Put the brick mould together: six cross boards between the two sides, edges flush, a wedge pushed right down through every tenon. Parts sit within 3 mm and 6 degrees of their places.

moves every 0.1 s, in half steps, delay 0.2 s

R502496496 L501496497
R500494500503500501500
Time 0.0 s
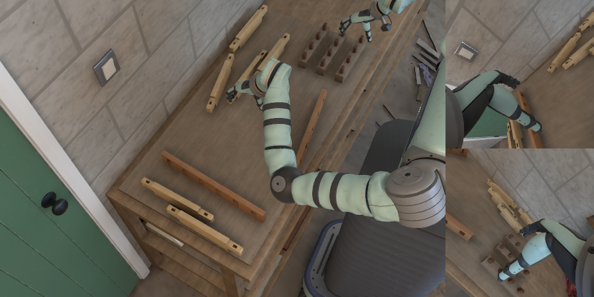C558 R587785534500600500411500546081t513490603i518589604m503590605e662692517 L493772457500600500589500454081t513510603i518411604m503411605e517751375

R490488511507502503500
R478480521509506504500 L502498496
R464476522509504504500e529578506
R451478509505498501500e521612508
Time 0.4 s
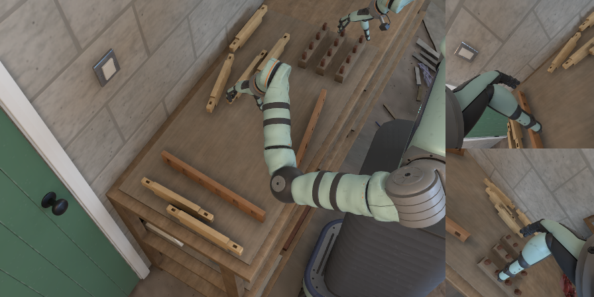C558 R585784536499600503412498547081t513490603i518589604m503590605e664694517 L493772457500600500589500454081t513510603i518411604m503411605e517751375

R438482484498488497500e499624510
R434484461491476496500e479618508
R440484452492472498500e468592505
R460486461496478500500e473554502
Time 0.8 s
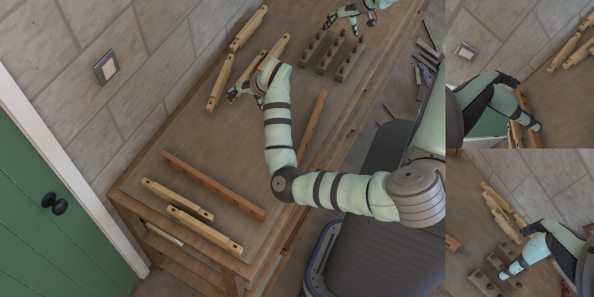C558 R574780537500600504409498542081t513490603i518589604m503590605e667715518 L493772457500600500589500454081t513510603i518411604m503411605e518751375

R483492480e487522501
R499494494498498501500e496506500
hold
hold
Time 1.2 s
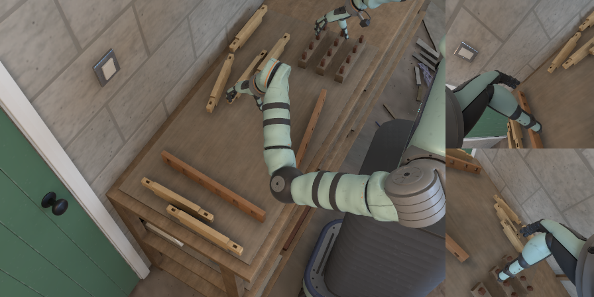C558 R566779531500600500405500530081t513490603i518589604m503590605e662728519 L493772457500600500589500454081t513510603i518411604m503411605e518751375

hold
hold
R500496496
R501494495
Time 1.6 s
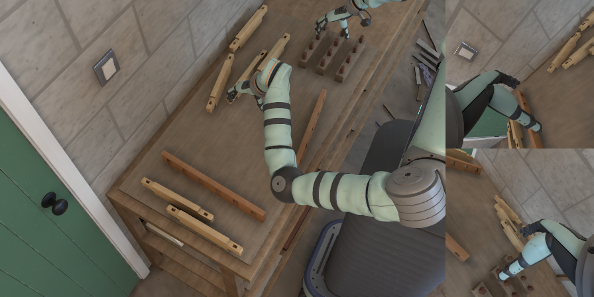C558 R567779531500600500405500530081t513490603i518589604m503590605e662729519 L493772457500600500589500454081t513510603i518411604m503411605e518751375

hold
hold
hold
hold
R501498497 L501500497
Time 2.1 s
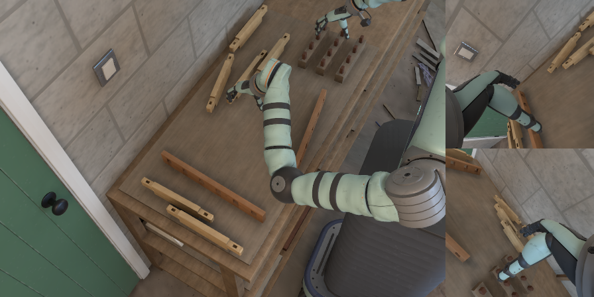C558 R567778530500600500405500530081t513490603i518589604m503590605e662728519 L493772457500600500589500454081t513510603i518411604m503411605e517751375

R500508496e498498504 L501508497e509522506
R500522496e497500507 L501522497e516544511
R502534496e497512507 L501536497e519560512
R501542497e496520505 L501542497e519564512
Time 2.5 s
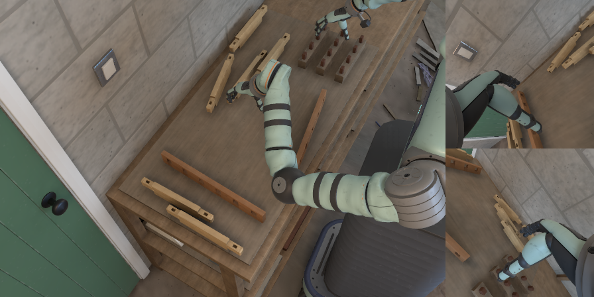C558 R566780530500600500405500530081t513490603i518589604m503590605e662728520 L493774457500600500589500454081t513510603i518411604m503411605e518752375

R501550497e493528504 L501550497e520566509
R501542497e495528503 L501544497e515560510
R501534497e496526505 L501538497e513556511
R502536496e495524503 L501536497e512554512
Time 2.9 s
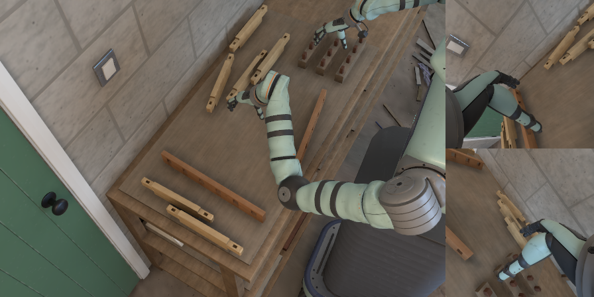C558 R566791530500600500405500530081t513490603i518589604m503590605e661732521 L493785457501600500589499454081t513510603i518411604m503411605e523766377

R502536496e495526503 L502536496e512554512
R501534497e493526504 L502536496500500500500e513556513
R501534497e493524504 L501536497e514556515
R501536497e493522504 L501536497e517556516
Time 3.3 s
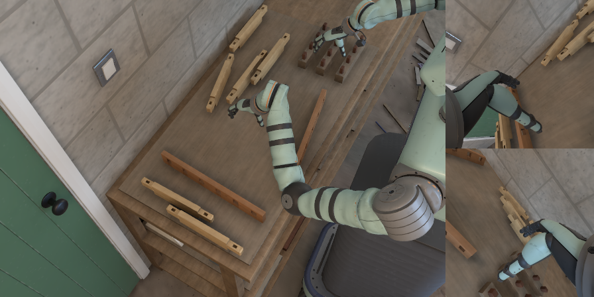C558 R567800530500600500405500530081t513490603i518589604m503590605e661738521 L493794457500600500589499454081t513510603i518411604m503411605e525779379

R501534497e493520504 L501534497e518556517
R501534497e491520505 L501536497e521558520
R501534497e490516503 L502534496e526558524
R502526496e490504503 L502526496e532556530
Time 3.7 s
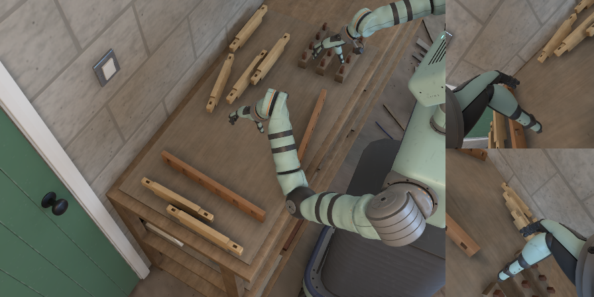C558 R566809530500600500405500530081t513490603i518589604m503590605e660743522 L493802457501600500589499454081t513510603i518411604m503411605e529792382

R502512496e491492501 L501512497e533540531
Re494490501 Le528518523
L503496498
hold
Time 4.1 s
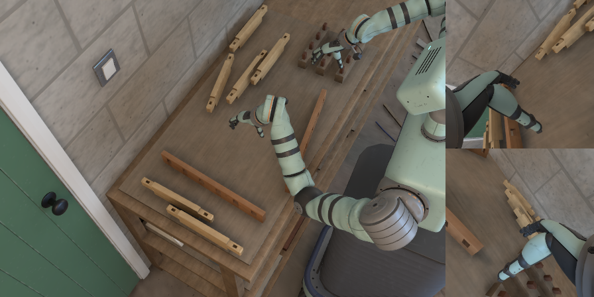C558 R566814530500600500405500530081t513490603i518589604m503590605e658743523 L492807457501600500589499454081t513510603i518411604m503411605e536804388

hold
hold
R490502495500496500500t500504501i500496501m500496500 L495502489501504502500t500496501i500504501m500504500
R476506487500490500500t500510501i500490501m500490500 L492504475501510502500t500490501i500510501m500510500e480508470
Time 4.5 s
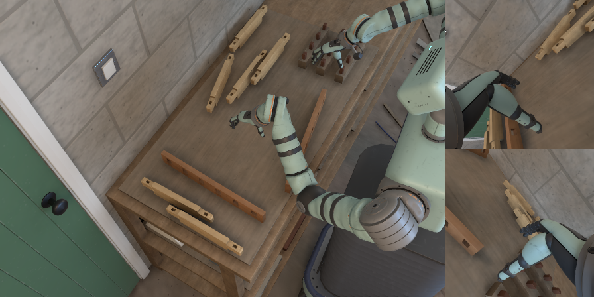C558 R567814530500600500405500530081t513490603i518589604m503590605e657742523 L493807457500600500589499454081t513510603i518411604m503411605e538804389

R453510477502482499500t500511501i500487501m500488500 L484506458500520500500t500489501i500513501m500512500e458510443
R433516466502474499500t500512500i500488500m500488500 L477508444500530500500t500488500i500511500m500512500e444506419
R418520461500468500500t500511500i500489500m500488500 L474512434499534498500t500489500i500511500m500512500e438500402
R414520459500466500500t500511500i500489500m500488500 L473514430499536498500t500489500i500511500m500512500e448498403
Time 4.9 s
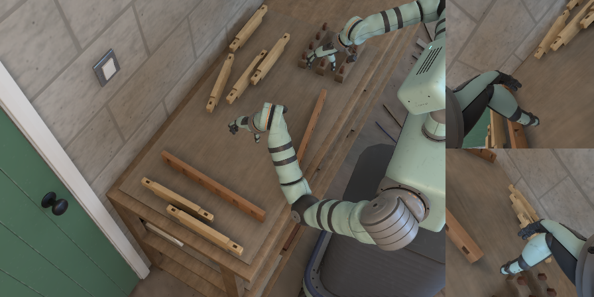C558 R561815528500600500403500523069t513498605i518579606m503581605e654752524 L491808452499600500585501447069t513502605i518421606m503419605e533806382

R417520459501468502500t500502500i500497500m500495500 L472514428501536497500t500488500i500511500m500512500
R427518465501472502500t500511499i500495499m500497499 L473512430501536497500t500496500i500502500m500501500
R447512474501480502500t500501500i500497500m500498500 L473510430500536500500t501484497i500509498m500505499
R469506484501488502500t500504500i500496500m500495500 L473510430500536500500t500499500i500504500m500504500
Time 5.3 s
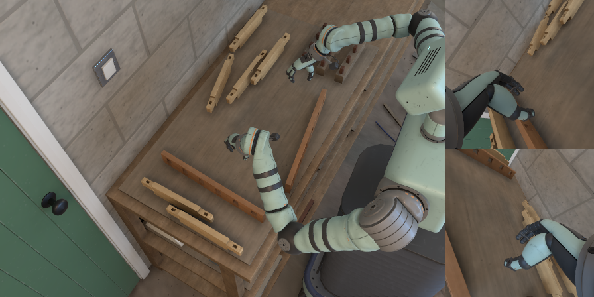C558 R540821519501600500400501495045t513510605i518567606m503568605e638770526 L484812436500600500565500424038t513487605i518436606m503436605e523806362

R488502491501494502500t500507499i500495499m500497500 L473512430500536500500t499500500i500501500m500503500
Rt502523495i500486497m500493499 L473512430500536500500t500489498i500508499m500505499
Rt500501500i500499500m500499500 L473512430499536498500t500499500i500500501m500501500
R502496499i500505501 L472512431499536498500t501494499i500504499m500503500e497490460
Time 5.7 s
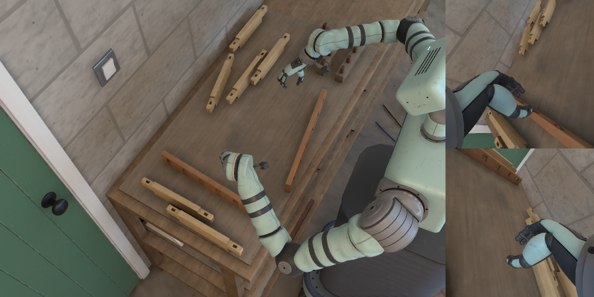C558 R534823516500600500401500487032t513518604i518561605m504563605e629775526 L478815421499600500542500409030t513482604i518440605m503439605e520806347

L472512431500536500500t500506501i500496500m500499500e498490466
L473512432500536500500m500499500e495486468
Ri500501500 L474514431500536500500e491484473
L473514430500536500500e488482477
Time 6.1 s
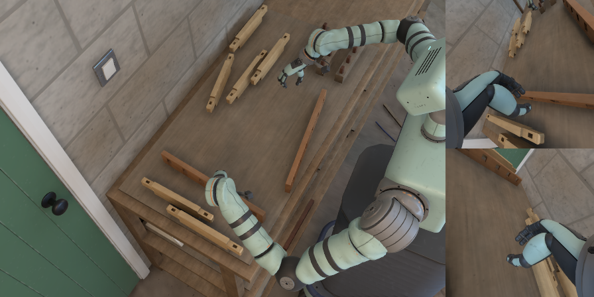C558 R533823517500600500401500487032t513517604i518562605m504562605e629775526 L471818406499600500515500401024t513478604i518442605m503441605e519804336

L473512430500536500500e484478482
L474510431497536499500e482476485
L473512432497536499500e480472491
L474512434498536501500
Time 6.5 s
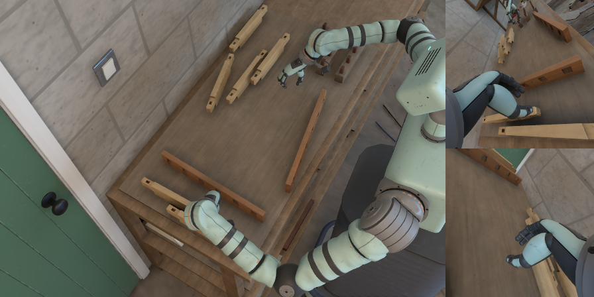C558 R534823517500600501401500487034t513517604i518563605m504563605e629775526 L466821393500600501490501400029t513481604i518440605m503440605e517800330

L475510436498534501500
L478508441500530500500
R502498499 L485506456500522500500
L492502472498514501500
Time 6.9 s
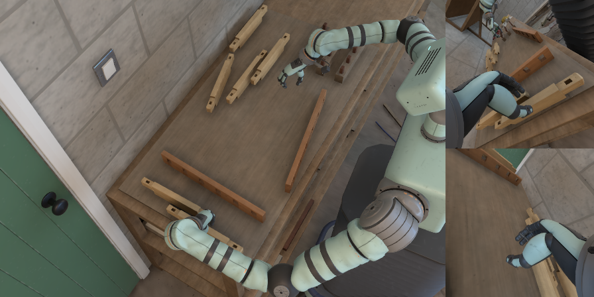C558 R534823516500600501401500487034t513517604i518563605m504563605e629775525 L459824377500600501461501408029t513481604i518440605m503440605e513794328

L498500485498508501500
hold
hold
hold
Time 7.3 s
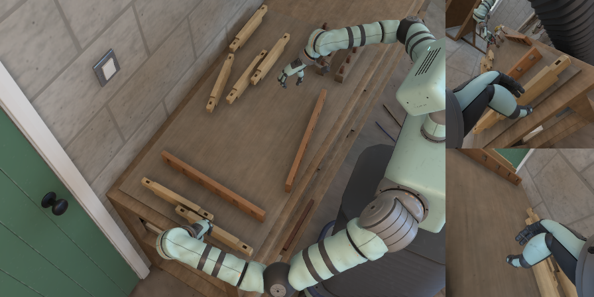C558 R533823516500600501401500487034t513517604i518563605m504563605e629775525 L457825371500600501452501412029t513481604i518440605m503440605e511790328

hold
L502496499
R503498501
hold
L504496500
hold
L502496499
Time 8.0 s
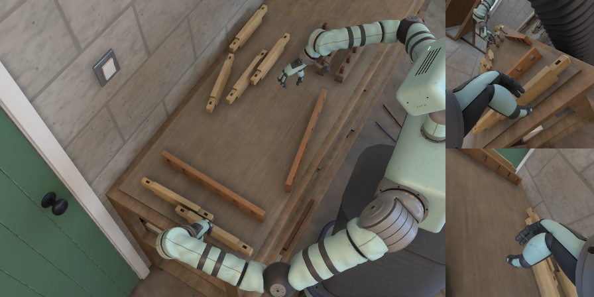C558 R534823517500600500401500487034t513517604i518563605m504563605e629775525 L457825371500600501452500412029t513481604i518440605m503440605e510790328

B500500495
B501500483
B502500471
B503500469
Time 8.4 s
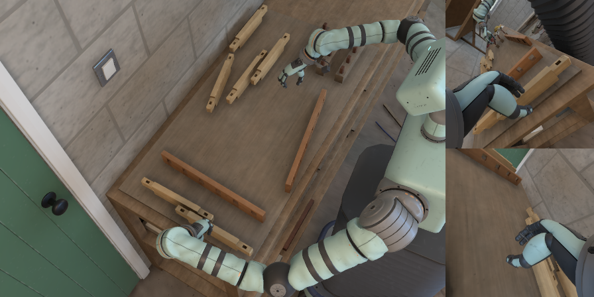C558 R534823517500600501401500488034t513517604i518563605m504563605e630775525 L456825372500600501452500412029t513481604i518440605m503440605e510790329

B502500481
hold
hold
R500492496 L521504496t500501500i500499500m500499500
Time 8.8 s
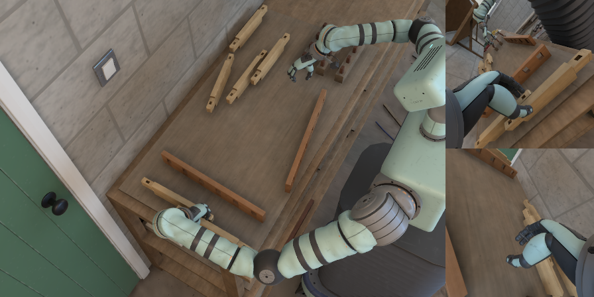C558 R543823523500600500400500495034t513517604i518563605m504563605e639775524 L454825384500600501446500416029t513481604i518440605m503440605e504790337

R498492497 L539514499t500503500i500497500m500498500
R499494498 L538524500i500498500
R500496500 L529528501
L516518500499500498500
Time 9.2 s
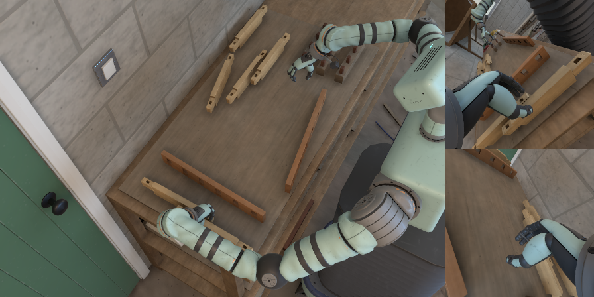C558 R543823523500600501400500495034t513517604i518563605m504563605e639775524 L458827384499600500445500416031t513482604i518439605m503439605e507793334

hold
L502498499
hold
L502500499
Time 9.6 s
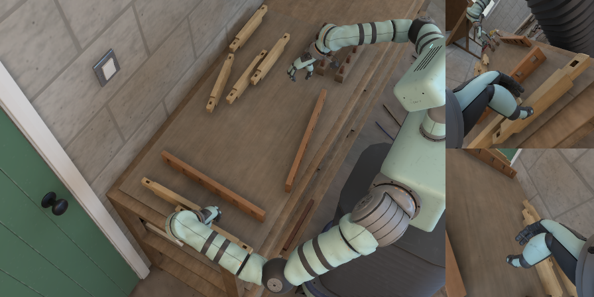C558 R542822523500600500400500495034t513517604i518563605m504563605e638775524 L462831385500600500445500416034t513484604i518438605m503438605e510796333

L502512499
L501526502
L501534502
L501530502t500497500i500502500m500502500
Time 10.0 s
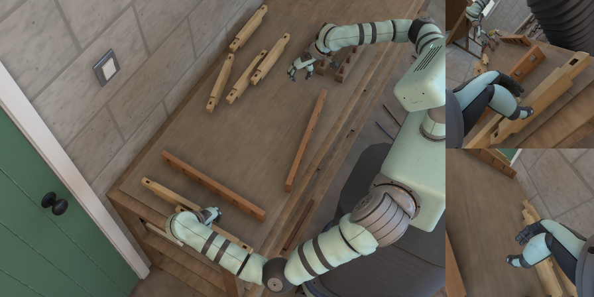C558 R542822523500600501400500495034t513517604i518563605m504563605e638775524 L462833385500600500445500416034t513484604i518438605m503438605e510797333

L502518499t500491500i500508500m500508500
L502506499t500488500i500511500m500511500
Lt500496500i500504500m500503500
Lt500496499i500502500m500501500
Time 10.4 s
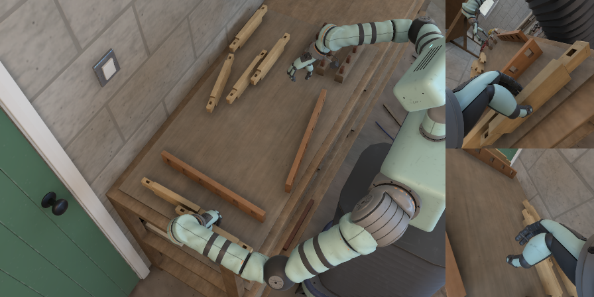C558 R542822523500600500400500495034t513517604i518563605m504563605e638775524 L462839385500600500445500416024t513479604i518443605m503443605e511799336

Lt501491497i500504498m500501499
L502494499t501487496i499507497m500503498
L502484499t501489497
L502466499t501489497i500508498m500505499
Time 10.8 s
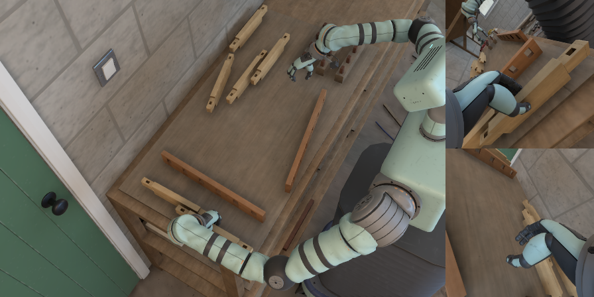C558 R542822523500600501400500495034t513517604i518563605m504563605e638775524 L462839385500600500445500416016t513474604i518446605m503445605e511799336

L502440499m500504499
L504418502i500508498
L509420515e484474493
L517434532500498500500
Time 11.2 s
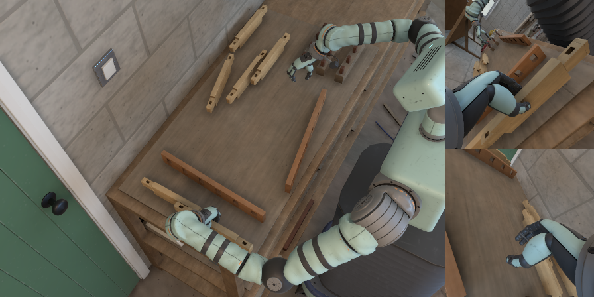C558 R542822523500600501400500495034t513517604i518563605m504563605e639775524 L462830385500600500445500416016t513474604i518446605m503446605e510796333

L529458559502496499500
L538480582502494499500
L544490595500494500500e502520550
L546494598500494500500e503522559
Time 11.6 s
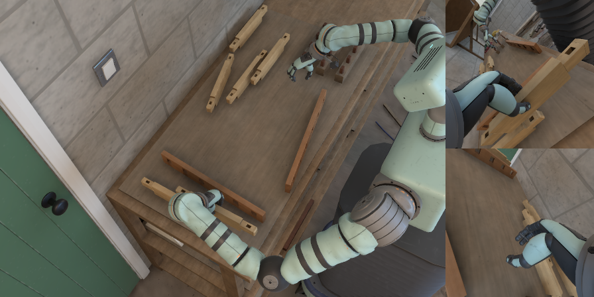C558 R542822523500600501400500495034t513517604i518563605m504563605e638775524 L466819395500600500447500415016t513474604i518446605m503446605e507793333

L546496598502494499500e506520560
L546496598503494501500e505516562
L548496597503492501500e507514566
L548496597502492499500e508510568
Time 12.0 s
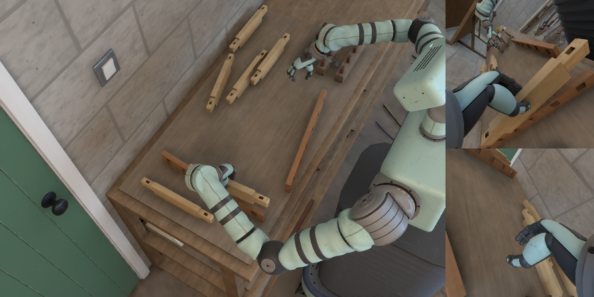C558 R542822523500600500400500495034t513517604i518563605m504563605e638775524 L476819417500600500451500413016t513474604i518446605m503446605e508797345

L545496597500494500500e510506571
L545496597501494502500e513504574
L546496598503492501500e517500574
L546498594503492501500e519496573
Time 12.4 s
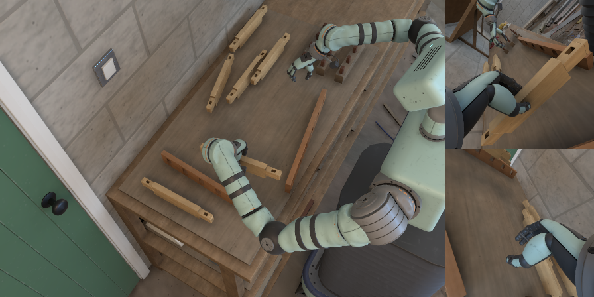C558 R542822523500600501400500495034t513517604i518563605m504563605e639775524 L486819439500600499456499410016t513474604i518446605m503446605e510799360

L539508579e520498563
L530524561503496501500
L516544535
L506560510e510508501
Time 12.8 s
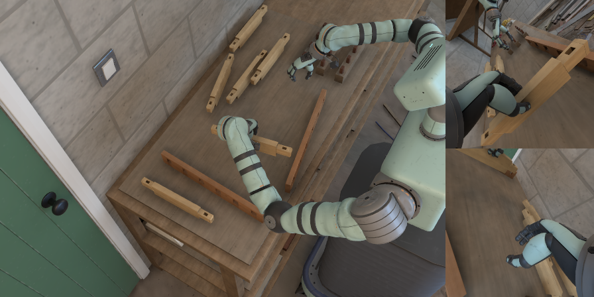C558 R542823523500600500400500495034t513517604i518563605m504563605e639775524 L495820456500600500459500409016t513474604i518446605m503446605e514799375

L502566499e507510493
L500564496e512514497
L502548496e509510499
L501528497e502502499
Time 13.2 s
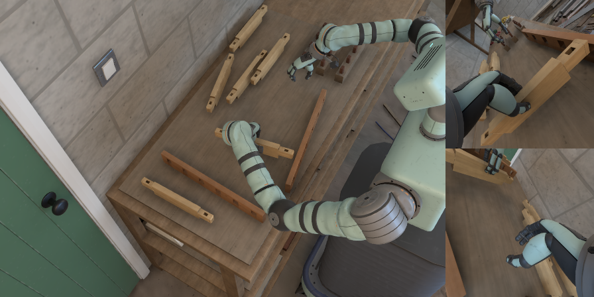C558 R542822523500600501400500495034t513517604i518563605m504563605e639775524 L497834462500600500461500408016t513474604i518446605m503446605e517801377

L500512496e497498499
hold
hold
hold
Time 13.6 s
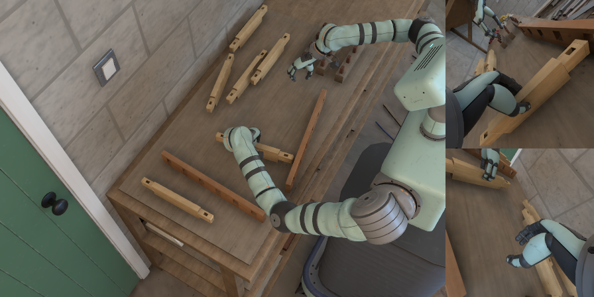C558 R543822523500600500400500495034t513517604i518563605m504563605e639775524 L497840462500600501461501408015t513474604i518446605m503446605e518802376

L502500492
L506500487
L514500484
L519500486
L517500490
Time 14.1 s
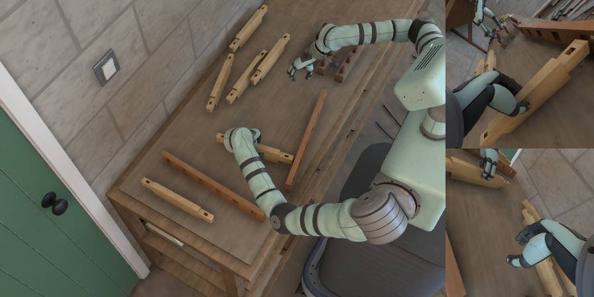C558 R542823523500600500400500495034t513517604i518563605m504563605e638775524 L498840461500600501461501408015t513474604i518446605m503446605e518803375

L514500492
L507500493
hold
hold
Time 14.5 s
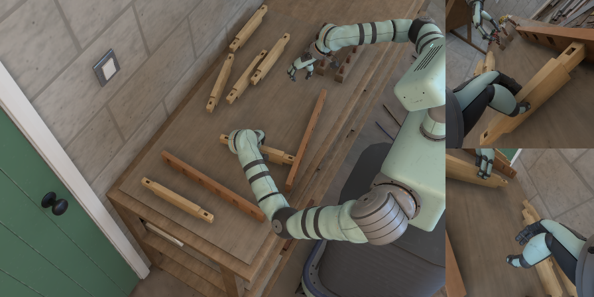C558 R542822523500600500400500495034t513517604i518563605m504563605e638775524 L501840459500600501461501408015t512474604i518446605m503446605e519805373

R486496492500504500500t500501500 L506500494
R466498486500508500500t501508499i500496500m500498500 L511500491
R439498476500516500500t500502500i500498500 L520498488497498499500
R416498469500524500500t500506499i500497499 L527498483
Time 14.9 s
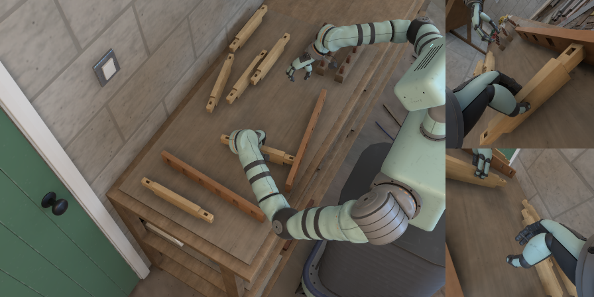C558 R540823522500600500400500497033t513517604i518563605m504563605e637775524 L502840459500600501461501408015t512474604i518446605m503446605e519805372

R401500464501528502500t500498500i500499500 L529498482
R397500462501528502500 L530498484
R397498462501528502500t500497501i500501501 L523498488
R397498462501530502500 L515498491t500492498i500505499
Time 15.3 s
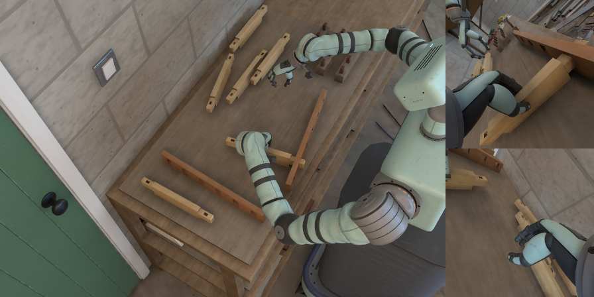C558 R521824517500600499401501515027t513521604i518559605m504561605e620780521 L507840456500600500462500408015t513474604i518446605m503446605e521807369

R397498462503530501500 Lt500497500i500502500m500501500
R396500460503530501500 L504498495t500501500i500499500m500499500
R400500463501528502500 Lt500501500i500499500
R408498465502526503500 L502496496t500502500i500498500m500498500
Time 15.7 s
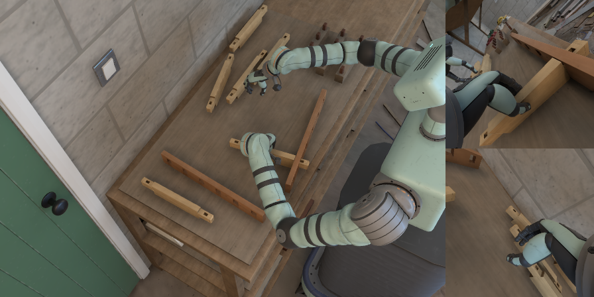C558 R498824509501600499407501536029t513519605i518560606m504561605e596783512 L510840455500600500462500408017t512475604i518446605m503446605e522809367

R432498473504520502500 L503482498t500502500i500498500m500497500
R459498483503512501500 L503464498m500498500
R482496490501506502500 L500444496500498500500t500506500i500495500m500495500
L494432490500496500500e477482500
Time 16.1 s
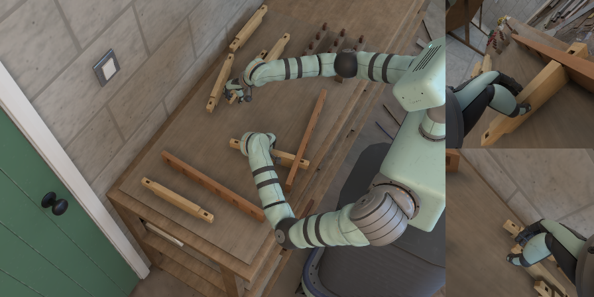C558 R480825503501600500414501552029t513519605i518560606m504561605e576779497 L510838454500600500462500408022t512477604i518443605m503443605e521809367

L479448473500488500500t501505500i500496500m500496500
R503498501 L464470452500480500500
L448484431500474500500
L438490421500468500500t500501500e497502434
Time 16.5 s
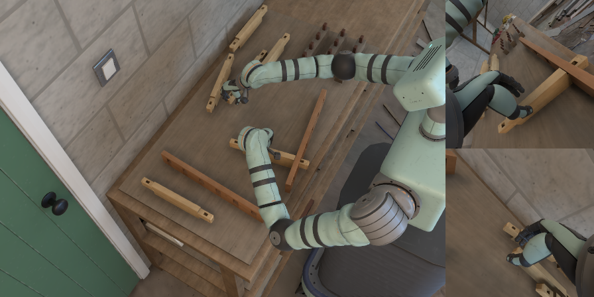C558 R479825503500600500415500553029t513519605i518560606m504561605e573778495 L506826450500600500468500405032t513482604i518438605m503438605e517806364

L435494416500466500500e502502433
L435494416500466500500e502498433
L436494417500466500500e502496438
L437492419500464500500e503494444
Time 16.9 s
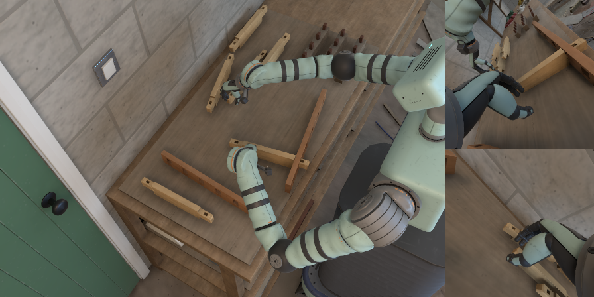C558 R478825503500600500415500553029t513519605i518560606m504561605e573778495 L492825433500600500492500400033t513483604i518438605m503437605e516806350

L436492417498464501500e504492449
L436492417498466501500e504490453
L439494423500468500500e505490457
L445494428500470500500e504490465
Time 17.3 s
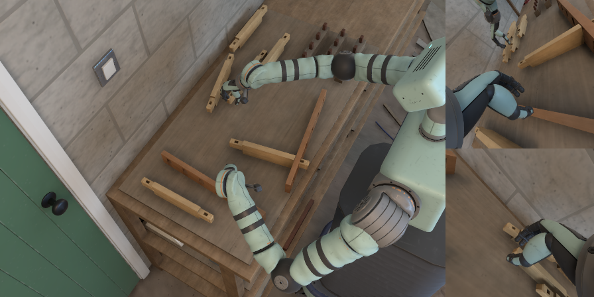C558 R478825503500600500415500553029t513519605i518560606m504561605e573778495 L479824417500600501515501401033t513483604i518438605m503437605e517805336

L458494446498478501500e503492477
L475494466498486501500
L491496485
hold
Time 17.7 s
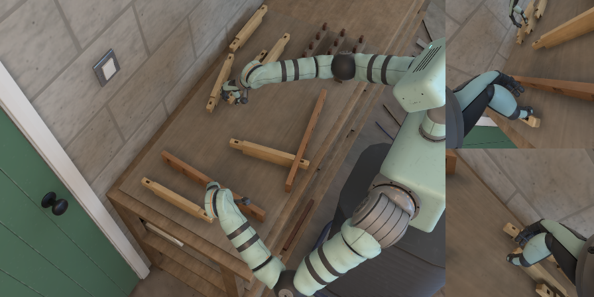C558 R478825503500600500415500553029t513519605i518560606m504561605e573778495 L466823401500600501537500407033t513484604i518438605m503437605e518803327

hold
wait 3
R504496502 L504496502
hold
L504494502
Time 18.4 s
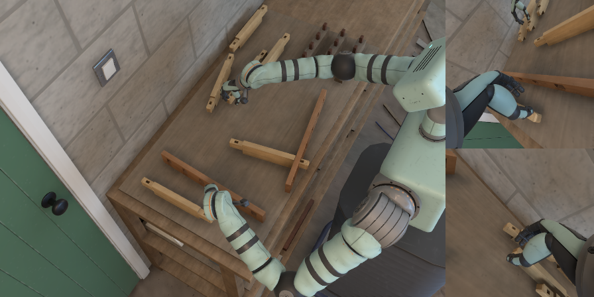C558 R478825503500600500415500553029t513519605i518560606m504561605e573778495 L465823400500600500539500408033t513484604i518438605m503437605e518802326

R504496500
L503496501
B500499500
B502492499
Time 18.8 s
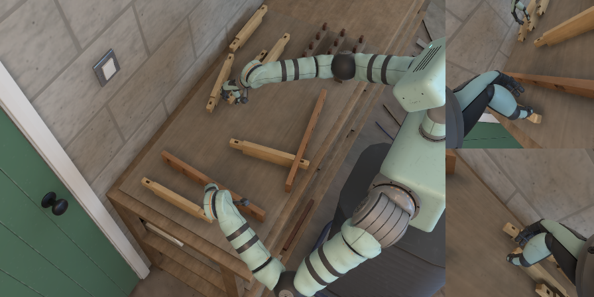C558 R479825503500600500415500553029t513519605i518560606m504561605e573778495 L465823400500600500538500408033t513484604i518438605m503437605e518802327

B506479499
B510465499
B512454499
B514448499
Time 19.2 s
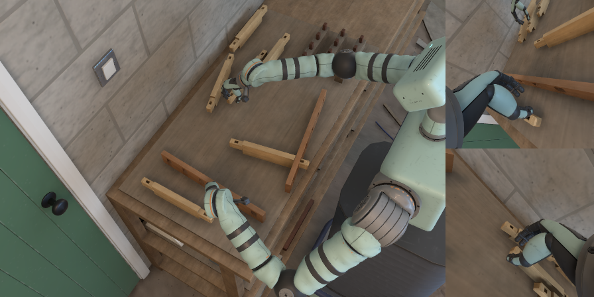C558 R480824506500600501415500553029t513519605i518560606m504561605e575778499 L466823403500600501538501408033t513484604i518438605m503437605e519802331

B514447499
B513452499
B510461499
B507474499
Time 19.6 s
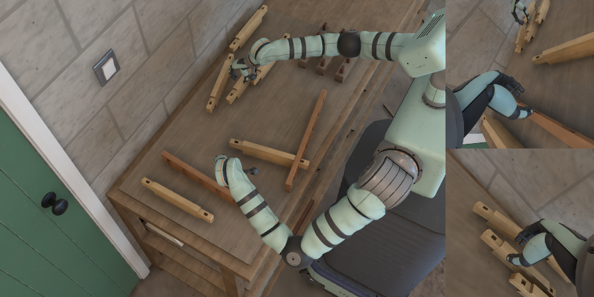C558 R487825531500600500415500553029t513519605i518560606m504561605e582778521 L474822428500600500538500407033t513484604i518438605m503437605e525802353

B503489499
hold
hold
L501498497
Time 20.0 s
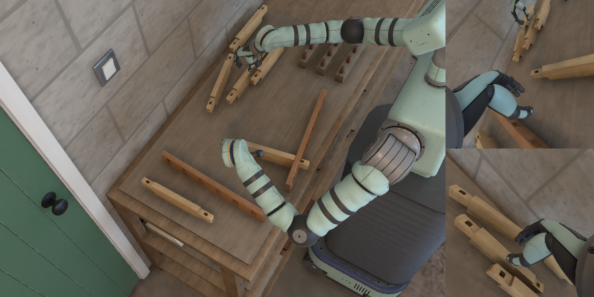C558 R491825542500600500416500554029t513519605i518560606m504561605e586778532 L477822440500600500538500407033t513484604i518438605m503437605e529802364

hold
hold
hold
hold
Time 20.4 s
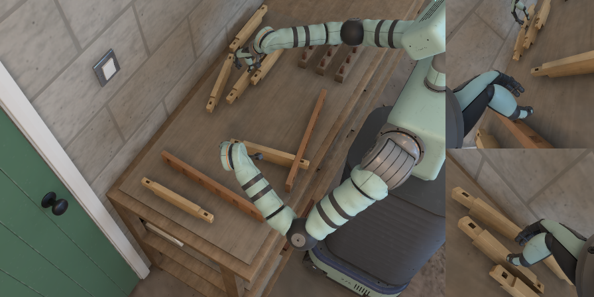C558 R491824541500600500416500554029t513519605i518560606m504561605e586778532 L477823438500600500538500407033t513484604i518438605m503437605e529802365

hold
hold
R502504499
R503516501
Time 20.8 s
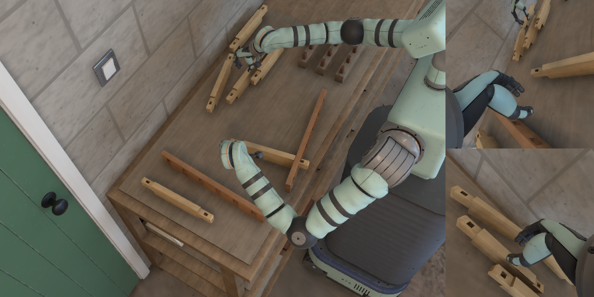C558 R491825541500600500416500554029t513519605i518560606m504561605e586778532 L477823439500600500538500407033t513484604i518438605m503437605e529802365

R502526499
R499532498
R499524498
R502514499
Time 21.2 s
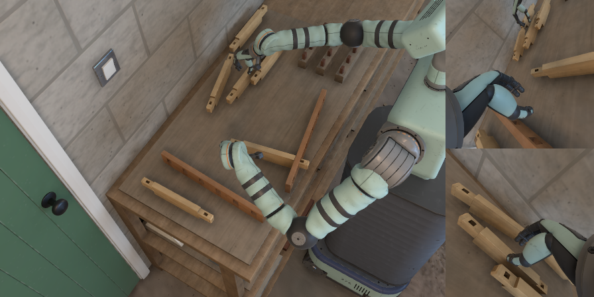C558 R491827541500600500416500554029t513519605i518560606m504561605e585779531 L477823439500600500538500407033t513484604i518438605m503437605e529802365

R504514500
R504516500
R504520500
R503520501
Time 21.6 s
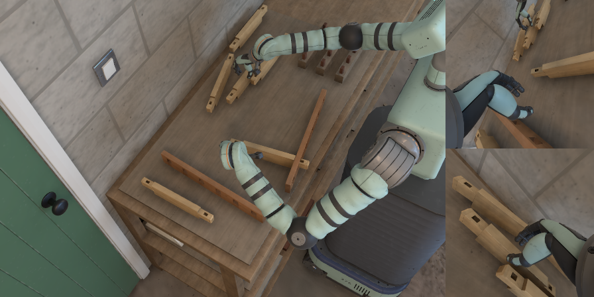C558 R490834541500600500416500554029t513519605i518560606m504561605e584781529 L477823439500600500538500407033t513484604i518438605m503437605e529802365

R503516501
R504508500t500504500i500496500m500498500
R504504500t500506500i500494500m500492500
Rt500506500i500494500m500489500
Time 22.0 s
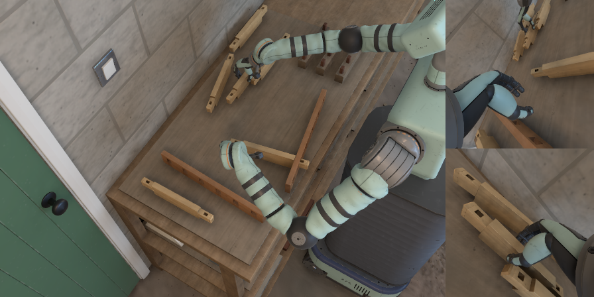C558 R490838541500600500416500554029t513519605i518560606m504561605e584782527 L477823439500600500538500407033t513484604i518438605m503437605e529802365

Rt500505500i500494500m500495500
Rt500501500m500499500
R504498500t501511497i500494498m500498499
R504496500t502520492i499488495m500494497
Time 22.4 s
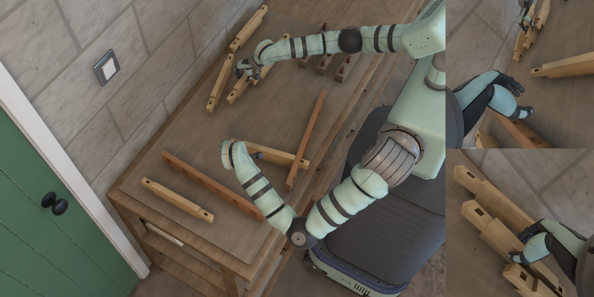C558 R490839541500600500416500554018t513523605i518554606m503553606e584782526 L477823439500600500538500407033t513484604i518438605m503437605e529802365

R504484500t503526489i499484493m500491496
R503464501
R503438501i500483493m501490496
R503416498500498500500t502524490
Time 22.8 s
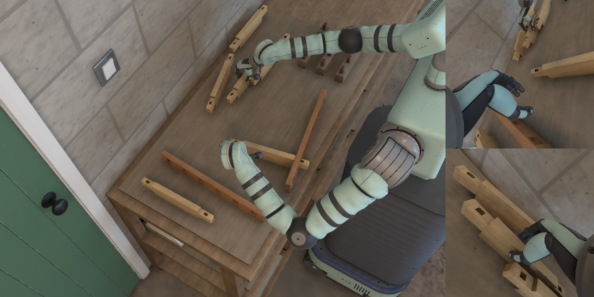C558 R490839541500600500416500554015t513526604i517553605m503554605e584782527 L477823439500600500538500407033t513484604i518438605m503437605e529802365

R506418491500492500500
R509432480500486500500
R514458468500478500500e510492520
R516482457500468500500e513500518
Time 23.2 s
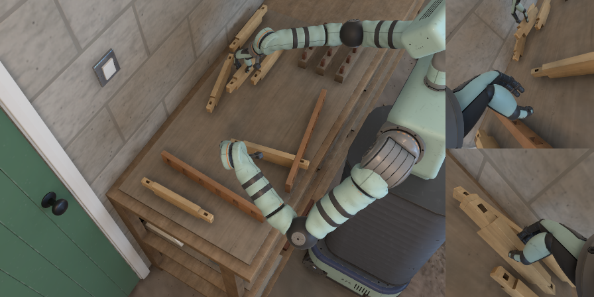C558 R490824540500600500414500551014t513526604i520552605m504553605e585779532 L477823439500600500538500407033t513484604i518438605m503437605e529802364

R516494453500462500500
R518494452499462498500
R518496449499462498500
R518498449498462501500
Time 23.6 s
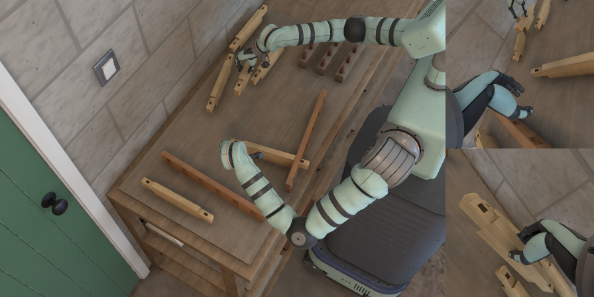C558 R493819531500600501405499531014t513526604i520552605m504554605e589779536 L477823439500600500538500407033t513484604i518438605m503437605e529802365

R516496450498462501500
R516496450499462498500
R516498450499460498500t503525490
R516498450500460500500
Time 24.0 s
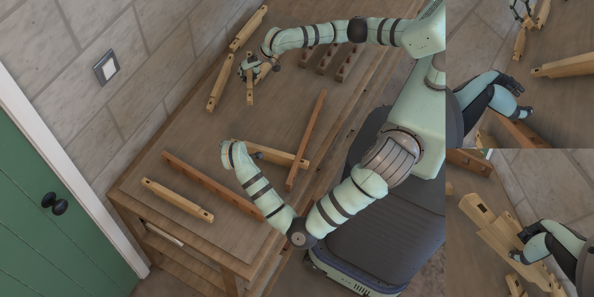C558 R496819520499600500400499504014t513526604i520552605m504554605e591781537 L477823439500600500538500407033t513484604i518438605m503437605e529802365

R518496449500462500500
R519496451498462501500
R518496452498462501500
R516496450500462500500
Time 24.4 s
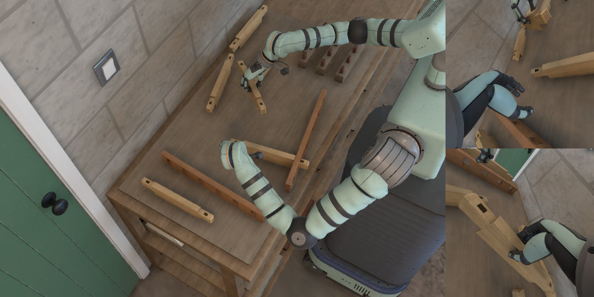C558 R499819509500600501403500474014t513526604i520552605m504554605e591782536 L477823439500600500538500407033t513484604i518438605m503437605e529802365

R516496450500462500500
R516496450500462500500t504525489
R516496450500462500500
R518496452499462498500
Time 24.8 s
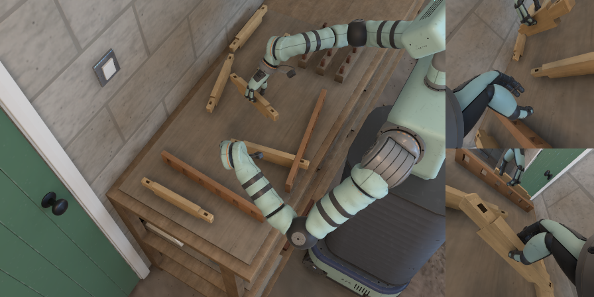C558 R502819498500600500415500448014t513526604i520552605m504554605e590783534 L477823439500600500538500407033t513484604i518438605m503437605e529802365

R518494452499464498500
R518494452500464500500
R518496452500462500500
R518498452498462501500
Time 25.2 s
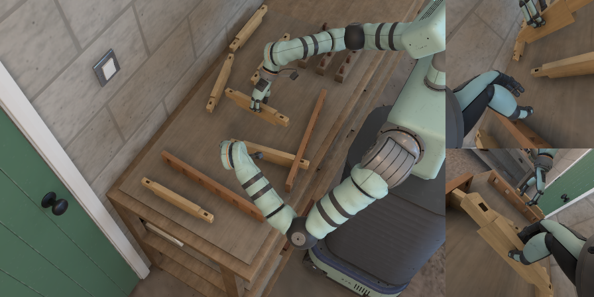C558 R505819487500600500433500426014t514526604i520552605m504553605e587783530 L477823439500600500538500407033t513484604i518438605m503437605e529802365

R514508458498468501500
R512520467500476500500
R509540480500486500500
R506558494500494500500
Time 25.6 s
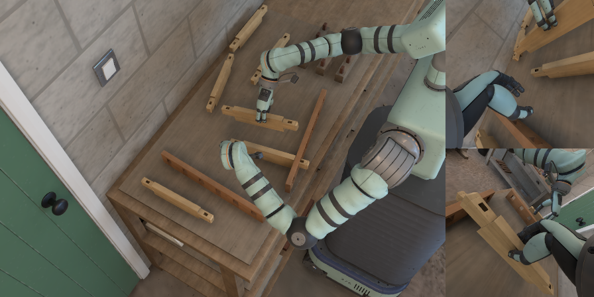C558 R507819478500600500454500411014t514526604i520552605m504553605e583783525 L477823439500600500538500407033t513484604i518438605m503437605e529802365

R504566500
R504564500
R503546501
R503528501
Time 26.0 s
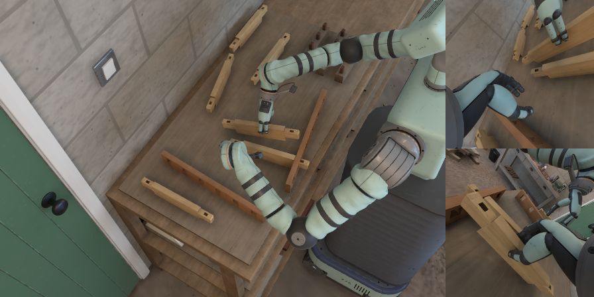C558 R508832474500600500462500407014t514526604i520552605m504553605e584788520 L477823439500600500538500407033t513484604i518438605m503437605e529802365

R503510501
hold
hold
R509500499
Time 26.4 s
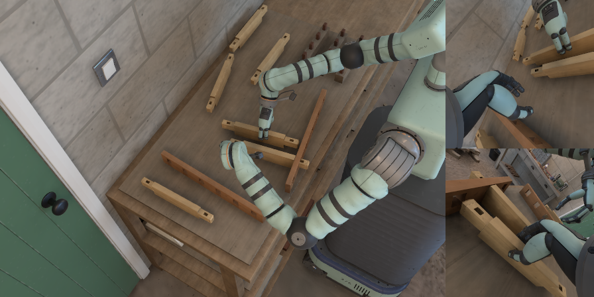C558 R508840474500600500462500407014t514526604i520552605m504553605e584791517 L477823439500600500538500407033t513484604i518438605m503437605e529802365

R515500498
R521500496
R523500495
R520500495
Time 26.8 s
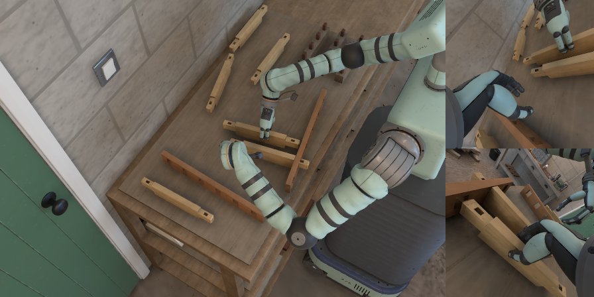C558 R510840474500600500462500407014t514526604i520552605m504553605e585792518 L477823439500600500538500407033t513484604i518438605m503437605e529802365

R517500497
R511500498
hold
hold
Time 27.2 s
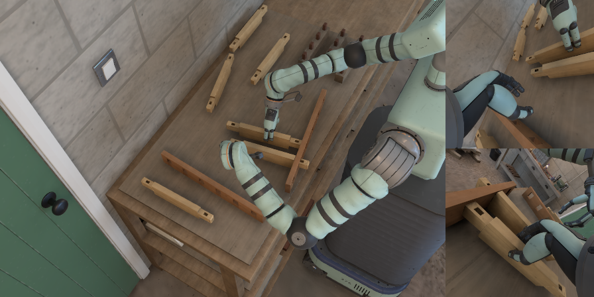C558 R513840473500600500462500407014t514526604i520552605m504553605e588793520 L477823439500600500538500407033t513484604i518438605m503437605e529802365

R509500499
R515498498
R525498494
R531498490500502500500
R536498490
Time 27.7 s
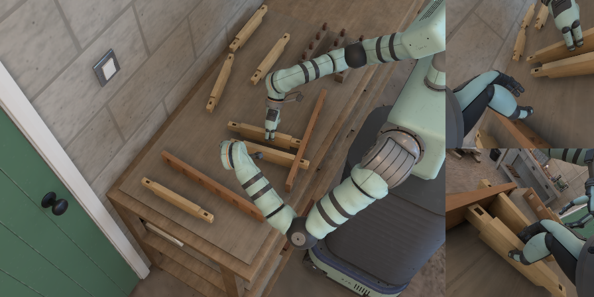C558 R514840472500600500462500407014t514526604i520552605m504553605e589794521 L477823439500600500538500407033t513484604i518438605m503437605e529802365

R533498489
R525498492
R518498496t503519493i498487495m500492497
Rt501507498i499496499m500497499
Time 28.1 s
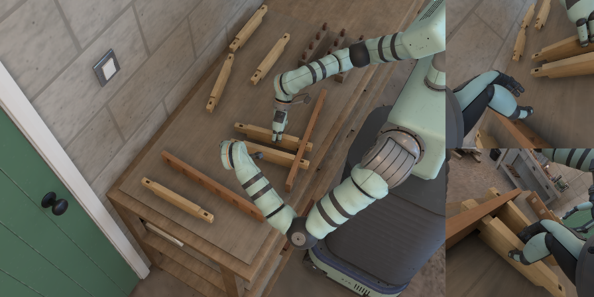C558 R521840470499600500461500408014t514526604i520552605m504553605e593797524 L477823439500600500538500407033t513484604i518438605m503437605e529802365

R506498499t500499500i500501500m500501500
Rt500499500
R504496500t500499500i501502500m500502500
R504480500t500499500i500502500m500502500
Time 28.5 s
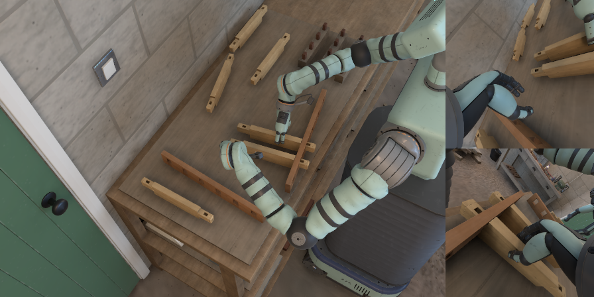C558 R523840469500600500461500408017t514524604i519553605m504554605e594797525 L477823439500600500538500407033t513484604i518438605m503437605e529802365

R503462501500502500500t500498500i500503500m500503500
R501444506t500492500i499507500m500507500
R502434511500504500500t499493500
R501450528500514500500t499495500i499505500m499504500
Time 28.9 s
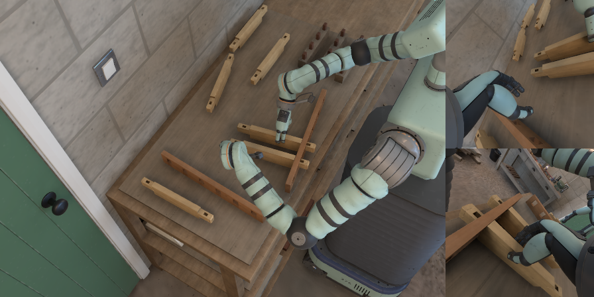C558 R523836469500600500461500408021t514522604i520556605m504556605e594796526 L477823439500600500538500407033t513484604i518438605m503437605e529802365

R500474547500524500500i499502500
R498488562500530500500
R497496572500536500500
R498498574500538500500
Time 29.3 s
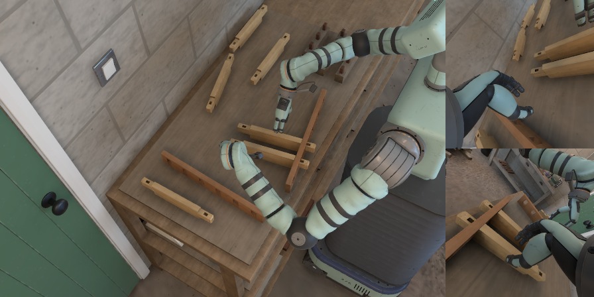C558 R523826475500600501451500413034t513516604i519562605m504562605e595791532 L477823439500600500538500407033t513484604i518438605m503437605e529802365

R498496574500536500500
R498498574500536500500
R498498574500538500500
R498498574500538500500
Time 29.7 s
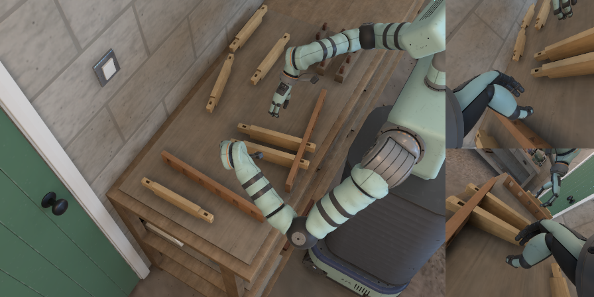C558 R522826491500600500429500429034t513516604i518562605m503562605e602791540 L477823439500600500538500407033t513484604i518438605m503437605e529802365

R498498574500538500500
R498496574500536500500e523502512
R498498574501536502500
R497498572503538501500
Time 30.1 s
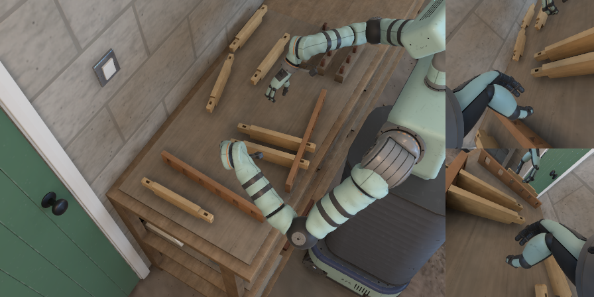C558 R521826506500600500414500449034t513516604i518562605m503562605e609790545 L477823439500600500538500407033t513484604i518438605m503437605e529802365

R497498572502538499500
R497498572500538500500
R498496574501538502500
R498496574501536502500
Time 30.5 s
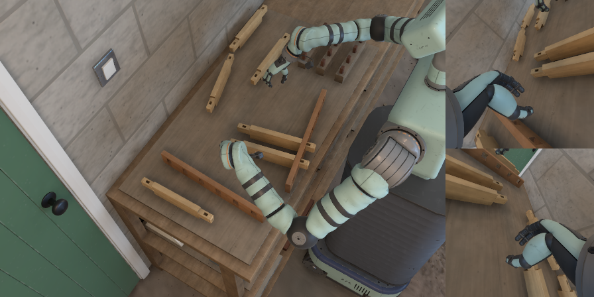C558 R520826524501600500402501479034t513516604i518562605m503562605e613790547 L477823439500600500538500407033t513484604i518438605m503437605e529802365

R497498572500536500500
R497496572500538500500
R497496572503538501500
R497498572503538501500
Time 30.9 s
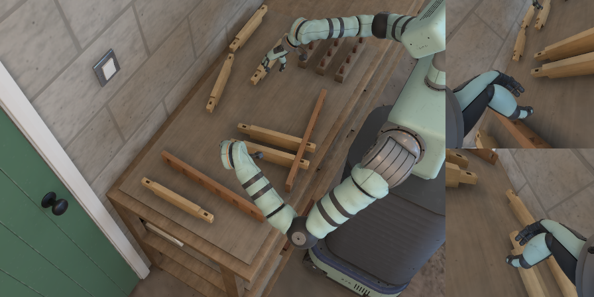C558 R519826540500600499400500508034t513516604i518562605m503562605e615789549 L477823439500600500538500407033t513484604i518438605m503437605e529802365

R497498572503536501500
R498504569502536499500
R497512565500534500500
R499518548501524502500
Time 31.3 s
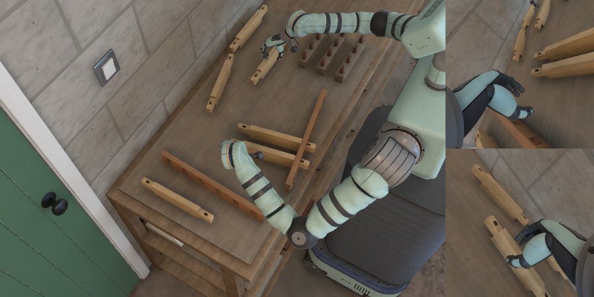C558 R518826557500600500407500536034t513516604i518562605m503562605e614787550 L477823439500600500538500407033t513484604i518438605m503437605e529802365

R501522528503516501500
R500514512
R502502503
hold
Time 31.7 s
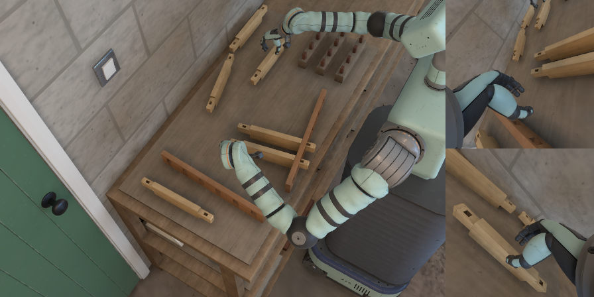C558 R518830568500600500415500553034t513516604i518562605m503562605e612787548 L477823439500600500538500407033t513484604i518438605m503437605e529802365

hold
R502512499
R502528499
R502534499
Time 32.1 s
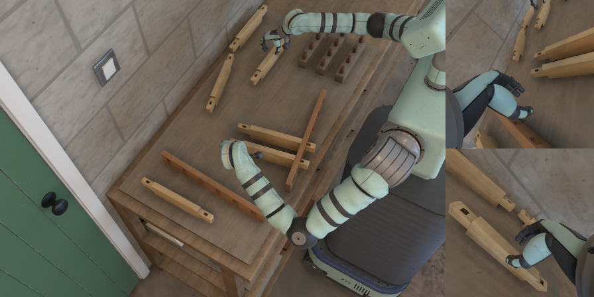C558 R518831568500600500416500554034t513516604i518562605m503562605e612788548 L477823439500600500538500407033t513484604i518438605m503437605e529802365

R502532499t500503500i500497500m500497500
R502520499t500509500i500492500m500492500
Rt500512500i500488500m500488500
Rt500502500i499499500m500499500
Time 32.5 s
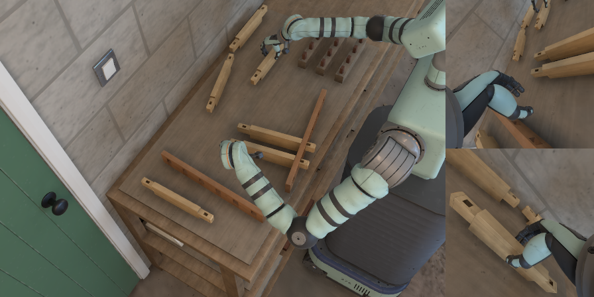C558 R518838568500600500416500554034t513516604i518562605m503562605e611790546 L477823439500600500538500407033t513484604i518438605m503437605e529802365

Rt500505499i499497499m500499499
Rt501510497i499495498m500498498
Rt501512496i500492497m500496498
R502484499t501510497i500493498
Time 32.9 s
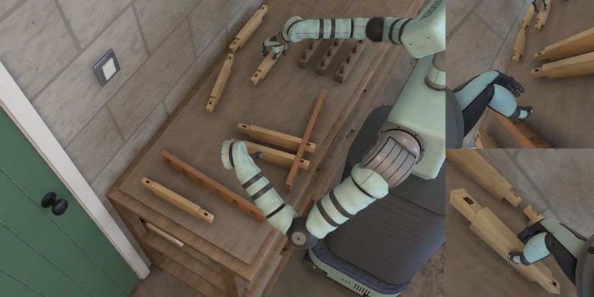C558 R518840568500600500416500554019t513524604i518555605m503556605e611790546 L477823439500600500538500407033t513484604i518438605m503437605e529802365

R502464499t501510497i500492498m500495499
R503436501
R503416498
R500418488498494501500t501511497
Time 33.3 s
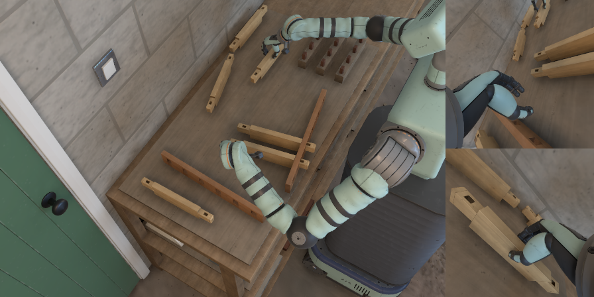C558 R517837568500600500416500554016t513526604i518554605m503555605e611789547 L477823439500600500538500407033t513484604i518438605m503437605e529802365

R500434477500486500500
R499458463500476500500
R497480453500468500500
R496492447500464500500
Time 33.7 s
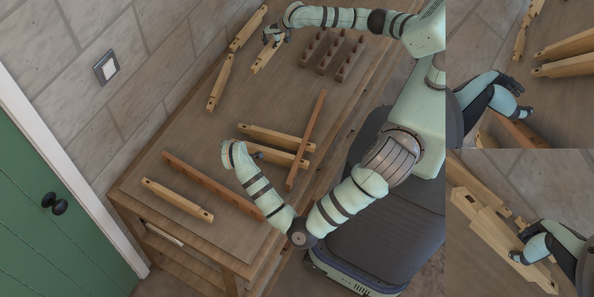C558 R517821566500600500413500549016t513526604i518554605m503554605e612785550 L477823439500600500538500407033t513484604i518438605m503437605e529802365

R496494444498462501500
R498496443497462499500
R498496443500462500500
R496496444500462500500
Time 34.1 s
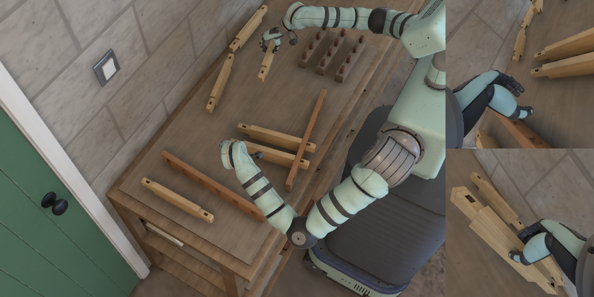C558 R516819555500600500403500525016t513526604i518554605m503554605e612785550 L477823439500600500538500407033t513484604i518438605m503437605e529802365

R497496445500462500500
R497496445498462501500
R498496443498462501500
R498496443500462500500
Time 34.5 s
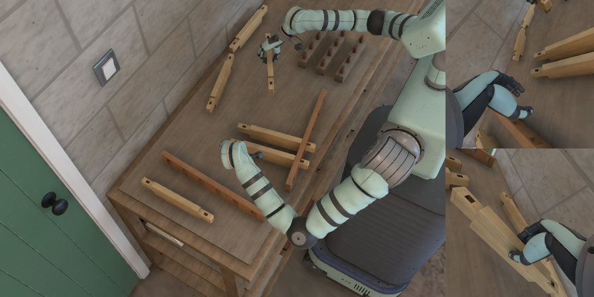C558 R515819542500600501400500496016t513526604i518554605m503554605e611785549 L477823439500600500538500407033t513484604i518438605m503437605e529802365

R497496445500462500500
R496496444499462498500
R496494444499464498500
R498494443498464501500
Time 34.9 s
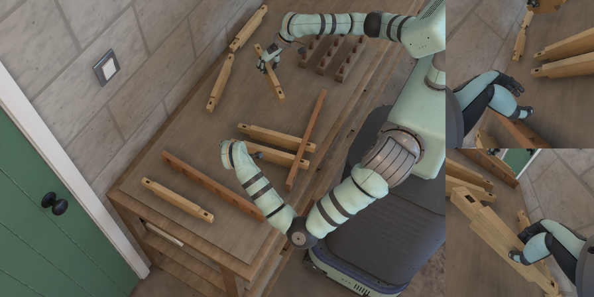C558 R514819530500600500406500467016t513526604i518554605m503554605e607786547 L477823439500600500538500407033t513484604i518438605m503437605e529802365

R499496444498462501500
R497496445500462500500
R497496445500462500500
R496494444500462500500
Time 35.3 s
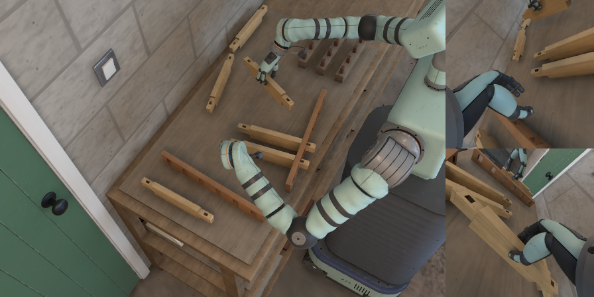C558 R512819517500600500419500442016t513526604i518554605m503554605e601785543 L477823439500600500538500407033t513484604i518438605m503437605e529802365

R498496443500464500500
R499496444500464500500
R500498446500464500500
R499506452498468501500
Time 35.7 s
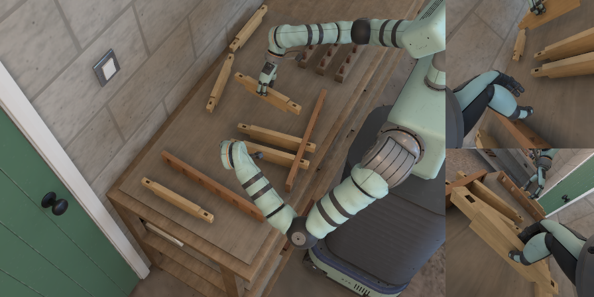C558 R511819507500600500436500423016t513526604i518554605m503554605e594784537 L477823439500600500538500407033t513484604i518438605m503437605e529802365

R499520463498474501500
R501540478501484502500t500511497
R504558491
R503566498500498500500
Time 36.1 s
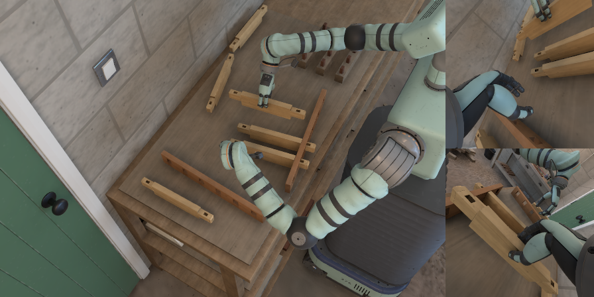C558 R510822495500600499460500408016t513526604i518554605m503554605e588784530 L477823439500600500538500407033t513484604i518438605m503437605e529802365

R503562501
R503546501
R504528500
R504510500
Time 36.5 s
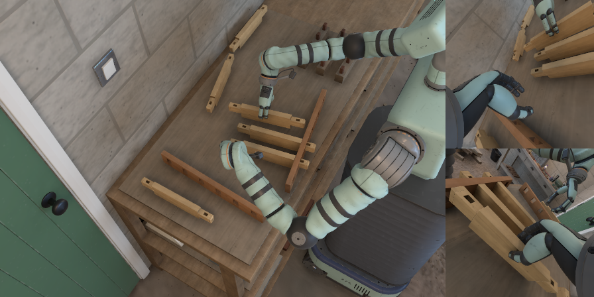C558 R510836493500600500463500407016t513525604i518553605m503554605e588789525 L477823439500600500538500407033t513484604i518438605m503437605e529802365

hold
R503500501
hold
hold
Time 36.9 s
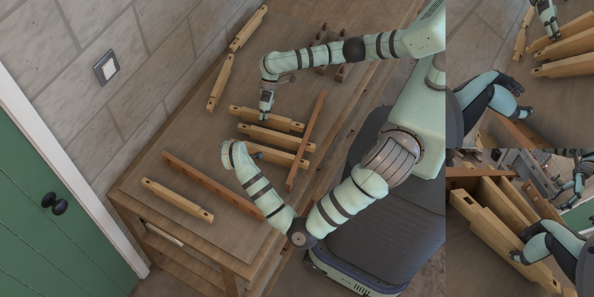C558 R510840493500600500463500407016t513525604i518553605m503554605e588791524 L477823439500600500538500407033t513484604i518438605m503437605e529802365

R510500501
R516500500
R521500496
R525498494
R522498494
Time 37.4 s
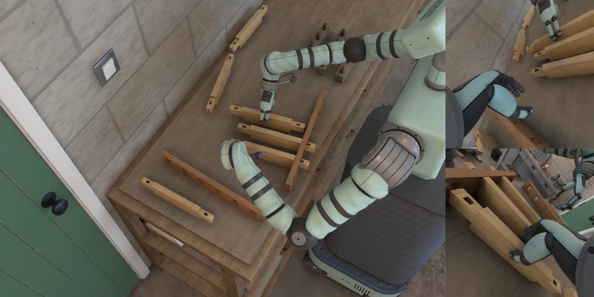C558 R511840493500600500463500407016t512526604i518553605m503554605e589791525 L477823439500600500538500407033t513484604i518438605m503437605e529802365

R517500494
R511500498
hold
hold
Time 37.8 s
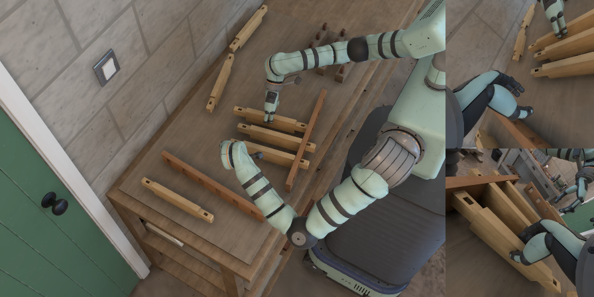C558 R514840492500600500463500407016t512526604i518553605m503554605e592794527 L477823439500600500538500407033t513484604i518438605m503437605e529802365

R509498499
R515498498500502500500
R525498494
R533498492500502500500
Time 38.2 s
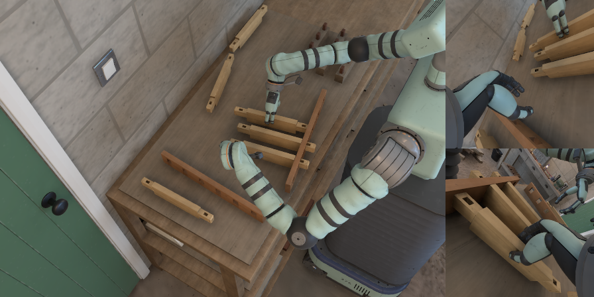C558 R515840491500600500463500407016t512526604i518553605m503554605e593794527 L477823439500600500538500407033t513484604i518438605m503437605e529802365

R537498492
R536498490
R526496493502502499500
R518498496t502508498i499494499m501497499
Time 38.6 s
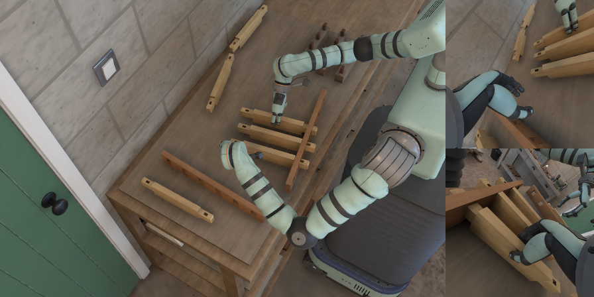C558 R522840489499600500461500408016t512526604i518553605m503554605e598797530 L477823439500600500538500407033t513484604i518438605m503437605e529802365

R511498498t501503499i500498499m500499499
R506498499t500499500i500501500m500501500
R504498500i500501500
R504494500t500499500i500502500m500502500
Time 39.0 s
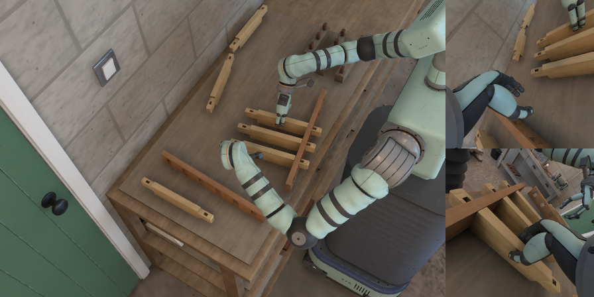C558 R524840488500600501461501408017t512525604i517554605m503554605e601798531 L477823439500600500538500407033t513484604i518438605m503437605e529802365

R503482501t500498500i500503500m500503500
R503466501t500495500i500505500m500505500
R503444501
R503428501
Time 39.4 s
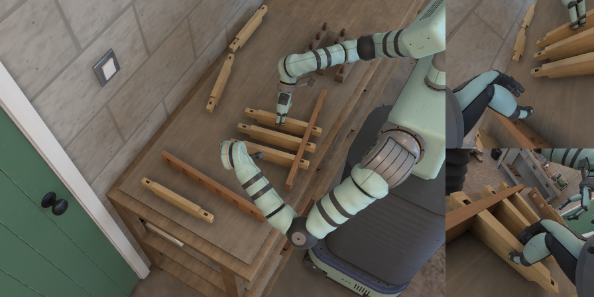C558 R525838488500600501461501408022t512522604i518557605m503557605e601797532 L477823439500600500538500407033t513484604i518438605m503437605e529802365

R503438501
R502456499i500501500
R503476501
hold
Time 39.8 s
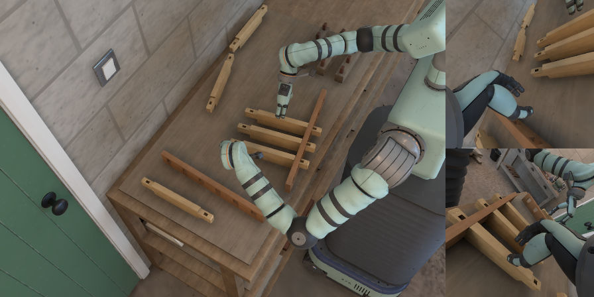C558 R525825488500600501461501408029t512519604i517560605m503560605e599792536 L477823439500600500538500407033t513484604i518438605m503437605e529802365

Rt501499500
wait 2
Re495476515
Re489450532
Re486436534
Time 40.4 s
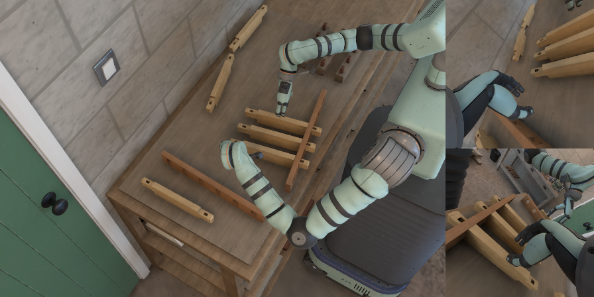C558 R525823488500600501461501408030t513518604i518561605m503560605e598790537 L477823439500600500538500407033t513484604i518438605m503437605e529802365

Re485434530
Re486432523
Re487448513
hold
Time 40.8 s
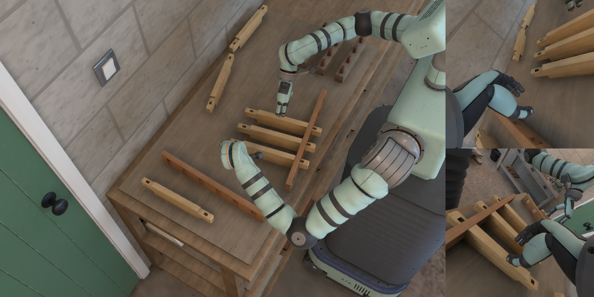C558 R525823488500600501461501408030t513518604i518561605m503560605e596777544 L477823439500600500538500407033t513484604i518438605m503437605e529802365

hold
hold
R501498509498504501500t500498500i500502500m500502500 L499496487500504500500
R501498521498510501500 L496496467500508500500
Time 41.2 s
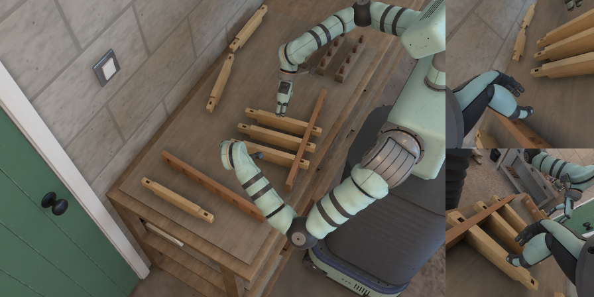C558 R525823488500600501461501408030t513518604i518561605m503560605e595771546 L477823439500600500538500407033t513484604i518438605m503437605e529802365

R501498537500520500500 L492498441500514500500
R501498548500528500500 L488498418500520500500
R499500557500532500500 L484496404500522500500e509482457
R500500561500534500500 L481498399498524501500e508480463
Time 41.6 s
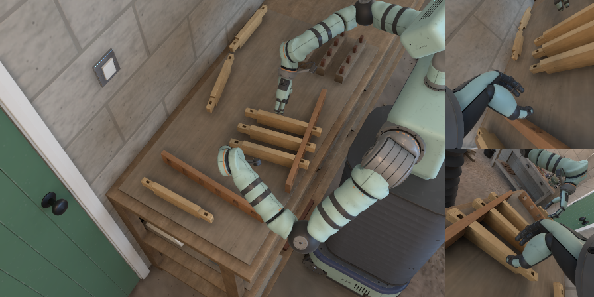C558 R525824492500600500456500410033t513516604i518562605m503562605e597771548 L476823434500600500534500406033t513484604i518438605m503437605e530801360

R499502564500534500500 L481498399498526501500e504476465
R499500564500534500500 L483498398499526498500e500474469
R499500564500536500500 L483498403499524498500
R499500564500536500500 L484498409498522501500
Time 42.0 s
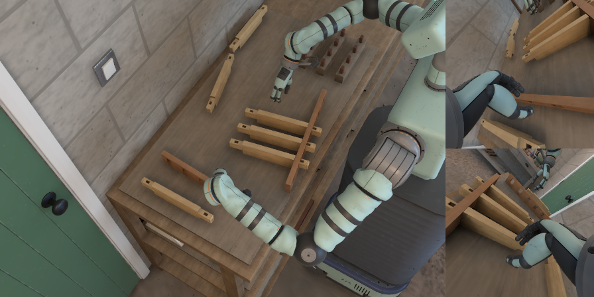C558 R524824504500600500435500424034t513516604i518563605m503562605e604769553 L471823413499600500516501401033t513484604i518438605m503437605e532796350

R501500563500534500500 L489496432498516501500
R501502563500534500500 L494496459497510499500
R500502561501534502500 L499496482
R499500557501530502500
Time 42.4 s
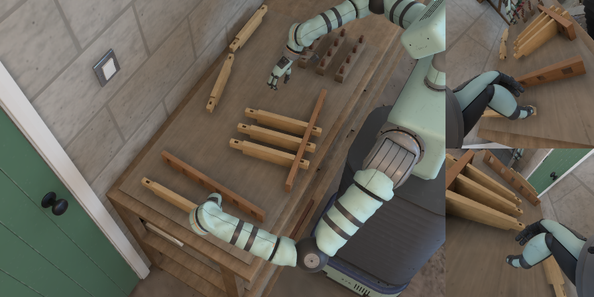C558 R524825518501600500417500444034t513516604i518563605m503562605e610767557 L467823392500600501499501400033t513484604i518438605m503437605e531791345

R502498541500522500500
R501498525500514500500
R502498511
R502498503501502502500
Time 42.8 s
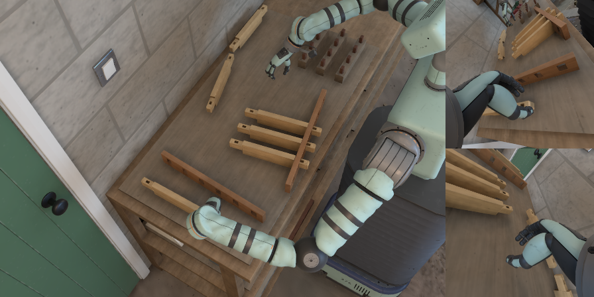C558 R523825532500600499406500467034t513516604i518563605m503562605e614766559 L466823388500600500496500400033t513484604i518438605m503437605e531790345

hold
hold
R502496499
hold
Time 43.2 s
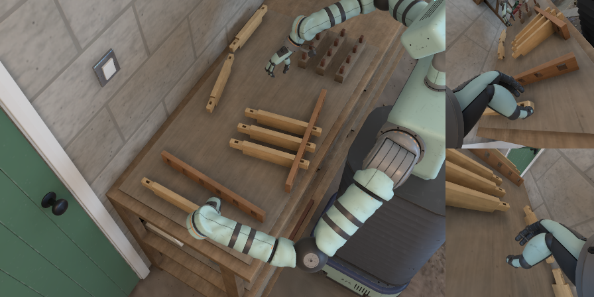C558 R523826533500600500405500470034t513516604i518563605m503562605e614766559 L466823388500600500496500400033t513484604i518438605m503437605e531790345

hold
R504496500e496498505 Le496508500
Re497500507 L503494501e495512499
R503496501e497508507 Le494512494
Re498510508 Le493510493
Re496512509 Le493514493
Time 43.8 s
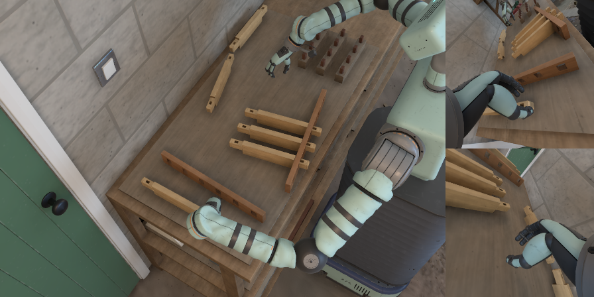C558 R523826533500600500405500470034t513516604i518563605m503562605e614766560 L466823388500600500496500400033t513484604i518438605m503437605e530791344

R503494501e497514511 Le493514493
Re497516511 Le492514491
Re497518511 Le490516492
Re496518512 L503494501e490518492
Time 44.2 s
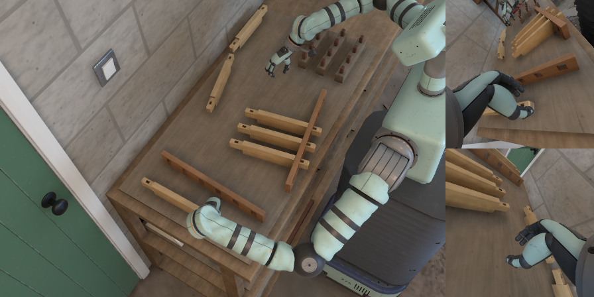C558 R523825533500600500405500470034t513516604i518563605m503562605e614769562 L466823388500600500496500400033t513484604i518438605m503437605e529794342

R503494501e496518512 Le489516490
Re496520512 Le489516490
Re496520512 Le489514490
Re494522513 Le489514490
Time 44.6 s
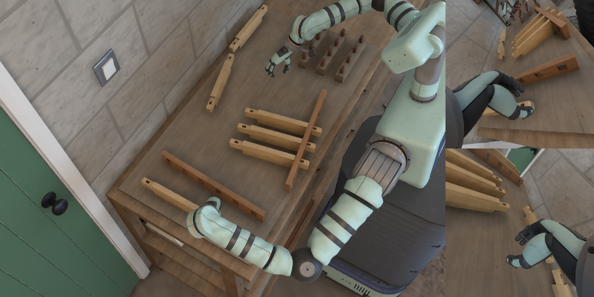C558 R523825533500600500405500470034t513516604i518563605m503562605e614772565 L466823388500600499496499400033t513484604i518438605m503437605e527797340

Re494524513 Le490516492
Re493524511 Le489516493
Re493524511 Le490516495
Re493524511 L503496498e490516495
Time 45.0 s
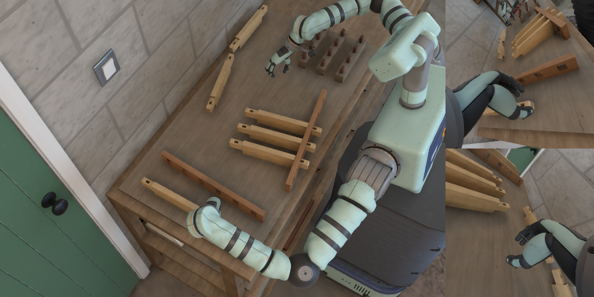C558 R523825533500600500405500470034t513516604i518563605m503562605e614777568 L466823388500600499496499400033t513484604i518438605m503437605e526801337

Re490526511 Le491516496
Re490526511 Le489516497
Re490528511 L503496501e488516500
R503498501e489528509 Le488518500
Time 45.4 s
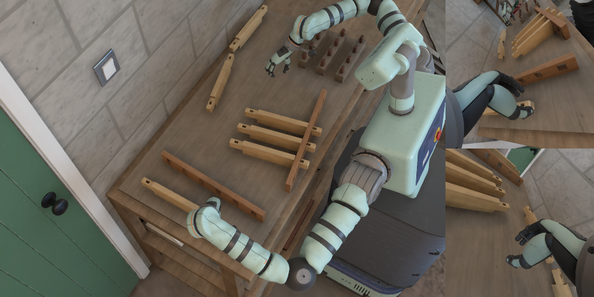C558 R523825533500600500405500470034t513516604i518563605m503562605e613782570 L466823388500600500496500400033t513484604i518438605m503437605e524804336

Re489528509 Le488520503
R503498501e489526509 L503498501e488518503
Re490522506 Le490514503
R503498501e489520505 Le491512505
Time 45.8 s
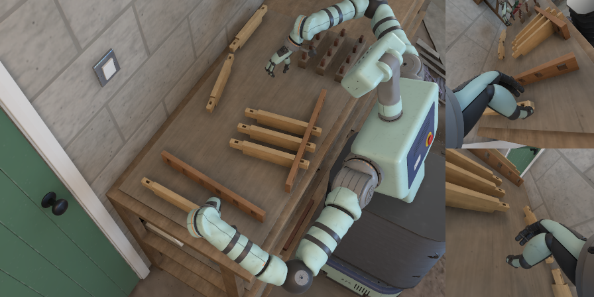C558 R523825533500600500405500470034t513516604i518563605m503562605e611788573 L466823388500600500496500400033t513484604i518438605m503437605e522808336

R503498498e490516503 Le493510504
Re490518503 L504502500
R501500502
R501500502e494510501 Le495504503
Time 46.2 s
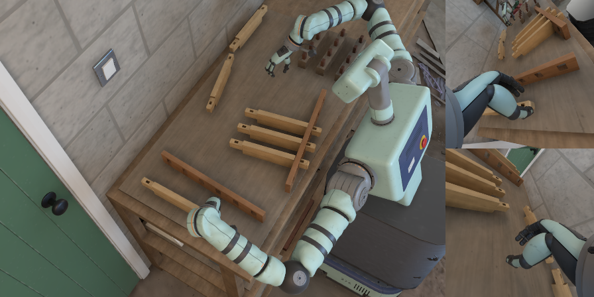C558 R523825533500600500405500470034t513516604i518563605m503562605e610792574 L466823388500600500496500400033t513484604i518438605m503437605e520812336

hold
hold
hold
hold
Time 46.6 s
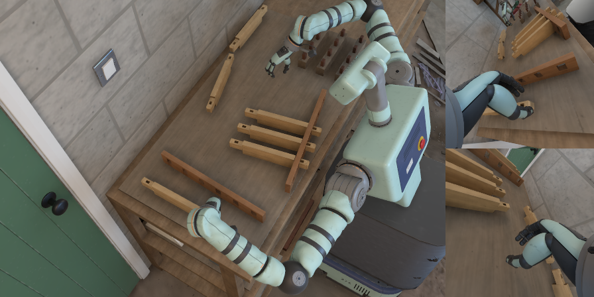C558 R523825533500600500405500470034t513516604i518563605m503562605e609794575 L466823388500600500496500400033t513484604i518438605m503437605e520813337

R499500514500504500500
R491500531500510500500
R483500557500518500500
R475500578500524500500
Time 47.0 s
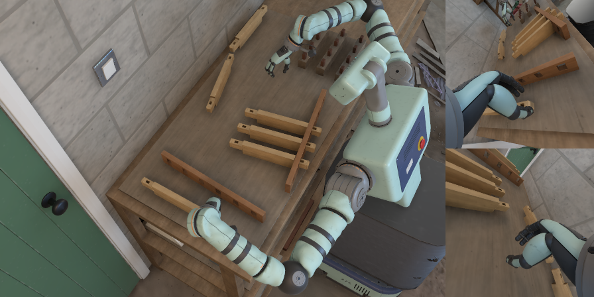C558 R523825534500600500404500471034t513516604i518563605m503562605e610793575 L466823388500600500496500400033t513484604i518438605m503437605e520813337

R472502592500528500500
R470502598500530500500
R472500599502530499500
R472500599503530501500
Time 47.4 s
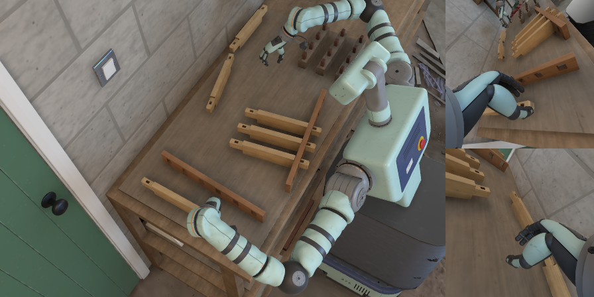C558 R517826550500600499401500487034t513516604i518563605m503562605e610794575 L466823388500600500496500400033t513484604i518438605m503437605e520813337

R469502599503532501500
R469502599501532502500
R469500599501530502500
R469500599503532501500
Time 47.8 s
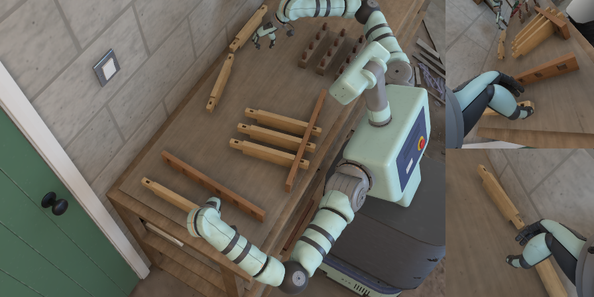C558 R511826572501600499401501511034t513516604i518563605m503562605e606795574 L466823388500600500496500400033t513484604i518438605m503437605e520813337

R469500599503532501500
R468502597503530501500
R470508593503530501500
R473516587503528501500
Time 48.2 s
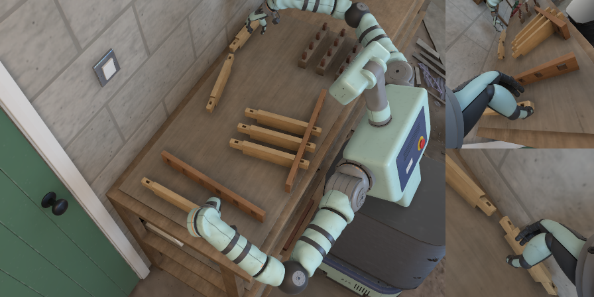C558 R504826594501600498406501533034t513516604i518563605m503562605e596797572 L466823388500600500496500400033t513484604i518438605m503437605e520813337

R480522564504520500500
R490522537504514500500
R498512515
R502502503
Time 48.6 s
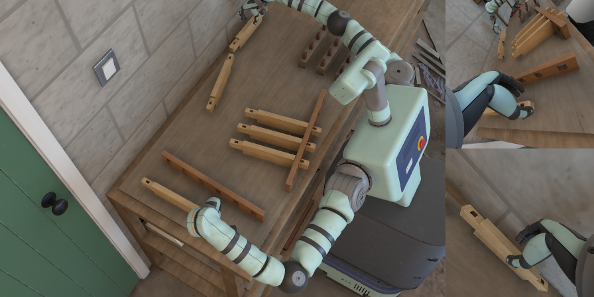C558 R498830612501600498414502551034t513516604i518563605m503562605e579797563 L466823388500600500496500400033t513484604i518438605m503437605e520813337

hold
hold
hold
hold
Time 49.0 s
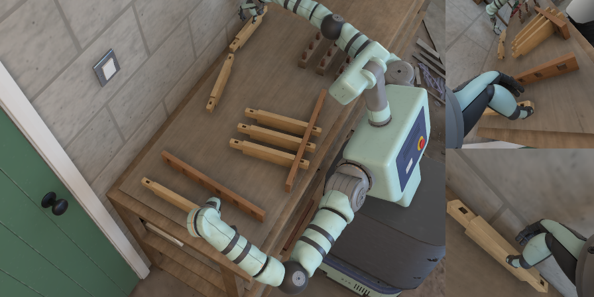C558 R497832615501600499415501553034t513516604i518563605m503562605e574797559 L466823388500600500496500400033t513484604i518438605m503437605e520813337

R507514496501500502500
R506528494
R507534496
R507530496t500503500i500497500m500497500
R507518496t500508500i500492500m500492500
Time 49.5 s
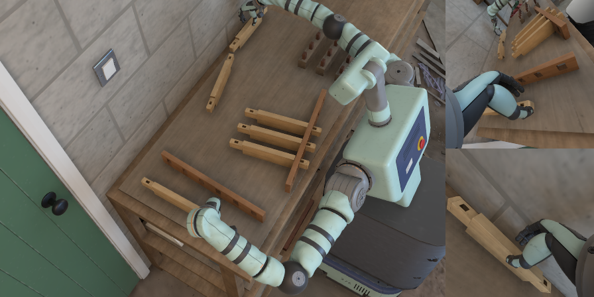C558 R497835614501600500415500553034t513516604i518563605m503562605e577800562 L466823388500600500496500400033t513484604i518438605m503437605e520813337

R505506497t500512500i500488500m500488500
Rt500504500i500496500m500497500
Rt500504499i500497499m501499499
Rt501508498i500495498m501498499
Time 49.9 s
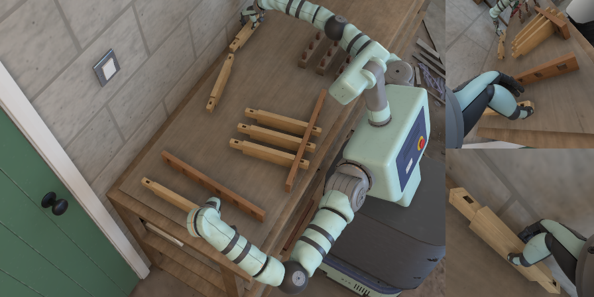C558 R497840614500600500415500553020t513523604i518555606m503555605e579802563 L466823388500600500496500400033t513484604i518438605m503437605e520813337

R505496497t501512496i500493497m500496498
R505482497t501511497
R505464497t501511497i500492498m500495499
R505438497
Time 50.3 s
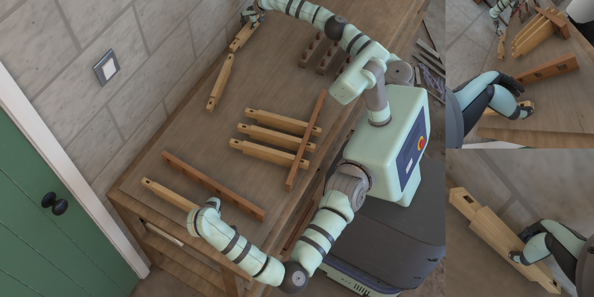C558 R497840614500600500415500553017t513525604i518554605m504554605e579802563 L466823388500600500496500400033t513484604i518438605m503437605e520813337

R506416494
R510418485500494500500
R513436471500486500500
R518460456500476500500e547492530
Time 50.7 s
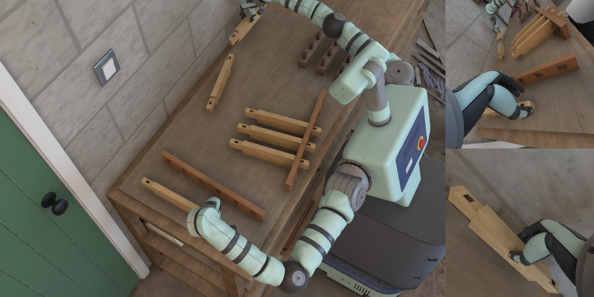C558 R497828614500600500415500553016t513525604i518553605m503554605e576796560 L466823388500600500496500400033t513484604i518438605m503437605e520813336

R525484445500468500500
R527496437498464501500
R527494432498462501500
R527496432497462499500
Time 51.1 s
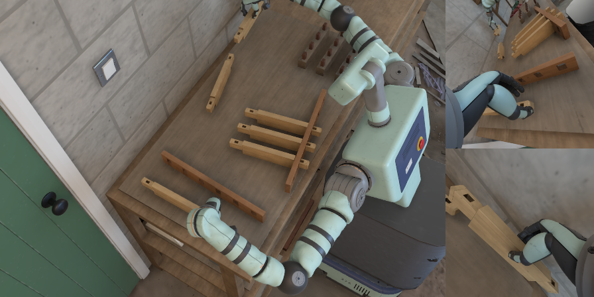C558 R499820605501600501408500538016t513525604i518553605m503554605e585793566 L466823388500600500496500400033t513484604i518438605m503437605e520813337

R525496433497462499500
R525498433497460499500
R525498433497460499500
R524498436497462499500
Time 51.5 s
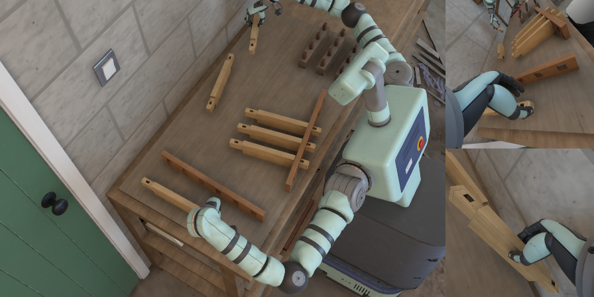C558 R504819591500600501401500511016t513525604i518553605m503554605e595795571 L466823388500600500496500400033t513484604i518438605m503437605e520813337

R524498436497462499500
R525498433497462499500
R525496433498462501500
R523498434498462501500
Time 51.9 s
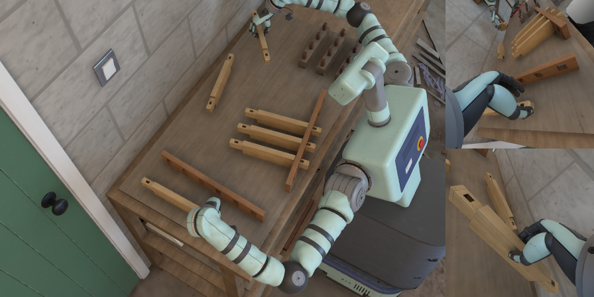C558 R508819578500600501401500485016t513525604i518553605m503554605e600797573 L466823388500600500496500400033t513484604i518438605m503437605e520813337

R523498434499462498500
R525498433499462498500
R524498432497462499500
R525498433497462499500e493502497
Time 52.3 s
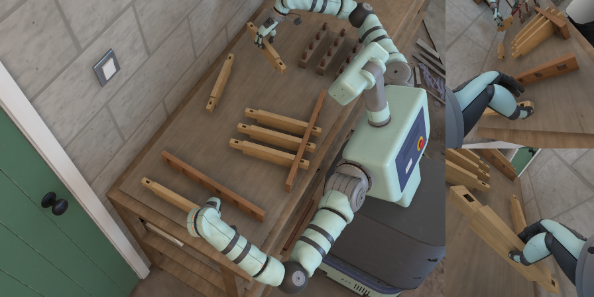C558 R513819562500600501411500455016t513525604i518553605m503554605e602799574 L466823388500600500496500400033t513484604i518438605m503437605e520813337

R523496434499460498500
R523496434499460498500
R525500433497462499500
R523498434497462499500
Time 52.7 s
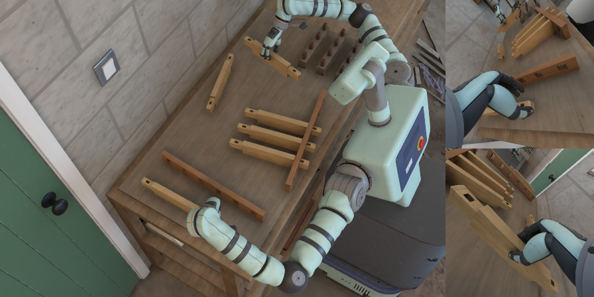C558 R517819548500600501428500431016t513525604i518553605m503554605e601799573 L466823388500600500496500400033t513484604i518438605m503437605e520813337

R524500436499462498500
R521508443500468500500
R518522456498476501500
R512544474497484499500
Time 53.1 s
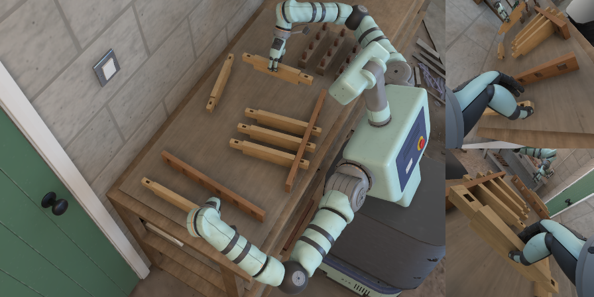C558 R522819533500600500450500413016t513525604i518553605m503554605e597800572 L466823388500600500496500400033t513484604i518438605m503437605e520813337

R507560489
R503566498
R502564499
R503546501
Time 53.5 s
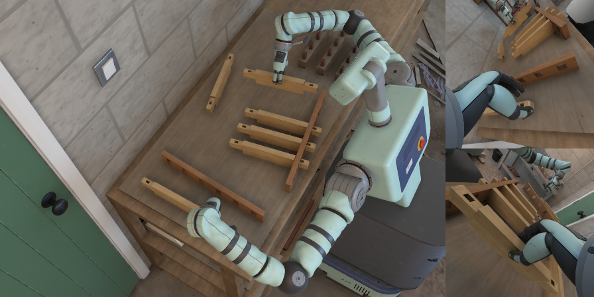C558 R524829527500600500462500408016t513525604i518553605m503554605e596806572 L466823388500600500496500400033t513484604i518438605m503437605e520813337

R504528500
R504510500
R503500501
Rt502512497i499493498m500496498
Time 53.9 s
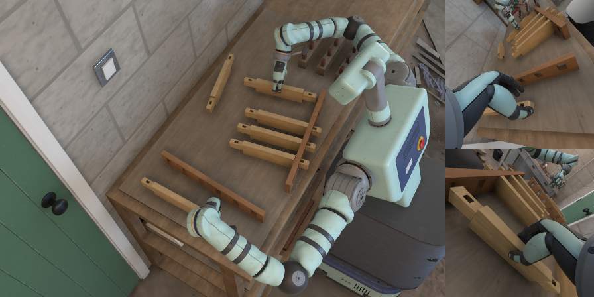C558 R524840527500600500462500408016t513525604i518553605m503554605e597813572 L466823388500600500496500400033t513484604i518438605m503437605e520813337

R503500501
hold
R503502501 L503498501
Re498496497 Le500494500
Re500492493 Le502488499
R503502501e503490489 Le504484500
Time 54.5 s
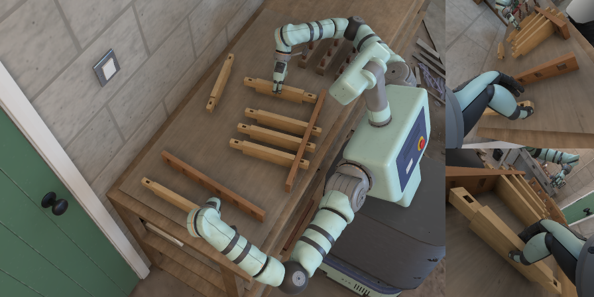C558 R524840527500600500462500408016t513525604i518553605m503553605e597813572 L466823388500600500496500400033t513484604i518438605m503437605e520813337

Re503488486 L503498501e504484500
Re502486485 Le504482500
Re504484484 L503500501e507482500
Re505482481 Le507482500
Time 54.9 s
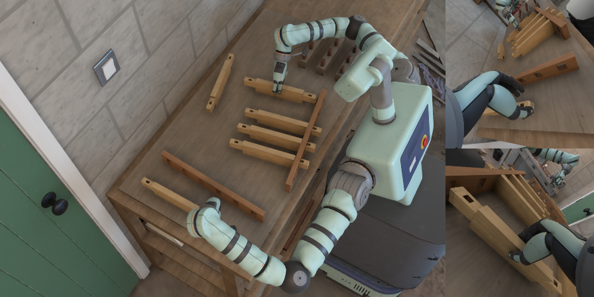C558 R524840527500600500462500408016t513525604i518553605m503553605e599810571 L466823388500600500496500400033t513484604i518438605m503437605e521810336

Re504480479 Le507482503
Re504480479 Le505482504
Re504480479 Le506484506
R501502502500500500500e503480477 L503496501e506486506
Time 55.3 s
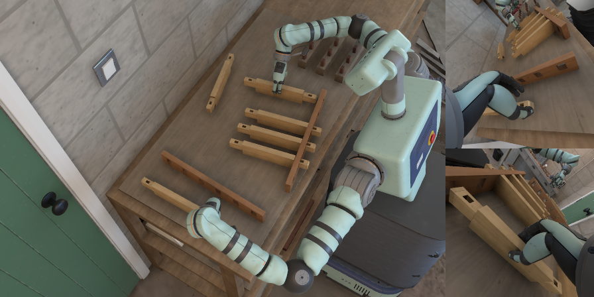C558 R524840527500600500462500408016t513525604i518553605m503553605e600805567 L466823388500600500496500400033t513484604i518438605m503437605e523806336

Re503480477 Le505486509
Re503480477 Le505486509
R503500501e503480477 Le506486510
Re501480478 L503496501e506488510
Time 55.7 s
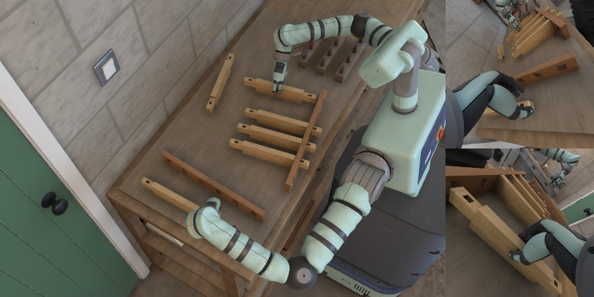C558 R524841527501600499462500407016t514525604i518553605m503553605e601800563 L466823388500600500496500400033t513484604i518438605m503437605e525802337

Re500484481 Le505490509
Re501488486 L503496501e502492508
R503498501e500490488 Le501492506
Re499494491 L503494501
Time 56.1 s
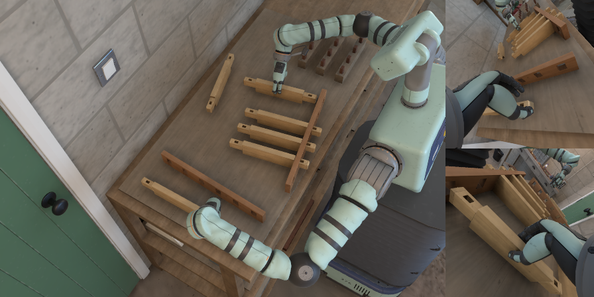C558 R524840527501600499462500407016t514525604i518553605m503553605e602795558 L466823388500600500496500400033t513484604i518438605m503437605e526799338

L503494501
hold
hold
hold
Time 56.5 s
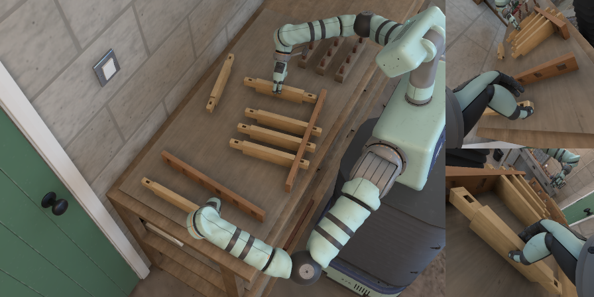C558 R524841526500600499462500408015t513525604i518553605m503553605e602794556 L466823388500600500496500400033t513484604i518438605m503437605e527798339

hold
R508500502
R514500503
R519500500
R522500498
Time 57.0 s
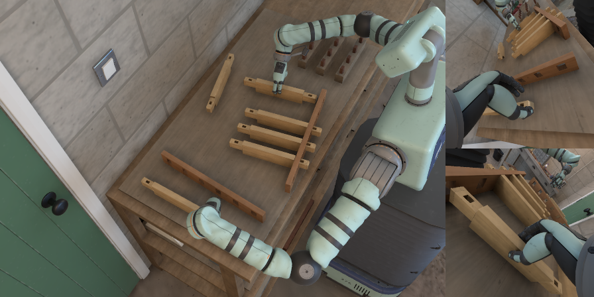C558 R524841527500600499462500408015t513525604i518553605m503553605e603794557 L466823388500600500496500400033t513484604i518438605m503437605e527798339

R521500496
R517498497
R511498498
R506498499
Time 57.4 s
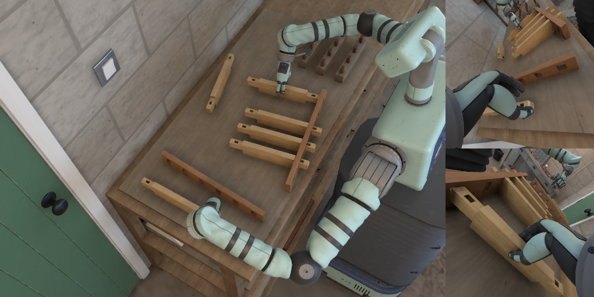C558 R528841526500600500462500408015t513525604i518553605m503553605e606794558 L466823388500600500496500400033t513484604i518438605m503437605e527798339

hold
hold
R508498498
R514498496
R524498493
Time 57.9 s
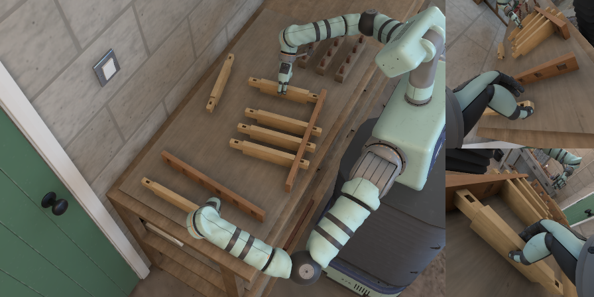C558 R529841526500600500462500408015t513525604i518553605m503553605e607794559 L466823388500600500496500400033t513484604i518438605m503437605e527798339

R532498487500498500500
R536498485
R534498486
R527500491
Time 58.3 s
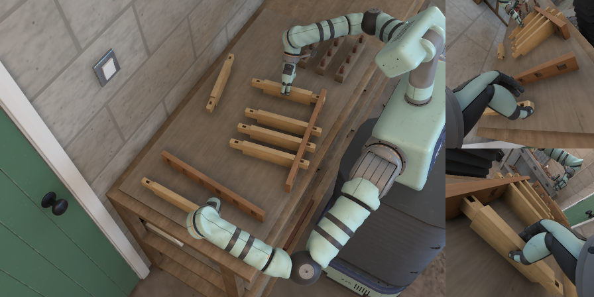C558 R533841524500600500462500407015t513525604i518553605m503553605e610794560 L466823388500600500496500400033t513484604i518438605m503437605e527798339

R517500494t501509497i500495498m500498499
R512500497t500503499i500498500m500499500
Rt500499500i500501500m500501500
Ri500501500m500501500
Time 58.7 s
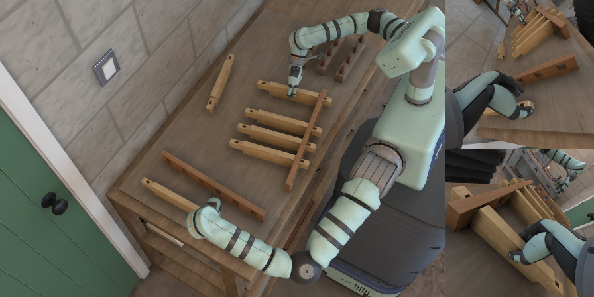C558 R538841521500600500463500407016t513525604i518553605m503553605e614794561 L466823388500600500496500400033t513484604i518438605m503437605e527798339

R504494500t501498500i500502500m500502500
R504480500t501498500i500502500m500502500
R503464501t500498500i500502500m500502500
R501444502501500502500t500494500i500506500m500506500
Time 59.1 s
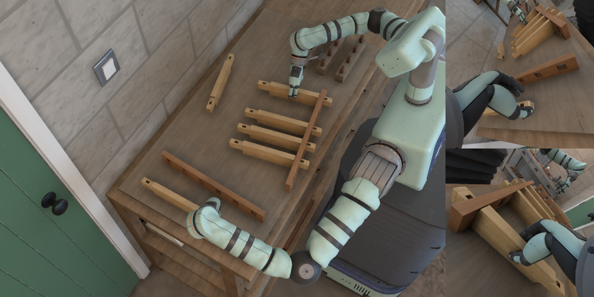C558 R538841521501600500463500407019t513523604i518555605m503555605e615795562 L466823388500600500496500400033t513484604i518438605m503437605e527798339

R498430504501502502500i500506500
R489444513501510502500
R480466521499520503500m500502500 L503496501
R470482532500528504500t500499500
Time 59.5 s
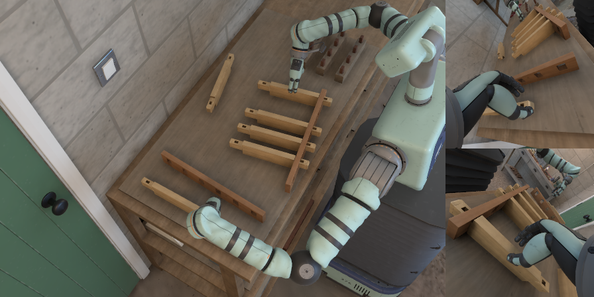C558 R538830522500600501462500408030t513518604i518560605m503561605e615788563 L466823388500600500496500400033t513484604i518438605m503437605e527798339

R464492541503534505500
R462496542503536505500
R461496540503536505500
R459496541505536504500
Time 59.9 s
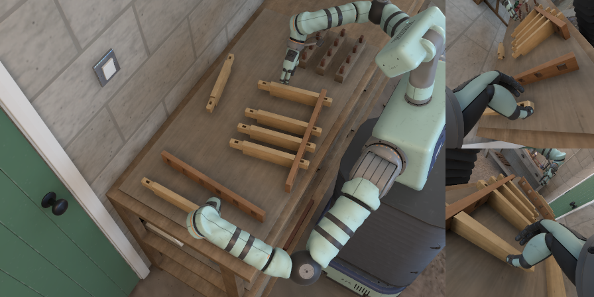C558 R531826528498600502444500417033t513517604i518562605m503562605e614786564 L466823388500600500496500400033t513484604i518438605m503437605e527798339

R459496541506536506500
R461498540506536506500
R461498540505536504500
R459496541505536504500
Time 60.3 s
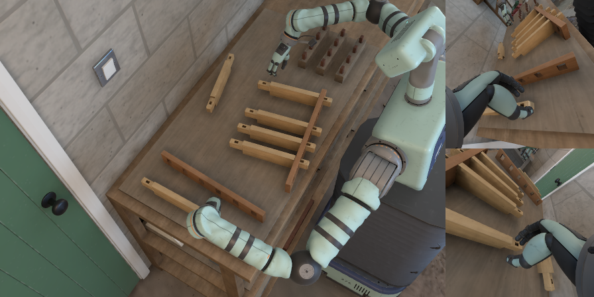C558 R523826537496600505426500433033t513517604i518562605m503562605e612785564 L466823388500600500496500400033t513484604i518438605m503437605e527798339

R459496541506538506500
R459496541508538505500
R459496541507536503500
R459496541507536503500
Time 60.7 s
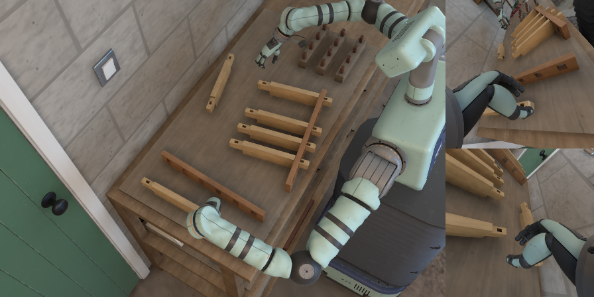C558 R513826547495599510409500458033t513517604i518562605m503562605e608784562 L466823388500600500496500400033t513484604i518438605m503437605e527798339

R461498540507536503500
R460496538507536503500
R459496541507536500500
R459496541507536500500
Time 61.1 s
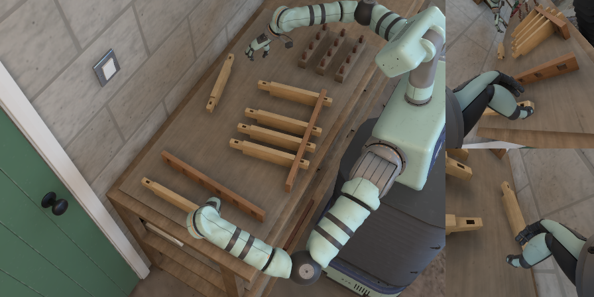C558 R504826556497599515401500485033t513517604i518562605m503562605e601782559 L466823388500600500496500400033t513484604i518438605m503437605e527798339

R458494539508538502500
R460496538507536500500
R464498536507532500500
R474496527507524500500
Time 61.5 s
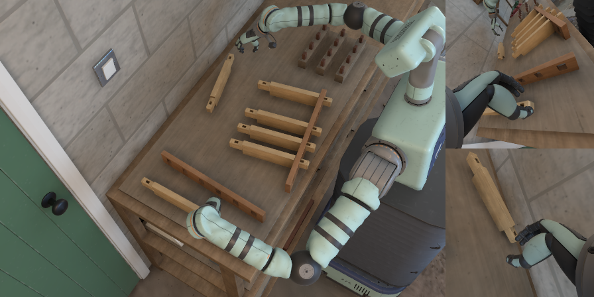C558 R494825566502598519401500512033t513517604i518562605m503562605e590780553 L466823388500600500496500400033t513484604i518438605m503437605e527798339

R486496516504516500500
R497496507
hold
hold
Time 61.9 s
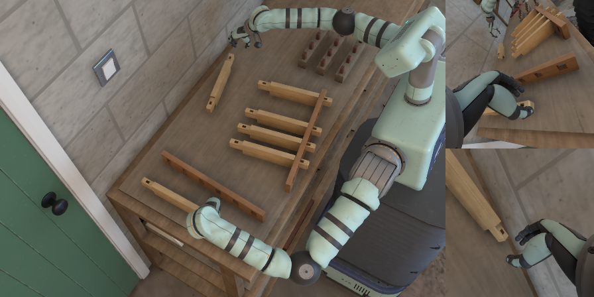C558 R488825571507598521404500530033t513517604i518562605m503562605e580778544 L466823388500600500496500400033t513484604i518438605m503437605e527798339

hold
hold
hold
hold
R504498500
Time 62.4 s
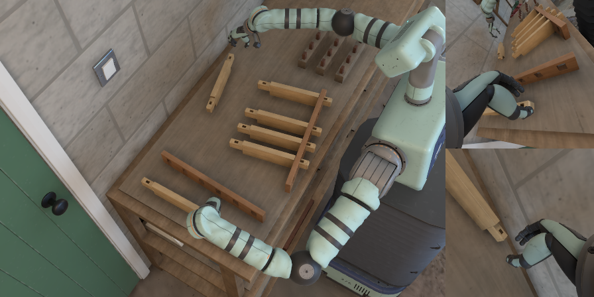C558 R488825572507597522405500531033t513517604i518562605m503562605e580778544 L466823388500600500496500400033t513484604i518438605m503437605e527798339

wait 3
B500504500
B500515500
B500529500
B501542500
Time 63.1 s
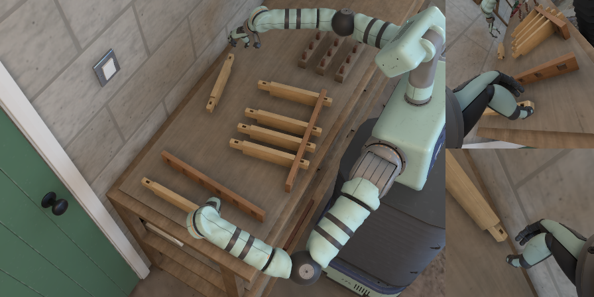C558 R488825572507597522405500531033t513517604i518562605m503562605e580779544 L466823388500600500496500400033t513484604i518438605m503437605e527798338

B501551500
B501555500
R503496498 B501553500
B500545501
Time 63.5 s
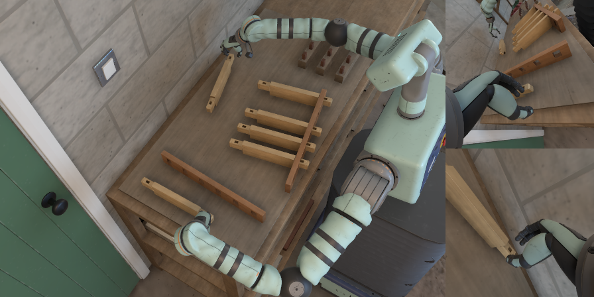C558 R478825557507597522405500531033t513517604i518562605m503562605e570778529 L457823374500600500496500400033t513484604i518438605m503437605e517798324

B500532501
B500517500
hold
hold
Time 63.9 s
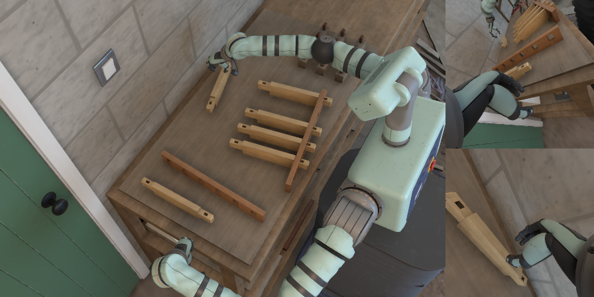C558 R467825540507597522405500531033t513517604i518562605m503562605e560779513 L445824356501600500496500400033t513484604i518438605m503437605e507798307

hold
hold
hold
hold
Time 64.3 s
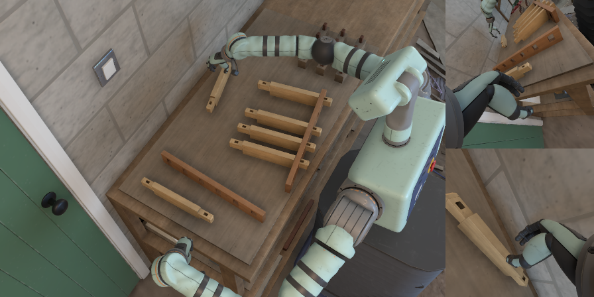C558 R467825541507597521405500531033t513517604i518562605m503562605e559779512 L446822357500600499496499400033t513484604i518438605m503437605e506798306

hold
hold
hold
R504498500
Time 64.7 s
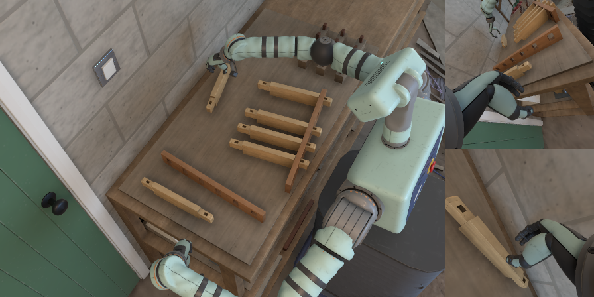C558 R466825539507597522405500531033t513517604i518562605m503562605e559779512 L445823356500600500496500400033t513484604i518438605m503437605e506798306

R503504498
R503512498
R505528501
R505540504
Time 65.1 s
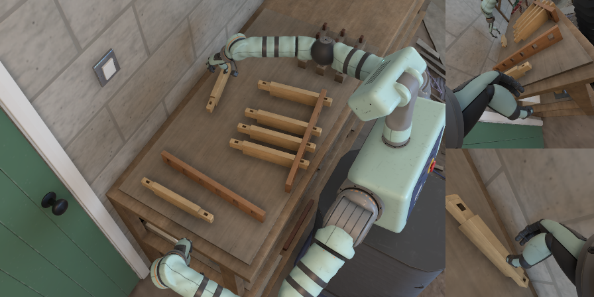C558 R467826540507597522405500531033t513517604i518562605m503562605e559779512 L445823356500600500496500400033t513484604i518438605m503437605e506798306

R504546502
R504544500
R504532500
R504518500t500502500i500497500m500498500
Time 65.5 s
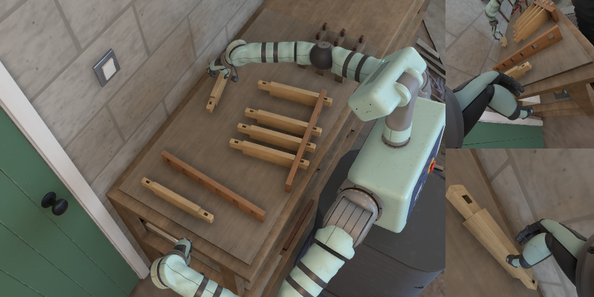C558 R467834540507597522405500531033t513517604i518562605m503562605e558783510 L445823356500600500496500400033t513484604i518438605m503437605e506798306

R505508501t500508500i500492500m500492500
R504502500t500511500i500488500m500489500
Rt500502500i500498500m500499500
Rt500505499i500497499m500500499
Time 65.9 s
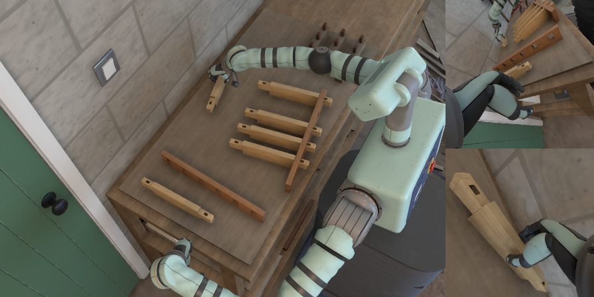C558 R467840540507597522405500531028t513519604i518559605m503560605e557786508 L445823356500600500496500400033t513484604i518438605m503437605e506798306

Rt501510497i500495498m501499499
Rt501514496i500492497m501496499
R506484499
R506466499i499491497m500496499
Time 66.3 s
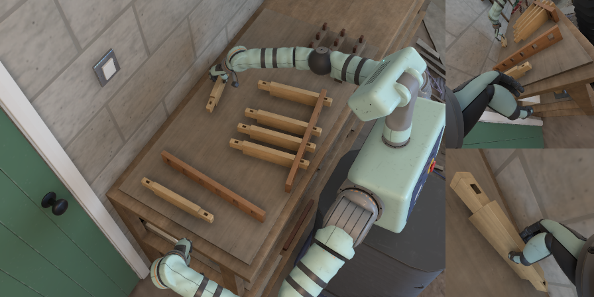C558 R467840540507597522405500531019t513524604i518554605m503556604e557786508 L445823356500600500496500400033t513484604i518438605m503437605e506798306

R504440500
R506420499
R511418495500494500500t501512497
R518430491498488501500
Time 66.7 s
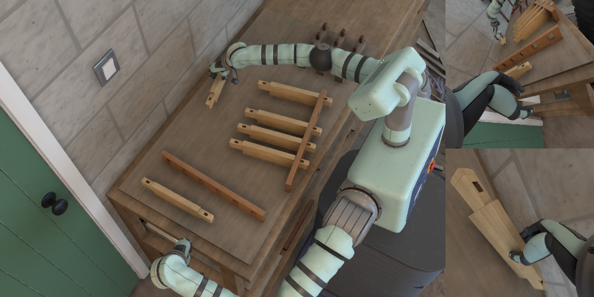C558 R467834540507597522405500531016t513526604i518554605m504554605e558783510 L445823356500600500496500400033t513484604i518438605m503437605e506798306

R528454485498480501500e534486536
R538478482499470498500e542496538
R545492477499466498500e546504537
R546496476498464501500
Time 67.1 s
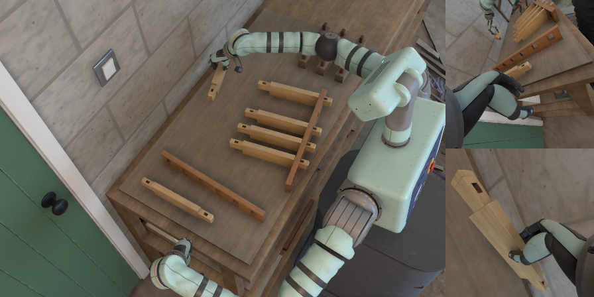C558 R470820538504597522403499523016t513526604i517554605m504554605e564778517 L445823356500600500496500400033t513484604i518438605m503437605e506798306

R548496475498464501500
R548496475499464498500
R546496476499462498500
R546498476497462499500
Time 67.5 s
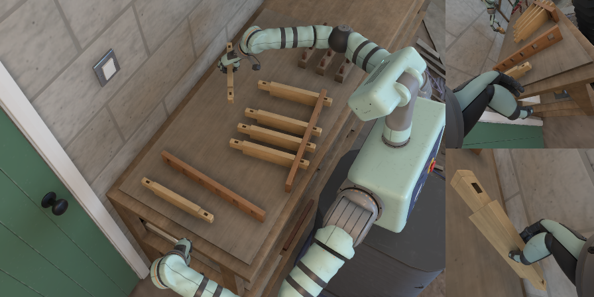C558 R479819533498597523400499496016t513526604i517554605m504554605e576779526 L445823356500600500496500400033t513484604i518438605m503437605e506798306

R546498476497464499500
R546498476499464498500
R546498476500464500500
R546498476498462501500
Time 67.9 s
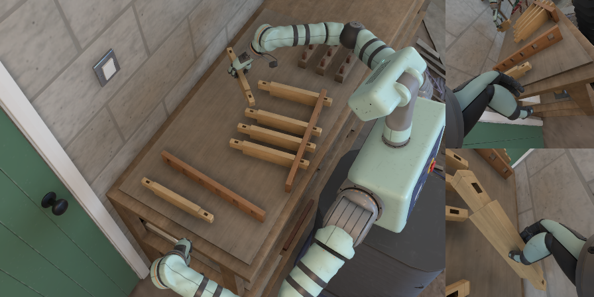C558 R488819528493597522405500469016t513526604i517554605m504554605e586781530 L445823356500600500496500400033t513484604i518438605m503437605e506798306

R546498476497462499500
R546498476499464498500
R545498477499464498500
R545498477499464498500
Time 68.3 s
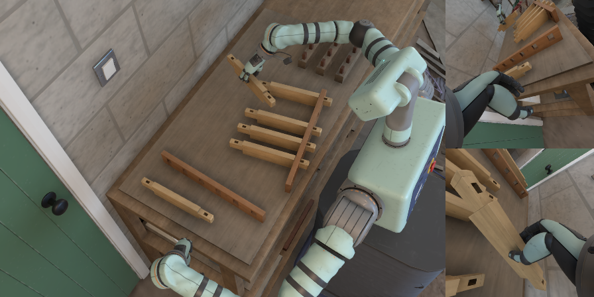C558 R498819522487597519417500444016t513526604i517554605m504554605e594782533 L445823356500600500496500400033t513484604i518438605m503437605e506798306

R546496476498462501500
R546498476497462499500
R545498477499464498500
R543500478500466500500
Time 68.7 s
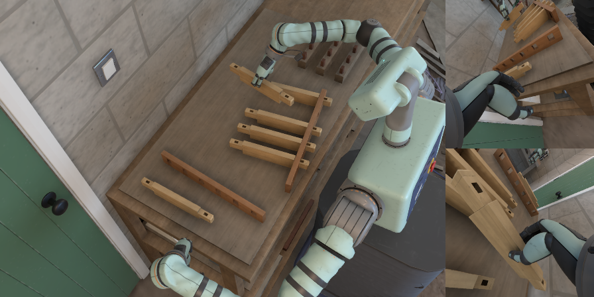C558 R507819517482597515436500423016t513526604i517554605m504554605e600783534 L445823356500600500496500400033t513484604i518438605m503437605e506798306

R535512481500470500500
R527528486499478498500
R518548491499488498500
R508562498
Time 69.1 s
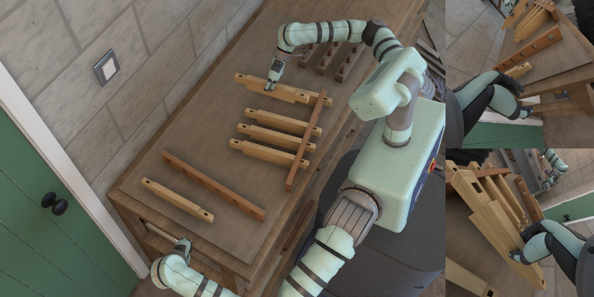C558 R516821512479597511457501410016t513526604i517554605m504554605e604784535 L445823356500600500496500400033t513484604i518438605m503437605e506798306

R504564500500498500500
R503560498
R502544499
R503526501
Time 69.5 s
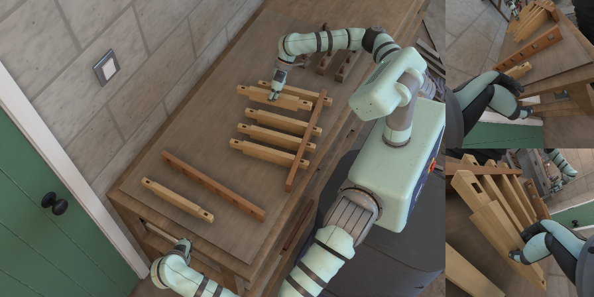C558 R517834511479597509463500407016t513526604i517554605m504554605e605791533 L445823356500600500496500400033t513484604i518438605m503437605e506798306

R503510498
hold
R503500501
hold
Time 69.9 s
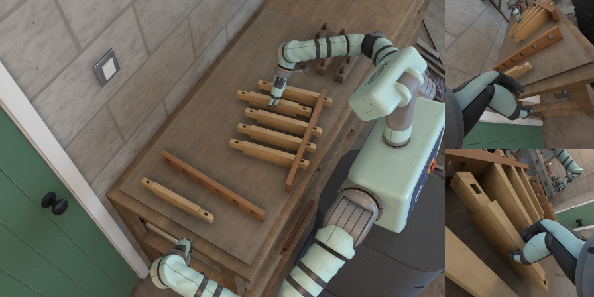C558 R518841511479597509463500407016t512526604i517553605m504554604e605795532 L445823356500600500496500400033t513484604i518438605m503437605e506798306

hold
R507500496
R510500494
R516500492t503513496i500492498m500496498
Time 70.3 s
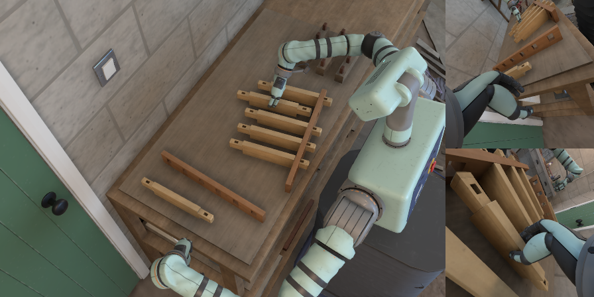C558 R518841511479597509463500407016t512526604i517553605m504554604e605795532 L445823356500600500496500400033t513484604i518438605m503437605e506798306

R521500492
R521500492
R516500495
hold
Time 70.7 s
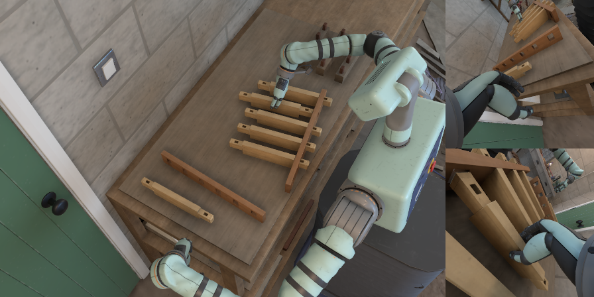C558 R520841509479597509463501407015t512526604i517553605m504554604e608795532 L445823356500600500496500400033t513484604i518438605m503437605e506798306

hold
R504500500
hold
R506500499
R512500497
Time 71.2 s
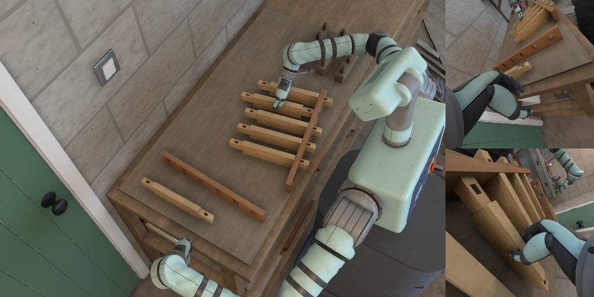C558 R522841508479597509463500407015t512526604i517554605m504554604e609795532 L445823356500600500496500400033t513484604i518438605m503437605e506798306

R520500495
R534500491
R544498487500502500500e535486507
R539498490
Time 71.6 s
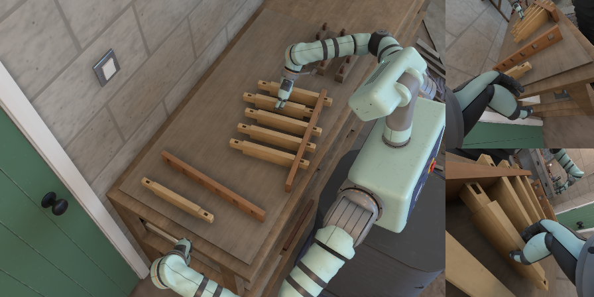C558 R524841507479597509463501407015t512526604i517554605m504554604e611794533 L445823356500600500496500400033t513484604i518438605m503437605e506798306

R526500493t502509497i500494498m500497499
R514500496t501503499i500498499m500499499
R509498499t500499500i500501500m500501500
Rt500499500i500501500m500501500
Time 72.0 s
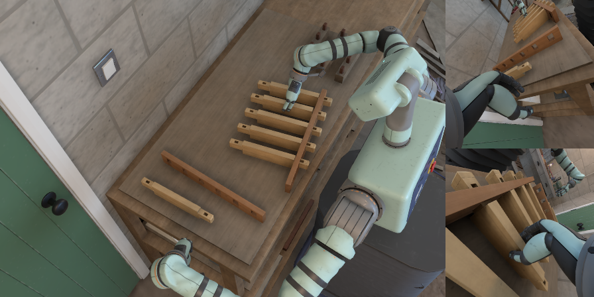C558 R531841505479597509462501408016t513526604i517554605m503554604e618792534 L445823356500600500496500400033t513484604i518438605m503437605e506798306

R504496500t500498500i500502500m500502500
R502482499t500498500i500502500m500503500
R502464499t500496500i500504500m500504500
R503442501t500496500
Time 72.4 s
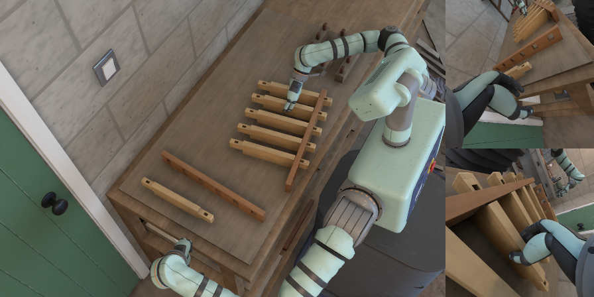C558 R531841505479597509462501408020t512524604i517556605m503556604e619792534 L445823356500600500496500400033t513484604i518438605m503437605e506798306

R503426501t500496500
R502434499m500501501
R502454499i500501500
R503476501
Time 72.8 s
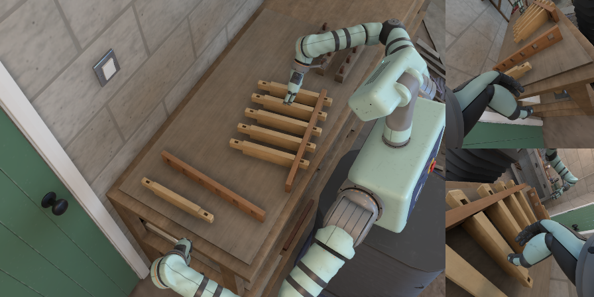C558 R531827505479597510462501408028t512519604i518560605m503560604e619785535 L445823356500600500496500400033t513484604i518438605m503437605e506798306

R503492501
hold
hold
hold
hold
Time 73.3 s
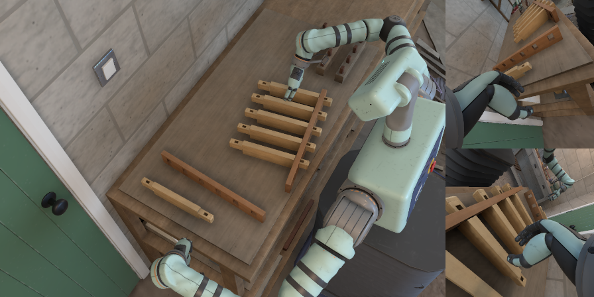C558 R531823505479597509462501408029t512519604i518560605m503560605e618782536 L445823356500600500496500400033t513484604i518438605m503437605e506798306

R500498500
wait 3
Le499484494
Le500456481
Le502436476
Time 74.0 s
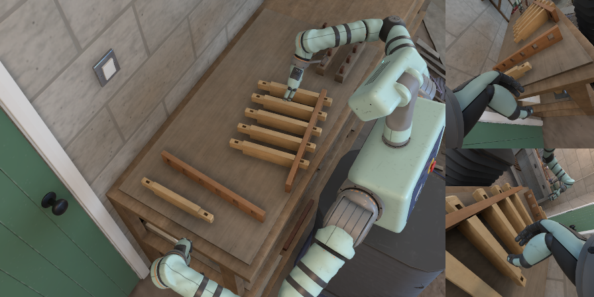C558 R531824505479597509462501408029t512519604i518560605m503560605e618782536 L445823356500600500496500400033t513484604i518438605m503437605e506798306

Le501430478
Le498426485
Le499438491
hold
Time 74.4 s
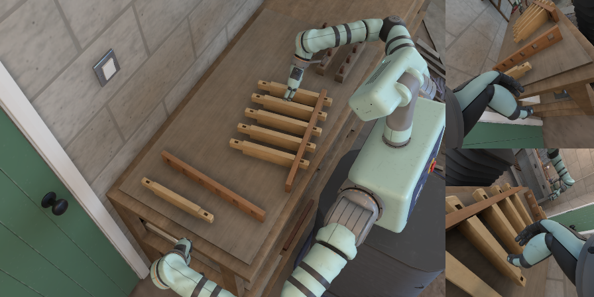C558 R531823505479597509462501408029t512519604i518560605m503560605e618782536 L445823356500600499496499400033t513484604i518438605m503437605e506786302

hold
hold
Rt501499500i500501500m500501500 L501496502
R502498503499504498500t501497500i500502500m500502500 L500498512500504500500
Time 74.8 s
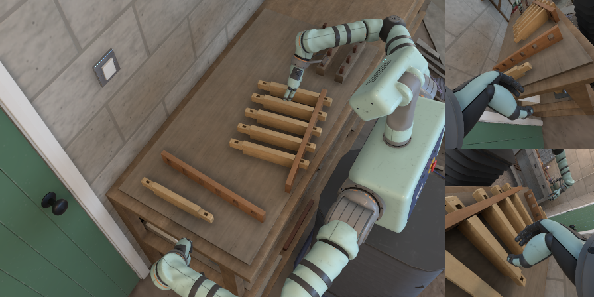C558 R531824505479597509462501408029t512519604i518560605m503560605e618782536 L445823356500600500496500400033t513484604i518438605m503437605e506777300

R501498509499510498500 L496498528500508500500
R500496516498520497500 L488498554500514500500
R500496523497528495500 L483500576500518500500
R499498526497532495500 L480502590501522502500
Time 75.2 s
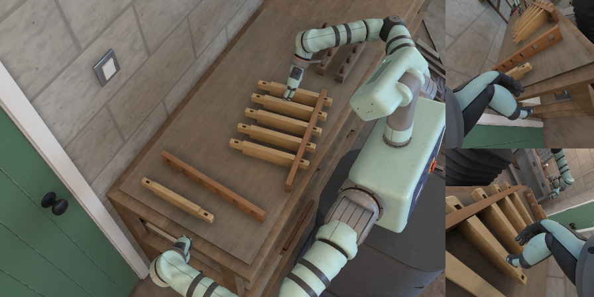C558 R531824506480598510458501409033t513517604i518562605m503562605e618782536 L444823359500600500493500400033t513484604i518438605m503437605e504779302

R498498527497534495500 L478502595501524502500
R499496529495536496500 L478500595501526502500
R501496528495536496500 L478500595501526502500
R501496528495534496500 L478500595501524502500
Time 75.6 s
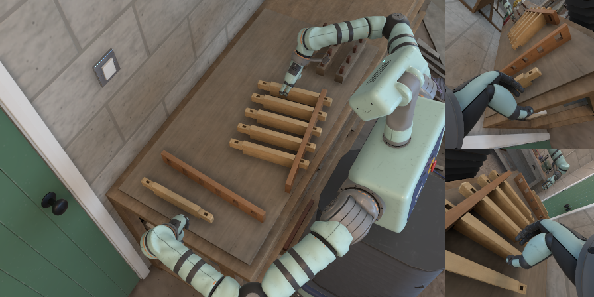C558 R530824512487599511438501421034t513516604i518562605m503562605e621779536 L440824378501600500477500403033t513484604i518438605m503437605e492786317

R499496526495534496500 L477502596501524502500
R501496528495534496500 L478512591501524502500
R499496529493534497500 L482520581499520503500
R498496527495536499500 L488522561499514503500
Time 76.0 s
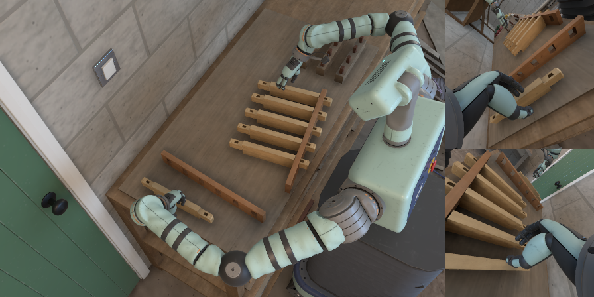C558 R530823518493599509419500441034t513516604i518562605m503562605e623777536 L434825399501600500458500409033t513484604i518438605m503437605e482789339

R499496526495536499500 L494520536501510502500
R501496525495534499500 L498512513
R499496526495534499500
R498496524495534499500
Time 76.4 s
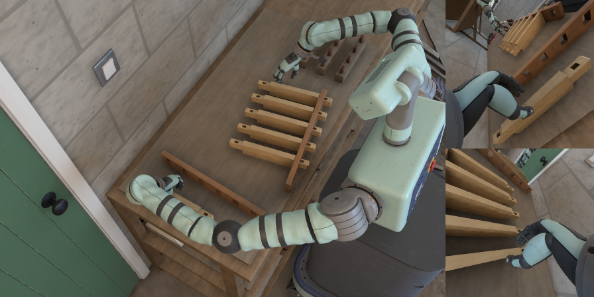C558 R530823525498600506406500465034t513516604i518562605m503562605e625775536 L431830413501600500447500415033t513484604i518438605m503437605e479789358

R500496523495530499500
R501496518496522500500
R502496511497514499500
R500498504
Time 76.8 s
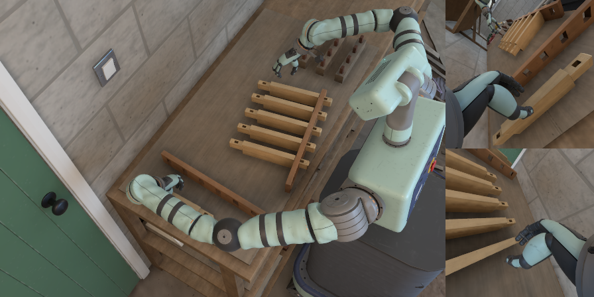C558 R530823530500600501401500489034t513516604i518562605m503562605e626773536 L431831413500600500447500415033t513484604i518438605m503437605e479789359

R500498500500502500500
hold
hold
hold
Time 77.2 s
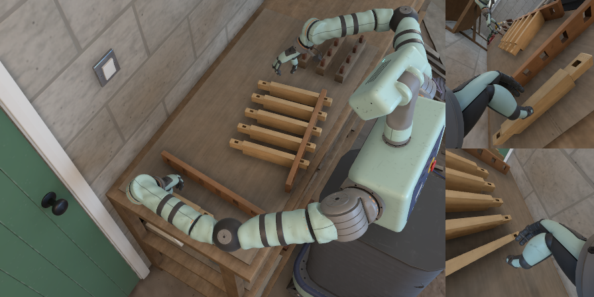C558 R529823532500600500400500496034t513516604i518562605m503562605e626773536 L431831413500600500447500415033t513484604i518438605m503437605e479789359

hold
R502496496
L501498495
hold
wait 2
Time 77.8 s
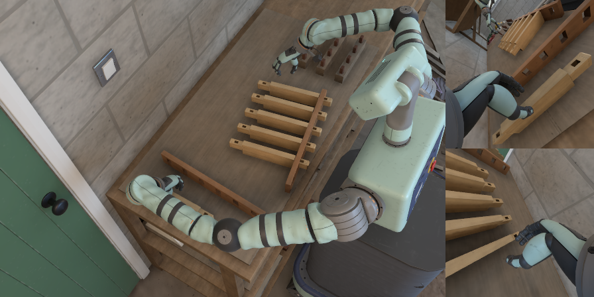C558 R529823531500600500400500496034t513516604i518562605m503562605e626773536 L431831413500600500447500415033t513484604i518438605m503437605e479789359

L503512501
L503526501
L504532500
L503530498t500498500i500502500m500502500
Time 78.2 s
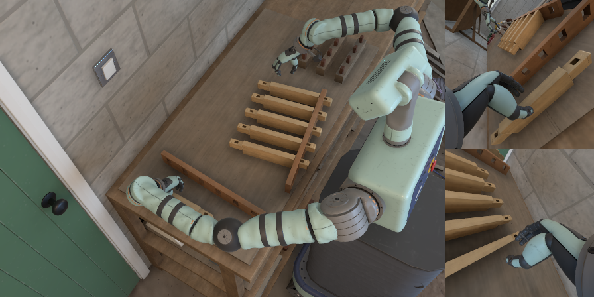C558 R529823531500600500400500496034t513516604i518562605m503562605e626773536 L431833413500600500447500415033t513484604i518438605m503437605e479790359

L503518498t500492500i500508500m500508500
R502496499 L503506498t500489500i500512500m500511500
Lt500496500i500504500m500504500
Lt500496499i500502499
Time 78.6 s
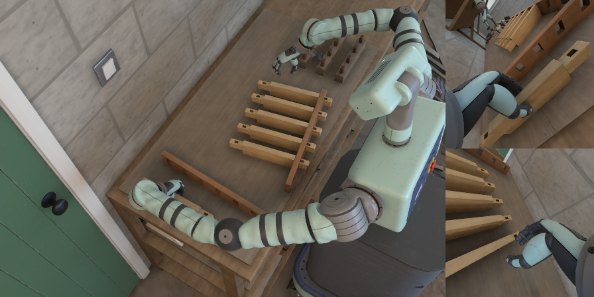C558 R529823531500600500400500496034t513516604i518562605m503562605e626773536 L431839413500600500447500415024t513479604i518443605m503442605e480792361

Lt501492497i499503498m501500499
L502494499t501488497i499506498m501502499
L502484499t501490497i500507498
L503468498t501490498i500508498m500504499
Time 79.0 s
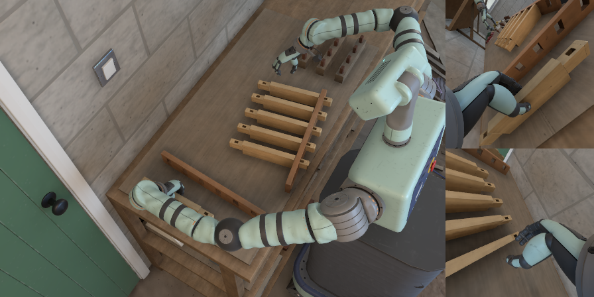C558 R529823532500600500400500496034t513516604i518562605m503562605e626773536 L431840413500600500447500415017t513475604i518446605m503445605e480793361

L503442498i500509498
L505422501t501490497
L516420507t501488497i499509498m500504499
L532430514500498500500
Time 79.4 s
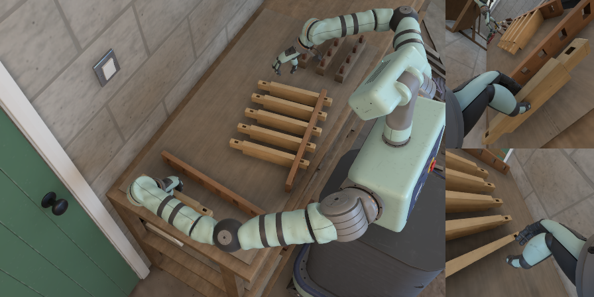C558 R529823532500600500400500496034t513516604i518562605m503562605e626773536 L431831413500600500447500415016t513474604i518446605m504446605e479790359

L553454526500496500500
L574478537500494500500
L586490546501492497500
L593494549502492496500
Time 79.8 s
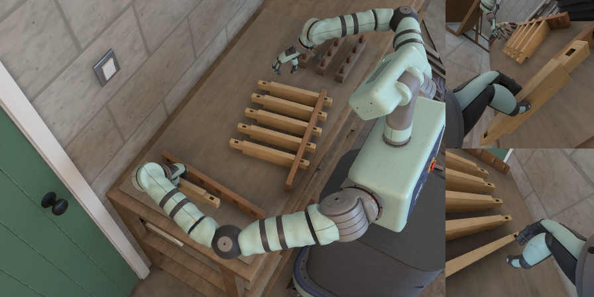C558 R529823532500600500400500496034t513516604i518562605m503562605e626773536 L439819418499600499449499414016t513474604i517447605m504446605e479787353

L596498549502492499500
L596498549502492499500
L594498550502494499500
L594498550502494499500
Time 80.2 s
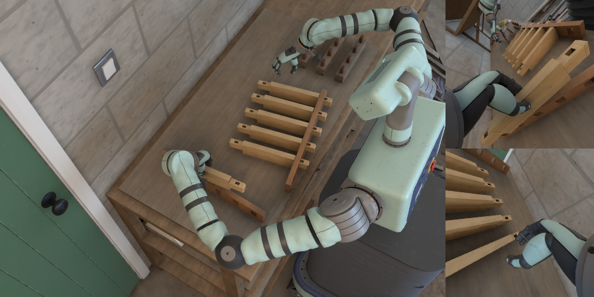C558 R529823532500600500400500496034t513516604i518562605m503562605e626773536 L459819428499600499454499411016t513474604i517447605m504446605e481791348

L594498550501492497500
L590500548501492497500
L575512539502494499500
L554528528
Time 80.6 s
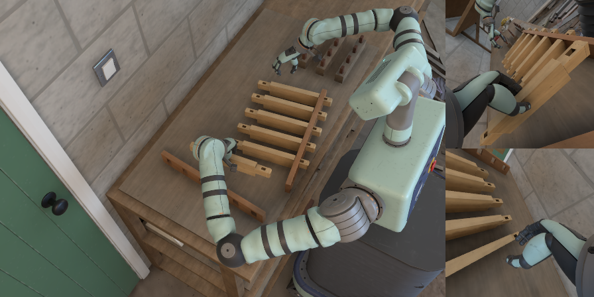C558 R529823532500600500400500496034t513516604i518562605m503562605e626773536 L479819439499600499460499409016t513474604i517447605m504446605e481794350

L530546515502498499500
L511558503
L503564498
L503560498
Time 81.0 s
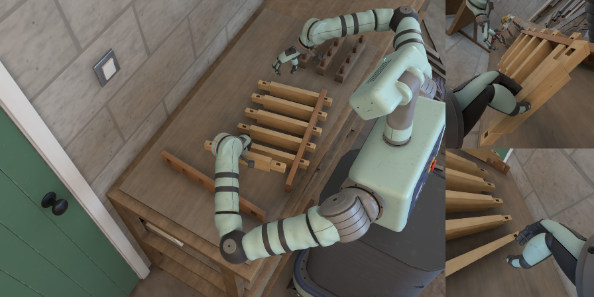C558 R529823532500600500400500496034t513516604i518562605m503562605e626773536 L489827445500600499462499408016t513474604i517447605m504446605e483799354

L503542498
L501524497
L501510497
hold
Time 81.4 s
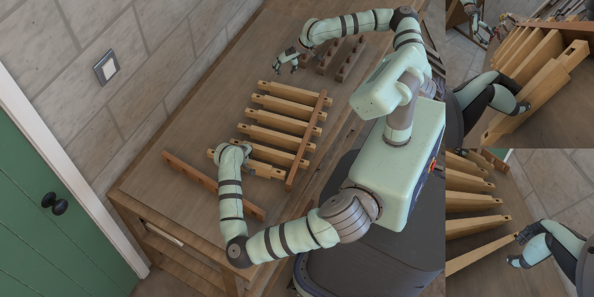C558 R529823532500600500400500496034t513516604i518562605m503562605e626773536 L490839445500600500462500408016t513474604i517447605m504446605e486807353

hold
hold
L507500496
L512500493
L517500490
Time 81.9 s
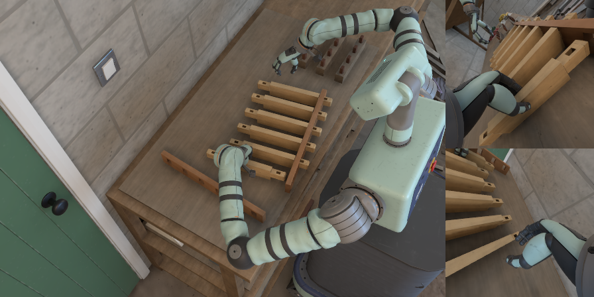C558 R529823532500600500400500496034t513516604i518562605m503562605e626773536 L490840444500600500462500408015t513474604i517447605m504446605e487807353

L522500489
L518500491
L514500492
L510500494
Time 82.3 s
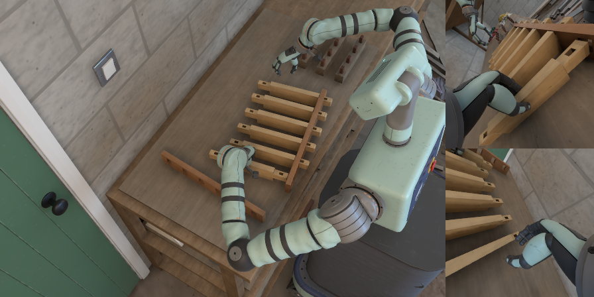C558 R529823532500600500400500496034t513516604i518562605m503562605e626773536 L492840443500600500462500408015t512474604i517447605m504446605e487808351

hold
hold
L501500497
R500496496t500501500i500499500m500499500 L502500496
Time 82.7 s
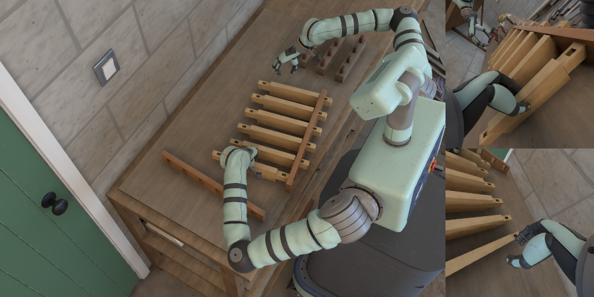C558 R529823532500600500400500496034t513516604i518562605m503562605e626773536 L494840442500600500462500407015t512474604i517447605m504446605e487808350

R493496485500496500500t500504500i500498500 L506500494
R484498470500492500500t500501500i500499500 L512500493
R467498445500488500500t500505500i500498500m500498500 L522500489
R452498421501482502500t500499500i500501500m500501500 L530500484
R445500409501478502500m500501500 L533498482
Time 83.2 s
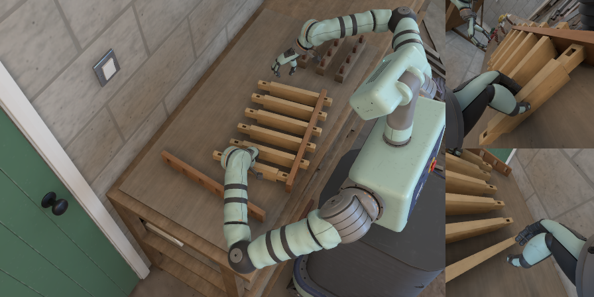C558 R528823529500600500400500493031t513518604i518561605m503562605e624774536 L495840442500600500462500407015t512474604i517447605m504446605e488808350

R443498406500478500500m500501500 L532498483
R443498406500478500500 L525498487498498501500
R443498406500478500500 L516500492t501491497i500507498m500503499
R443500406500478500500 L510500494t500497499i500502499m500501499
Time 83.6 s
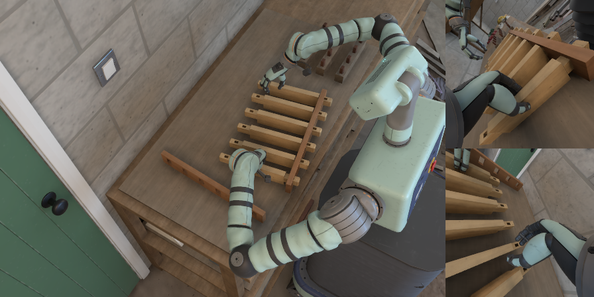C558 R516824511500600500402500478032t513518604i518562605m503562605e609780536 L502840439500600500462500407015t512474604i517447605m504446605e488808347

R444500408499478503500 L507498496t500501500i500499500m500499500
R444498408499478503500 Lt500501500i500498500m500498500
R446498407500478500500 L503496498t500502500i500498500m500498500
R446498407500478500500 L503482498t501502500i500498500m500497500
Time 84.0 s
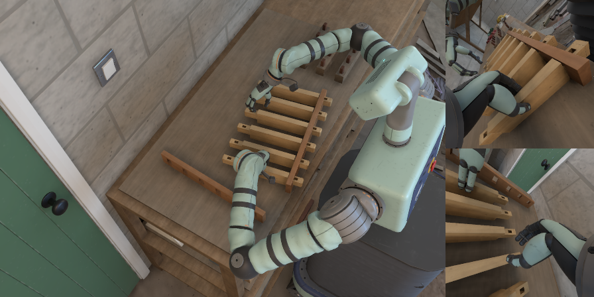C558 R504824493501600500407501463032t513517604i518562605m503562605e590785531 L504840438499600499463499407017t512475604i517446605m503446605e489808346

R443498406499478503500 L501464497t501502500i500498500
R443500406499478503500 L498444497t501507500i500493500m500494500e482476504
R444500408499478503500 L492434491500498500500
R445500409499478503500 L477448474500492500500
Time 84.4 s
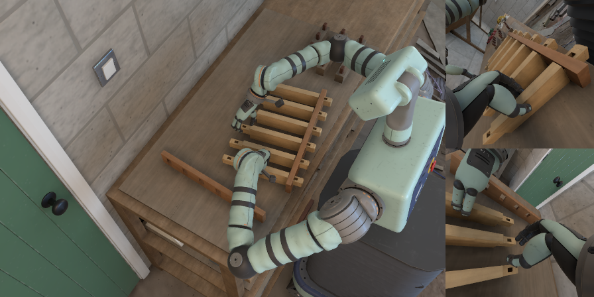C558 R491825473501600500415501448032t513517604i518562605m503562605e571787520 L504838438499600499463499407022t512478604i517444605m503443605e487806346

R445498409499478503500 L459468455502486499500
R444498408501478502500 L442484439501482497500
R444500408501478502500 L431492429500480500500
R444506412499478503500 L428494424500478500500e526478428
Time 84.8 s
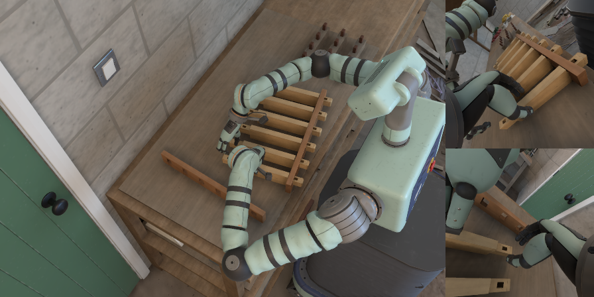C558 R476825450501600500426500432032t513517604i518562605m503562605e554787503 L498826432499600500468499405034t513484604i517437605m503437605e485799340

R449514421499480503500 L428494424500478500500
R465520442499486503500 L427494427498478501500
R481522465499492503500e485486429 L429492429498478501500
R492514486e493488462 L429492429498478501500
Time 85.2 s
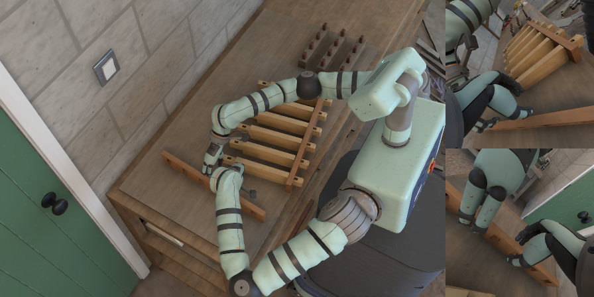C558 R463827430501600500439501421032t513517604i518562605m503562605e542785478 L482825416500600500484500401034t513484604i517437605m503437605e490793323

Re499496487 L427494427498476501500
R504496502 L429492426498476501500
L429492426498478501500
L431494429500480500500
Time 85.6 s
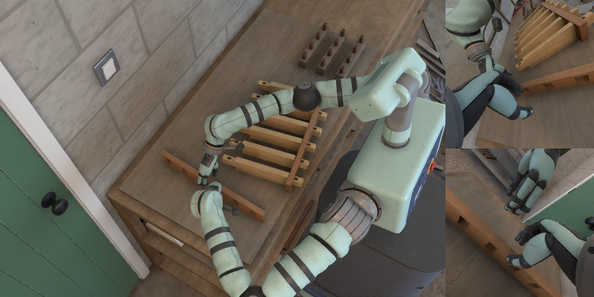C558 R460831425500600500442500419032t513517604i518562605m503562605e540783469 L465824400500600500501500400034t513484604i517437605m503437605e496786312

L437494435500480500500
L454494451498484501500
L473496472498490501500
L488496488
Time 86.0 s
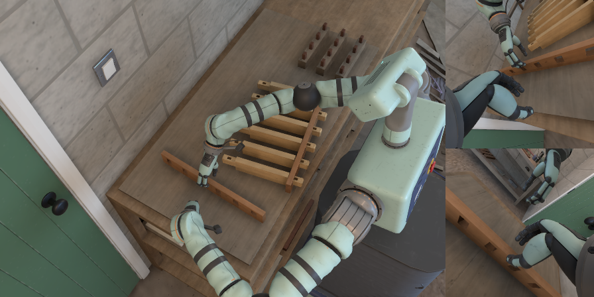C558 R460831425500600500442500419032t513517604i518562605m503562605e540783469 L449823384501600501517500401034t513484604i517437605m503437605e500782307

hold
hold
hold
hold
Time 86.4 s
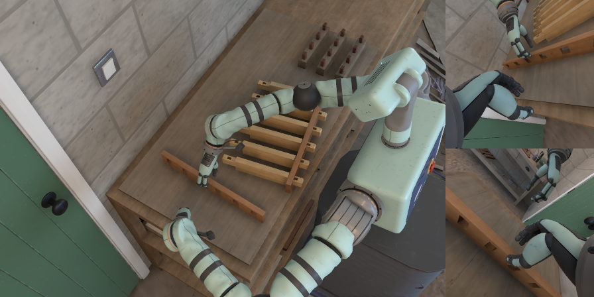C558 R460831426500600500442500419032t513517604i518562605m503562605e540783469 L445823380501600500522500402034t513484604i517437605m503437605e500781307

hold
R507496503
L504496502
R507496503
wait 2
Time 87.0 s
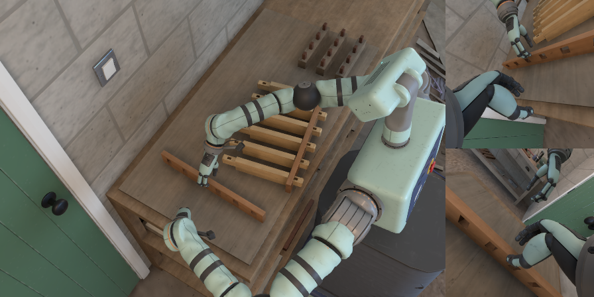C558 R460831426500600500442500419032t513517604i518562605m503562605e540783470 L445823381500600500521500402034t513484604i517437605m503437605e500781307

hold
R504512500
R504528500e502504485
R505532501e500504484
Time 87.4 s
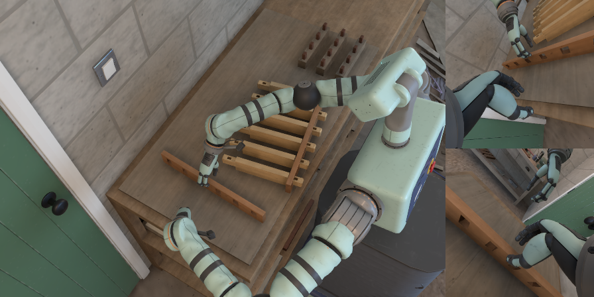C558 R460831426500600500442500419032t513517604i518562605m503562605e540783470 L445823381500600500521500402034t513484604i517437605m503437605e500781307

R505528501t500502500i500498500m500497500e501506483
R504518500t500508500i500493500m500492500e500502484
R504506500t500511500i500489500m500488500e498498489
Rt500510500i500489500m500492500e500498493
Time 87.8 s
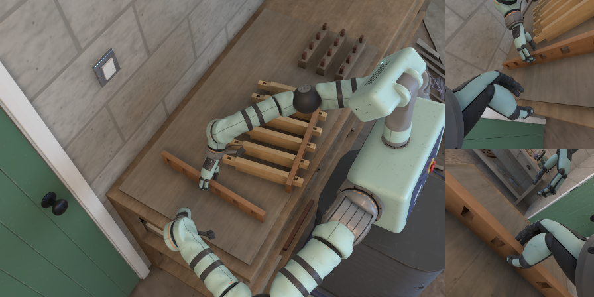C558 R460839426500600500442500419030t513518604i518561605m503560605e541785468 L445823381500600500521500402034t513484604i517437605m503437605e500781307

Rt500500501i500496500m500495500
Rt500500499m500498500
R505494501t500508497i500496498m500497498
R505482501t501516495i500492497m500495497
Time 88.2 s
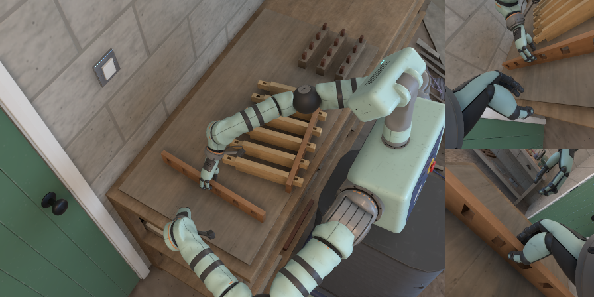C558 R460839426500600500442500419016t513524605i518552606m503552606e540784467 L445823381500600500521500402034t513484604i517437605m503437605e500781307

R505466501t502519494i499489496m500493497
R505442501
R505420501
R507412507500504500500i500489496m501493497
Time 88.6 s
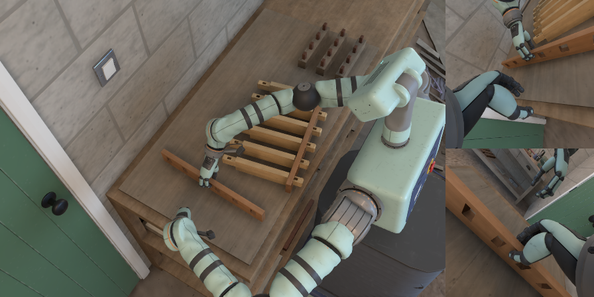C558 R460835426500600500442500419013t513526604i517551605m503551605e540783469 L445823381500600500521500402034t513484604i517437605m503437605e500781307

R510422517500510500500
R514446534498518501500
R517470551498526501500
R519486561499532498500e519478566
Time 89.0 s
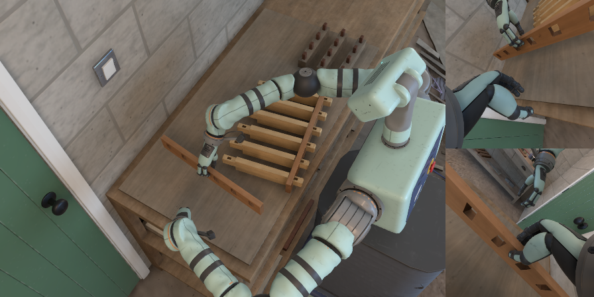C558 R460820427500600500439500421013t513526604i517551605m503551605e540774476 L445823381500600500521500402034t513484604i517437605m503437605e500781307

R521494565499534498500e521474562
R522496566500534500500
R522494566500534500500
R522494566500536500500
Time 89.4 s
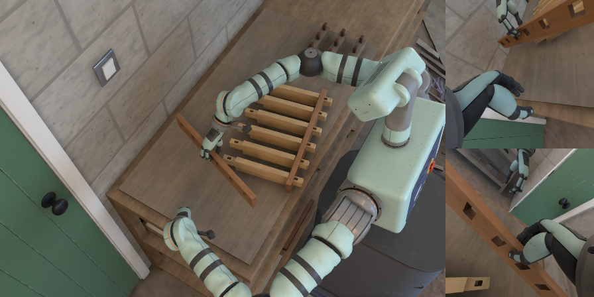C558 R464817442500600500420500440013t513526604i518551605m503551605e545769492 L445823381500600500521500402034t513484604i517437605m503437605e500781307

R519494566499536498500
R519496566499536498500
R519496566502536499500
R519494566502536499500
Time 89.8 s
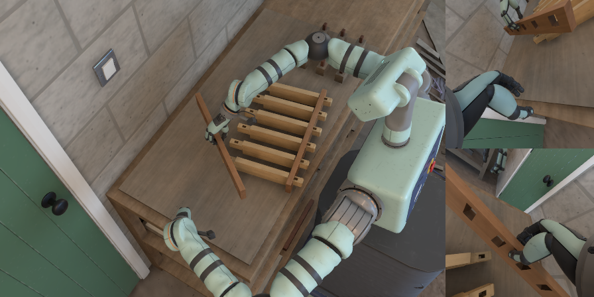C558 R468817456500600499407499464013t513526604i518551605m504551605e551764503 L445823381500600500521500402034t513484604i517437605m503437605e500781307

R522494566500536500500 L504496500
R522496566500534500500
R520496567500534500500
R520496567500536500500
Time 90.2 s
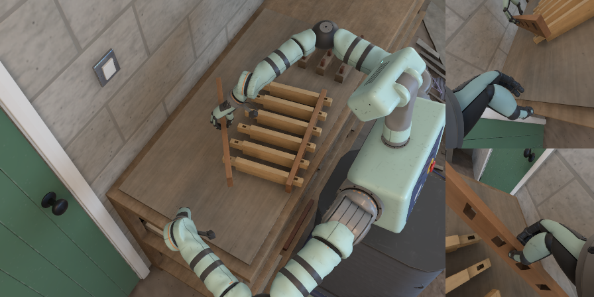C558 R472817471499600500400499490013t513526604i518551605m504551605e558760511 L445823381500600500521500402034t513484604i517437605m503437605e500781307

R519494566502536499500e518482515
R519494566501536497500e516482511
R520496563500534500500
R519508554500530500500
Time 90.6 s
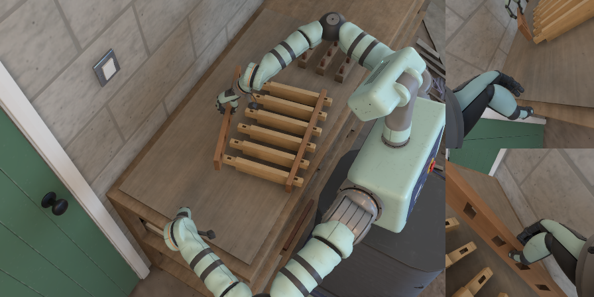C558 R476817486500600500402500518013t513526604i518551605m504551605e563757516 L445823381500600500521500402034t513484604i517437605m503437605e500781307

R514522543500524500500
R508542525502514499500
R505558509
R503560501t500518494
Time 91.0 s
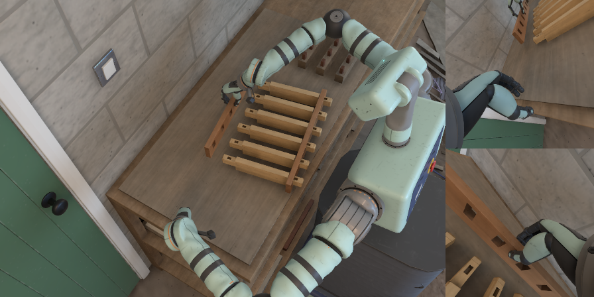C558 R479821497500600500407500538013t513526604i518551605m504551605e567756519 L445823381500600500521500402034t513484604i517437605m503437605e500781307

R503558501
R504544500
R504524500
R504508500
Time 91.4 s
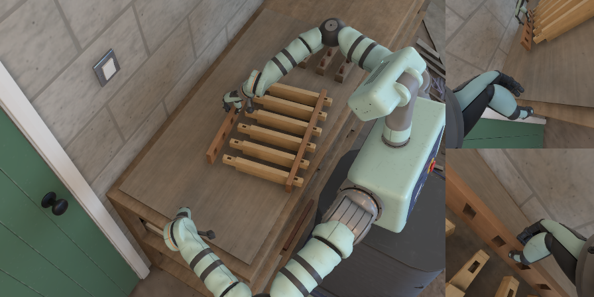C558 R479835497500600500408500538013t513526604i518551605m504551605e565765518 L445823381500600500521500402034t513484604i517437605m503437605e500781307

hold
hold
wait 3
R500494500
hold
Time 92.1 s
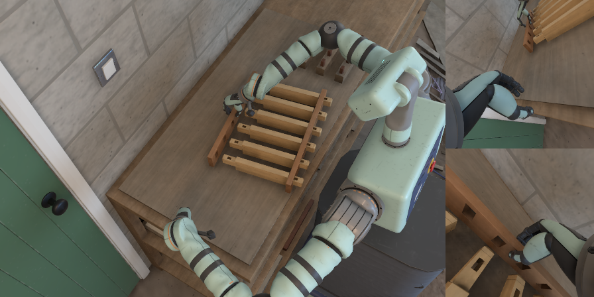C558 R479838497500600500408500538013t513526604i518551605m504551605e565767518 L445823381500600500521500402034t513484604i517437605m503437605e500781307

hold
hold
R508498498501500502500
R512502493503498501500
R514502492503498501500
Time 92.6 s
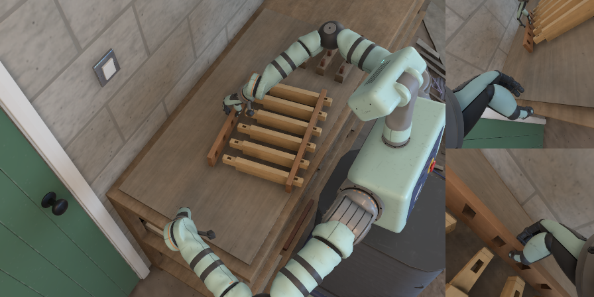C558 R479838497500600500408500538013t513526604i518551605m504551605e564767518 L445823381500600500521500402034t513484604i517437605m503437605e500781307

R512500493503498501500e496496498
R514498496
R516496495
R518496496
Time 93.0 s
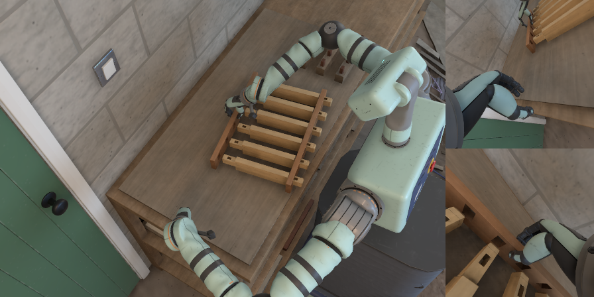C558 R481839496499600502407499537013t513526604i518551605m503551605e565767518 L445823381500600500521500402034t513484604i517437605m503437605e500781307

R522496494
R524496493
R521496492
R516496495
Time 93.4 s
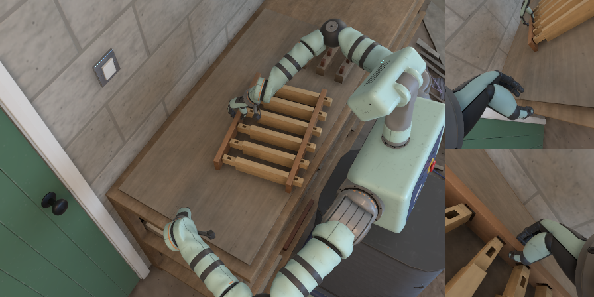C558 R484839494499600502407499537013t513526604i518551605m503551605e566766520 L445823381500600500521500402034t513484604i517437605m503437605e500781307

R510496497
R506496499
hold
hold
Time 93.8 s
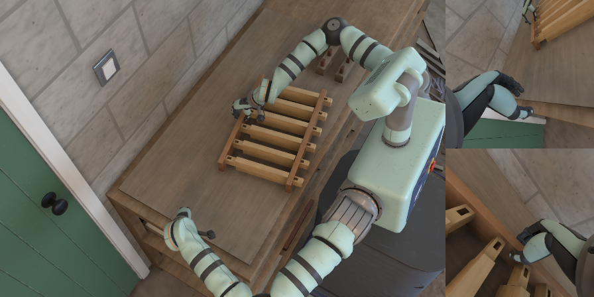C558 R487839493499600502407499537013t513526604i518551605m503551605e568766521 L445823381500600500521500402034t513484604i517437605m503437605e500781307

R506496499
R511496498
R518496496
R524496493t502518494m500492497
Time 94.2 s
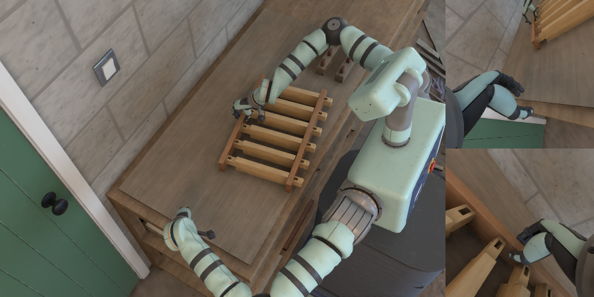C558 R488839493500600502407499537013t513526604i518551605m503551605e568766521 L445823381500600500521500402034t513484604i517437605m503437605e500781307

R525496492
R528496492
R525496492
R522496494
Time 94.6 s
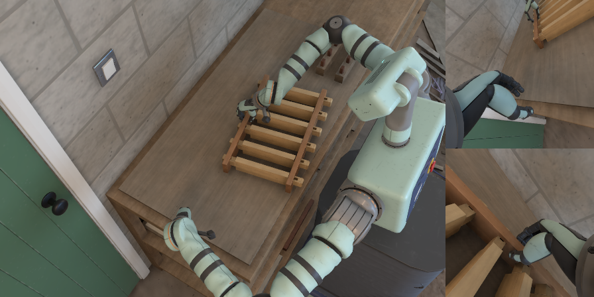C558 R492839491499600502407499537013t513526604i518551605m503551606e570766522 L445823381500600500521500402034t513484604i517437605m503437605e500781307

R518496496
R516496495
R513496494
R511496495
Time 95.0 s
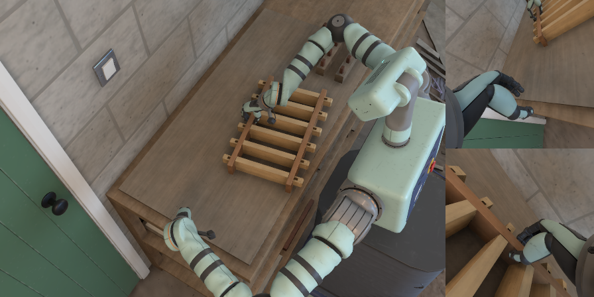C558 R496839490499600502407498537013t513526604i518551605m503551606e572766524 L445823381500600500521500402034t513484604i517437605m503437605e500781307

hold
hold
hold
Rt501508497i500494498m500495498
Rt500499500i500499500m500499500
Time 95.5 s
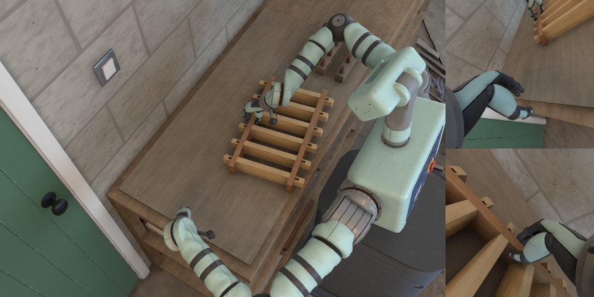C558 R497839489499600502407499537013t513527604i518552605m503552606e572765524 L445823381500600500521500402034t513484604i517437605m503437605e500781307

Ri500501500m500501500
R504494500t500498500i500501500m500501500
R504482500t500498500i500501500m500502500
R503468501t500497500i500502499m500502499
R503448501t500495500i500506499m500506498e504460500
R503432501m501505499
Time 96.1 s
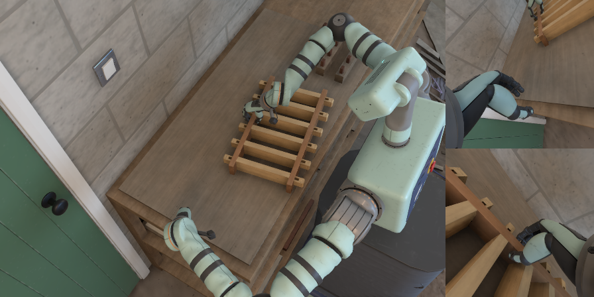C558 R497837489499600502407499537018t513524604i518555606m503555607e572764524 L445823381500600500521500402034t513484604i517437605m503437605e500781307

R502440499i500503501m501503500
R503460501
R503480501t500499500
Ri500499500
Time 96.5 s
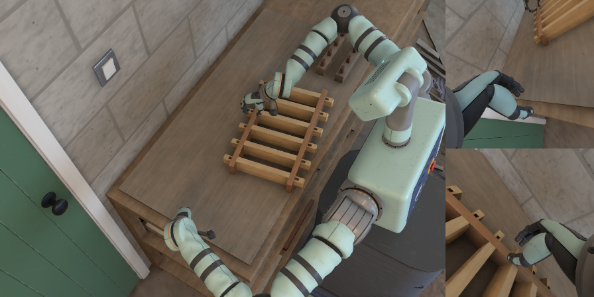C558 R497825489499600502407499537028t513520604i518561605m503560605e574756524 L445823381500600500521500402034t513484604i517437605m503437605e500781307

hold
hold
Rt500499500i500501500m500499500
Rt500493501i499509501m500492495
Rt500482502i497519501m501480480
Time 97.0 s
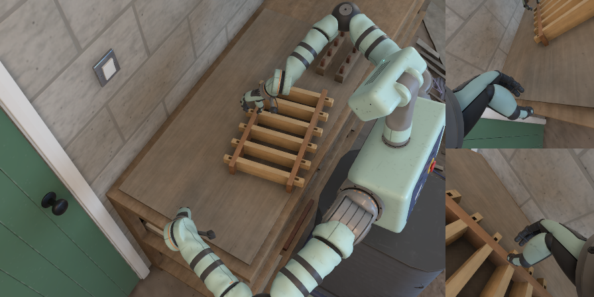C558 R497823489500600502407499537028t513519604i518560606m504560605e574754524 L445823381500600500521500402034t513484604i517437605m503437605e500781307

Rt500475500i496523499m501480468
Rt500478498i496520497m503488469
Rm501496481
R503496501m500499490
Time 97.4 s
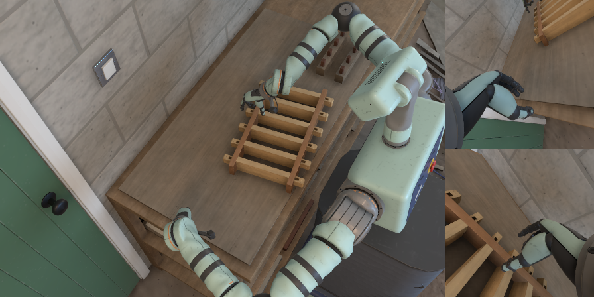C558 R497823489500600502407499537049t513499606i515581606m505539579e574754524 L445823381500600500521500402034t513484604i517437605m503437605e500781307

Rm500499495
Rm500500496
R507498507t500509501i500495501m500500498
R516498518t500515501i500489501
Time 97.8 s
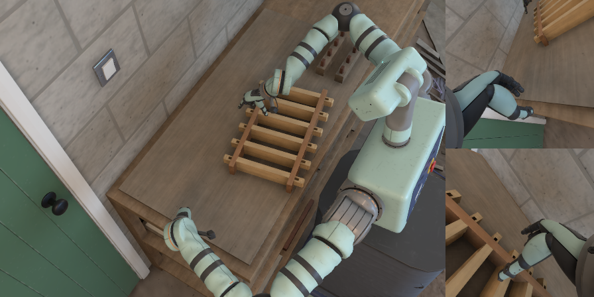C558 R497823489500600502407499537060t513490603i513589604m505537564e574754524 L445823381500600500521500402034t513484604i517437605m503437605e500781307

R528498539500502500500t500514501i500488501
R545498562500504500500t500511500i500487500
R556500581498504501500t500512500i500487500
R560500587498504501500t500513500i500487500
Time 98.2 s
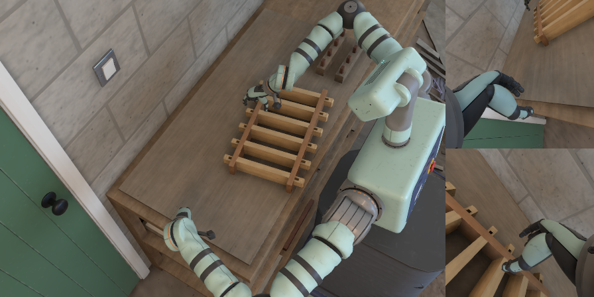C558 R501823495500600502407499538040t513504605i513577605m505537563e579754527 L445823381500600500521500402034t513484604i517437605m503437605e500781307

R561500589499504498500t500511500i500488500
R561500589499506498500t500502500i500496500m500500499e581492518
R561500589t500498500e580490512
R561500589500504500500t500502500i499498500e577492507
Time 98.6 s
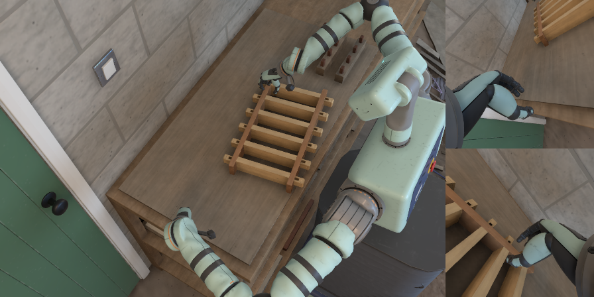C558 R515824514500600501409499541019t513518605i513561605m505537563e597754534 L445823381500600500521500402034t513484604i517437605m503437605e500782307

R561500589500506500500t500506499i500493499
R563500588t500502500i500499500m500500501
R562500591500504500500t500505499i500497499
R561500589500506500500t500500501i500501500
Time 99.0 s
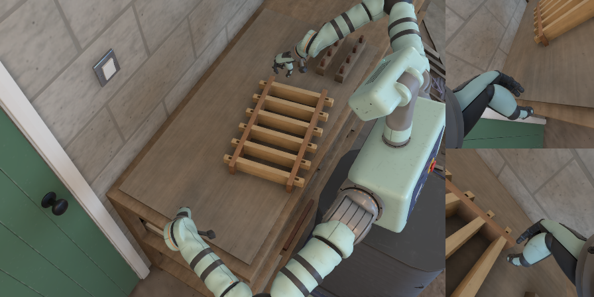C558 R528825534499600501410499544015t513520604i513558605m505537562e615752535 L445823381500600500521500402034t513484604i517437605m503437605e500781307

R560500587t500499500
R561500589502504499500t500499500i500501501
R561500589500506500500
R560500587500506500500
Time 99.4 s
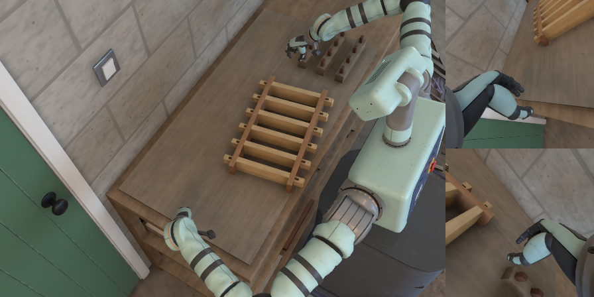C558 R542825553499600500412499547015t513520605i513559605m505537563e629752534 L445823381500600500521500402034t513484604i517437605m503437605e500782307

R560500587500504500500
R561500589500504500500
R560504587502504499500
R557514582502504499500
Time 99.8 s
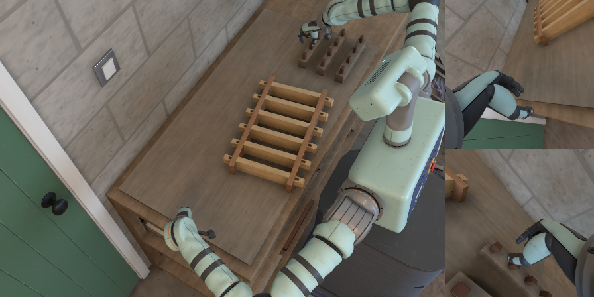C558 R555826573499600500413499550015t513520604i513559606m505537563e635752532 L445823381500600500521500402034t513484604i517437605m503437605e500782307

R546516568500504500500
R533510546e487510506
R520502525
hold
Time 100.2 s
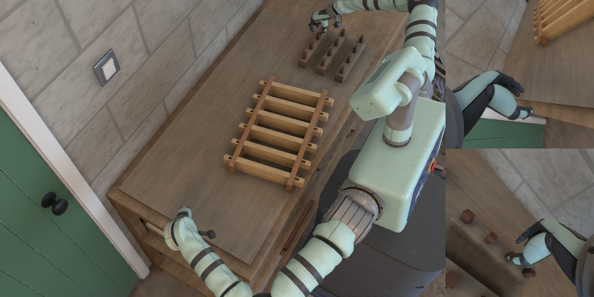C558 R566829589499600499415500553015t513520604i513559606m505537563e635755533 L445823381500600500521500402034t513484604i517437605m503437605e500782307

hold
hold
hold
hold
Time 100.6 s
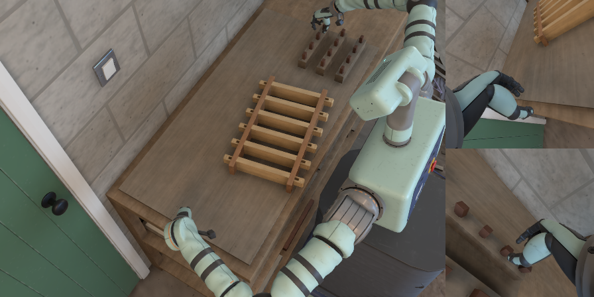C558 R568829592499600500415500553015t513520604i513559606m505537563e634755533 L445823381500600500521500402034t513484604i517437605m503437605e500782307

hold
R501498497
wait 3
R499506498
R499514498500502500500
R502518499
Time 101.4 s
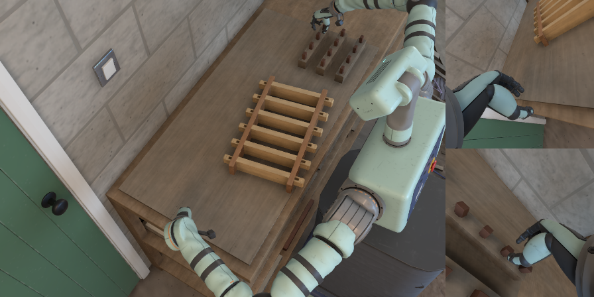C558 R568830591499600500415500553015t513520604i513559606m505537563e634755533 L445823381500600500521500402034t513484604i517437605m503437605e500782307

R502518499t500503500i500496500
R502512499t500505500i500494500
Rt500505500i500494500
R502498499502500499500t500504500i500494500
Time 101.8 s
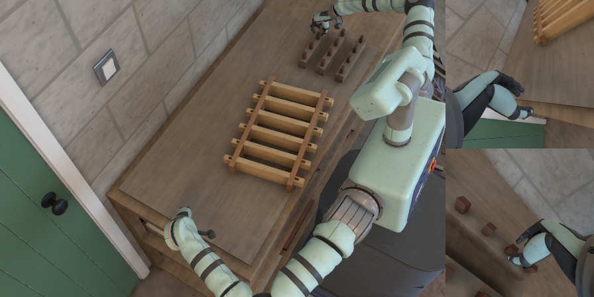C558 R567834591500600500415500553014t513521604i513558606m505537563e633757534 L445823381500600500521500402034t513484604i517437605m503437605e500782307

Rt500504500i500494500
Rt500504500i501494500
R501494497t500504500
R502482499t500503499i501495498m500500499
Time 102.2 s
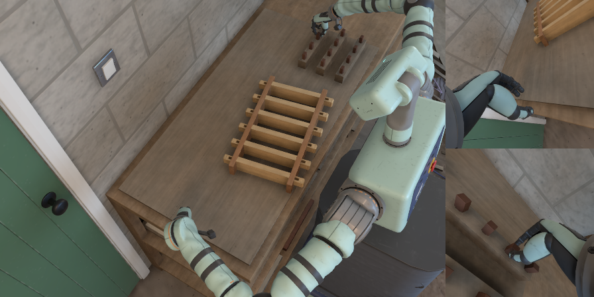C558 R567835592500600500415500553005t513526605i513551606m505537563e633757534 L445823381500600500521500402034t513484604i517437605m503437605e500781307

R502466499t501508497i502490496m500500498
R501440497t501513495i502486494m500500497
R500418496t502514495m500500497
R490420480m500500497
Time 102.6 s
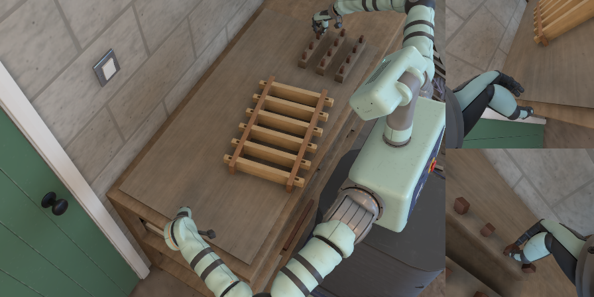C558 R567831592500600500415500553003t513527605i514548605m505537562e634756533 L445823381500600500521500402034t513484604i517437605m503437605e500782307

R478436460m500500497
R463462436500498500500
R450484418498496501500m500500497
R444494408498496501500
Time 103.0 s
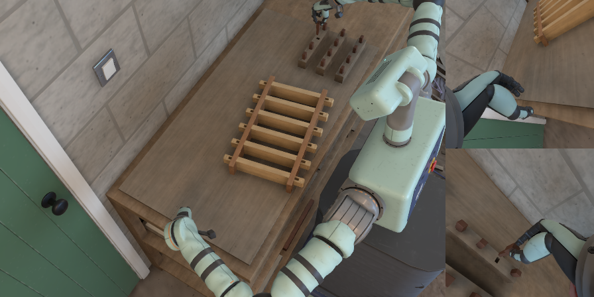C558 R565816587500600501416500553002t513528604i513547605m505537558e638750531 L445823381500600500521500402034t513484604i517437605m503437605e500781307

R442496404
R441496403499496503500m500500498
R443498403
R443498403498496501500e461498510
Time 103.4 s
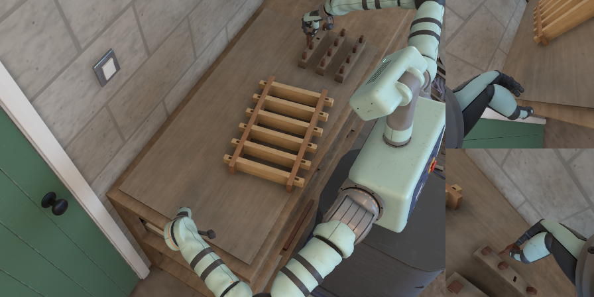C558 R552814568500600501414499552002t513528604i513547605m505537555e638749530 L445823381500600500521500402034t513484604i517437605m503437605e500782307

R442498404e451498511
R442498404500496500500e443498511
R442496404m500501499
R443496403498496501500
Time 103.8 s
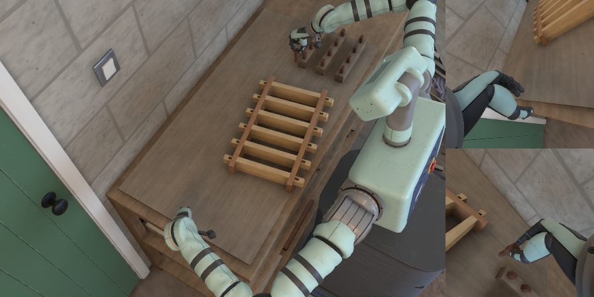C558 R539814548499600501413499549002t513528604i513547605m505537554e631748532 L445823381500600500521500402034t513484604i517437605m503437605e500782307

R444498405
R444498405499496503500
R443496406
R443498406501496502500
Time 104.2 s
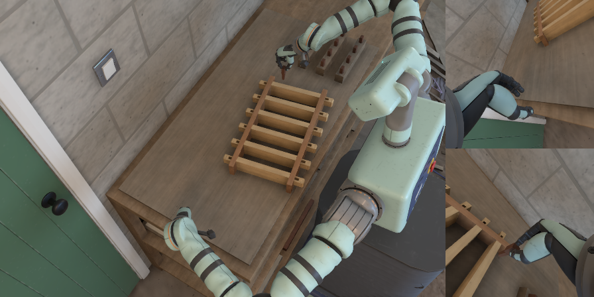C558 R525814527499600501412499547002t513528604i513548605m505538553e616749534 L445823381500600500521500402034t513484604i517437605m503437605e500782307

R443498403500496500500e401498480
R443496403498496501500e400494470
R444498405
R446498407501496502500
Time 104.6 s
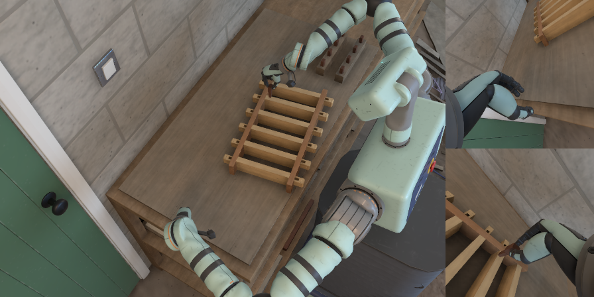C558 R514814509498600501411498545002t513528604i513548605m505538553e596749532 L445823381500600500521500402034t513484604i517437605m503437605e500782307

R444496408
R444496408499496503500
R444496405499496503500
R446496407499496503500
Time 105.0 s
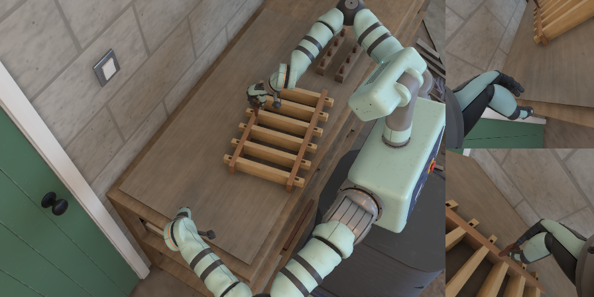C558 R500814488498600501410497543002t513528604i513548605m505538553e574749523 L445823381500600500521500402034t513484604i517437605m503437605e500781307

R446498407
R446506411499496503500e432514420
R450514418
R464510437
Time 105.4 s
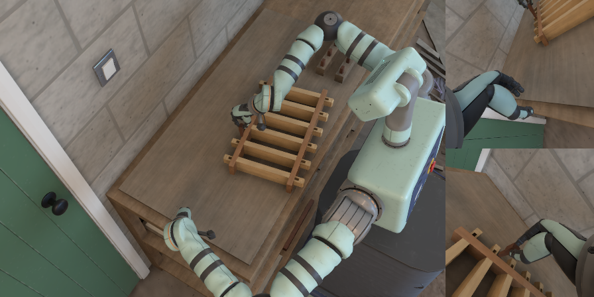C558 R485814464497600501409497541002t513528604i513548605m505538553e557750508 L445823381500600500521500402034t513484604i517437605m503437605e500781307

R479504461499498503500
R491500485
hold
R504496502
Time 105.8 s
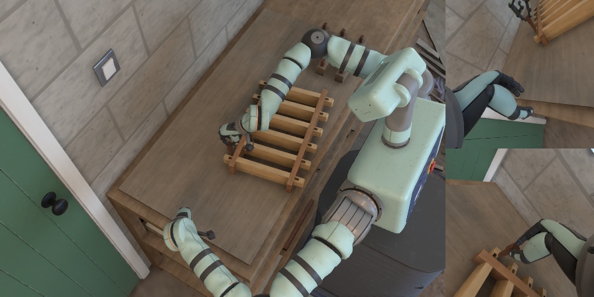C558 R476817450497600501408497539002t513528604i513548605m505538553e548753495 L445823381500600500521500402034t513484604i517437605m503437605e500781307

R504496502501500502500
hold
R503498501
R503504501499500498500
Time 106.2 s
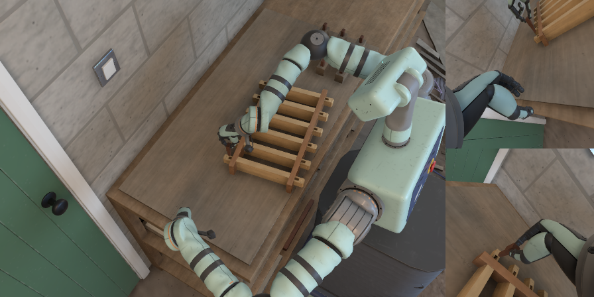C558 R476817450496600501408496539002t513528604i513548605m505538553e547753495 L445823381500600500521500402034t513484604i517437605m503437605e500781307

R504512502500500496500
R504516502500500496500
R502518503500500496500
R502518503
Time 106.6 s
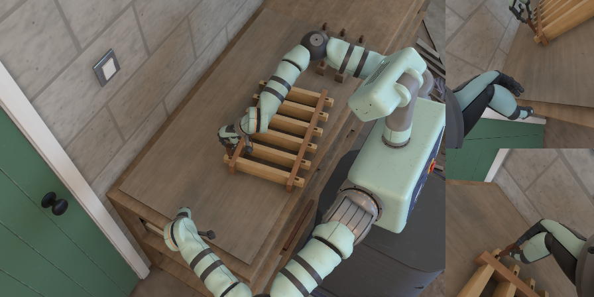C558 R476819450498600501408497539002t513528604i513548605m505538553e547754494 L445823381500600500521500402034t513484604i517437605m503437605e500781307

R503516501
R504510500500500500500
R504506500
R503502501
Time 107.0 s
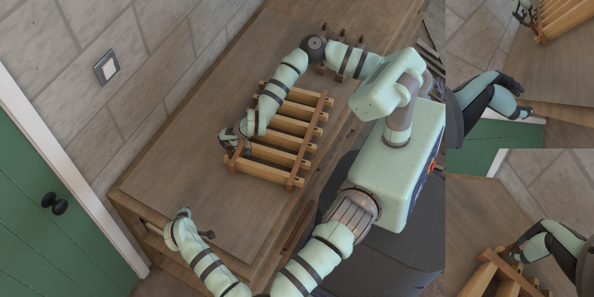C558 R476823450500600501408499539002t513528604i513548605m505538553e546757494 L445823381500600500521500402034t513484604i517437605m503437605e500781307

hold
hold
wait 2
R504496502
hold
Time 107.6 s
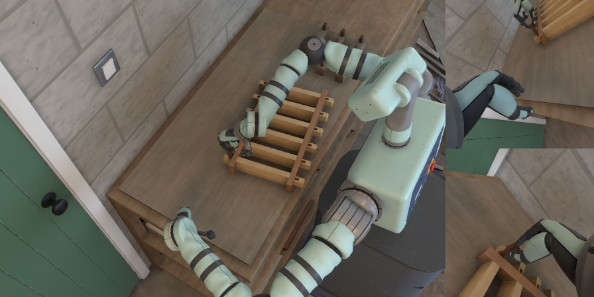C558 R476825450500600501408499539002t513528604i513548605m505538553e546758494 L445823381500600500521500402034t513484604i517437605m503437605e500781307

R505496501
hold
hold
hold
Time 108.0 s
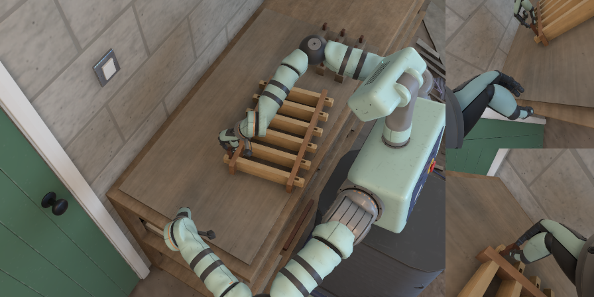C558 R476824451500600501408499539002t513528604i513548605m505538553e546758494 L445823381500600500521500402034t513484604i517437605m503437605e500781307

R503504501
R503512501
R503524501
R503530501
R503526501
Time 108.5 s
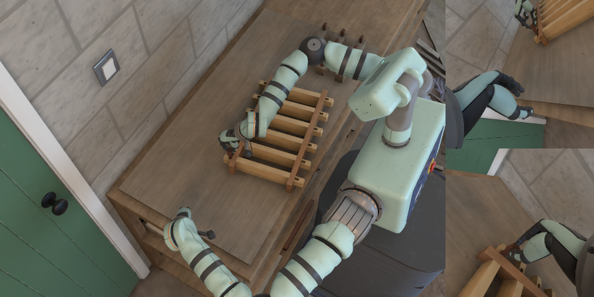C558 R476826450500600501408499539002t513528604i513548605m505538553e546759494 L445823381500600500521500402034t513484604i517437605m503437605e500781307

R503518501t501510497i501491497
R503508501t500504499i500497499
Rt500499500i500501500
Rt500499500i500501500
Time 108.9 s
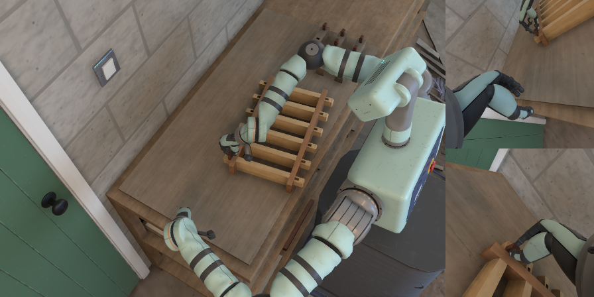C558 R476832451500600501408499539003t513528604i513548605m505538553e546763494 L445823381500600500521500402034t513484604i517437605m503437605e500781307

R503496501i500499500
R504474502i500500499
R507454507t500496500i499503500
R519460524t500491500i499510500m500500502
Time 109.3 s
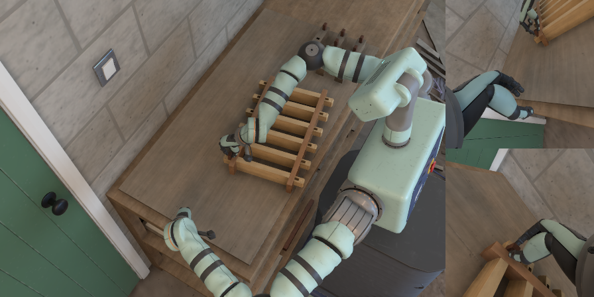C558 R476832450500600501408499539005t513526604i513550606m505538553e546763494 L445823381500600500521500402034t513484604i517437605m503437605e500781307

R532480544502502499500t500492500m500499505e522478536
R544492569503502498500t500497500i500506500m500499504e535480554
R556496588503502498500m500499505
R563498595503504498500m500500503
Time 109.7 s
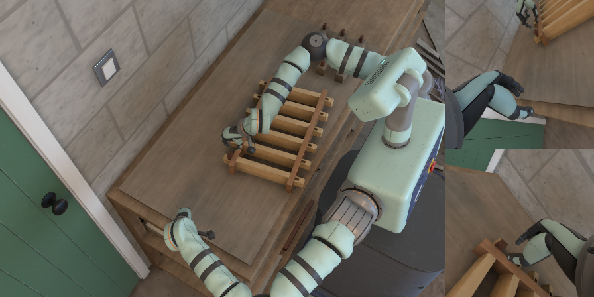C558 R479826454500600501408499539014t513521604i513555606m506538554e549758499 L445823381500600500521500402034t513484604i517437605m503437605e500781307

R563498595503504498500t500501500
R563498595505502497500m500500502
R563498595504502495500
R561498596502504496500
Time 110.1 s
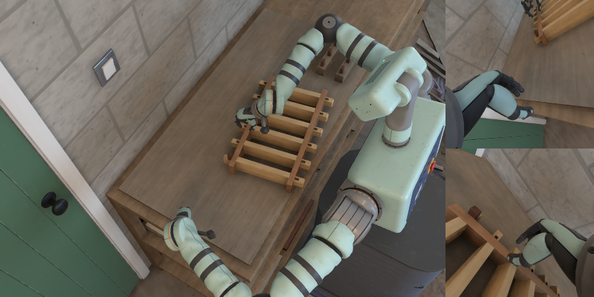C558 R492826475500600504409499541016t513519604i513559606m506537560e562755515 L445823381500600500521500402034t513484604i517437605m503437605e500781307

R561498596503504498500m500500501e580488547
R563498595505504497500m500500501
R563498595505504497500
R563498595
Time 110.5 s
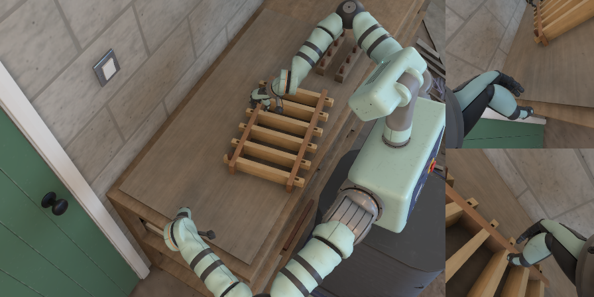C558 R505826496502600506410499543016t513520604i513559606m506537561e580753527 L445823381500600500521500402034t513484604i517437605m503437605e500781307

R560498595503502498500
R562498594505504497500
R562496594
R560496595503504498500
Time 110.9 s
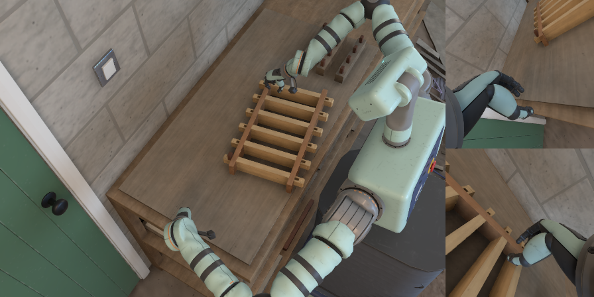C558 R519826517504600509410499544016t513520604i513559606m506537562e600752534 L445823381500600500521500402034t513484604i517437605m503437605e500782307

R561498596503504498500e567492499
R562498594503502498500e562488495
R562498594505502497500
R560498595505504497500
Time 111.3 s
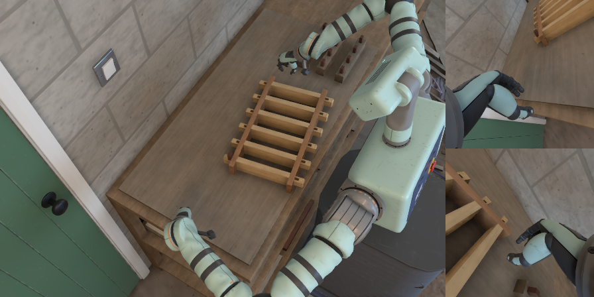C558 R533826538506599511412500547016t513520604i513559606m506537562e618751535 L445823381500600500521500402034t513484604i517437605m503437605e500782307

R560496595503504498500
R562496594503504498500
R562498594
R561498592504502500500
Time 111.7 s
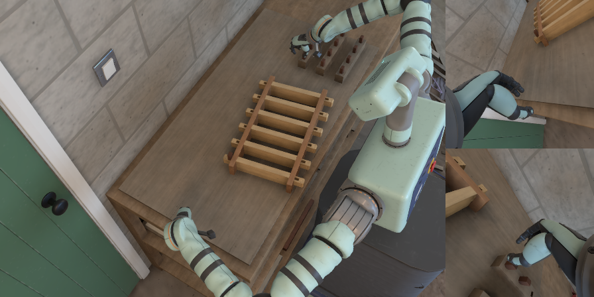C558 R546826559508599514413500549016t513520604i513559606m506537562e630750533 L445823381500600500521500402034t513484604i517437605m503437605e500782307

R562496594506504499500
R559496593505504497500
R559498593505502497500
R558506591505502497500
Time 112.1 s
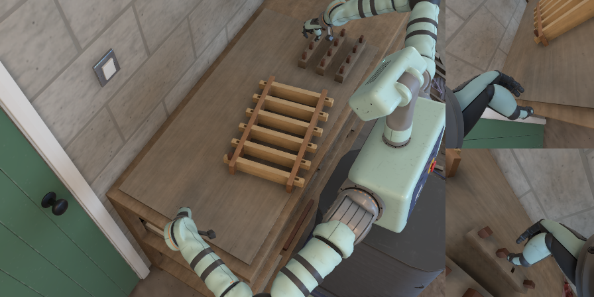C558 R558826577509598516413500550016t513520604i513559606m506537562e635751532 L445823381500600500521500402034t513484604i517437605m503437605e500782307

R555514583
R542512561503502498500
R527506540e486512504
R513500518e486502504
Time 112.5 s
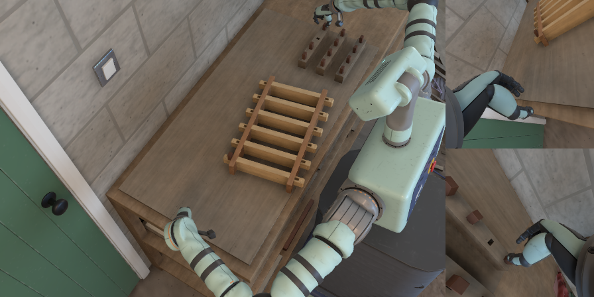C558 R571827597511598518415500552016t513520604i513559606m506537562e634754533 L445823381500600500521500402034t513484604i517437605m503437605e500782307

Re494500501
hold
hold
hold
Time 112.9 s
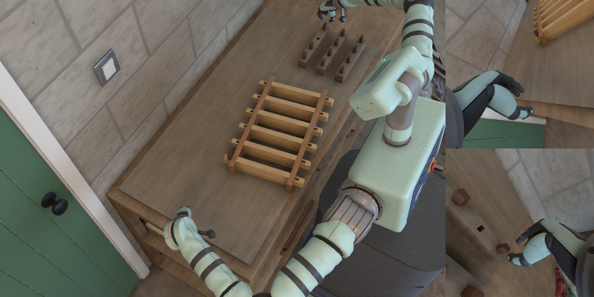C558 R576829605512598519415500553016t513520604i513559606m506537562e632755533 L445822381500600500521500402034t513484604i517437605m503437605e500781307

hold
R498498497
hold
hold
hold
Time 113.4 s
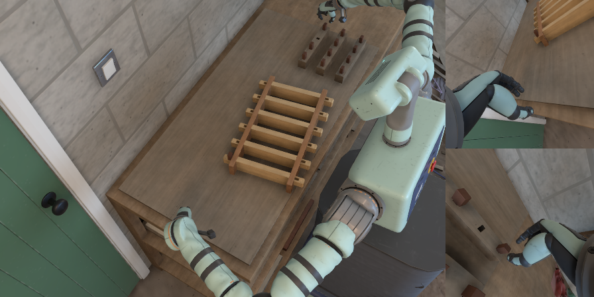C558 R576829605512597519415500553016t513520604i513559606m506537562e632755534 L445823381500600500521500402034t513484604i517437605m503437605e500782307

R501508497
R501518497501502502500
R501522497
R501520497t500502500i500496500
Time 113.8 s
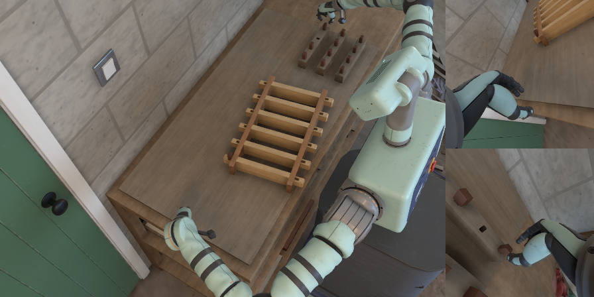C558 R576830605512597519415500553016t513520604i513559606m506537562e632755534 L445823381500600500521500402034t513484604i517437605m503437605e500782307

R502512499t500504500i500494500
R502504499t500504500i500494500
Rt499504500i500494500
Rt500504500i501494500
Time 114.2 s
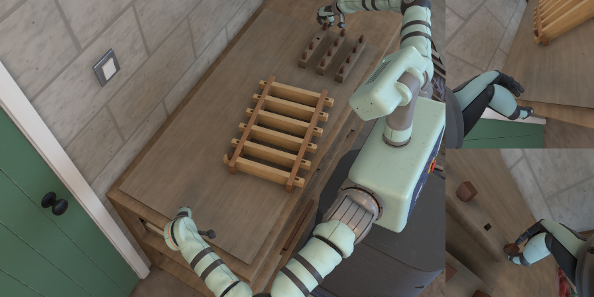C558 R575835605512597519415500553011t513522604i513555606m506537562e631757534 L445823381500600500521500402034t513484604i517437605m503437605e500782307

Rt500504500i501494500
R501494497t500504500
R501484497t500501500i500497499
R502466499t500505498i501493497
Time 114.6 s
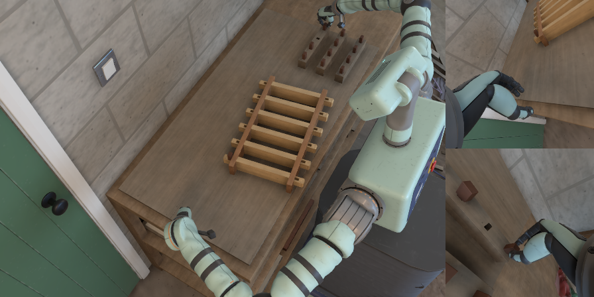C558 R575835605512597519415500553004t513526605i513549606m506537562e631758534 L445823381500600500521500402034t513484604i517437605m503437605e500782307

R502438499t501511496i502488495m500500497
R500418496t501514495i502487495
R490420480
R479438461m500500497
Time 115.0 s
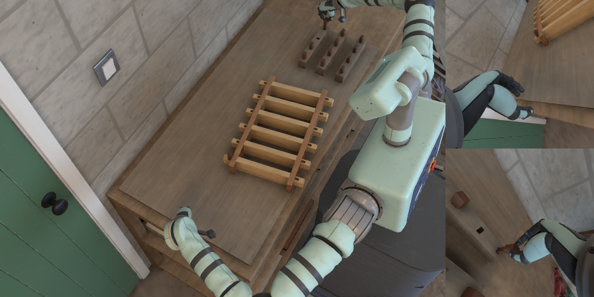C558 R575825605511597519415499553003t513527604i514547605m506537560e633755533 L445823381500600500521500402034t513484604i517437605m503437605e500782307

R463462439500498500500
R449482421500496500500t502512496m500500497
R443492411500496500500
R440496405498496501500m500500498
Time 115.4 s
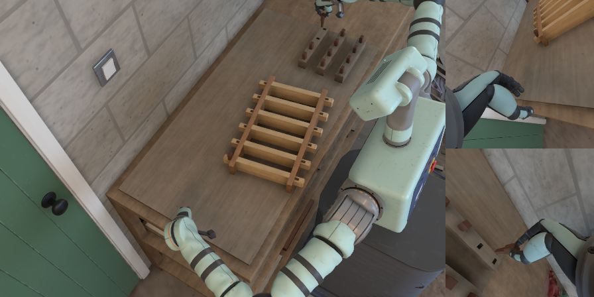C558 R570815597511597520415499553002t512528604i513547605m506537557e638749531 L445823381500600500521500402034t513484604i517437605m503437605e500782307

R442498404498496501500
R442498404498496501500m500500498e477492505
R441498407
R441498407498498501500
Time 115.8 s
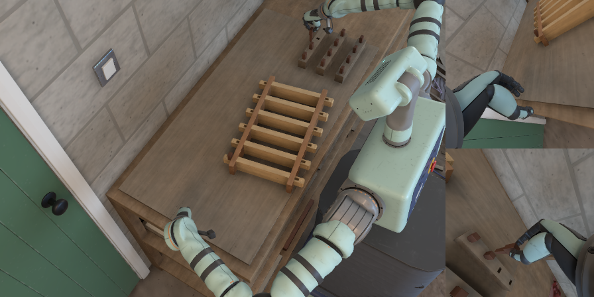C558 R555814574511597521413499550002t513528604i513547605m506537555e638748530 L445823381500600500521500402034t513484604i517437605m503437605e500782307

R441498407498496501500m500501498
R443498406498496501500
R442498404499496503500
R443498406e429494506
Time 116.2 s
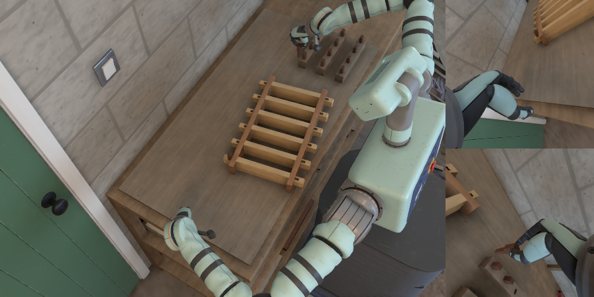C558 R541814554510597521412499548002t513528604i513547605m506538553e630747532 L445823381500600500521500402034t513484604i517437605m503437605e500782307

R441498407500496500500
R442496409500496500500
R443498406498496501500
R443498406498496501500
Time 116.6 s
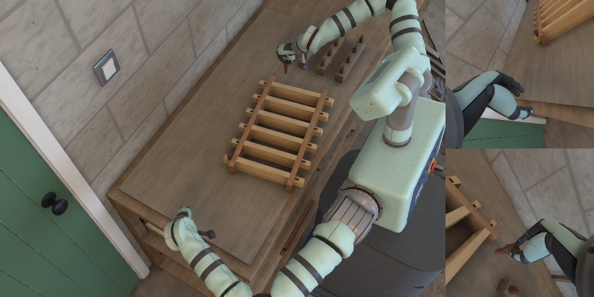C558 R528814534508597521411498546003t513528604i513547605m506538552e615746534 L445823381500600500521500402034t513484604i517437605m503437605e500781307

R444496408501496502500e404492477
R442496409501496502500
R441498407
R444498408498496501500
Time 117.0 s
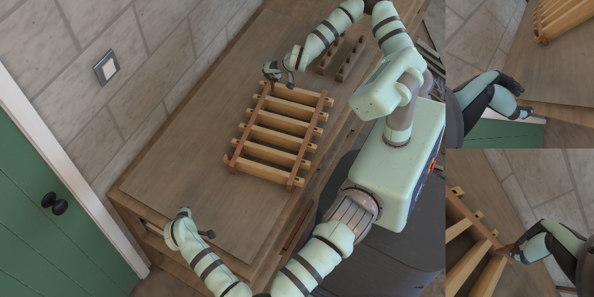C558 R514814513507597522410497543003t513528604i513547605m506538552e595746531 L445823381500600500521500402034t513484604i517437605m503437605e500781307

R444496408499496503500
R444496408499496503500
R444496408499496503500
R445498409501496502500
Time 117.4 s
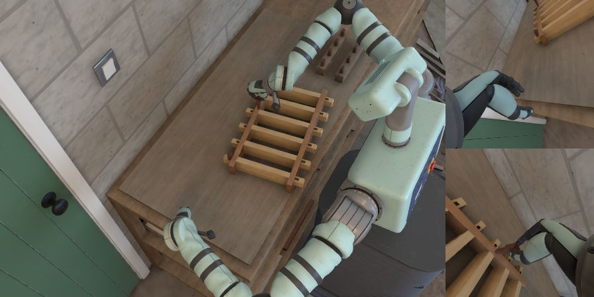C558 R500814493506597522409497541003t513528604i513547605m506538552e575745522 L445823381500600500521500402034t513484604i517437605m503437605e500781307

R447508413501496502500e430508428
R450514418499496503500
R464512440
R478506464
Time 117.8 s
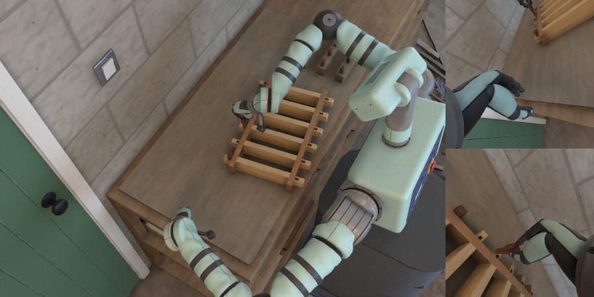C558 R487816473506597522408496539003t513528604i513547605m506538552e557746507 L445823381500600500521500402034t513484604i517437605m503437605e500781307

R491500485
R501498497
hold
hold
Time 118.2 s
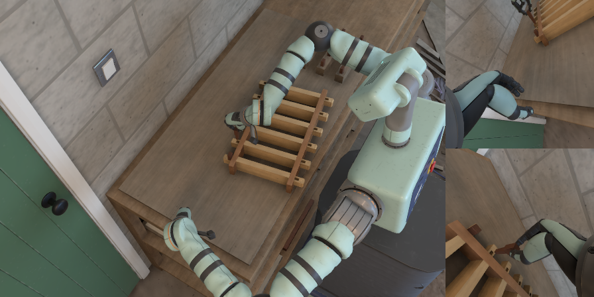C558 R482817466505597522408496538003t513528604i513547605m506538552e551749499 L445823381500600500521500402034t513484604i517437605m503437605e500781307

hold
hold
R504496502
R505496504
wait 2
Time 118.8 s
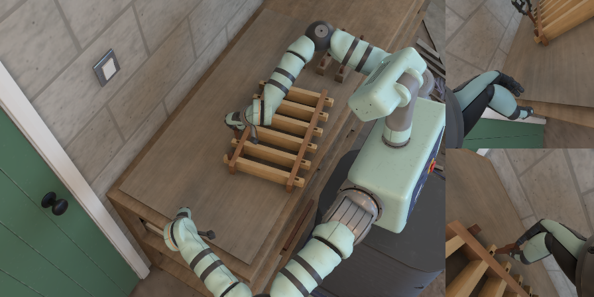C558 R482818466505597522408496538003t513528604i513547605m506538552e551749499 L445823381500600500521500402034t513484604i517437605m503437605e500781307

hold
R504504500
R504512500500502500500
R503518501502504499500
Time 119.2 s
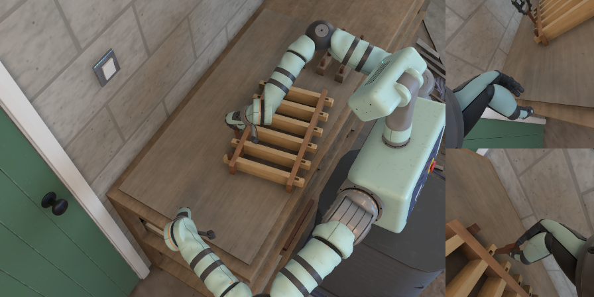C558 R483818466504597522408496538003t513528604i513547605m506538552e551749499 L445823381500600500521500402034t513484604i517437605m503437605e500781307

R504518502502504499500
R503516501500502500500
R503514501
R503510501
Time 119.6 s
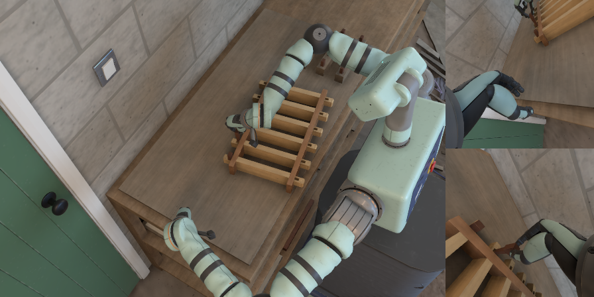C558 R483822467506597523409496540003t513528604i513547605m506538552e550751498 L445823381500600500521500402034t513484604i517437605m503437605e500781307

R503506501
hold
R504498500
hold
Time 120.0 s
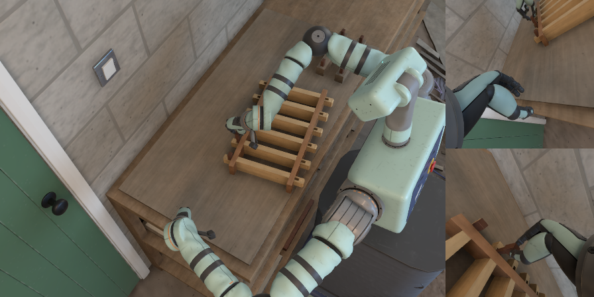C558 R483825466506597522409496540003t513528604i513547605m506538552e549753498 L445823381500600500521500402034t513484604i517437605m503437605e500781307

hold
R503504501
R503512501
R503522501
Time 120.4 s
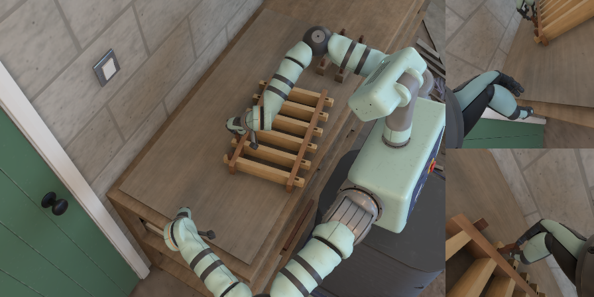C558 R483825466506597522409496540003t513528604i513547605m506538552e549753498 L445823381500600500521500402034t513484604i517437605m503437605e500781307

R503530501
R503528501
R503516501t501509497i502490496
R503508501t500503499i500497499
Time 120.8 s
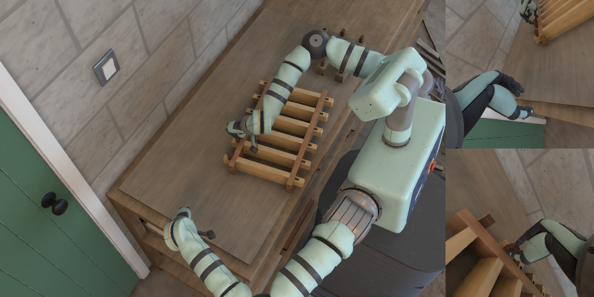C558 R483831466506597523409496540003t513528604i513548605m506538552e549757498 L445823381500600500521500402034t513484604i517437605m503437605e500781307

Rt500499500i500501500
R504500500t500499500i500501500
R503496501
R504474502t500499500i500500499
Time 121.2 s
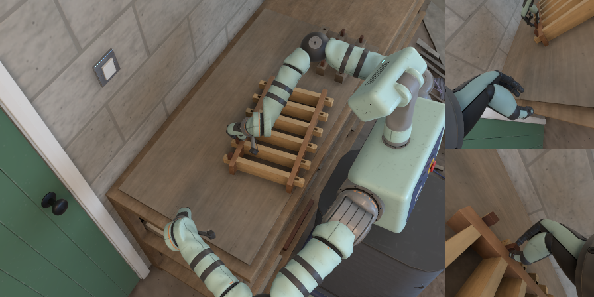C558 R483833466506597522409496540005t512526604i513549606m506538552e548759497 L445823381500600500521500402034t513484604i517437605m503437605e500781307

R506454506t500496500i499504500
R517462520498502501500t500491500i499511500m500499504
R530480538496502500500t500493500i499509500m500499503
R545492562496504500500t500497501i500505500m500499506
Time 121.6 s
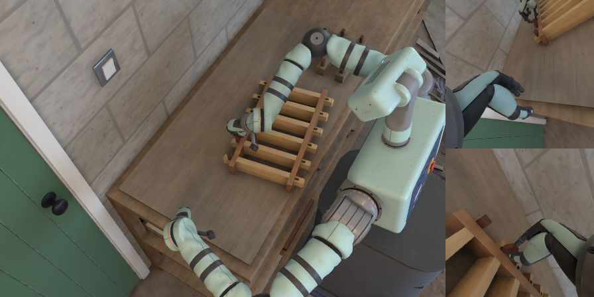C558 R484827467505597522409496540009t512524604i513552605m506538552e549755499 L445823381500600500521500402034t513484604i517437605m503437605e500781307

R558496580494504501500t500501500m499500505
R562496586494504501500m499500505
R563496588494506501500m500500502e574490567
R562496586494506501500m500500502e580488562
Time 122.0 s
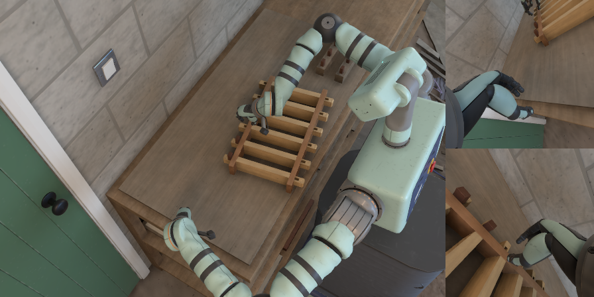C558 R494826481504598518410496543016t512519604i513559605m505537559e559753511 L445823381500600500521500402034t513484604i517437605m503437605e500781307

R564496585493504500500m500500502
R565498587493506500500
R563496588494506501500
R563496588494504501500
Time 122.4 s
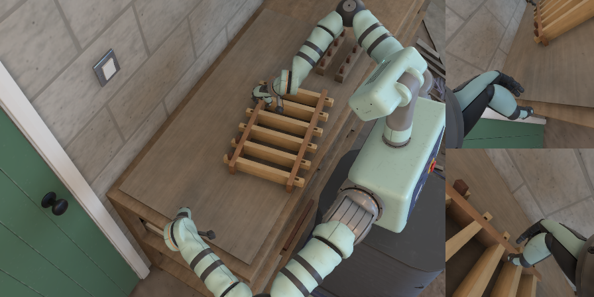C558 R507826500504599513411498546015t512520604i513559605m505536562e577751525 L445823381500600500521500402034t513484604i517437605m503437605e500781307

R563496588494504501500
R563496588494506501500
R562496586494506501500
R562496586494504501500e584490503
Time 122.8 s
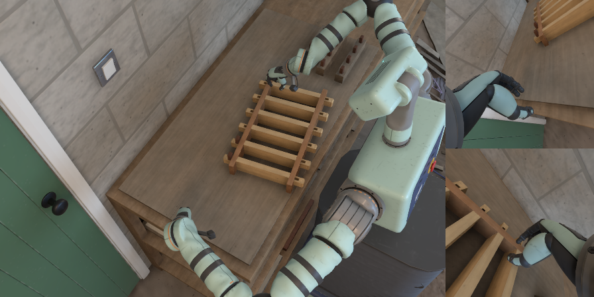C558 R521825519503600508413498549015t512520604i513559605m505537562e600751534 L445823381500600500521500402034t513484604i517437605m503437605e500781307

R562496586495504503500
R559496581495504503500
R555496574494504501500
R542496557496504500500
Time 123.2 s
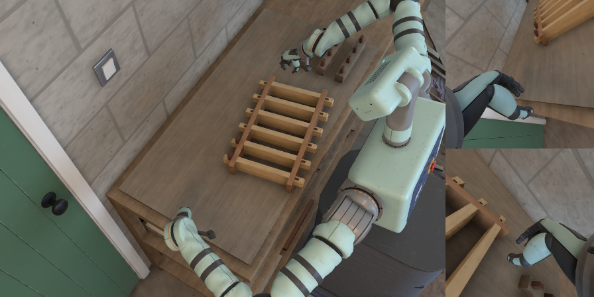C558 R535825538501600503415499552015t512520604i513559605m505537562e619750534 L445823381500600500521500402034t513484604i517437605m503437605e500782307

R526498535
R512498516500502500500
hold
hold
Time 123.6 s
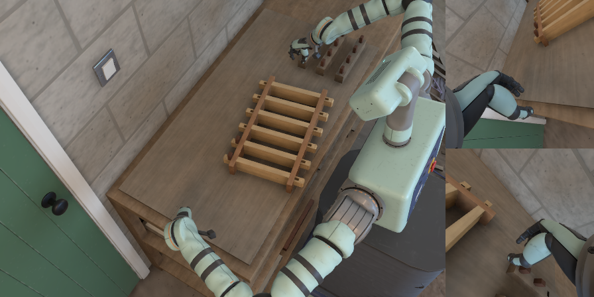C558 R542825548500600500416500554015t512520604i513559605m505537562e629749533 L445823381500600500521500402034t513484604i517437605m503437605e500782307

hold
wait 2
R501498497
hold
hold
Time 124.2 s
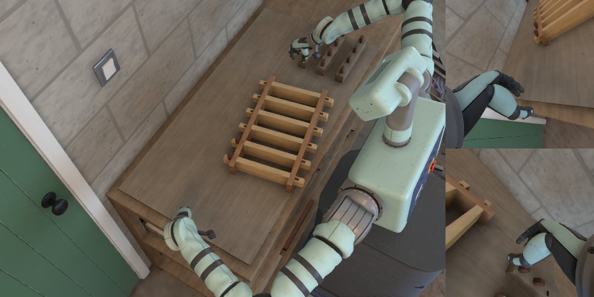C558 R542825549500600500416500554015t512520604i513559605m505537562e629749533 L445823381500600500521500402034t513484604i517437605m503437605e500782307

hold
B497499500
B487494500
B474487501
B463481501
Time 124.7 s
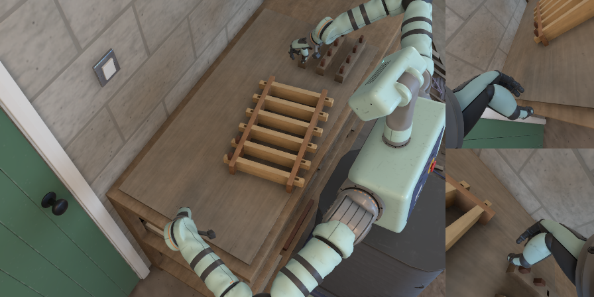C558 R542825549500600500416500554015t512520604i513559605m505537562e630749533 L445823381501600500521500402034t513484604i517437605m503437605e500782307

B454477501
B450474501
B450474501
B454477500
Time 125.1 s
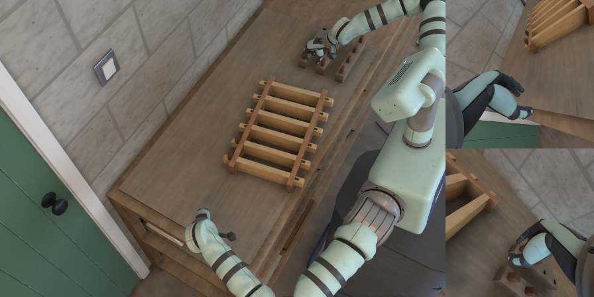C558 R559825546500600500416500554015t512520604i513559605m505537562e647749531 L463823379500600500522500402034t513484604i517437605m503437605e518781304

B463482500
B475487501
B488494500
L493504500500500500500
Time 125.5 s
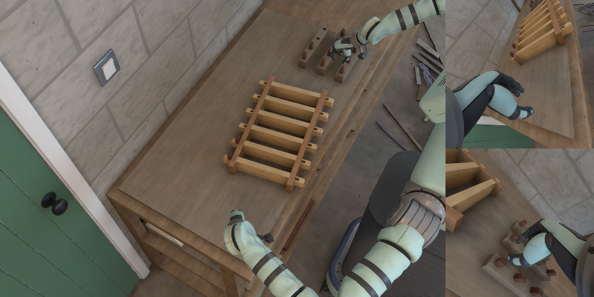C558 R582825545500600500416500554015t512520604i513559605m505537562e668750529 L486822377500600500522500402034t513484604i517437605m503437605e539782303

hold
hold
hold
L510490497
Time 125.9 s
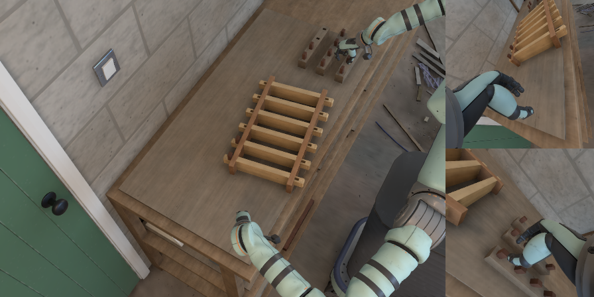C558 R584825544500600500416500554015t512520604i513559605m505537562e671750529 L488823376500600500522500402034t513484604i517437605m503437605e543782302

hold
R502498499
hold
hold
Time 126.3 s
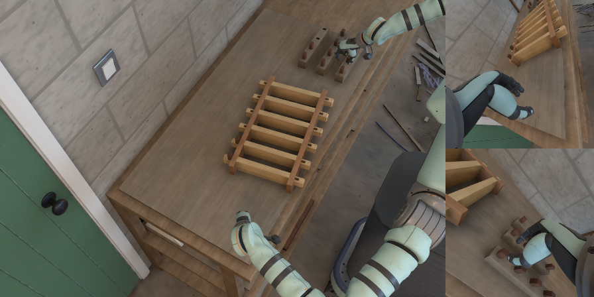C558 R585825544500600500416500554015t512520604i513559605m505537562e672749529 L488822376500600500522500402034t513484604i517437605m503437605e543781302

R502504499
R504514500
R504528500
R504538500
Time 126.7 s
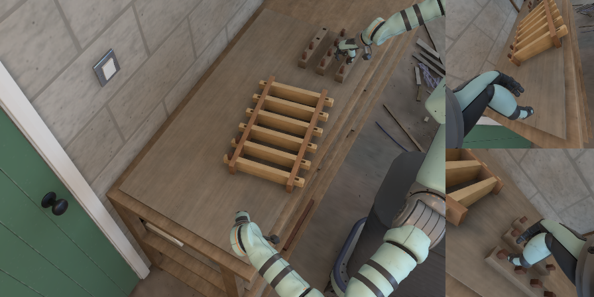C558 R584826544500600500416500554015t512520604i513559605m505537562e671750529 L488823376500600500522500402034t513484604i517437605m503437605e543782302

R502532499
R502522499t500502501i500497500
R502510499t500504501i500495500
R502502499t500504500i500495500
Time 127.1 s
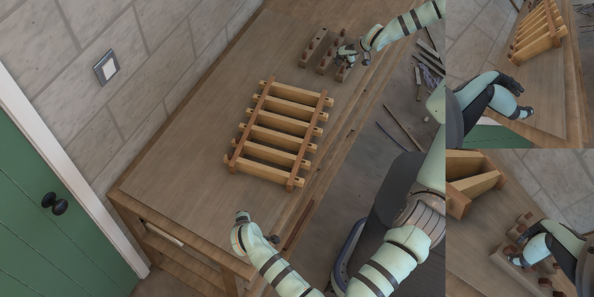C558 R585833544500600500416500554015t512520604i513559605m505537562e669752530 L488823376500600500522500402034t513484604i517437605m503437605e543782302

Rt500505500i500495500
Rt500506500i500495500
Ri500495500
R503496501t500505500i500494500
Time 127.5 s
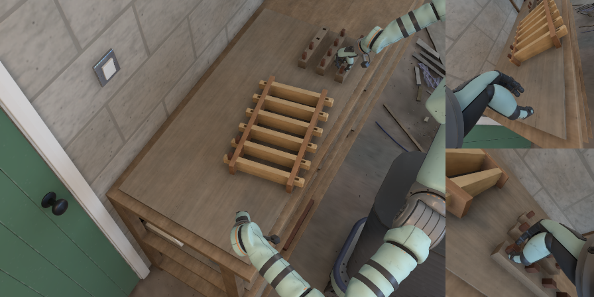C558 R585835544500600500416500554009t512524605i513554605m505537562e669753530 L488823376500600500522500402034t513484604i517437605m503437605e543782302

R502484499t500503499i500497499
R502466499t501508497i501492497m500500499
R502440499t501513495i502488495m500500497
R500420496t501514495i502487495
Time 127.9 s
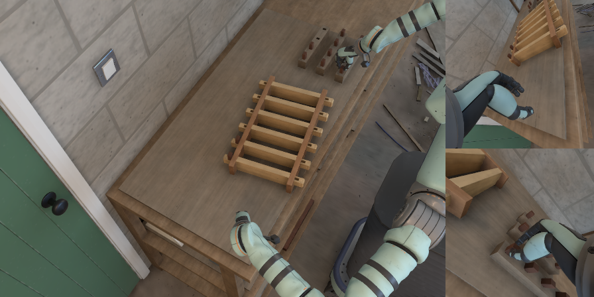C558 R585834544500600500416500554003t512528605i513550606m505537562e669753530 L488823376500600500522500402034t513484604i517437605m503437605e543782302

R495422480m500500497
R486438462500498500500m500500497
R473462437
R464484414500496500500m500500497e456490505
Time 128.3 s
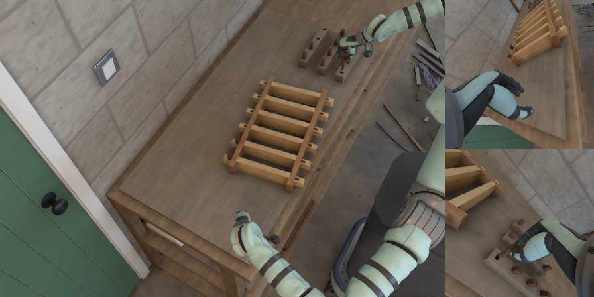C558 R584819542500600500416500554001t512529604i513549605m505537559e673748528 L488823376500600500522500402034t513484604i517437605m503437605e543782302

R459494401e439494507
R457496399501496502500e431498507
R457498399499494503500t502513495m500500498e421496501
R459496398498494501500
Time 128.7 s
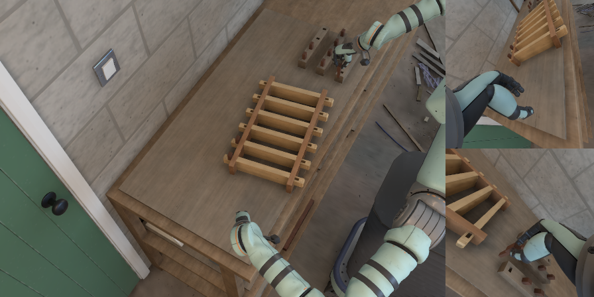C558 R576814525500600501415499552001t512529604i513549605m505537556e665746529 L488823376500600500522500402034t513484604i517437605m503437605e543782302

R459498398498496501500
R459498398501496502500t502513496m500501498
R459498398501494502500
R459498398
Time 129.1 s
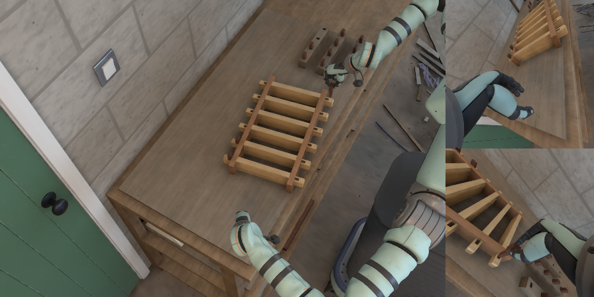C558 R567814506499600501413499549001t512529604i513549605m505537554e647745529 L488823376500600500522500402034t513484604i517437605m503437605e543782302

R459496398498496501500e396492453
R457496399499494503500e401488445
R460498400499494503500e406492438
R460498400e413502434
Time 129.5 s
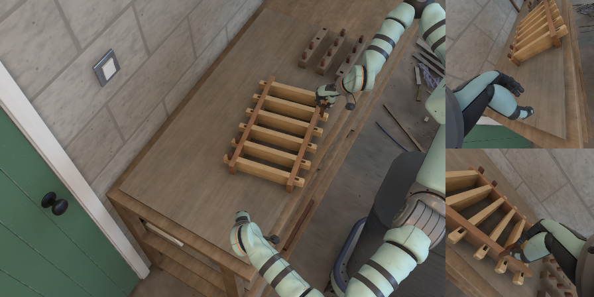C558 R556814481498600501411498546002t513529604i513549605m505538553e624744522 L488823376500600500522500402034t513484604i517437605m503437605e543781302

R459496401498496501500e421504431
R460496403501494502500
R461498402501494502500
R460496400499494503500
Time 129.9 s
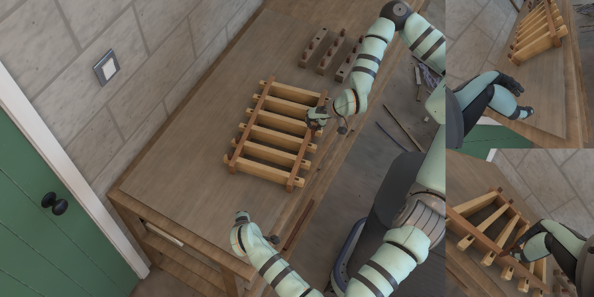C558 R546814459498600501410497543002t513529604i513549605m505538552e605742507 L488823376500600500522500402034t513484604i517437605m503437605e543781302

R462506404
R465514411499496503500
R475512436
R486504462
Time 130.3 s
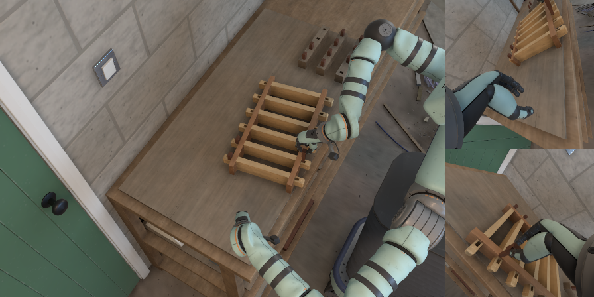C558 R536815437497600502408497540002t513529604i513549605m505538552e591744488 L488823376500600500522500402034t513484604i517437605m503437605e543782302

R494500483499498503500
hold
hold
hold
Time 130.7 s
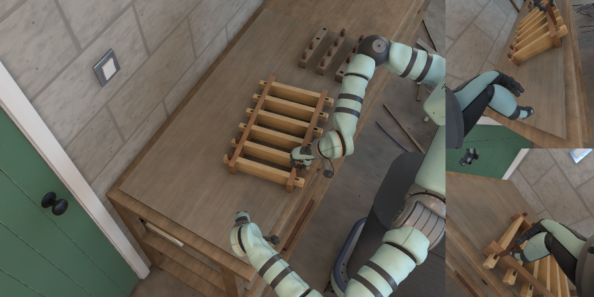C558 R531817426496600502408496539002t513529604i513549605m505538552e586747479 L488823376500600500522500402034t513484604i517437605m503437605e543782302

hold
hold
R502496503
R505496504
hold
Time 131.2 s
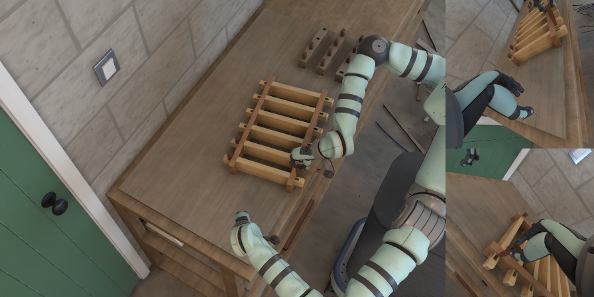C558 R531818426496600502408496538002t513529604i513549605m505538552e586747479 L488823376500600500522500402034t513484604i517437605m503437605e543782302

hold
hold
R501504502
R501512502500502500500
R503518501
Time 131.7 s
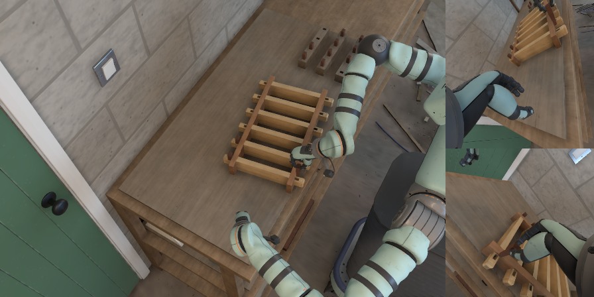C558 R532817427496600502408496538002t513529604i513549605m505538552e587747480 L488823376500600500522500402034t513484604i517437605m503437605e543782302

R503518501
R503516501
R503514501
R503510501
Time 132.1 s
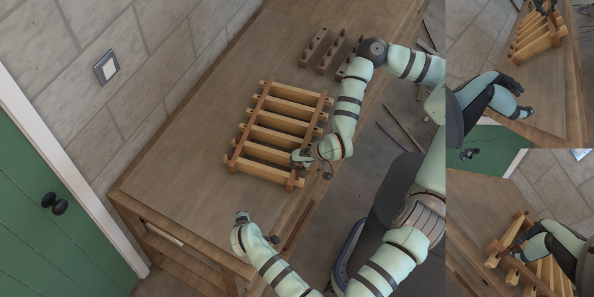C558 R531822427496600502408496539002t513529604i513549605m505538552e586750479 L488823376500600500522500402034t513484604i517437605m503437605e543782302

R503506501
hold
hold
R504498500
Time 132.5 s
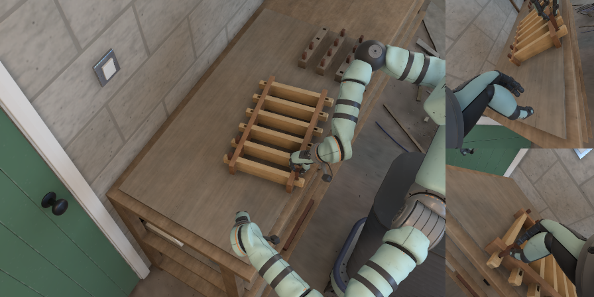C558 R531825427496600502408496539002t513529604i513549605m505538552e585752479 L488823376500600500522500402034t513484604i517437605m503437605e543782302

hold
R503498501
R503504501
R503512501
R503522501
R503530501
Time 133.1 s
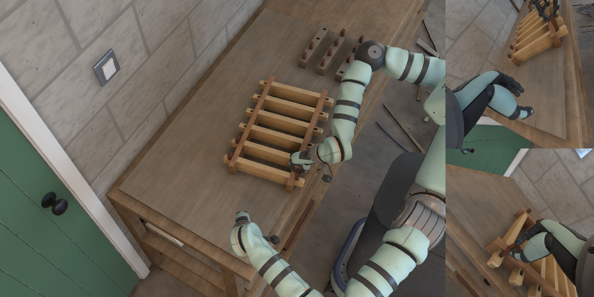C558 R531826427496600502408496539002t513529604i513549605m505538552e585752479 L488823376500600500522500402034t513484604i517437605m503437605e543782302

R503526501
R503516501t502510497i502490497
R503508501t501503499i501497499
R503502501t500499500i500501500
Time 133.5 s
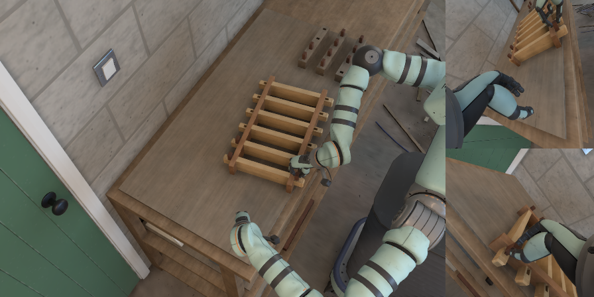C558 R531832427496600502408496539002t513529604i513549605m505538552e584756478 L488823376500600500522500402034t513484604i517437605m503437605e543782302

Rt500499500
R503496501
R504472502i499500500
R506452506t500496500i500504500
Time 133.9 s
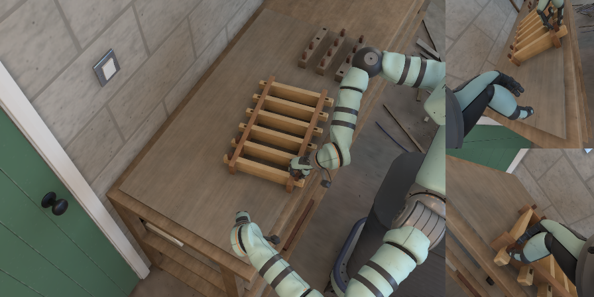C558 R531833427496600502408496539004t513528604i513551606m505538552e584758478 L488823376500600500522500402034t513484604i517437605m503437605e543782302

R515462524500502500500t500491500i500509500m500500502
R525482548t500492500m500499506
R534494575500504500500t500496500i500504500m500499504
R543496593m500499506
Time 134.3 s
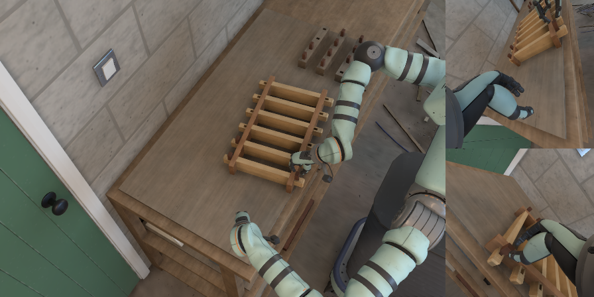C558 R533827429496600502408495539010t513524604i513555605m505538553e586753481 L488823376500600500522500402034t513484604i517437605m503437605e543782302

R547496600501504497500m500500505
R550498601501504497500m500500504
R550498601501504497500
R548498602501504497500m500500501e572492576
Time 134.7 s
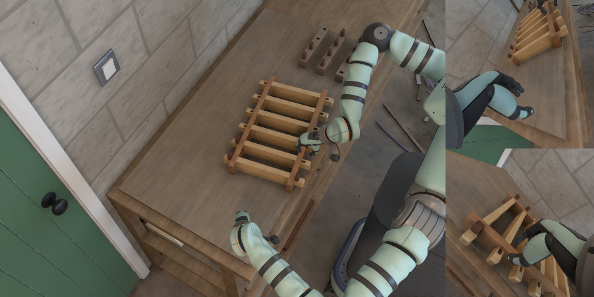C558 R541826448496600502409496542016t513520604i513559606m505537560e594750497 L488823376500600500522500402034t513484604i517437605m503437605e543782302

R548500602501504497500e578494570
R548498602500504500500e583500564
R550498601500504500500e594500562
R548496602499504498500e598498553
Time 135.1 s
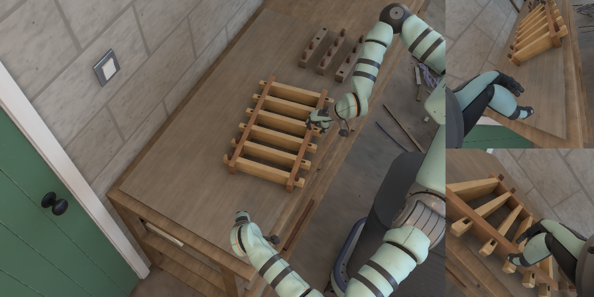C558 R552826470497600502410497544016t513520604i513559606m505537562e611748515 L488823376500600500522500402034t513484604i517437605m503437605e543781302

R548498602501504497500e595498541
R549500599501504497500e594502532
R547494600500504500500e596498523
R549500599499504498500e592502517
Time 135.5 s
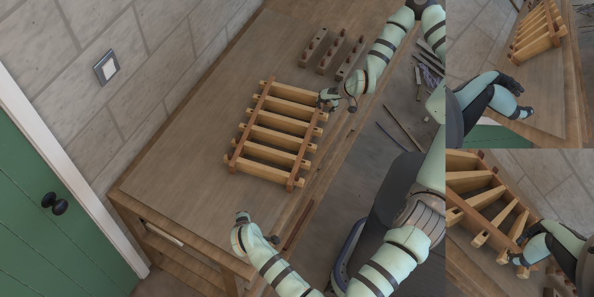C558 R562826492498600501411498546016t513520604i513559606m505537562e633749526 L488823376500600500522500402034t513484604i517437605m503437605e543782302

R548498602499504498500e587496508
R548498602500504500500
R547496600500504500500
R547496600
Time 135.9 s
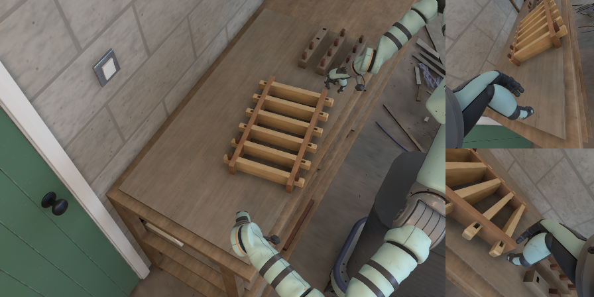C558 R573826514499600500413499549016t513520604i513559606m505537562e654748530 L488823376500600500522500402034t513484604i517437605m503437605e543782302

R547496600502504499500
R548498597502506499500
R547508596499504498500
R542514589
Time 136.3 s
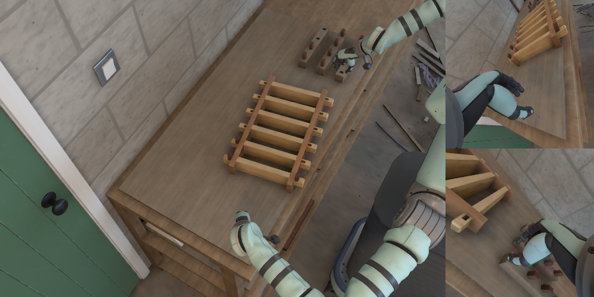C558 R582826534499600500414499550016t513520604i513559606m505537562e670748529 L488823376500600500522500402034t513484604i517437605m503437605e543782302

R532510567502502499500
R521504541
R510500520e496496500
Re491494501
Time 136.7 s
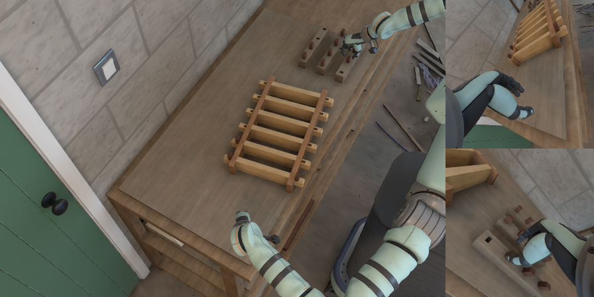C558 R592829555500600500415500553016t513520604i513559606m505537562e675749528 L488823376500600500522500402034t513484604i517437605m503437605e543782302

hold
hold
hold
hold
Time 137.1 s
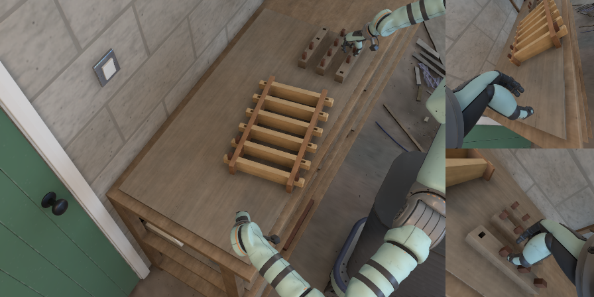C558 R593829558500600500415500553016t513520604i513559606m505537562e675748528 L488823376500600500522500402034t513484604i517437605m503437605e543782302

hold
R501496495
hold
R502498499
hold
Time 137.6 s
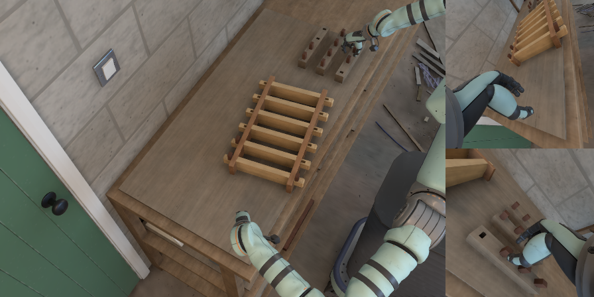C558 R593829557500600500415500553016t513520604i513559606m505537562e675748528 L488823376500600500522500402034t513484604i517437605m503437605e543782302

hold
R502508499
R502518499498502501500
R502522499
R502520499t500503500i500497500
R502512499t500505500i500495500
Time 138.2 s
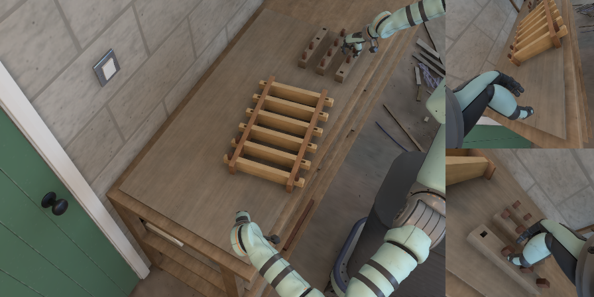C558 R593832557500600500416500554016t513520604i513559606m505537562e674749528 L488823376500600500522500402034t513484604i517437605m503437605e543782302

Rt500505500i500494500
R502498499t500504500i500494500
Rt500504500i500494500
Rt500504500i500494500
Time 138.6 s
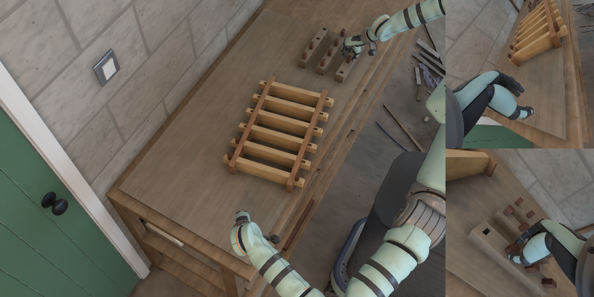C558 R593835557500600499416500554009t513524604i513555606m505537562e672750529 L488823376500600500522500402034t513484604i517437605m503437605e543782302

R502496499t500504500
R502484499t500501500
R502468499t500506498i501492497m500500499
R501442497t501511496i502488495m500500497
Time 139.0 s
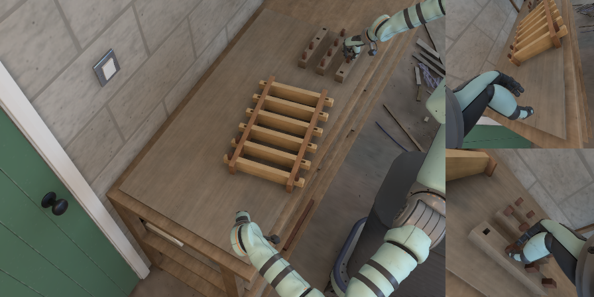C558 R593835557500600500416500554004t513527605i513549606m505537562e672750529 L488823376500600500522500402034t513484604i517437605m503437605e543782302

R501422495t501514495i502486494
R496422482m500500497
R485436464500498500500t501514495m500500497
R472460439
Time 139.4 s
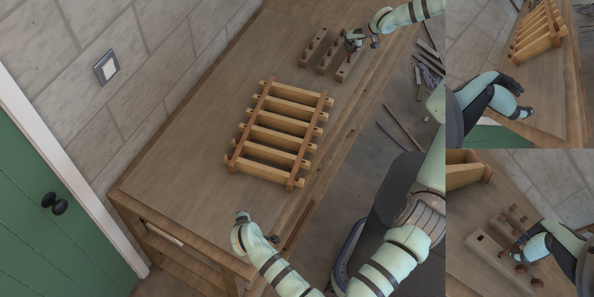C558 R593824557500600500416500554002t513527604i513547605m505537560e677747527 L488823376500600500522500402034t513484604i517437605m503437605e543782302

R462482418500496500500m500500497
R457494407501494502500
R457496402e453488508
R457496399500496500500m500500498e441488508
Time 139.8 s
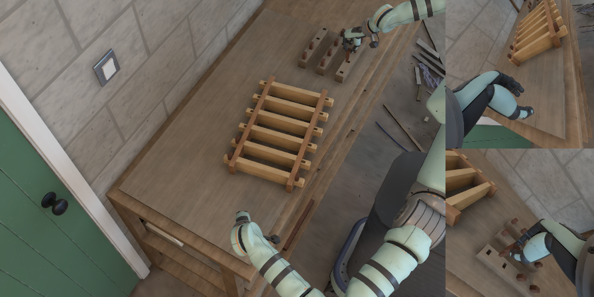C558 R587815545500600500415500552002t513528604i513547605m506537557e676745526 L488823376500600500522500402034t513484604i517437605m503437605e543782302

R457496399500494500500e433488506
R456498400e425486504
R456498400499496503500m500501498
R457498402499494503500
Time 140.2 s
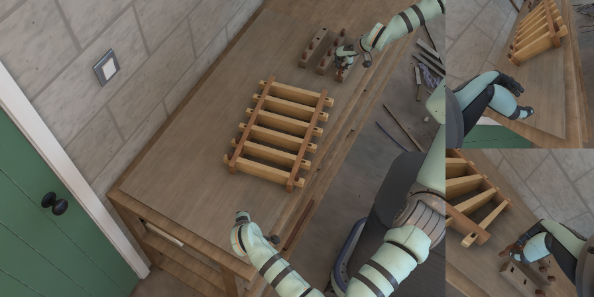C558 R577814523499600501413499549002t513528604i513547605m506537554e665743528 L488823376500600500522500402034t513484604i517437605m503437605e543782302

R457498402
R459496401500496500500
R459496401500494500500e400490470
R457496402499494503500e401488460
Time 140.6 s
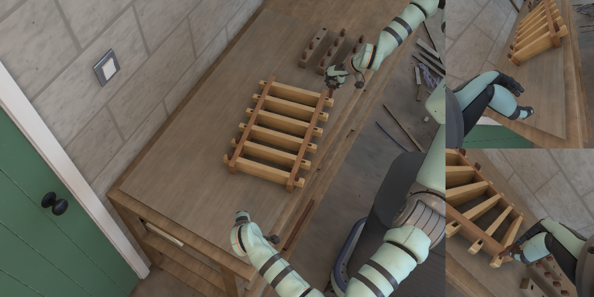C558 R566814502498600501412498547002t513528604i513547605m506538552e646741527 L488823376500600500522500402034t513484604i517437605m503437605e543782302

R457498402499496503500e400492451
R457498402499496503500e405492443
R459496401499496503500e412498441
R460496403501496502500e418500435
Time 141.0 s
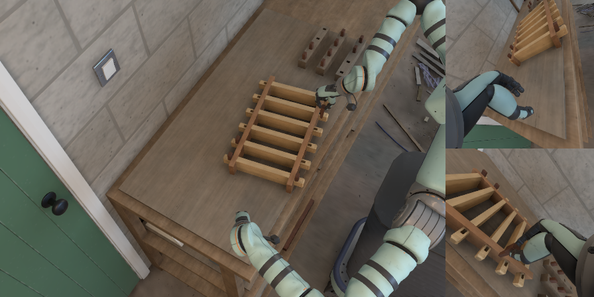C558 R556814480498600502410497544002t513528604i513547605m506538552e623738519 L488823376500600500522500402034t513484604i517437605m503437605e543781302

R459498406498496501500e425504431
R460506407498494501500e432506427
R464516414e438516430
R473512437499496503500
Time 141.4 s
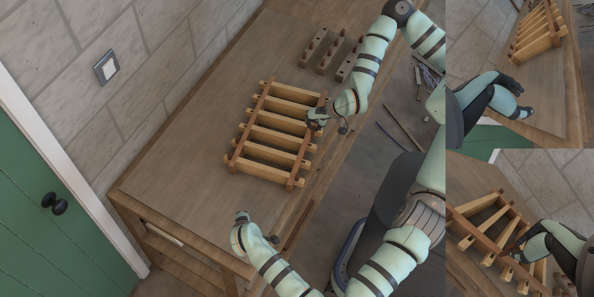C558 R547814461497600502409497541002t513528604i513547605m506538552e605737504 L488823376500600500522500402034t513484604i517437605m503437605e543781302

R483502461
R495498484t502513496
hold
R503498501
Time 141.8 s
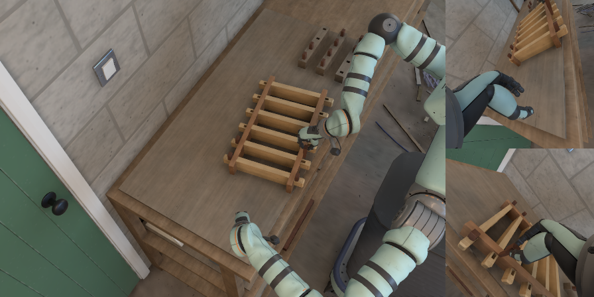C558 R538817444497600502408496539002t513528604i513547605m506538552e595739492 L488823376500600500522500402034t513484604i517437605m503437605e543781302

hold
hold
R501504502
R502512503499502498500
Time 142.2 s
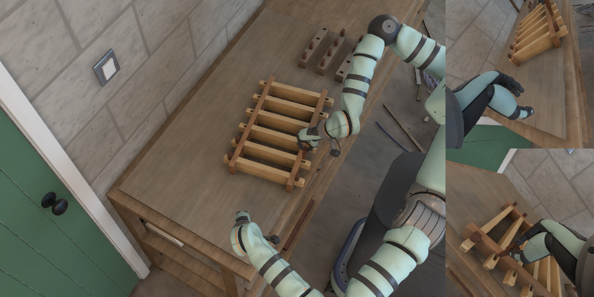C558 R538817443496600501408496538003t513528604i513547605m506538552e594740491 L488823376500600500522500402034t513484604i517437605m503437605e543781302

R503518505500504496500
R502520503
R501518502499502498500
R503514501
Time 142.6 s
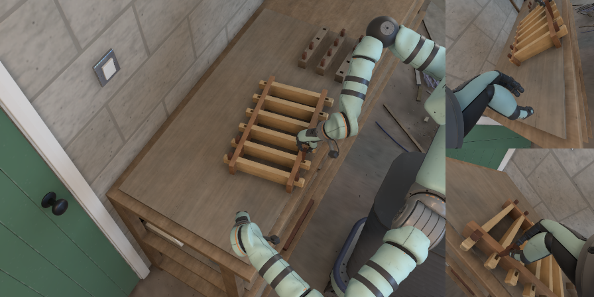C558 R538820444498600501408498540003t513528604i513547605m506538552e594742491 L488823376500600500522500402034t513484604i517437605m503437605e543782302

R503510501
R503508501t502514495i502487495
hold
hold
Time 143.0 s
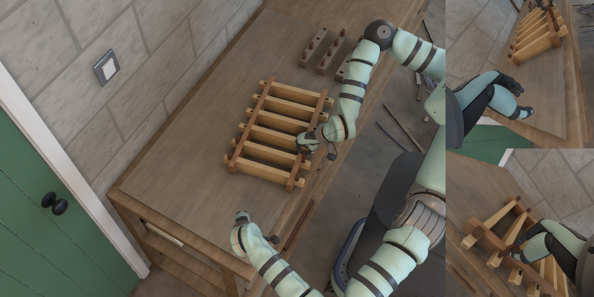C558 R538824444499600501409499541003t513528604i513547605m506538552e592744491 L488823376500600500522500402034t513484604i517437605m503437605e543781302

hold
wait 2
R504496502
hold
R504496502
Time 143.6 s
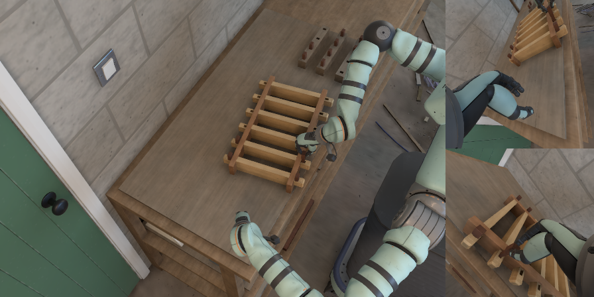C558 R538825444499600501409499541002t513528604i513548605m506538552e592745491 L488823376500600500522500402034t513484604i517437605m503437605e543781302

hold
hold
R504504500
R504514500
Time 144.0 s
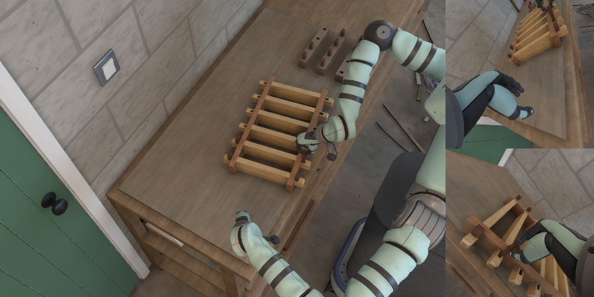C558 R538825444499600501409499541002t513528604i513548605m506538552e593745491 L488823376500600500522500402034t513484604i517437605m503437605e543782302

R503524501
R501530502
R503526501
R504518500t502510497i502490496
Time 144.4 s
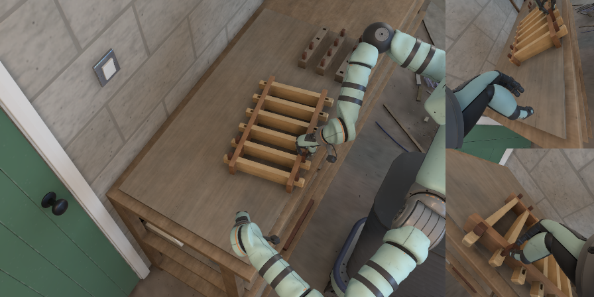C558 R538828444499600501409499541002t513528604i513548605m506538552e592747491 L488823376500600500522500402034t513484604i517437605m503437605e543782302

R503508501t501503499i501497499
R503502501t500499500i500501500
Rt500499500
R501496502
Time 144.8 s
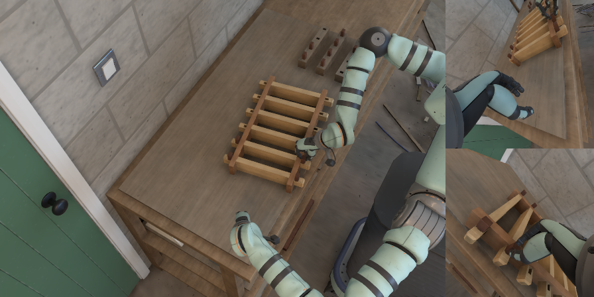C558 R538833444499600501409499541003t513527604i514548605m506538552e591751491 L488823376500600500522500402034t513484604i517437605m503437605e543781302

R502474503i500501500
R506454506t500496500i499504500
R516460523t500491500i499511499m500499504
R525480545500502500500t499493500i499509499
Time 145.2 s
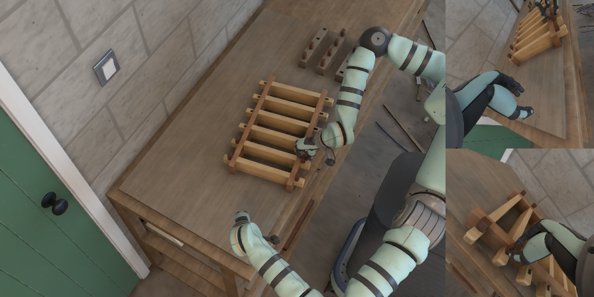C558 R538832444499600501409499541005t513526604i513549606m506538552e591749491 L488823376500600500522500402034t513484604i517437605m503437605e543782302

R535492570t500497500i500505500m500499506
R542496589500504500500t500501500m500500505
R549498596t500501500m500500505
R550500598500504500500m500500502e573492570
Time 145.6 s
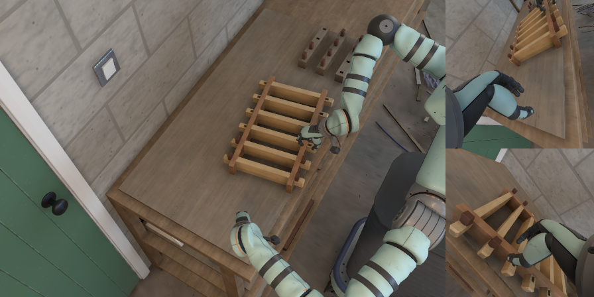C558 R543826454499600501409498541016t513519604i512559605m506537557e598745500 L488823376500600500522500402034t513484604i517437605m503437605e543782302

R550498598m500500502
R550498598501504497500
R549500596
R548498597500504500500
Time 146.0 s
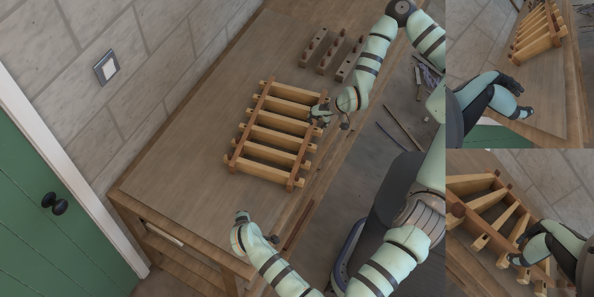C558 R552826472498600500410498543016t513520604i513559605m506537561e615744516 L488823376500600500522500402034t513484604i517437605m503437605e543781302

R549498599
R550498598502502499500
R550496598502504499500e590496518
R550496598e585494509
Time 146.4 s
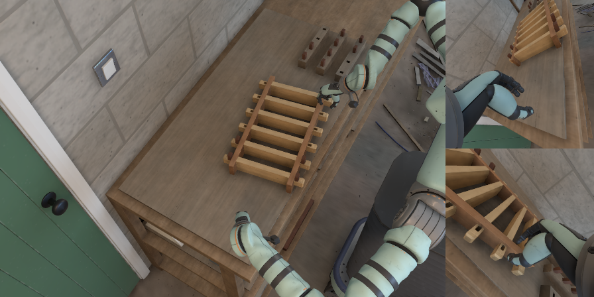C558 R564826497499600500411499546015t513520604i513559605m506537562e636745527 L488823376500600500522500402034t513484604i517437605m503437605e543781302

R548496597500504500500
R548498597
R549498596499504498500
R550496598
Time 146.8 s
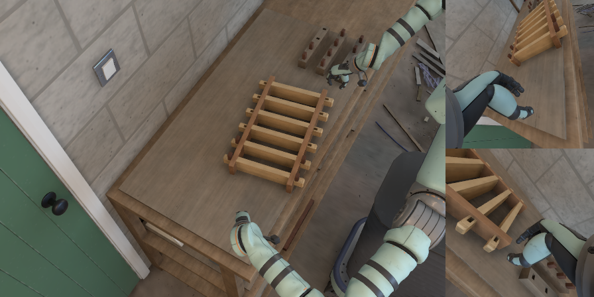C558 R575826518499600500412499548015t513520604i513559605m506537562e657745529 L488823376500600500522500402034t513484604i517437605m503437605e543782302

R548496597502504499500
R548498597
R549498596500504500500
R549500596
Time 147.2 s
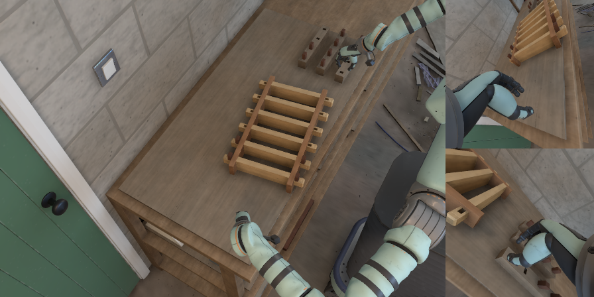C558 R586826540500600500413500550015t513520604i513559605m506537562e671746528 L488823376500600500522500402034t513484604i517437605m503437605e543782302

R547508593502502499500
R543514586502502499500
R532510565
R519502540503502501500
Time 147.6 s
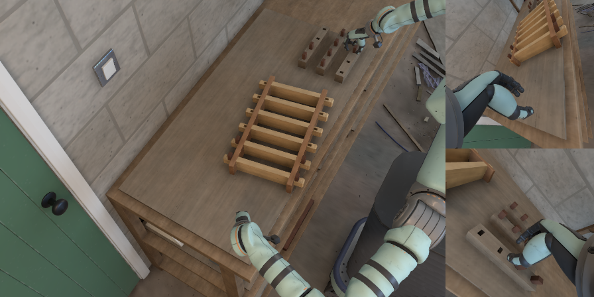C558 R596827561500600499415500552015t513520604i513559605m506537562e677747527 L488823376500600500522500402034t513484604i517437605m503437605e543782302

R510498517
R505498504
hold
hold
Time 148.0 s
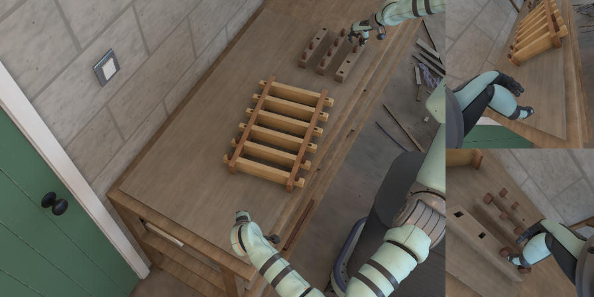C558 R601829571499600500415500553015t513520604i513559605m506537562e677749527 L488823376500600500522500402034t513484604i517437605m503437605e543782302

hold
hold
R502498496
R501498495
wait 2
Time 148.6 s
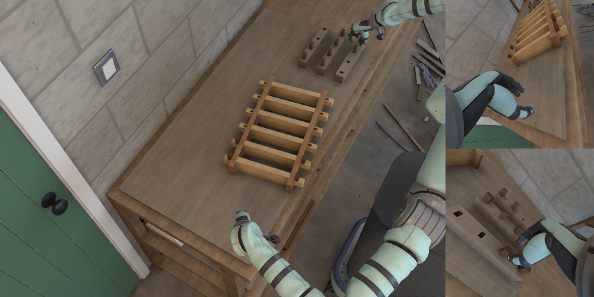C558 R601829571500600500415500553015t513520604i513559605m506537562e677749527 L488823376500600500522500402034t513484604i517437605m503437605e543782302

hold
R502508499
R501518497
R501520497
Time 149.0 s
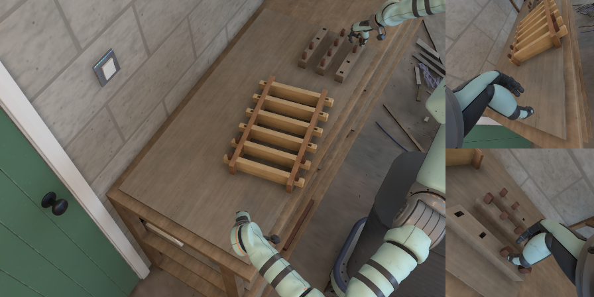C558 R601830571500600500415499553015t513520604i513559605m506537562e677749527 L488823376500600500522500402034t513484604i517437605m503437605e543782302

R502518499t500502500i500497500
R502512499t500504500i500495500
Rt500504500i500495500
Rt500504500i500495500
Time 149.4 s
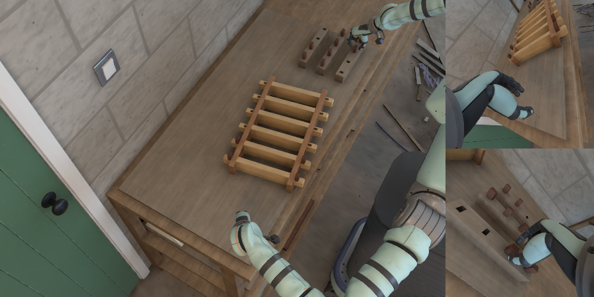C558 R601835570500600500415500553014t513521604i513557605m506537562e675750528 L488823376500600500522500402034t513484604i517437605m503437605e543782302

Rt499503500i500495500
R502498499t500503500i501495500
R502496499t500503500i501495500
R502484499t500504500
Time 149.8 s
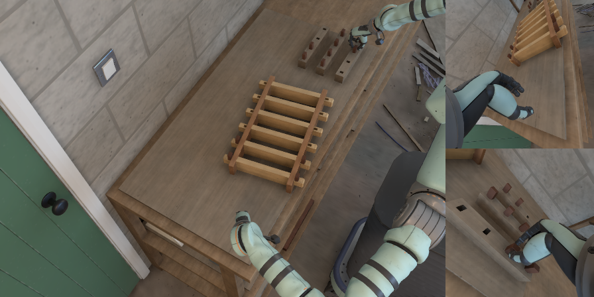C558 R601835570500600500415499553007t513525604i513552606m506537562e674750528 L488823376500600500522500402034t513484604i517437605m503437605e543782302

R502468499t500501500
R501442497t501505498i501493497
R500422496t501510496i502488495m500500497
R494422483t501513496i502487495
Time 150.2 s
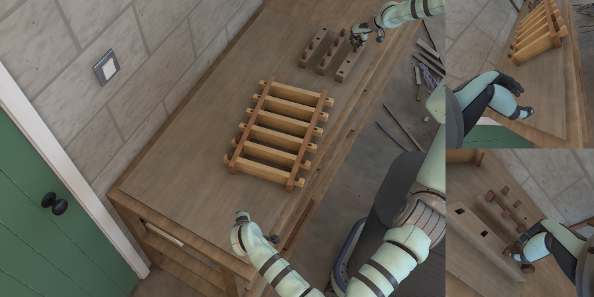C558 R601830571500600500415499553004t513527605i514549606m506537562e676749528 L488823376500600500522500402034t513484604i517437605m503437605e543782302

R486434466t501513496
R474460441499498498500m500500497
R463482420500496500500
R457492409498496501500m500500497
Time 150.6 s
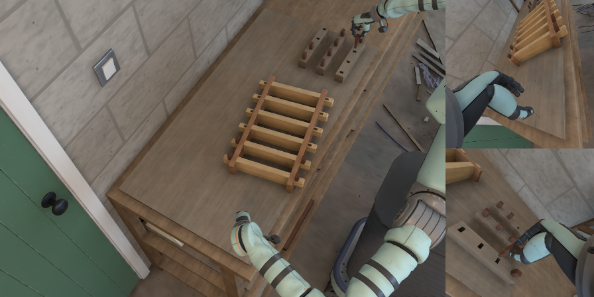C558 R599815565500600501415499553002t513527604i514547605m506537559e682746525 L488823376500600500522500402034t513484604i517437605m503437605e543782302

R456494405498496501500e473488505
R455498403500494500500m500500498
R454498402501494502500
R455498403499496503500m500500498
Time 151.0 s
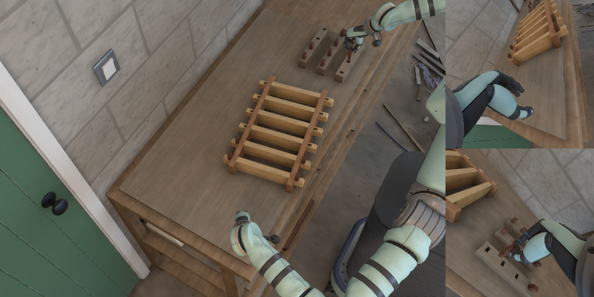C558 R589814546499600501414499550002t512527604i514547605m506537556e679745525 L488823376500600500522500402034t513484604i517437605m503437605e543782302

R455498403498496501500
R455498403498496501500e431486507
R457498402498496501500t502513496m500501499e421484501
R457498402498496501500e417488499
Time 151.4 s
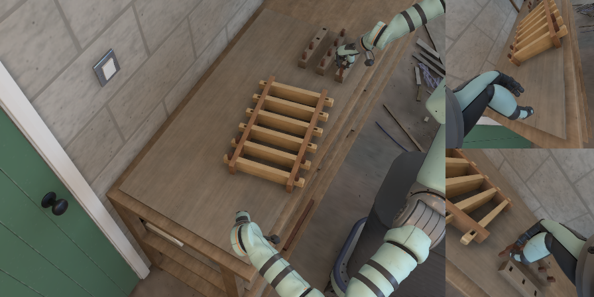C558 R578814524499600501412498547002t512527604i514547605m506537554e669743527 L488823376500600500522500402034t513484604i517437605m503437605e543782302

R456496405501496502500e411488493
R456496405501496502500e405488486
R455498403499494503500e402488478
R455498403
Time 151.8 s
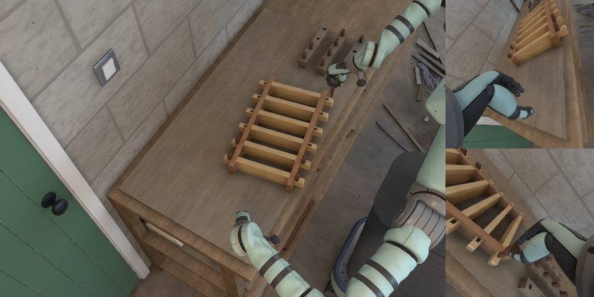C558 R569814506498600501411498545003t513528604i514547605m506538553e650740527 L488823376500600500522500402034t513484604i517437605m503437605e543782302

R456496405498496501500
R458496404500494500500
R458498404501494502500
R459508410499496503500
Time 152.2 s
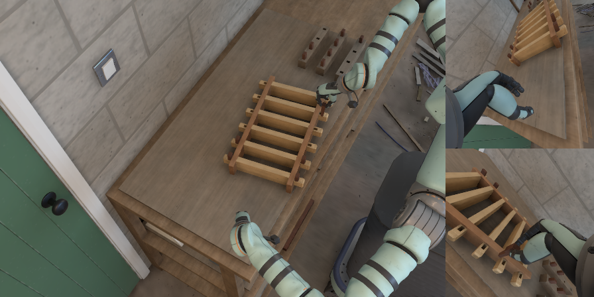C558 R556814482497600501409497542003t513528604i514547605m506538553e629737521 L488823376500600500522500402034t513484604i517437605m503437605e543781302

R462516418499496503500
R472512439e445508456
R484504463e466504467
R495498484e485500483
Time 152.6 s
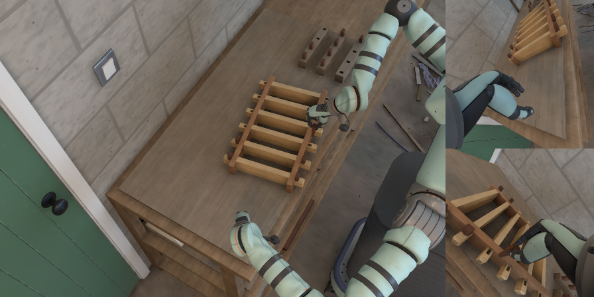C558 R547817463497600502408496539003t513528604i514547605m506538553e609738509 L488823376500600500522500402034t513484604i517437605m503437605e543781302

R502498496e496502498
hold
hold
hold
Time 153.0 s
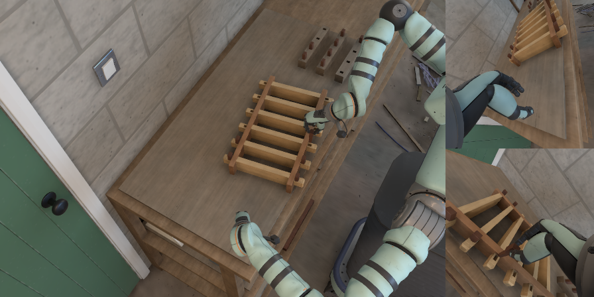C558 R545817460496600502408496539003t513528604i514547605m506538553e605738504 L488823376500600500522500402034t513484604i517437605m503437605e543781302

hold
R502496503
hold
R504496502
hold
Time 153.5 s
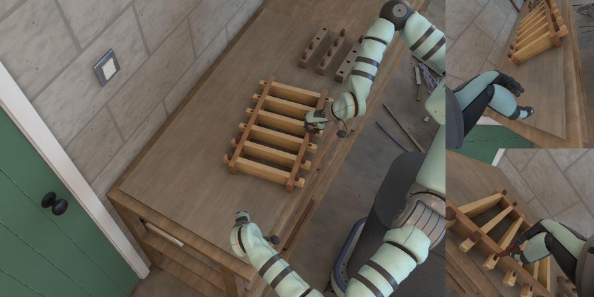C558 R545817460496600502408496539003t513528604i514547605m506538553e605738505 L488823376500600500522500402034t513484604i517437605m503437605e543781302

hold
R503504501500502500500
R503514501499506498500
R501518502501508497500t503512496
R501518502502508499500
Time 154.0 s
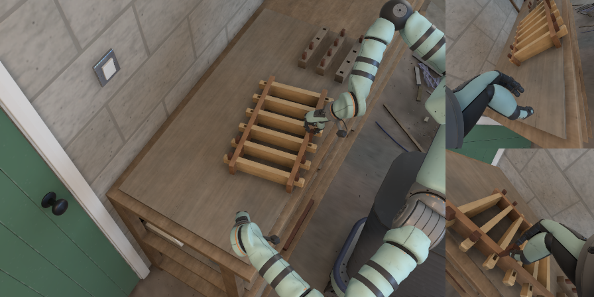C558 R545818460496600502408496539003t513528604i514547605m506538553e605738505 L488823376500600500522500402034t513484604i517437605m503437605e543781302

R503518501
R503516501
R503510501
R503506501
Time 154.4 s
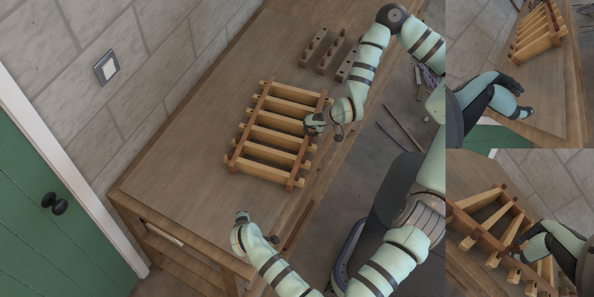C558 R545823460498600502410497544003t514528604i514547605m506538553e602741503 L488823376500600500522500402034t513484604i517437605m503437605e543781302

R503504501
hold
hold
hold
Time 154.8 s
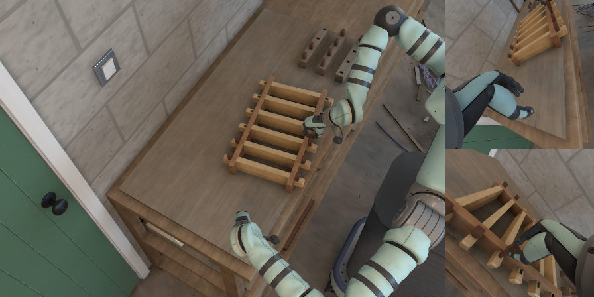C558 R545825460497600502410497544003t514528604i514547605m506538553e601742503 L488823376500600500522500402034t513484604i517437605m503437605e543781302

R503502501
R503512501
R503524501
R503530501
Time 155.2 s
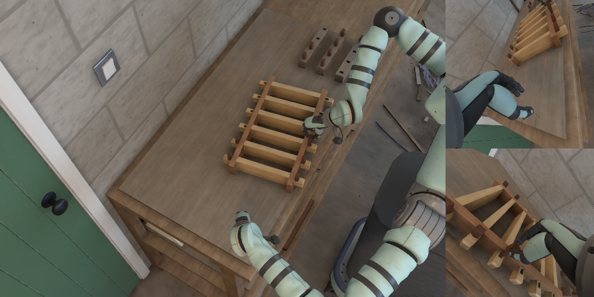C558 R545826460497600502410497544003t514528604i514547605m506538553e601743503 L488823376500600500522500402034t513484604i517437605m503437605e543781302

R503526501
R503518501t501509497i501491496
R503508501t500503499i500497499
R503502501t500499500i500501500
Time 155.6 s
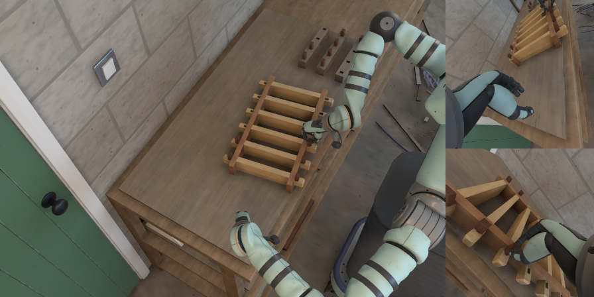C558 R545832460498600502410497544003t514528604i514547605m506538553e599747503 L488823376500600500522500402034t513484604i517437605m503437605e543781302

Ri500501500
R503496501
R503474501t500499500i500501500
R506454506t500496500i500504500
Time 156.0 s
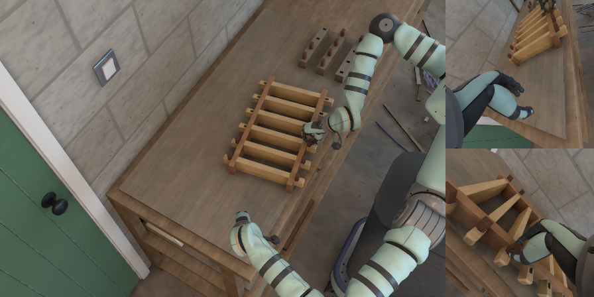C558 R545833460497600502410497544005t513526604i513549605m506538553e599749503 L488823376500600500522500402034t513484604i517437605m503437605e543781302

R515462521499500498500t500491500i500511500m500498503
R524480544499502498500t500494500i500508500m500499503
R537492569t499498500i499505500m500499506e553490549
R546498587500502500500m499500505e569494559
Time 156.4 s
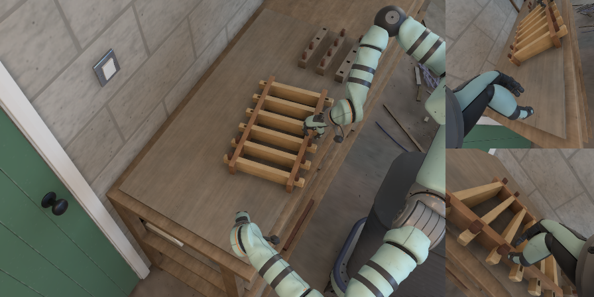C558 R547826464498600502410497544014t513520604i513556605m506537555e603744505 L488823376500600500522500402034t513484604i517437605m503437605e543781302

R550498594500504500500m499500505
R551500595m500500502
R549496596500502500500m500500502
R549498596499502498500
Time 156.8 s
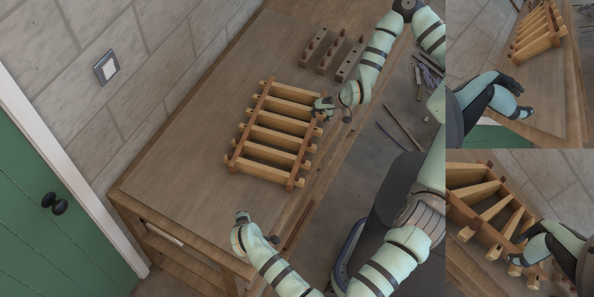C558 R557826482498600502411497546015t513520604i513559605m505536561e617743517 L488823376500600500522500402034t513484604i517437605m503437605e543781302

R551498595499504498500e593498530
R551496595
R549496596
R549498596500504500500
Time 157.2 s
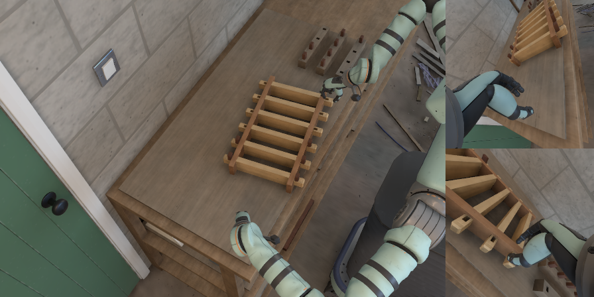C558 R568826503498600501412498547015t513520604i513559605m505536562e639743527 L488823376500600500522500402034t513484604i517437605m503437605e543781302

R551498595
R551498595
R549498596502502499500e557496493
R548498595501504497500e547496492
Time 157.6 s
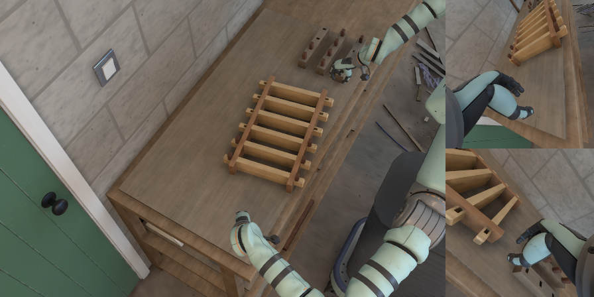C558 R579826524498600500413498549015t513520604i513559605m505536562e660745529 L488823376500600500522500402034t513484604i517437605m503437605e543782302

R548496595e544510495
R550498594500502500500
R551496595500504500500
R551496595
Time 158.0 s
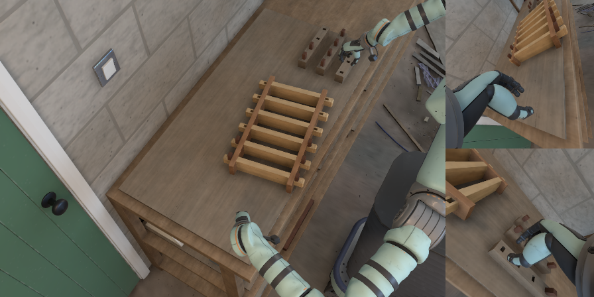C558 R589826546499600500414499550015t513520604i513559605m505536562e673745527 L488823376500600500522500402034t513484604i517437605m503437605e543782302

R548496595502502499500
R548498595502502499500
R548508590
R544516583502502499500
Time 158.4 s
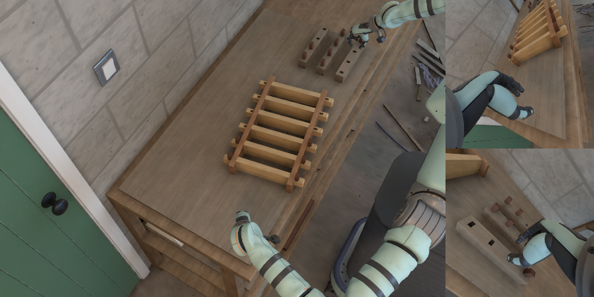C558 R601826567500600500415500552015t513520604i513559605m505536562e678747526 L488823376500600500522500402034t513484604i517437605m503437605e543782302

R533512562
R520504537
R510498517
hold
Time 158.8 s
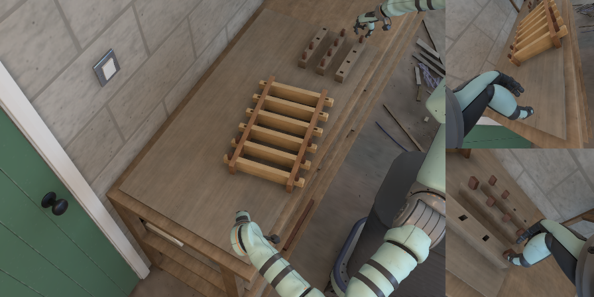C558 R609829582500600500415500553015t513520604i513559605m505536562e677750528 L488823376500600500522500402034t513484604i517437605m503437605e543782302

hold
hold
hold
hold
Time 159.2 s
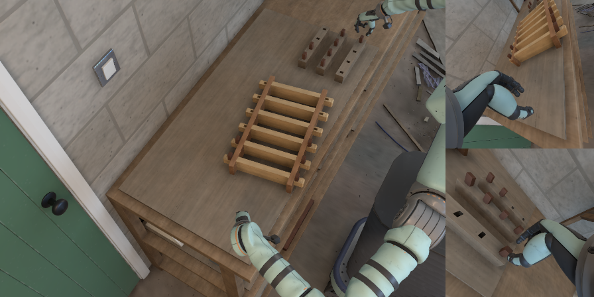C558 R609829584500600500415500553015t513520604i513559605m505536562e676751528 L488823376500600500522500402034t513484604i517437605m503437605e543782302

R501498497
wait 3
R502506496
R502518496500502500500
R502522496
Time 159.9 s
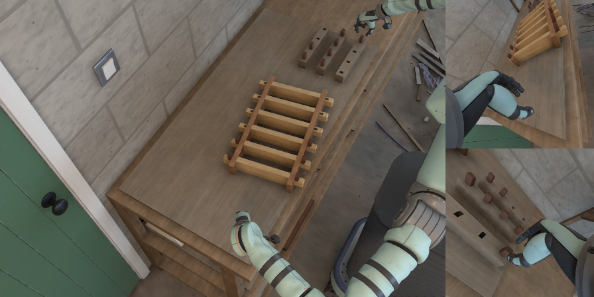C558 R609830584500600500415500553015t513520604i513559605m505536562e676751528 L488823376500600500522500402034t513484604i517437605m503437605e543782302

R502518499t500502500i500497500
R502510499t500504500i500495500
R501504497i500495500
Rt500504500i500495500
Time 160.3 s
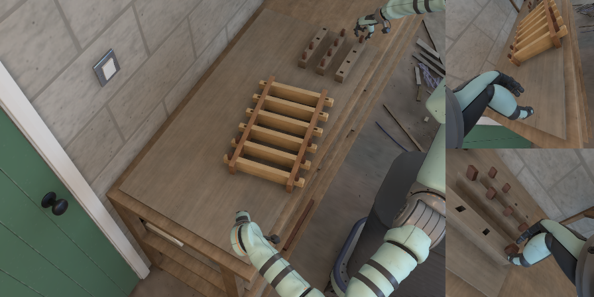C558 R610834583500600500416500554014t513520604i513558605m505536562e675753529 L488823376500600500522500402034t513484604i517437605m503437605e543782302

Rt500503500i500495500
R502496499t500503500i501494500
R502494499t500503500i501494500
R502484499t500503500
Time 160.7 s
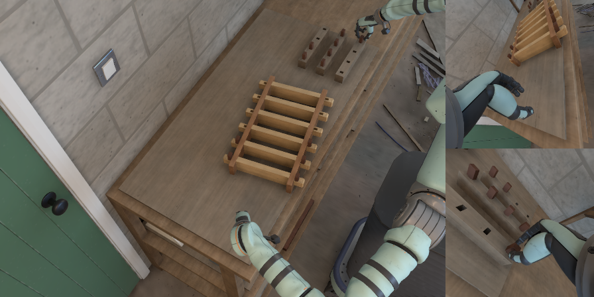C558 R609835583500600500416500554006t513525604i513551606m505536562e675753529 L488823376500600500522500402034t513484604i517437605m503437605e543782302

R502468499t500501500i500497499
R502444499t500507498i501492497m500500499
R501424495t501512496i502488495m500500497
R494422483t501513496i502488495
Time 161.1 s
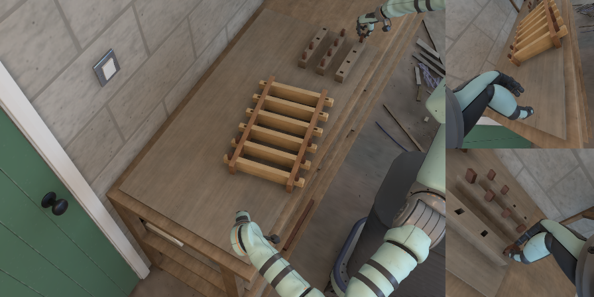C558 R609832584500600500416500554004t513526605i513548606m505536562e676752528 L488823376500600500522500402034t513484604i517437605m503437605e543782302

R486432469498498501500t501514496i502487495m500500497
R474458446m500500497
R463480424500496500500
R456490412t502513496m500500497
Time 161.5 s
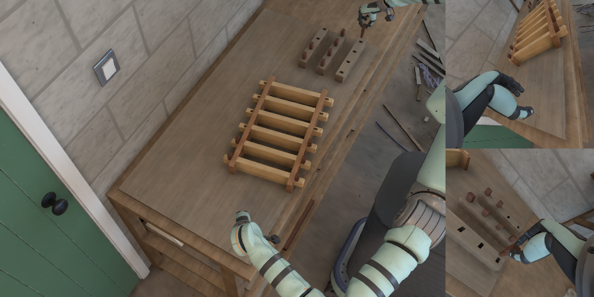C558 R608817580500600500416500554002t513527604i513547605m505536559e682748525 L488823376500600500522500402034t513484604i517437605m503437605e543782302

R453494407501496502500
R453498404499494503500
R453498404498494501500m500500498
R453498404498496501500e467490508
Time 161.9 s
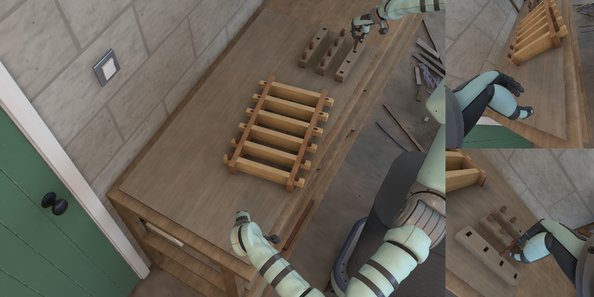C558 R597814560499600501414499551002t513528604i513547605m505537555e683746524 L488823376500600500522500402034t513484604i517437605m503437605e543782302

R453498407498496501500
R453496407498496501500m500501499
R453498404501496502500
R453498404501494502500
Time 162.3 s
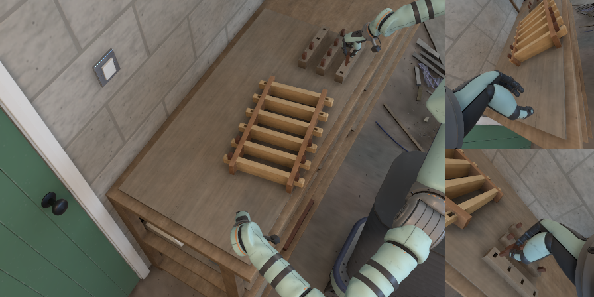C558 R586814539499600501412499548002t513528604i513547605m505537554e678745526 L488823376500600500522500402034t513484604i517437605m503437605e543781302

R454498406498494501500e429488506
R454496406498496501500
R454496406500496500500
R454496406499496503500
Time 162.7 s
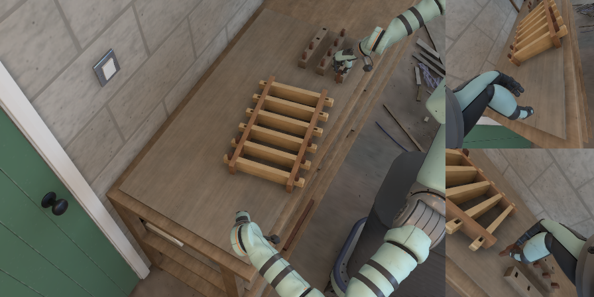C558 R575814519498600501411498545002t513528604i513547605m505538553e665743528 L488823376500600500522500402034t513484604i517437605m503437605e543782302

R454498406499494503500
R454498406e399486477
R455498408500496500500
R458506411501496502500
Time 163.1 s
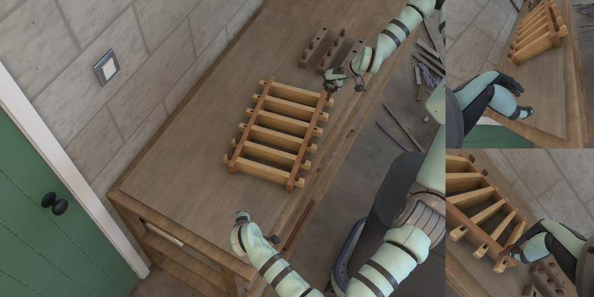C558 R565814501497600502409497542002t513528604i513547605m505538553e646741527 L488823376500600500522500402034t513484604i517437605m503437605e543782302

R460516419499496503500
R471514441498496501500
R485504464
R497498483
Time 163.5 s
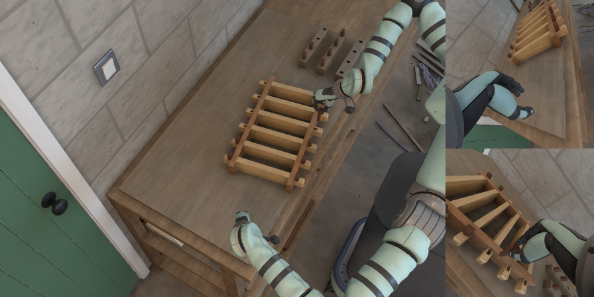C558 R554817479497600502408496539002t513528604i513547605m505538553e624740520 L488823376500600500522500402034t513484604i517437605m503437605e543781302

hold
hold
hold
hold
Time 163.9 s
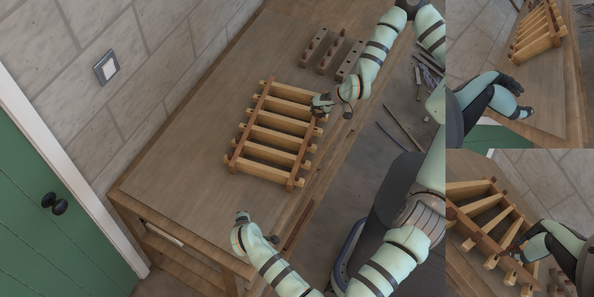C558 R552817476497600502408496539002t513528604i513547605m505538553e619741517 L488823376500600500522500402034t513484604i517437605m503437605e543781302

hold
R502496503501500502500
hold
R504498502
hold
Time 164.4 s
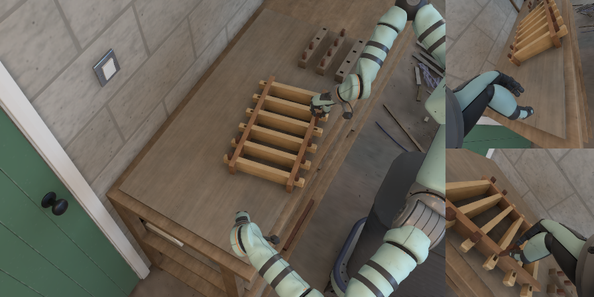C558 R552817476496600502408496539002t513528604i513547605m505538553e619741518 L488823376500600500522500402034t513484604i517437605m503437605e543781302

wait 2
R503504501499500498500
R503512501497502495500
R501518502498504492500
R499520503499504494500
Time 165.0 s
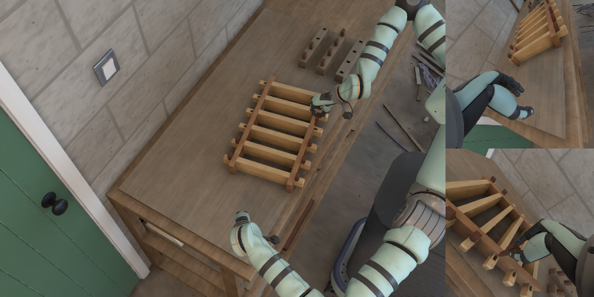C558 R552818477497600502408496539002t513528604i513547605m505538553e619741518 L488823376500600500522500402034t513484604i517437605m503437605e543781302

R501518502
R503516501
R503512501
R503506501
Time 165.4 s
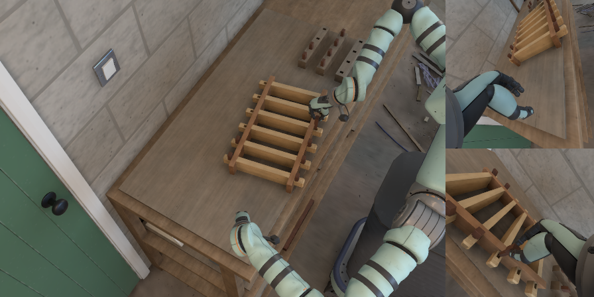C558 R552823477501600500409501541002t513528604i513547605m505538553e617744517 L488823376500600500522500402034t513484604i517437605m503437605e543781302

R504502500
hold
hold
hold
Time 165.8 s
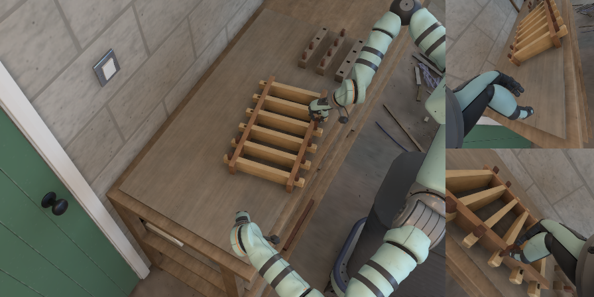C558 R552825477501600500409501541002t513528604i513547605m505538553e616745517 L488823376500600500522500402034t513484604i517437605m503437605e543781302

R503504501
R503512501
R503524501
R503532501
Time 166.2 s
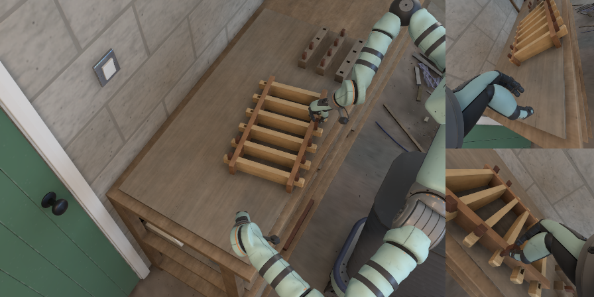C558 R552825477501600500409501541002t513528604i513547605m505538553e616746517 L488823376500600500522500402034t513484604i517437605m503437605e543781302

R503526501
R503516501t502510497i502490497e495506499
R503508501t501503499i501497499e492504495
R503502501500500500500t500499500i500501500
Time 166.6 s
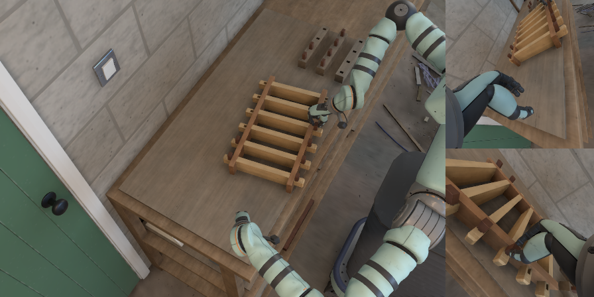C558 R552832477501600500409501541002t513528604i513547605m505538553e614750518 L488823376500600500522500402034t513484604i517437605m503437605e543782302

Rt500499500
R501494502
R503474501
R505454504t500496500i499504500
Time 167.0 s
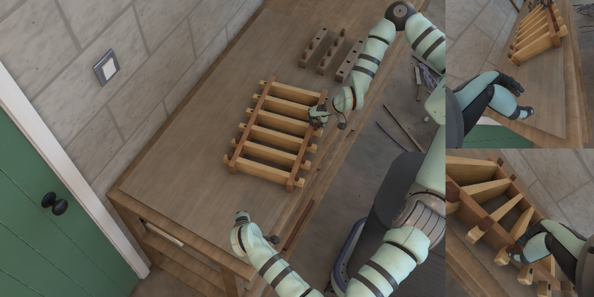C558 R552833477501600500409501541005t513526604i513549606m505538553e614751517 L488823376500600500522500402034t513484604i517437605m503437605e543782302

R507462524t500491500i499511499m500499504
R512482547500502500500m500500504
R517492574500504500500t500497500i500506500m500498504
R521496595500504500500t500501500m500498504
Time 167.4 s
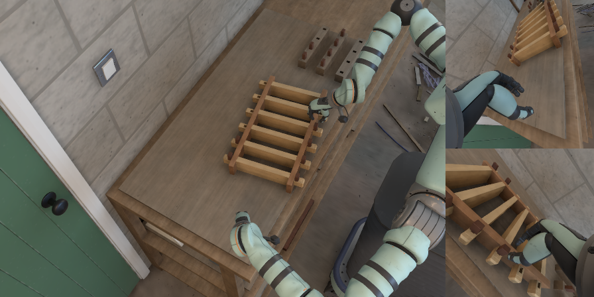C558 R553826480501600500409501541013t513520605i513555605m505537555e617746519 L488823376500600500522500402034t513484604i517437605m503437605e543781302

R523498603500506500500m500499503e571498532
R522498606500506500500i500499500e567498525
R522498606501506502500m500500502e561502519
R523498603501506502500m500500502
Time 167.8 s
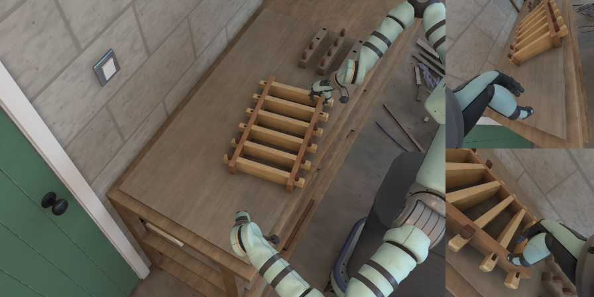C558 R557826501501600500410501544015t513519605i513559605m505535560e632746525 L488823376500600500522500402034t513484604i517437605m503437605e543782302

R521498604500506500500m500501501
R521496607m500501501
R522496606501504502500
R523500603501506502500
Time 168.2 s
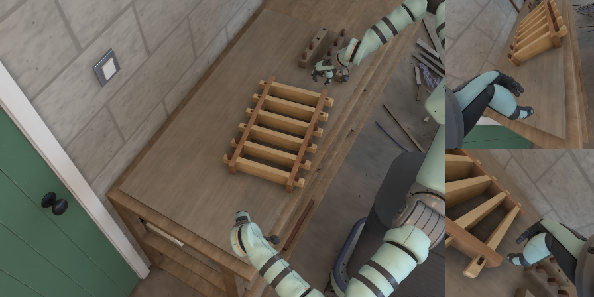C558 R562826524501600500412501548015t513520605i513559605m505536561e645747529 L488823376500600500522500402034t513484604i517437605m503437605e543782302

R523508599501506502500e511506503
R520514591501506502500
R514510569
R510504543
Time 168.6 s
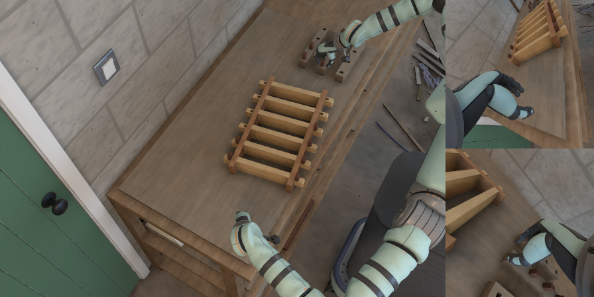C558 R566828547500600499414500551015t513520605i513559605m505536562e652748530 L488823376500600500522500402034t513484604i517437605m503437605e543782302

R507498519
R503498505500502500500
hold
hold
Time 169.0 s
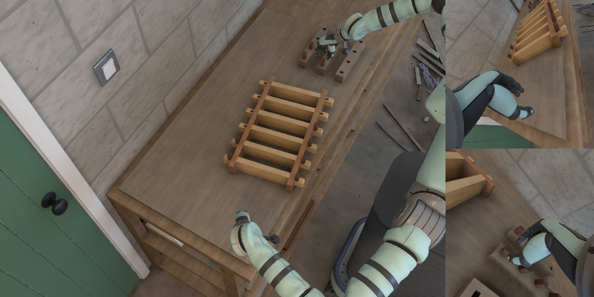C558 R568829555500600500415500552015t513520605i513559605m505536562e652750530 L488823376500600500522500402034t513484604i517437605m503437605e543782302

hold
hold
R502496496
hold
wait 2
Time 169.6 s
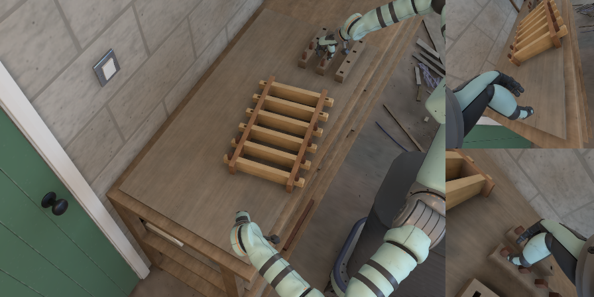C558 R568829555500600499415500553015t513520605i513559605m505536562e652750530 L488823376500600500522500402034t513484604i517437605m503437605e543781302

R501508497
R501520497
R502522499
R502520499t500503500i500497500
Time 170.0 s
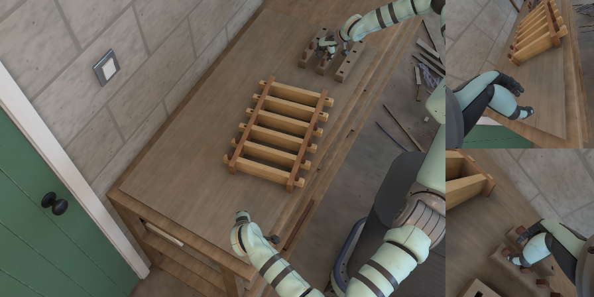C558 R568830554500600499415500553015t513520605i513559605m505536562e651750530 L488823376500600500522500402034t513484604i517437605m503437605e543781302

R502512499t500505500i500495500
R502504499t500505500i500495500
Rt500505500i500495500
Rt499504500i500495500
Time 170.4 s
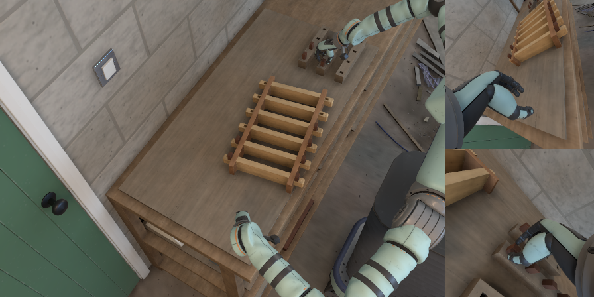C558 R568835554500600499415500553010t513523605i513555605m505536562e650752531 L488823376500600500522500402034t513484604i517437605m503437605e543781302

Rt500504500i501494500
R503494501t500505500i501495500
R503484501t500501500i500498500
R502470499t501506498i501494498
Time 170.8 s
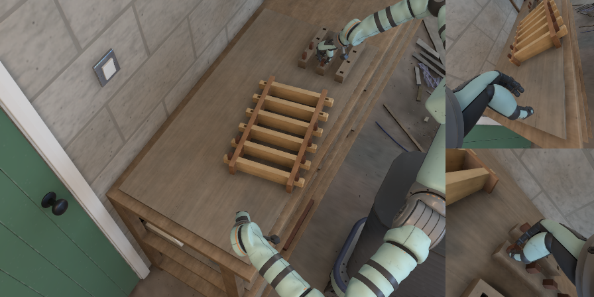C558 R568835554500600499415500553003t513527605i513550606m505536562e650753531 L488823376500600500522500402034t513484604i517437605m503437605e543781302

R501446497t501511496i502489495m500500498
R502426496502500499500t501514495i502486494m500500497
R502424485i502487495
R499434468500498500500m500500497e509470492
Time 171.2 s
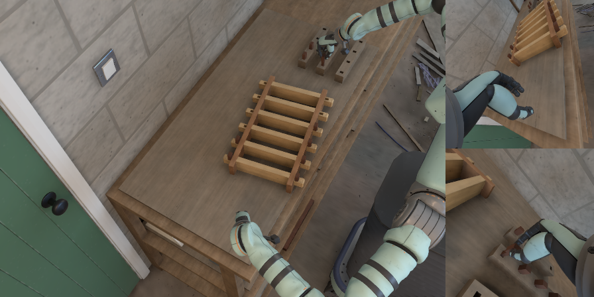C558 R568827555500600500415500553001t513528604i514549605m505536561e652750530 L488823376500600500522500402034t513484604i517437605m503437605e543781302

R494456440501496502500i502487495
R492478418501494502500m500500497
R489490406501492502500
R490496399498492501500
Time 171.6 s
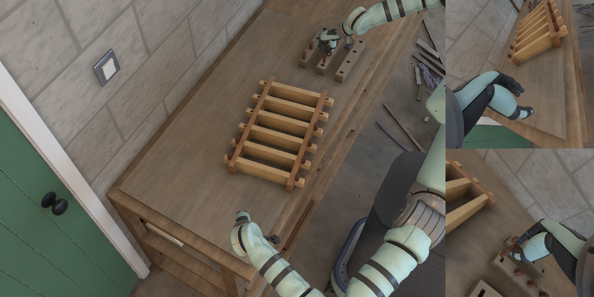C558 R567815545499600501414499551001t513529604i513549605m506536558e656743529 L488823376500600500522500402034t513484604i517437605m503437605e543781302

R490498396498492501500m500500498
R488498395501492502500e464488494
R489498397501492502500
R491500397499492503500m500501498
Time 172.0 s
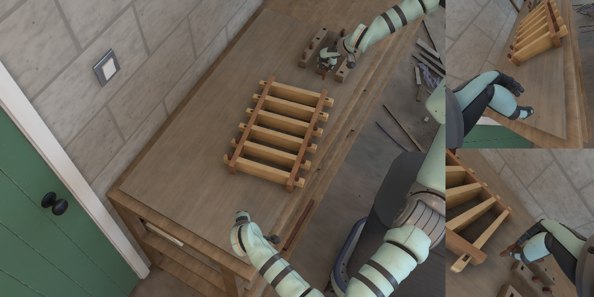C558 R563815523498600502411498546001t513529604i513549605m506536555e653742528 L488823376500600500522500402034t513484604i517437605m503437605e543782302

R491508400499492503500
R492516409500492500500
R495514435500494500500
R497504460498496501500
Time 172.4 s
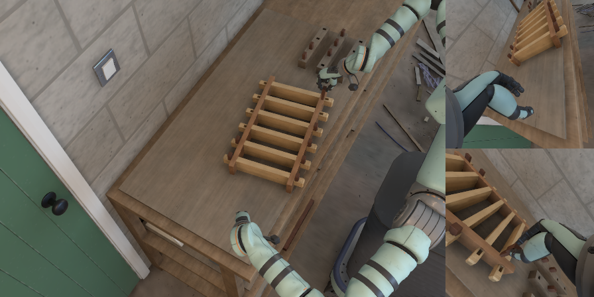C558 R560816501496600502409496541002t512529604i513549605m506537553e643741526 L488823376500600500522500402034t513484604i517437605m503437605e543781302

R500498481
hold
hold
hold
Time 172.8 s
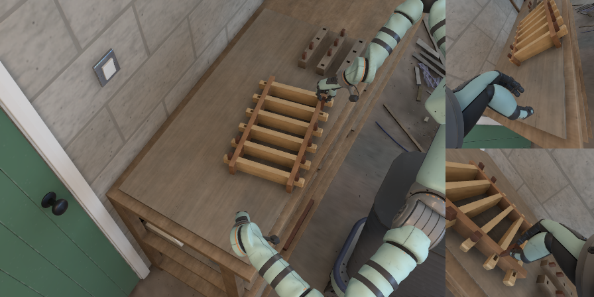C558 R559817493496600502408496538002t512529604i513549605m506538553e635741525 L488823376500600500522500402034t513484604i517437605m503437605e543781302

hold
R503498501
hold
R504498502
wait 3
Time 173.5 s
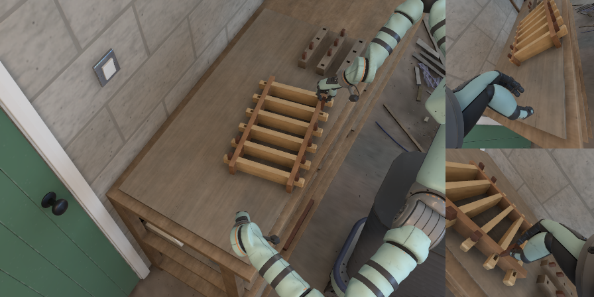C558 R559818493496600502408496538002t512529604i513549605m506538553e636741525 L488823376500600500522500402034t513484604i517437605m503437605e543782302

R502506499t502513495
R500514500499500498500e490502499
R501518502498500497500
R500518500498502497500
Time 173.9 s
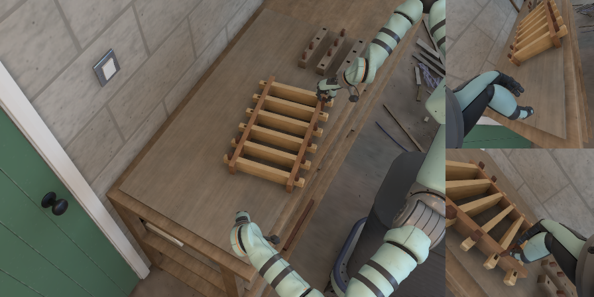C558 R559819493497600502408496538002t513529604i513549605m506538553e635742525 L488823376500600500522500402034t513484604i517437605m503437605e543781302

R501518502
R503516501
R504512500
R503506501
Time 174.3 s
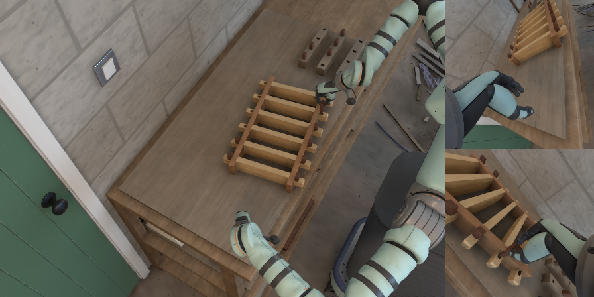C558 R559823493499600500408499539002t513529604i513549605m506538553e633744525 L488823376500600500522500402034t513484604i517437605m503437605e543781302

R503502501
hold
hold
R502504499
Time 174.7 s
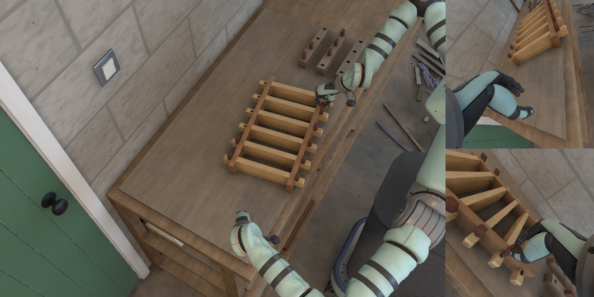C558 R559825493499600500408498539002t513529604i513549605m506538553e632745525 L488823376500600500522500402034t513484604i517437605m503437605e543781302

R502512499
R503524501
R503530501
R503526501
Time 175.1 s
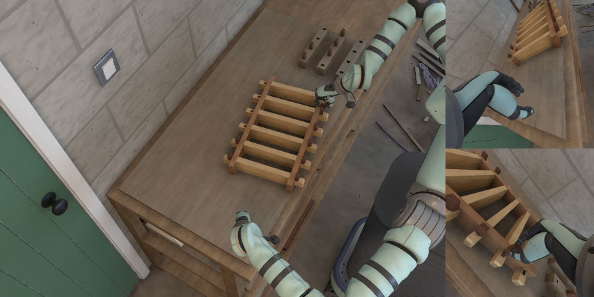C558 R559827493499600500408499539002t513529604i513549605m506538553e632746525 L488823376500600500522500402034t513484604i517437605m503437605e543781302

R503516501t502510497i502490496
R503508501t501503499i501497499
Rt500499500i500501500
Rt500499500
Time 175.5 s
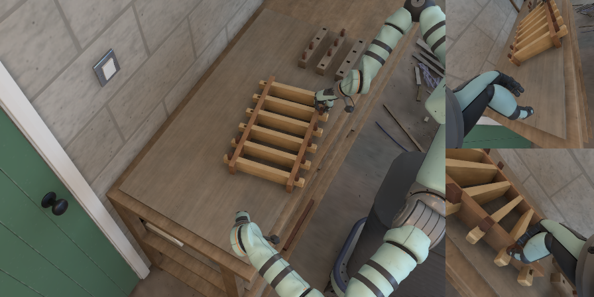C558 R559833493499600501408498539002t513529604i513549605m506538553e630751526 L488823376500600500522500402034t513484604i517437605m503437605e543781302

R503498501
R503476501t500499500i500501500
R503456505t500496500i500504500
R508460521t500492500i499509500m500500502
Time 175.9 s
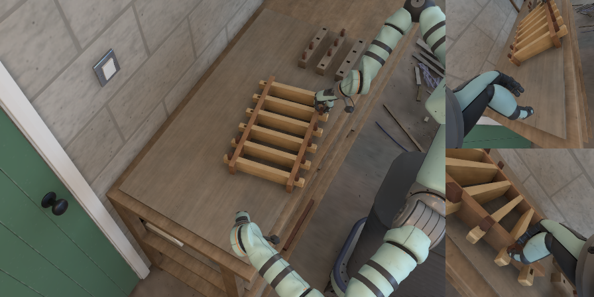C558 R559833493499600500408499539005t513527604i513550605m506538553e630751526 L488823376500600500522500402034t513484604i517437605m503437605e543782302

R512478542499502498500t500494500i499507500m500499506e531480505
R516490568499504498500m500499504
R522496590500506500500i500501500m500500505
R524498600500506500500
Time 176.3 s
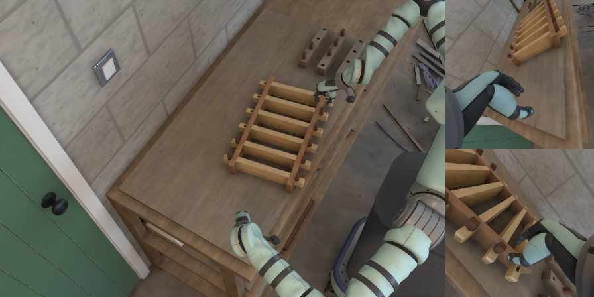C558 R560826500499600500408499540014t513520604i513558605m506537557e635746526 L488823376500600500522500402034t513484604i517437605m503437605e543781302

R525498602500506500500
R525498602500508500500m500500502
R524496600e534498503
R524496600502506499500e526496501
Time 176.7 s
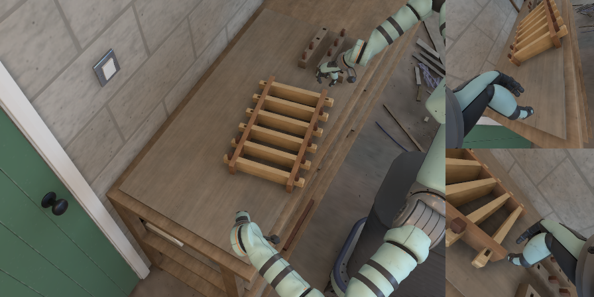C558 R565826522499600500410500544015t513520604i513559605m506537560e648746529 L488823376500600500522500402034t513484604i517437605m503437605e543782302

R524496600502508499500m500500501e519498500
R525498602500508500500
R524498600501506502500
R523508596503506501500
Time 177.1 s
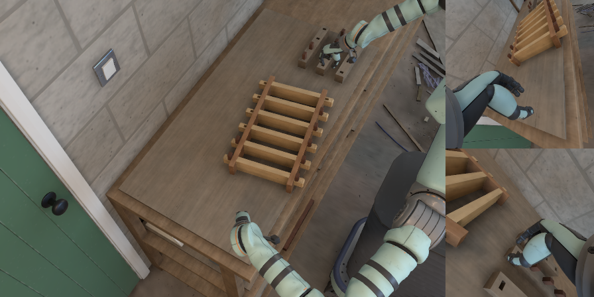C558 R571826544500600499413500549015t513520604i513559605m506537562e655746529 L488823376500600500522500402034t513484604i517437605m503437605e543782302

R521514588502506499500
R516512565
R511504540503502501500
R506498517
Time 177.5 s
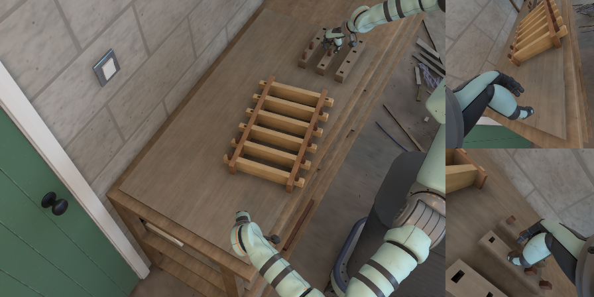C558 R575829564500600499415501552015t513520604i513559605m506537562e656748530 L488823376500600500522500402034t513484604i517437605m503437605e543781302

R502496503
hold
hold
hold
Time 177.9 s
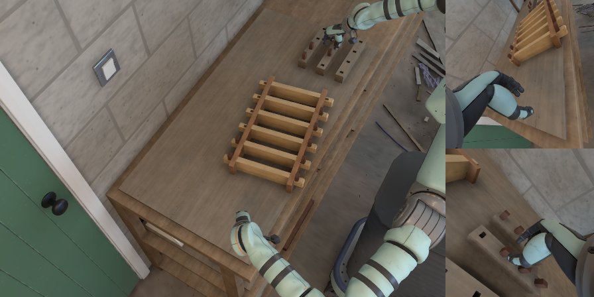C558 R576829568500600500415500553015t513520604i513559605m506537562e656750531 L488823376500600500522500402034t513484604i517437605m503437605e543781302

hold
hold
R502496496
hold
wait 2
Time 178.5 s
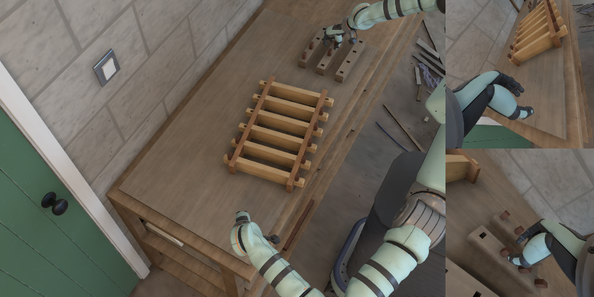C558 R576829568500600500415500553015t513520604i513559605m506537562e656750531 L488823376500600500522500402034t513484604i517437605m503437605e543781302

R502508499
R502518499
R502522499
R502520499500502500500t500502500i500497500
R502512499t500504500i500495500
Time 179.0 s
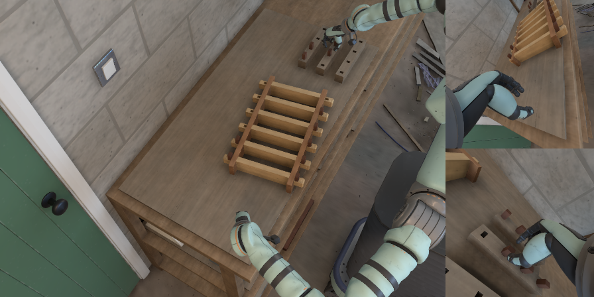C558 R576831568500600500415500553015t513520604i513559605m506537562e655751531 L488823376500600500522500402034t513484604i517437605m503437605e543781302

R502504499i500495500
Rt500504500i500494500
Rt500503500i501494500
Rt500503500i501494500
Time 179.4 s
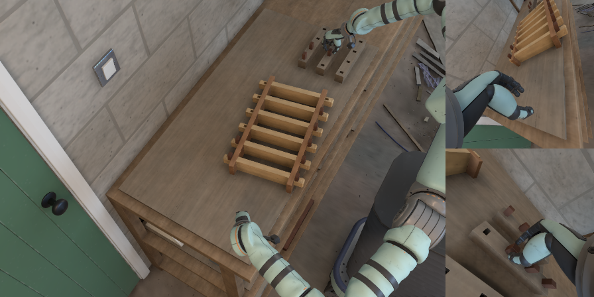C558 R576835568500600500416500554010t513523604i513555606m506537562e654752531 L488823376500600500522500402034t513484604i517437605m503437605e543781302

R502496499t500503500
R502486499t500504500e493492497
R503472498t500502499i500495498
R502448496t500507498i501490497m500500498
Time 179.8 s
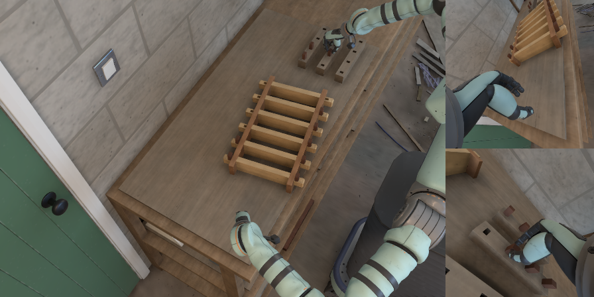C558 R576835568500600500416500554004t513526604i514549606m506537562e654752531 L488823376500600500522500402034t513484604i517437605m503437605e543781302

R502428496t501512496i502486494m500500497
R499424487t501513496
R498432473500498500500t501514496i502487495m500500497
R494452448500494500500i502488496
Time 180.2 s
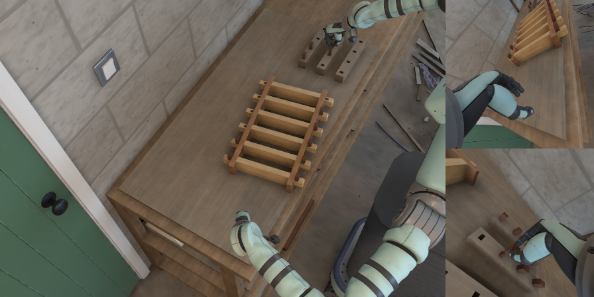C558 R576825568500600500416499554003t513526604i514546605m506537560e657748530 L488823376500600500522500402034t513484604i517437605m503437605e543781302

R489474425500492500500t502514496m500500497
R488488411499492503500
R487496402499492503500e495486496
R487498398498492501500m500500498e484486496
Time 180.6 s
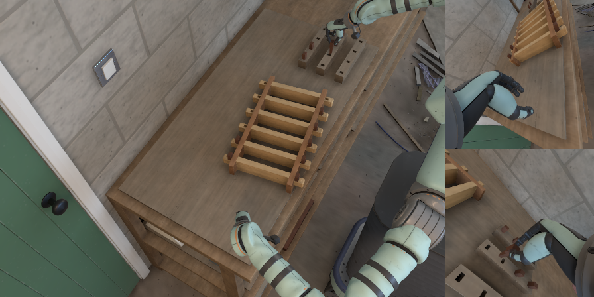C558 R574815557499600501414499551002t512527604i513547606m506537557e661743528 L488823376500600500522500402034t513484604i517437605m503437605e543782302

R487498398500492500500
R486498401501492502500
R487500402499492503500i503486494m500501498
R487510405499492503500
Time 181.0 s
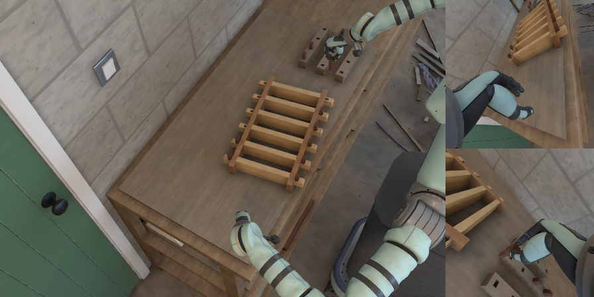C558 R570814535498600501411498546002t513527604i513547606m506537555e660741528 L488823376500600500522500402034t513484604i517437605m503437605e543782302

R490518415499492503500
R493512439498494501500
R496502463498496501500
R500500481
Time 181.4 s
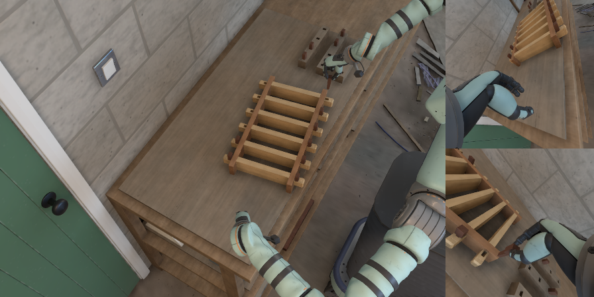C558 R567817515496600502409495540002t513527604i516546606m506538553e653741528 L488823376500600500522500402034t513484604i517437605m503437605e543782302

hold
hold
hold
Rt504513496i500487495
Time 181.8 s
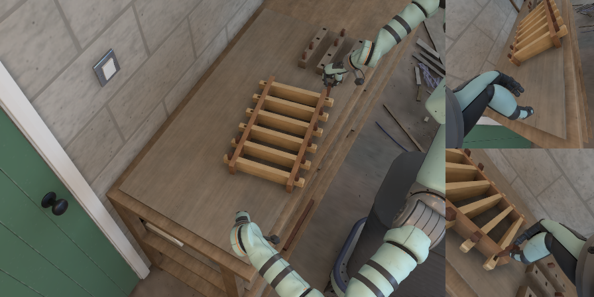C558 R566817510496600501408495539002t512527604i516546606m506538553e651741528 L488823376500600500522500402034t513484604i517437605m503437605e543781302

hold
R503496501
hold
hold
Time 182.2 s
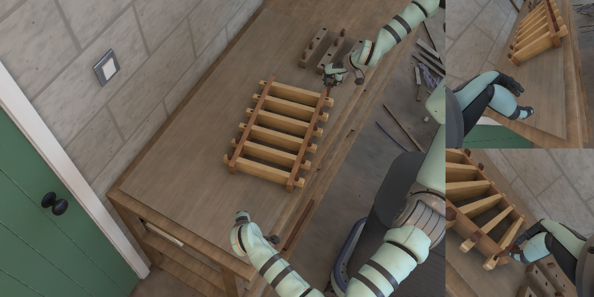C558 R566818510496600501408495539003t514527604i516547606m506538553e651741528 L488823376500600500522500402034t513484604i517437605m503437605e543782302

R503498501
hold
hold
R501504502502502499500e486496497
R501512502503504498500
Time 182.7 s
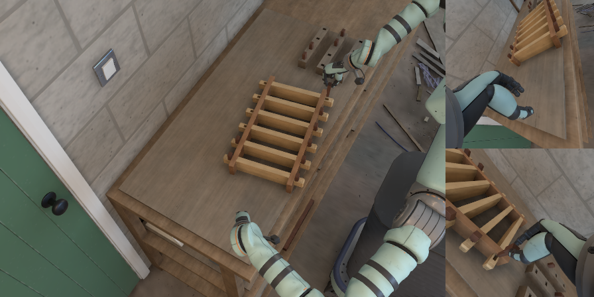C558 R566817510496600501408495539003t514527604i515547606m506538553e651741528 L488823376500600500522500402034t513484604i517437605m503437605e543782302

R499516503502504496500
R499520503502504496500
R501518502
R503516501502500499500
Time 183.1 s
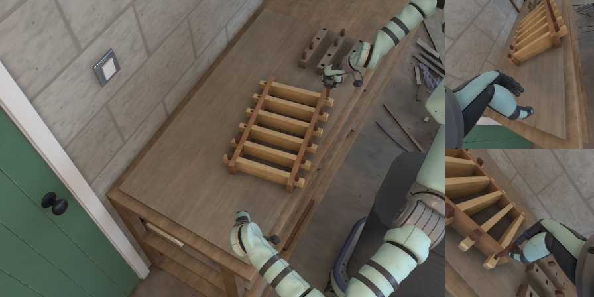C558 R566820510497600503409497541003t514527604i515547606m506538553e648741528 L488823376500600500522500402034t513484604i517437605m503437605e543782302

R503510501
R502506499
R502502499
hold
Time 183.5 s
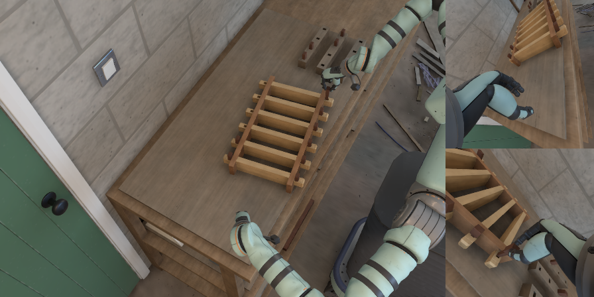C558 R566824511499600504409497541003t514527604i515547606m506538553e646743528 L488823376500600500522500402034t513484604i517437605m503437605e543782302

hold
R504504500
R504512500
R502524499
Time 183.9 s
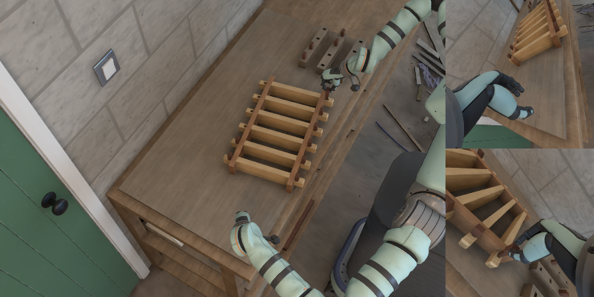C558 R566825511499600504409497541003t514527604i515547606m506538553e645744528 L488823376500600500522500402034t513484604i517437605m503437605e543782302

R502532499
R503526501
R503516501t502510497i500490496
R502508499t501503499i500497499
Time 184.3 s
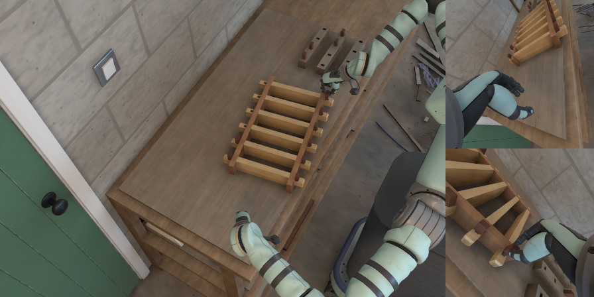C558 R566830510499600504409497541003t514527604i515547606m506538553e644747529 L488823376500600500522500402034t513484604i517437605m503437605e543782302

R502504499t500499500i500501500
Rt500499500i501501500
R501496502
R503474501i500501500
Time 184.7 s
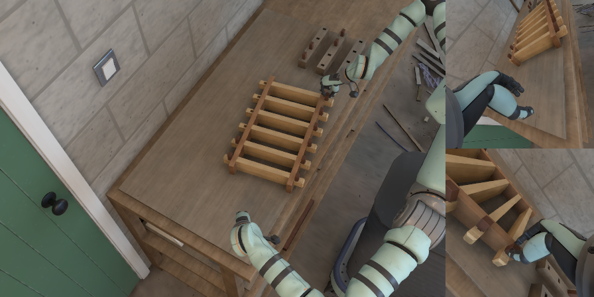C558 R566833510499600504409497541004t514526604i515548606m506538553e643749529 L488823376500600500522500402034t513484604i517437605m503437605e543782302

R505456504t500496500i500504500
R507462519500502500500t499491500i499512499m500499504e520478497
R511480538t499493500i498509499m500500505e526484501
R518492564498504501500t499497500m500500505e534496503
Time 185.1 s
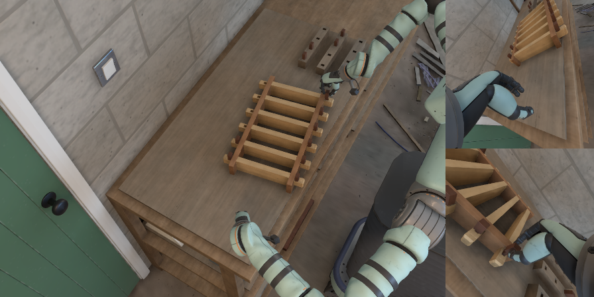C558 R566829511499600504409497541007t514524604i515550606m506538553e645746529 L488823376500600500522500402034t513484604i517437605m503437605e543782302

R523496584497506499500t499501500m499500505e542496503
R526496597i499500500
R526496597500504500500m500499503
R528496596500506500500t500501500
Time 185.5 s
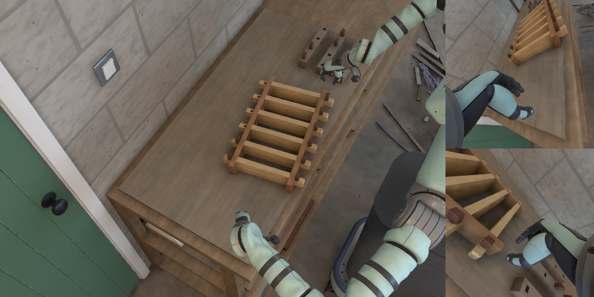C558 R568826521499600503410498544017t513518605i514559605m506537558e653744529 L488823376500600500522500402034t513484604i517437605m503437605e543782302

R528498596500506500500
R526498597500506500500
R524496598500506500500
R527496598500506500500
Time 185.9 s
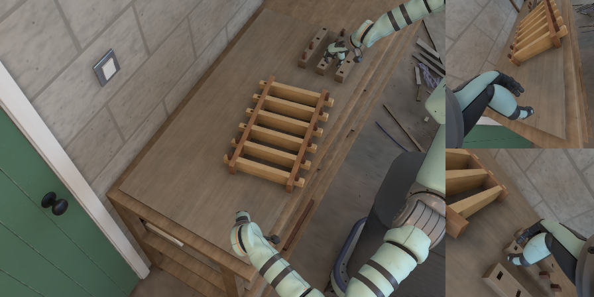C558 R575826545499600502412499547015t513520605i513559605m506536562e660745529 L488823376500600500522500402034t513484604i517437605m503437605e543782302

R526498597500506500500
R525508590500504500500
R524516581500504500500
R518512560
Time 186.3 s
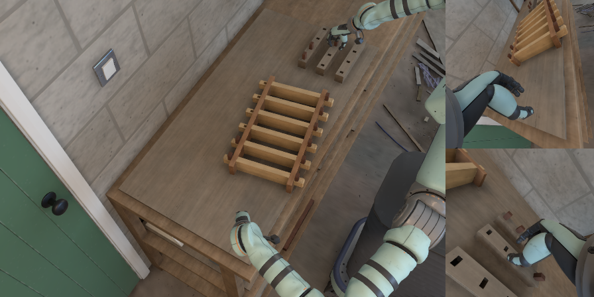C558 R581826567499600500414499551015t513520605i513559605m506536562e660747530 L488823376500600500522500402034t513484604i517437605m503437605e543782302

R511504538500502500500
R506500517
hold
hold
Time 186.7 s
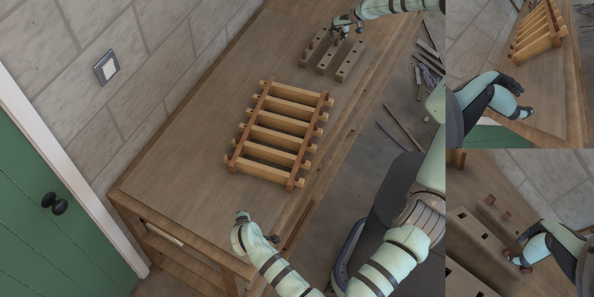C558 R584829581500600499415500553015t513520605i513559605m506536562e659754531 L488823376500600500522500402034t513484604i517437605m503437605e543782302

hold
hold
R501496497
hold
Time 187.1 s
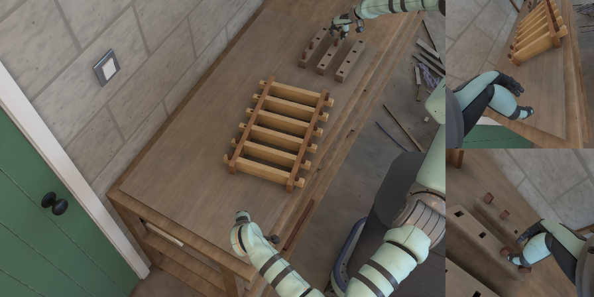C558 R584829581500600500415500553015t513520605i513559605m506536562e659754531 L488823376500600500522500402034t513484604i517437605m503437605e543782302

hold
R502508496
R502518496
R501520497
R502518499502500499500t500503500i500498500
R503512498t500505500i500496500
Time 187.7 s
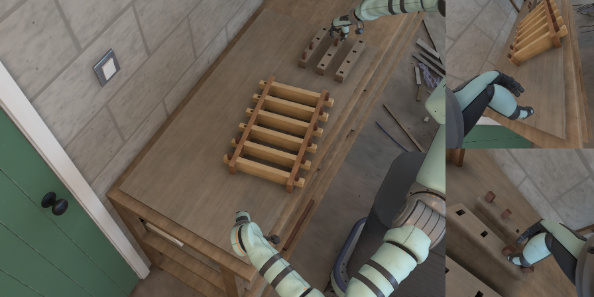C558 R584832581500600500415500553015t513520605i513559605m506536562e658755532 L488823376500600500522500402034t513484604i517437605m503437605e543782302

R502504499t500505500
Rt500505500i500496500
Rt500504500i500496500
Rt500504500i500496500
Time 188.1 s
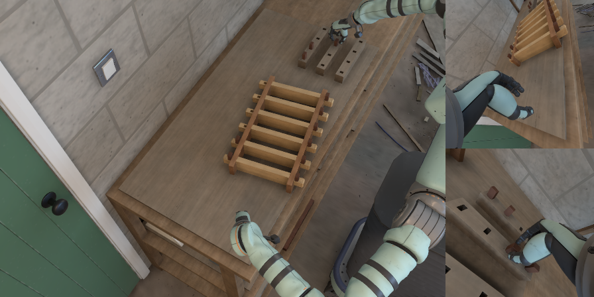C558 R584835581500600500415500553011t513523605i513556605m506536562e657756532 L488823376500600500522500402034t513484604i517437605m503437605e543782302

R501494497t499505500i500496500
R501484497t500504500i501496500
R502468499t500501500i500499500
R503442498t501506498i501494498
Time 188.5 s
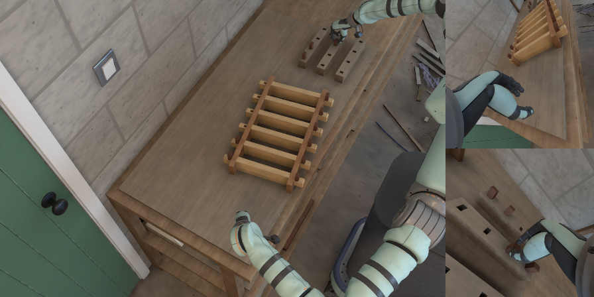C558 R584835581500600500415500553003t513528605i513552605m506536562e657756532 L488823376500600500522500402034t513484604i517437605m503437605e543782302

R500422496t501511496i501489496m500500498
R491422485t501513495i502487495m500500497
R478434471
R457458453500498500500t501513495i502487495m500500497e480472494
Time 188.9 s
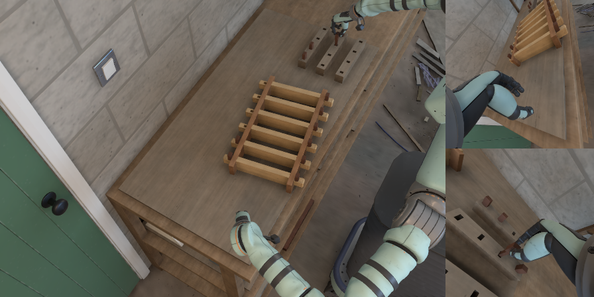C558 R584824581500600501415500553001t513530605i513550605m506536561e660751531 L488823376500600500522500402034t513484604i517437605m503437605e543782302

R440482436498496501500
R433492424498496501500m500500497
R431496421501496502500
R429496422501496502500
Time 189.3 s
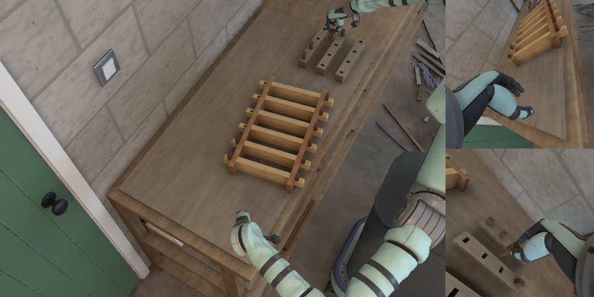C558 R577815573500600501415500552000t513530604i513550605m506536558e658746529 L488822376500600500522500402034t513484604i517437605m503437605e543781302

R431498421498496501500m500500498e439486488
R431498421499496503500e434484484
R428496420501496502500
R429496422501496502500t502513496m500501498
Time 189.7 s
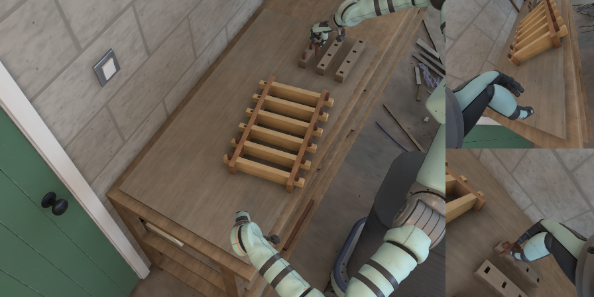C558 R559815554499600500413499550000t513530604i513550605m506536556e646742528 L488823376500600500522500402034t513484604i517437605m503437605e543781302

R431498421501496502500
R431498421499496503500
R432498422499496503500e428500467
R432498422501494502500e426498459
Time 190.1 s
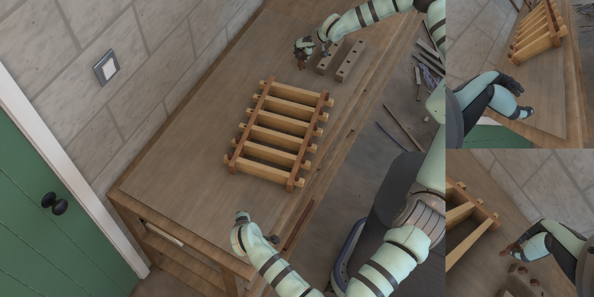C558 R544815539499600501412498547001t513530604i513550605m506537554e632740523 L488823376500600500522500402034t513484604i517437605m503437605e543781302

R430496423
R430496423499496503500
R432496422499496503500
R432498422501496502500
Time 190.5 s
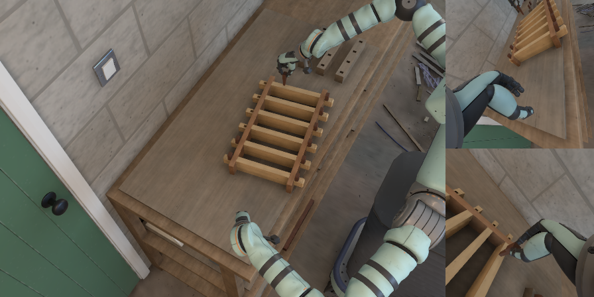C558 R526815520498600501410498544001t513530604i513550605m506538553e616740515 L488823376500600500522500402034t513484604i517437605m503437605e543781302

R432498422501496502500
R430496423499496503500
R431498425500496504500e438534430
R435508427502496503500
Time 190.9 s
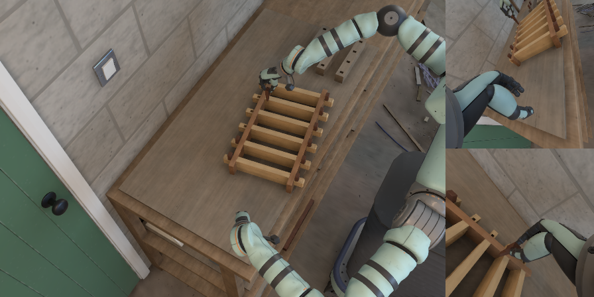C558 R509815503497600501409497542001t513530604i513550605m506538553e601745504 L488823376500600500522500402034t513484604i517437605m503437605e543781302

R440514431
R456510452499498503500
R475504471
R491500489
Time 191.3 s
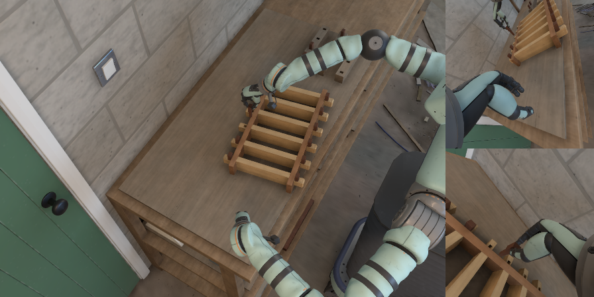C558 R494817487497600501408497539001t513530604i513550605m506538553e589754488 L488823376500600500522500402034t513484604i517437605m503437605e543781302

hold
hold
hold
R504496500
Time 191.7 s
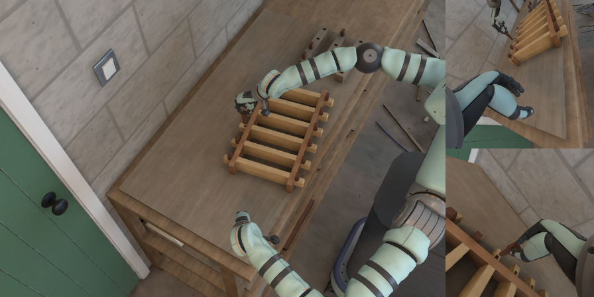C558 R490818483496600501408496539001t513530604i513550605m506538553e586758483 L488823376500600500522500402034t513484604i517437605m503437605e543781302

hold
R504500500
R505508501501500497500
R507514503501500495500
R505516501500500496500
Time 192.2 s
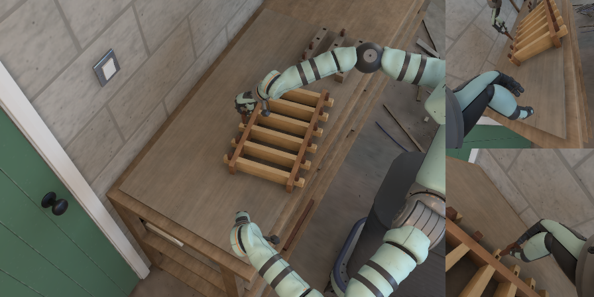C558 R490818483496600501408496539001t513530604i513550605m506538553e586758483 L488823376500600500522500402034t513484604i517437605m503437605e543781302

R505516501501500497500
R505514501
R505512501500500500500
R505508501
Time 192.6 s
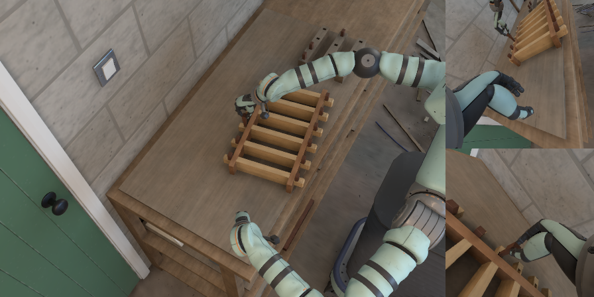C558 R490822483499600502408499539001t513530604i513550605m506538553e585762482 L488823376500600500522500402034t513484604i517437605m503437605e543781302

R504504500
hold
hold
hold
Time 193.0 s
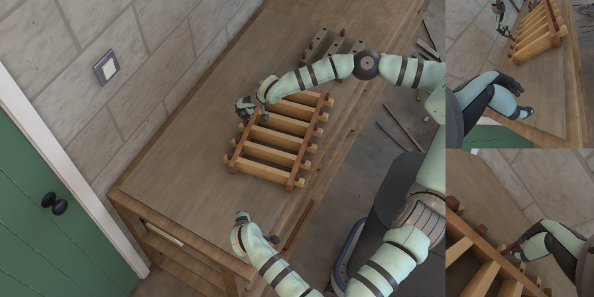C558 R490825483499600501408499539001t513530604i513550605m506538553e585764481 L488823376500600500522500402034t513484604i517437605m503437605e543781302

hold
R505496501
R508494502
hold
R508496502
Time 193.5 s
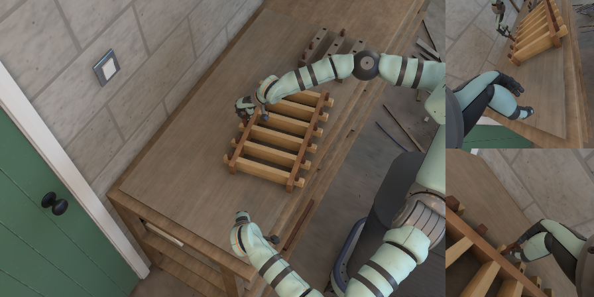C558 R490825483499600501408499539001t513530604i513550605m506538553e585764481 L488823376500600500522500402034t513484604i517437605m503437605e543781302

hold
hold
R504502500
R504512500
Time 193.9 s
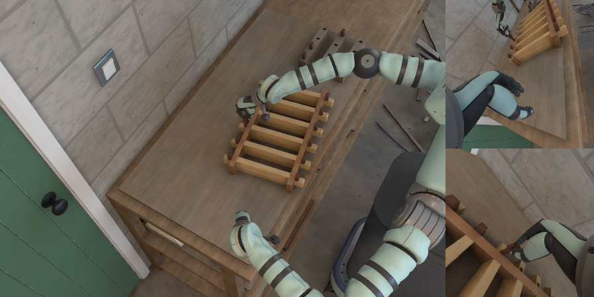C558 R491825483499600501408499539001t513530604i513550605m506538553e585763482 L488823376500600500522500402034t513484604i517437605m503437605e543781302

R504524500
R504530500
R505526501
R505516501t501510496i501491497
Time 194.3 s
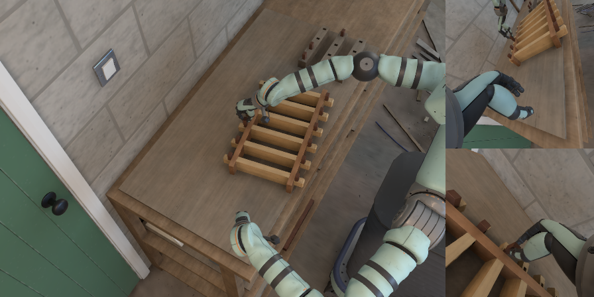C558 R491829483499600501408499539001t513530604i513550605m506538553e585765481 L488823376500600500522500402034t513484604i517437605m503437605e543781302

R504508500t500504499i500497499
Rt500499500i500501500
Rt500499500i500501500
R505496501
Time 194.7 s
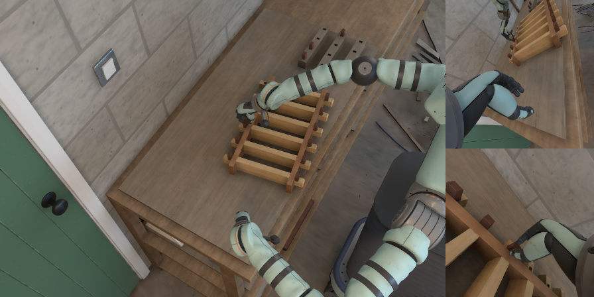C558 R490833483499600501408499539002t513529604i513551605m506538553e584769480 L488823376500600500522500402034t513484604i517437605m503437605e543781302

R505474501
R509454504t500496500i500504500e502466508
R523462519t500490500i500509500m500498503
R538478535500502500500t500491500m500499506
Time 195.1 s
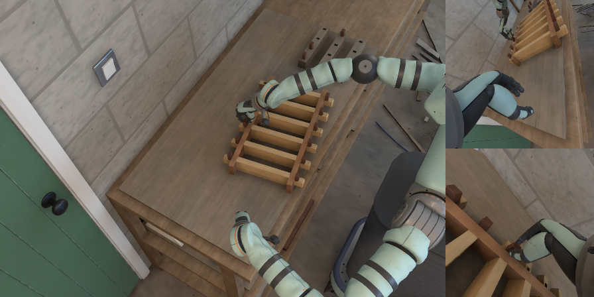C558 R490830484499600501408499539004t513528605i513552605m506538553e585768481 L488823376500600500522500402034t513484604i517437605m503437605e543781302

R556490557t500495500i500503500m500500507
R568496573499504498500t500499500m499500505
R574496579m499500504e547464570
R577496580499502498500e554466565
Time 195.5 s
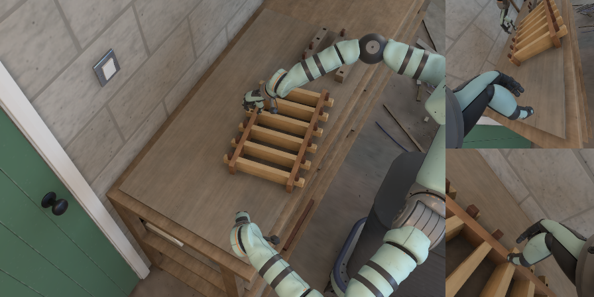C558 R499826493499600502408498540016t513520605i513559605m506536559e590757491 L488823376500600500522500402034t513484604i517437605m503437605e543781302

R577496580499504498500e554476561
R575496581e555482556
R575496581500504500500
R575496581500504500500
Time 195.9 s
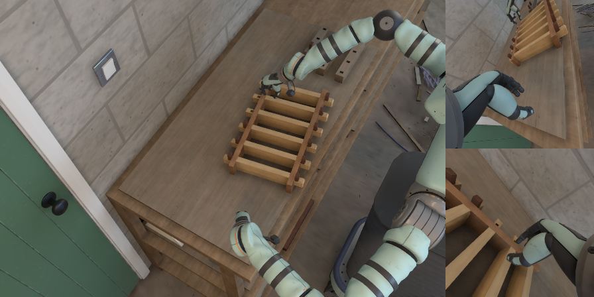C558 R513826508499600501409499542015t513520605i513559605m505536562e602749506 L488823376500600500522500402034t513484604i517437605m503437605e543781302

R575498581499504498500
R575498581499504498500
R575498581e560500536
R575498581499504498500e558498530
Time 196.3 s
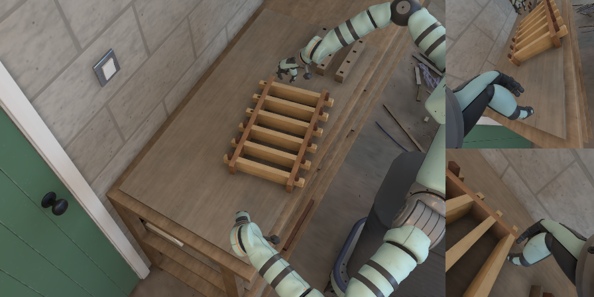C558 R530826526499600501410499544015t513520605i513559605m505536562e616746518 L488823376500600500522500402034t513484604i517437605m503437605e543781302

R576498578e561502526
R574496579500504500500e560506525
R574496579e559506520
R574498579500504500500
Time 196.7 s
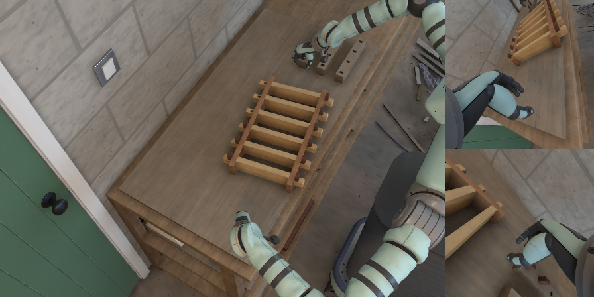C558 R548826545500600500412500547015t513520605i513559605m505536562e631745525 L488823376500600500522500402034t513484604i517437605m503437605e543781302

R574498579
R573496577502504499500
R574498579502504499500
R573498577500504500500
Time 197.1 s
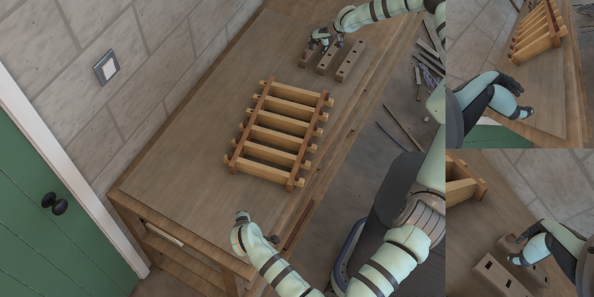C558 R562826561499600500413499549015t513520605i513559605m505536562e645748529 L488823376500600500522500402034t513484604i517437605m503437605e543781302

R573496577500504500500
R573498577
R570508577500504500500
R564516571
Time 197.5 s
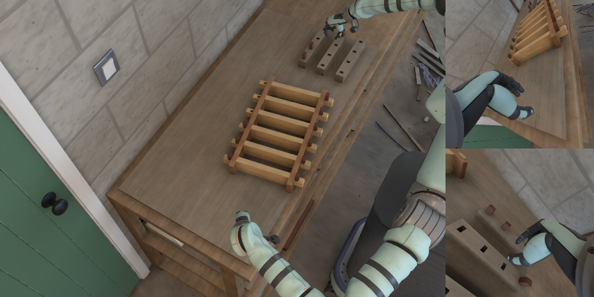C558 R578826578500600500414500552015t513520605i513559605m505536562e656753531 L488823376500600500522500402034t513484604i517437605m503437605e543781302

R547512551
R530504531502502499500
R514500512
R505498501
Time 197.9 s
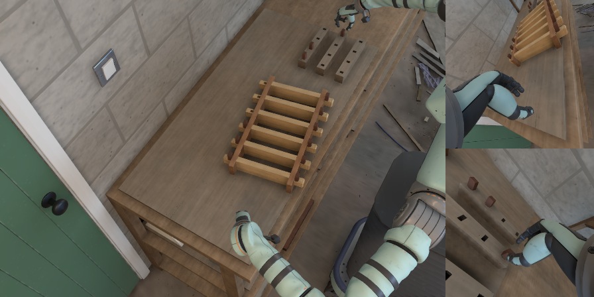C558 R592829593500600500415500553015t513520605i513559605m505536562e660760532 L488823376500600500522500402034t513484604i517437605m503437605e543781302

hold
hold
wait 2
R499496498
R498496497
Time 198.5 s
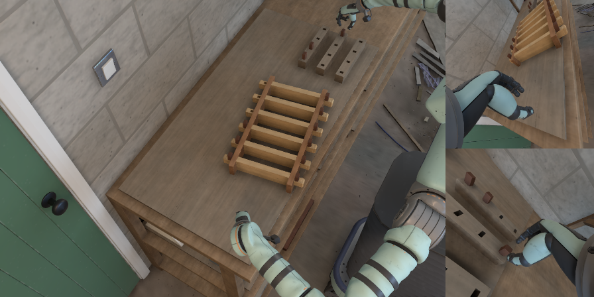C558 R593829595500600500416500554015t513520605i513559605m505536562e660761532 L488823376500600500522500402034t513484604i517437605m503437605e543781302

Re491498501
R501498497
hold
hold
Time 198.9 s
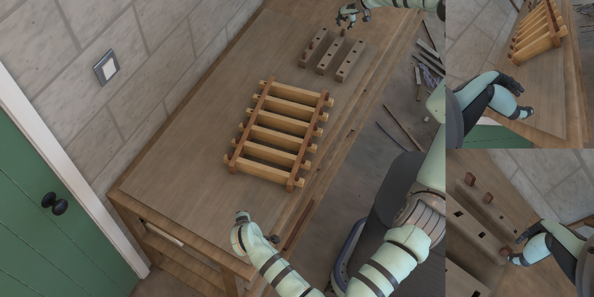C558 R593829594500600500416500554015t513520605i513559605m505536562e660760532 L488823376500600500522500402034t513484604i517437605m503437605e543781302

R502506499
R501518497
R501524497
R501522497t500503500i500498500
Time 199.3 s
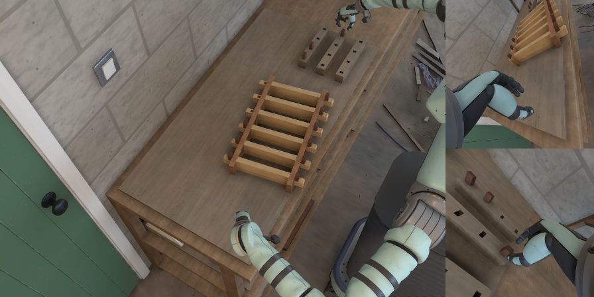C558 R593830594500600500416500554015t513520605i513559605m505536562e659761532 L488823376500600500522500402034t513484604i517437605m503437605e543781302

R501512497t500505500i500496500
R503502498t500505500
Rt500505500i500496500
R502496499t500505500i500496500
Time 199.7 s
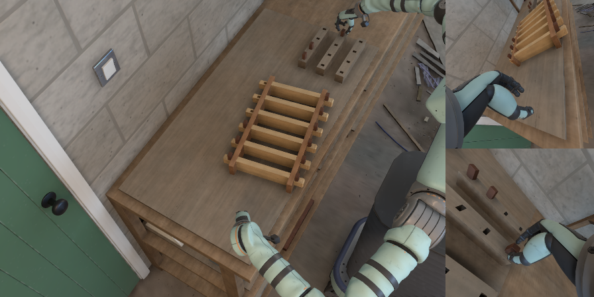C558 R593835594500600500416500554011t513523605i513557605m505536562e658763533 L488823376500600500522500402034t513484604i517437605m503437605e543781302

Rt500505500i500496500
R501496497t500505500i500495500
R501484497i500495500
R502468499t500502499i500498499
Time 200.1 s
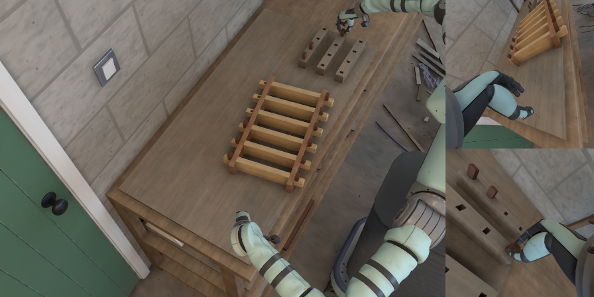C558 R593835594500600500416500554003t513529605i513552605m505536562e658763533 L488823376500600500522500402034t513484604i517437605m503437605e543781302

R502442499t500507497i501494497m500500499
R500424496498500501500t501513495i502489496m500500497
R492422486t501514495i502488496e504460495 Le497502502
R479434473500498500500m500500497
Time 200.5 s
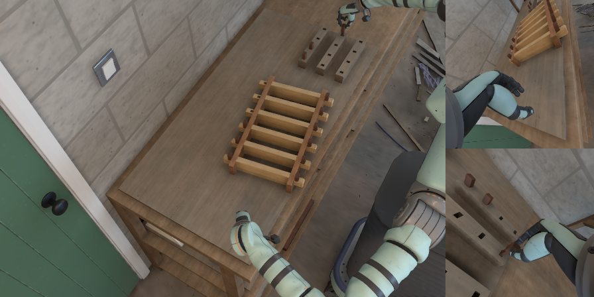C558 R592828594500600501416500554002t513529605i513551605m505536562e660760532 L488823376500600500522500402034t513484604i517437605m503437605e543781302

R457456453m500500497
R440478436500496500500
R432492427m500500497
R428496424499496503500
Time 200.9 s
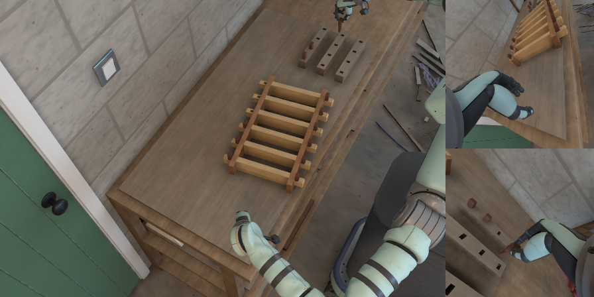C558 R585815587500600501415500553000t513531604i514550605m505537558e661752531 L488823376500600500522500402034t513484604i517437605m503437605e543781302

R427496423499494503500e459482494
R429496422m500500498
R427496423500496500500
R427498423501496502500
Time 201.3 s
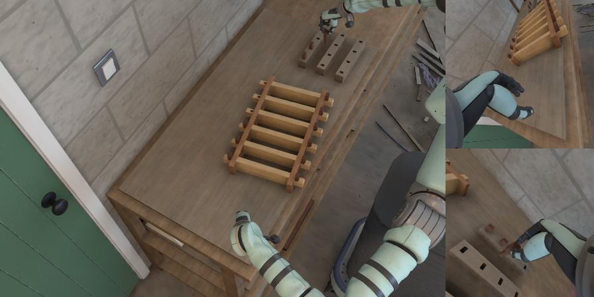C558 R569814571499600501413499550000t513531604i514550605m505537555e655748530 L488823376500600500522500402034t513484604i517437605m503437605e543781302

R428498424501496502500t502512496m500501499
R430498423499496503500e436488483
R430496423499496503500
R430496423501496502500
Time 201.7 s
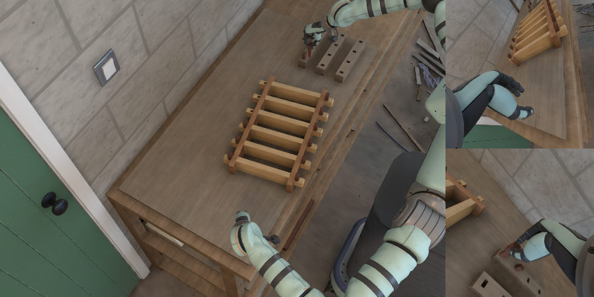C558 R552815554498600501412498547001t513531604i514550605m505537554e643745528 L488823376500600500522500402034t513484604i517437605m503437605e543781302

R428496424501496502500
R428496424500496500500
R430498423500496500500e426502463
R430498423499496503500e428506459
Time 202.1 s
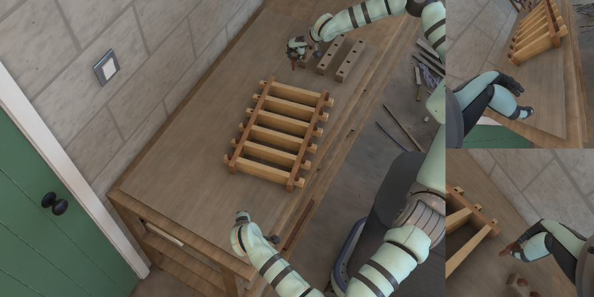C558 R535814538498600501411497545001t513531604i514550605m505538553e628743523 L488823376500600500522500402034t513484604i517437605m503437605e543781302

R428496424500496504500e432512457
R429496426501496502500e430516451
R431496425501494502500e430520447
R431498425e434524442
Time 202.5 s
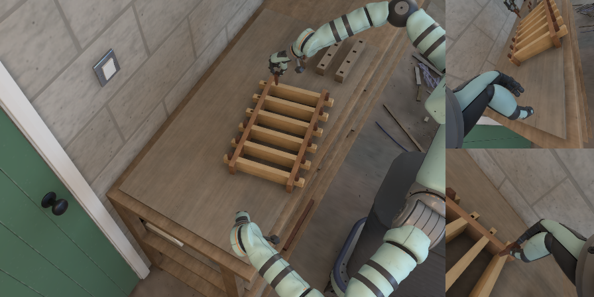C558 R519814521497600501409497542001t513531604i514550605m505538553e613744515 L488823376500600500522500402034t513484604i517437605m503437605e543781302

R433508428501496502500
R439516434499496503500
R456512452
R475504471502498503500
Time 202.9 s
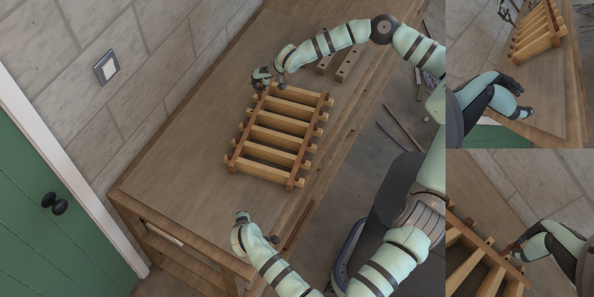C558 R503816505497600501408497539001t513531604i514550605m505538553e598749502 L488823376500600500522500402034t513484604i517437605m503437605e543781302

R491498489
hold
hold
hold
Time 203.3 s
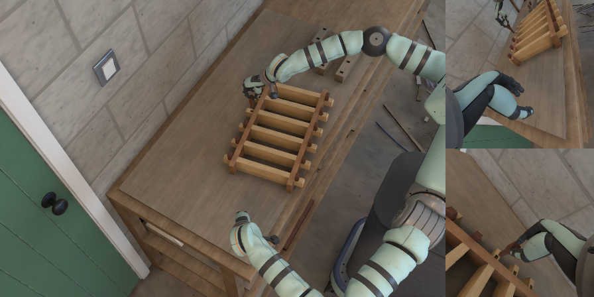C558 R497817499496600502408496538001t513531604i514550605m505538553e592754496 L488823376500600500522500402034t513484604i517437605m503437605e543781302

hold
hold
hold
R505496501
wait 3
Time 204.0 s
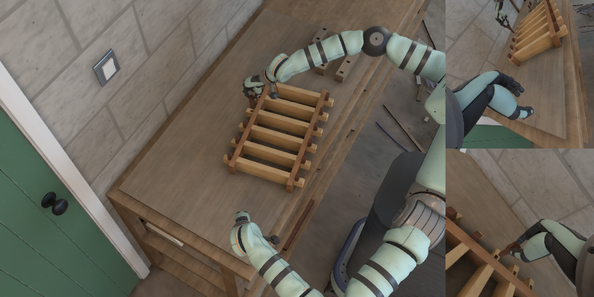C558 R497817500496600502408495538001t513531604i514550605m505538553e593754496 L488823376500600500522500402034t513484604i517437605m503437605e543781302

R505504501500502500500
R505512501
R507518500500502500500
R507520500
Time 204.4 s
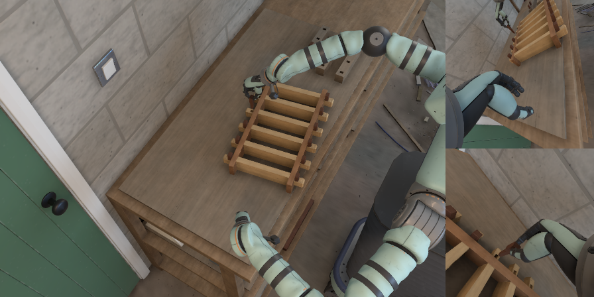C558 R497818500496600502408495539001t513531604i514550605m505538553e593754496 L488823376500600500522500402034t513484604i517437605m503437605e543781302

R505518501
R504516500
R504510500
R503506501
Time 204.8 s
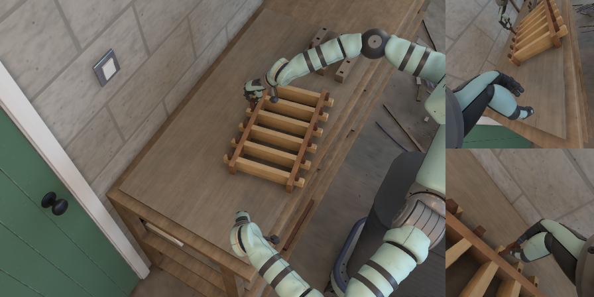C558 R498823500496600502408495539001t513531604i514550605m505538553e592757496 L488823376500600500522500402034t513484604i517437605m503437605e543781302

hold
hold
hold
R504504500
R504512500
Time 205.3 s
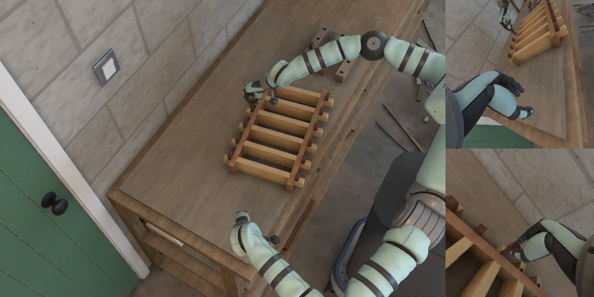C558 R497825500496600502408495539001t513531604i514550605m505538553e592758495 L488823376500600500522500402034t513484604i517437605m503437605e543781302

R504524500
R504530500
R504526500
R505516501t501509497i501491497
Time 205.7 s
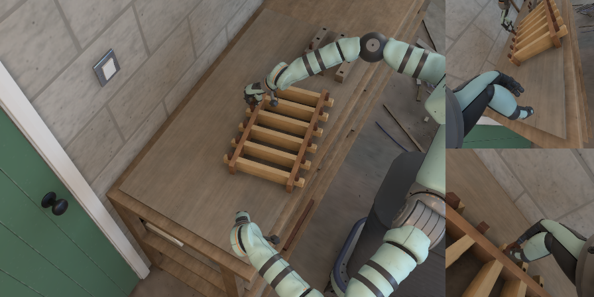C558 R497828500496600502408496539001t513531604i514550605m505538553e591760495 L488823376500600500522500402034t513484604i517437605m503437605e543781302

R504510500t500503499i500497499
R504502500t500499500i500501500
Rt500499500i500501500
R504494500e495498491
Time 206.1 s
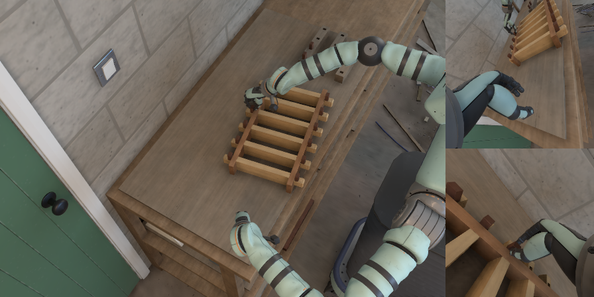C558 R497833500496600502408495539001t513530604i513551605m505538553e591764495 L488823376500600500522500402034t513484604i517437605m503437605e543781302

R504474502t500499500
R508452505t500496500i500503500
R522462521500502500500t500490500i500508500m500499504
R538480543500504500500t500492500i500507500m500500504
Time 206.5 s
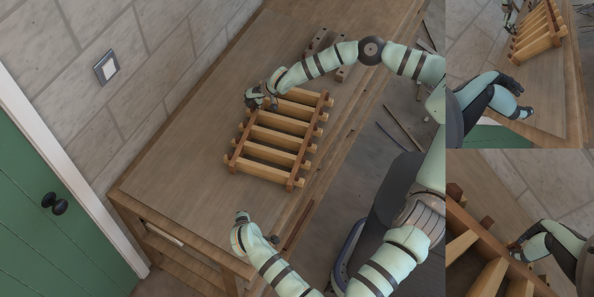C558 R497831500496600502408495539004t513529604i513552605m505538553e591761494 L488823376500600500522500402034t513484604i517437605m503437605e543781302

R556492564499504498500i500503500m500499506
R568496580499506498500m500500505
R572496587499506498500m500500504e549480554
R573496589499506498500e552484550
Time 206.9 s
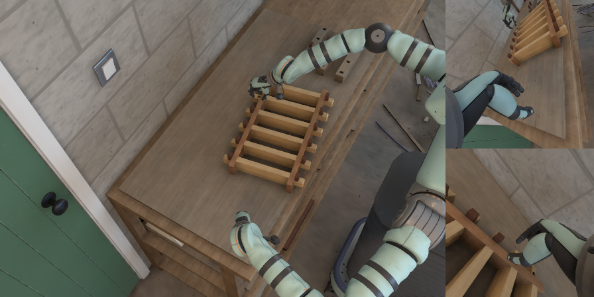C558 R505826509496600502409496541015t513520604i513559605m505537558e597755502 L488823376500600500522500402034t513484604i517437605m503437605e543781302

R574496586499506498500m500500502e555490548
R574498586498506497500m500500501
R572498587498506497500
R572498587499504498500
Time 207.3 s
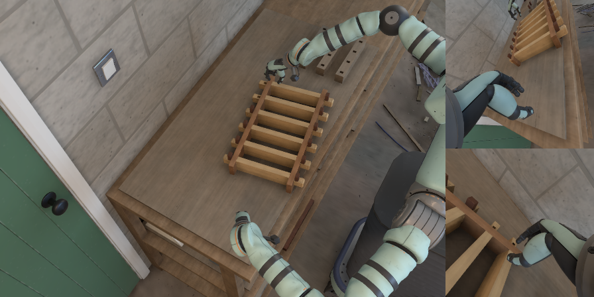C558 R520826528497600502411496546015t513520604i513559605m505537562e610750514 L488823376500600500522500402034t513484604i517437605m503437605e543781302

R573498589499506498500
R572498587499506498500e547508527
R570508584501506497500
R566514577499506498500
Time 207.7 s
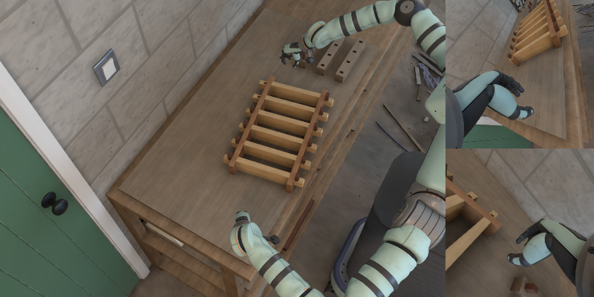C558 R536826547498600500413498549015t513520604i513559605m505537562e624751523 L488823376500600500522500402034t513484604i517437605m503437605e543781302

R550512559499504498500
R532504537
R517500516
hold
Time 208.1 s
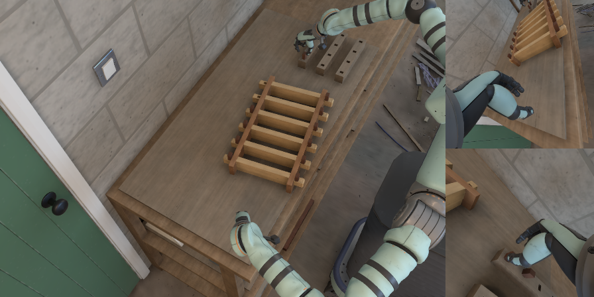C558 R549829562500600500415500552015t513520604i513559605m505537562e633755528 L488823376500600500522500402034t513484604i517437605m503437605e543781302

hold
hold
hold
hold
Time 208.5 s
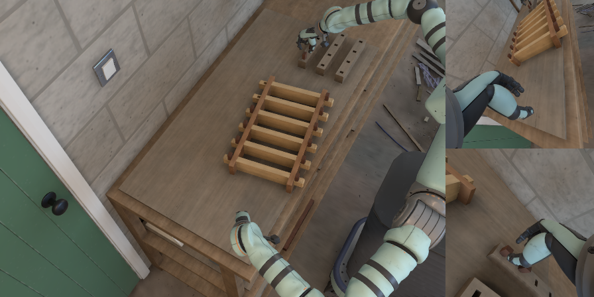C558 R551829565500600500415500553015t513520604i513559605m505537562e634756528 L488823376500600500522500402034t513484604i517437605m503437605e543781302

R502498499
R501498497
hold
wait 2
R503508498
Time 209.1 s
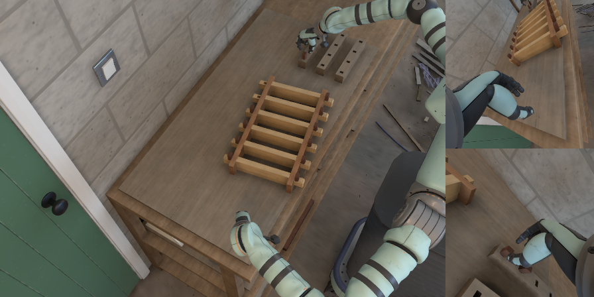C558 R551829565500600500415500553015t513520604i513559605m505537562e634756528 L488823376500600500522500402034t513484604i517437605m503437605e543781302

R503518498
R502520499500502500500
R502518499t500502500i500498500
R502512499t500504500i500496500
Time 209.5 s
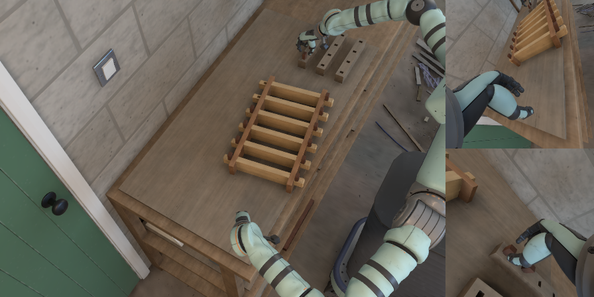C558 R551832565500600500415500553015t513520604i513559605m505537562e634757528 L488823376500600500522500402034t513484604i517437605m503437605e543781302

R502504499t500504500
Rt500504500i500496500
Rt500504500i500496500
Ri500495500
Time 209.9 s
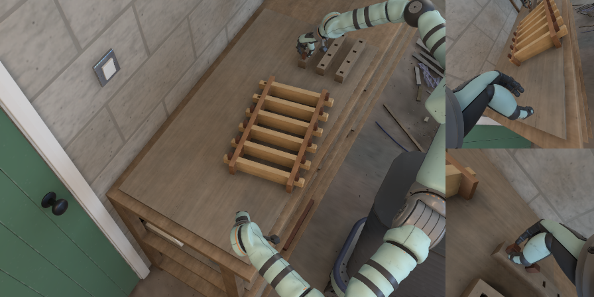C558 R551835565500600500415500553010t513523604i513555605m505537562e632759528 L488823376500600500522500402034t513484604i517437605m503437605e543781302

Rt500504500i500495500
R504484500t500504500i500495500
R504466500t500504500i500496500
R502440499t500502499i500496498
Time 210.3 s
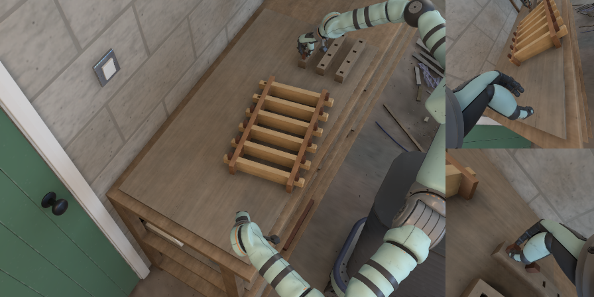C558 R551835565500600500415500553004t513527604i513551606m505537562e632759528 L488823376500600500522500402034t513484604i517437605m503437605e543781302

R500420496t500507497i501491496m500500498e509460495
R490422483500498500500t501513495i502487494m500500497
R476436468500496500500i502488496
R454460448500496500500i502489496m500500497
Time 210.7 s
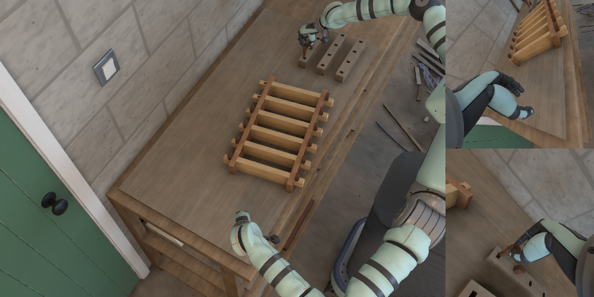C558 R551824565500600500415500553003t513527604i513548605m505537562e635752528 L488823376500600500522500402034t513484604i517437605m503437605e543781302

R437482431501494502500
R430494423501492502500m500500497
R428496420501492502500
R429496419500492504500e432498464
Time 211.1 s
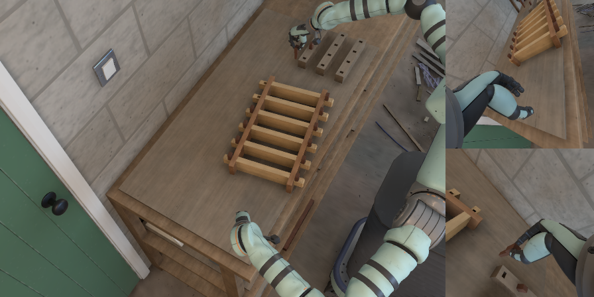C558 R539815553499600501413499549002t513528604i514548605m505537558e630748525 L488823376500600500522500402034t513484604i517437605m503437605e543781302

R429496419500492504500m500500498
R429496419501492502500
R431498421501492502500
R432508422502492503500m500500498
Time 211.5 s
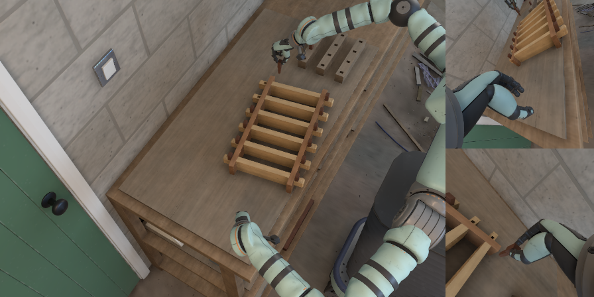C558 R522814535498600501410497544002t513528604i514548605m505537556e616747518 L488823376500600500522500402034t513484604i517437605m503437605e543781302

R436516429500494504500
R454512448499496503500
R473504467
R491498485501498502500
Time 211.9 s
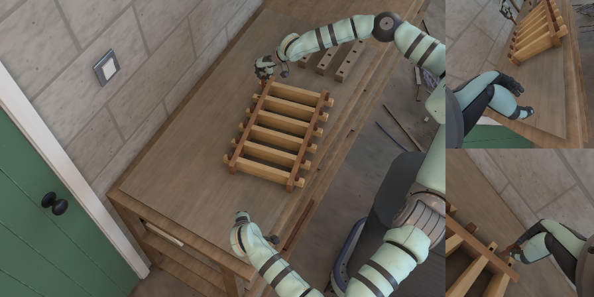C558 R506817519497600501408496539002t513528604i514548605m505537554e602752508 L488823376500600500522500402034t513484604i517437605m503437605e543781302

hold
hold
hold
hold
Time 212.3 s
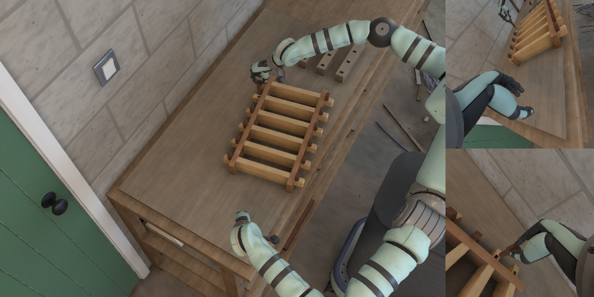C558 R504817516496600502408496538002t513528604i514548605m505537553e599754505 L488823376500600500522500402034t513484604i517437605m503437605e543781302

hold
R505498501
hold
R504496502
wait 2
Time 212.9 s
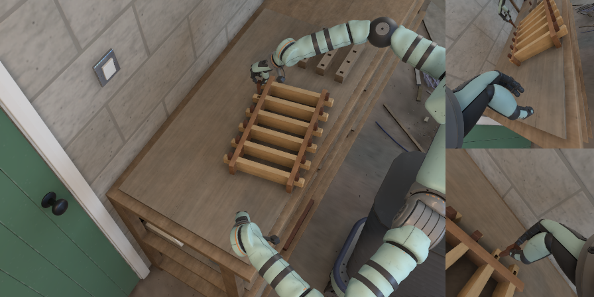C558 R504817516496600502408496538002t513528604i514548605m505537553e599754505 L488823376500600500522500402034t513484604i517437605m503437605e543781302

hold
R504504500
R504512500501502497500
R504518500500502496500
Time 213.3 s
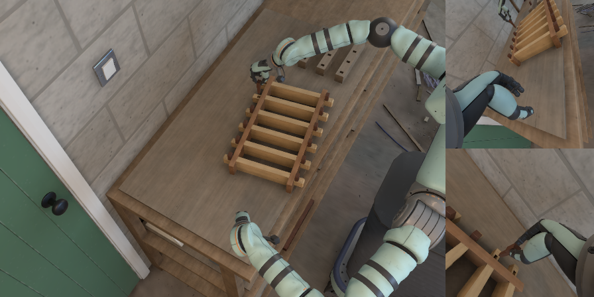C558 R504817516496600502408496538002t513528604i514548605m505537553e599754505 L488823376500600500522500402034t513484604i517437605m503437605e543781302

R503520498500502496500
R502518499
R504516500e490512492
R504510500e493508493
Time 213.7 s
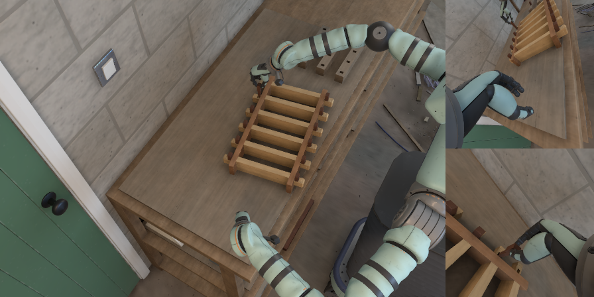C558 R504822516499600502408499540002t513528604i514548605m505537553e598757503 L488823376500600500522500402034t513484604i517437605m503437605e543781302

R504506500t503512496m500501499
hold
hold
hold
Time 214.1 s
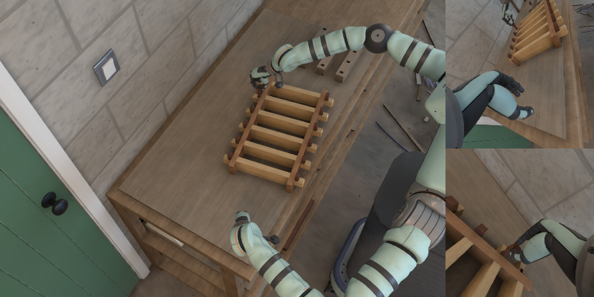C558 R504825516499600502408499540002t513528604i514548605m505538553e597758503 L488823376500600500522500402034t513484604i517437605m503437605e543781302

R503502501
R503512501
R504524500
R503530498
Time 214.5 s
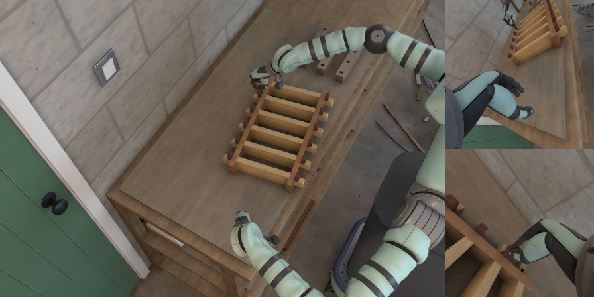C558 R504826516499600502408499540002t514528604i514548605m505538553e597759503 L488823376500600500522500402034t513484604i517437605m503437605e543781302

R503526498
R504516500t500509497i501491497
R504508500t500503499i500497499
R504502500t500499500i500501500
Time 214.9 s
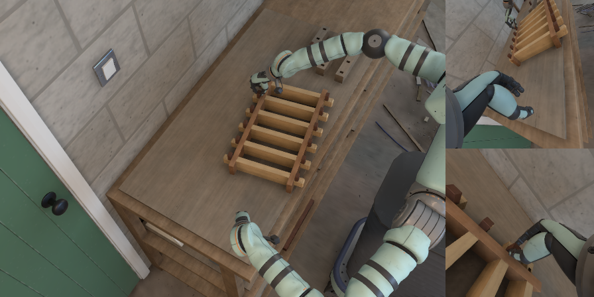C558 R504832516499600502408499540002t514528604i514548605m505538553e596763502 L488823376500600500522500402034t513484604i517437605m503437605e543781302

R504502500t500499500
R504496500
R505472501i500500499
R509452506t501496500i500504500
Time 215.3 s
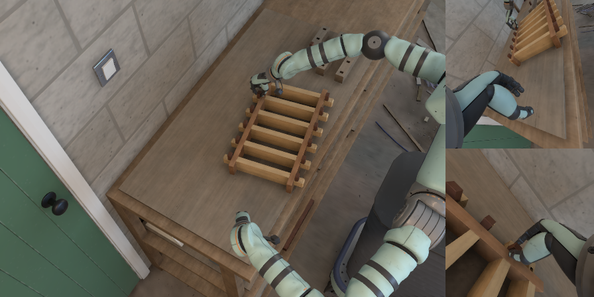C558 R504833516499600502408499540005t514527604i513550605m505538553e595764502 L488823376500600500522500402034t513484604i517437605m503437605e543781302

R523460519500502500500t500492500i500509500m500500502
R539480537500504500500t499493500m500499506e524478528
R555492560498504501500t499497500m500500505e538480540
R568496578497504499500i499501500m500500505e551484549
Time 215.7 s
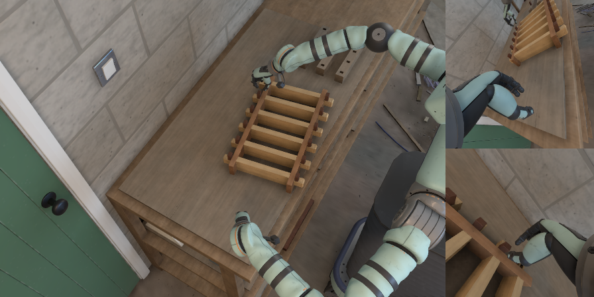C558 R507827519499600502409498541013t514522604i513556605m505538554e598759504 L488823376500600500522500402034t513484604i517437605m503437605e543781302

R576498582499506498500m500500504
R578498581499506498500m500499503
R576496582499506498500m500499503
R576498582499506498500
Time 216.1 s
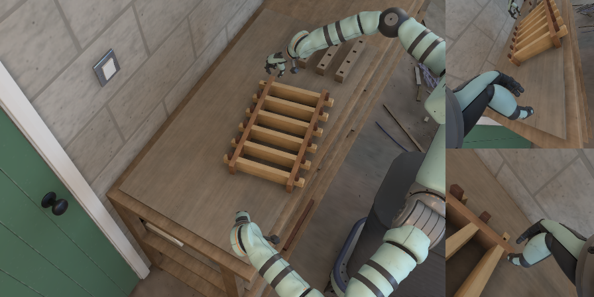C558 R521826536499600501410499544015t513520604i513559605m505537560e609754515 L488823376500600500522500402034t513484604i517437605m503437605e543781302

R577496584500506500500
R577498584500506500500e553508529
R576498582500506500500e550508524
R575500581500506500500e546514521
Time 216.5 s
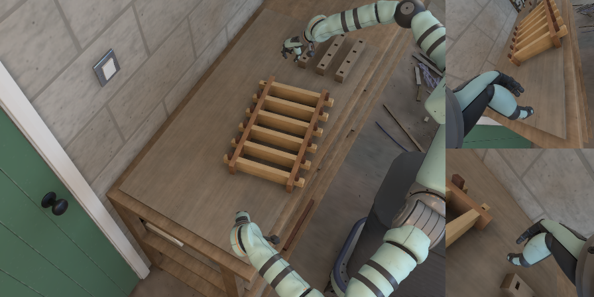C558 R538826554499600501412499548015t513520604i512558605m505536562e623755524 L488823376500600500522500402034t513484604i517437605m503437605e543781302

R572508580499506498500
R566512574499506498500
R549512554500504500500
R532506534
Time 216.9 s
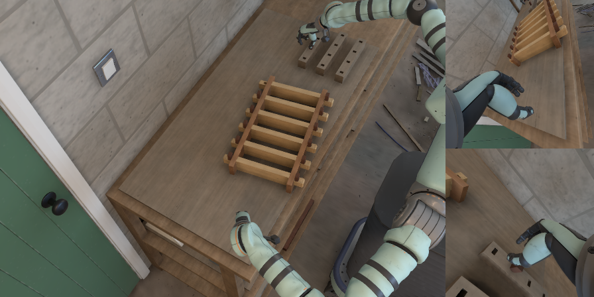C558 R552827570500600500414500551015t513520604i512558605m505536562e634757529 L488823376500600500522500402034t513484604i517437605m503437605e543781302

R518500515500502500500
hold
hold
hold
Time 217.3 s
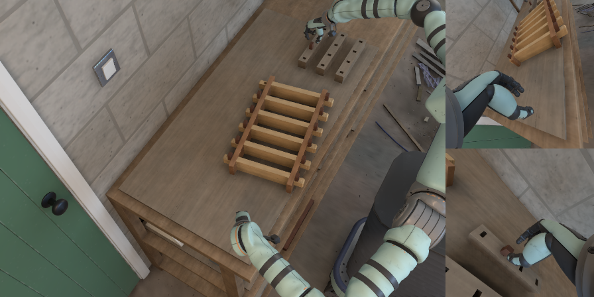C558 R560829578500600500415500553015t513520604i512558605m505536562e639761530 L488823376500600500522500402034t513484604i517437605m503437605e543781302

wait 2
R501496497
hold
R501498497
hold
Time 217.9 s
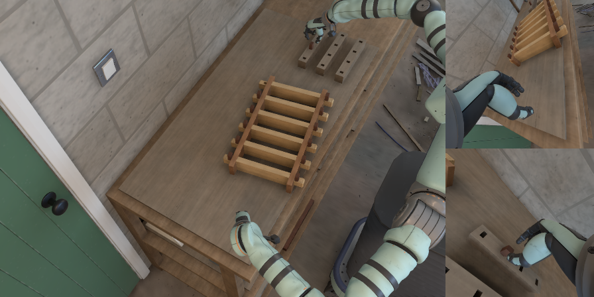C558 R559829578500600500415500553015t513520604i512558605m505536562e639761530 L488823376500600500522500402034t513484604i517437605m503437605e543781302

hold
hold
R502506499
R502516499
R502522499
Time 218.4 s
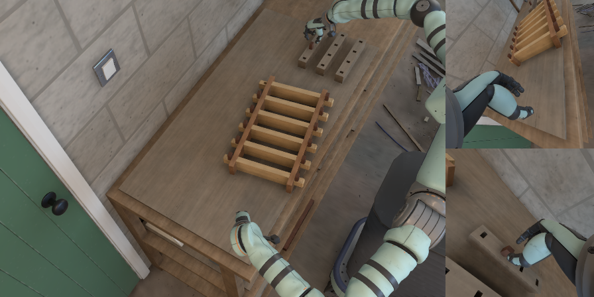C558 R559830578500600500415500553015t513520604i512558605m505536562e639761530 L488823376500600500522500402034t513484604i517437605m503437605e543781302

R502520499t499502500i500498500
R502510499t499504500i500496500
R502502499
Rt500503500i500496500
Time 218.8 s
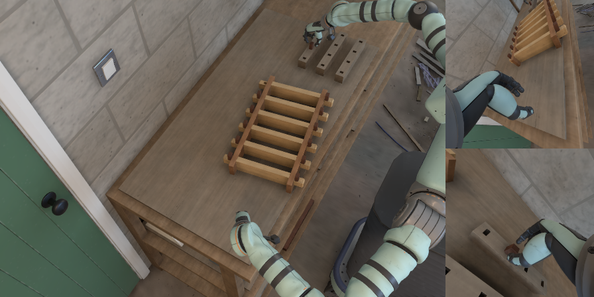C558 R559834578500600500415500553014t513520604i512558605m505536562e637764530 L488823376500600500522500402034t513484604i517437605m503437605e543781302

Rt500503500i500496500
Rt500503500i500496500
Rt500503500i500496500
R503484498t500503500i500496500
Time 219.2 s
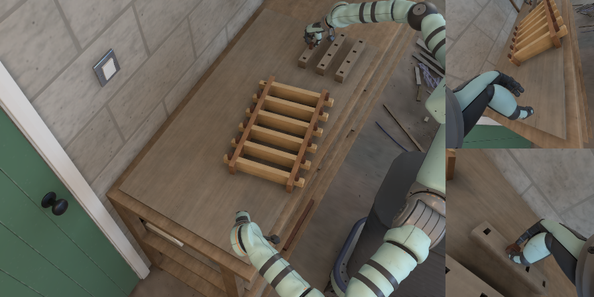C558 R559835578500600500415500553008t513524604i513553605m505536562e637764530 L488823376500600500522500402034t513484604i517437605m503437605e543781302

R503466498t500503500i501496500
R503440498t500500501i500499500
R500422496t501504499i501495498m500500499e503462498
R489422486t501510497i501490496m500500497e494460494
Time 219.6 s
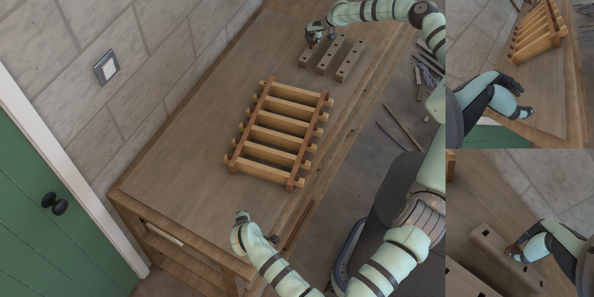C558 R559832578500600500415500553004t513527604i513550606m505536562e638762530 L488823376500600500522500402034t513484604i517437605m503437605e543781302

R476434472500498500500t501513495i502488495
R455458453501494502500m500500497
R435482436499492503500t501513496i502488496m500500497
R427492427499492503500
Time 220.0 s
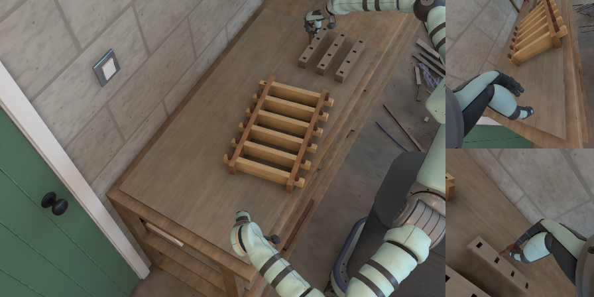C558 R557818576500600500415500553002t513528604i513548605m505536561e639754529 L488823376500600500522500402034t513484604i517437605m503437605e543781302

R425496424501492502500m500500497e442494477
R425496424501492502500e437496473
R425496424501492502500e436502469
R425496424502492503500m500500498e433506466
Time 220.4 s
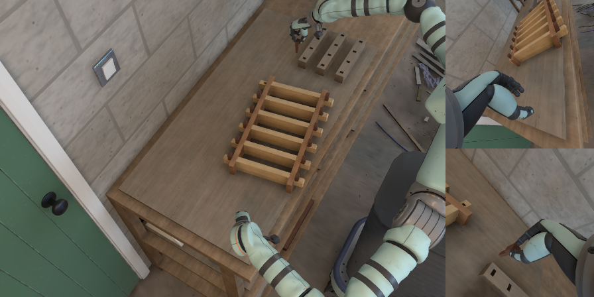C558 R540815561499600501412498548001t513528604i513548605m506537557e629752526 L488823376500600500522500402034t513484604i517437605m503437605e543781302

R428496424502492503500
R430508428499492503500
R433516433499492503500m500501498
R453514449
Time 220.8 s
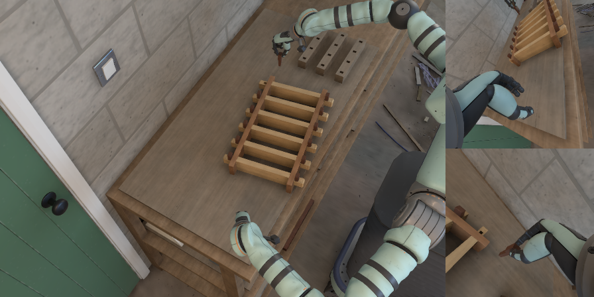C558 R523814544497600502409497542002t513528604i513548605m506537555e615752519 L488823376500600500522500402034t513484604i517437605m503437605e543781302

R474504469501498502500
R491498485501498502500
hold
hold
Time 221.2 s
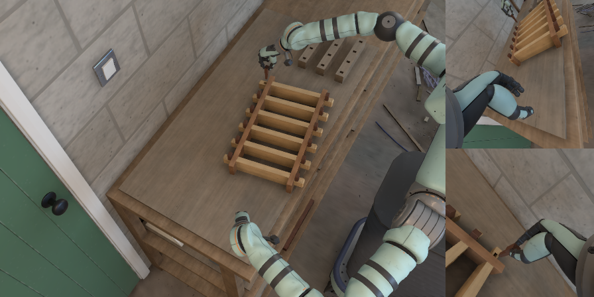C558 R511817533497600501408496539002t513528604i513548605m506538553e606756512 L488823376500600500522500402034t513484604i517437605m503437605e543781302

hold
R503498501
hold
R504500500
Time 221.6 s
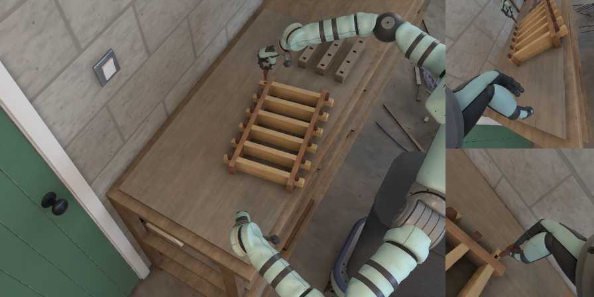C558 R511817533496600501408496538002t513528604i513548605m506538553e605756512 L488823376500600500522500402034t513484604i517437605m503437605e543781302

R503508501499500498500
R504516502498502497500
R502520503500502496500
R501518502500502496500
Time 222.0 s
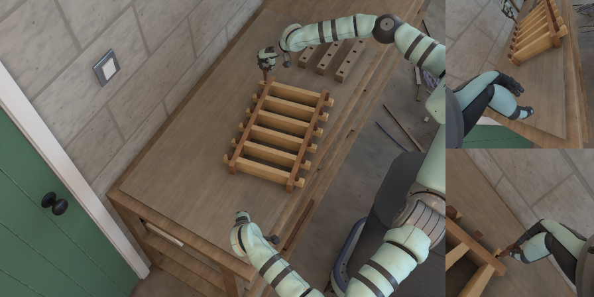C558 R510819533497600501408497539002t513528604i513548605m506538553e605758511 L488823376500600500522500402034t513484604i517437605m503437605e543781302

R503516501
R504512500
R504508500
R504504500
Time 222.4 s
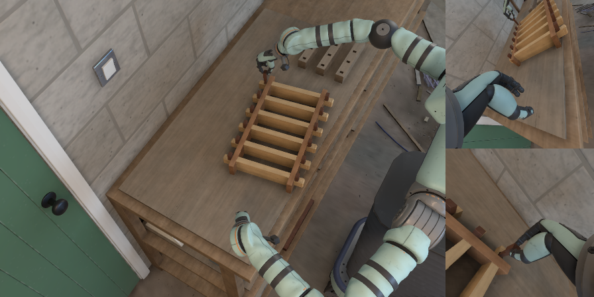C558 R510824533500600500408500540002t513528604i513548605m506538553e603761510 L488823376500600500522500402034t513484604i517437605m503437605e543781302

hold
hold
hold
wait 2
R507496500
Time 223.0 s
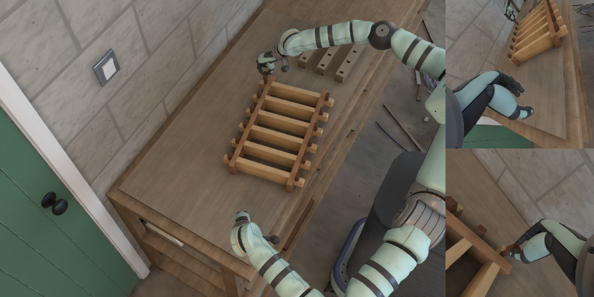C558 R510825533500600501408500540002t513528604i513548605m506538553e602762510 L488823376500600500522500402034t513484604i517437605m503437605e543781302

hold
hold
hold
R504504500
R504514500
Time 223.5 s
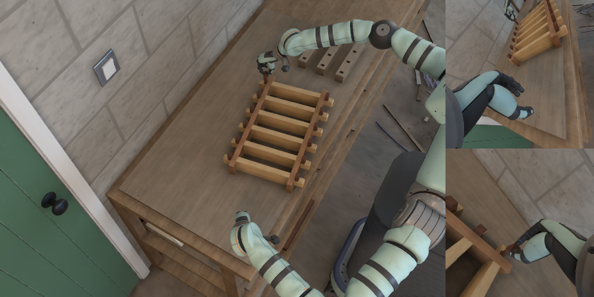C558 R511825533500600501408500540002t513528604i513548605m506538553e603762510 L488823376500600500522500402034t513484604i517437605m503437605e543781302

R504524500
R504530500
R504526500
R504516500t502510497i502491497e490512492
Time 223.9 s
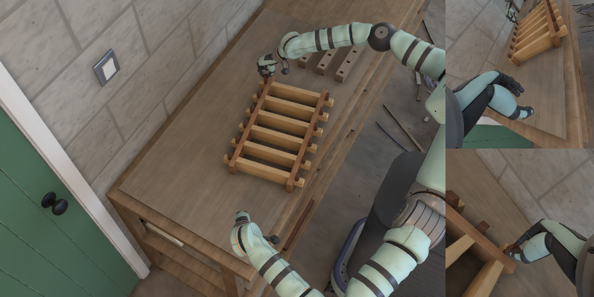C558 R511828533500600500408500540002t513528604i513548605m506538553e602764510 L488823376500600500522500402034t513484604i517437605m503437605e543781302

R503506498t501503499i501497499
R503502498t500499500i500501500
Ri499501500
R503496501
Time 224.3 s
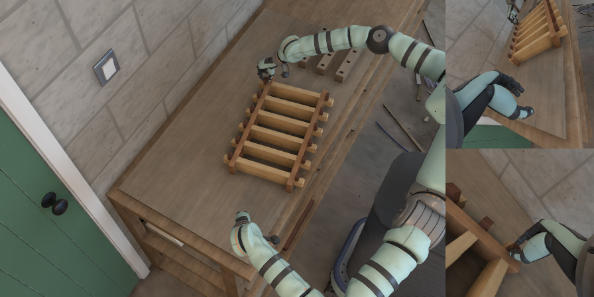C558 R511833533500600501408499540003t513528604i514549605m506538553e601766509 L488823376500600500522500402034t513484604i517437605m503437605e543781302

R505472501t500499500i499500500
R510452501500498500500t500496500i500504500
R528452499500492500500t500489500i500512499m500499504
R551462499500486500500t500485500i500516500
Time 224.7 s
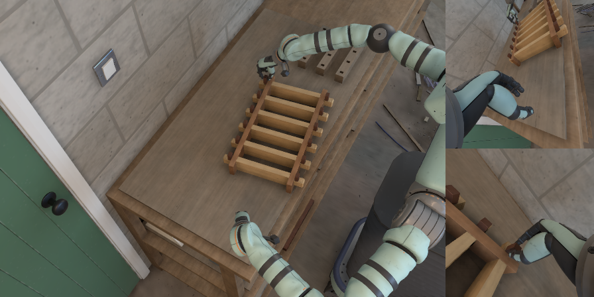C558 R511830533500600501408500539005t513526604i513550606m506538553e602765509 L488823376500600500522500402034t513484604i517437605m503437605e543781302

R575464501498480501500t500483500i500518500m500499506
R594460504498476501500t500485500i500515500m500500505
R603458503499472498500t500491500m500500505e600460549
R606458501499470498500e600470542
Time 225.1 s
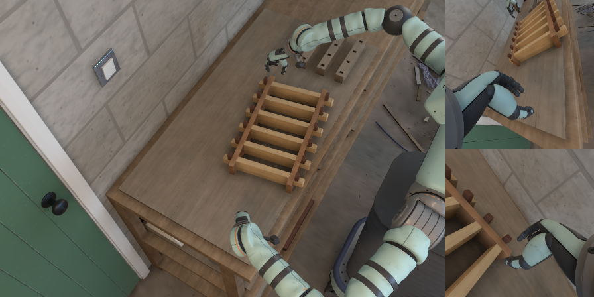C558 R523821533499600501404499528030t513510605i513569606m506536558e613756518 L488823376500600500522500402034t513484604i517437605m503437605e543781302

R604458502499470498500e599482536
R605458504498472497500
R604458502496472498500
R603458503496470498500
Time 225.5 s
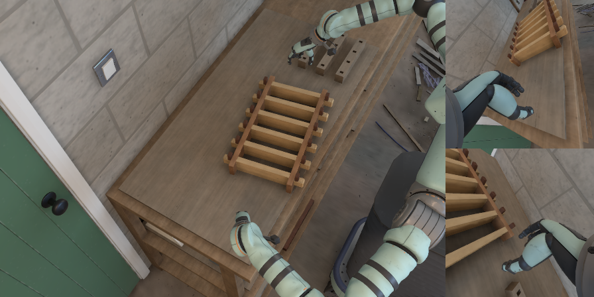C558 R545813534499600501400499507040t513503605i513575605m506536562e636748527 L488823376500600500522500402034t513484604i517437605m503437605e543781302

R600460502499470498500
R593462502499474498500
R569470502499480498500
R545482501498488497500
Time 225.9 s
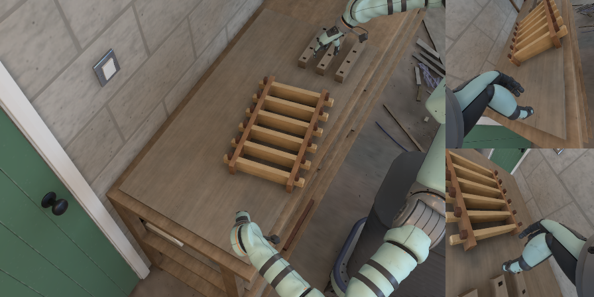C558 R567804534499600501401499486040t513503605i513575605m506536562e659747530 L488823376500600500522500402034t513484604i517437605m503437605e543781302

R522492501498494497500
R507496500
hold
R502496499
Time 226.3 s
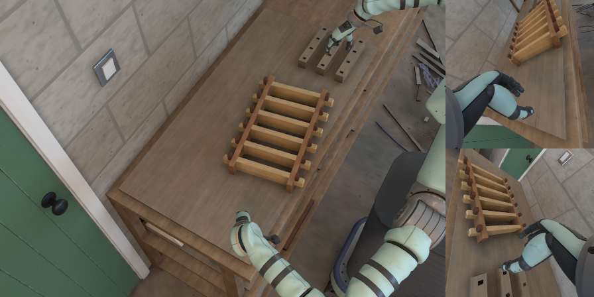C558 R575801534500600500402500478040t513503605i513575605m506536562e668746529 L488823376500600500522500402034t513484604i517437605m503437605e543781302

hold
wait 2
R500498500
hold
hold
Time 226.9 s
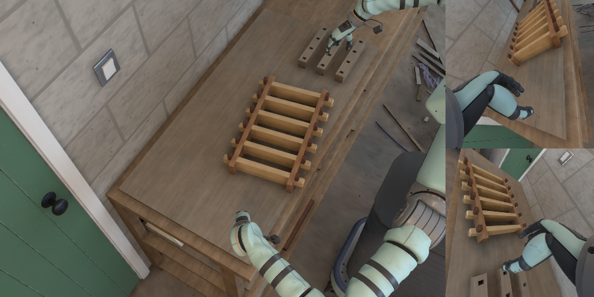C558 R574801534500600500402500478040t513503605i513575605m506536562e668746529 L488823376500600500522500402034t513484604i517437605m503437605e543781302

hold
hold
hold
hold
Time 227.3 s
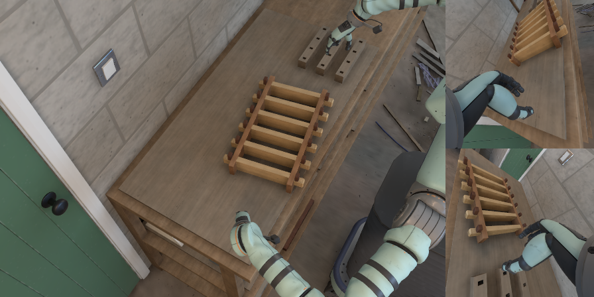C558 R574801534500600500402500478040t513503605i513575605m506536562e667746529 L488823376500600500522500402034t513484604i517437605m503437605e543781302

hold
hold
hold
hold
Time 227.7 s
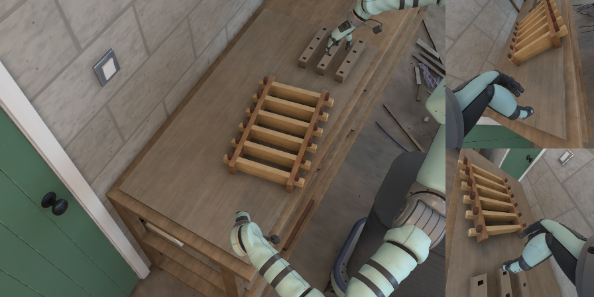C558 R574801534500600500402500478040t513503605i513575605m506536562e667746529 L488823376500600500522500402034t513484604i517437605m503437605e543781302

done
